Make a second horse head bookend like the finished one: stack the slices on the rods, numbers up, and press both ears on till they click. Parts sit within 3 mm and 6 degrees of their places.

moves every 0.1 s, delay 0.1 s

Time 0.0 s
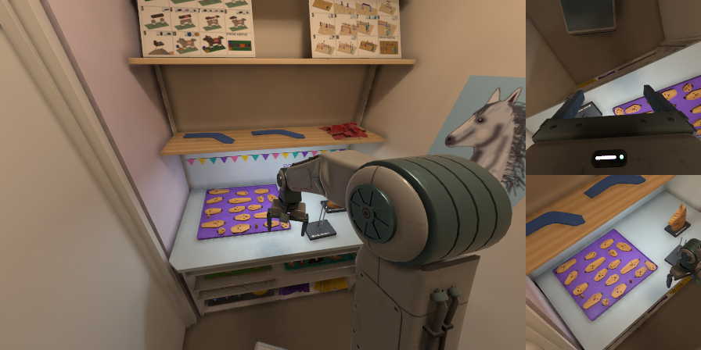C532 R521631358500600501402500521110e536531282

hold
R500502500
R500507500e500507500
R500514500e500515500
R500521500e500521499
R500525500e500523501
R500527499e500523502
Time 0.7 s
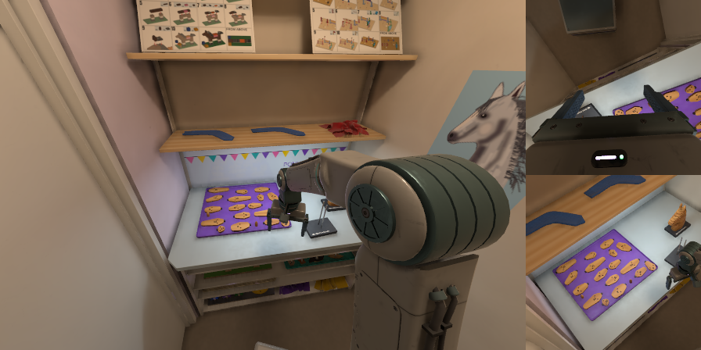C532 R521632358500600500402500521110e536531282

R500525500e500522501
R500522500e500522500
R500523500e500522500
R500521500e500522499
R500522500e500522500
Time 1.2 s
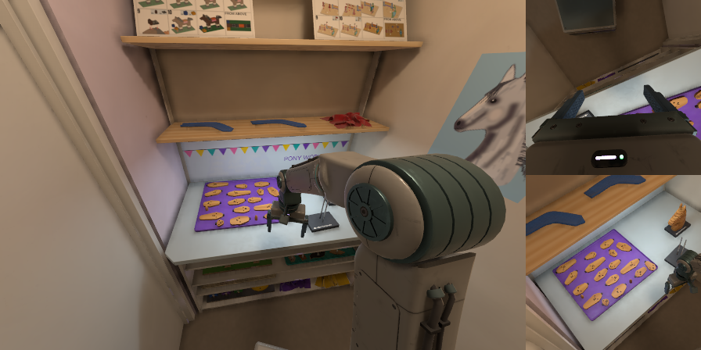C532 R521633358500600501402500521110e536532283

R500520500e500522499
R500522500e500522500
R500522500e500522500
R500522500e500522500
R500518500e500522498
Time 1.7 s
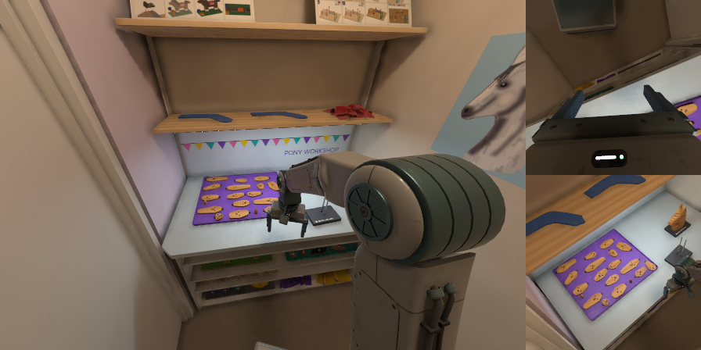C532 R521633358500600500402500521110e536532283

R500513500e501519497
hold
hold
hold
hold
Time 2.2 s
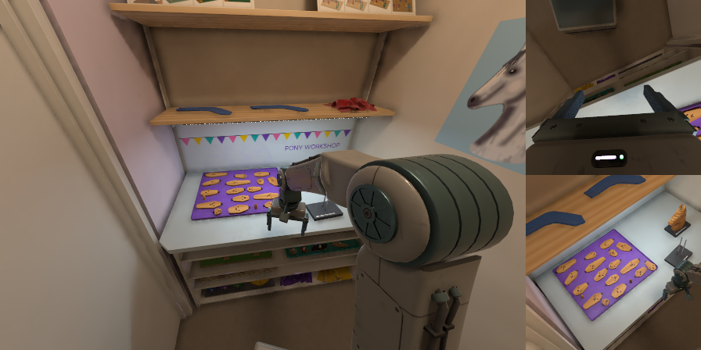C532 R521631358500600501402500521110e536531282

hold
hold
B500500504
B500500513
B500500525
B500500537
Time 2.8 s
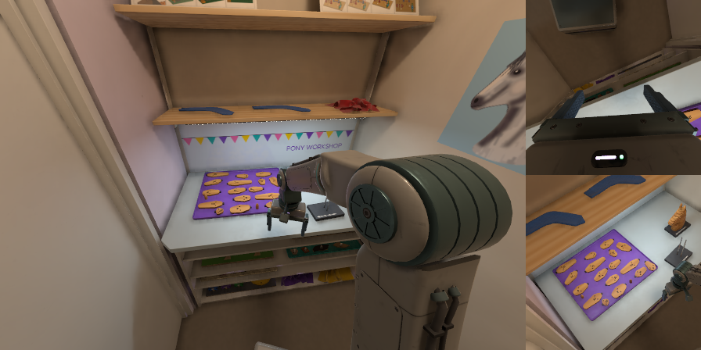C532 R521631358500600500402500521110e536531282

R499500500 B500500547
B500500556
B500500563
B500500570
B500500576
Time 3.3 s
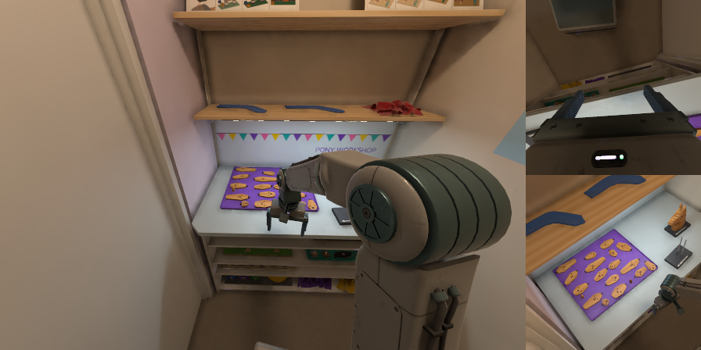C532 R521631358500600500402500521110e537531282

R499500499 B500500581
B500500585
B500500587
B500500587
B500500585
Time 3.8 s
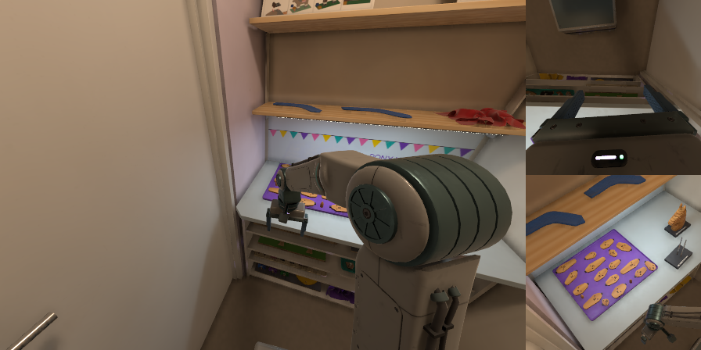C532 R521631358500600500402500521110e536531282

B500500583
B500500579
B500500574
B500500567
B500500560
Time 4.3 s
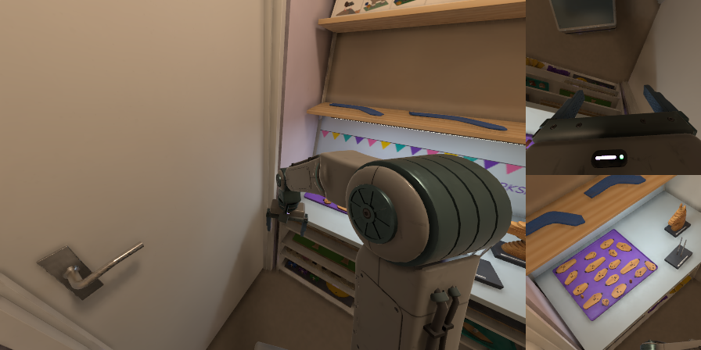C532 R521631358500600500402500521110e536531282

R501500500 B500500551
B500500541
B500500530
R501500501 B500500519
hold
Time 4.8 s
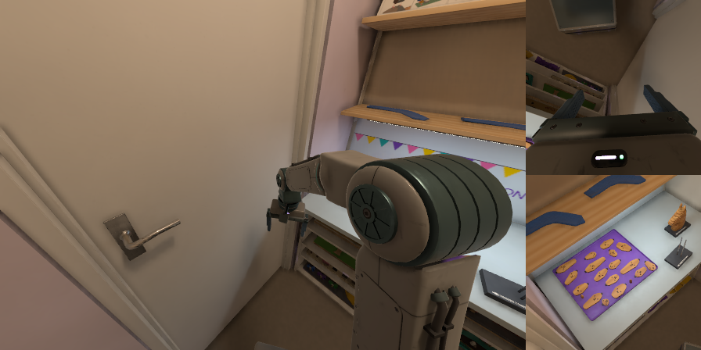C532 R521631358500600501402500521110e536531282

R501500500 B505500497
B514500486
R501501501 B526499475
B537499464
B547498455
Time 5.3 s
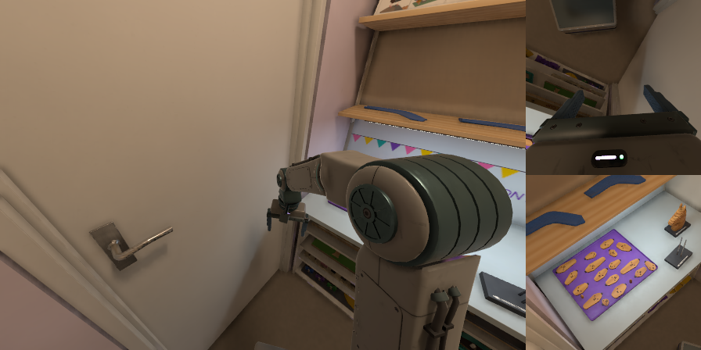C532 R521631358500600501402500521110e536531282

R501500501 B555497448
B562497441
B567496439
R501500500 B571496436
B572495433
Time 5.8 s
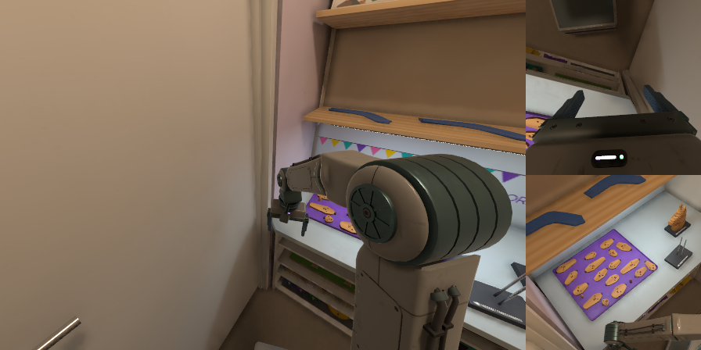C532 R521631358500600501402500521110e536531282

B571496435
B568496437
B564496442
B558497446
B550497455
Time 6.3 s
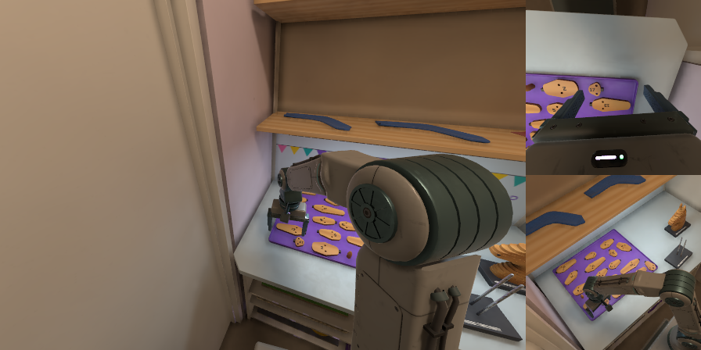C532 R521632358500600500402500521110e536531282

R499500499 B540498464
B529499473
B518499485
R498499498
R499499499
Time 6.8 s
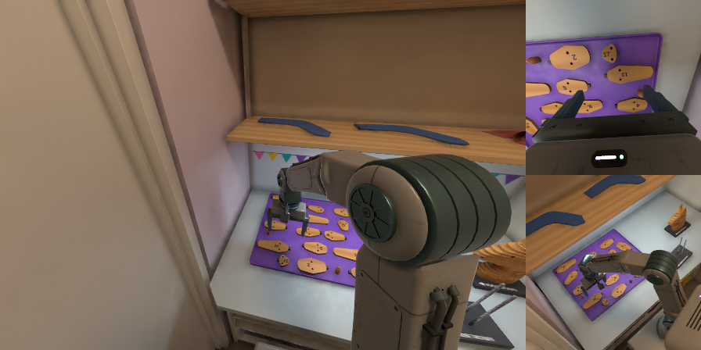C532 R521632358500600500402500521110e536531282

hold
hold
hold
hold
R504496500499500500460 B500500500
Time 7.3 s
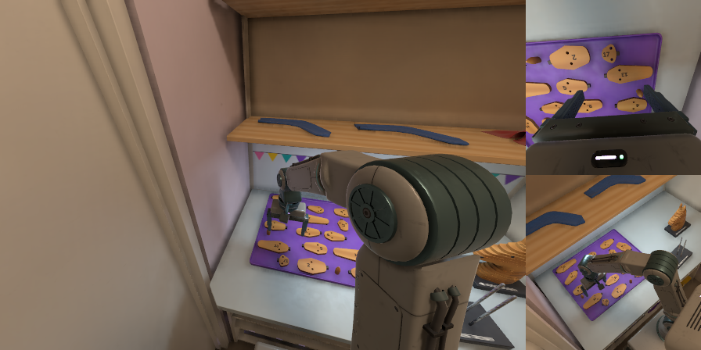C532 R521631358500600500402500521110e536531282

R510494500497499501460
R523497500493498502470
R536504501490498502500
R548512501486497502500
R556516501484496503500
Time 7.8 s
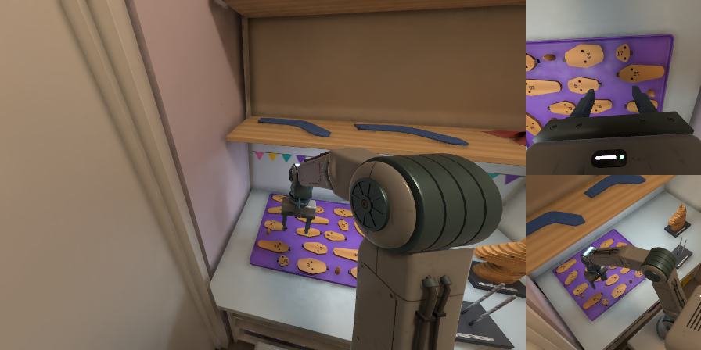C532 R538633358497599484402500517069e540533288

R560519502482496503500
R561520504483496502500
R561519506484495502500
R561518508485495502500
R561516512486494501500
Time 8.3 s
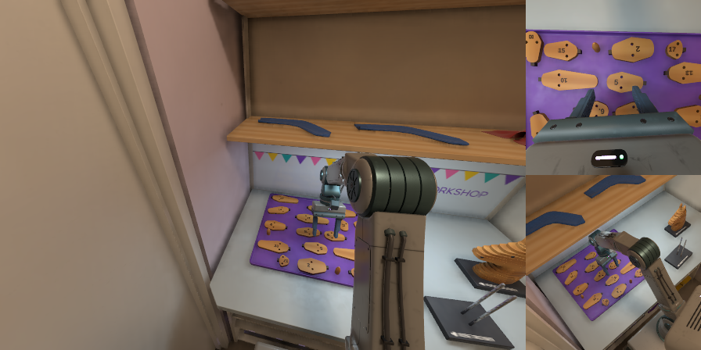C532 R566641360495591458401499510069e551546310

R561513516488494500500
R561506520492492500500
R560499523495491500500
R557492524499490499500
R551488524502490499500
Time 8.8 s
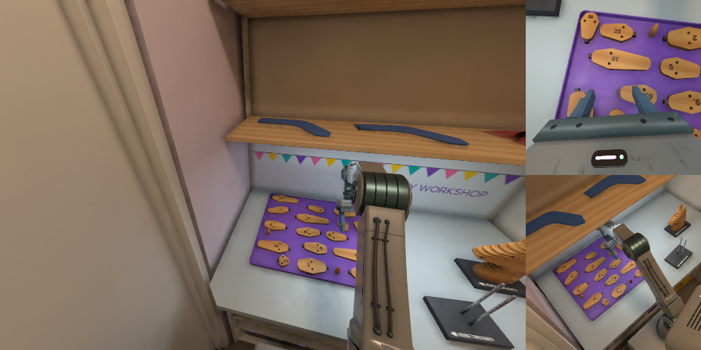C532 R596644370501584446400499496069e564564325

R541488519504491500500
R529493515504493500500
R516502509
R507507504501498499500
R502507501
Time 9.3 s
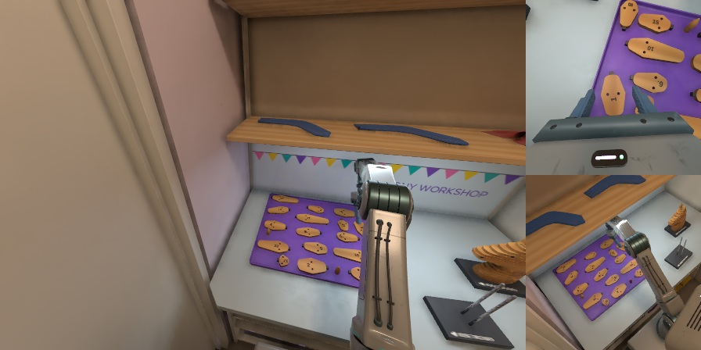C532 R610642376507586450401500486069e570571328

R500503500
hold
hold
hold
R500505499
R500510498
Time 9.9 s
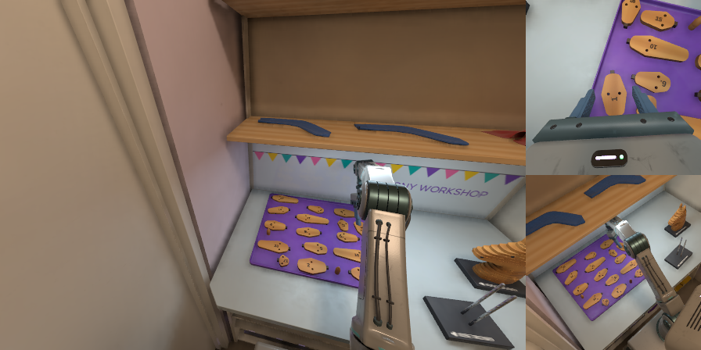C532 R610643376507587450401500486069e570571328

R500514498
R500516499500501500500
R500517499
R500516499
R500512500
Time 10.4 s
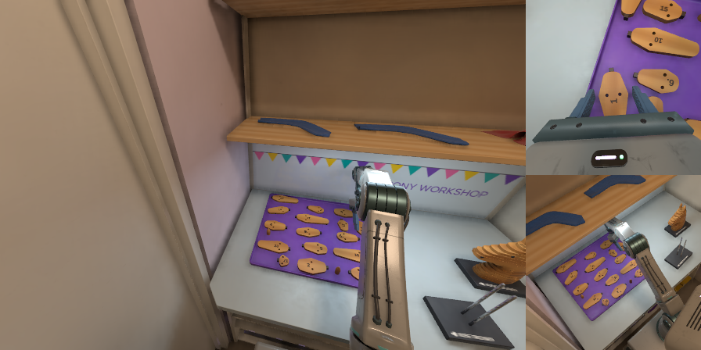C532 R610651376507586450401500487069e570573329

R500508500
R500504500
hold
hold
hold
R500500500500500500460
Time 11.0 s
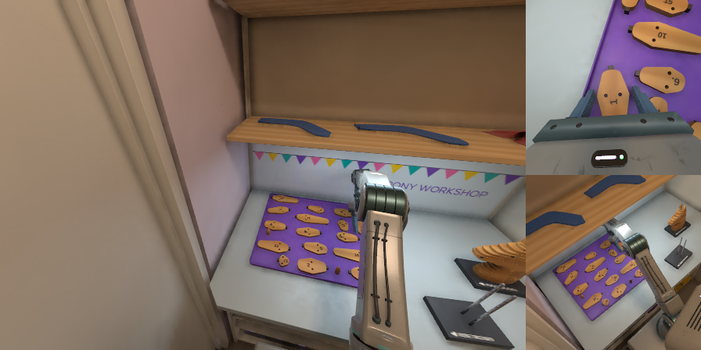C532 R610653376507586450401500487069e571574329

R500500500500500500460
R500500500500500500460
R500500500500500500490
R500496500500500500490
R500488500500500500490
R504482491500495500500
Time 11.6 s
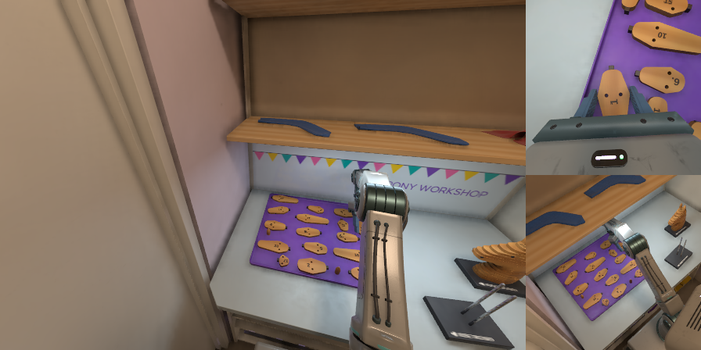C532 R610653375507586450401500487059e570573329

R510480475500487500500
R516480458500479500500
R520480448501472500500
R522478445500469500500
R522472447500469500500
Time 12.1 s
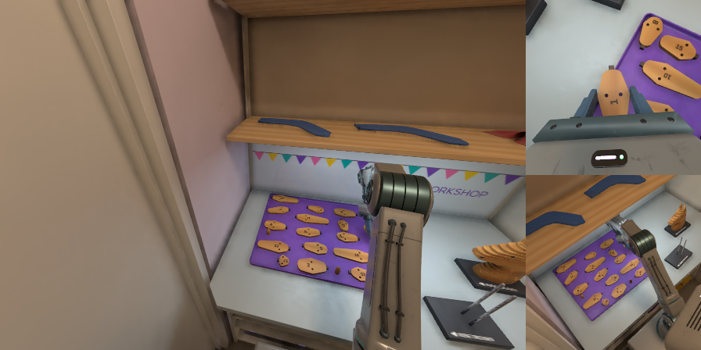C532 R617643358522587456410500456059e566551311

R521466451500469501500
R520460453500469501500
R519457456500470500500
R519454458500471500500
R518453459500472500500
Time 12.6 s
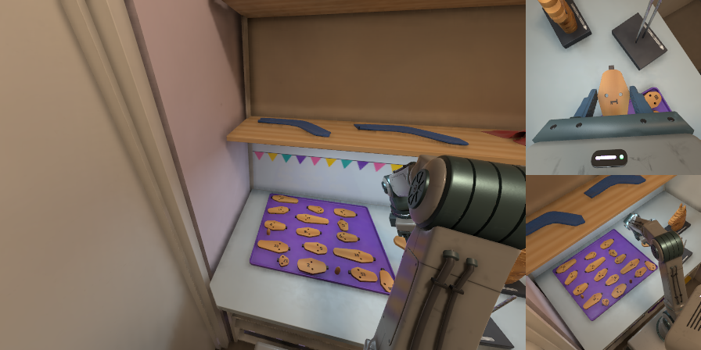C532 R627624334542587474446500416059e558532280

R518454460500473499500
R516460465500477499500
R513471471500483499500
R510484478499489500500
R507494483
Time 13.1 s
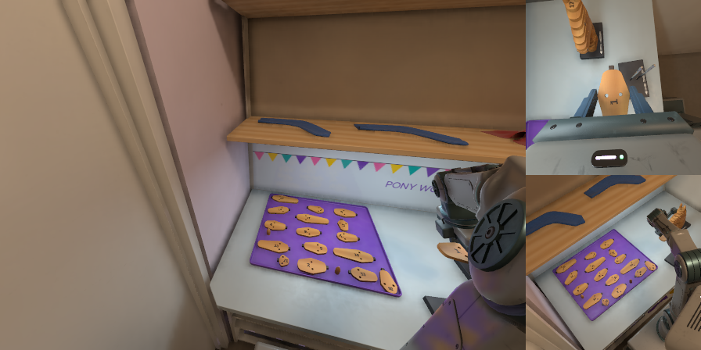C532 R635605316549587492483500401059e548526259

R505498490500498500500
R502500495
hold
R500501500
hold
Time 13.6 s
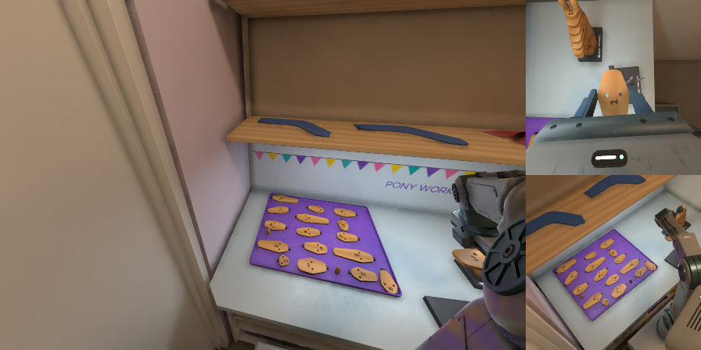C532 R636604312550587493486500401059e547526257

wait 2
R503500493
R507500485
R512500475
R514500470
R513503472
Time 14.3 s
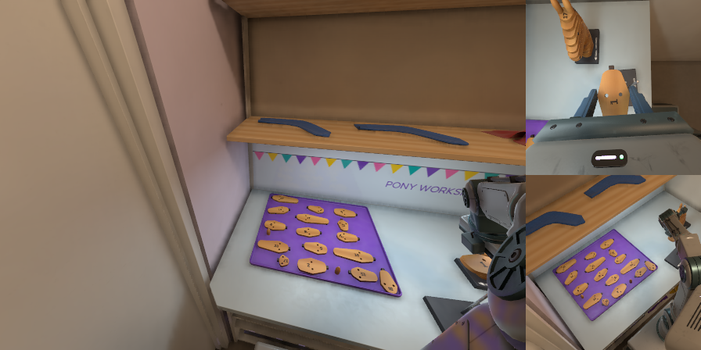C532 R640604305549587493486500401059e546526254

R509506479
R505507489
R502507495
R500505499
R500503500500501500500
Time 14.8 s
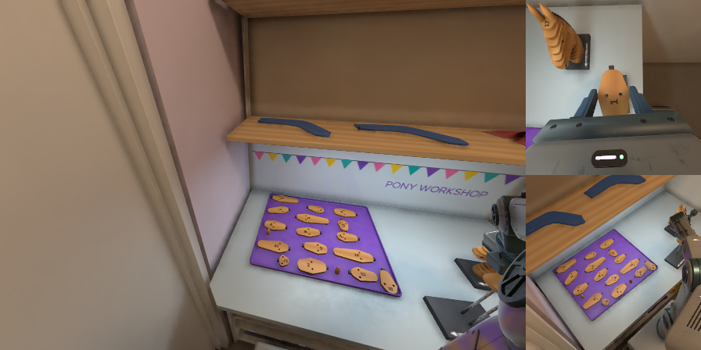C532 R643607297550587493486500401059e546526253

hold
hold
hold
R500502500
R500504500
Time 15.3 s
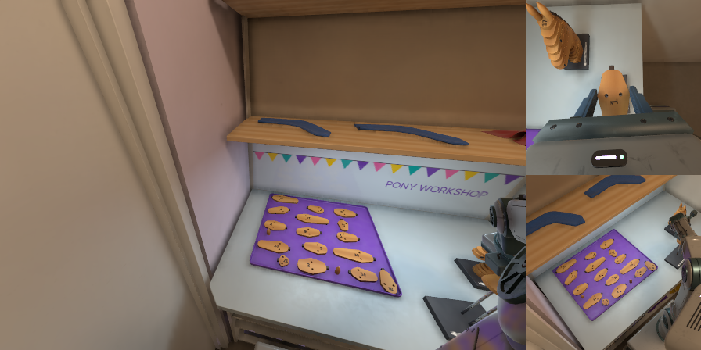C532 R643608297549587493485500401059e546526254

R500507500
R500509500
R500516500
R500523500
R500534500
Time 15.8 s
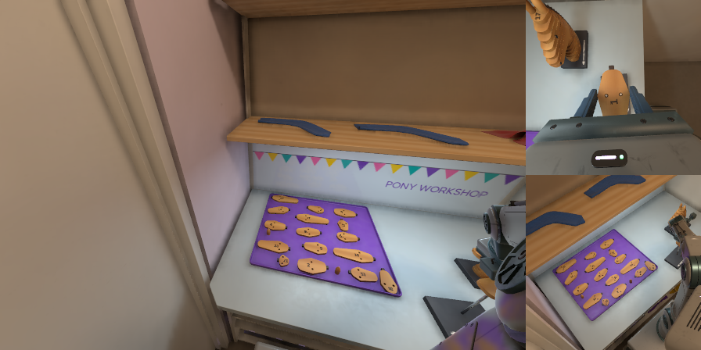C532 R643614297549587493485500401059e548526256

R500543499
R500549500
R499550500
R499547500
R499542500
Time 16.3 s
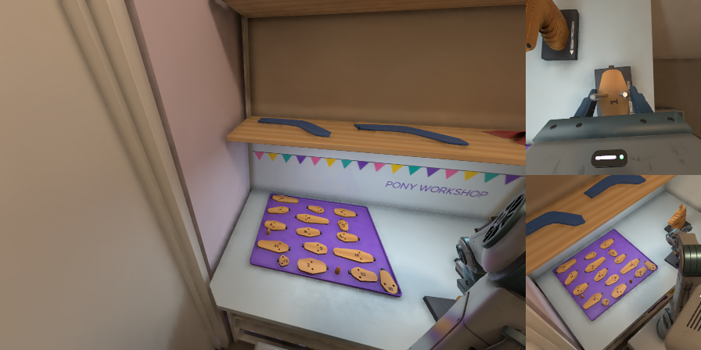C532 R643638297549587493485500401059e558529267

R500531500
R500522500
R500514499
R499509500
R500504500
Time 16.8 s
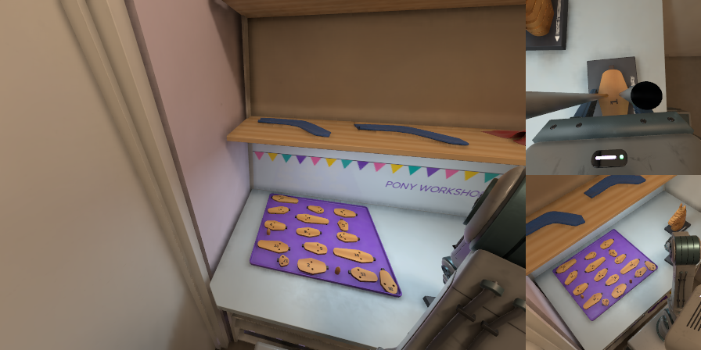C532 R643649297549587493486500401059e563531274

hold
hold
R500500500500500500510
R500500500500500500508
hold
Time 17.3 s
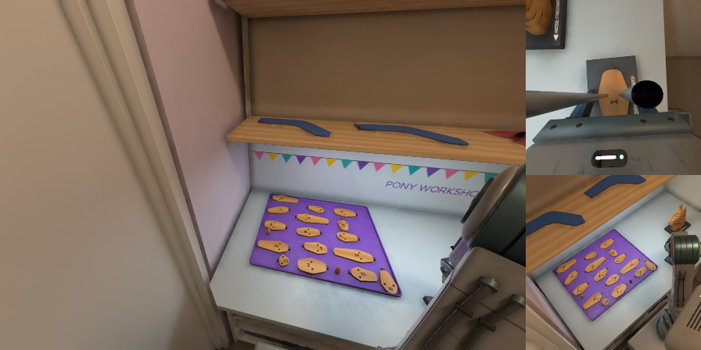C532 R643650297549587493486500401067e564531275

hold
R499499500
R496494500
R490488501
R477484504500500502500
R463483508500500504500
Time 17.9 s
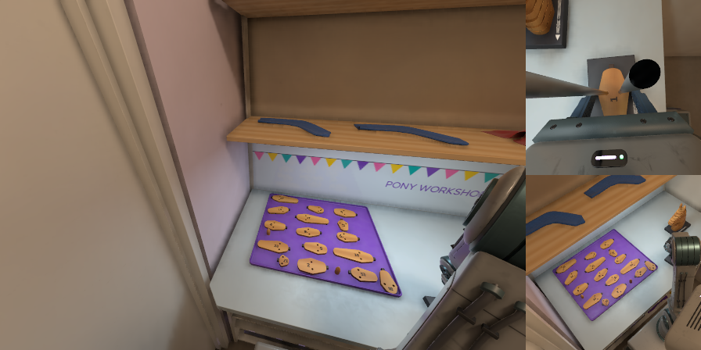C532 R640647297549587493485500401067e560529270

R448486512501500507500
R438491516501500509500
R434495520501500510500
R433497523501499511500
R434497525501499511500
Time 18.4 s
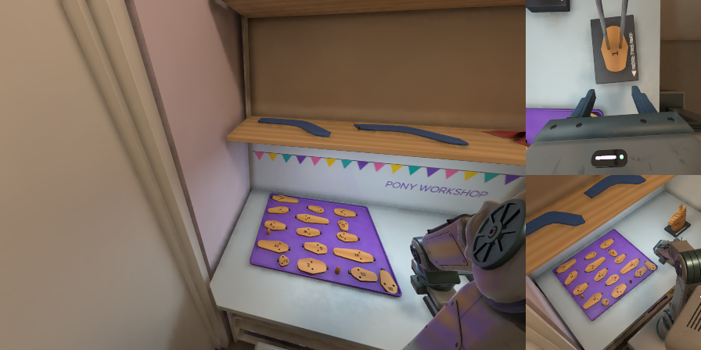C532 R608641307536593495486500401067e547526259

R435496528501499511500
R437497531501499512500
R437497533502499512500
R437498534502499512500
R437498534501499512500
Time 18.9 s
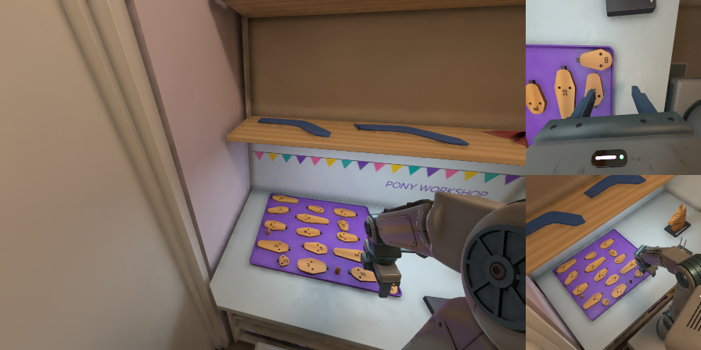C532 R579639321520598498488500401067e544526259

R440500533501499512500
R444501531501499512500
R455504525501499509500
R468508518501499507500
R482511511
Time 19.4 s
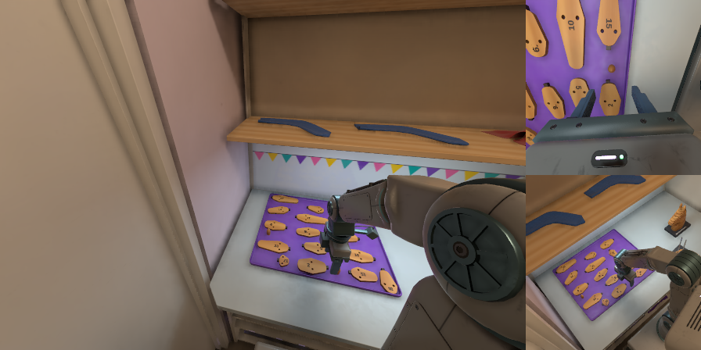C532 R553640335503600499490500401067e544527268

R492511505
R498508502
hold
hold
hold
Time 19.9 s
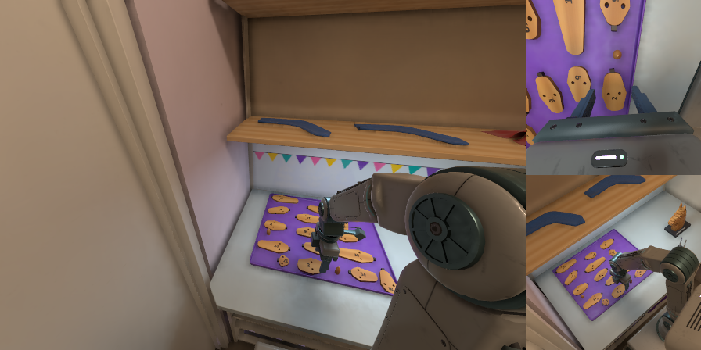C532 R549644338500600500490500401067e545528271

hold
R506502499500500500460
R511503499500501500460
R516505498500501501470
R517507498
R516511498500500500500
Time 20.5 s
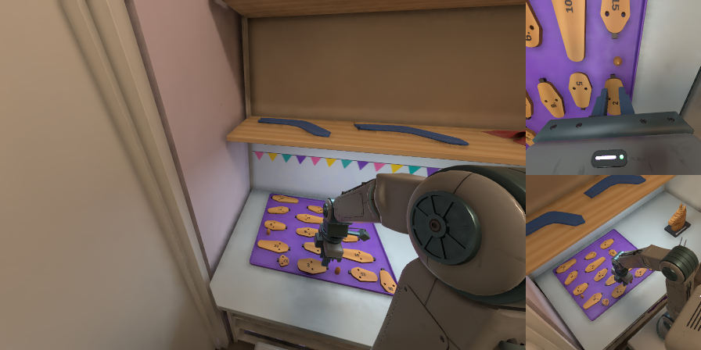C532 R554645337500600500489500401019e546528272

R512514499
R508516499
R504516500
R501513500
R500509500
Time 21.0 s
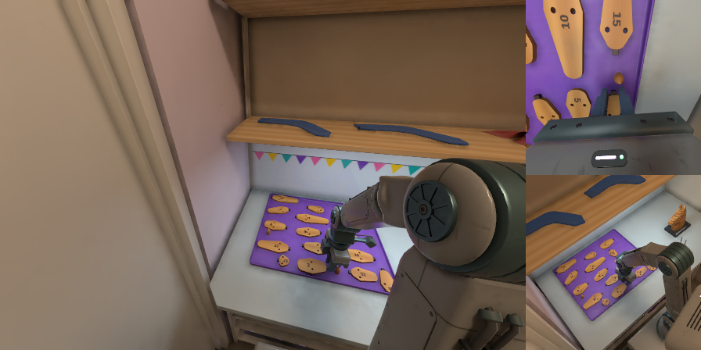C532 R559653337500600500489500401019e549530278

hold
R500501500
hold
hold
R500500500500500500481
hold
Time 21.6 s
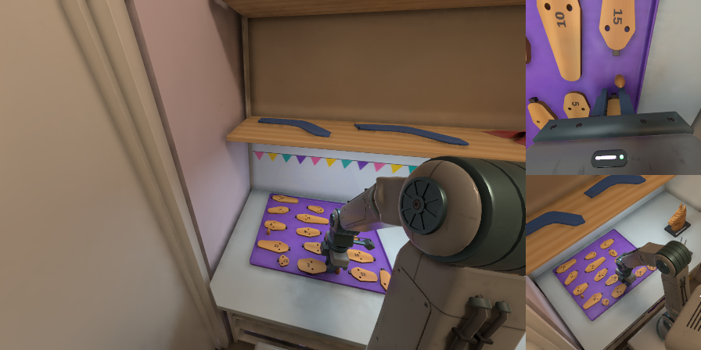C532 R559654337500600500489500401018e549530279

hold
hold
R499499501
R498499502
R496498505
R494499508
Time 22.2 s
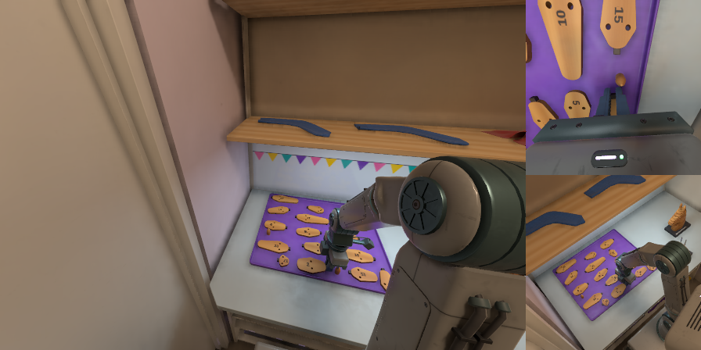C532 R558654338500600500489500401009e549530279

R493500509
R494502507
hold
R499500501
hold
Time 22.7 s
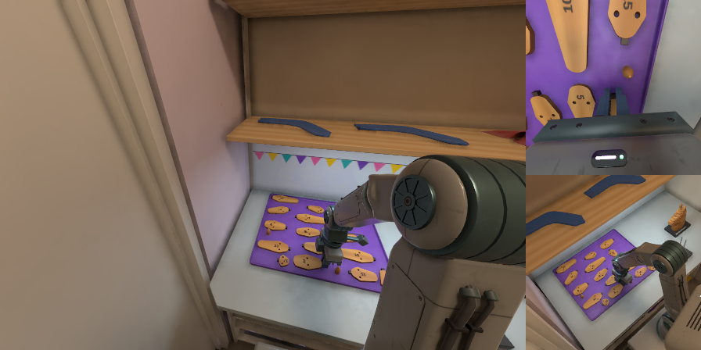C532 R555654340500600500489500401009e549531281

hold
hold
R500500500500500500510
R500500500500500500508
hold
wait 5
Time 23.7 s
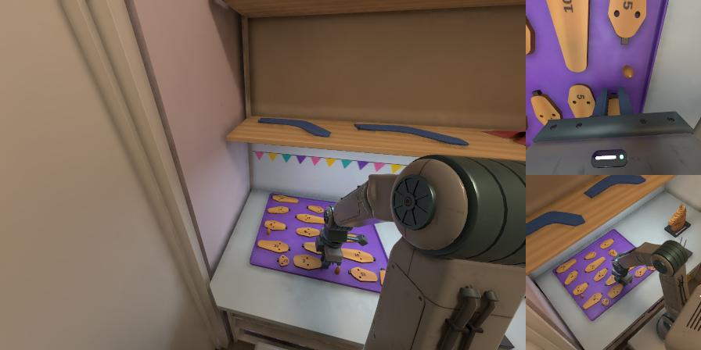C532 R555654340500600500489500401017e549531281

R500498500
R500495500
R500492500
R500492500
R500494500
hold
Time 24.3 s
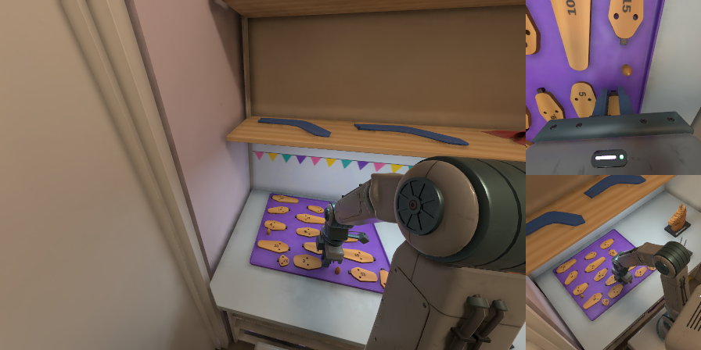C532 R555651340500600500489500401017e548530279

hold
R500499500
hold
R500497501500500499540
R498494502500501497540
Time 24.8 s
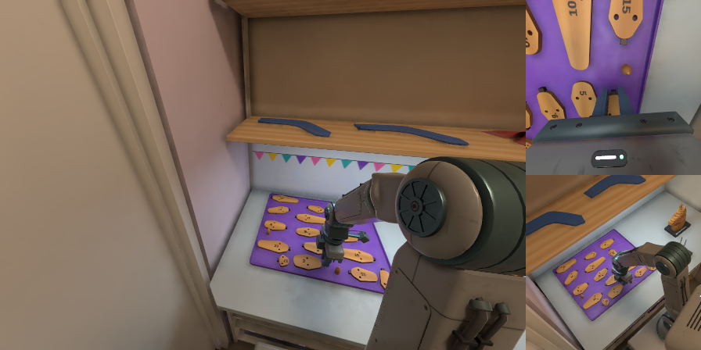C532 R555650341501600500489500401053e548530278

R493493503499501492528
R486495504498500485500
R480496505497500479500
R476492503497500474500
R478489501498500474500
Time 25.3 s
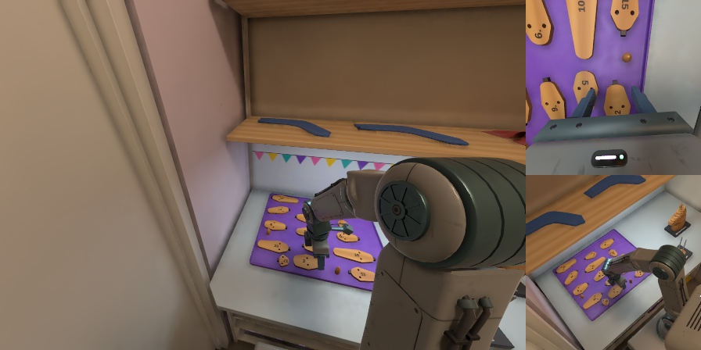C532 R548647342528596496488499401065e541531281

R482490499498500479500
R489495499499500486500
R494502499499500492500
R497505499
R499504499499500499500
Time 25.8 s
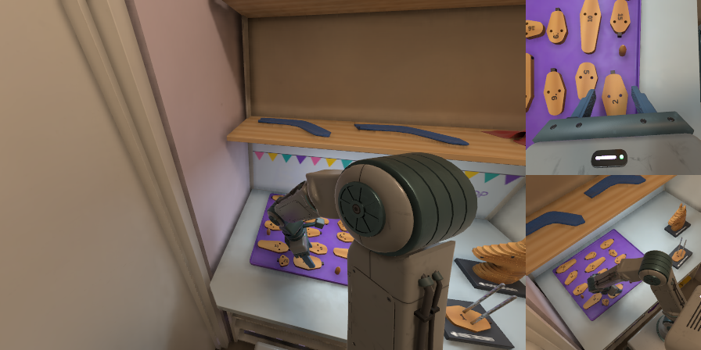C532 R542646342549587494488500401065e534533286

hold
R500501500
hold
hold
hold
R499505500
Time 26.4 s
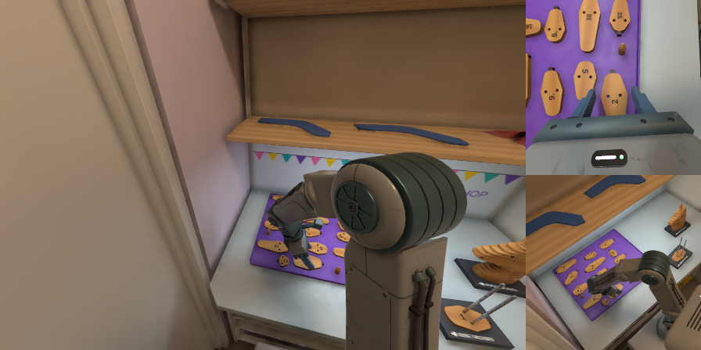C532 R542646342550587494488500401065e534533287

R498510500
R499514500
R500514500
R500512500
R500509500
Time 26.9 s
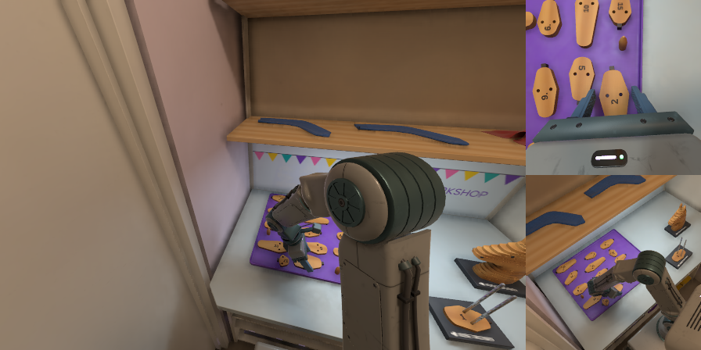C532 R542652342550587494488500401065e533535291

R500505500
hold
hold
R500500500500499500460
R500500500500499500460
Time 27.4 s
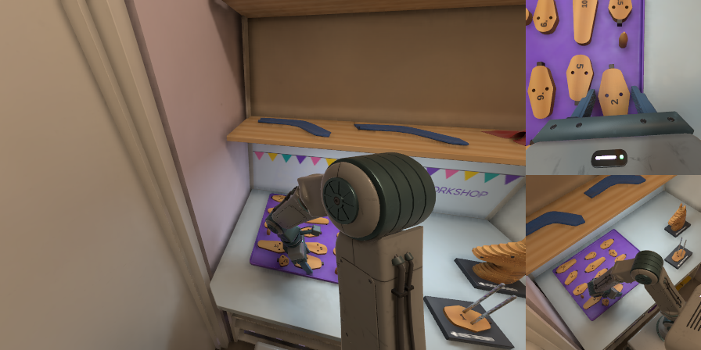C532 R542653342550587494489500401058e533535292

R500500500500500500460
R500500499500500500490
R500499500500500500490
R500492500500500500490
R502483501
R512471503500502501500
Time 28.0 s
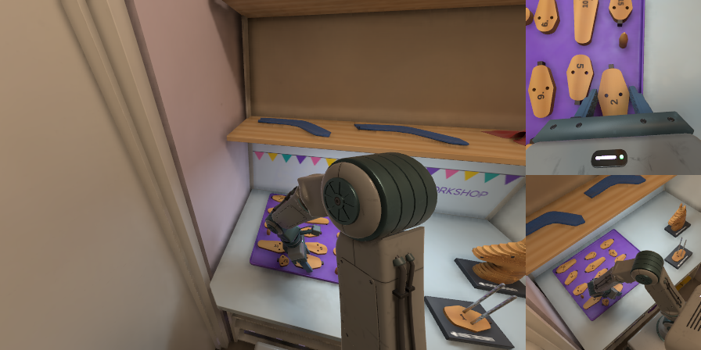C532 R542650342550587494489500401058e533534290

R524462505500504502500
R538456508501505503500
R547454507501505503500
R554456505500505503500
R557460502500505502500
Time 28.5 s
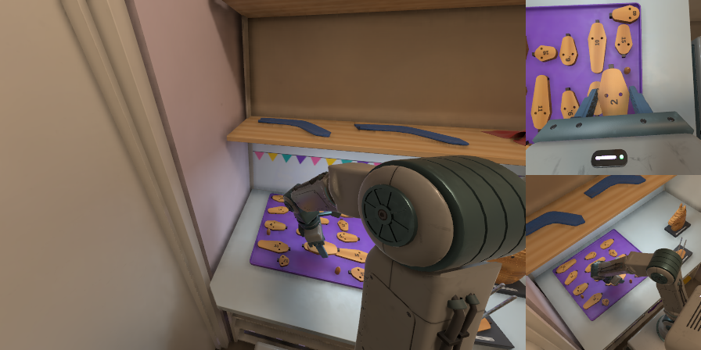C532 R558631345545589492482500402058e541529276

R560466498500504502500
R563471493501503501500
R565474487501502501500
R565476483
R563478477
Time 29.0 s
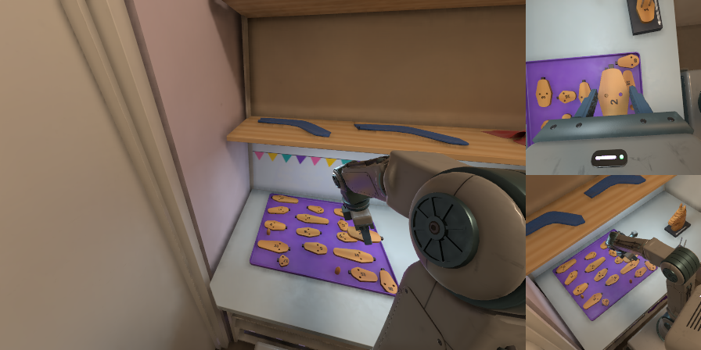C532 R590615341541590490476500403058e546527268

R561480472
R559482466500499499500
R557484461500498498500
R554486456499497497500
R550488451499497496500
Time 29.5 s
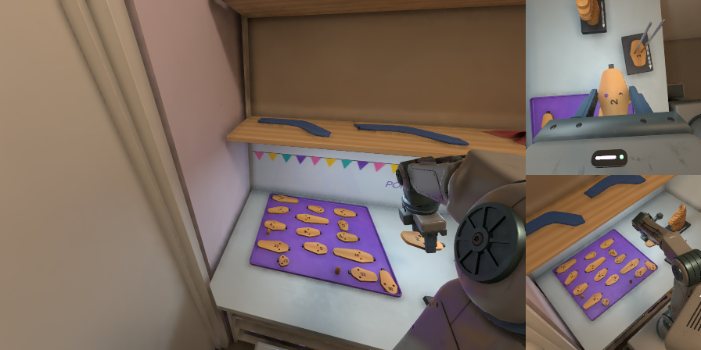C532 R623605322543590491479500402058e547526259

R546492449499497496500
R542495449500497496500
R533500458500497497500
R523506469500497498500
R512510484
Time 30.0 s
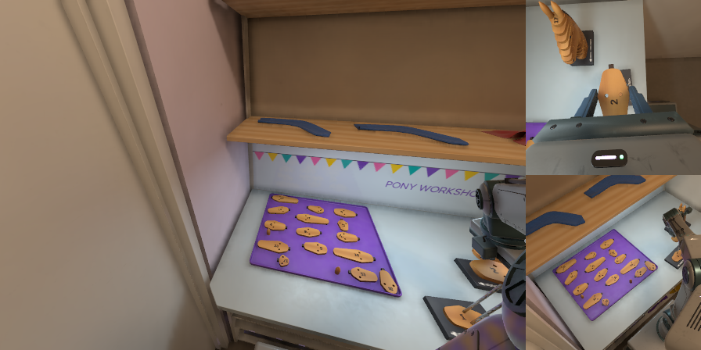C532 R642604299548587493484500401058e546526252

R504511494499500499500
R500508499
hold
R500501500
hold
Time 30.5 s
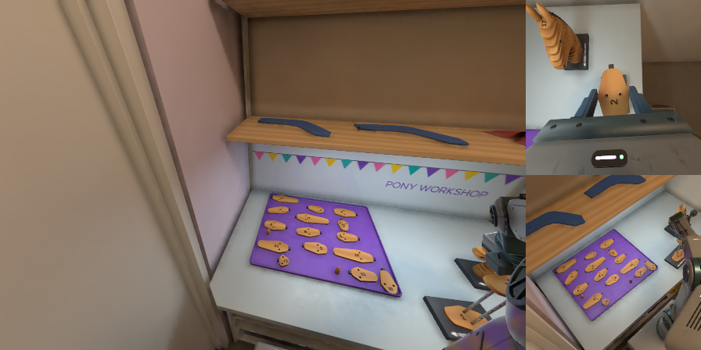C532 R643607297549587492485500401058e547526253

hold
hold
R500502500
R500504501
R500506501
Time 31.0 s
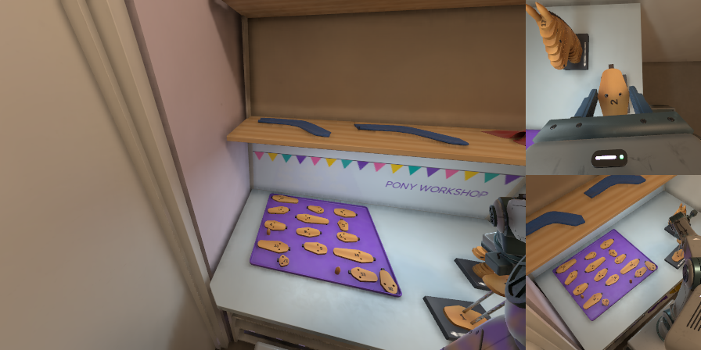C532 R643608297549587492484500401058e547526253

R500509500
R500515500
R500522500
R500532500
R500541500
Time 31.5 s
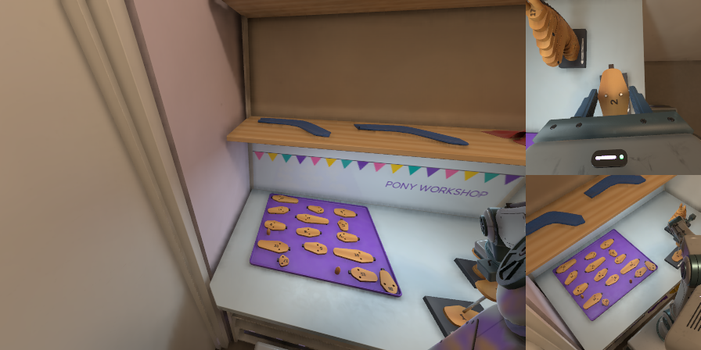C532 R643617297549587492485500401058e550526257

R500548500
R499549500
R499545500
R499540500
R500530499
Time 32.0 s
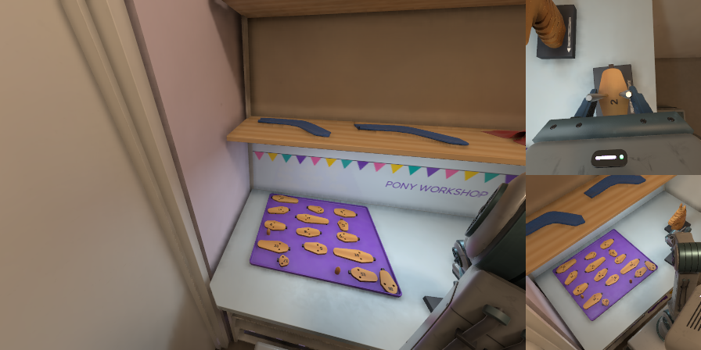C532 R643642297549587492485499401058e558529271

R500521500
R499513500
R499508500
R500504500
hold
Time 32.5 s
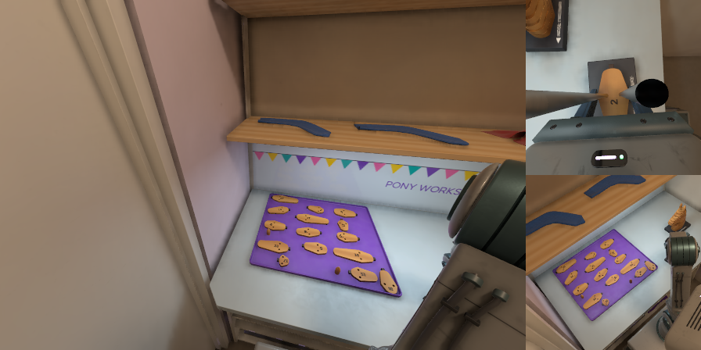C532 R643648297549587492485500401058e561531276

R500500500
hold
R500500500501500500510
R500500500500500500508
R500500500500500500500
hold
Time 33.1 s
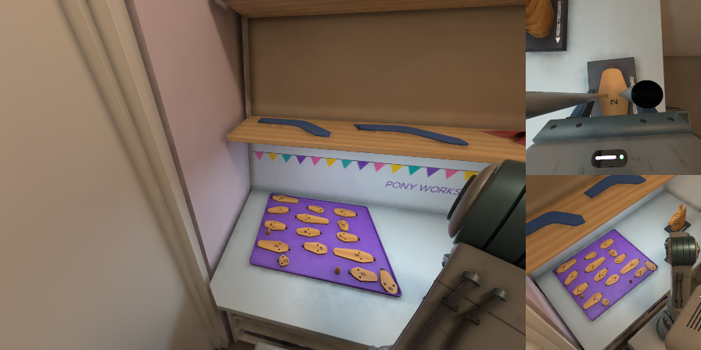C532 R643648297549587492485500401066e561531276

R499499500
R496493500
R490487503
R476484510500504499500
R463487519500508498500
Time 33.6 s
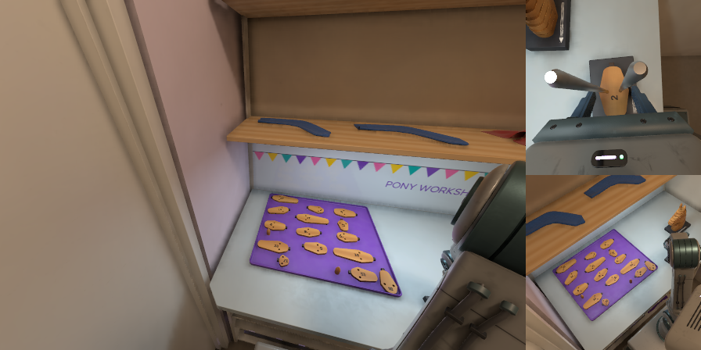C532 R638643299549587492483500401066e557529272

R456493534499512497500
R456498545499513497500
R463501557498512498500
R471502562499510498500
R479503567499508498500
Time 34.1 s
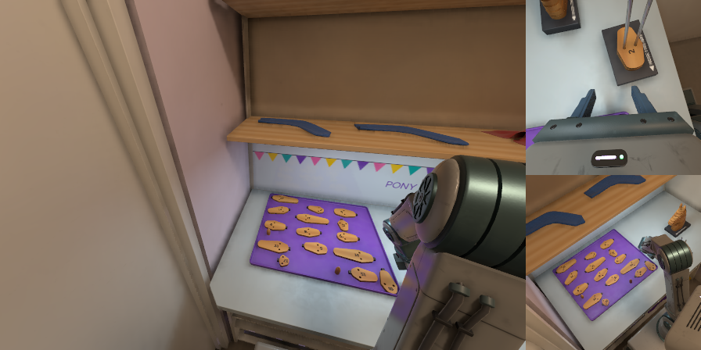C532 R618642326551584479462500407066e552532283

R484504569499506498500
R487504570499505498500
R489505570499504499500e496529551
R489506570500502499500
R489506571500501499500
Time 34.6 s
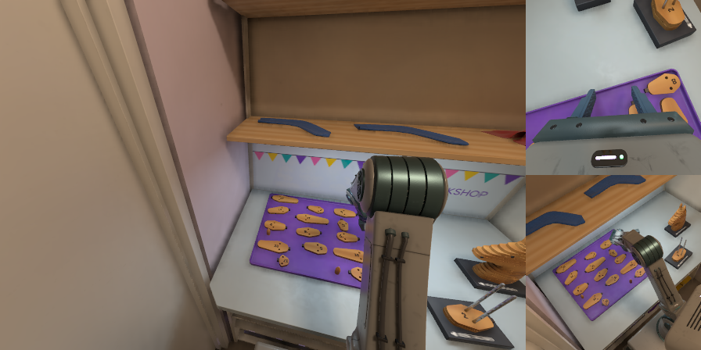C532 R612644359551582474456499410066e550545309

R489505570501499500500
R487503571501496501500
R484498569502491503500
R481495565502487504500
R483494552503486505500
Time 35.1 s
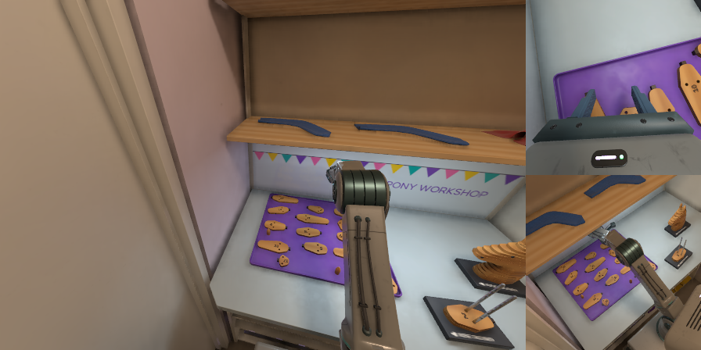C532 R603644397550584482467499406066e552563327

R485497537502487504500
R492502520502491503500
R496507509
R500507502
R500504501500499500500
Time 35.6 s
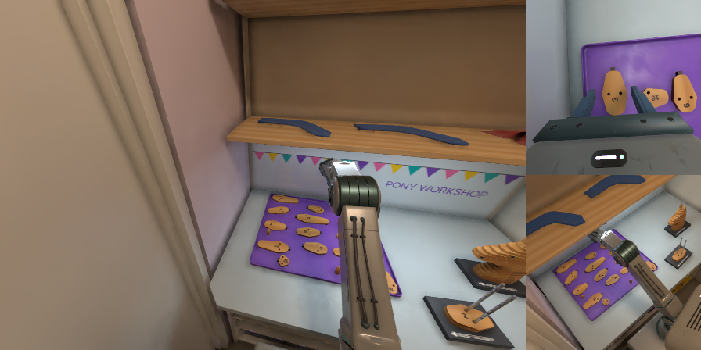C532 R600646404549587488477500403066e552567330

hold
hold
hold
R501505499
R502510497
R502514497
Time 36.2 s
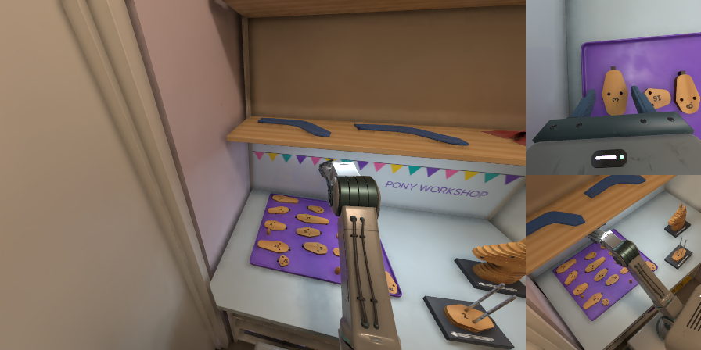C532 R600648404549587488477500403066e552567330

R501513499
R500512500
R500508500
R500504500
hold
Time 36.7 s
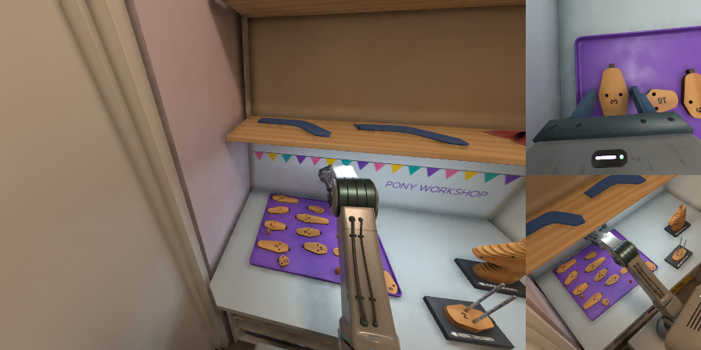C532 R601653404549587488477500403066e552569331

hold
hold
R500500500500500500460
R500500500500500500460
R500500500500500500460
R500500500500500500490
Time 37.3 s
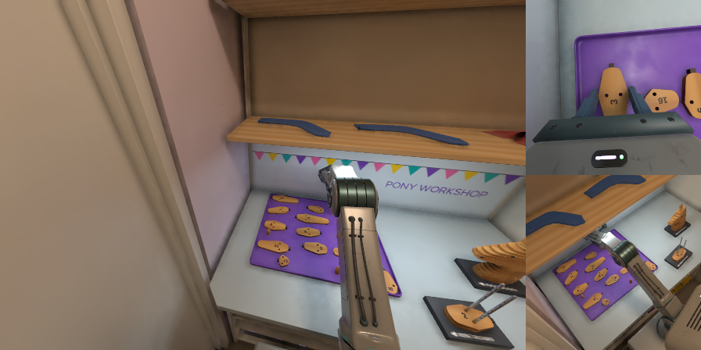C532 R601653404549587489477500403056e552569331

R500496500500500500490
R500489499500500500490
R505484491500498500500
R514484476500495501500
R524487459501492501500
R530490448501491502500
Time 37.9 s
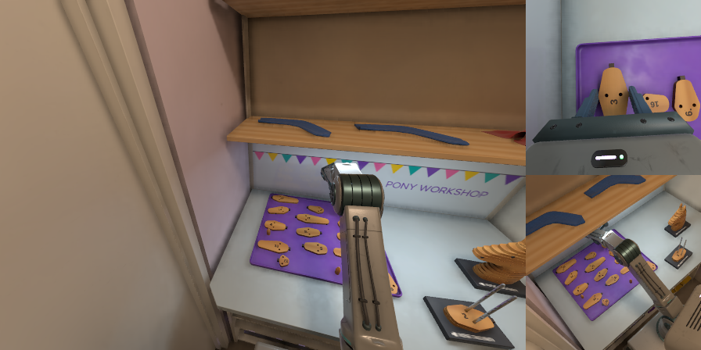C532 R604648398549587491482500402056e554559323

R532490443500490502500
R533487443499490502500
R532481444500491502500
R531475445500493503500
R529469447500494503500
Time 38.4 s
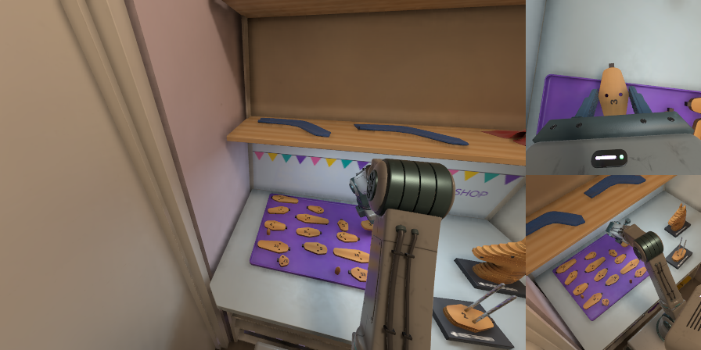C532 R620640369547588500499500400056e560541300

R527465449499495502500
R524462450500497501500
R523460450500499501500
R521459449
R520460447499502500500
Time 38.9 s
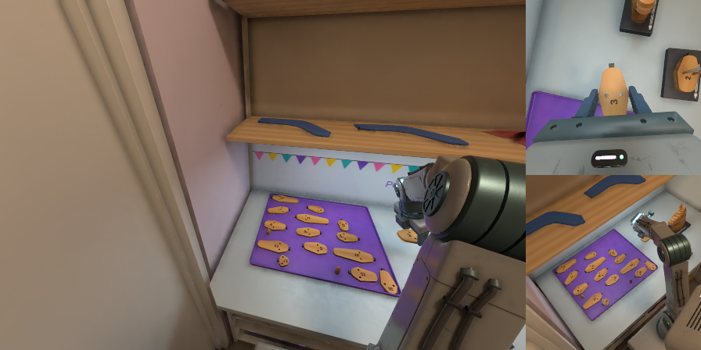C532 R634620340544590503505501400056e558530276

R518463444499504499500
R515467442500506498500
R513473439500508497500
R512480438499509496500
R510490445499509496500
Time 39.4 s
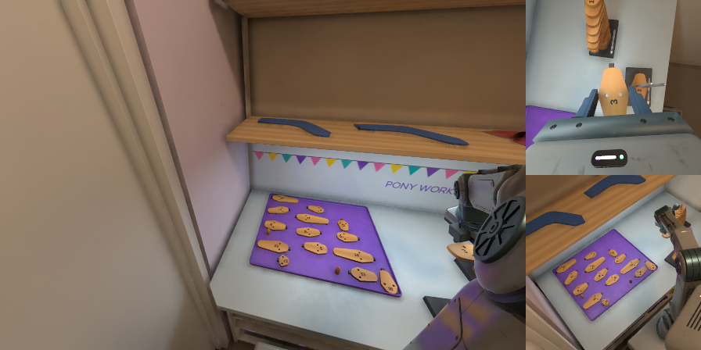C532 R641604310547588498495500400056e549526257

R506499457499508497500
R503506474500505498500
R502511488500503499500
R501510497
R500506500499500500500
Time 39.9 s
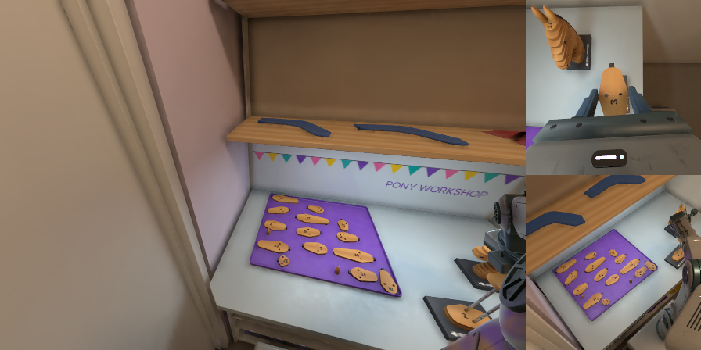C532 R643606297550586494486501401056e546526253

hold
hold
R500500501
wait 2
R500500500
hold
R500501500
R500502500
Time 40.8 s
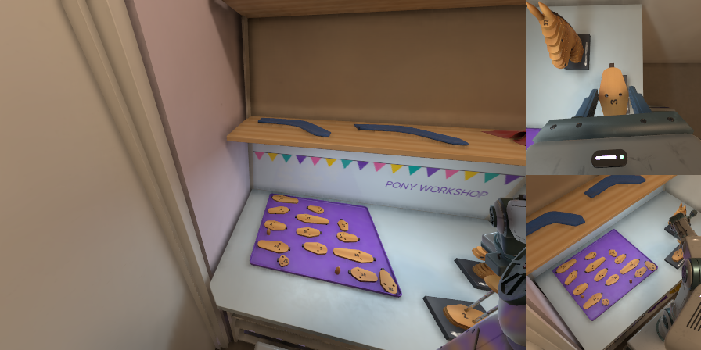C532 R643607297550586493486500401056e546526253

R500505500
R500507500
R500511500
R499516500
R499525500
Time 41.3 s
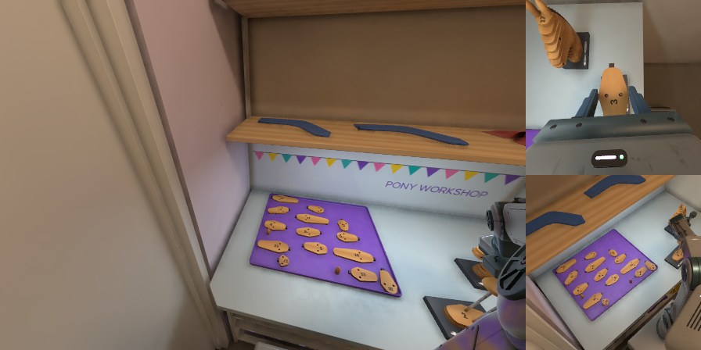C532 R643611297550586493487500401056e547526255

R500534500
R500542500
R500546500
R500545499
R499541500
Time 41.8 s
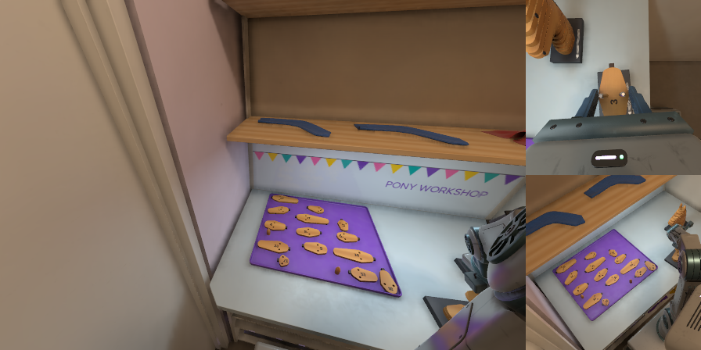C532 R643631297550586493486500401056e555528264

R499533500
R499523500
R500515499
R500510499
R500506500
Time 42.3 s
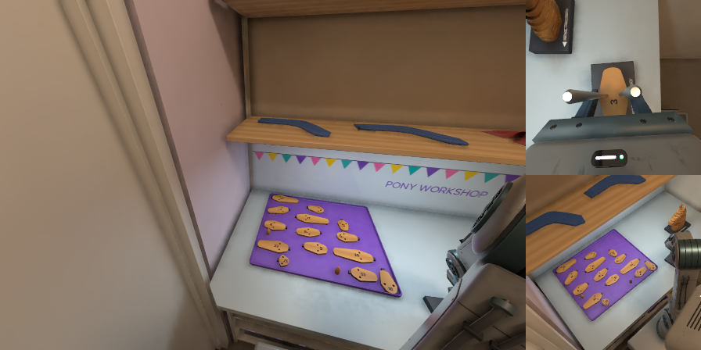C532 R643644297550586493487500401056e561530271

hold
hold
R500500500500500500511
hold
hold
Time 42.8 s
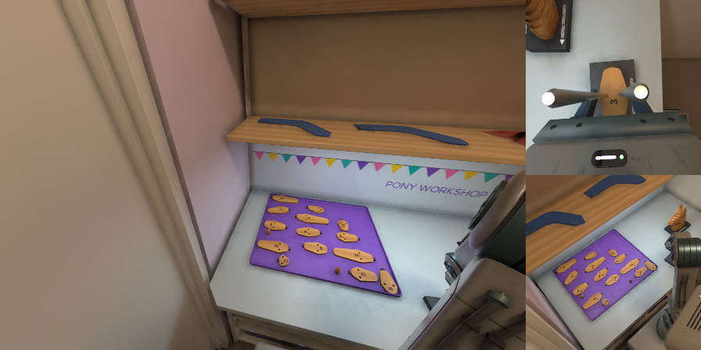C532 R643645297550586493487500401067e561530271

hold
R499499500
R496493500
R490487502500502500500
R478485507500509500500
R465487513500517501500
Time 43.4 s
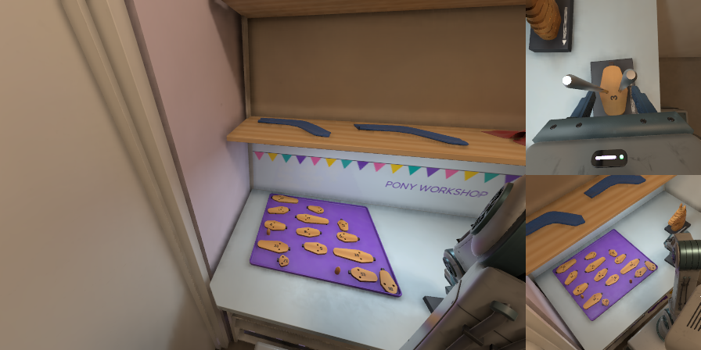C532 R638641298549586491482500402067e557529268

R453491519500526501500
R447494522500532501500
R445498525500535502500
R445499526501536502500
R445500528501536502500
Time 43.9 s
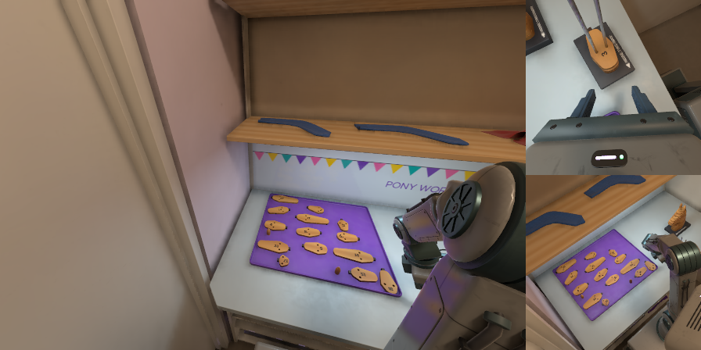C532 R613638310537588469434501425067e553529273

R445501530500536501500
R446501533500537501500
R447501534501537501500
R447501535501536501500
R447502537501536501500
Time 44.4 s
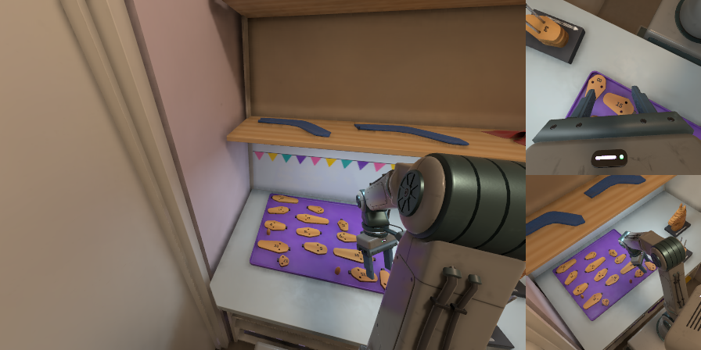C532 R586638326511589455402501478067e553533287

R448502539501536501500
R449502539502536501500
R449502539501536500500
R449502540501536500500
R449502541501536500500
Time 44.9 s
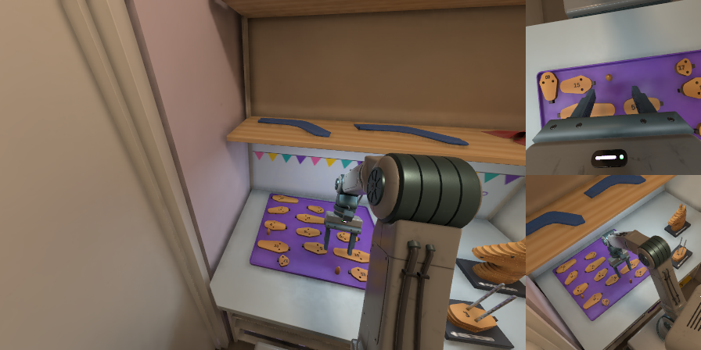C532 R557639348481590460411501545067e550539299

R449502541502536500500
R449502541501537500500
R449503541501537500500
R450503541501536500500
R450503541501536500500
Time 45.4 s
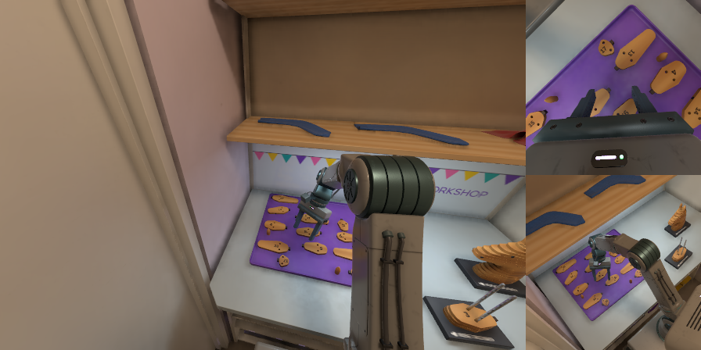C532 R534640367463590477449501586067e544542305

R452505541501535500500
R455506539501533499500
R464508531501527499500
R474509523501520500500
R486511514501512500500
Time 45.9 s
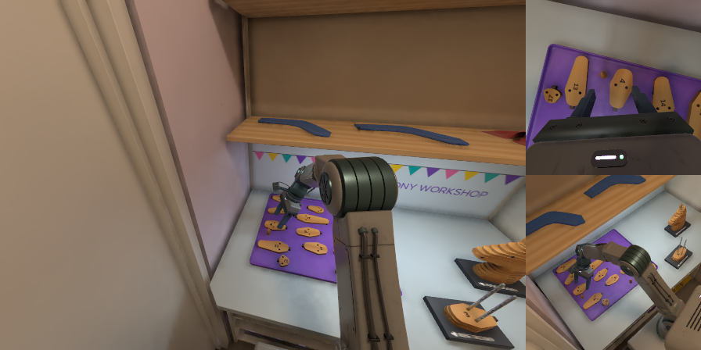C532 R513643383458591498496501600067e536545309

R494511507501506500500
R498508502
R500503501
R500501501
hold
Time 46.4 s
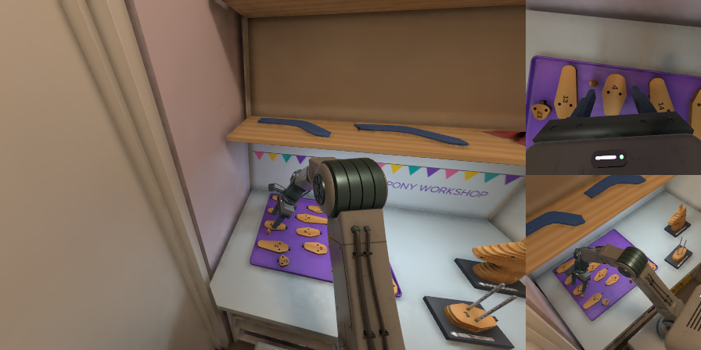C532 R512646385458591501502500600067e535546310

hold
hold
R501505500500501500500
R501510500
R501514500
R501515500
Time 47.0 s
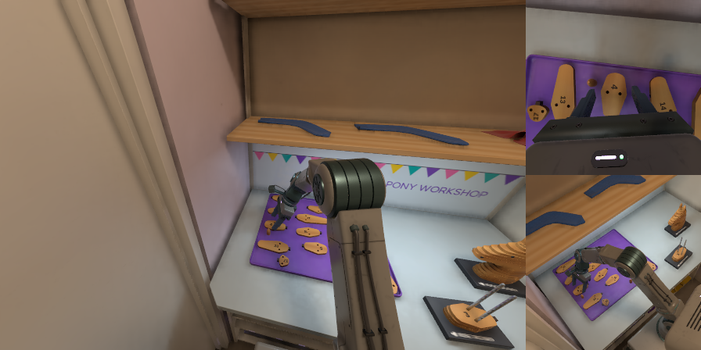C532 R512650386458591501502500600067e535547312

R501513500
R500509500
R500504500
hold
hold
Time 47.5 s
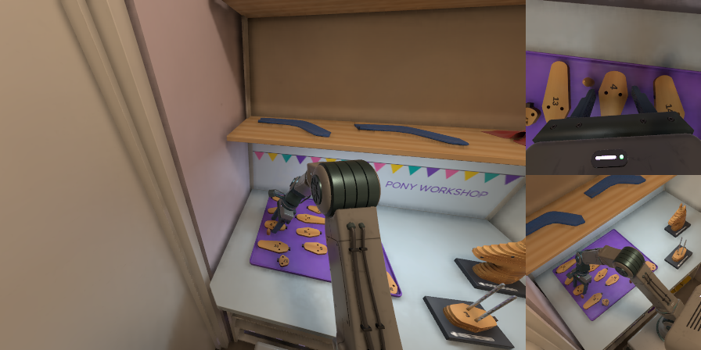C532 R512654386458591501502500600067e536549314

hold
R500500500500501500460
R500500500500501500460
R500500500500500500460
R500500500500500500490
R500496500500500500490
R501489500500500500490
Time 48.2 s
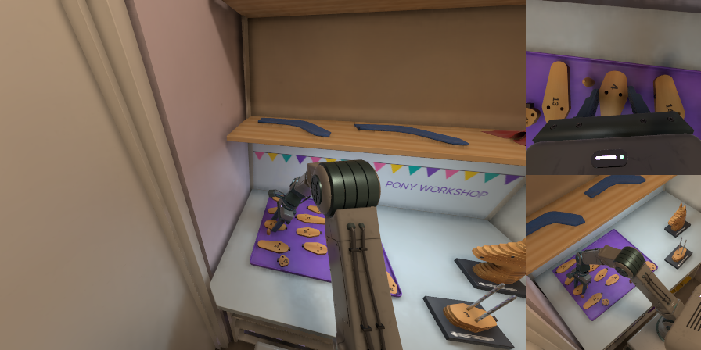C532 R512654386458591501503500600052e535548313

R510482497500499501500
R526479492
R543480486500499502500
R555482481500499503500e521488484
R562485477500499503500
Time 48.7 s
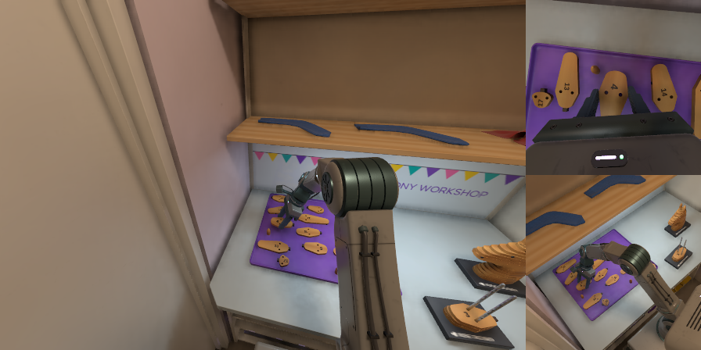C532 R524645382456590501502499600052e542543307

R563487476500499503500
R563487475499499502500
R562487473499499502500
R561486471500499502500
R560486469
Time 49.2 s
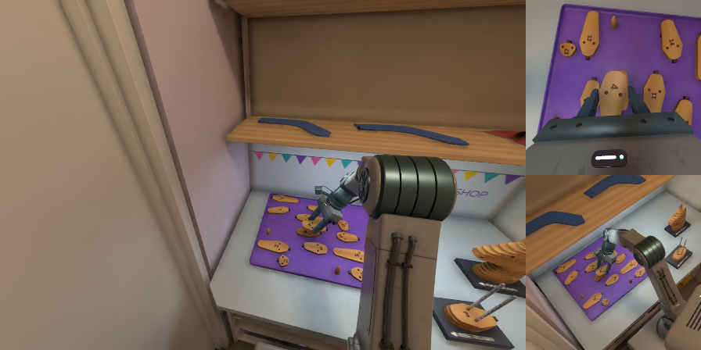C532 R556638368452588500501500600052e554539299

R559485468500499501500
R558484467
R557482466499499500500
R556480466499499499500
R556479465500499499500
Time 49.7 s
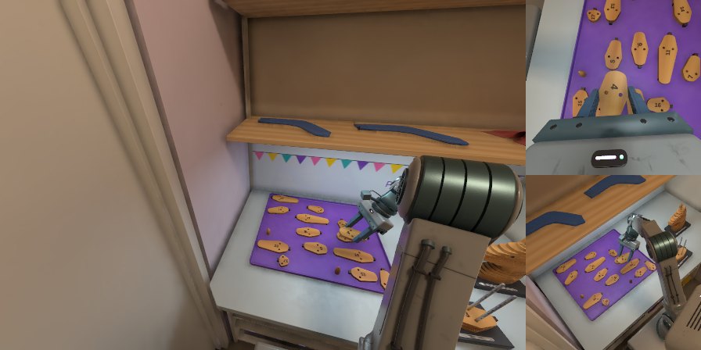C532 R586629351451587500499500600052e563537292

R556478465500498499500
R555477465500498498500
R554476465
R554474465500499498500
R554473465500498497500
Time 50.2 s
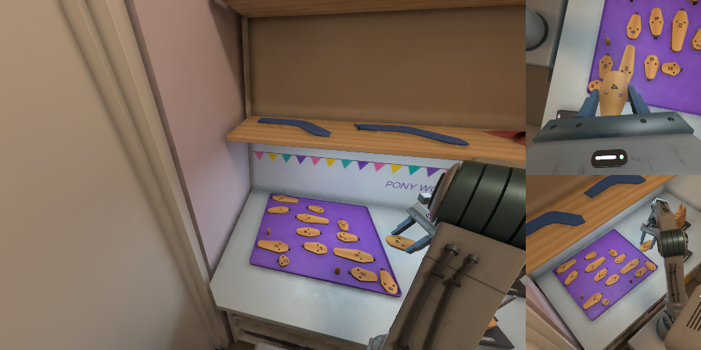C532 R614617332453588499497499600052e572538288

R553474466500498497500
R551475467500498498500
R546480471499498498500
R536485477
R525492484500499499500
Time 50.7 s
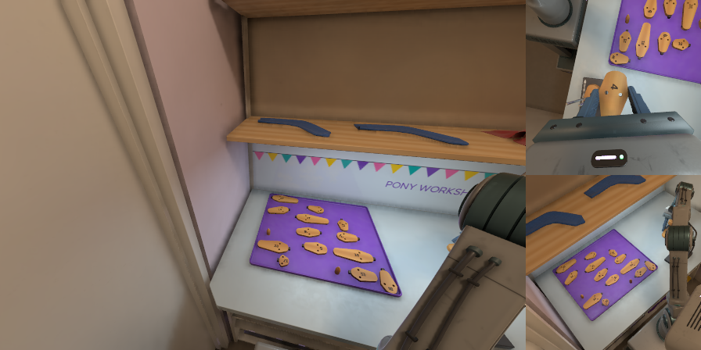C532 R640605315457590497493500600052e583542286

R517497490
R510501494
R505501498
R501500499500500499500
R500500500
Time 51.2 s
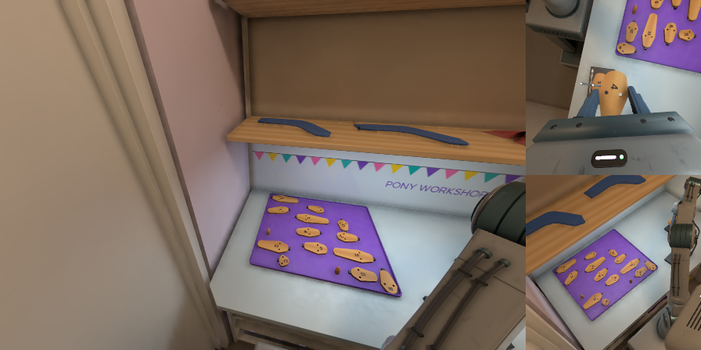C532 R646604312458591497493500600052e587544286

hold
hold
hold
hold
R498500493
R495500485500499500500
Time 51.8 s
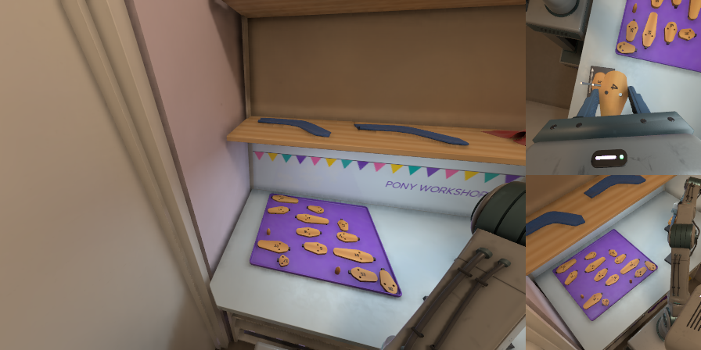C532 R645604311458591497493500600052e586544286

R491500474
R490501469500499500500
R491503472500499500500
R494506480
R497508490
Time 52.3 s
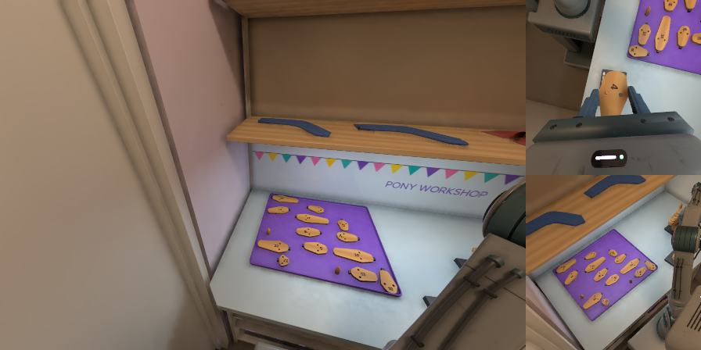C532 R641606298458591497491500600052e581539280

R499507495
R500505499
hold
R500501501
hold
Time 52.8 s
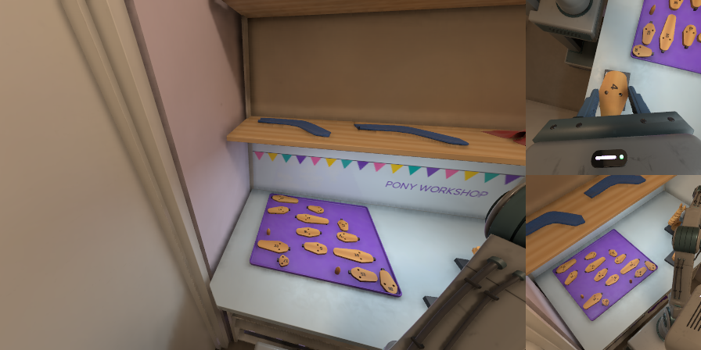C532 R641608297458591497491500600052e581539279

hold
hold
R499502500
R499504499
R500507500500499500500
R500511500
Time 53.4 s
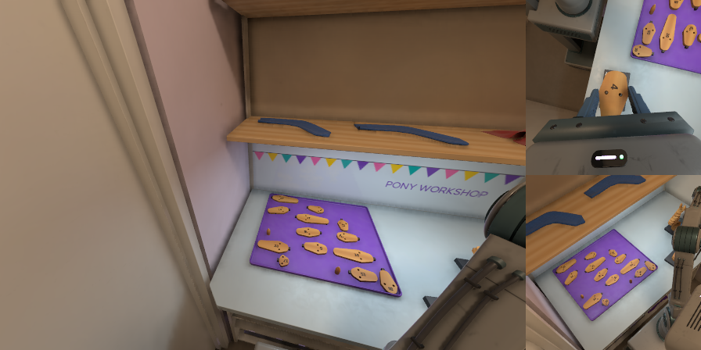C532 R640609297458591497491500600052e581539280

R500519500
R500526500
R500538500
R500547500
R500550500
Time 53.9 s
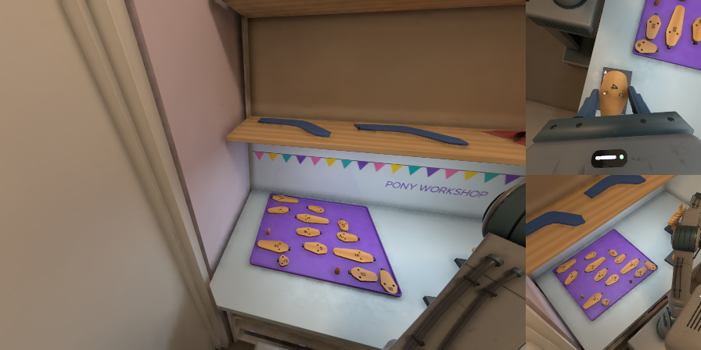C532 R641623297458591496490500600052e584541282

R500546500
R500536500
R500525500
R499515500
R500510500
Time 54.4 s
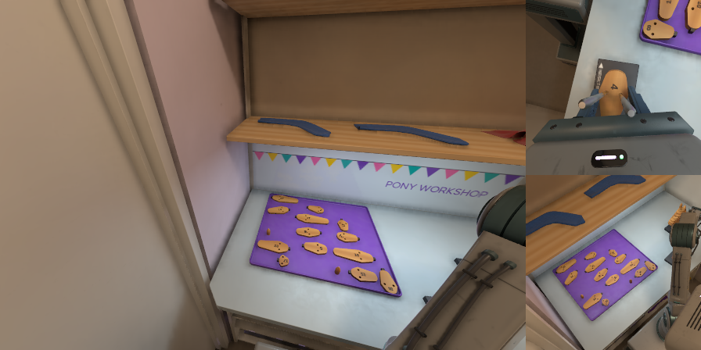C532 R641642297458591496490500600052e589546286

R500505500
hold
hold
R500500500500501500510
R500500500500501500509
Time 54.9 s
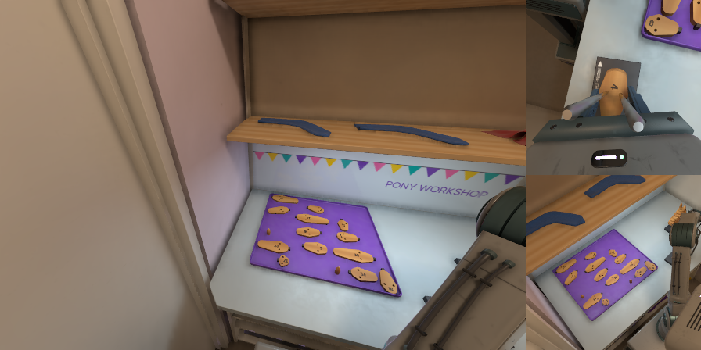C532 R641643297458591496491500600062e590546286

R499500500500500500500
hold
R502496500
R505490500
R512482506
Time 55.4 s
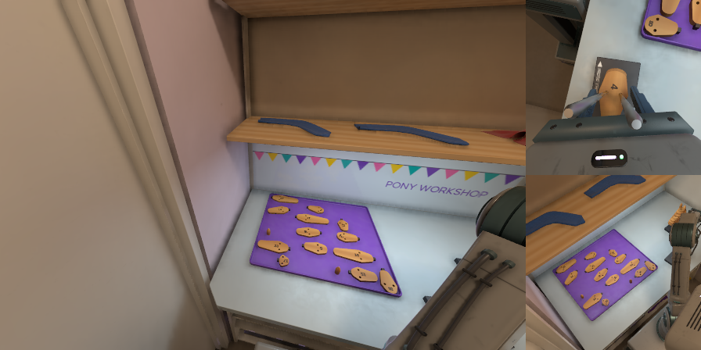C532 R641642297458591496491500600061e590546286

R521475516500499500500
R520473531500498501500
R509476546
R488482554500500502500
R465491551500503502500e479496517
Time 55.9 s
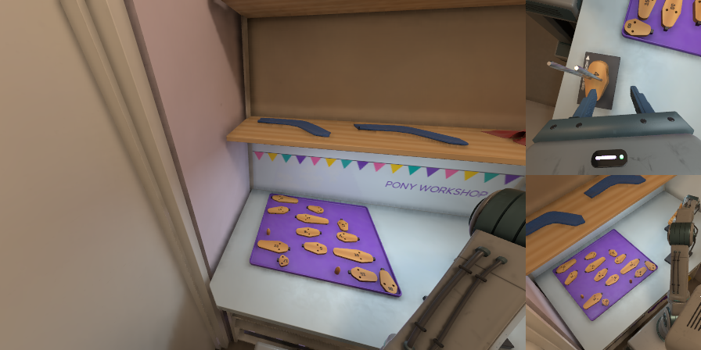C532 R645630317457590495490500599061e591550291

R449498543500505502500
R440502536500506501500
R438504532500507501500
R436506528500507502500
R436507526500506502500
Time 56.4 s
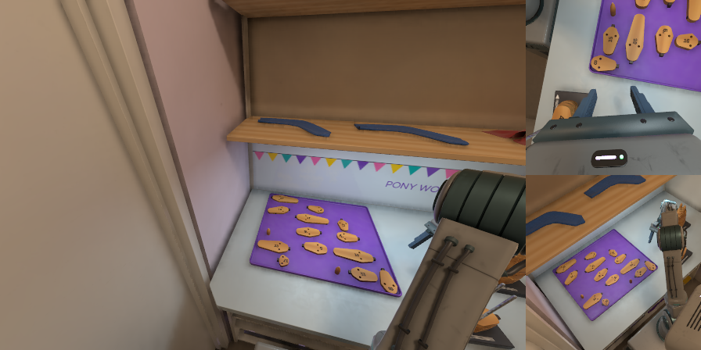C532 R617631333455589500500500600061e575542293

R436508524500506502500
R435508523500507501500
R435509522500507502500
R435510522500507502500
R436511522500507502500
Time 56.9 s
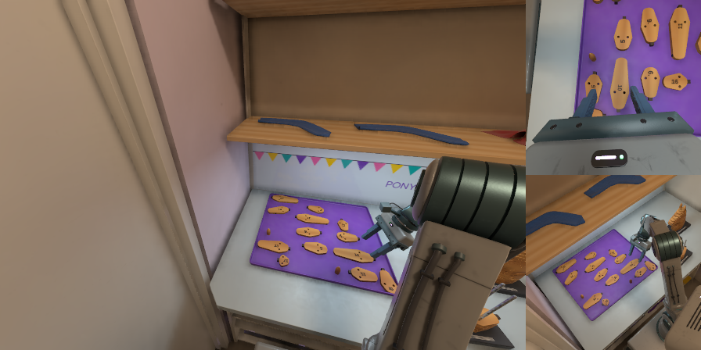C532 R584636346452588505512500599061e561536290

R436511521501506501500
R438512520501506501500
R447512517500505501500
R460513513500504501500
R475513508500503501500
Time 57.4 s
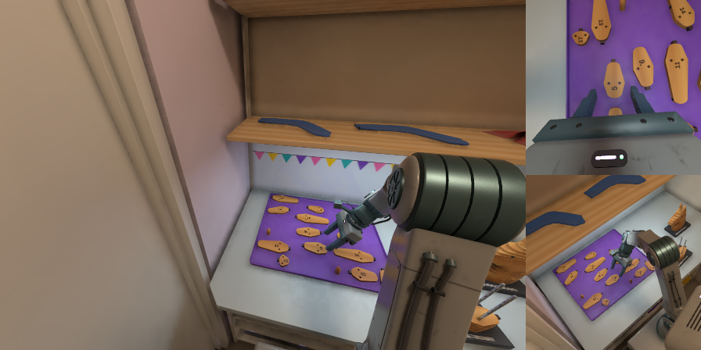C532 R556642355452587510521500598061e552534290

R487512504
R496509501
R499505500
hold
hold
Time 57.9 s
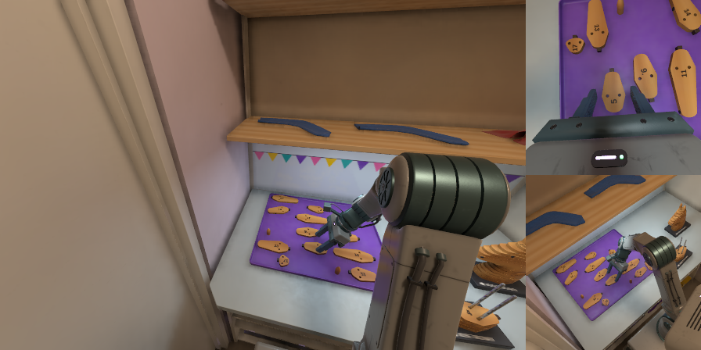C532 R552646356451587511522500597061e552535292

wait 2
R501505499500501500500
R501510499
R501514499
R501514500
R500512499
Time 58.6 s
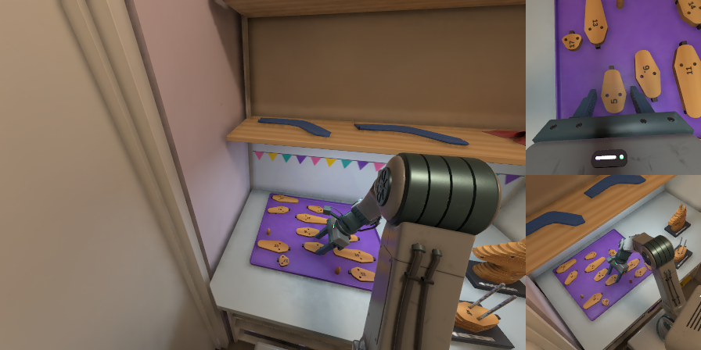C532 R553651356451587511523500597061e553537295

R500508499
R500504500
R500502500
hold
hold
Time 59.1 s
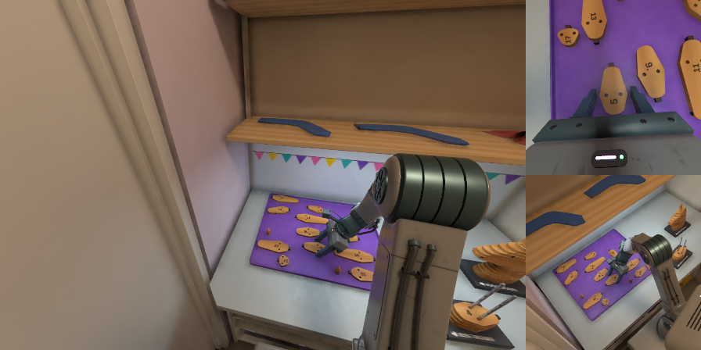C532 R553653356451587511523500597061e553538296

R500499500500500500460
R500499500500500500460
R500500500500500500460
R500500500500500500490
R500499500500500500490
R500493500500500500490
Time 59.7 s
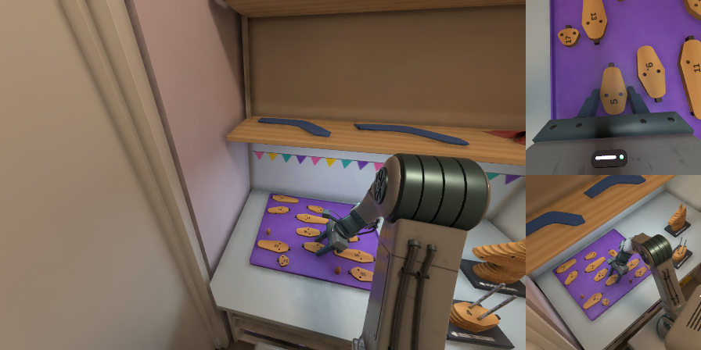C532 R553653356451587511523500597051e553538296

R502486499500499500500
R512479491500492500500
R523475482500483499500
R534473474500475499500
R540474468500470499500
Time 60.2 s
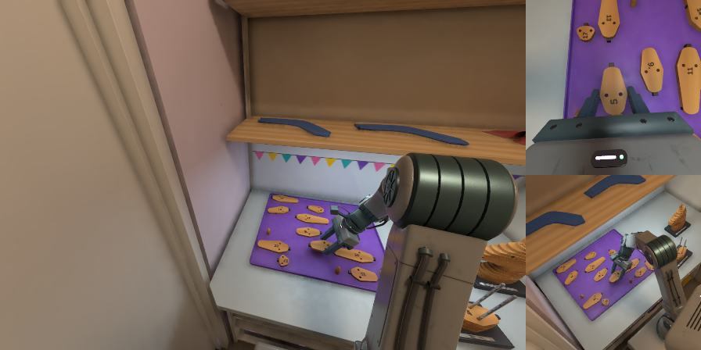C532 R561643350451587502503500600051e554535291

R544476465500467499500
R544477465500465499500
R543477465500464498500
R543477465500464498500
R542477465501463499500
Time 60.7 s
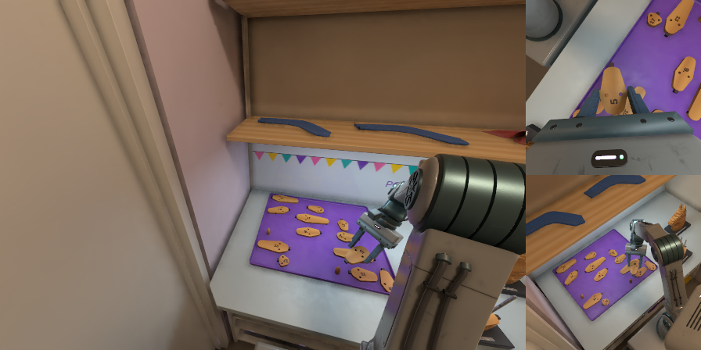C532 R585629330463589473441500581051e558534287

R541478467501462499500
R539477469501461499500
R538476471500461499500
R537475474500461499500
R536476477500460499500
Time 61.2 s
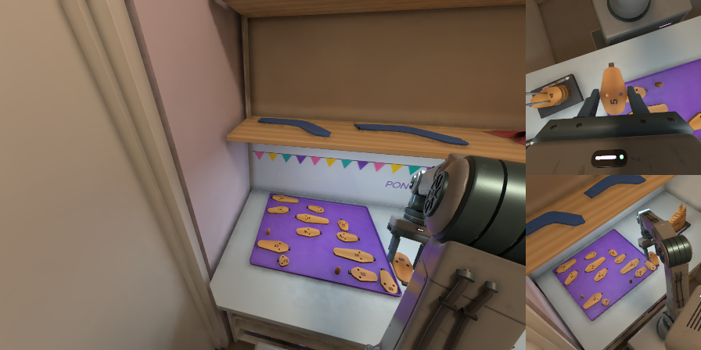C532 R602618316485589458405499533051e558531279

R535475480500459500500
R534476483499459500500
R534478485499459499500
R533480487499459499500
R532483487499459499500
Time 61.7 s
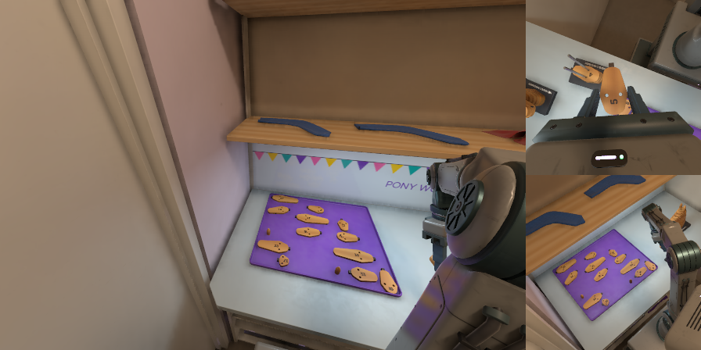C532 R619607307517589458407500462051e554528269

R532486487499459499500
R532490487499459498500
R532493488499460498500
R531497488499461498500
R528501488500463498500
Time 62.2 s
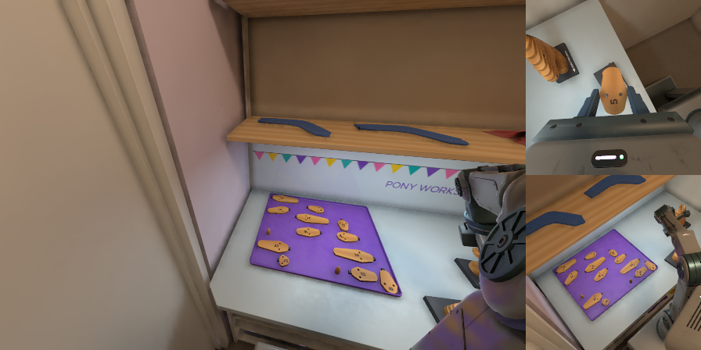C532 R635602300543587477454499411051e548526257

R522505490500470498500
R516508493500479499500
R509511497500489499500
R503512499501495500500
R500508500
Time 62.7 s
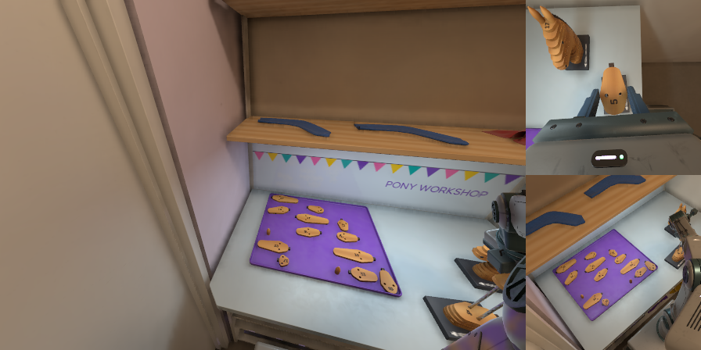C532 R643606297550587493486500401051e546526253

hold
hold
R500500500
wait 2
R500502500
R500504500
R500507500
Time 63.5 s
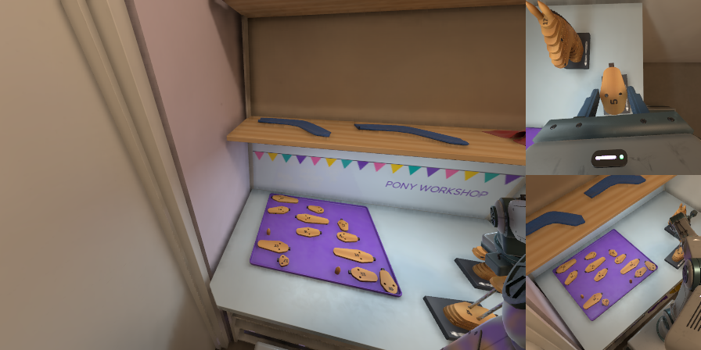C532 R643608297549587493486500401051e546526253

R500510499
R500517500
R500525500
R500536500
R500544499
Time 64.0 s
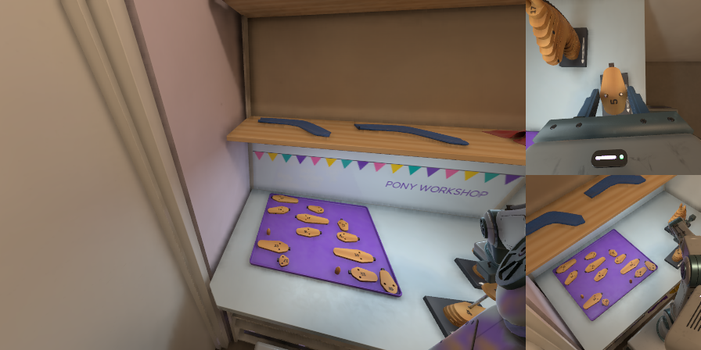C532 R643618297549587493486500401051e550526257

R500547500
R499543500
R499533500
R500524500
R500515499
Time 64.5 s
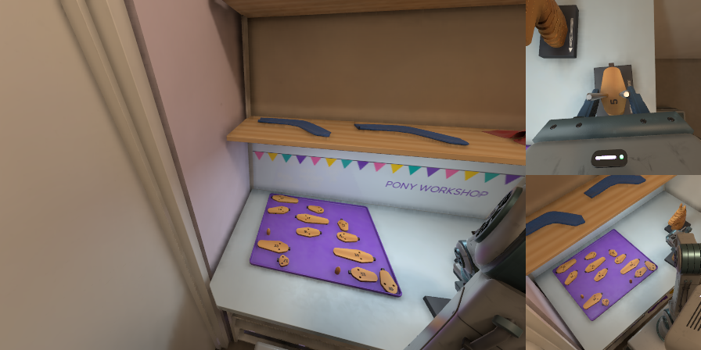C532 R643638297549587493486500401051e557528267

R500509500
R499504500
hold
hold
R500500500
R500500500500500500540
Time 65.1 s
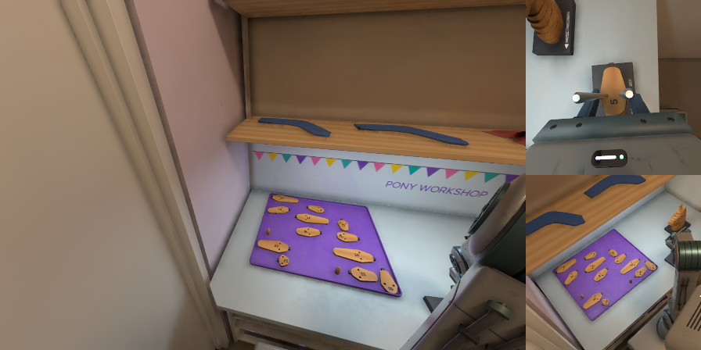C532 R643640297549587493486500401051e558529269

R500500500500500500540
R500500500500500500540
R500500500500500500512
hold
hold
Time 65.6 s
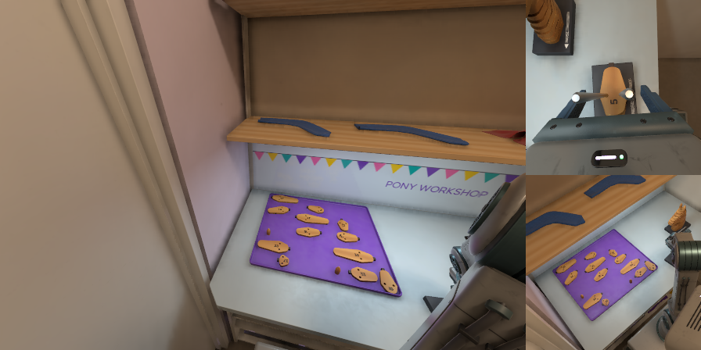C532 R643640297549587493486500401099e558529269

R499499500
R496494500
R492487503500502500500
R484483512500509500500
R477483522499518500500
R472489532499528499500
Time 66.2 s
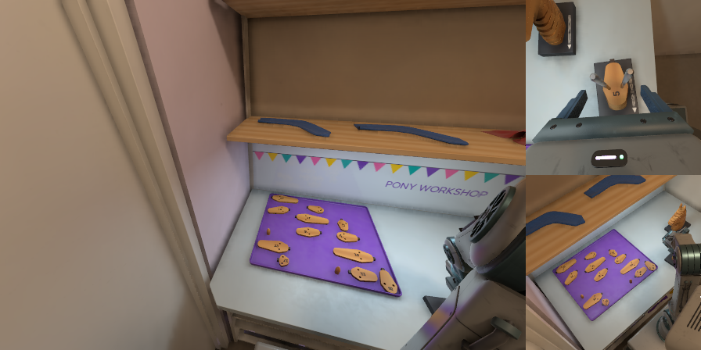C532 R637634302548587487474500403099e555528267

R469497539499534499500
R466505542499537499500
R464511541498537499500
R463517540498536499500
R462522540498535499500
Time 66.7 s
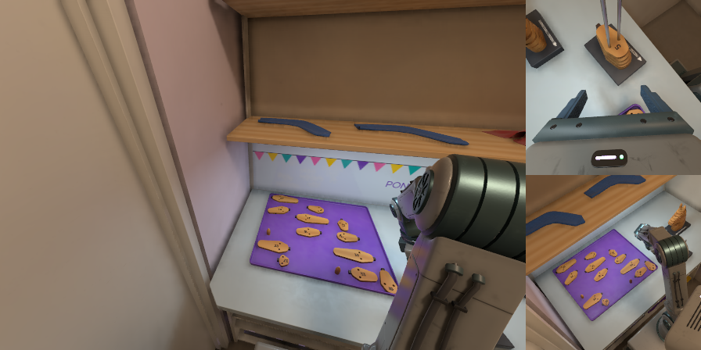C532 R618638324531585457419500442099e558535289

R462523542499534499500
R461520545500532500500
R462513550501530500500
R464505554501529501500
R467498556502526501500
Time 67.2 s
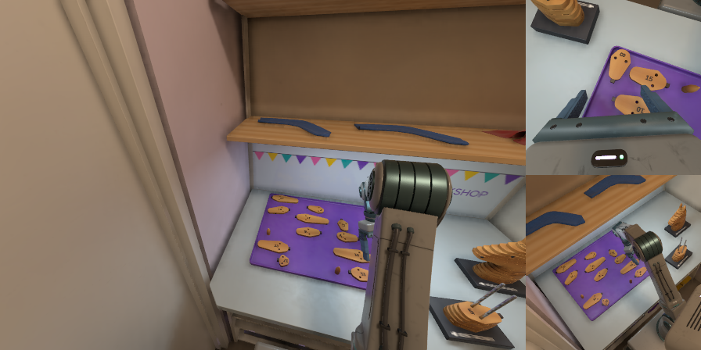C532 R600645346507585447401500488099e559549312

R470494555502523501500
R476495545502518500500
R483499534502513500500
R491504519502508500500
R496507509
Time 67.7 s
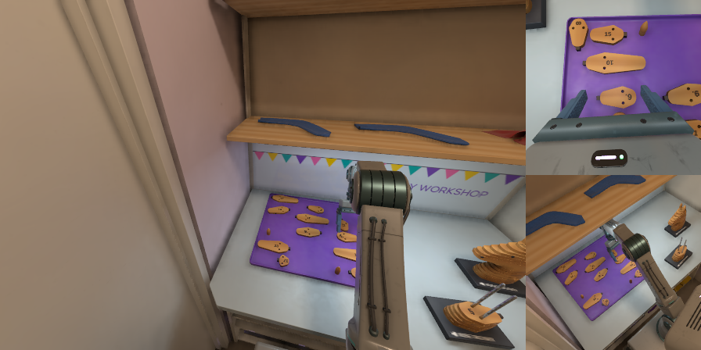C532 R589644367491586450401500517099e560560323

R499507503501501500500
hold
R500501500
hold
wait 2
R501504499
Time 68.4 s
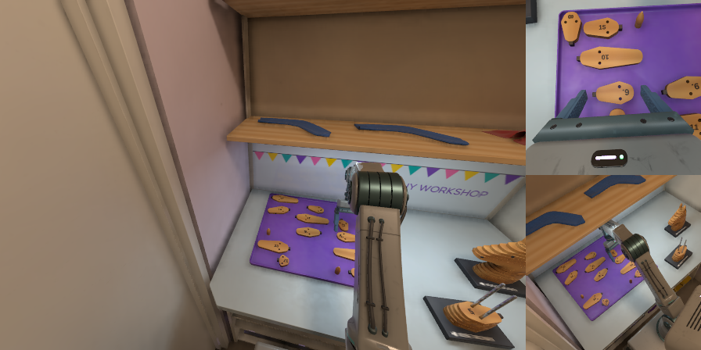C532 R589646368491587451402500518099e560560323

R502509498500501500500
R502514498
R501514499
R500512500
R500509500
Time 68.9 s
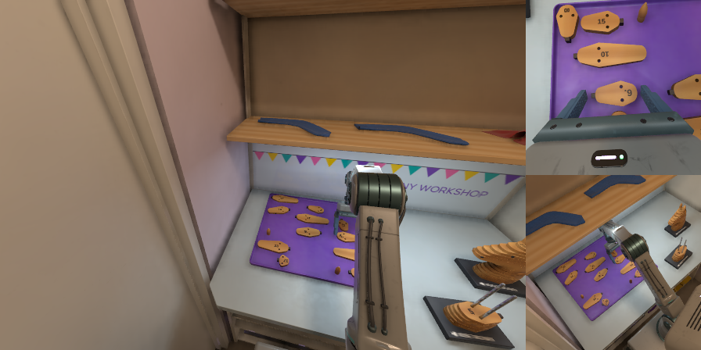C532 R589652367491587451402500519099e561562325

hold
hold
hold
R500500500500500500460
R500500500500500500460
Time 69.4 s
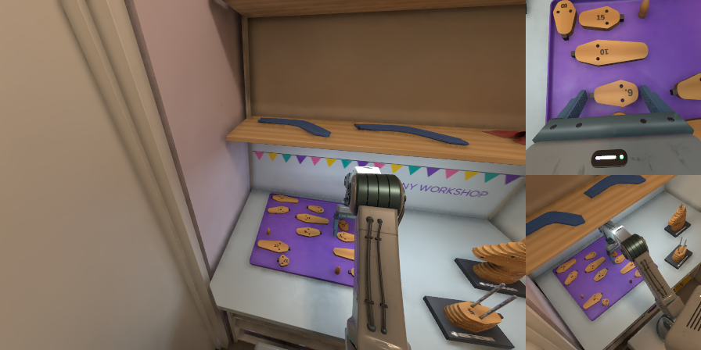C532 R589653367491587451402500519089e561563325

R500500500500500500460
R500500500500500500490
R500499500500500500490
R500493500500500500490
R501486497
R507478486500502500500e497484488
R513474473500504500500
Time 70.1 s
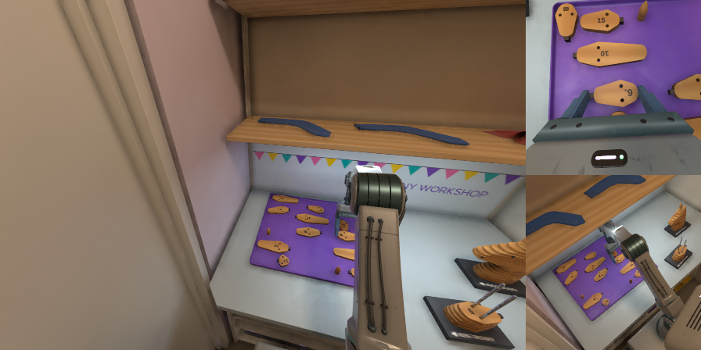C532 R589650366491587451402500519089e560560323

R518472459500506500500
R522472450500508500500
R525473445500508500500
R525473445501507500500
R524473445501507500500
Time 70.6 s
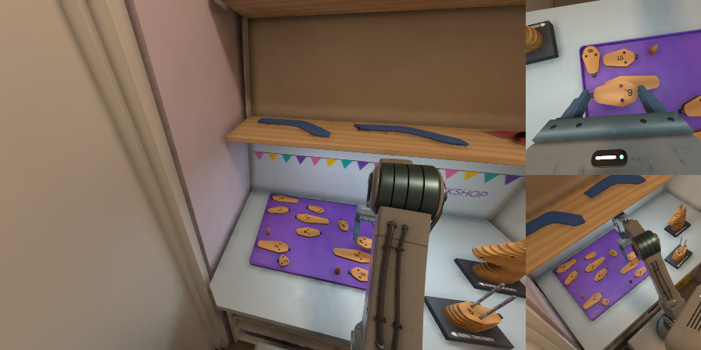C532 R600636343485587453405500530089e562545305

R524472445500506500500
R524470446500505499500
R524469447
R524466449501500499500
R525463453501497500500
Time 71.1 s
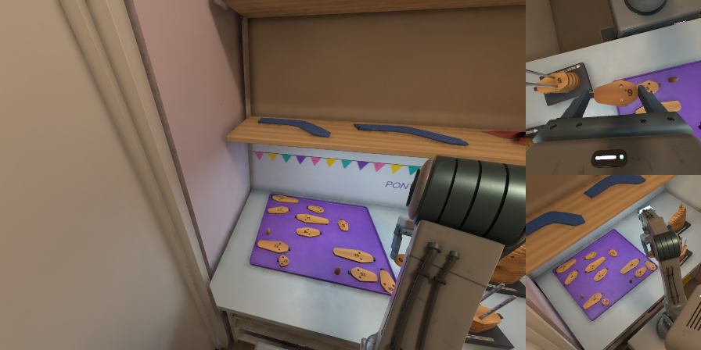C532 R613619313482588457407500538089e561534286

R529461469500491500500
R532462486498486500500
R530474503497484500500
R524486509497486501500
R517496507497491500500
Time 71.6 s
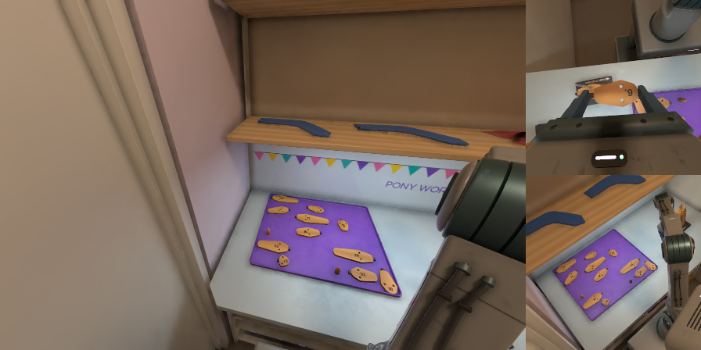C532 R626604305490588453402500520089e563534283

R512501500498496500500
R506502496
R503501497
hold
hold
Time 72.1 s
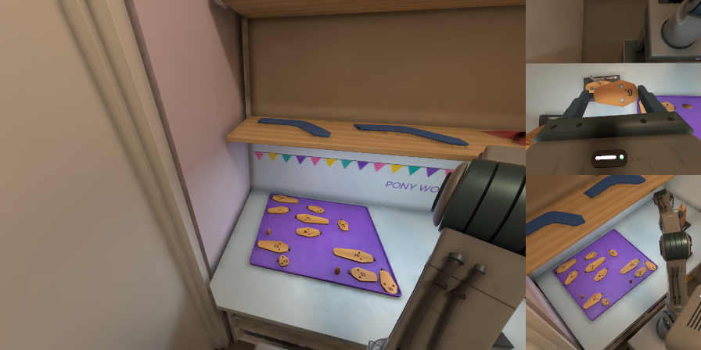C532 R630604305493586450401500514089e565534284

hold
R507500496
R515500491
R526501484
R531501480
R528503482
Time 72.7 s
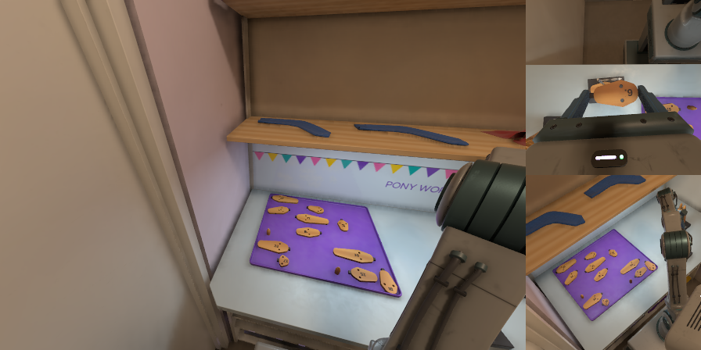C532 R637604301492586450401500515089e569536285

R521504487
R512506493500500499500
R505507496
R501506499
hold
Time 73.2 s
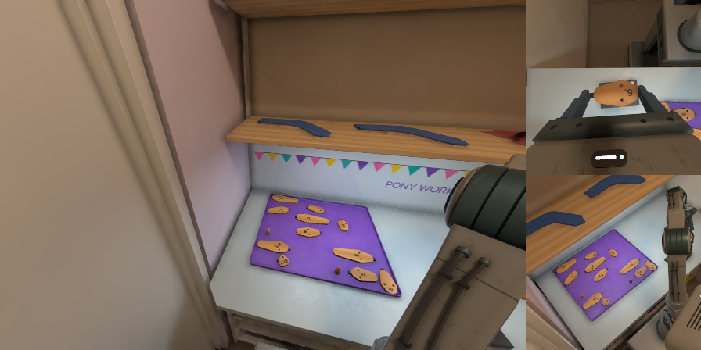C532 R645607296493586450401500515089e572538286

hold
R500500500
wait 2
R500502500
R500504500
R500506500
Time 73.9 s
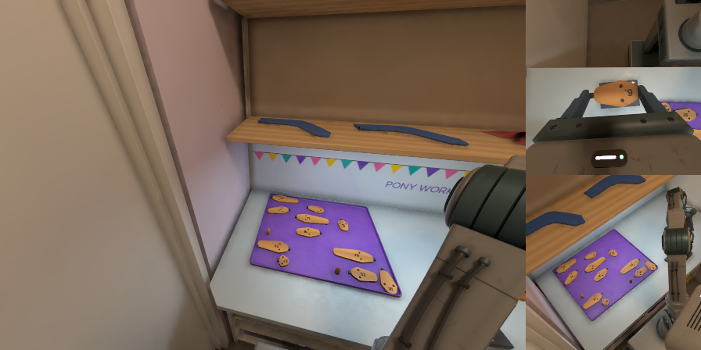C532 R645608296493586450401500515089e573538286

R500509500
R500516500
R499523500
R500533500
R500541500
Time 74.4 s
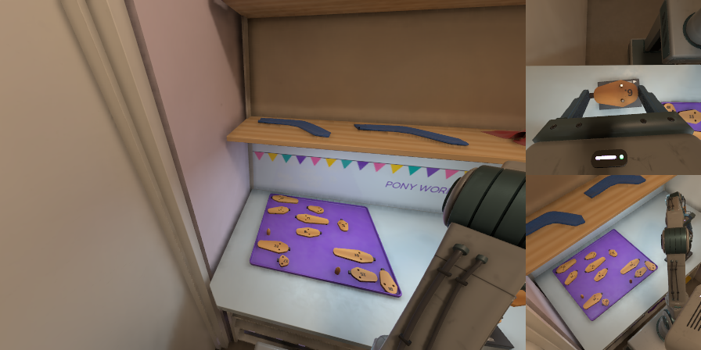C532 R645618296493586450401500515089e574539288

R500544500
R499541500
R500532500
R500522500
R500514500
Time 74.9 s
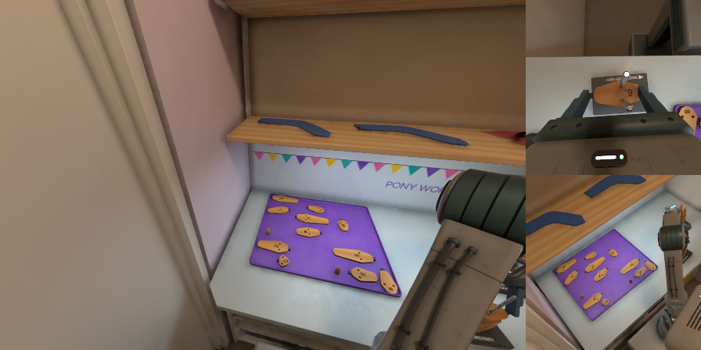C532 R645637296493586450401500514089e579544293

R500509500
R500504500
hold
hold
R500500500500500500510
R500500500500500500508
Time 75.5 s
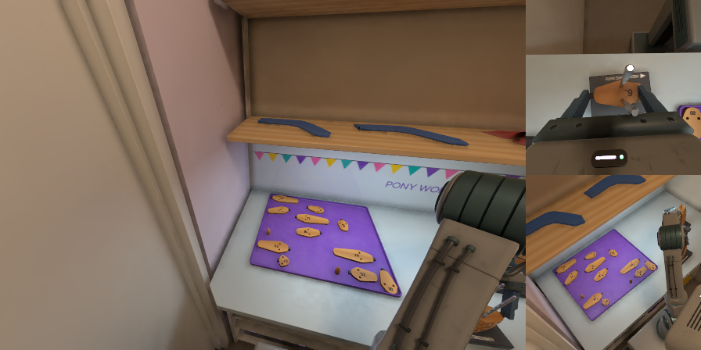C532 R645639296493586450401500514089e579544294

hold
hold
R500497502
R501491505
R496488514500498500500
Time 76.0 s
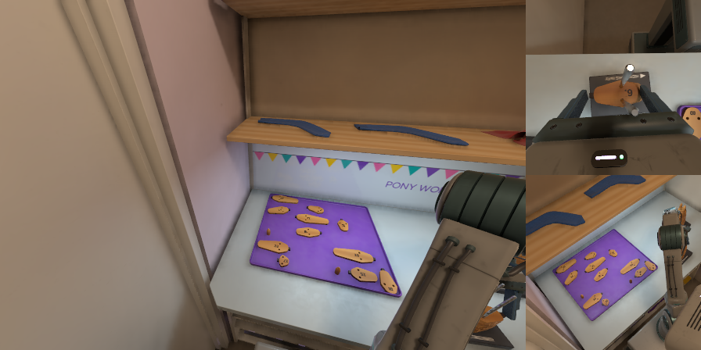C532 R645638296493586450401500514097e579544294

R488489526500494500500
R479495539500489500500
R471502548499485500500
R466508552498483500500
R464511553498483500500
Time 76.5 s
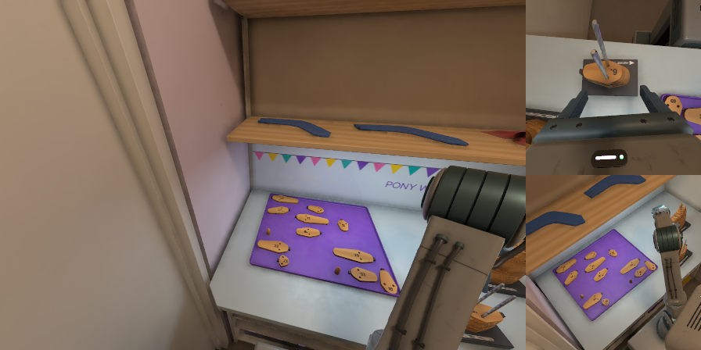C532 R636635314501586449400500498097e571544299

R464512552499483500500
R464512552499482500500
R464511552499482500500e479510522
R463511552499482500500
R463510553500482500500
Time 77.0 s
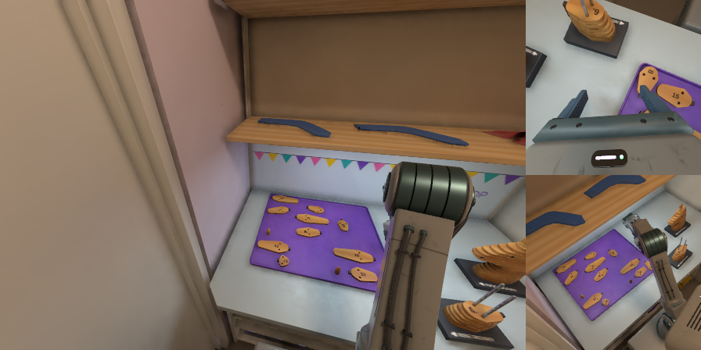C532 R618641341518585450406500467097e562548310

R463510553500482500500
R463509553500482500500
R463507553500481500500
R463504553500480500500
R462502554501480500500
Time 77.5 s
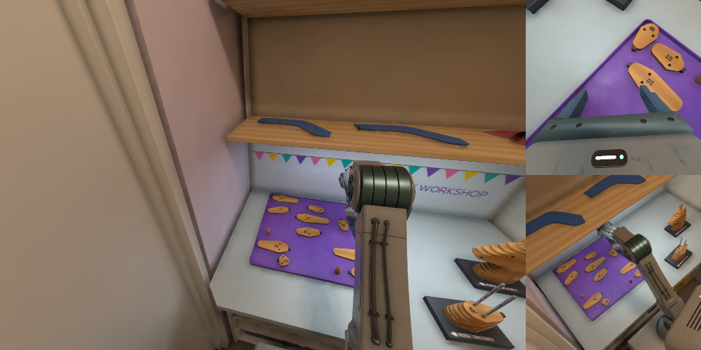C532 R599645368533584457421500438097e553556321

R461500554501480501500
R461497554501480501500
R463495553501480501500
R464494551502481502500
R469496543502483502500
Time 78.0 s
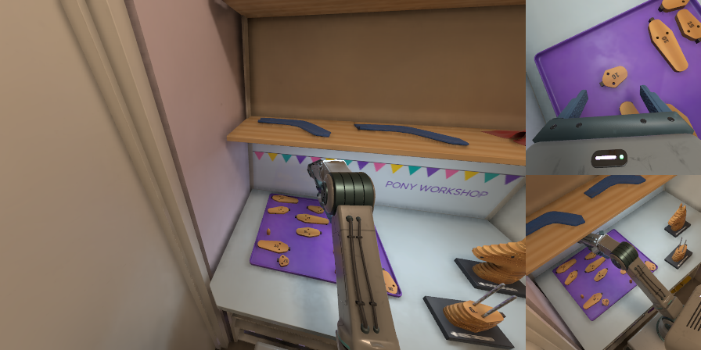C532 R580644396544585472448499415097e545567330

R476500533501487502500
R484505521501492501500
R493508511501496500500
R498508504501498500500
R500505501
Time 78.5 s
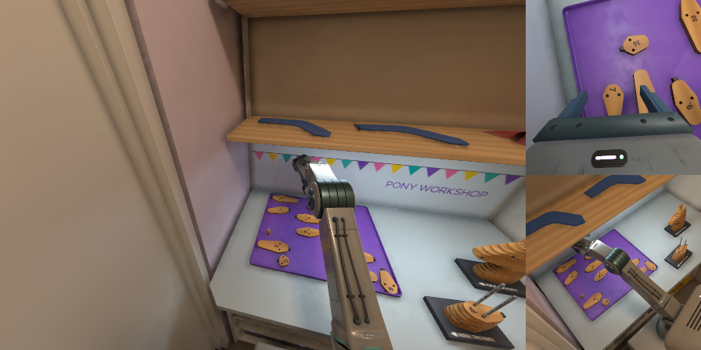C532 R571646409547586481463500407097e542573334

hold
R500500500
hold
hold
R500500500500500500460
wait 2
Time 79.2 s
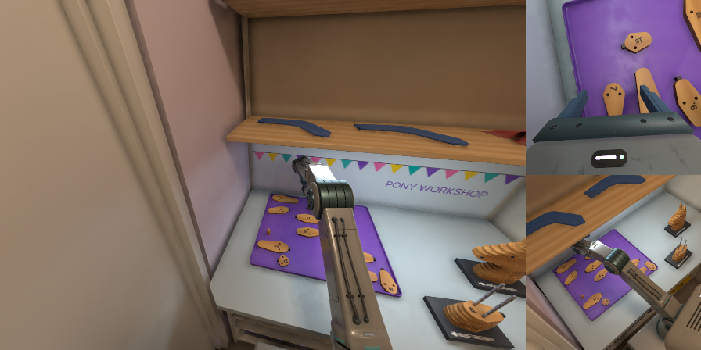C532 R571646409546587482463500407067e542573335

hold
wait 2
R500502500
R501507500500501500500
R501511500
R501513500
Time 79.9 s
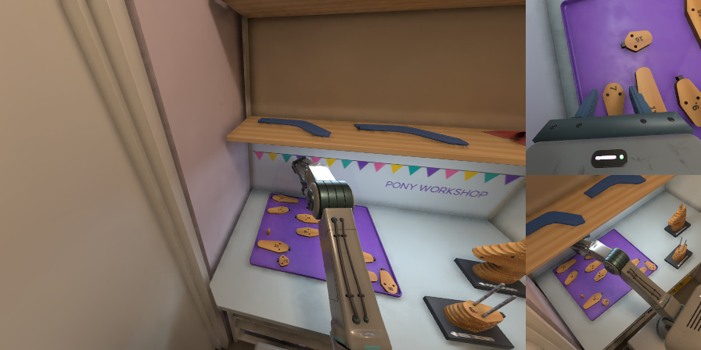C532 R571649409546587481462500407057e542575335

R500512499
R500510499
R500506500
hold
hold
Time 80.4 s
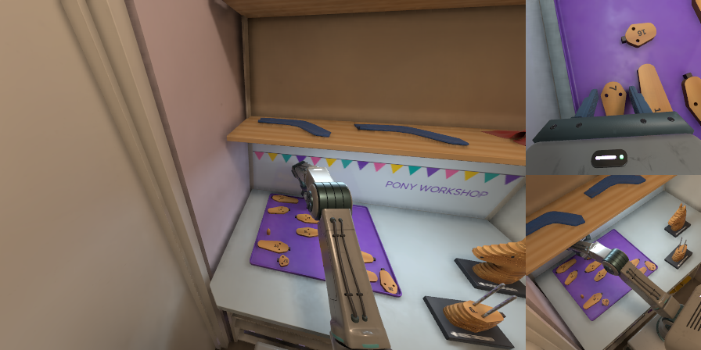C532 R571653409546587481462500407057e542576336

R500500500
hold
R500500500500500500460
R500500500500500500460
R500500500500500500460
R500500500500500500490
R500496500500500500490
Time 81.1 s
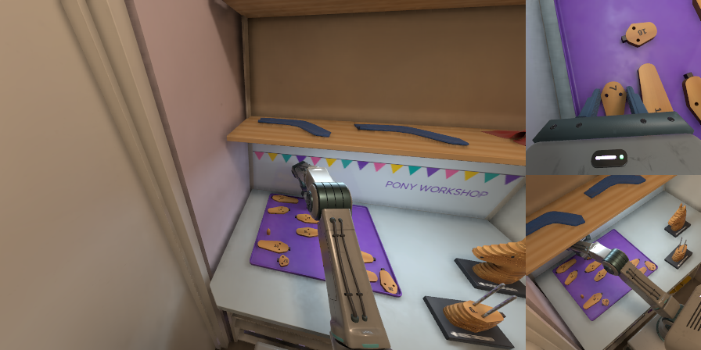C532 R571653409546587481462500407047e542576336

R501489499500500500490
R503484489500505500500
R507484472500514500500
R511489455500523500500
R513492444500530501500
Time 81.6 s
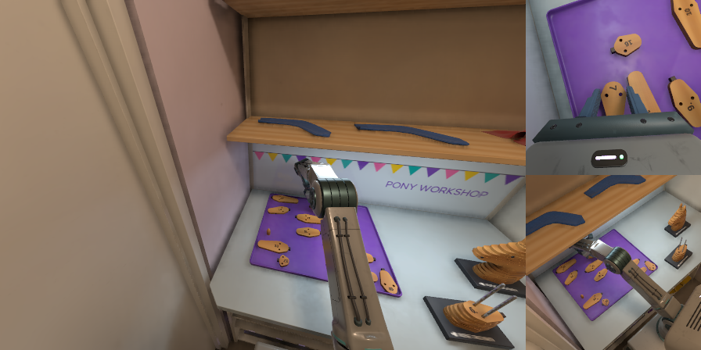C532 R573647399543587474447501415047e543568331

R515495439500533501500
R516495438499534501500
R517495439500534501500
R518493440501534501500
R519491441501534501500
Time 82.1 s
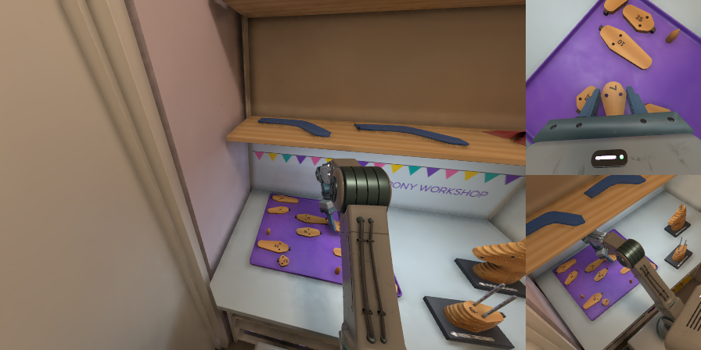C532 R581645368520588457409501458047e550553318

R520489443502534501500
R522486446502535501500
R523482448502535501500
R524478451502534500500
R525474454502533499500
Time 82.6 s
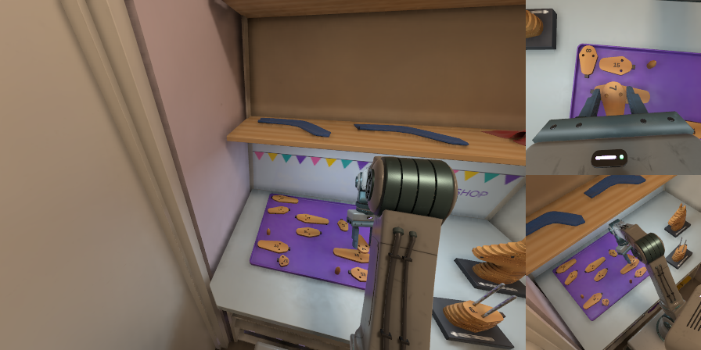C532 R592637341492590457402500518047e556541301

R527470457502533499500
R529467461502533499500
R531464464501533500500
R532463467500533500500
R534464469500533500500
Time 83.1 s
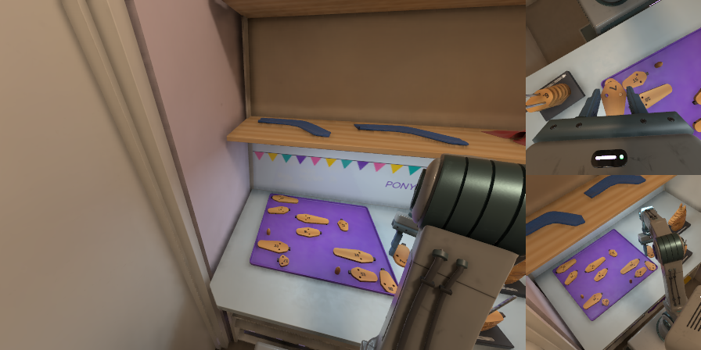C532 R608618319470591472432500574047e561534285

R536465471499533501500
R539468471499534502500
R543474472498534503500
R544481472498534504500
R544487473499533505500
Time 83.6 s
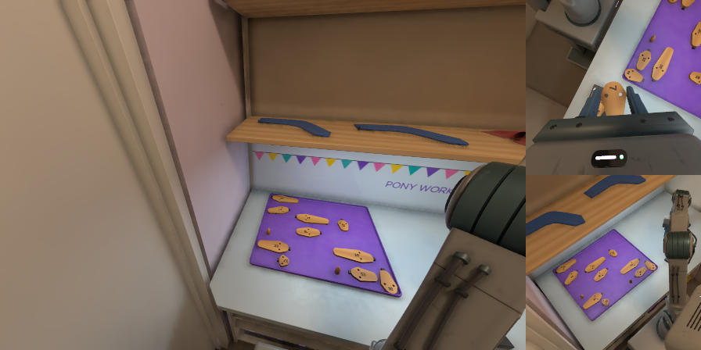C532 R627605306456589491480500598047e571536283

R539494476500529505500
R531501481500522504500
R519508489500514502500
R509512495e508506506
R502510499500502500500e503504505
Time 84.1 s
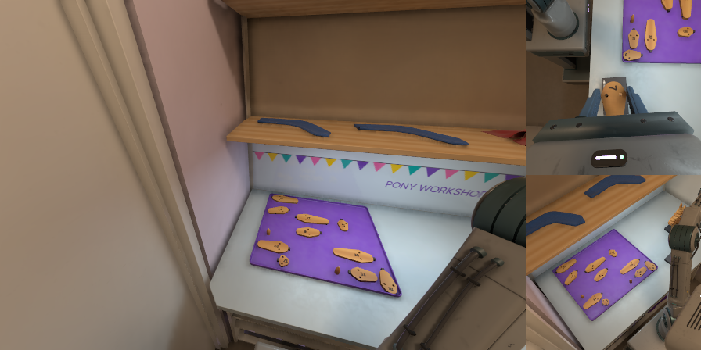C532 R640606297451587508514500599047e582541284

R500506501
hold
hold
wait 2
R500502500
R499504500
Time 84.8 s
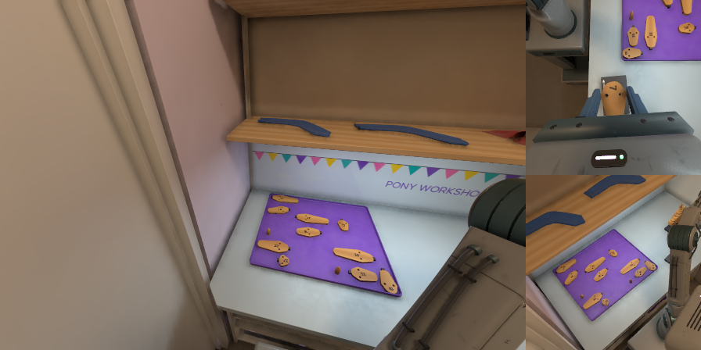C532 R640607297451587508515500599047e583541284

R499506500
R500508500
R500514500
R500521500
R500531500
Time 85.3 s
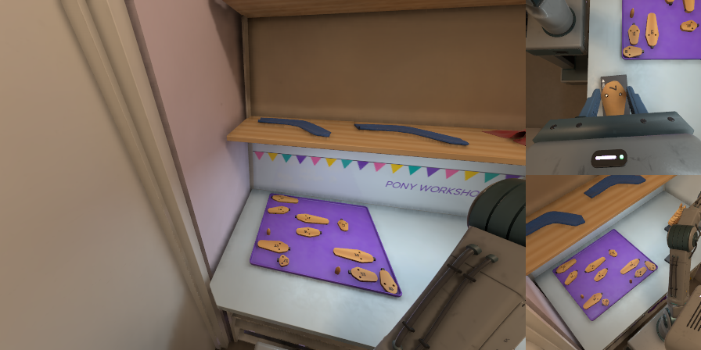C532 R640612297450587508515500599047e583542286

R500540500
R500542500
R500538500
R500529500
R500521500
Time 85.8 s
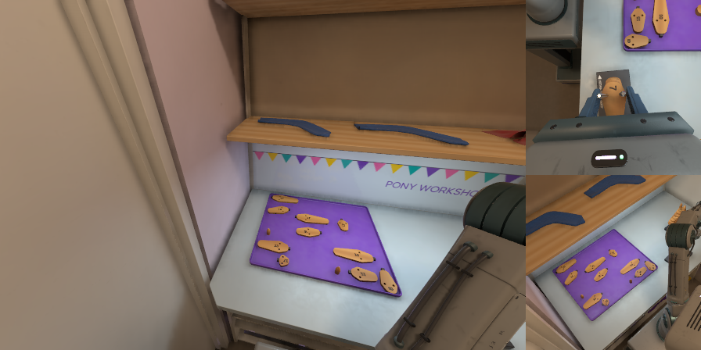C532 R640631297450586508515500599047e588547289

R500513500
R500509500
hold
hold
hold
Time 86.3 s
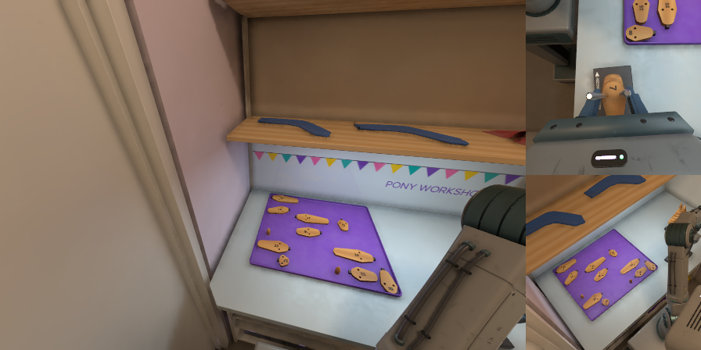C532 R640636297450587508515500599047e589548290

R500501500500500500510
R500501500500500500507
hold
hold
R502496499
R505491499
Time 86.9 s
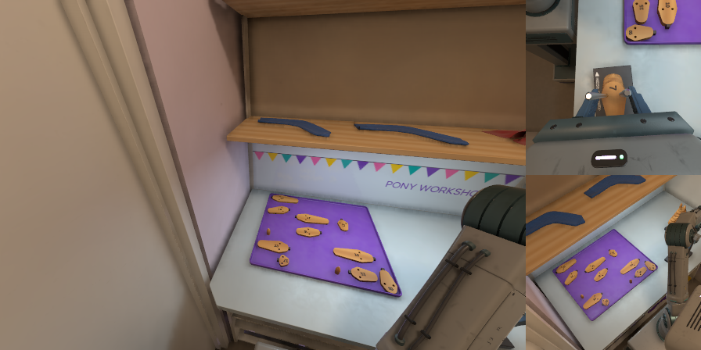C532 R640636297450586508514500599054e589548290

R509486499500495498500
R513485501500487496500
R514488505500476494500
R512495510500468492500
R505501518502463491500
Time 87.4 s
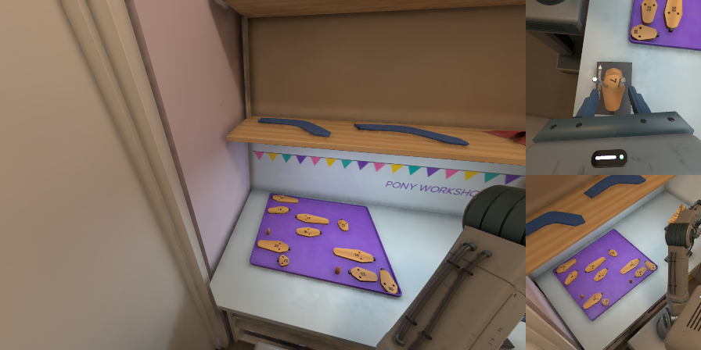C532 R646630298455589497491500600054e589548291

R498503526503462490500
R489505532505464490500
R480506537506466490500
R471508538508468491500
R462510538508470492500
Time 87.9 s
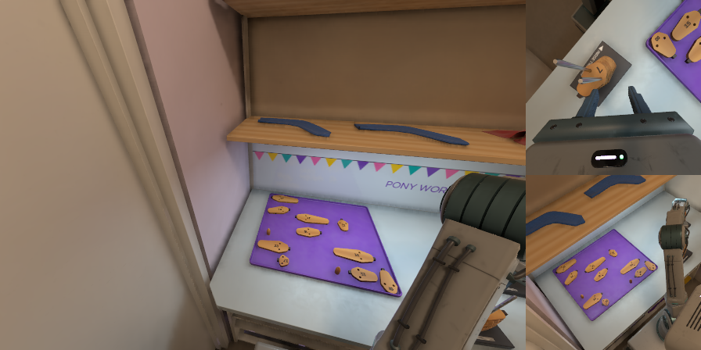C532 R641633313479596482433500575054e576542293

R455511534509473493500
R450513531510475494500
R450513528510477495500
R451515526509478496500
R458515521508482497500
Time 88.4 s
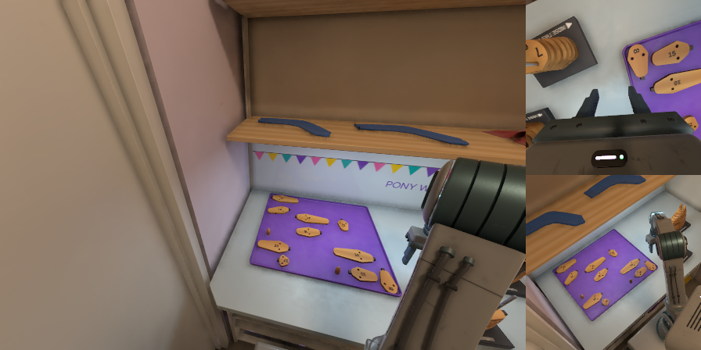C532 R618639330497600493407500537054e561534286

R468515514506487498500
R481514508504493500500
R491513505502497500500
R497510502
R499505500
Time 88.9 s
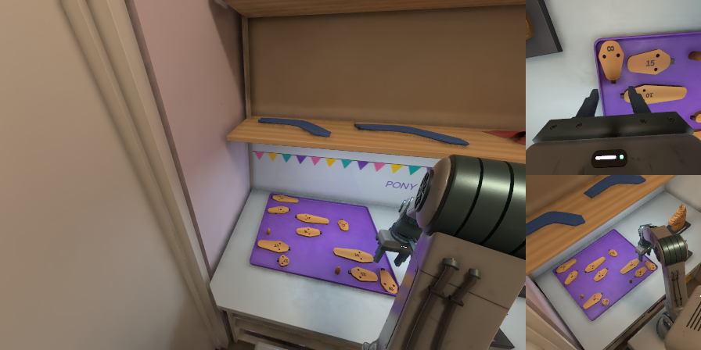C532 R606647336500600500402500521054e559534285

hold
R501500500
hold
hold
R500500500500499500465
hold
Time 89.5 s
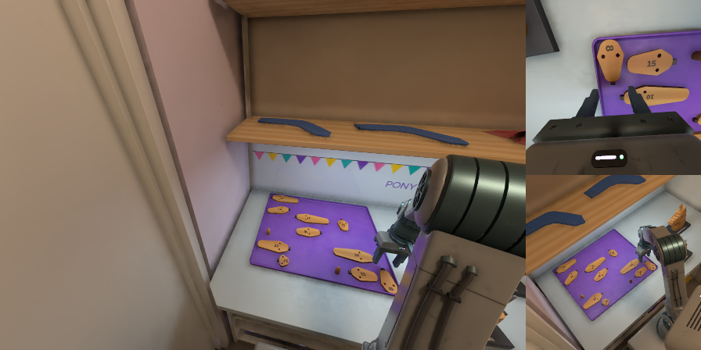C532 R606647336500600500402500521054e559534286

R500500500500500500500
hold
R500502499
R500507498500501500500
R500511498
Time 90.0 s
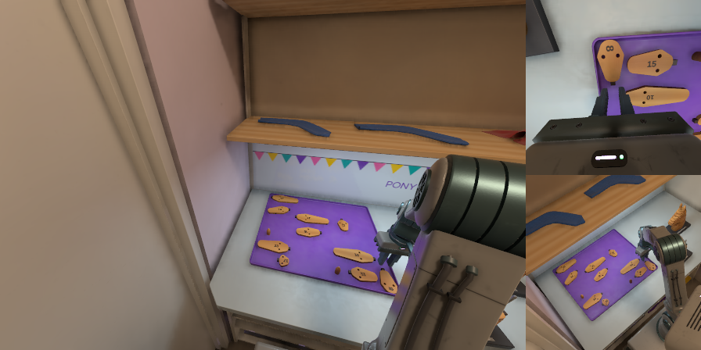C532 R606649336500600500402500521019e559534286

R500514499e502504511
R500513500
R500511500
R501506500
hold
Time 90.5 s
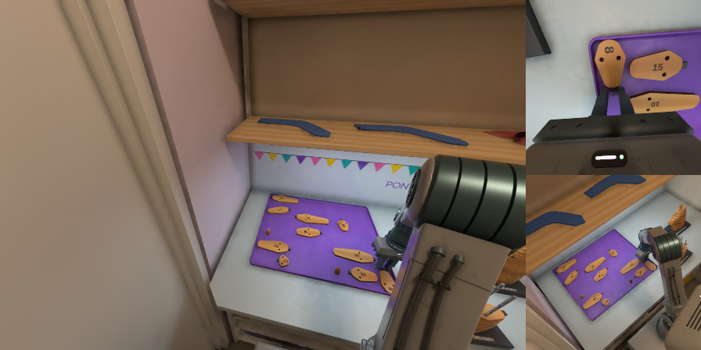C532 R606655336500600500402500521019e560536290

hold
R500500500
hold
R500500500500500500481
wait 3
R500498500
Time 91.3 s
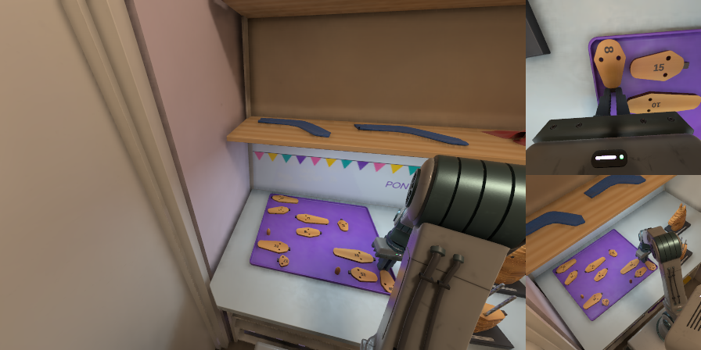C532 R606655336500600500402500521009e560536290

R500495500
R502492500
R506490500
R511491500
R515494501
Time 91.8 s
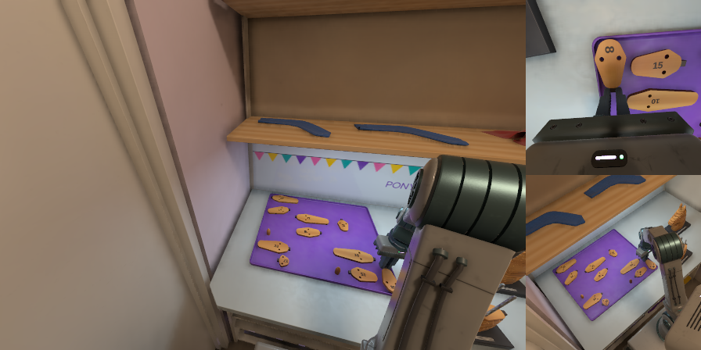C532 R608651336500600500402500521009e560535289

R517498501
R518500501
R518500501
R518500501
R518500501
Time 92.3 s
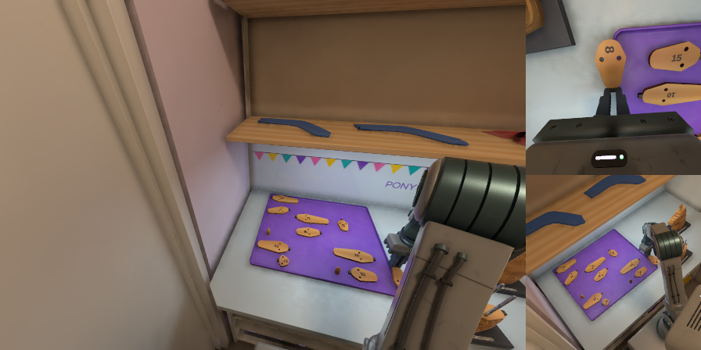C532 R617650336500600500402500521009e565537291

R518501501
R516503502
R513507501
R508509500
R504509500
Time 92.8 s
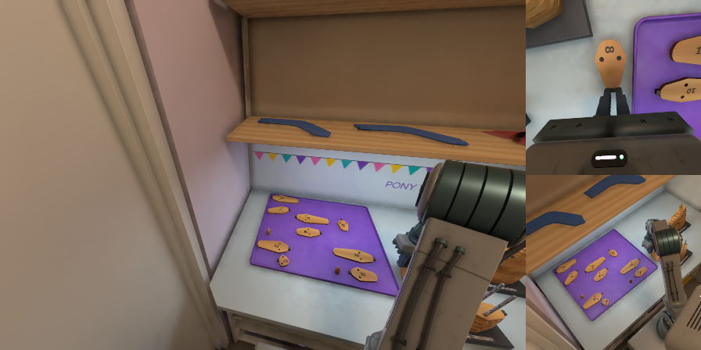C532 R625653336500600500402500521009e569540294

R501507500
hold
hold
hold
R500500500500500500510
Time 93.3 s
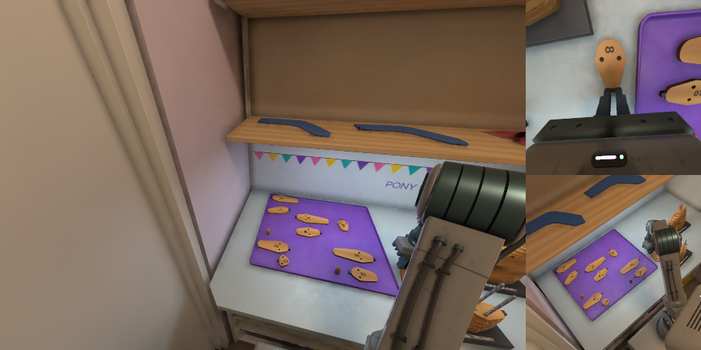C532 R625655337500600500402500521011e570541295

R500500500500500500508
hold
hold
R500498500
R500495500
R500492500
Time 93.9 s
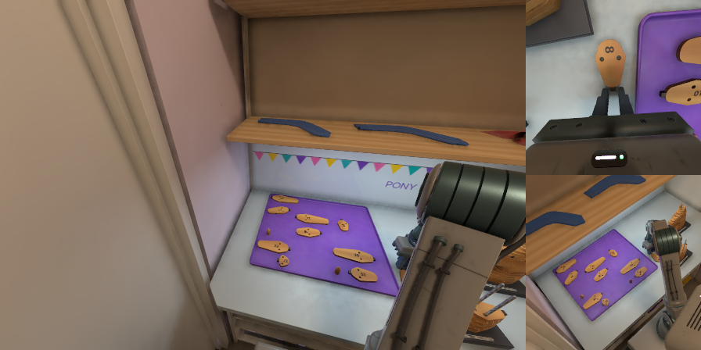C532 R625654337500600500402500521017e570541295

R500491500
R500493500
hold
hold
hold
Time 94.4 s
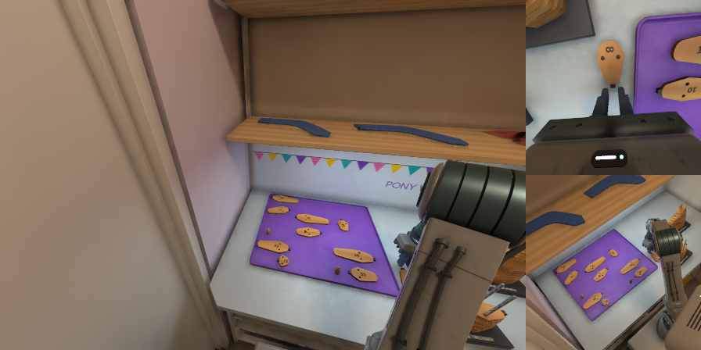C532 R625651337500600500402500521017e569540293

R500495499499500500539
R498489496497500501500
R495482487490501502500
R492480478482501504500
R492484473475501506500
R494491470472500506500
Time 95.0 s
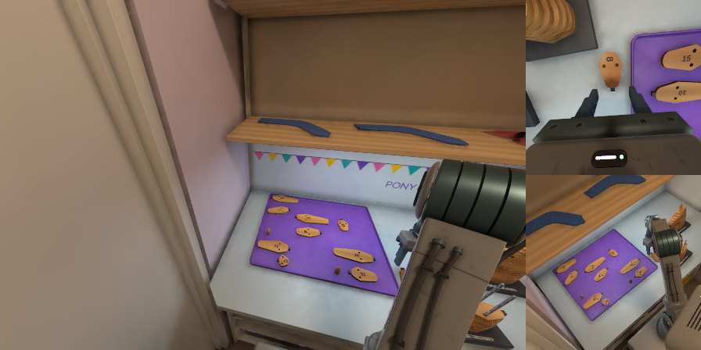C532 R623644330496598483403500522056e567540295

R497499475475500505500
R498504482481499504500
R500509490489499503500
R500510494494499502500
R500507497
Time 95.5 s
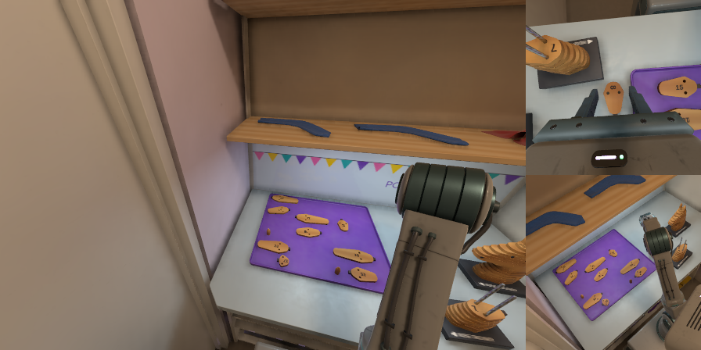C532 R621645321489587452402500522056e569546304

R500503500
hold
hold
hold
R500505500
R500511500500501500500
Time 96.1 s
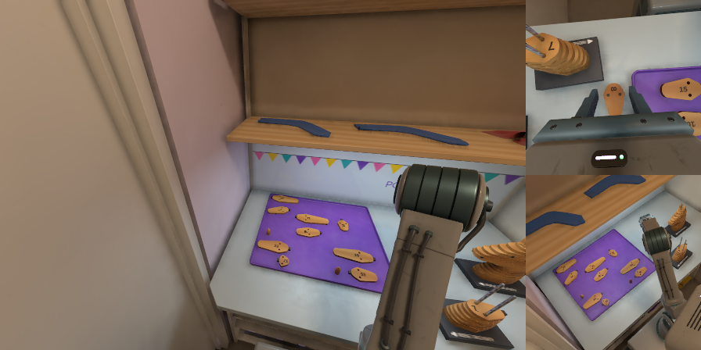C532 R621647321489587451402500521056e570547305

R500515500
R500515500
R500513500
R500510500
hold
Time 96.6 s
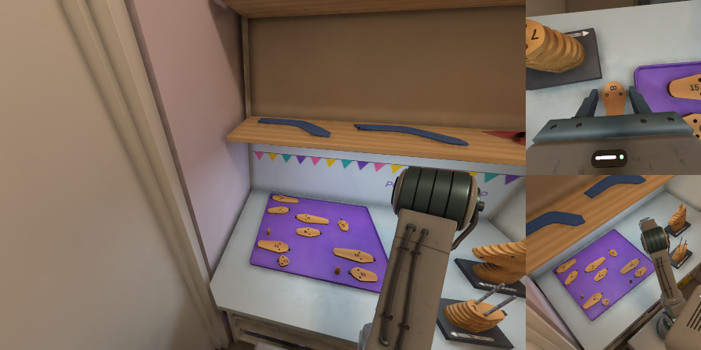C532 R621654321488587451403500522056e571550308

hold
hold
R500500500500500500460
R500500500500500500460
R500500500500500500490
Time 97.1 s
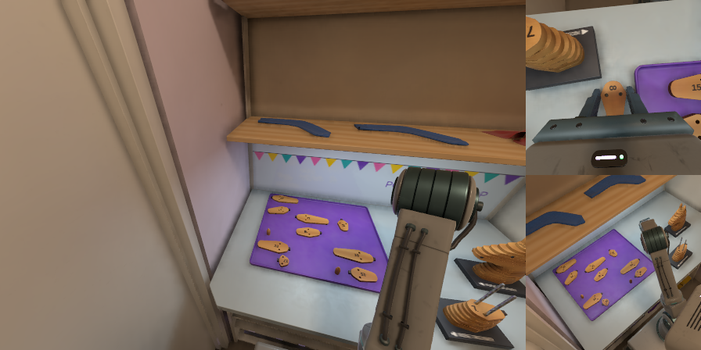C532 R621654321488587451403500522047e572550308

R500500500500500500490
R500496500500500500490
R500490500
R501478499501504499500
R503466497501510499500
R506456494502519499500
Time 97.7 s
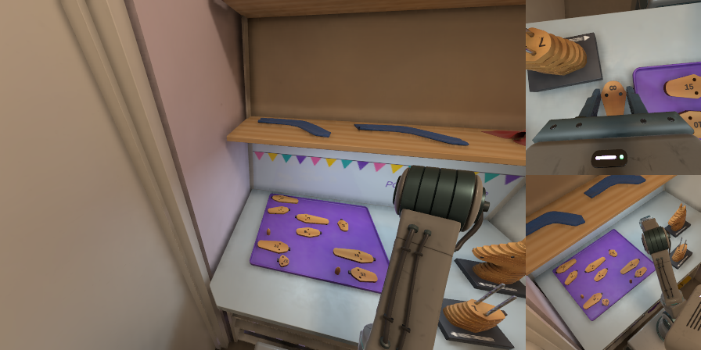C532 R622646320486587453404500528047e570546304

R509450492503527499500
R510447490504532499500
R510447489503534498500
R511450487502535498500
R512453486501536499500
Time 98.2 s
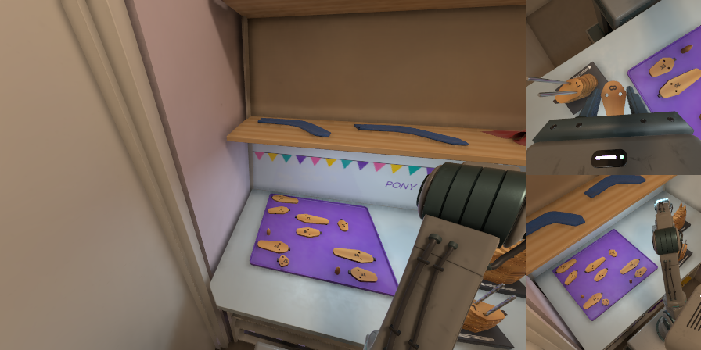C532 R627617314467590473438500578047e571540293

R515458483500537501500e507497488
R518465479499538502500e511501491
R521474475499537503500e516503492
R522482471499536505500
R520493473500530505500
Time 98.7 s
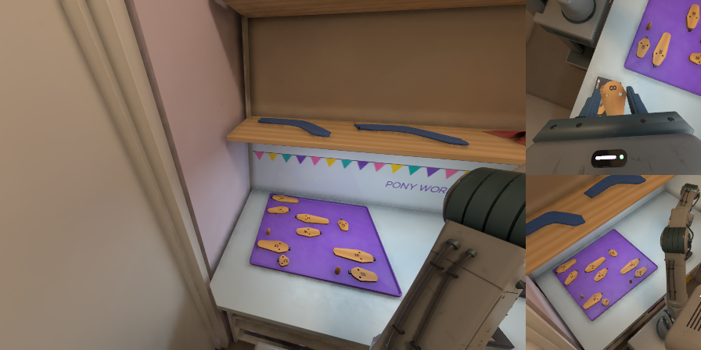C532 R636603304454589496492500600047e577540287

R516504479500522505500
R510510487500513503500
R504512494
R500510499
hold
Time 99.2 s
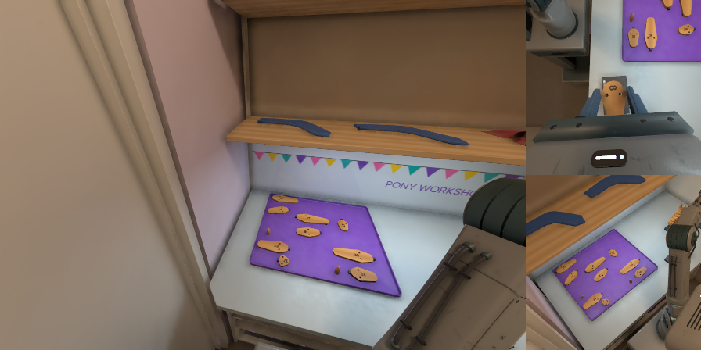C532 R640607297450586507514500599047e583542286

R501502500
hold
R500500500500501500500
hold
hold
hold
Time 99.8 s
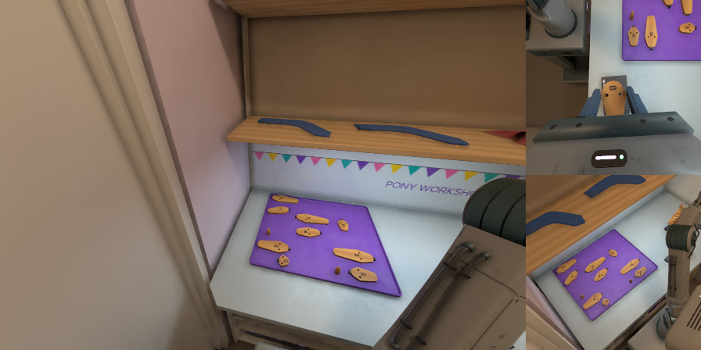C532 R640607297450587507515500599047e583542286

R500501500
R500503500500501500500
R499506500
R499508500
R500513500
R500519500
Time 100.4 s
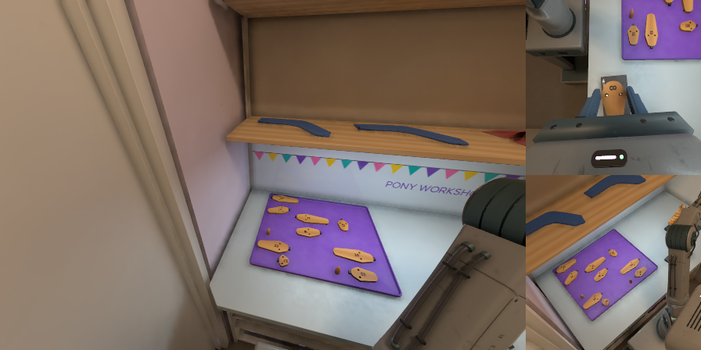C532 R640611297451587508515500599047e583542287

R500528500
R500536500
R500538500
R500535500
R500526500
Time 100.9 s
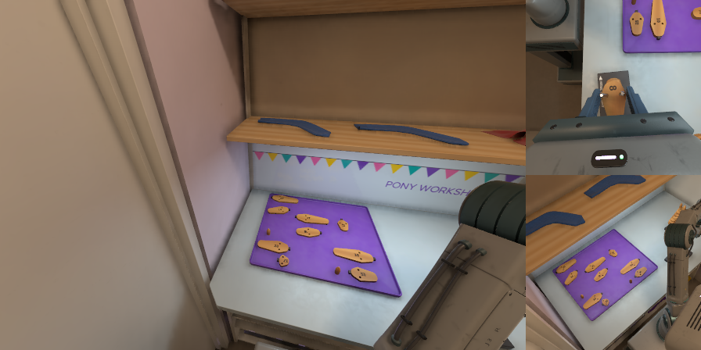C532 R640629297450586508515500599047e587546290

R500519500
R500512500
R500507500
R500503500
hold
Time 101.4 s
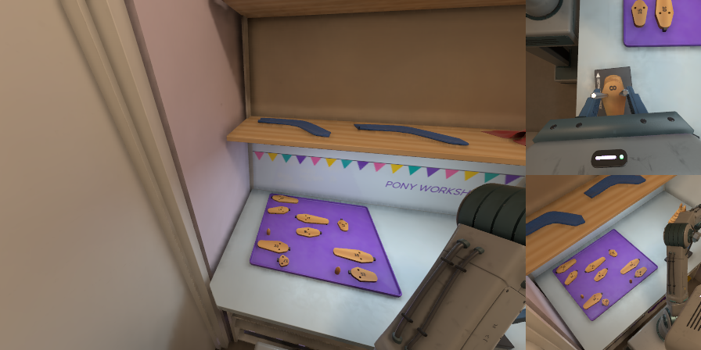C532 R640634297450586508515500599047e588548291

hold
R500501500500500500512
hold
hold
hold
R502496500
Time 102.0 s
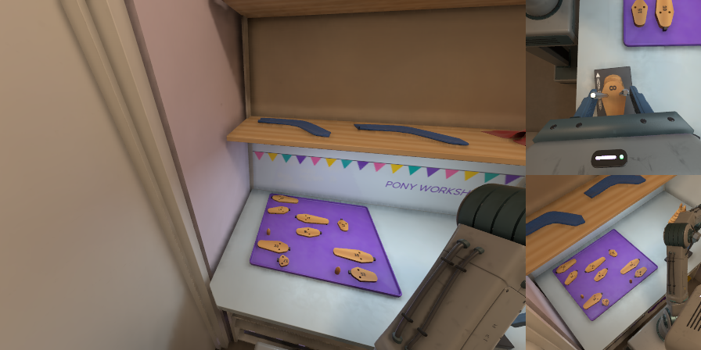C532 R640634297450586508515500599059e588548291

R506490499
R515485502500495500500
R526484507500487499500
R525489522500481499500
R511496541500478499500
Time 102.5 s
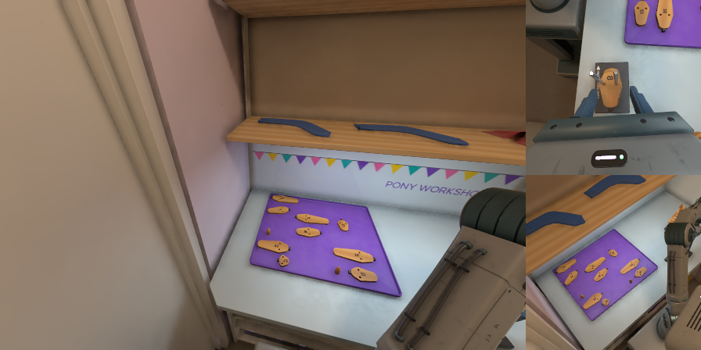C532 R649628301451587500500500600059e593552293

R490502554500481499500e492512527
R470504557500488499500
R457505552
R450504548
R447506544500501500500
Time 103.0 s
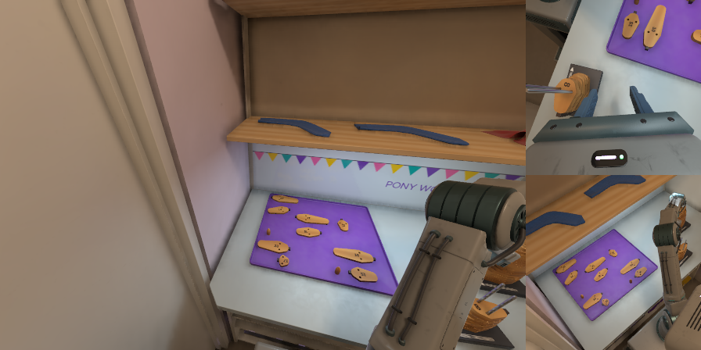C532 R632630330452588491482500598059e583552303

R444506541500502500500
R441507538500503500500
R440507535500504500500
R439507534500505501500
R439507532500505501500
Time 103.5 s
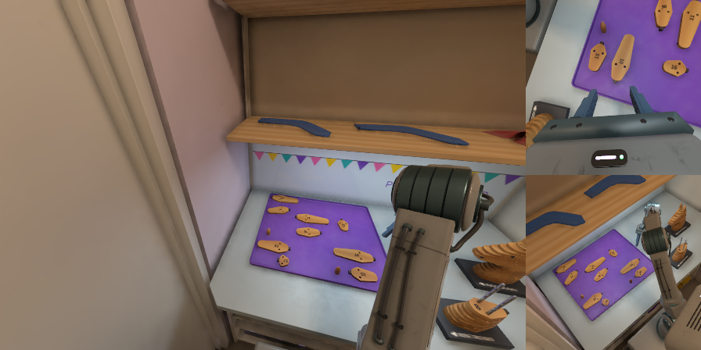C532 R605633347452587493487500599059e567546305

R438508531500506501500e469492501
R437508530500506500500
R437509530500506500500
R437509530501506501500
R439509530501507501500
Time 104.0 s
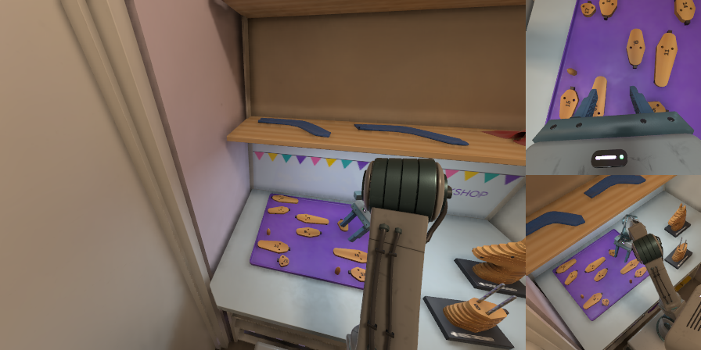C532 R573638363451587499497500600059e552543306

R440511529500506501500
R448512524500505501500
R460512518500504500500
R475511512501503500500
R488511507500502500500
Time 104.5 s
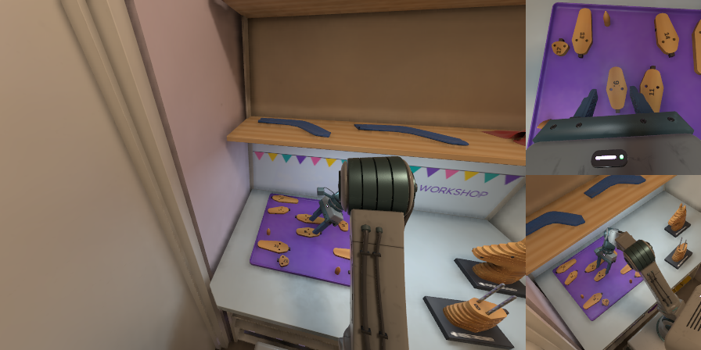C532 R549644375450587503506500600059e544544308

R496509502
R499505500
R500502500
hold
hold
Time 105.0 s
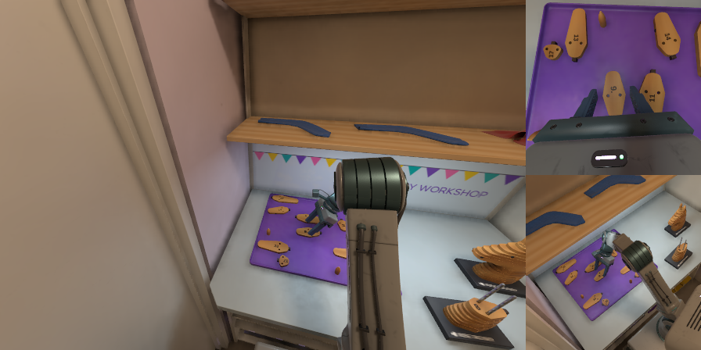C532 R548646376450587503507500600059e543545310

hold
R500505500
R501510500500501500500
R501514500
R500514499e498506507
R500512500
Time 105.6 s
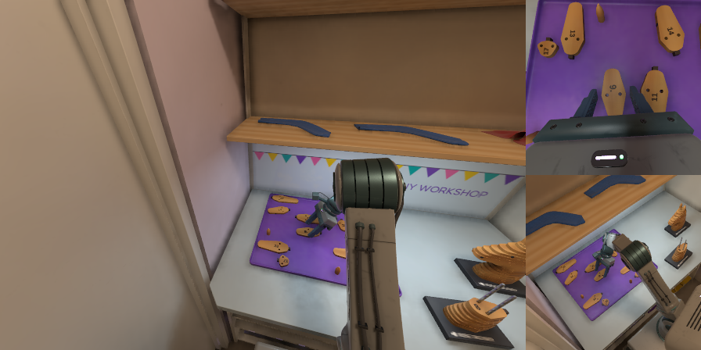C532 R548651376450587503507500600059e543547312

R500509500
hold
hold
R500500500
hold
R500500500500500500460
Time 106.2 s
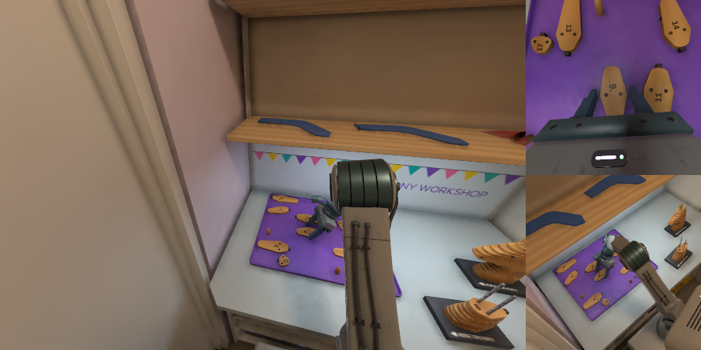C532 R549654375450587503507500600059e543548313

R500500500500500500460
R500500500501500500460
R500500500500500500490
R500499500500500500490
R500492500500500500490
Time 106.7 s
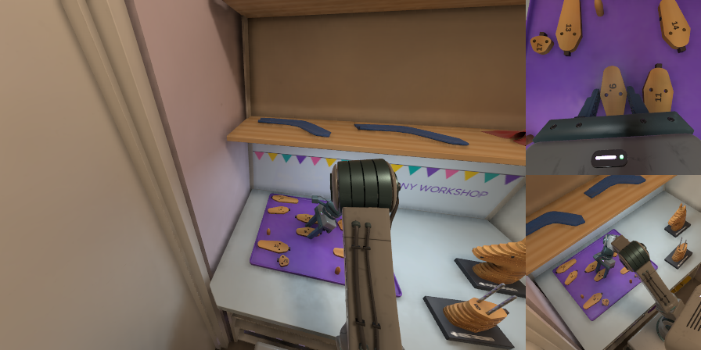C532 R549654376450587504507500600049e543548313

R503484498
R517477493500501502500
R534474487500501503500
R549472480500501505500
R555473475501501505500
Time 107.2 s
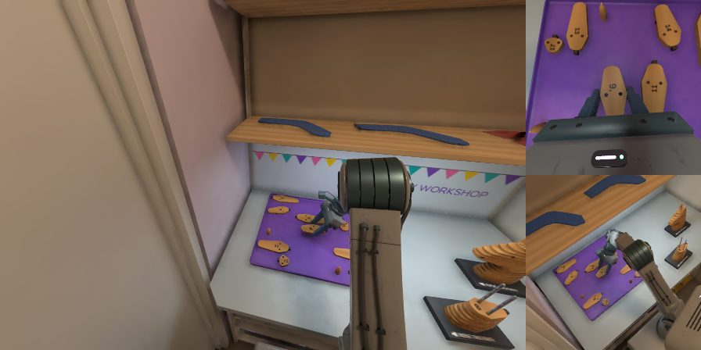C532 R557644372448585505508500600049e549544308

R559475472500502505500
R559474470500502504500
R558474469500501503500
R556473467500501503500e521499492
R554471465500501502500
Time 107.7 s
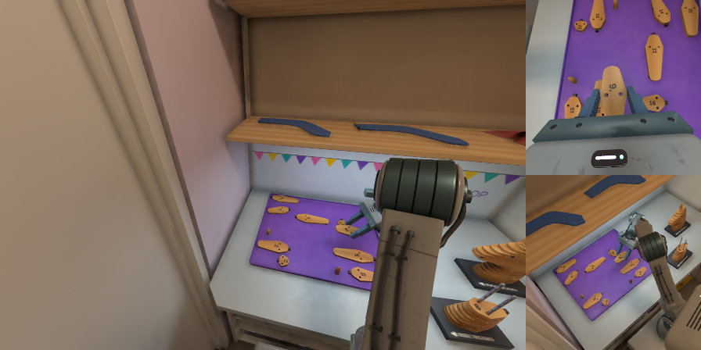C532 R590629355442581507512500599049e562542302

R552470464500501502500
R550469461500501500500
R549469459
R546469456500501498500
R545471453499500498500
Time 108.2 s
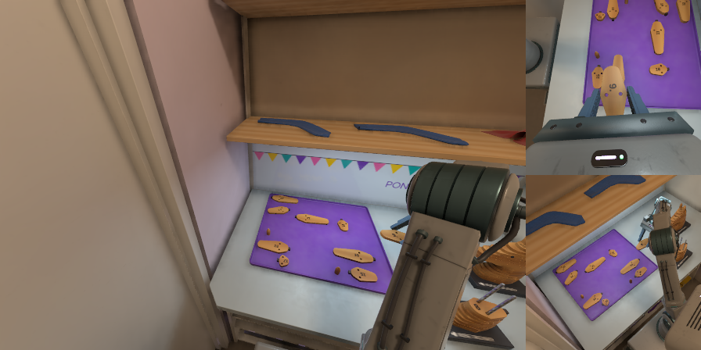C532 R613615336442581508513500599049e572541295

R542474450499500497500
R541479447499500496500
R538484444499501495500
R535490445499501495500
R527498455499500496500
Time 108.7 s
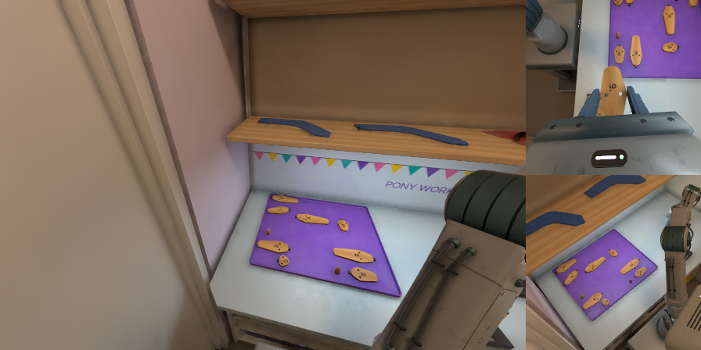C532 R633603309447585508515500599049e580541287

R519506467499500496500
R510511482
R504512493
R501509499
hold
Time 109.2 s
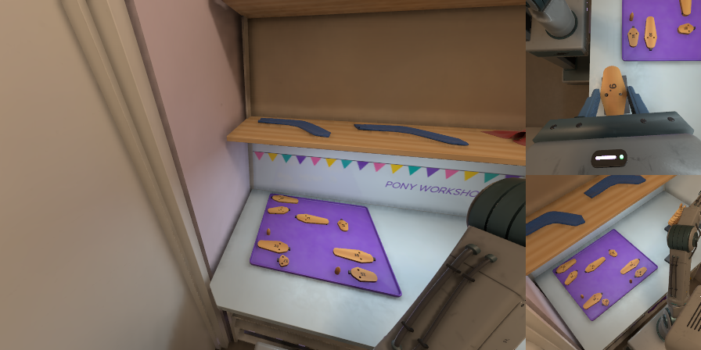C532 R640607297451587507515500599049e583542285

hold
hold
hold
R500502500
R499504500
R499508501
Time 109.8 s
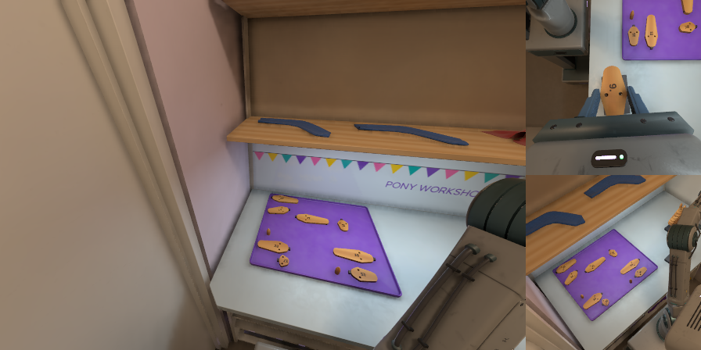C532 R640608297451587507515500599049e583542285

R500511501e501503506
R500519500
R500527500
R500536500
R500540500
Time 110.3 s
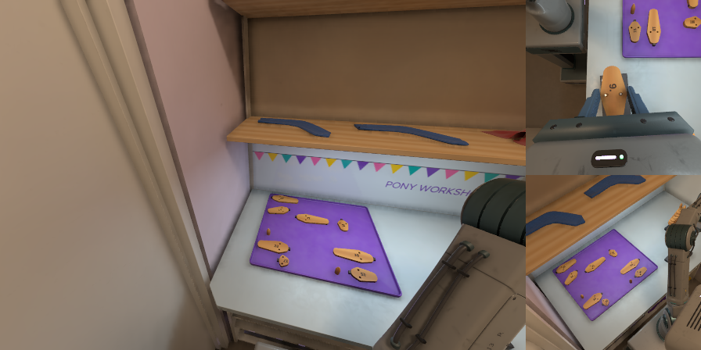C532 R640617297451587507515500599049e585544288

R500535500
R500525500
R500516500
R500510500
R500505500
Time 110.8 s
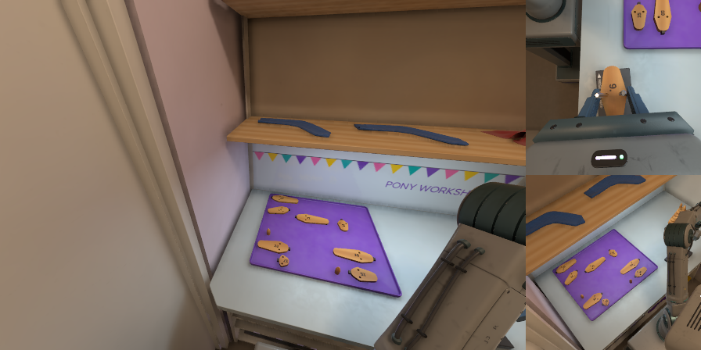C532 R640631297451587507515500599049e588547291

hold
hold
hold
R500500500500500500512
hold
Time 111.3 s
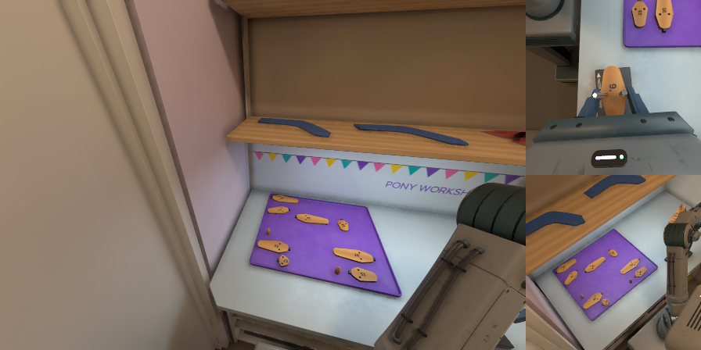C532 R640632297451587507515500599054e588547291

hold
hold
R502496499
R505490499
R498482500500501499500
R482475503500502498500
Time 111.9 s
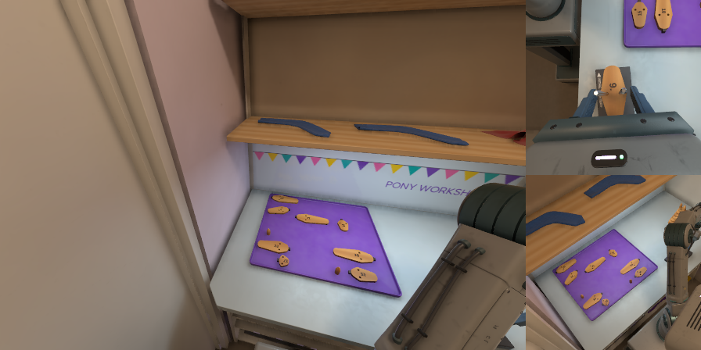C532 R641630297451587507515500599061e587546290

R461472508500504496500
R446476513499505496500
R439484521499506496500
R440493530499506496500
R446504539499505497500
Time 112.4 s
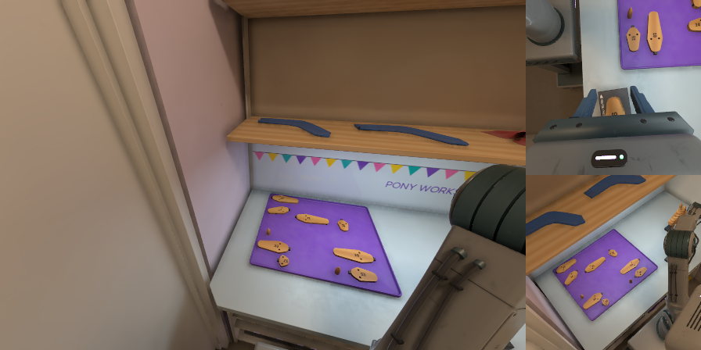C532 R616619306459590511524500597061e562531277

R454515547499504499500
R463524553500502501500
R469530555501500503500
R473533555501499504500
R476536553502498505500
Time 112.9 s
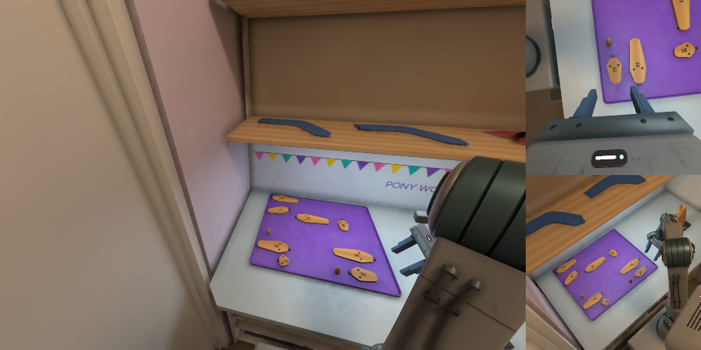C532 R598629330458590511527500596061e558533285

R480534544502497505500e506521542
R487530532502497504500
R493524519501498503500
R497518509
R499512503
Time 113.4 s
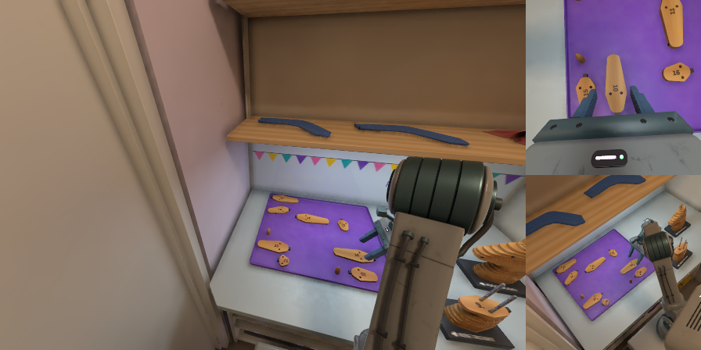C532 R590644347451587511523501597061e561541300

R500506500501500500500
hold
hold
R500500500
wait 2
R500505500
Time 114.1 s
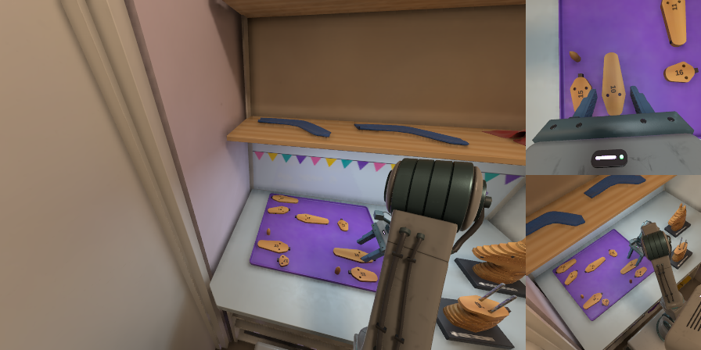C532 R590646347451587511523500597061e561542301

R500510499500501500500
R500514499
R500513500
R500512501
R500509500
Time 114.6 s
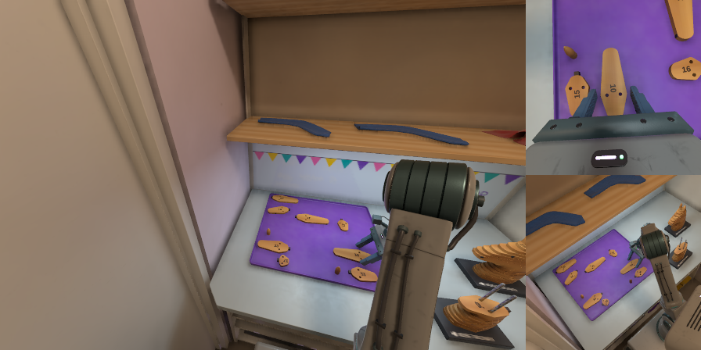C532 R590652347451587512523500597061e563544304

hold
hold
hold
R500500500500500500460
R500500500500500500460
R500500500500500500460
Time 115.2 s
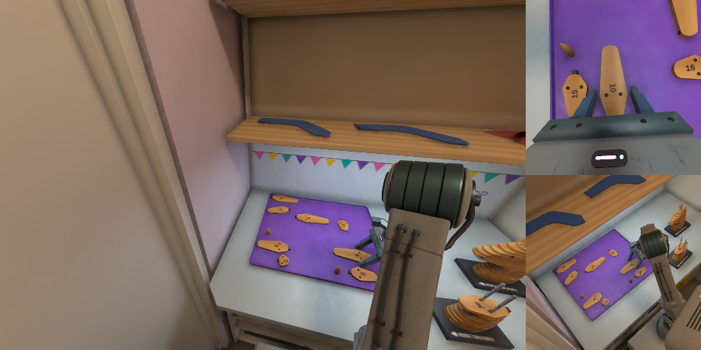C532 R590653347451586512523500597051e563544304

R500500500500500500490
R500496500500500500490
R500488500500500500490
R508477498
R521466495501499502500
R536460491501499503500
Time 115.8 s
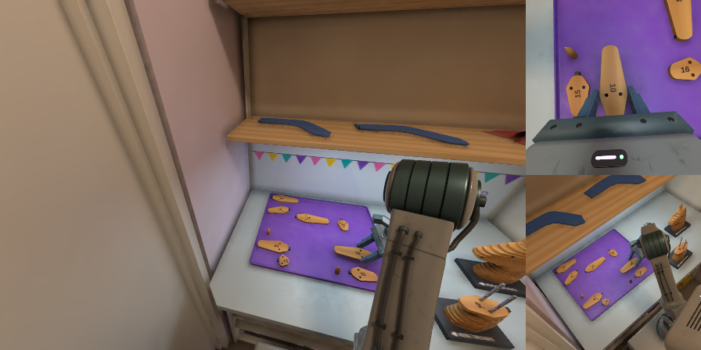C532 R592647346451587512523500597051e563542301

R546456486501498504500
R550455481501498504500
R551454478501498504500
R548455473500497503500
R545455467500497502500
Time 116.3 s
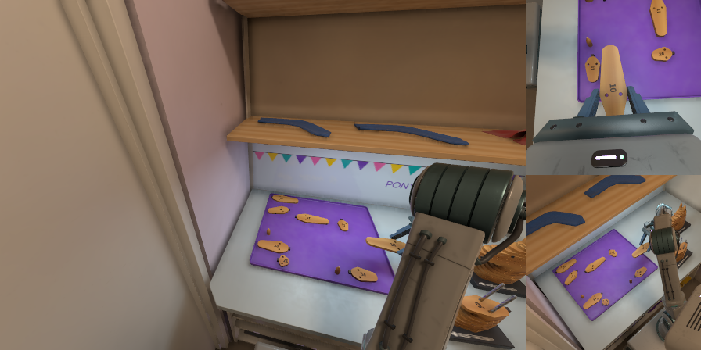C532 R616624337446583512520499598051e574543296

R541458459500497500500
R537462452500497499500
R532469445499497497500
R528477441499498496500
R522487445499499496500
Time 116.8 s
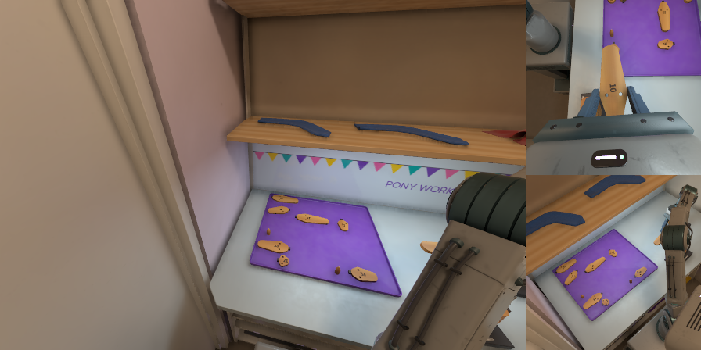C532 R634605314447584508515500599051e581542287

R515498455499499497500e504497490
R508507471499499498500
R503512487
R501511497
R501507500
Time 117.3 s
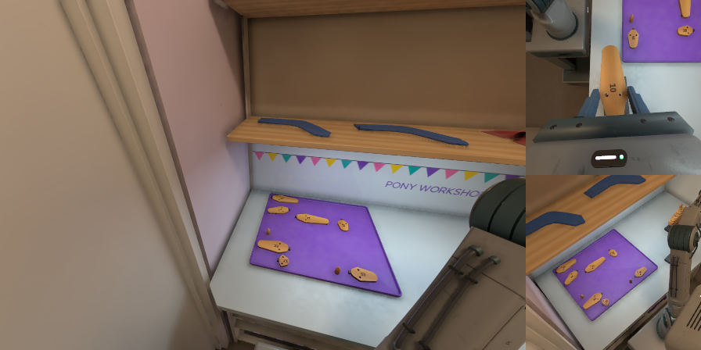C532 R640607297450586507514500599051e583541284

hold
R500500500
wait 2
R500502500
R500504500
R500507501
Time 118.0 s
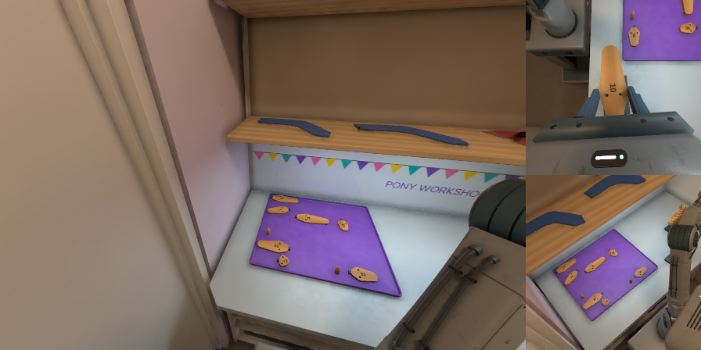C532 R640608297450586507514500599051e583542285

R500510501
R500517500
R500523500
R500532500
R500536500
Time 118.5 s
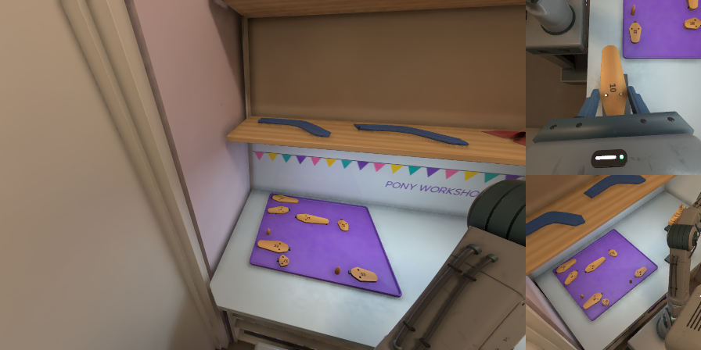C532 R640616297450586507514500599051e585543286

R500532500
R500523500
R500515500
R500509500
hold
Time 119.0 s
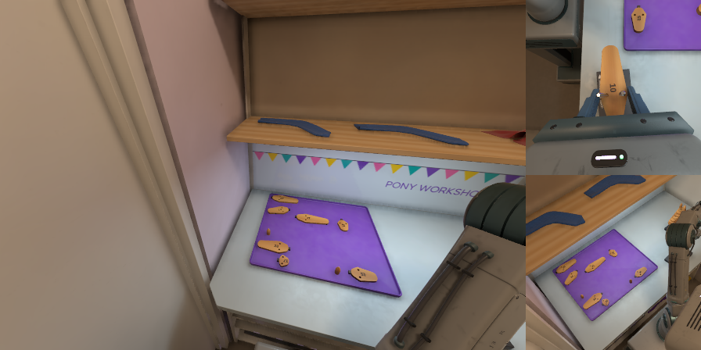C532 R640629297450586507514500599051e588546289

hold
R500500500
hold
R500500500500501500511
hold
hold
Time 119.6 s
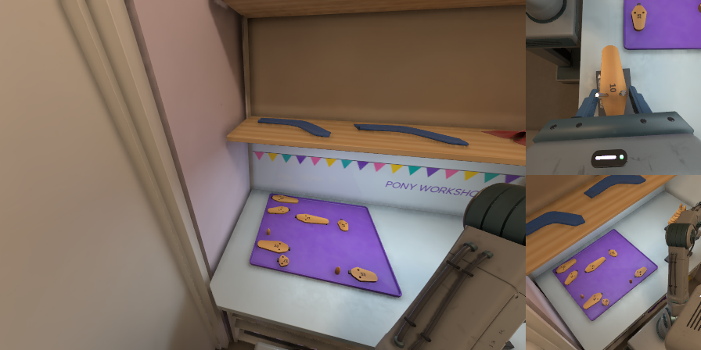C532 R640630297450586507515500599062e588546289

hold
R500499500
R503494499
R509488500500499500500
R522484505500494499500
R530485515500490499500
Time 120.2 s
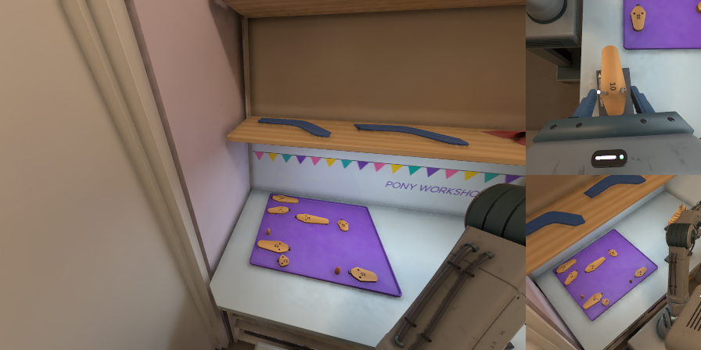C532 R643626297450587507514500599062e590547289

R521492534500488499500
R503499551500489499500
R482503561
R470505559
R461505555
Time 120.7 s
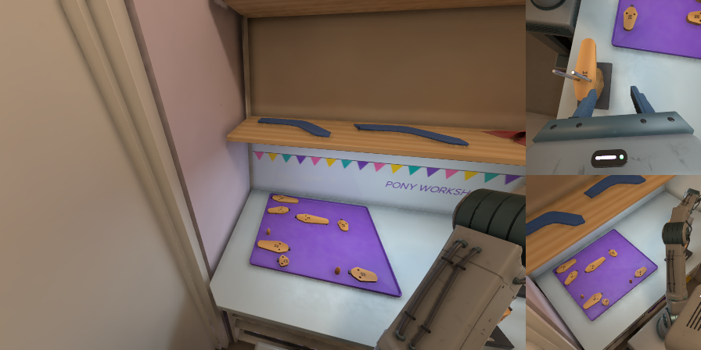C532 R645624319451587499498500600062e590553298

R456506553500502499500e471494518
R452507550500503499500
R450507547500504500500
R449507544501504500500
R447509542501504500500
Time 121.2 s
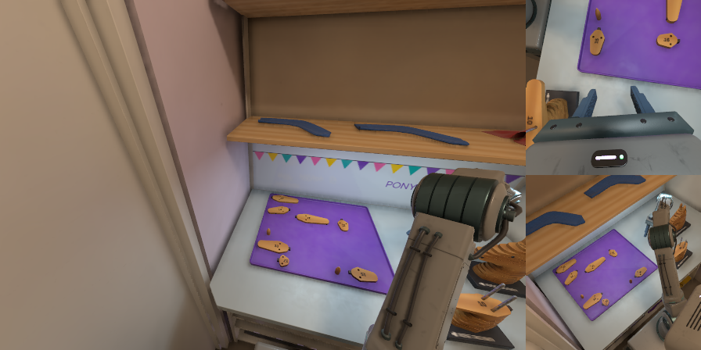C532 R623628345452588501502501600062e575549305

R445509541500504500500
R445509539500505501500
R444510538500505501500
R443510538500504501500
R443510538500504500500e473501509
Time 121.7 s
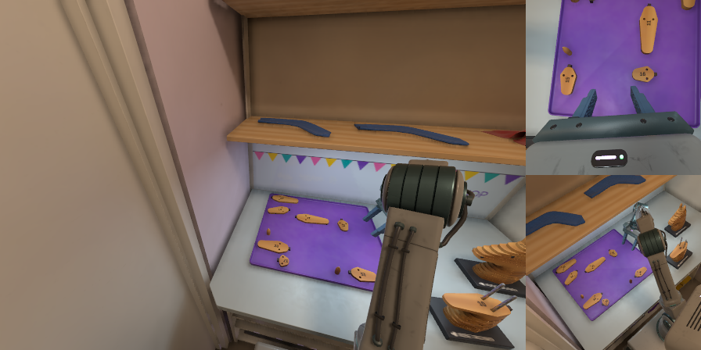C532 R595633366452587504510500600062e562547309

R443510537500505500500e473502510
R443511536501505501500e475503510
R444511536501505501500
R446513536501505501500
R448513533500504501500
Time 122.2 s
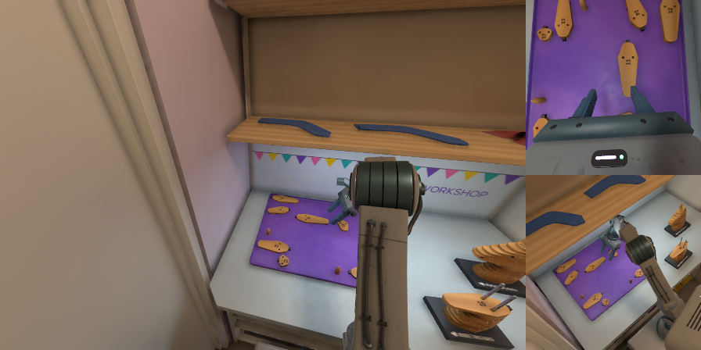C532 R566638385452587509518500598062e550550314

R459514526500503500500
R471513519500503500500
R484512510
R493510505
R498507501
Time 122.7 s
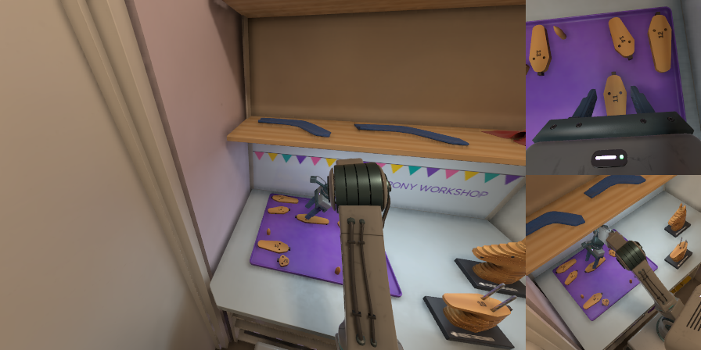C532 R550645396452587511523501597062e544554319

R500503500
hold
hold
hold
R501505500
R501510500500501500500
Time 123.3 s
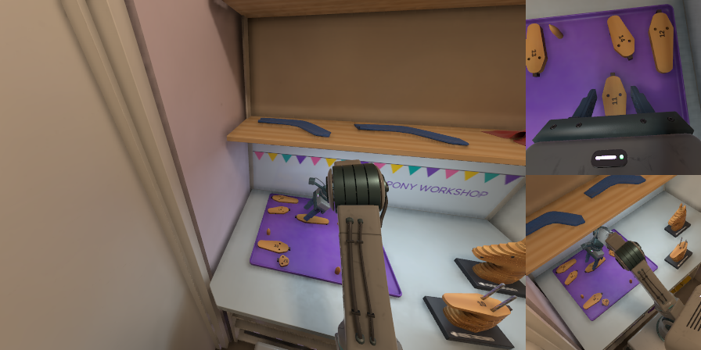C532 R550647396452587511523500597062e545554320

R501514500
R500513500
R500511500
R500508500
R500504500
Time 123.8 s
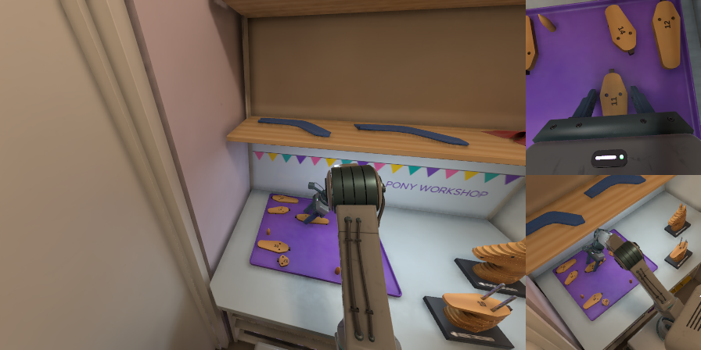C532 R550653396452587511523500597062e545556322

hold
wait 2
R500500500501500500460
R500500500501500500460
R500500499500500500460
R500500500499500500490
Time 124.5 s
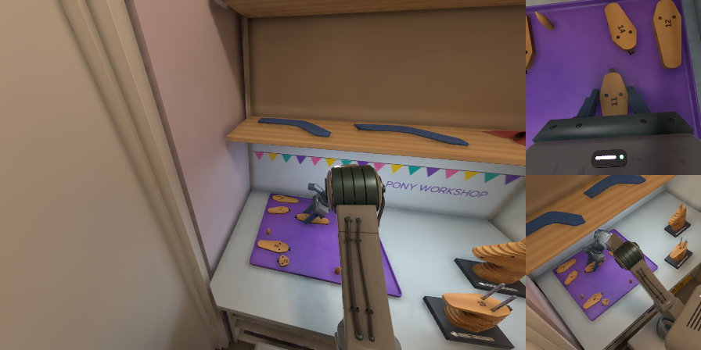C532 R550653396452587512523499597052e545556322

R500496500500500500490
R501489500500500500490
R506482490500496500500
R514479475500490501500
R524480459500484501500
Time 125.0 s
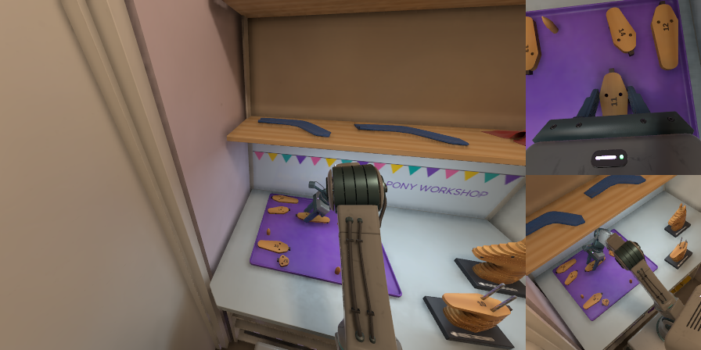C532 R551649393451587510520500598052e546553318

R531482448500479502500
R534485442500476502500e513486482
R535486440499474501500e512487482
R534486440499473500500e511487481
R535486440499473500500e511487480
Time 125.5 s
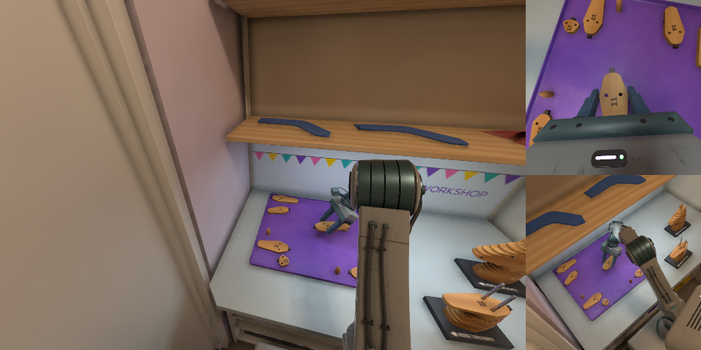C532 R566640366449586491482499598052e553545308

R536485440499472500500e509487480
R536484440500471500500e507487478
R536482442500470500500
R536481444500468499500
R537478449500466499500
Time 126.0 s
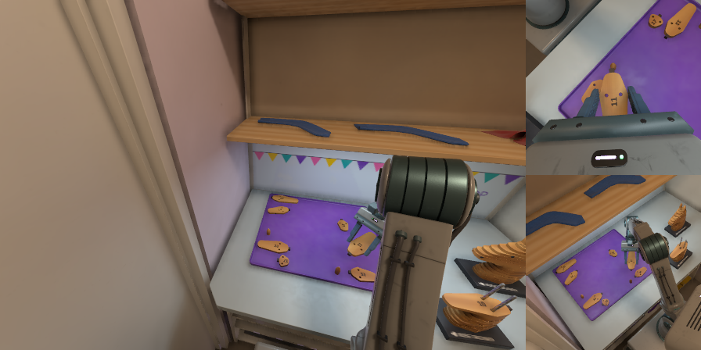C532 R586631334462586466433499574052e556538296

R537475453500465499500
R537472458500464499500
R538470463501462499500
R538470469501460499500
R538471474501459499500
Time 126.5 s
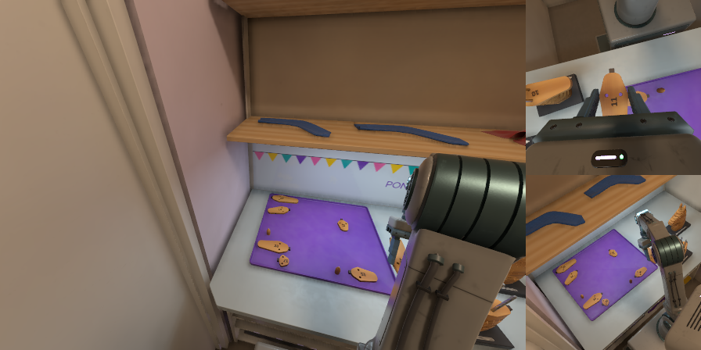C532 R603619314487587453403499526052e555532282

R537474478500459499500
R536477480500458499500
R536480484500457500500
R535483486500457500500
R535487488500457499500
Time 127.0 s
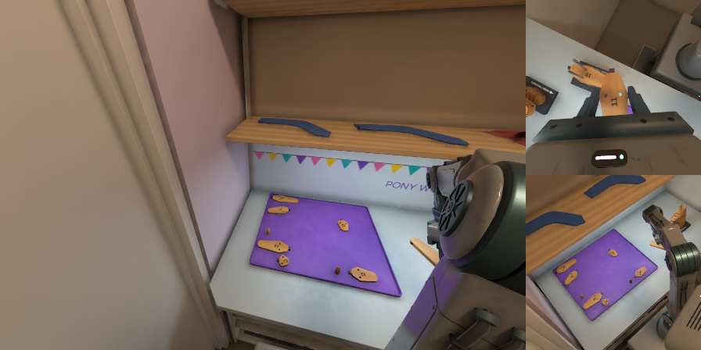C532 R621606304521587457411499455052e551527266

R534490489501457499500
R534493490501458499500
R532497492500459499500
R528500493500464499500
R521503495500472499500
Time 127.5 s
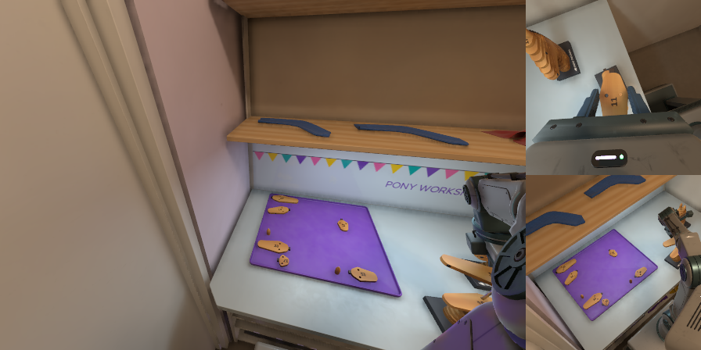C532 R638603298546587482464499407052e547526253

R514507497501482499500
R506511499
R502510500500497500500
R500506500
R500502500
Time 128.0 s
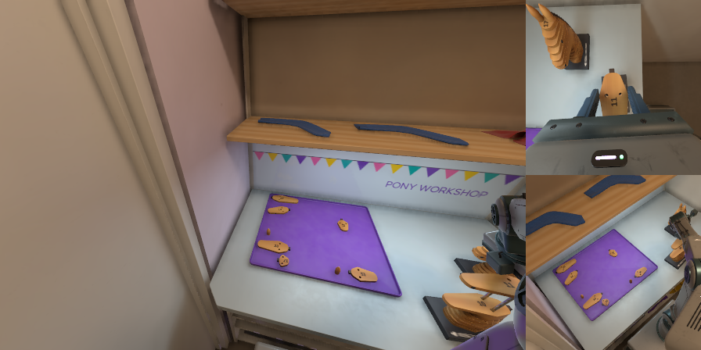C532 R642607297549587493486500401052e547526252

hold
hold
hold
R501502500
R501504500
R501506500
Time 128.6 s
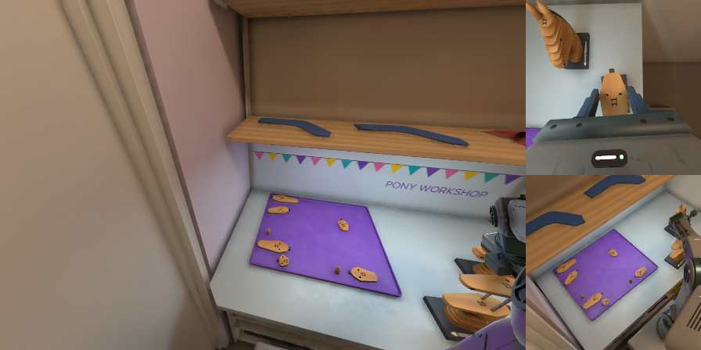C532 R643608297549587493486500401052e547526253

R500509500
R500515500
R500521500
R500528500
R500531500
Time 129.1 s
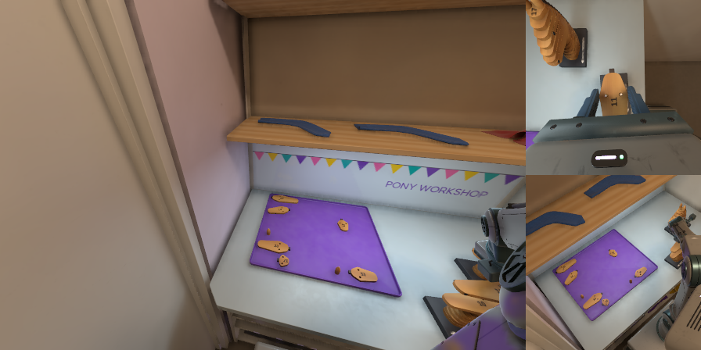C532 R643617297549587493486500401052e549526257

R500528500
R500521500
R499513500
R499509500
R500504500
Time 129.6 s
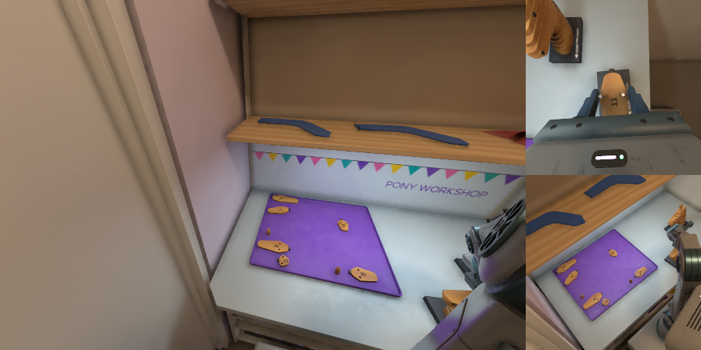C532 R643627297549587493486500401052e552527262

hold
hold
R500500500500500500512
hold
hold
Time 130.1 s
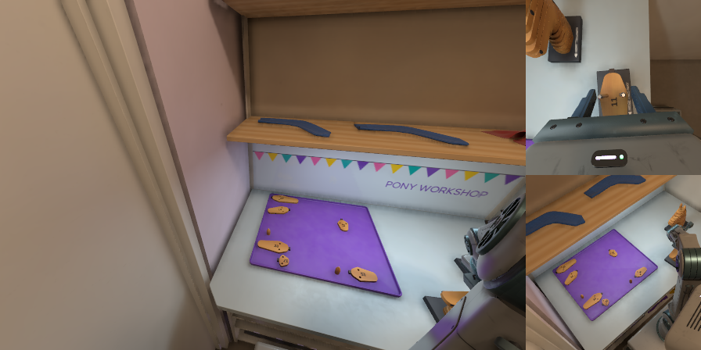C532 R643627297549587493486500401064e552527262

hold
R499499500
R496493500
R490487502500501500500
R478484509501509502500
R465486516501519504500
R454491524502527506500
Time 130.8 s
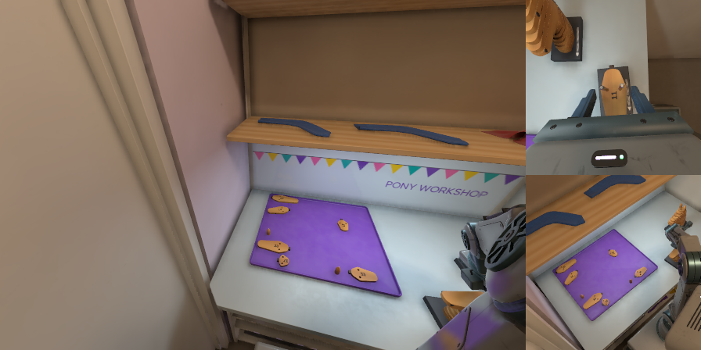C532 R637622300547588490478500402064e549526258

R448496528503533507500
R446500532503536508500
R446503534504536508500
R448506536505536507500
R449508537506536506500
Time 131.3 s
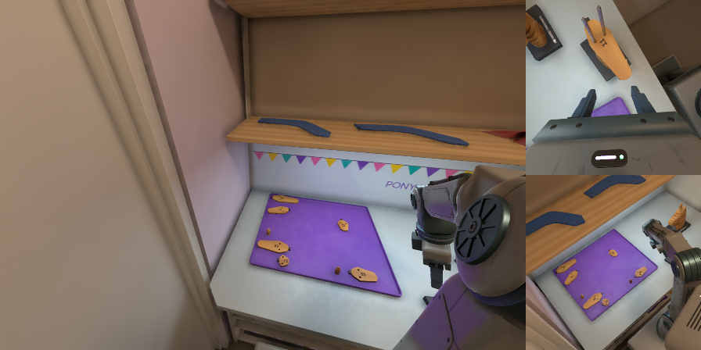C532 R611621315525593474428500430064e549528267

R450511540507536505500
R451513542507536504500
R454515544507536503500
R456517547507535502500
R457519548508534501500
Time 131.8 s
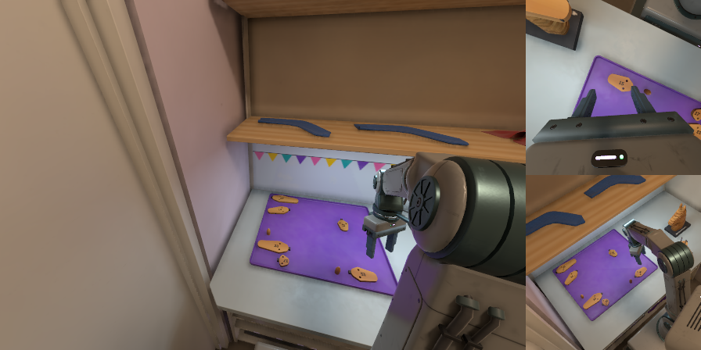C532 R587627336504597477401501486064e549531281

R458521549508534500500e490510529
R460522550507534499500
R461522551507533499500
R463522551507533498500
R465522552506534497500
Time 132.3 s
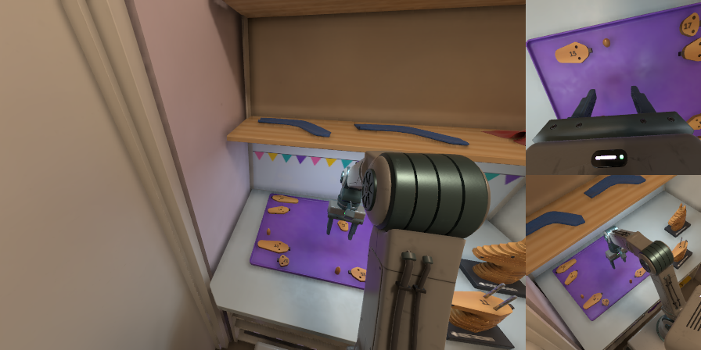C532 R567637361496599490409500542064e543537296

R466521553505534497500
R468519554504534497500
R471515555504535496500
R473511557503536497500
R476506558502536498500
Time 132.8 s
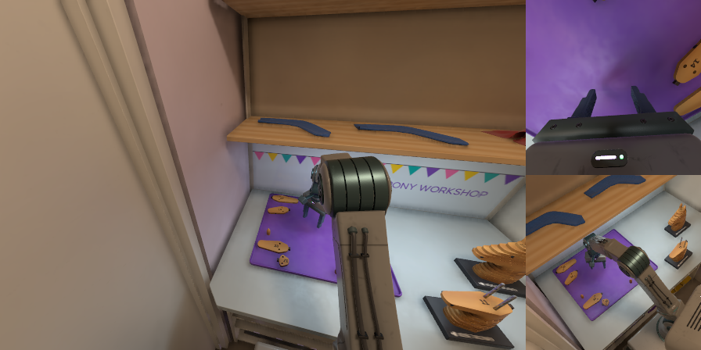C532 R551646388499600499449501586064e532550314

R480501559501536498500
R483497559501536499500
R486495556501534500500
R491496545501528500500
R494500533500521500500
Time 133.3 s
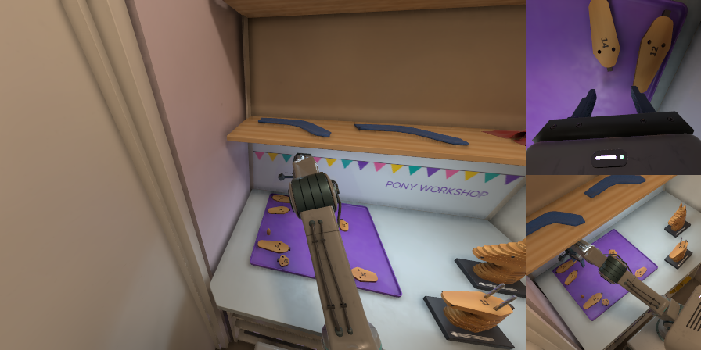C532 R541645419501600500512500599064e528572333

R496504519501513500500
R499509510501506501500
hold
R501504501
R500501500500500500500
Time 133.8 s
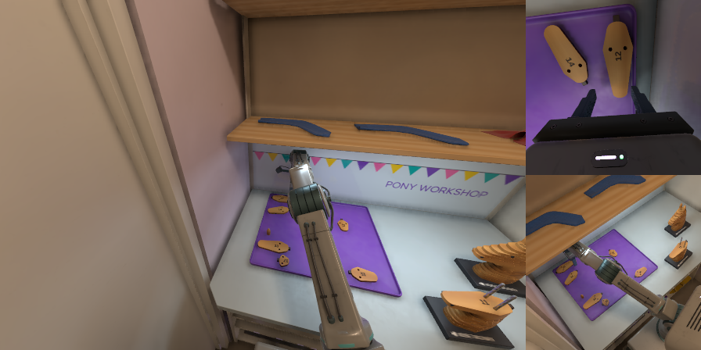C532 R540648424500600500524500597064e530580337

hold
hold
hold
R506502498
R511505497500501500500
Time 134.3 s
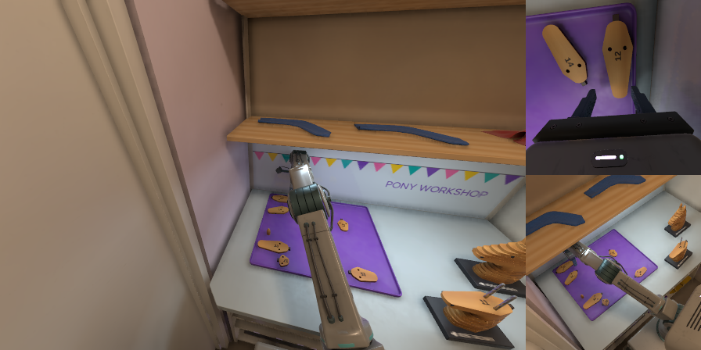C532 R541648424500600500524500597064e530580337

R513510496
R509515497
R504515498
R502511500
R500506500
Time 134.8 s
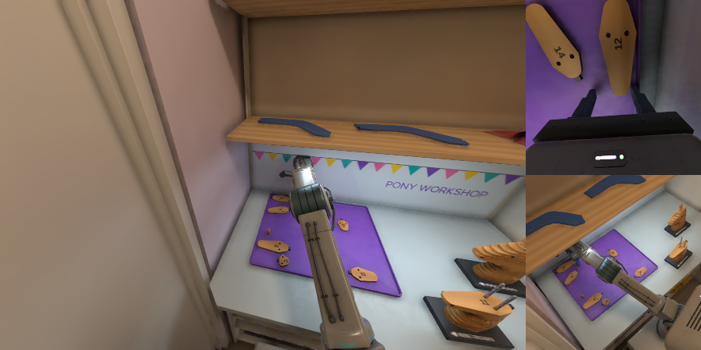C532 R545654423500600500525500597064e531580337

R500502500
hold
hold
R500500500500500500460
R500500500500500500460
R500500500500500500460
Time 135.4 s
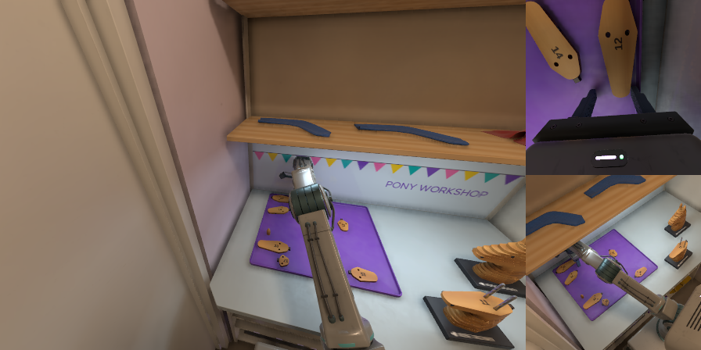C532 R545655423500600500525500597035e530580337

R501499500500500500490
R500499500500500500490
R500499498500500500490
R499498495
R498498491
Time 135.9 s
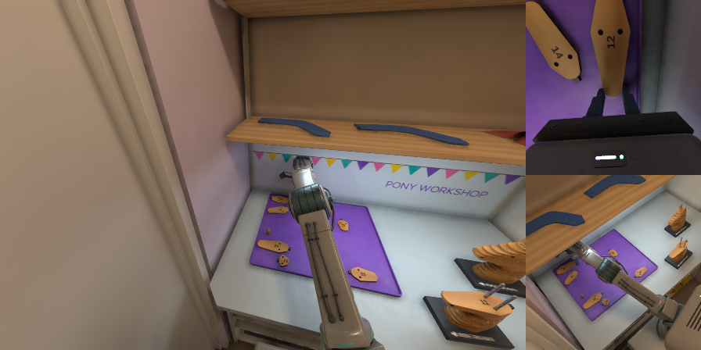C532 R545654422500600500525500597031e530579337

R498499488
R498501489
R499501492
R499501496
hold
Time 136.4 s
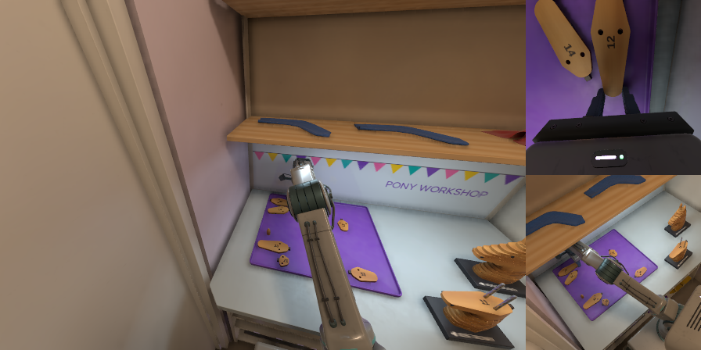C532 R544654418500600500525500597031e528574334

hold
hold
R500500500500500500528
hold
hold
hold
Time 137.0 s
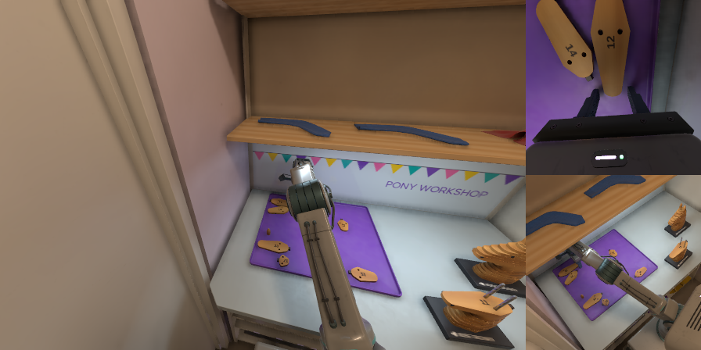C532 R544655418500600500525500597059e528574334

R500496500
R500488500
R493480505502501505500
R481476513504503512500
R466477518506506521500
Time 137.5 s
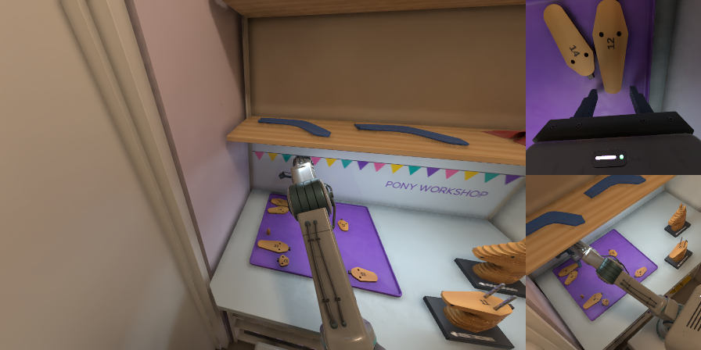C532 R542649419496600502526500597059e530572333

R453481518509509528500
R452488513509510529500e509488493
R460497506508508523500
R475505502506505515500
R488510500
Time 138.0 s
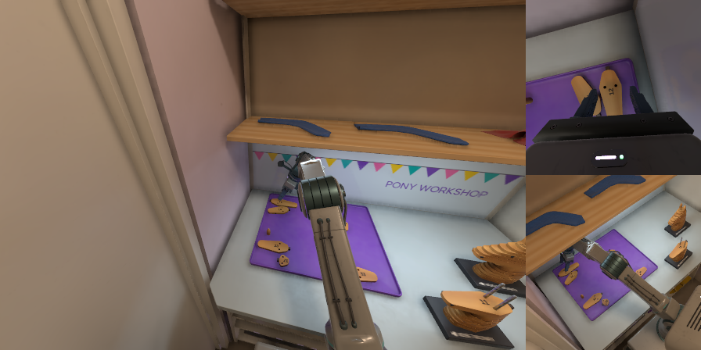C532 R521643425458589518539500592059e534568330

R497510500501501503500
hold
R500502500
hold
hold
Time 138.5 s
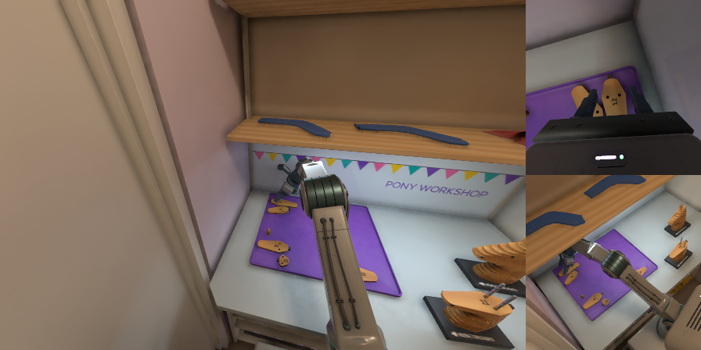C532 R519646426454586520540500591059e535568331

hold
R500505499
R500510499
R500513499
R501513500
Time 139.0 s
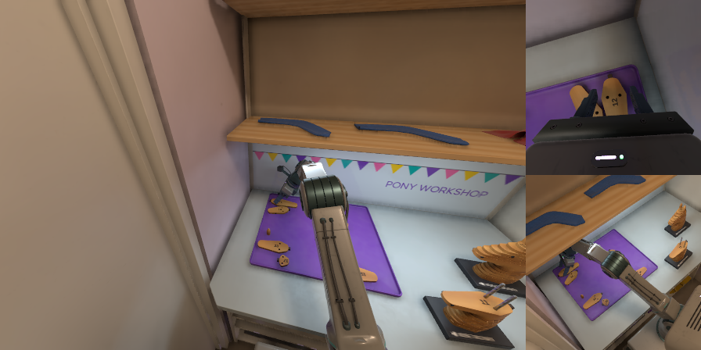C532 R519650425454587520540500592059e535569331

R500512500
R500509500
R500504500
hold
R500500500
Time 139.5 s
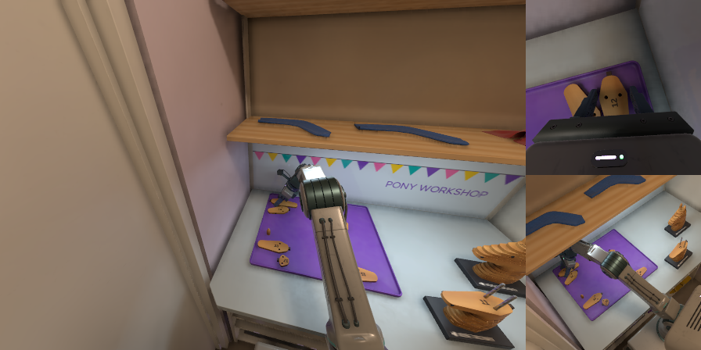C532 R519653425454587520540500592059e535570332

hold
R500500500500500500460
R500500500500500500460
R500500500500500500460
R500500500500500500490
R500498500500500500490
R500492499500500500490
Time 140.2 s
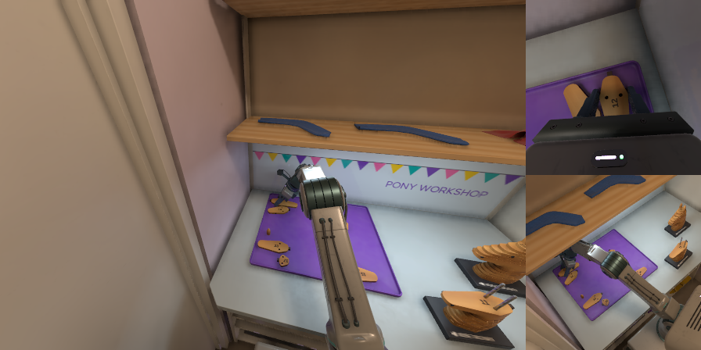C532 R519653425454587520540500592052e535570332

R502485496500498500500
R510482483501491501500
R519484467501483503500
R527485453501476505500
R531488445500471506500
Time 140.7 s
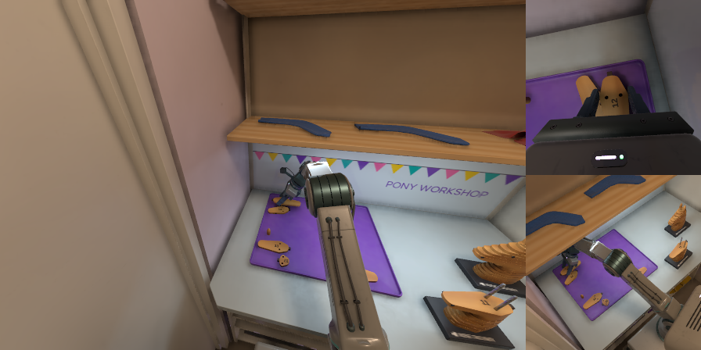C532 R524646417449585514525500597052e541562327

R533490441500468506500
R534491440499467506500
R534491441499467505500
R535492442498466505500
R536491442497465505500
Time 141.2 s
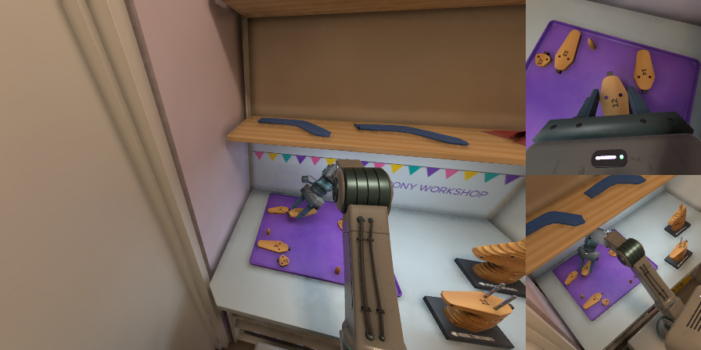C532 R541642387442580483471499596052e553556320

R537491443497465504500
R538490444497465503500
R539488445496464503500
R540486447496463502500
R540484449497463501500
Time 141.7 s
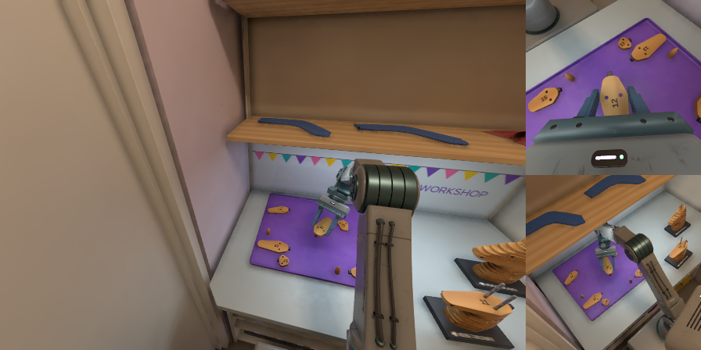C532 R559636359459575448421499562052e557551315

R541481451498463500500
R543479453498463500500
R544477456499463500500
R544475458500464500500
R545473460501464499500
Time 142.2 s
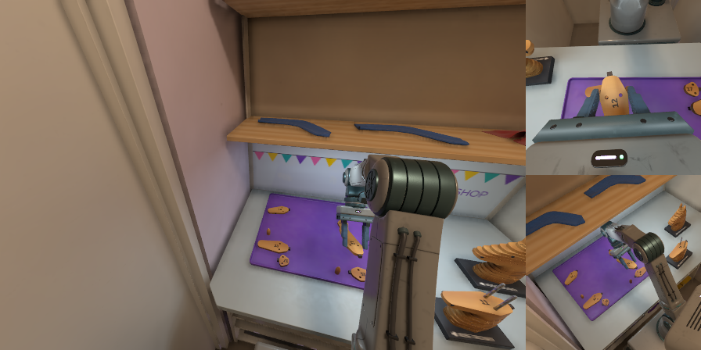C532 R580626334497573432400499503052e555540299

R547473462502465500500
R549474465503465500500
R551475467503466501500
R552476469504467502500
R553478471505467503500
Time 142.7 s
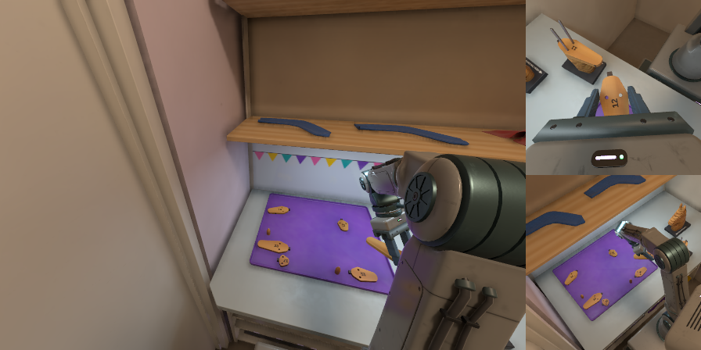C532 R604613316534576445416499446052e551529273

R555480472505468504500
R556482473505469505500
R556486475505470506500
R554489477504471506500
R545494482503477505500
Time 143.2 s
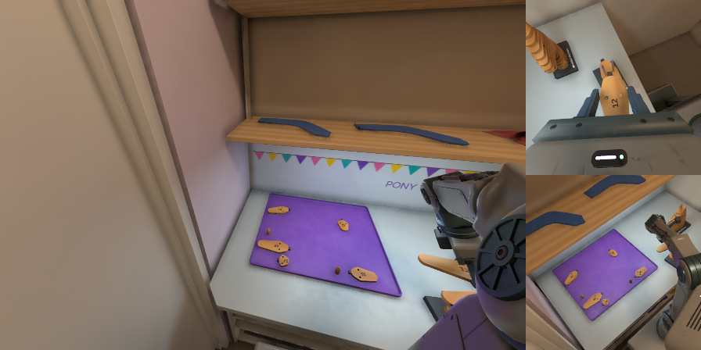C532 R631605302549584475456499410052e546526255

R534500487502483503500
R519506493501491502500
R508510497501496501500
R502508500
hold
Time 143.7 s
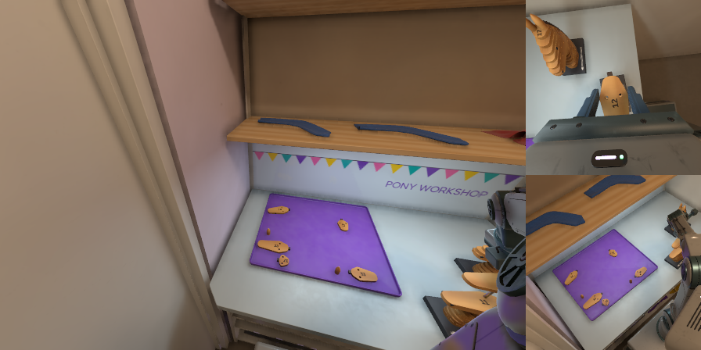C532 R643607297548587488475500403052e548526255

hold
R500500500
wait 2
R500501500
R500503500500499500500
R500506500
R500508500
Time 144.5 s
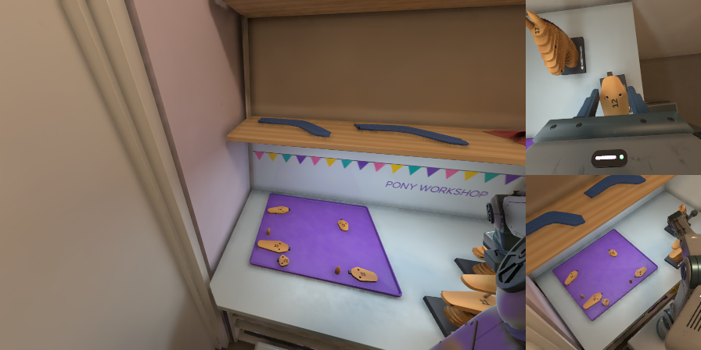C532 R643608297548587488476500403052e548526255

R500513500
R500519500
R500525500
R500528500
R500524500
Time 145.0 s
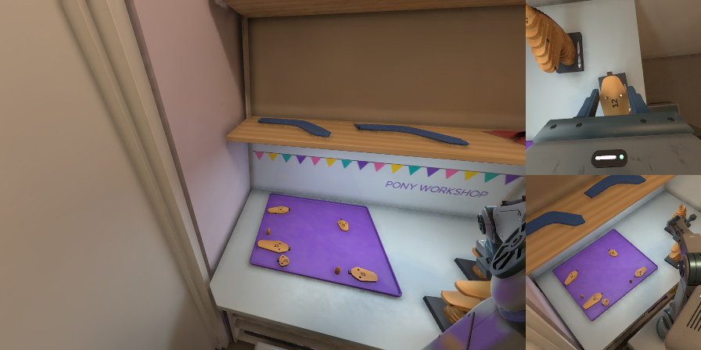C532 R644619297548587488476500403052e551527259

R499519500
R499512500
R500508500
R500504500
hold
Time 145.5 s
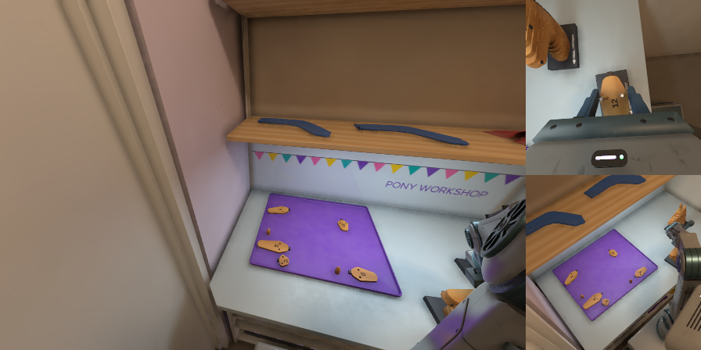C532 R643625297548587488476500403052e553527262

hold
R500500500500500500510
hold
hold
hold
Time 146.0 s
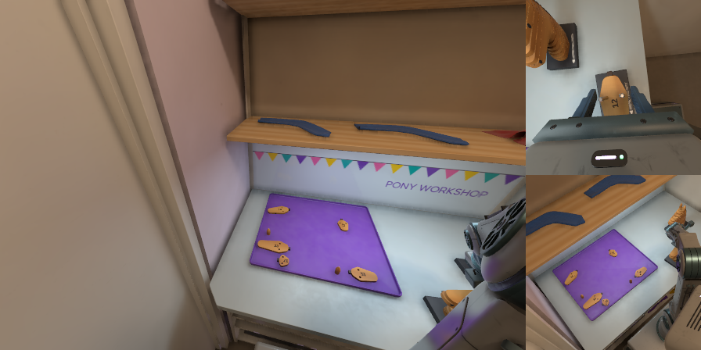C532 R643625297548587488476500403062e553527262

R499498500
R496493501
R491487503
R477485507500501500500
R463486513500503500500
R449490519500504501500
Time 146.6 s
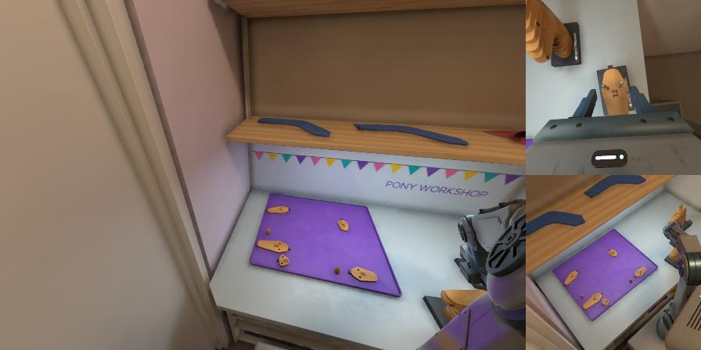C532 R635619300548587488475501403062e548526256

R441496523500504501500
R437500526500504502500
R437503527
R439506530500502502500
R439509531500502502500
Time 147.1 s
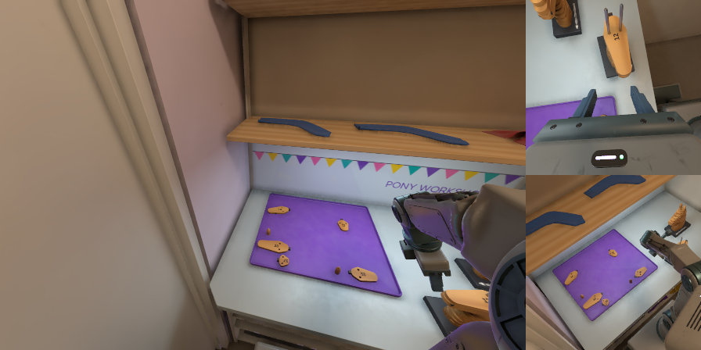C532 R601619315546588486469501405062e543526252

R440511533
R441513534
R441514534
R441516533
R441516532
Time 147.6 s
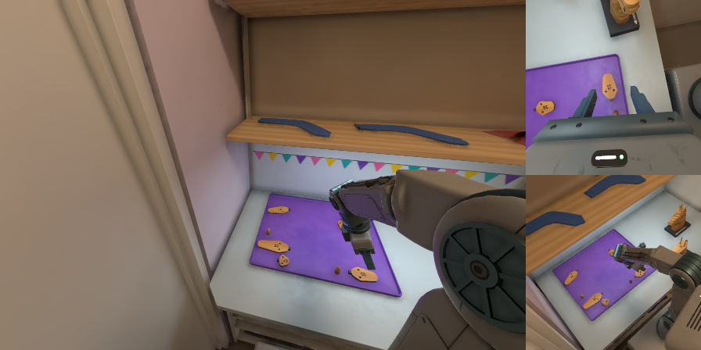C532 R574625331545588485468500405062e543527265

R440517531
R440517530500499500500
R440517529
R440517528499499499500
R440517527
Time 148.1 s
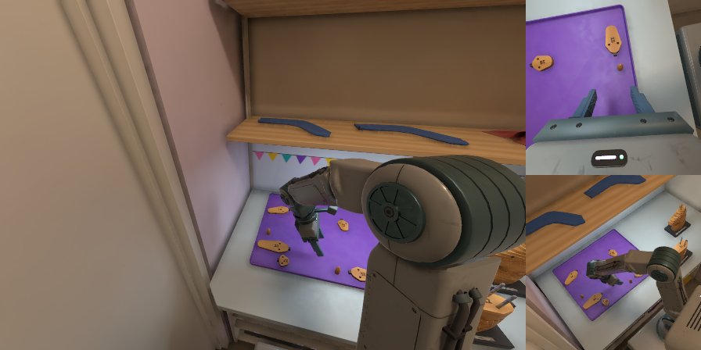C532 R544634346546588485469500405062e539532286

R441518525
R446518522500499499500
R457518517
R470517513
R484514507
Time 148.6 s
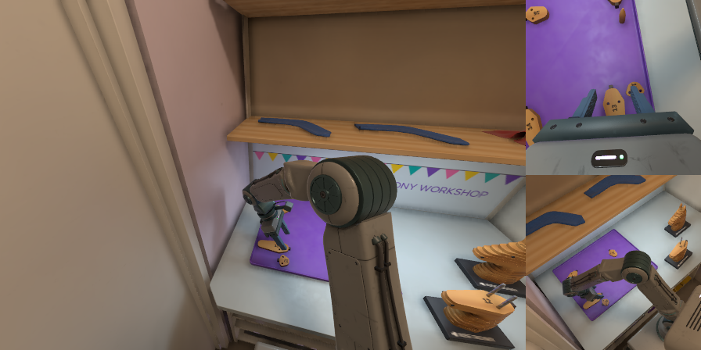C532 R519643357548587485470500405062e530542304

R493512503
R499508500
R500504500
hold
hold
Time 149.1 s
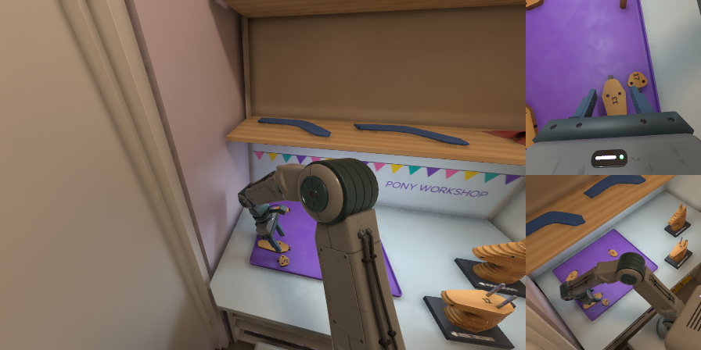C532 R517646358547587485470500405062e529544306

hold
R500500500500500500496
hold
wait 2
R500502500
R500506501500501500500
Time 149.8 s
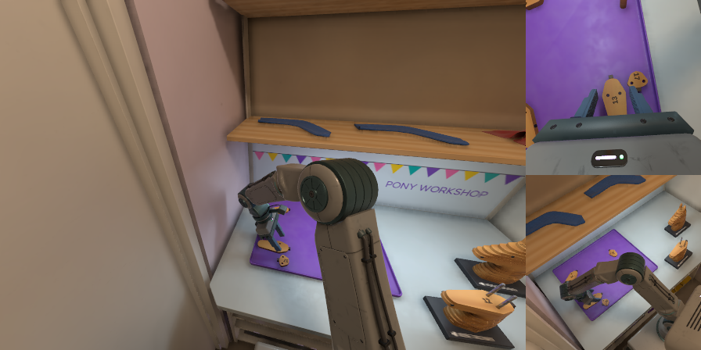C532 R517646358547587485470500405058e528544307

R500511501
R500514501
R500513500
R500510500
R500506500
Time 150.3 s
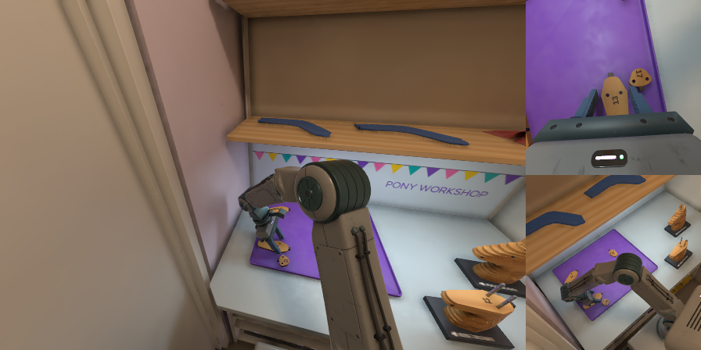C532 R517652358547587485469500405058e528547309

hold
hold
hold
R500500500500500500460
R500500500500500500460
R500500500500500500460
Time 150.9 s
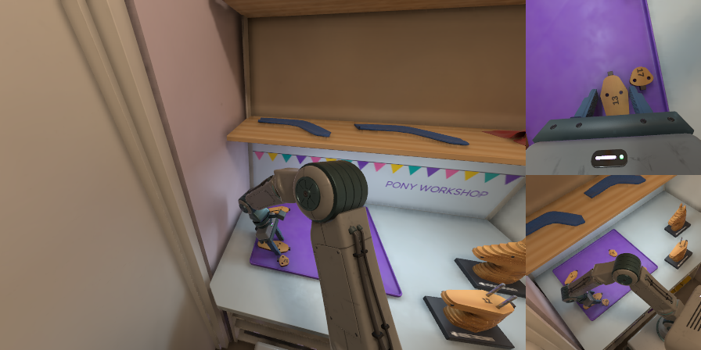C532 R517653358547587484469500405051e527547310

R500500500500500500490
R500496500500500500490
R501488500500500500490
R510480497
R527474493
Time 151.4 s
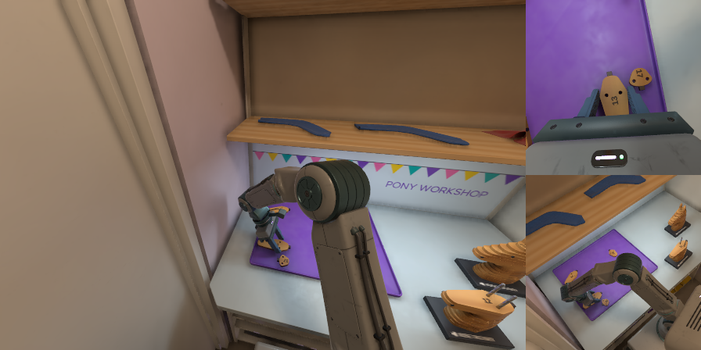C532 R518649358547587485469500405051e529545307

R544472488501500501500
R556472485501500502500
R562473483500500502500
R563474482
R563474481500500501500
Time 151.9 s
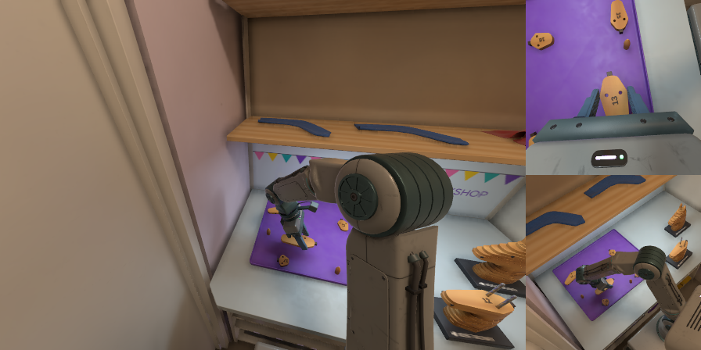C532 R546635350545588485470500405051e540533289

R563474480
R563475478
R563475477500500500500
R562474476
R561474474
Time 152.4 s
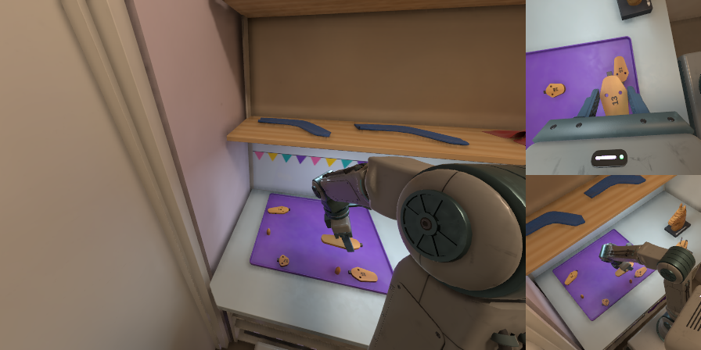C532 R578622338544589486470500405051e545528270

R560474472
R560475470
R559476468500499499500
R558478467
R558480464500498498500
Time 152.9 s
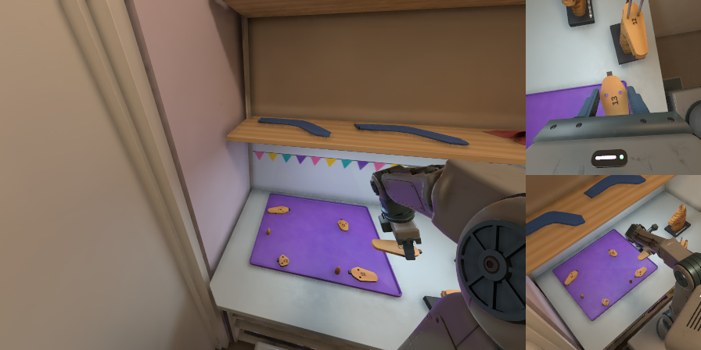C532 R608610322544589486471500404051e545526257

R558482462500498498500
R557485460499498498500
R555489460499498498500
R549495465500498498500
R538500472500498498500
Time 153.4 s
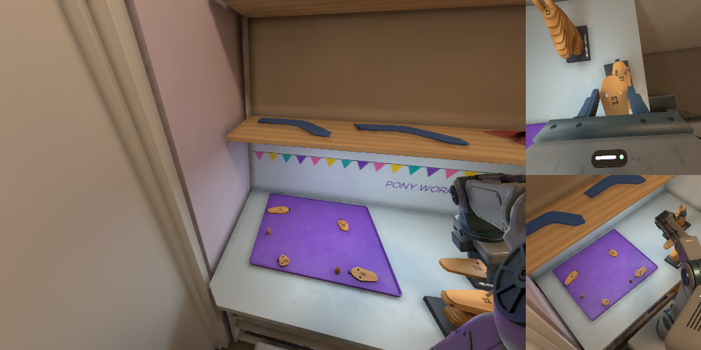C532 R638603301547587488475500403051e546526253

R524506482
R511510492
R503511498
hold
hold
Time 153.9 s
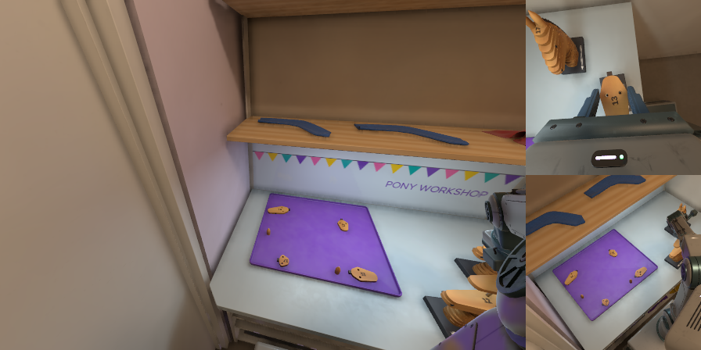C532 R642607297548587487475500403051e547526255

R499500500
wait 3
R500502500
R500504500500501500500
R500508500
R500511500
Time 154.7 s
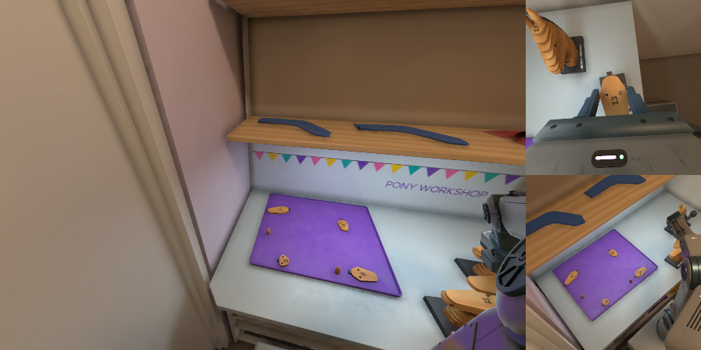C532 R642608297548587487475500403051e548526255

R500519500
R500525500
R500526500
R500522500
R499516500
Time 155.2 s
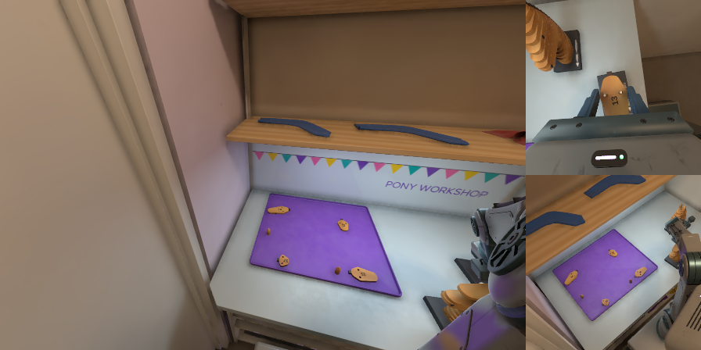C532 R642619297548587487474500403051e551527260

R500511500
hold
hold
hold
R500500500500500500510
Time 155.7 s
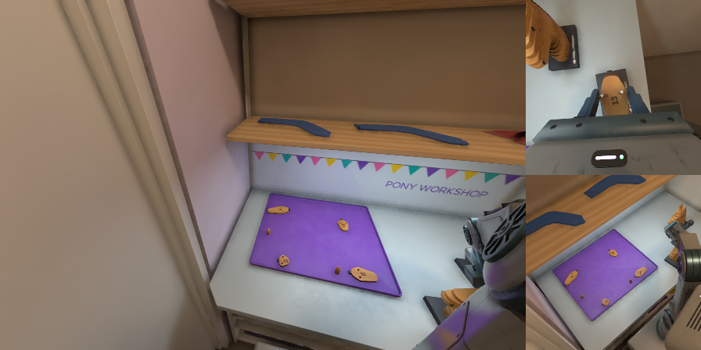C532 R642623297548587487475500403051e552527261

R500500500500500500508
hold
hold
R498497500
R494490501
R484485508
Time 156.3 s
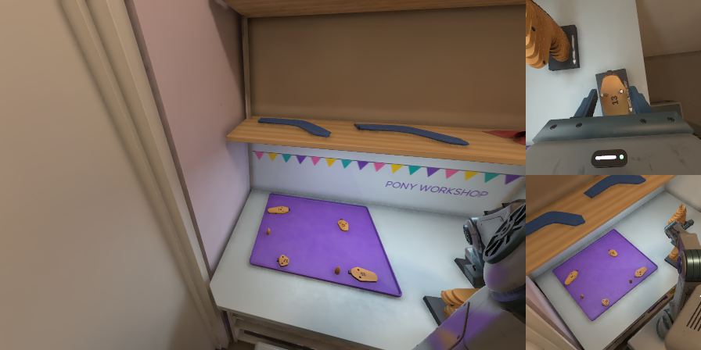C532 R641621297548587487474500403059e551527260

R470484519500498501500
R457488530500497501500
R449493537500496501500
R446498542500496501500
R445502545500496502500
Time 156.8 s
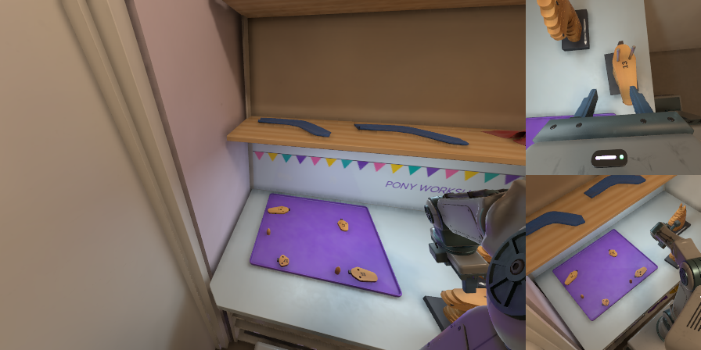C532 R620616313548587490480500402059e545526255

R446504547500496502500
R447506549500495502500
R448509550500495501500
R450511550500495501500
R451512551501495501500
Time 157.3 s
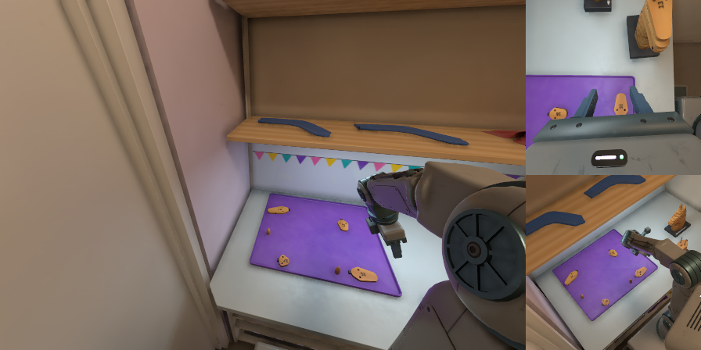C532 R594619338547588494488499401059e546527266

R452512551501495501500
R452513551500495501500
R453515551500495500500
R452516551500496500500
R452516551500496500500
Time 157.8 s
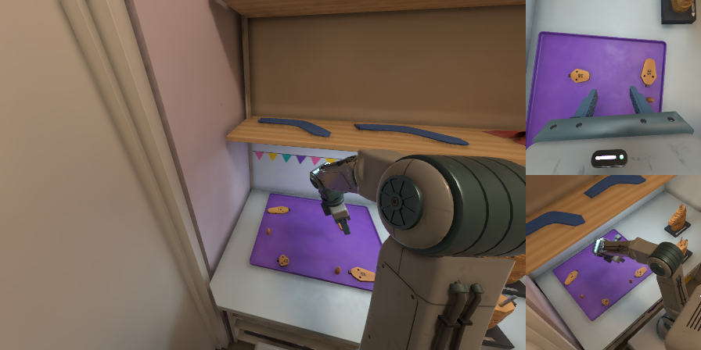C532 R569626364547588497496499400059e545533288

R452515550500496499500
R452516550501495499500
R452516550501495499500
R452517550501495499500
R452518549501496499500
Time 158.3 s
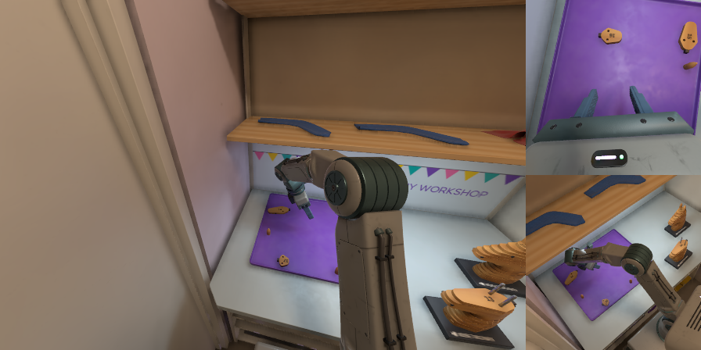C532 R542635393549587501504500400059e537547312

R453519547501496499500
R460519541500496499500
R470518532500497499500
R482515520
R492513510
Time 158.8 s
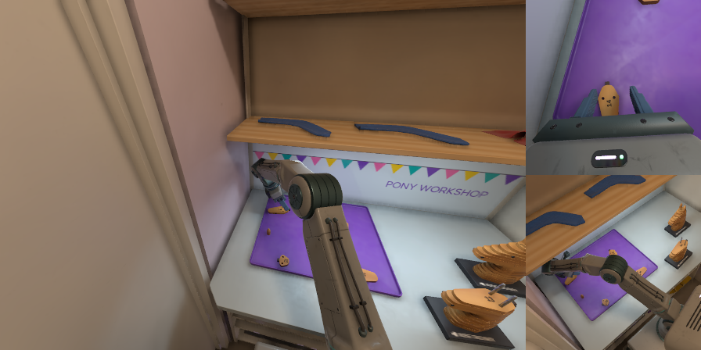C532 R527644408550587503508499400059e527566328

R497510504501499500500
hold
hold
R501500500
hold
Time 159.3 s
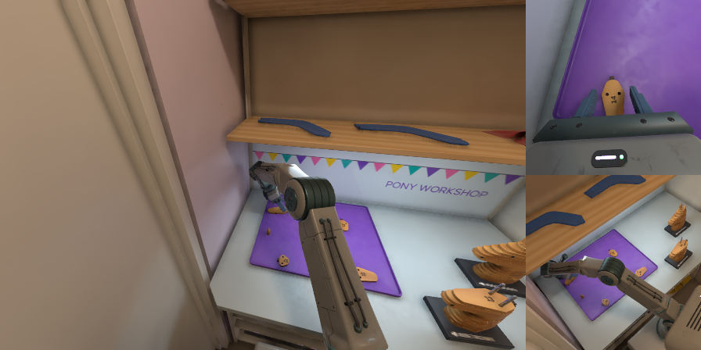C532 R526646410550587504509500400059e526567329

hold
hold
R501504501
R501509501
R502513501
R501513501
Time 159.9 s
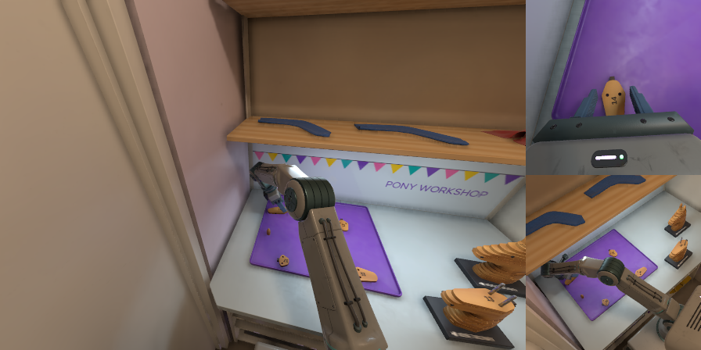C532 R526650410550587504509500400059e526569330

R500511500
R500509500
hold
hold
hold
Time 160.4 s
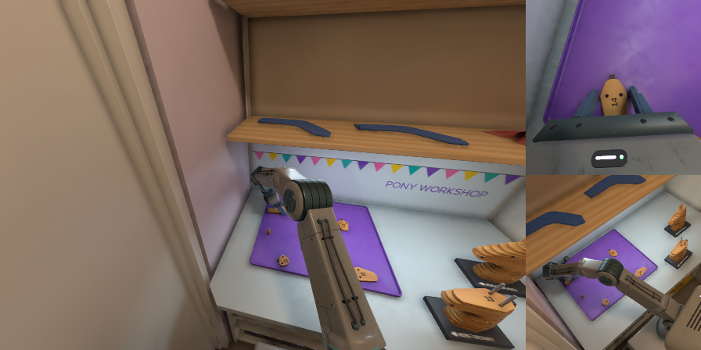C532 R526653410550587504509500400059e526570331

R500500500500500500460
R500500500500500500460
R500500500500500500460
R500500500500500500490
R500499499500500500490
R500493499500500500490
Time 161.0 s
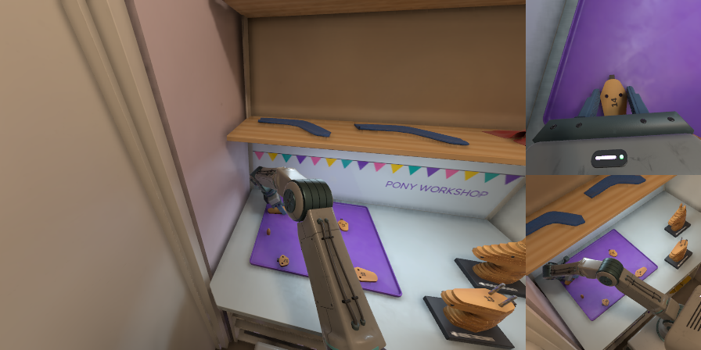C532 R526653410550587504509500400049e526570331

R502485498
R511479488500500501500
R523476475500500502500
R535475463500500503500
R541476456499500503500
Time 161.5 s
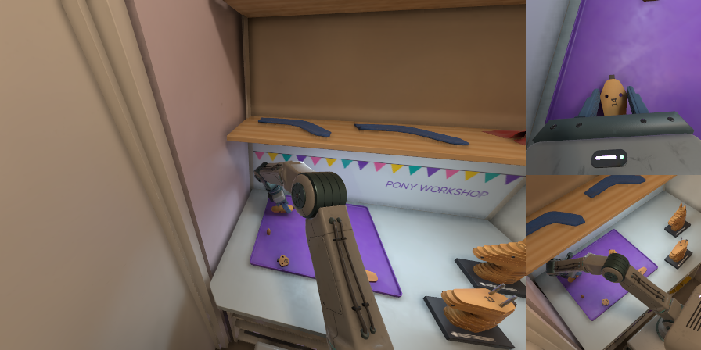C532 R534643401548588505509501400049e532557322

R544478453499501503500
R544479452499501503500
R545480452499501503500
R545480452499501503500
R545480453
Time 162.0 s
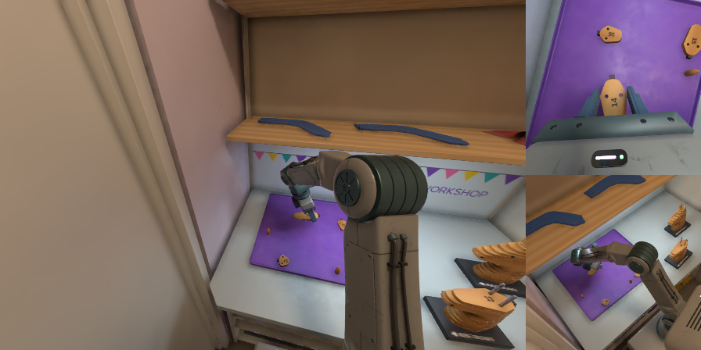C532 R557633377543590504508500400049e544538298

R545479453500502502500
R546479454
R546478453499503501500
R546479454499503500500
R546478455499503500500
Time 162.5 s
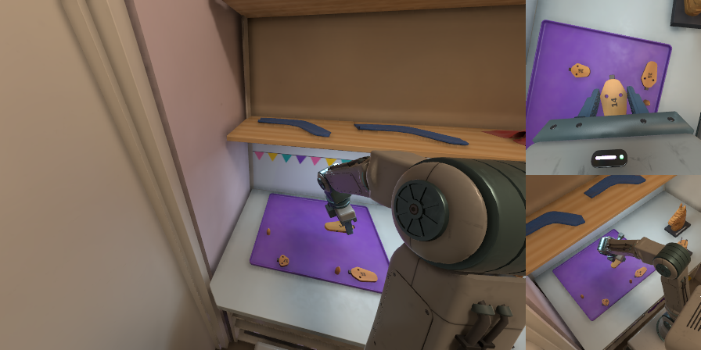C532 R580622353541591502505500400049e547529273

R547478455500503499500
R547478455500504499500
R548479456500505498500
R549480457500505498500
R550481457499505498500
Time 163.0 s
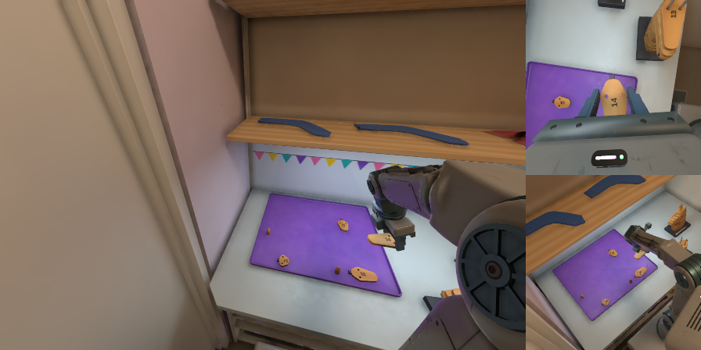C532 R606610327543590499497500400049e544526256

R551482456499505497500
R552485457500505496500
R552487458500504496500
R552490459499504497500
R549493462499504497500
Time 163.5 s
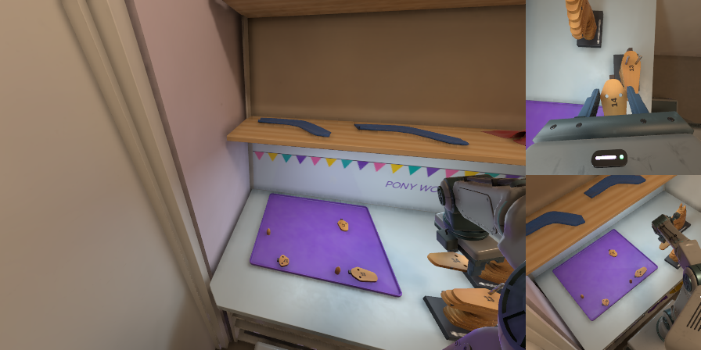C532 R630604307547588495490500400049e543526251

R540499469500504497500
R529503478500503497500
R515508489
R506511496
R501508499
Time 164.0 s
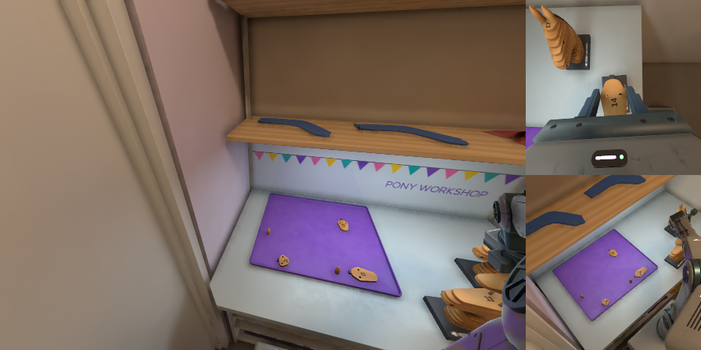C532 R643606297549587493486500401049e546526253

hold
hold
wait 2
R500502500
R500504500500501500500
R500507500
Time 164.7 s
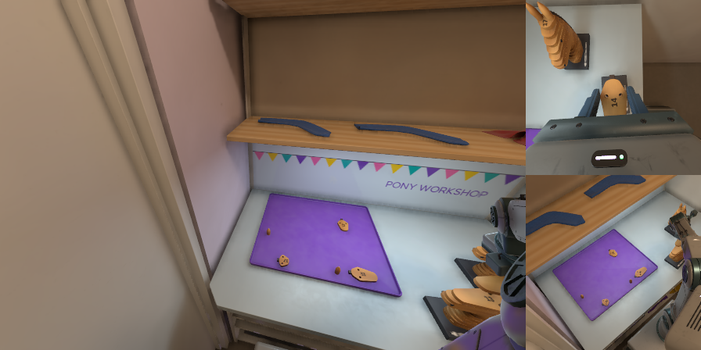C532 R643608297550587492485500401049e547526253

R500510501
R500516500
R500522500
R500522500
R499519500
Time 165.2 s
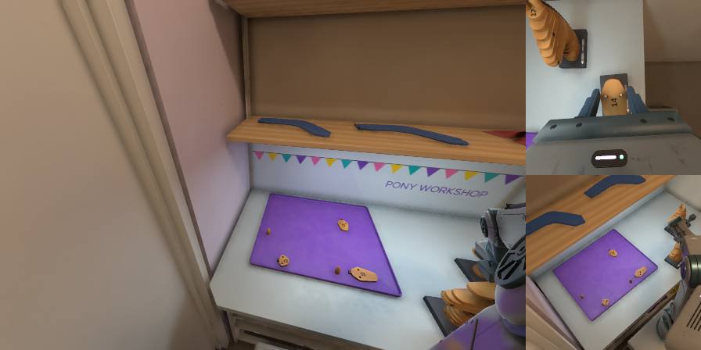C532 R643616297549587492485500401049e549526257

R499514500
R500509500
R500505500
hold
hold
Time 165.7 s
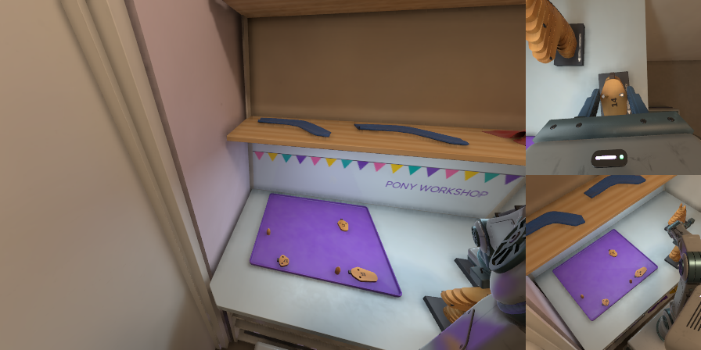C532 R643621297550587492485500401049e550527258

R500500500500500500511
hold
hold
hold
R499499500
R496493500
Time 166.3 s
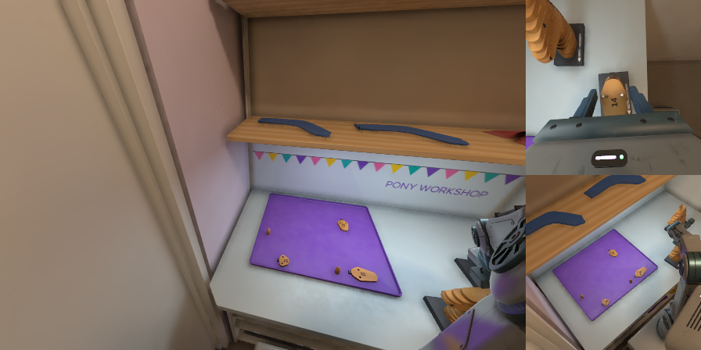C532 R643620297550587492485500401060e550527258

R489486502
R474481505500501500500
R458482509500503501500
R445489516500504501500
R439501524500505501500
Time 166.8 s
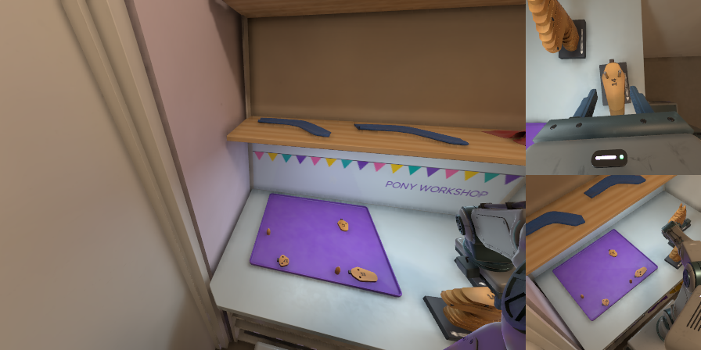C532 R627613301549587491482500402060e542526249

R439515532500504501500
R443525536
R448534537499501501500
R451540536499501500500
R454544534
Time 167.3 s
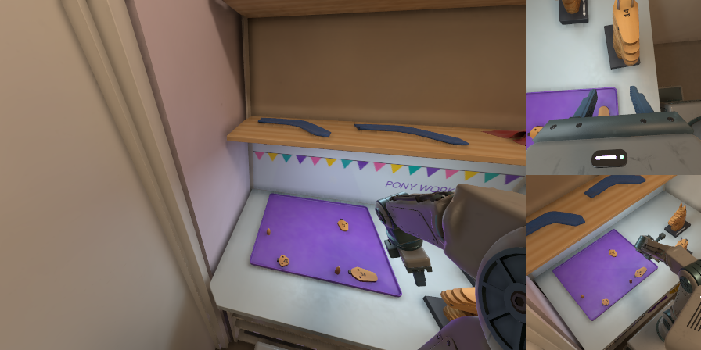C532 R599626319548587489478500403060e544526257

R457544531
R467538524500500500500
R477531516
R488522508
R495516503
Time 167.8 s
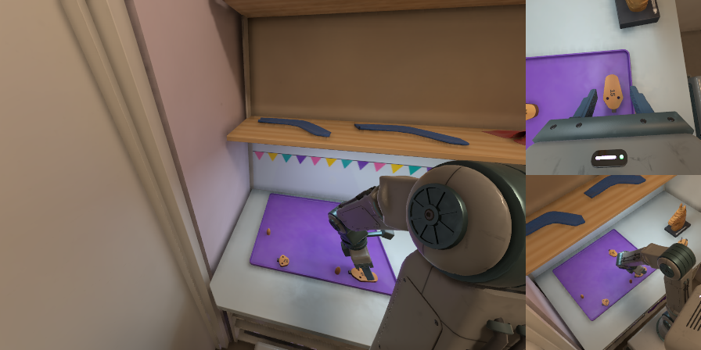C532 R584644330549586488477499403060e548529276

R499509501
R500504500
hold
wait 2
R500500500500500500496
hold
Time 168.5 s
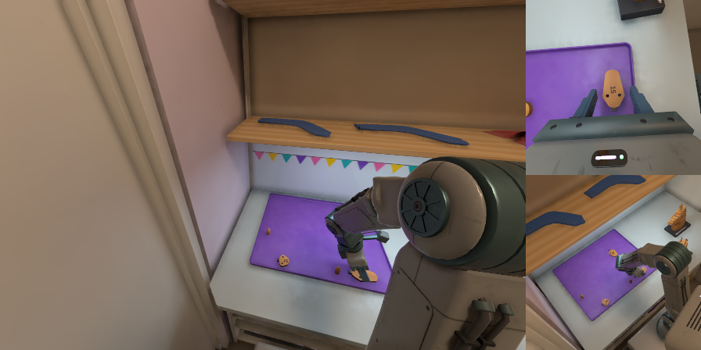C532 R584646330548587488477500403060e548530278

R500503500
R500507501
R500511501500501500500
R499514501
R499513500
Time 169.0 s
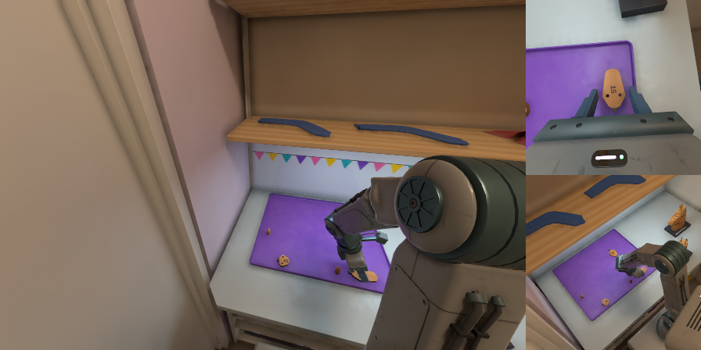C532 R584649330548587488477500403056e549531282

R500510500
R500506500
hold
hold
hold
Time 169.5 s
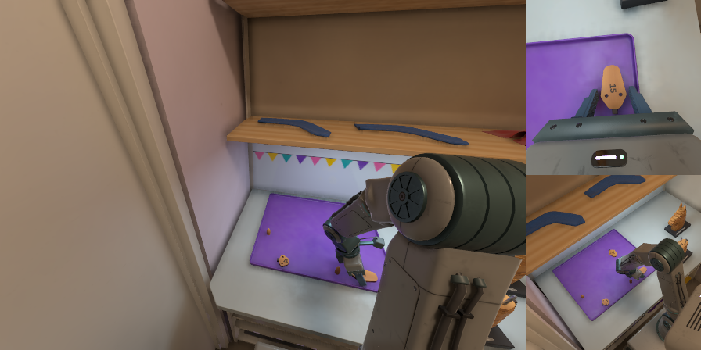C532 R584653330548587488476500403056e550532284

R500500500500500500460
R500500500500500500460
R500500500500500500460
R500500500500500500490
R500496500500500500490
R500488500500500500490
R504478498501506500500
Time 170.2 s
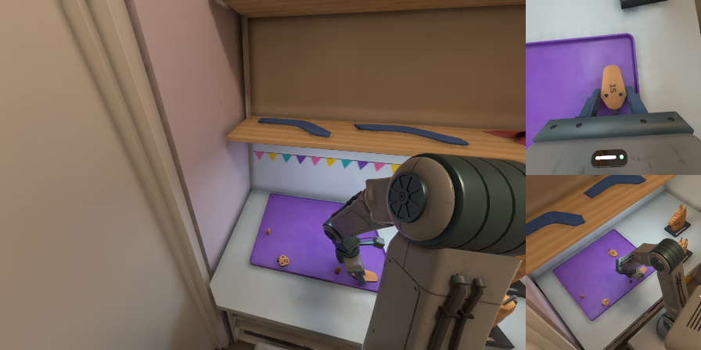C532 R584652330548587488477500403047e549531283

R510470495501518502500
R516465491501529504500
R519464489502537504500
R521465488502541504500
R521467488503542503500
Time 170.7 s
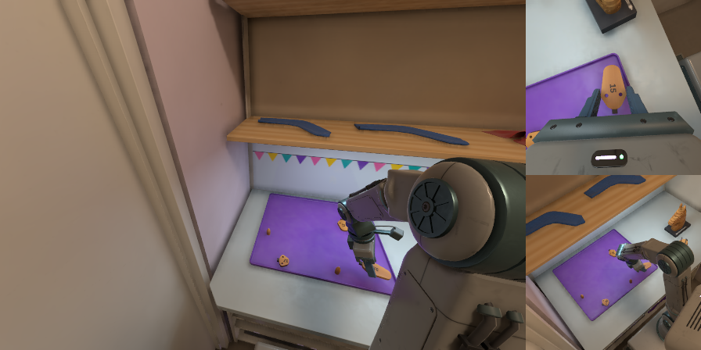C532 R590636327536589473438501422047e551529276

R522469487503542503500
R522471487503542502500
R523473487502543501500
R523475487502543500500
R523477487501543500500
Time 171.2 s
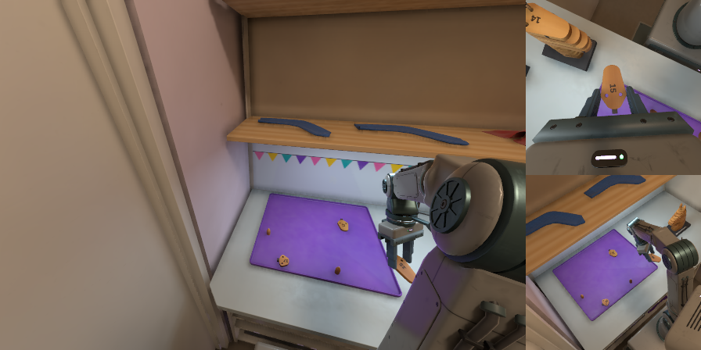C532 R602621320506592462401500486047e556530275

R524479487501543500500
R525481487500543501500
R527482486499542501500
R529484485498542501500
R530486484497542502500
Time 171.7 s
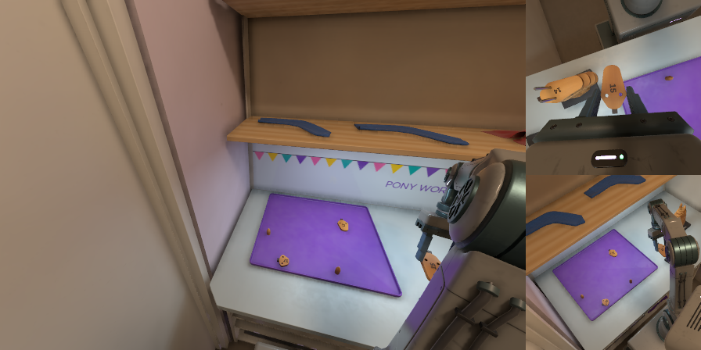C532 R614610313477592469418500558047e564532277

R532487482497542503500
R533488481498542504500
R534489480498541504500
R534491479498540505500
R531496481499535505500
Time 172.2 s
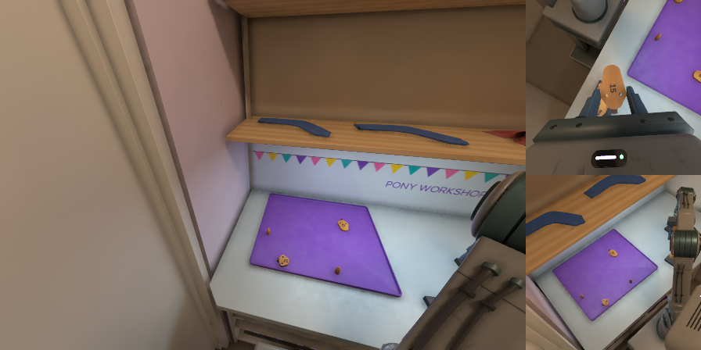C532 R631604303456589491479500598047e577537279

R525501485500527504500
R516506490500517503500
R507511496500508501500
R502511499
hold
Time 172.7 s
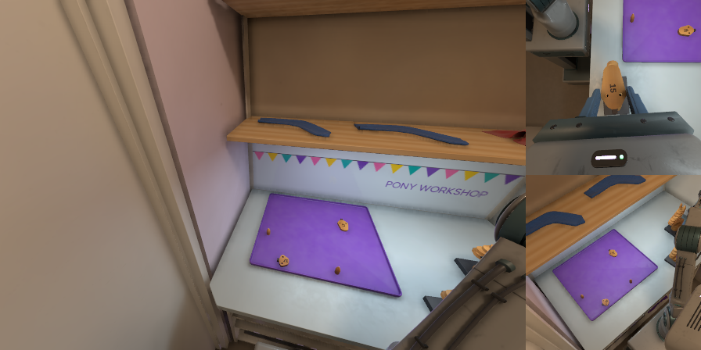C532 R640606297451587507514500599047e583540278

hold
R500500500500500500500
hold
hold
R500502500
R500504500
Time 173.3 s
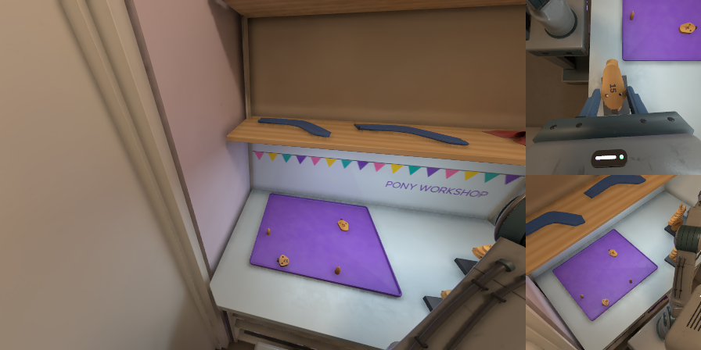C532 R640607297451587507514500599047e584540278

R500506500
R500508500
R500513500
R500517500
R500518500
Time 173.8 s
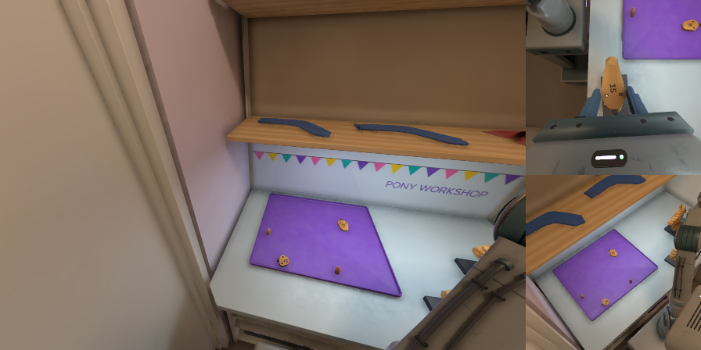C532 R640613297451587507514500599047e585540279

R500515500
R500511500
R500508500
hold
hold
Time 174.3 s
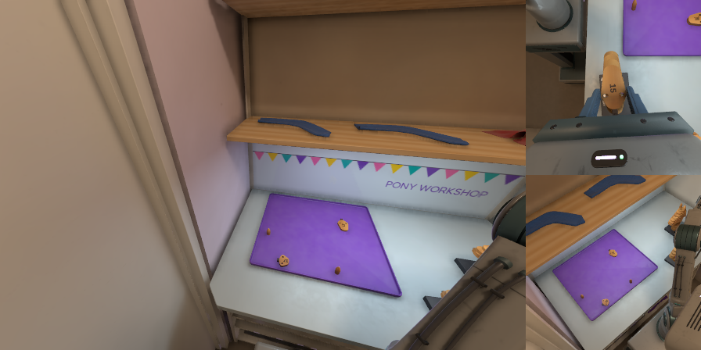C532 R640618297451587507514500599047e586541280

hold
R500500500500500500510
R500500500500500500508
hold
hold
R500499500
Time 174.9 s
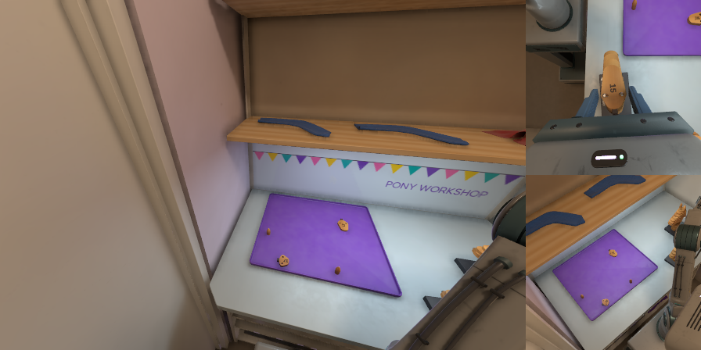C532 R640618297451587507514500599055e586541280

R503493500
R509486500500498500500
R517477503500491501500
R522474510500483503500
R516488527500476504500
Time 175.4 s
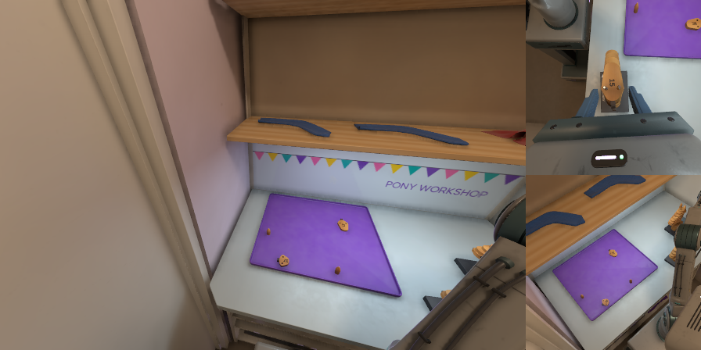C532 R646610299449586501503500600055e591545282

R504508543500473504500
R490525553499474503500
R481533554499478502500
R475536552500481501500
R472535552500482500500
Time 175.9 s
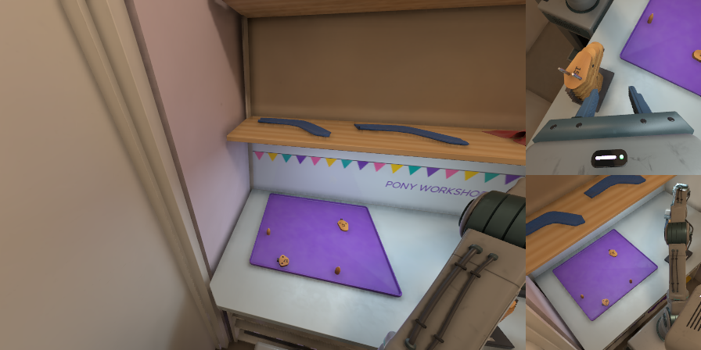C532 R640623326450583477459500591055e594555297

R469533551501481500500
R466530551501480499500
R464527550501479499500
R462523549502478498500
R460519549503477498500
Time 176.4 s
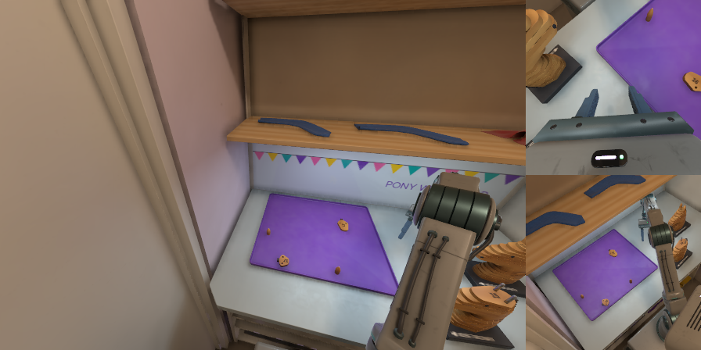C532 R625636349461584463431500573055e586562312

R458515548503477497500
R456511548504476497500
R455508547504476498500
R455506545505475498500
R457506543505476498500
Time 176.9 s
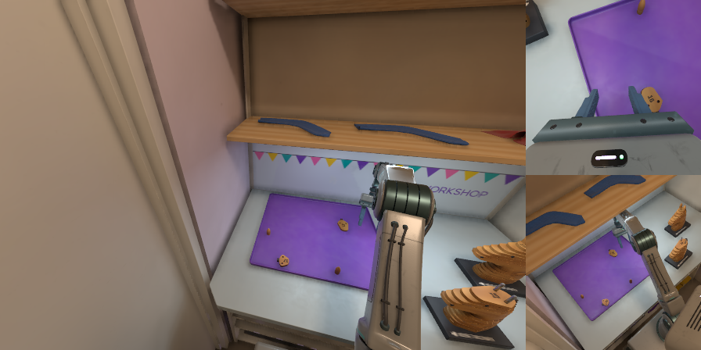C532 R603642374482588456407500538055e573568324

R464506535505481499500
R474506525504486499500
R486509514502492500500
R492510507501496500500
hold
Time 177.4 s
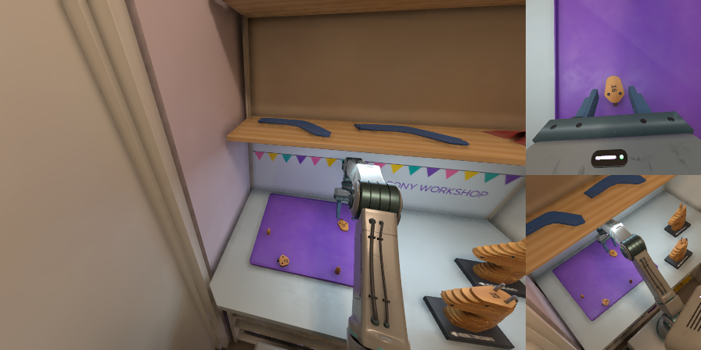C532 R591646386493590458401500516055e566572330

R500503500
hold
hold
hold
R501505499
R501510499500501500500
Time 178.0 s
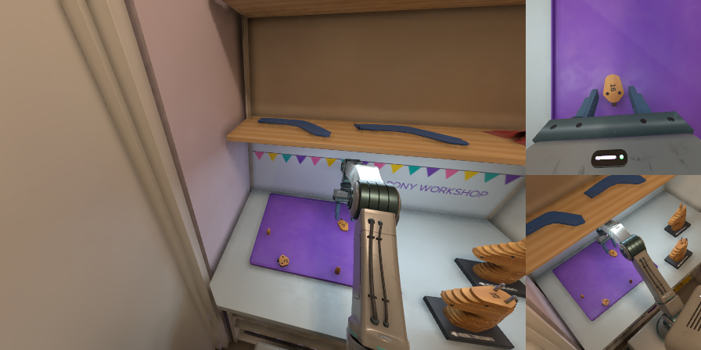C532 R591647386493591458401500516055e566572330

R501514499
R500514500500501500500
R500512500
R500508500
hold
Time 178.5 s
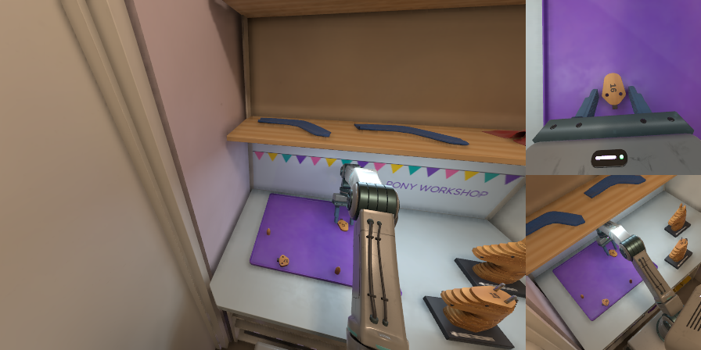C532 R591653386493591458401500517055e566574331

R500501500
hold
hold
R500500500500500500460
R500500500500500500460
R500500500500500500460
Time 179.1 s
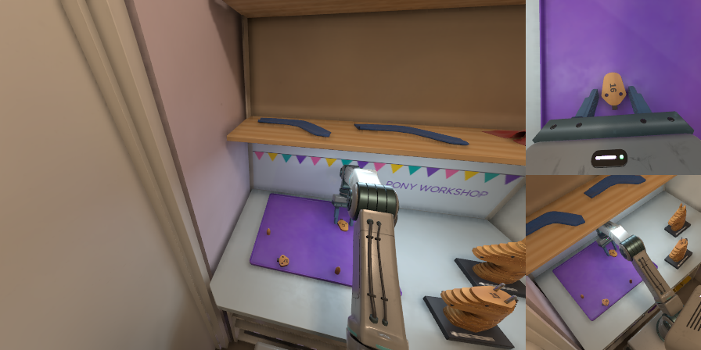C532 R591654386493591458401500517045e566574331

R500500499500500500490
R500496499500500500490
R500489500500500500490
R505484493500504500500
R513483480500511500500
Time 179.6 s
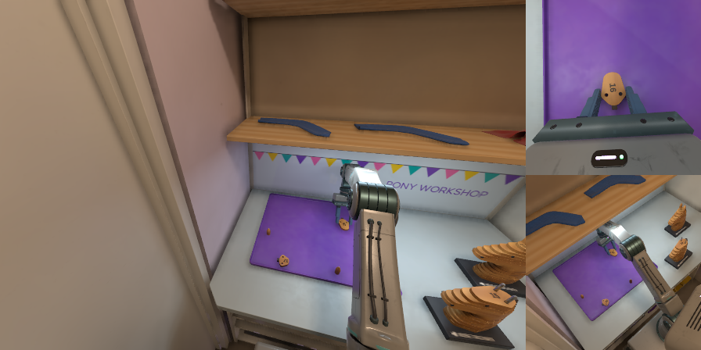C532 R591650385492591458402500519045e566572330

R522485466499519500500
R527488456499525501500
R529490451498527501500
R530488448499528501500
R529485449499528501500
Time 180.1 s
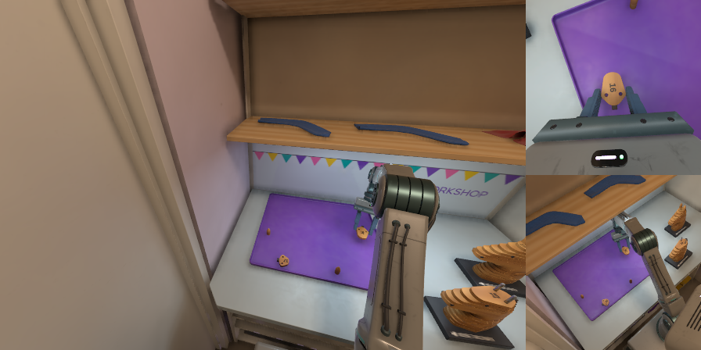C532 R604644363475590464418500557045e574558316

R529481449499527500500
R527477451499525500500
R525472452499524500500
R525467453500524500500
R525463455500523500500
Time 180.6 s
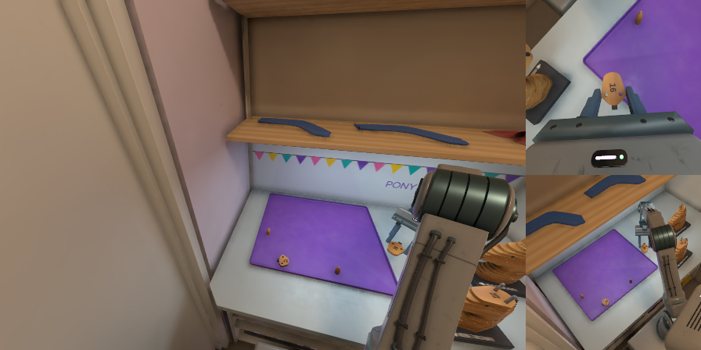C532 R618631337461590479451500587045e577546298

R524459458500521500500
R524456461500520499500
R525456461500520499500
R525458459500520499500
R526465456500520500500
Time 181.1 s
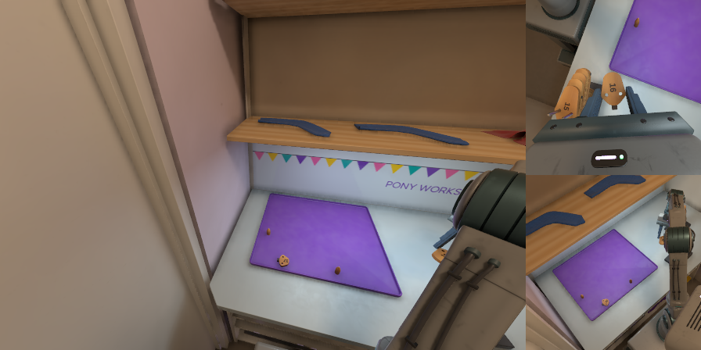C532 R630610316457590495486500599045e577538284

R526475454500520500500
R523488458499518500500
R516500468499513500500
R510508481499508499500
R505512491
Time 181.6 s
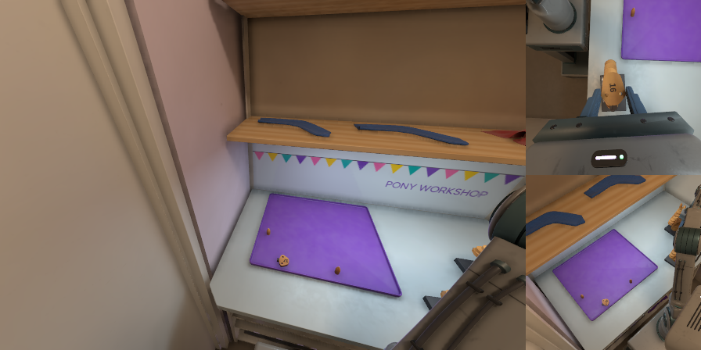C532 R640605298458590506513500599045e579537277

R501510498500501500500
hold
R500502500
hold
hold
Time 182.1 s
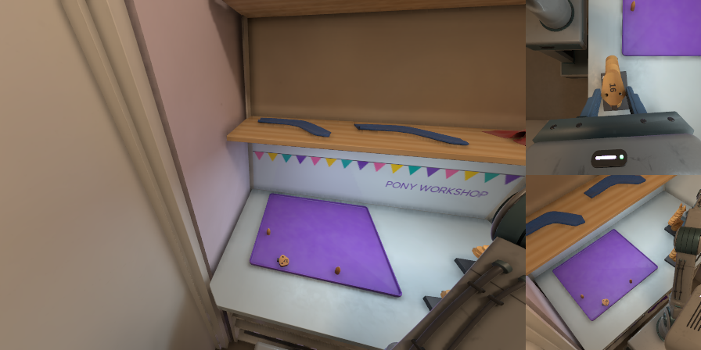C532 R640607297458590506514500599045e580537277

hold
R500501500
R500503500
R500505500
R500507500
R500510500
R501514500
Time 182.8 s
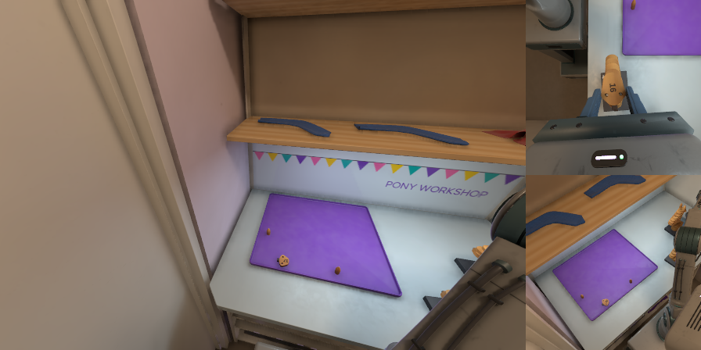C532 R640610297458590506514500599045e580538278

R500515500
R500513500
R500510500
R500507500
R500504500
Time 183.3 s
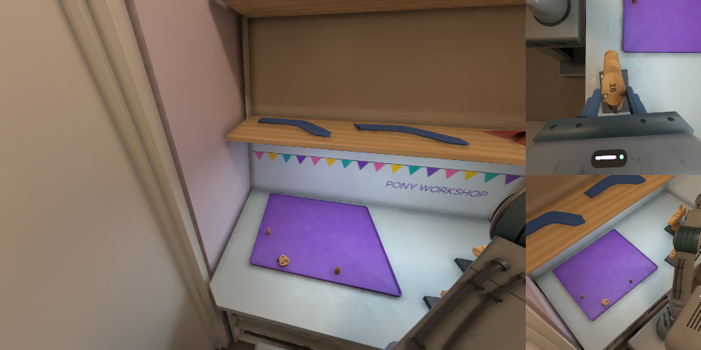C532 R640616297458590506514500599045e582539279

hold
hold
R500500500500500500510
R500500500500500500508
hold
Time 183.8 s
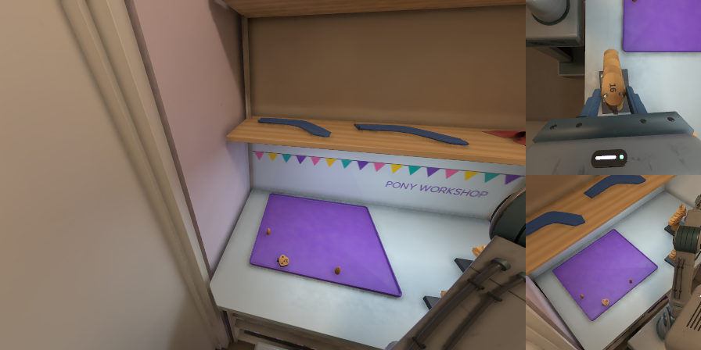C532 R640617297458590506514500599054e582539279

hold
R500498500
R503493500
R503486500500499500500
R488483502500494500500
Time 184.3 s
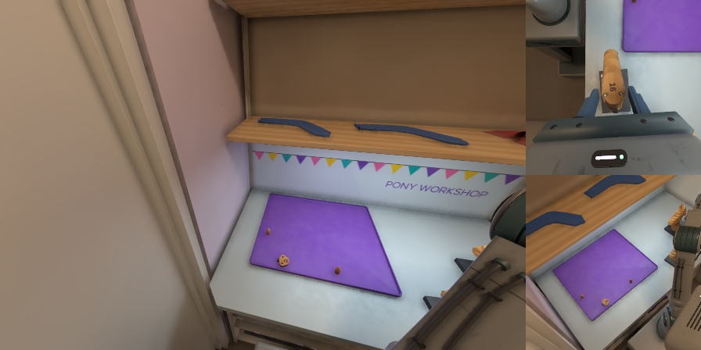C532 R641614297458590506514500599053e582539278

R467482505500488500500
R447487509500483501500
R437493512500480501500
R433498515500479502500
R433501517500479502500
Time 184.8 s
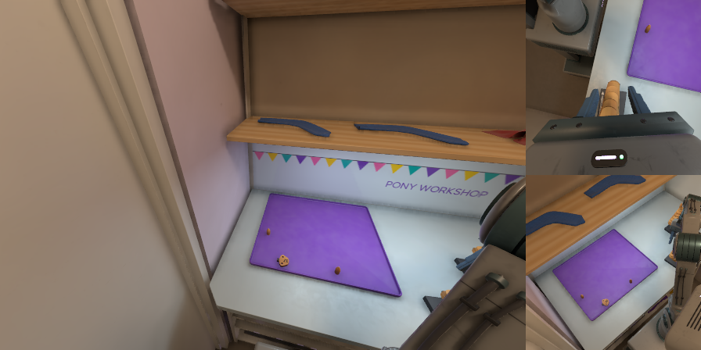C532 R613609303457590492482500598053e564531271

R435504520499479502500
R436507523499478501500
R438510525499478501500
R440512525499479502500
R441515526499479502500
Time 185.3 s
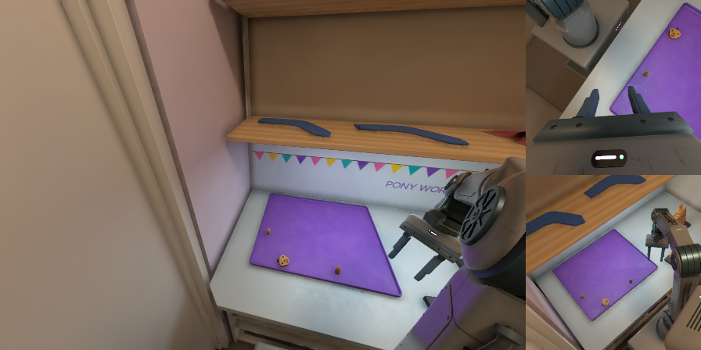C532 R584613314461589476449501586053e553528267

R441517527500479502500
R441519526500479501500
R442521525500479501500
R442523524499479501500
R443525524499480501500
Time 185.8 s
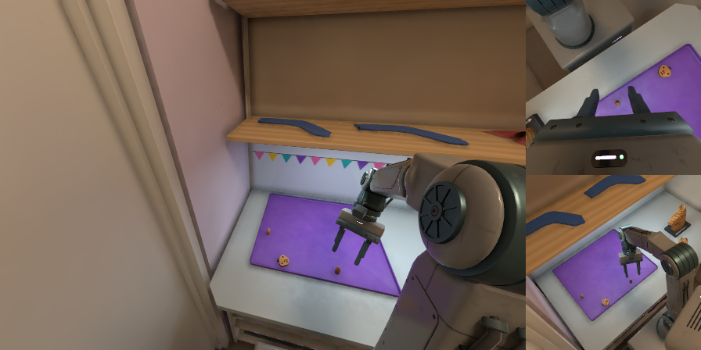C532 R554623328471588462421501561053e549529276

R444526523499480501500
R444527522500480501500
R446529521500481501500
R449530519500483501500
R460527515500486501500
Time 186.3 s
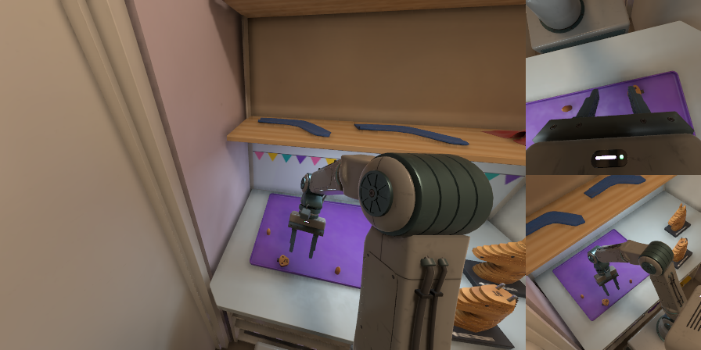C532 R526637339485587453405500531053e543536295

R472522510500490501500
R486517506500495500500
R494514503500498500500
R499508501
R500504500
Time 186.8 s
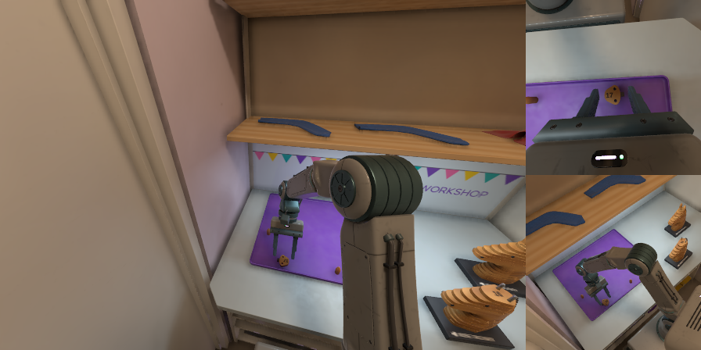C532 R518646342490586451402500521053e540541303

hold
hold
hold
R500504500500501500500
R500509499
R500513499500501500500
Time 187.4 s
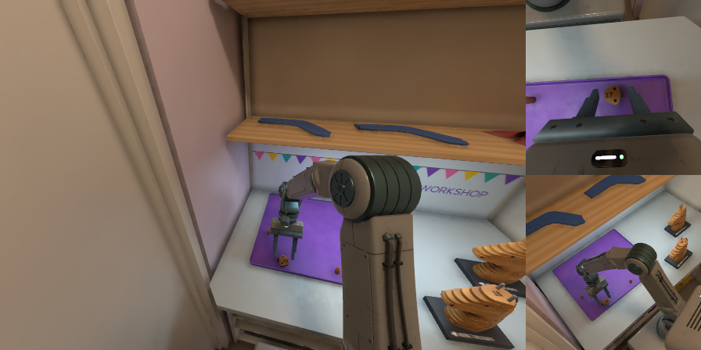C532 R518647342489587451402500522053e540542304

R500514500
R500512500
R500509500
hold
hold
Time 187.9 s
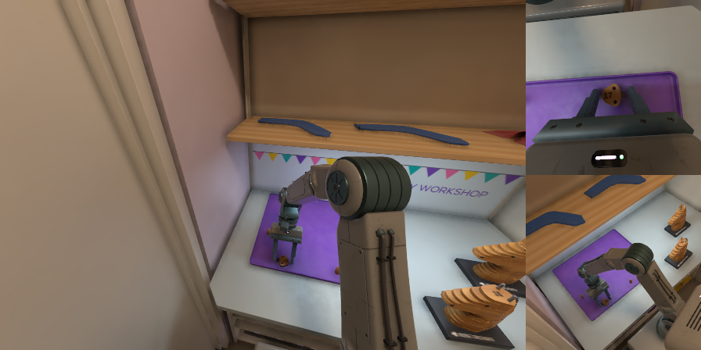C532 R518653342489587451403500522053e540543307

hold
R500500500500500500460
R500500500500500500460
R500500500500500500460
R500500500500500500490
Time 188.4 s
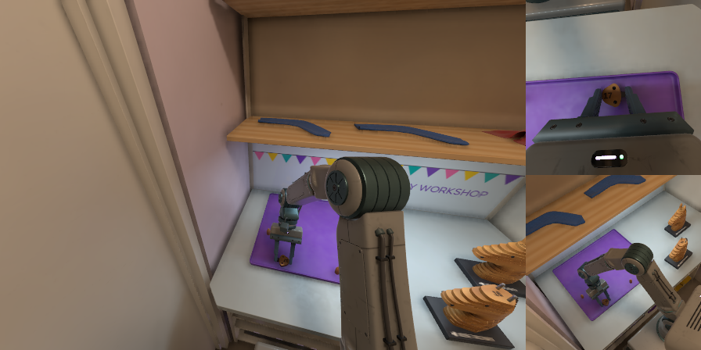C532 R518653342489587451403500522043e540543307

R501499500500500500490
R501493500500500500490
R502485499500502500500
R511479493499509500500
R522477486498518501500
R533477479497527502500
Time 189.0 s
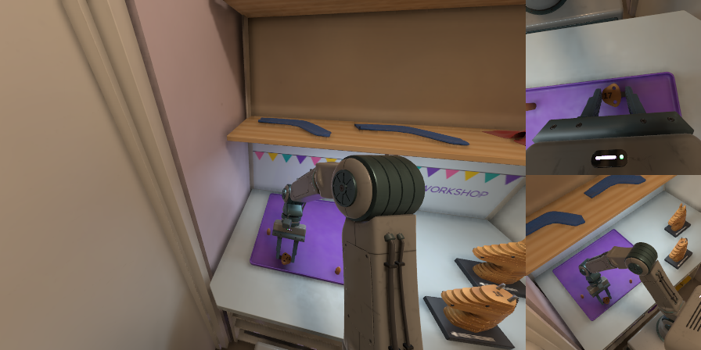C532 R524644338480586453408500539043e543539300

R538478475497532502500
R541480474497534501500
R541481474497535501500
R541482474498535502500
R540482474499535502500
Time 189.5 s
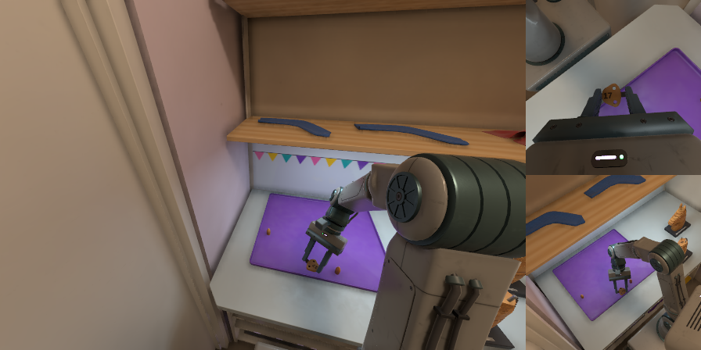C532 R542635326455583468442500581043e550530280

R540481474499536502500
R540481475499536501500
R540480475499536501500
R540480477499536500500
R540481478499536500500
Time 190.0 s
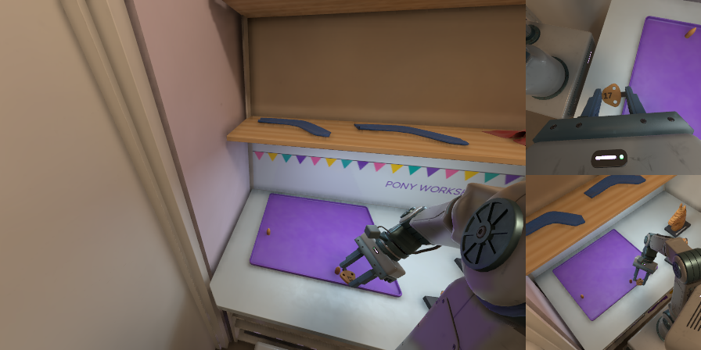C532 R563625313443582502503500600043e548526259

R541481479499537500500
R542481480499537499500
R544481481499537498500
R546481483499537498500
R548481484499537498500
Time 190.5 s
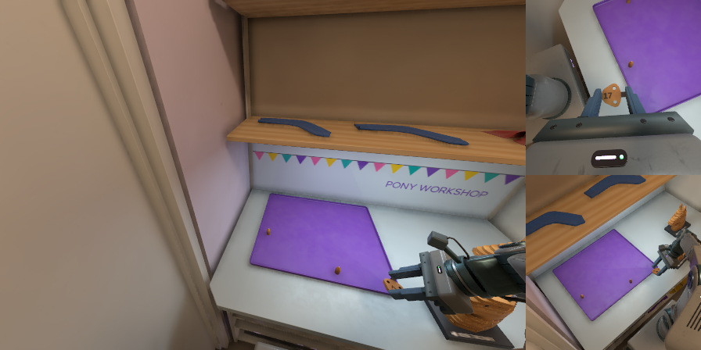C532 R585616302457583536564500577043e541526245

R551482486498537498500
R553483487498537498500
R556485488497536499500
R558486489497535499500
R559487490497533499500
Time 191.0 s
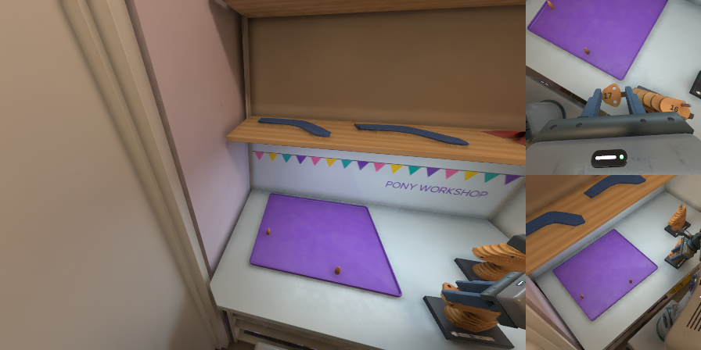C532 R612607295487585551597501523043e540526244

R556488491498530499500
R546492492498523499500
R535496494499516499500
R523499495499509499500
R515501496
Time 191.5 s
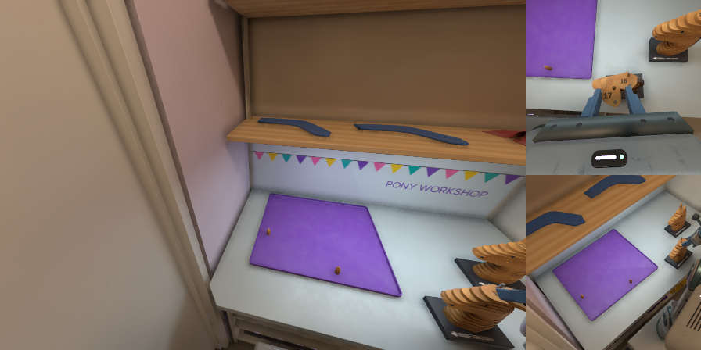C532 R633603291507586550599500486043e546526249

R508502498500501500500
hold
R501500500
hold
hold
R505500507
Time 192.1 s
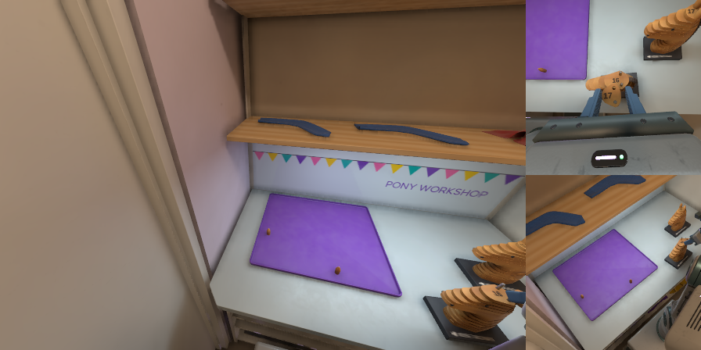C532 R636604290507586550599500485043e548526251

R509500515
R513503520
R512505519
R508507513
R503508506
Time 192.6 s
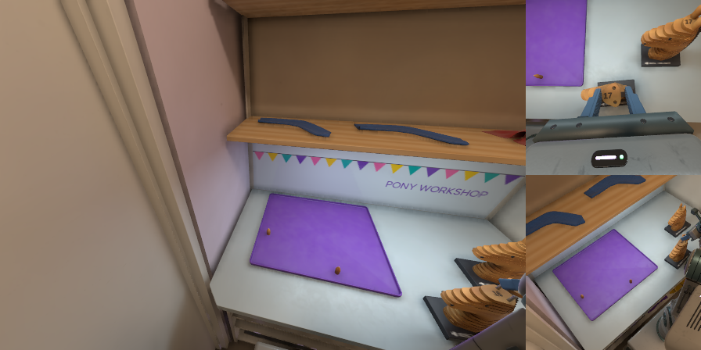C532 R641606298507587550599500486043e554527256

R500506501
hold
R500501500
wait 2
R500502500
R500504500
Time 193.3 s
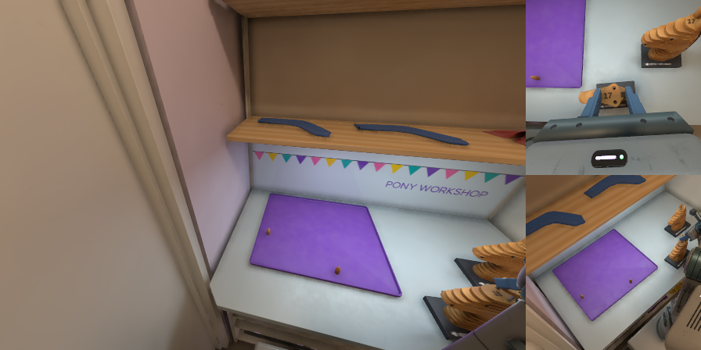C532 R641607298507586550599500486043e555527256

R500506500
R500507500
R500510500
R500512500
R500510500
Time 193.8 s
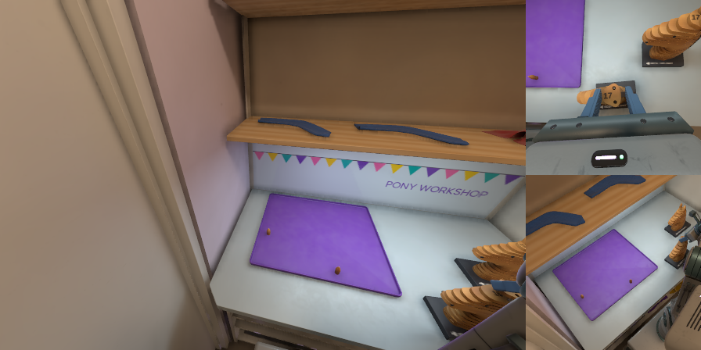C532 R641612298507586550599500486043e556527258

R500507500
R500504500
hold
hold
R500500500499500500510
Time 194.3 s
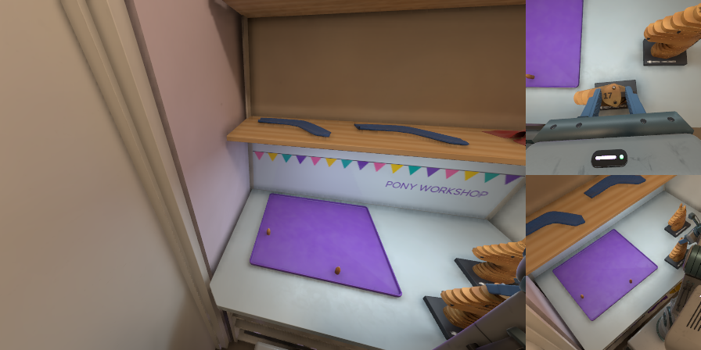C532 R641614298507586550599500486043e557527258

R500500500499500500507
R500500500500500500500
hold
R500499499
R500493496
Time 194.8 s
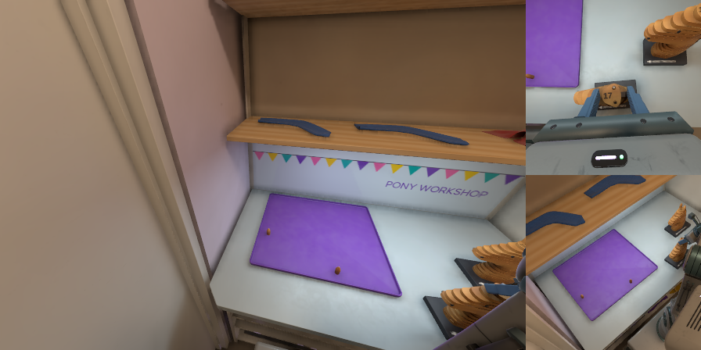C532 R641614298507587549599500486050e557527258

R499486494500498500500
R495480498498488500500
R491478506495476500500
R486481516492466499500
R481487521491460498500
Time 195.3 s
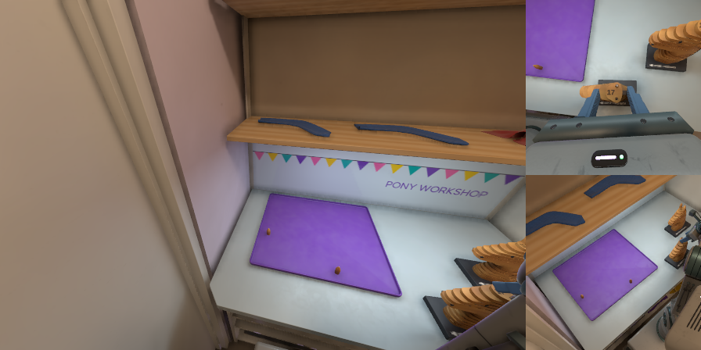C532 R638605300494590544599499514050e558528259

R474494524491458497500
R468500523492458497500
R461507522493459496500
R457512521494460494500
R453517520495462493500
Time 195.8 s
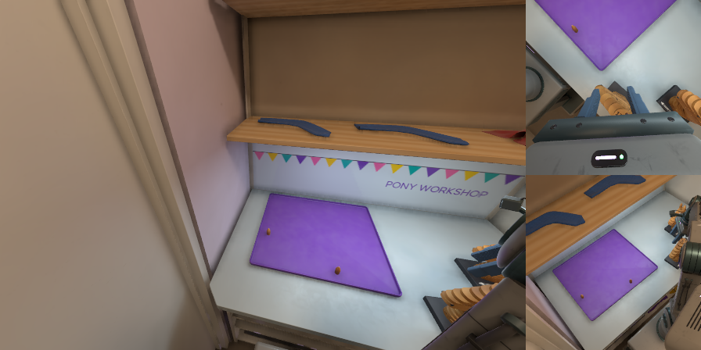C532 R623605310477595522569500573050e557528263

R451521519496463493500
R451524518497464493500
R452526517498464493500
R452528517499465493500
R451530517500465493500
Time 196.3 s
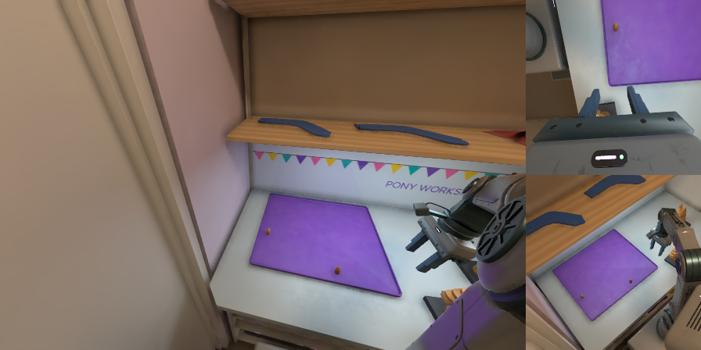C532 R596618321484599501504500600050e550527261

R451530517501466493500
R451531516502466493500
R453532516503467494500
R455532515503469495500
R464528512503475496500
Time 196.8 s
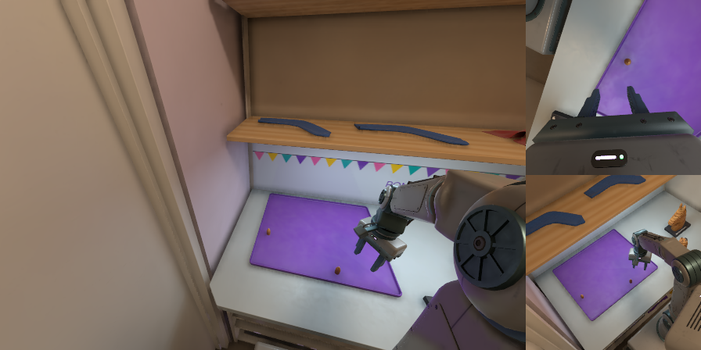C532 R574633329496600498452500588050e547527263

R475523509503482497500
R487518505502490498500
R494514502
R498509500
hold
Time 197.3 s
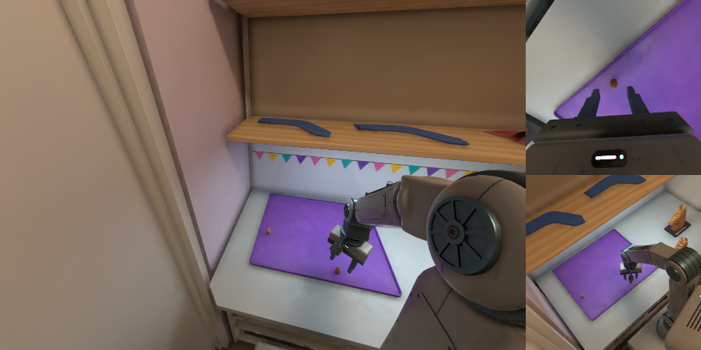C532 R565643333500600500433500574050e547527268

hold
hold
hold
R500507501500500500482
R500515501
R500521500
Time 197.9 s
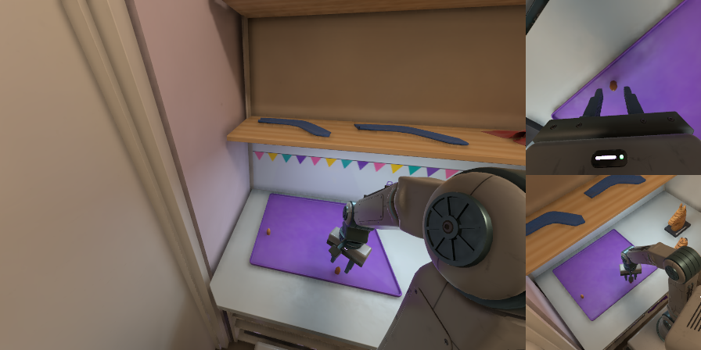C532 R565646333500600500433500575032e548528270

R500521500
R500518500
R500512500
R500506500
hold
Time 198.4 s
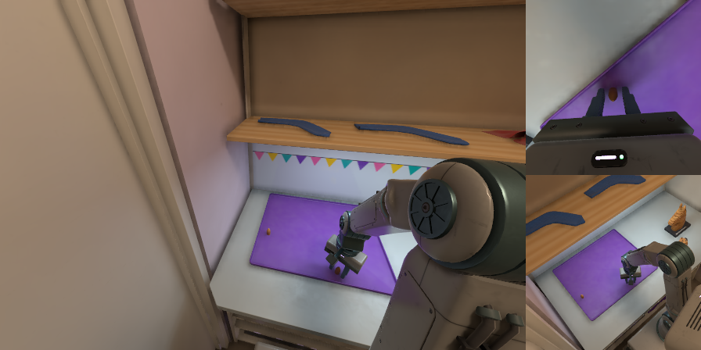C532 R565654333500600500433500575032e549529276

hold
hold
R500499500500500500468
hold
hold
hold
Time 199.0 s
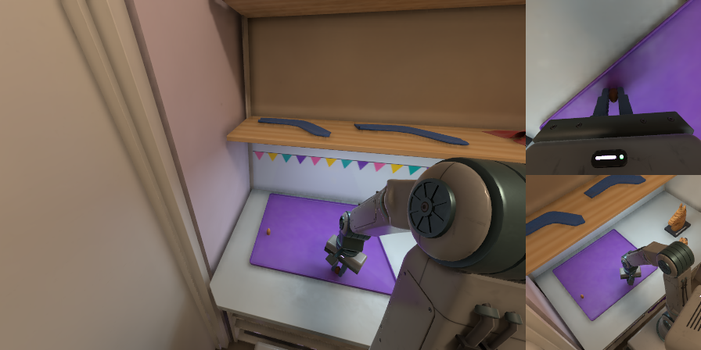C532 R564654333500600500433500575015e549529276

R500499499
R501493499
R503485499500499500500
R513475499500497501500
R526467497499494502500
R541463494498491502500
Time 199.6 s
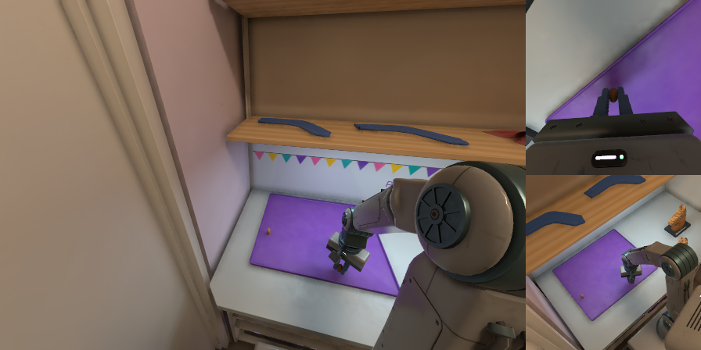C532 R570645332499600500430500572015e549528270

R550462491498489501500
R554462489498488501500
R555462487498488501500
R556464485498487501500
R556465483499487500500
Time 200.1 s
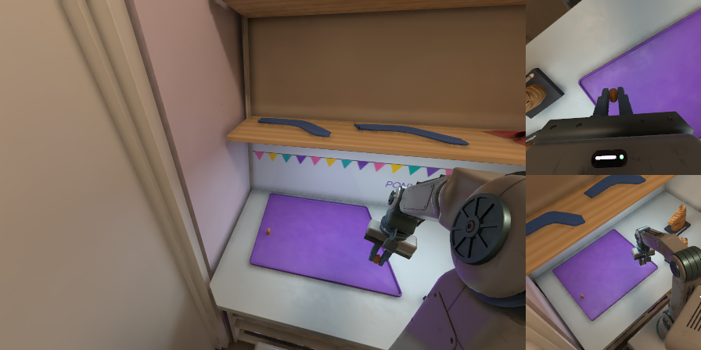C532 R594627327497600497418500558015e551527265

R555466480500487500500
R554467476500486500500
R554468473501485499500
R553470471502485499500
R551472469502485499500
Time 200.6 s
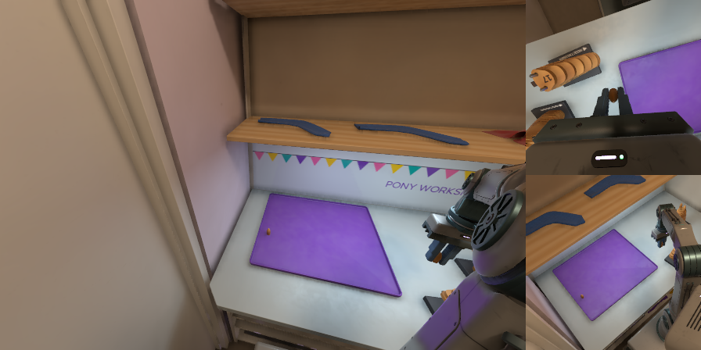C532 R621610314498600497407499536015e556528265

R547476469502485499500
R538484473502488499500
R528492480502491499500
R516502489501494499500
R507508495
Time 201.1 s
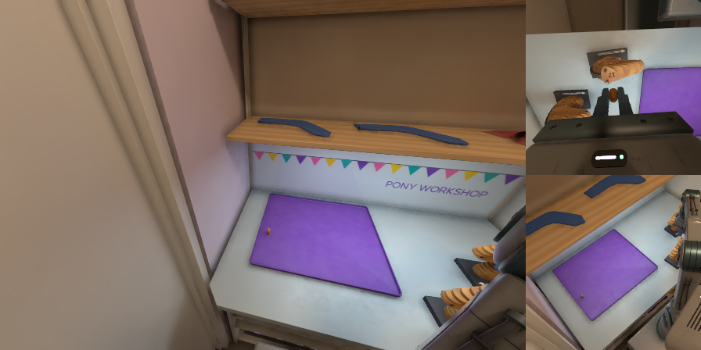C532 R641602301499600500401499514015e562529266

R501507498
hold
R500501500
hold
hold
R500505500
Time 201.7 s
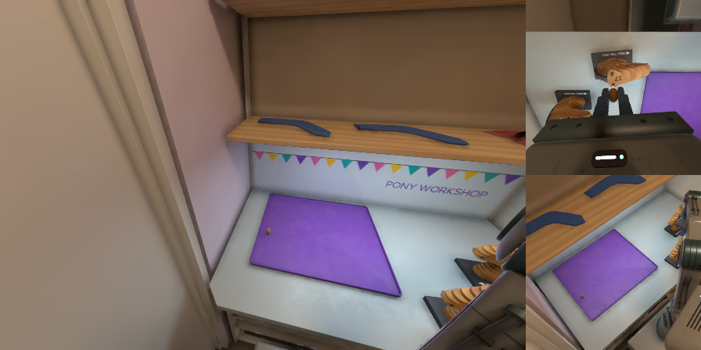C532 R642603300500600500401500514015e562529266

R500509500
R500512501
R501513501
R500512500
R500509500
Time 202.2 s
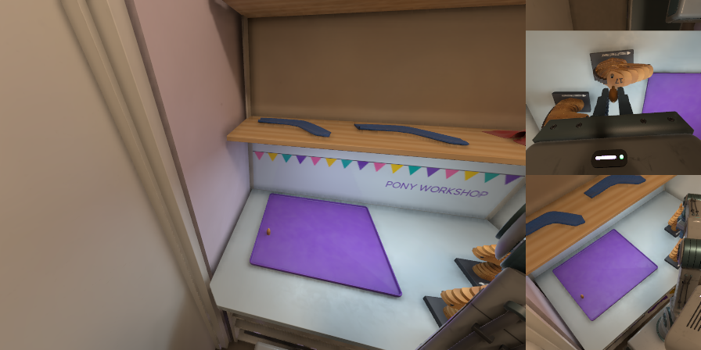C532 R642609300500600500401500514015e563530267

R500505500
R500504500
hold
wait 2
R500502500
R500505500
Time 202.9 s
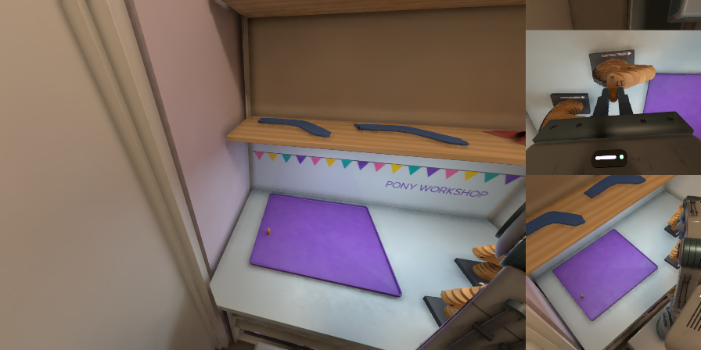C532 R642611300500600500401500514015e564530267

R500506500
R500506500
R500508500
R500510500
hold
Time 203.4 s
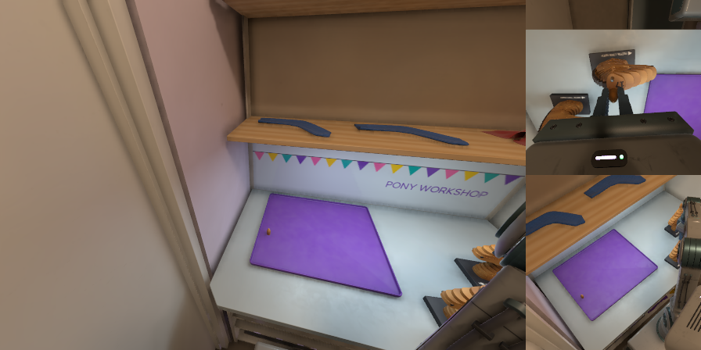C532 R642613300500600500401500514016e564530267

R500507500
hold
hold
R500503500
R500500500
hold
R500499500
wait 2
R500500500501500500510
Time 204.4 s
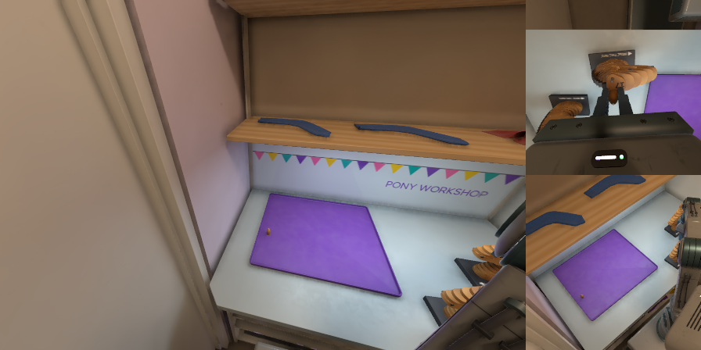C532 R642613300500600500401500514015e564530267

R500500500501500500508
hold
hold
R500499500
R500492500
R500483500
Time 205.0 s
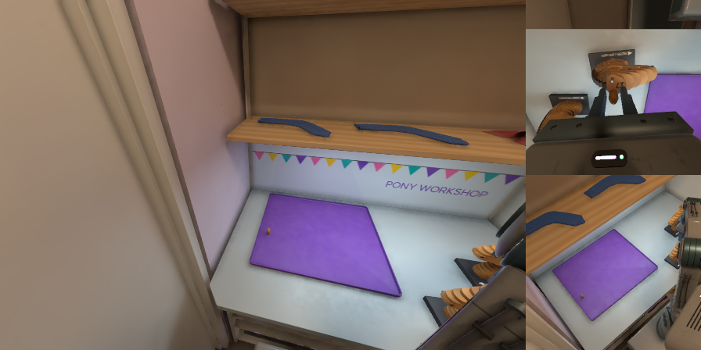C532 R642613300500600501401500514023e564530267

R498475500
R496473500
R492482502
R488495502499500500500
R491504501
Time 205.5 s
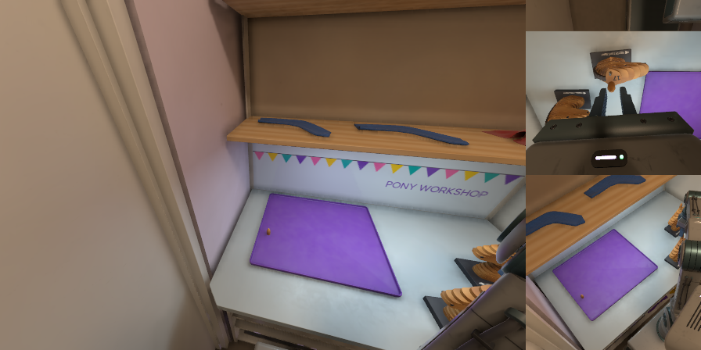C532 R640602301500600501401500514023e560529264

R496506500
R500507500
R500508501
R500509501
hold
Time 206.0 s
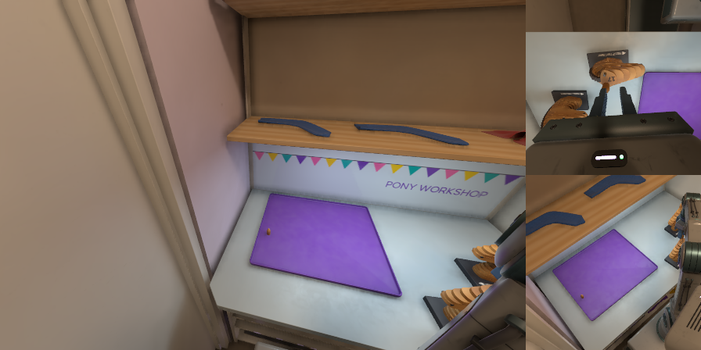C532 R638604301501600500401501514023e560528264

hold
hold
R500501500
R500495500
R500494501
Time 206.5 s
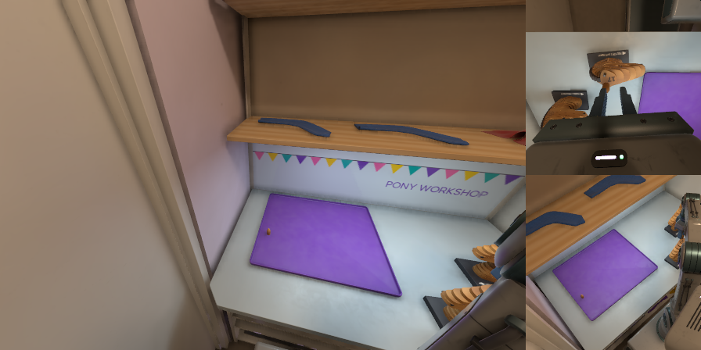C532 R638603301500600500401500514023e559528264

hold
R500499500
hold
hold
hold
R496497503500500500509
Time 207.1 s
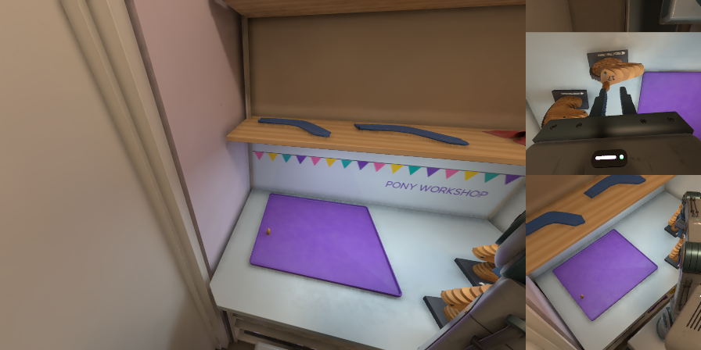C532 R638602301500600500401500514023e559528264

R490495507
R478498516
R467505523499499500500
R456512531
R450516535499499500500
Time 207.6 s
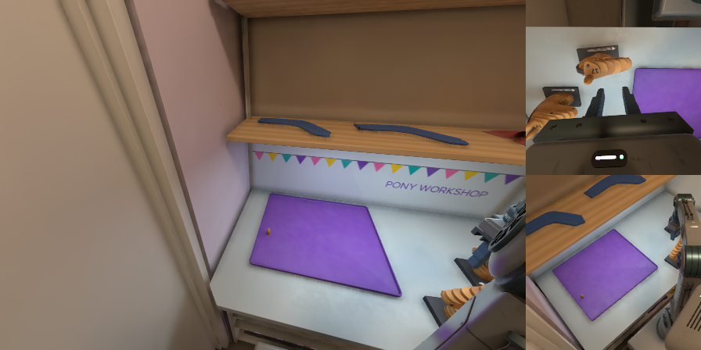C532 R625603310500600499401500513032e554527262

R447518536499499500500
R446519536
R445519536500499501500
R445519535500499501500
R445519534499499501500
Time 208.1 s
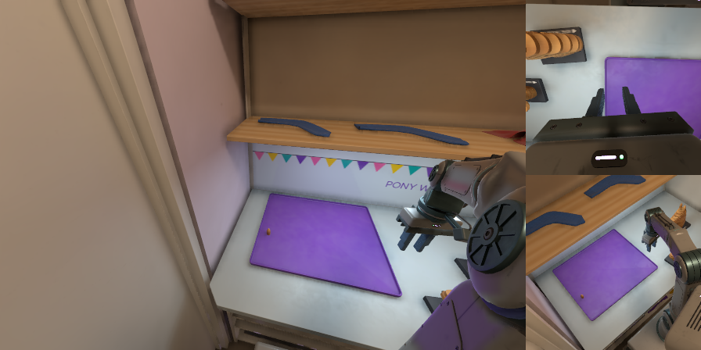C532 R598613329500600498401500512032e549527262

R444519533
R443519533500499500500
R443518531
R442517531
R442517530
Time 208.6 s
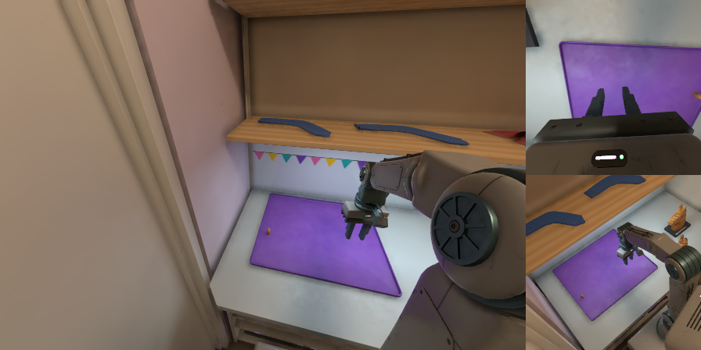C532 R566623348500600497401500511032e548528270

R441516530
R441516529
R440515528501501500500
R440515527
R440515526502501500500e492511531
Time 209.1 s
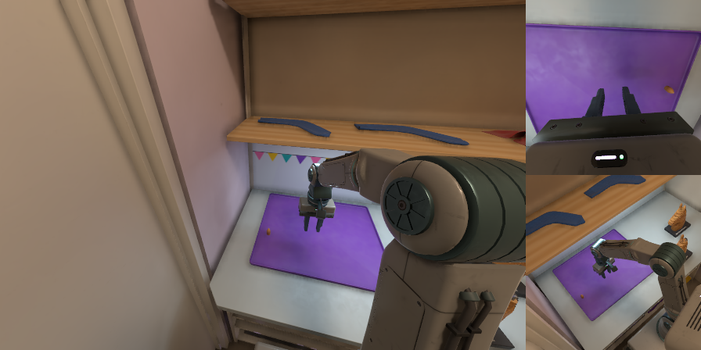C532 R539631361501600498401501511032e545532284

R440516526
R441516525501501501500
R445516523501502501500
R456516518
R470515512501501500500
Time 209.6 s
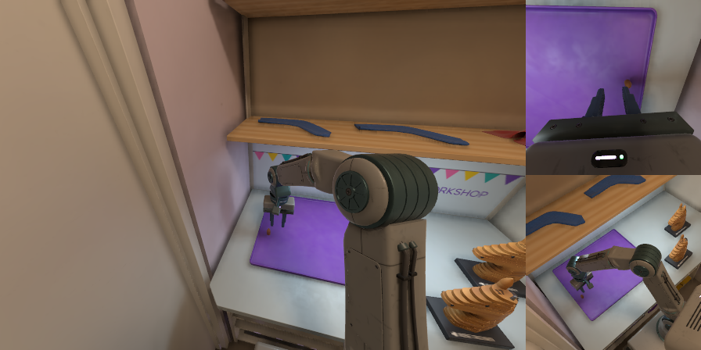C532 R510639373500600499401500514032e538539300

R484513507
R493511503
R498507501
hold
hold
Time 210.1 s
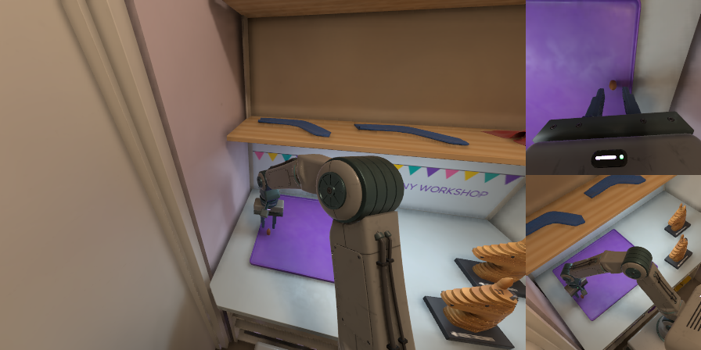C532 R506644375500600500401500514032e535542304

R501500500
hold
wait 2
R500507500
R501515500
R501521500
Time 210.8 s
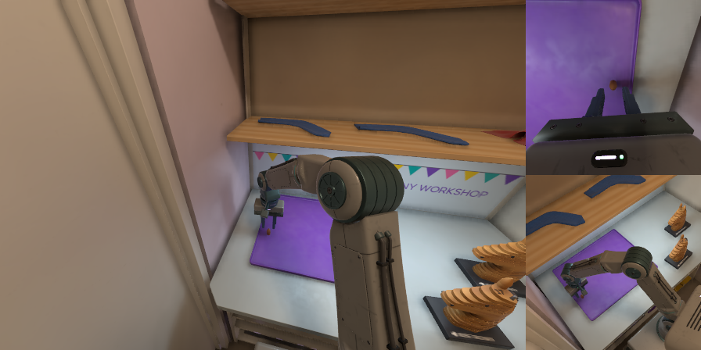C532 R506646375500600500401500514032e535543306

R501521500
R500517500
R500512501
R500506500
hold
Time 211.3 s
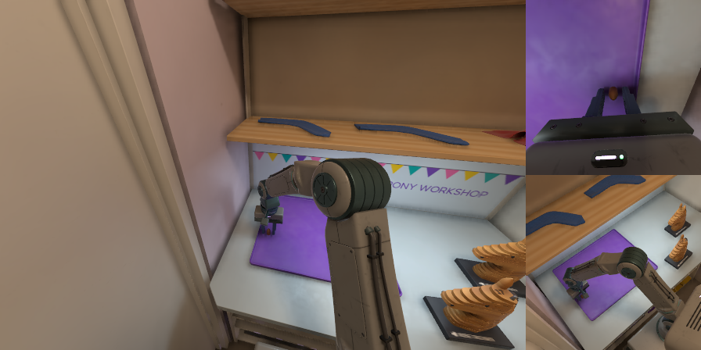C532 R506654376500600500401500514032e535545309

hold
hold
R500500500500500500468
hold
hold
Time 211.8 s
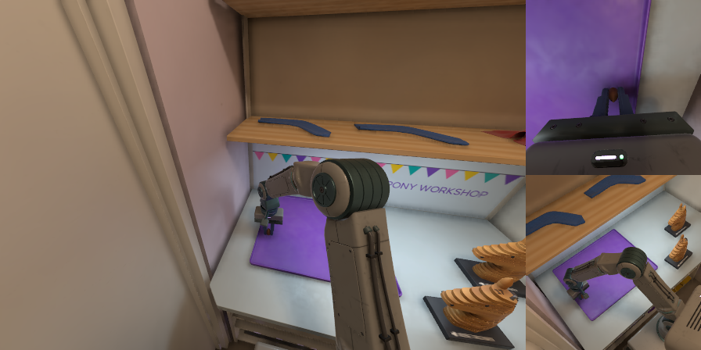C532 R506654375500600500401500514015e535545309

hold
R501496500
R501489500
R508481496
R521475490500499500500
R536472484499498500500
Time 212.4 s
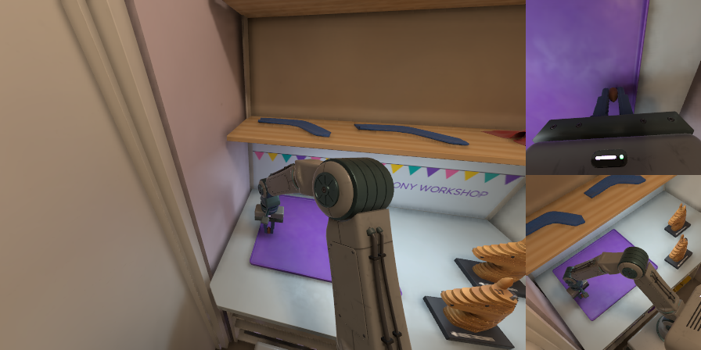C532 R508649374500600500401500514015e537542304

R548471479499497500500
R554472475498497500500
R556472473
R557474473498498500500
R557475473499498500500
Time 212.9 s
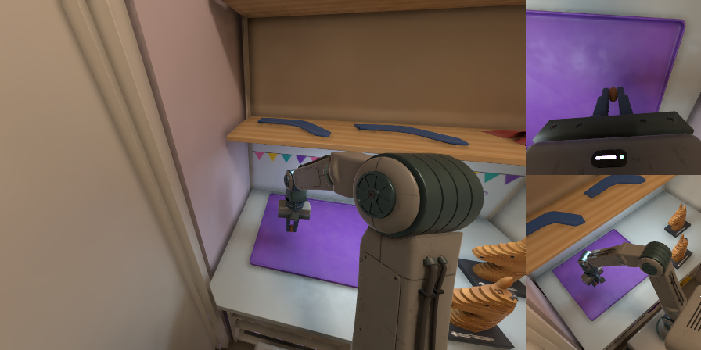C532 R533635362500600499400500510015e545532286

R557475473499498500500
R556475472
R556475472499499500500
R556476471
R556476471
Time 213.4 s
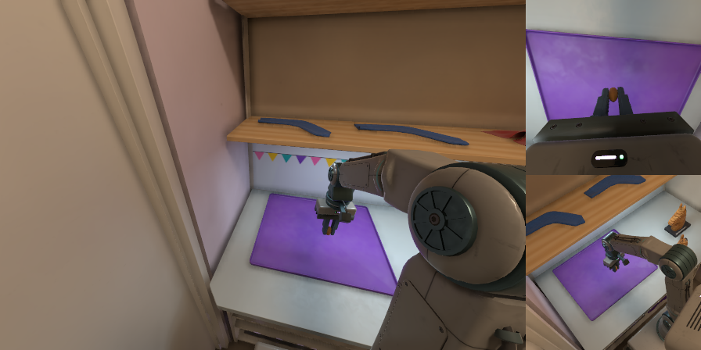C532 R562622348499600498400499507015e547528269

R556476470
R555477469499501499500
R554478467
R554479466499501500500
R554480465500502500500
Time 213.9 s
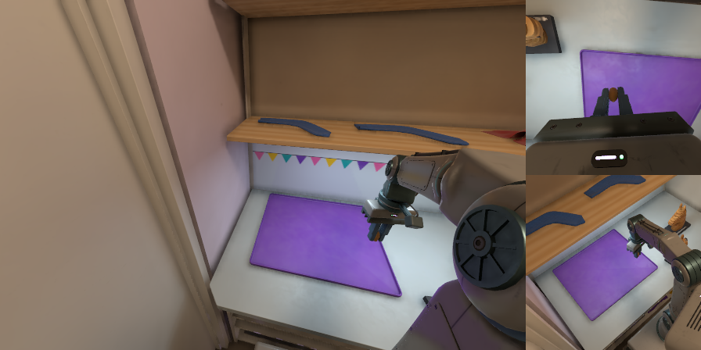C532 R590610331500600497400500508015e547526260

R555482465
R554484464501502499500
R554486462501502499500
R554488461501502499500
R553491461501502500500
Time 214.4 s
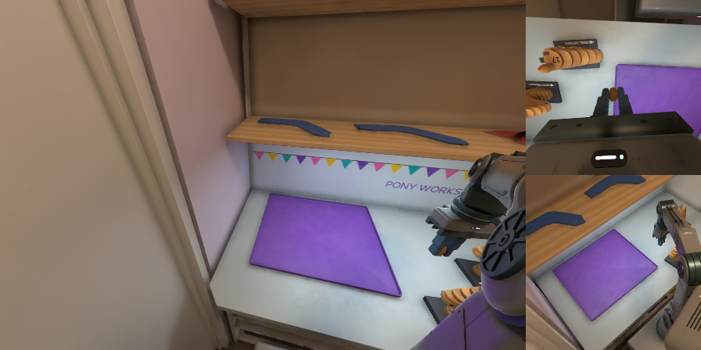C532 R618602312500600498401500511015e551527259

R551495463501502500500
R544499467501502499500
R533502474
R521506484
R511509492
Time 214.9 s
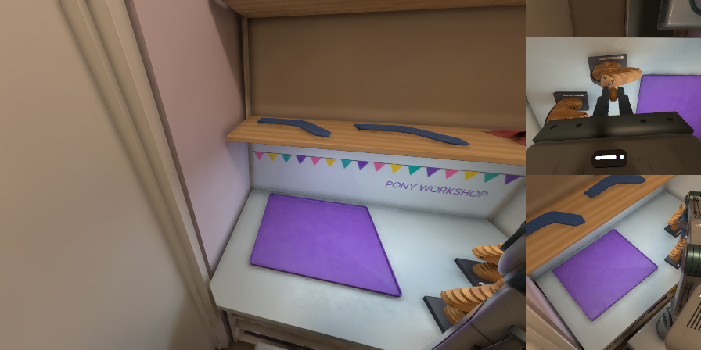C532 R639600295500600500401500514015e559528263

R504509497
R501505499500501500500
R500502500
hold
hold
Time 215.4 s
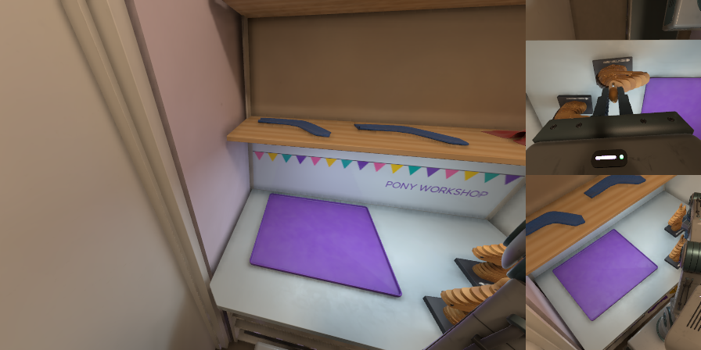C532 R641603294500600500401500515015e560528263

hold
R500504500
R500509500
R500513501
R500514500
R500512500
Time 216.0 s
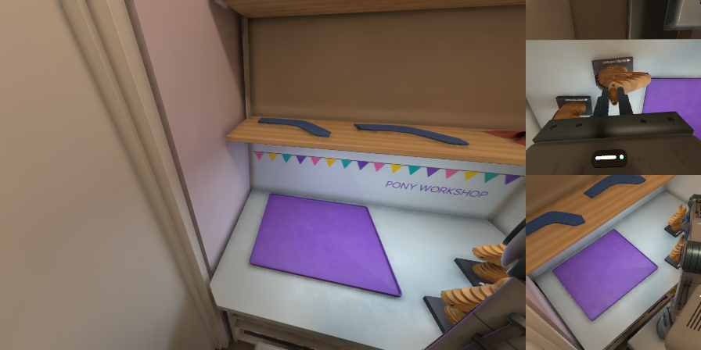C532 R641607294500600500401500515015e561529264

R500509500
R500507500
R500505500
hold
hold
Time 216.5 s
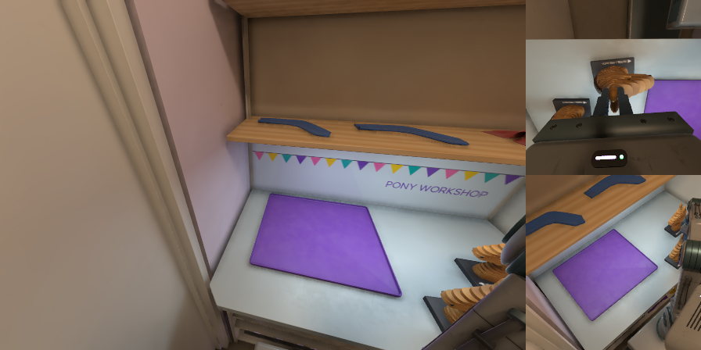C532 R641611294500600500401500514015e562529264

hold
R500500500500500500510
R500500500500500500508
hold
hold
R500496500
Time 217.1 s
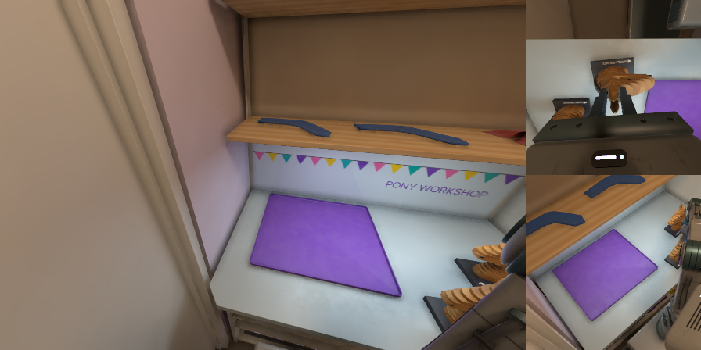C532 R641611294500600500401500514023e562529264

R500489500
R499481500
R496476500
R493480501
R489491501
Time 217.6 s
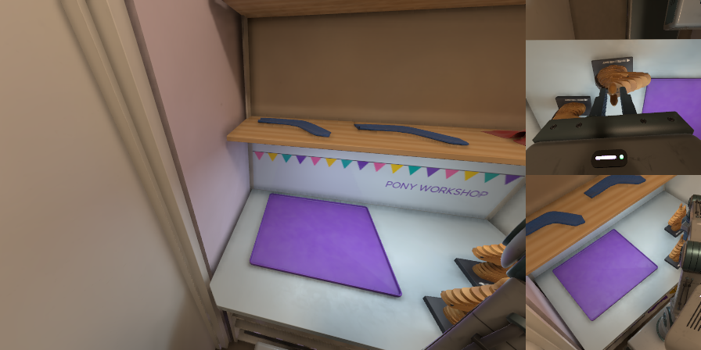C532 R640603294500600500401500515023e559528262

R490502501
R494506501
R499507501
R500508500
R500508500
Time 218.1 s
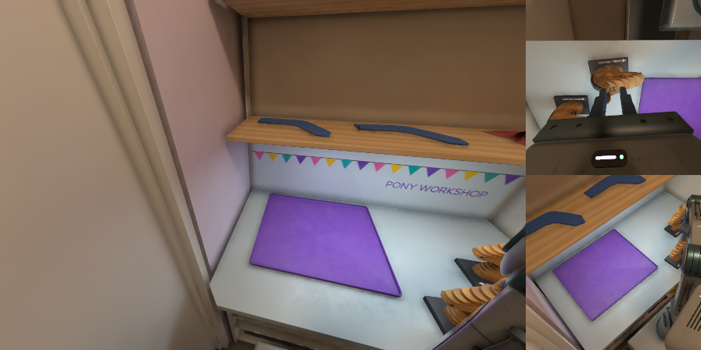C532 R637604295501600500401501515023e558528262

R500509500
hold
hold
R500505500
R500498500
R500494500
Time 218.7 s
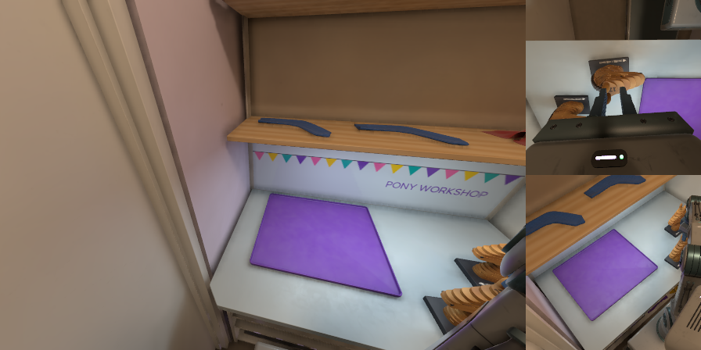C532 R637604295500600500401501515023e557528261

R500494500
hold
hold
hold
R499492501501500500517
R495484502
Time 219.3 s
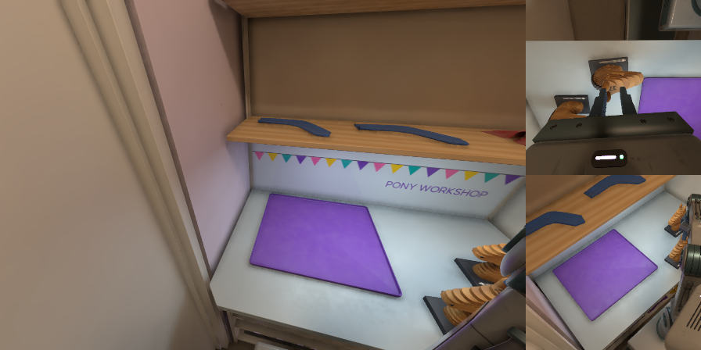C532 R637602295500600500401500515026e557528261

R483474507500499500500
R470469513500498500500
R462467518500499500500
R462469519500501500500
R471476516
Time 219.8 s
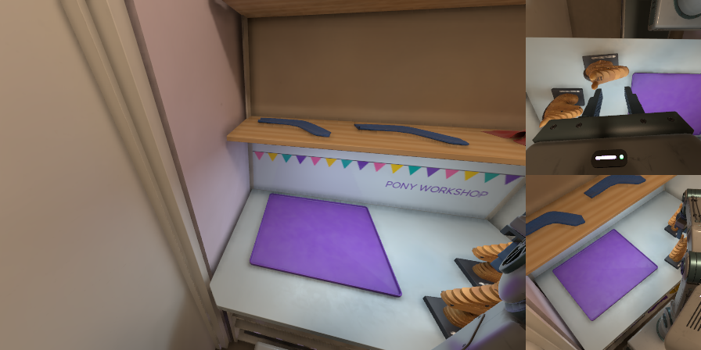C532 R625588300500600500401500513040e548526255

R482484510
R492493504
hold
hold
hold
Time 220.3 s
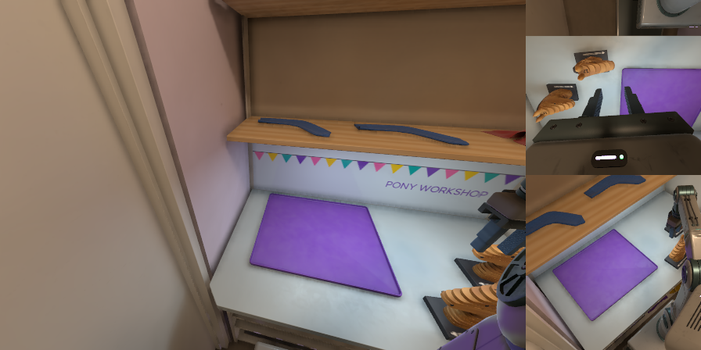C532 R618582304500600500401500514040e546526253

hold
hold
hold
hold
hold
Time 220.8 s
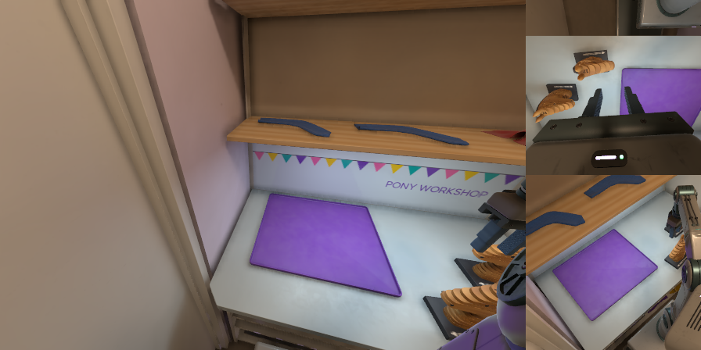C532 R618582304500600500401500514040e546526253

hold
hold
hold
hold
hold
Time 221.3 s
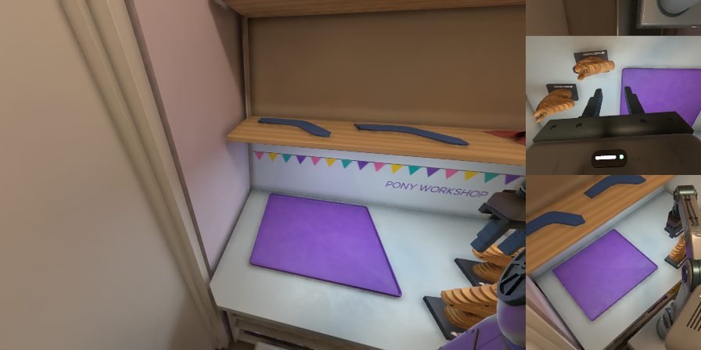C532 R618582304500600500401500514040e546526253

done
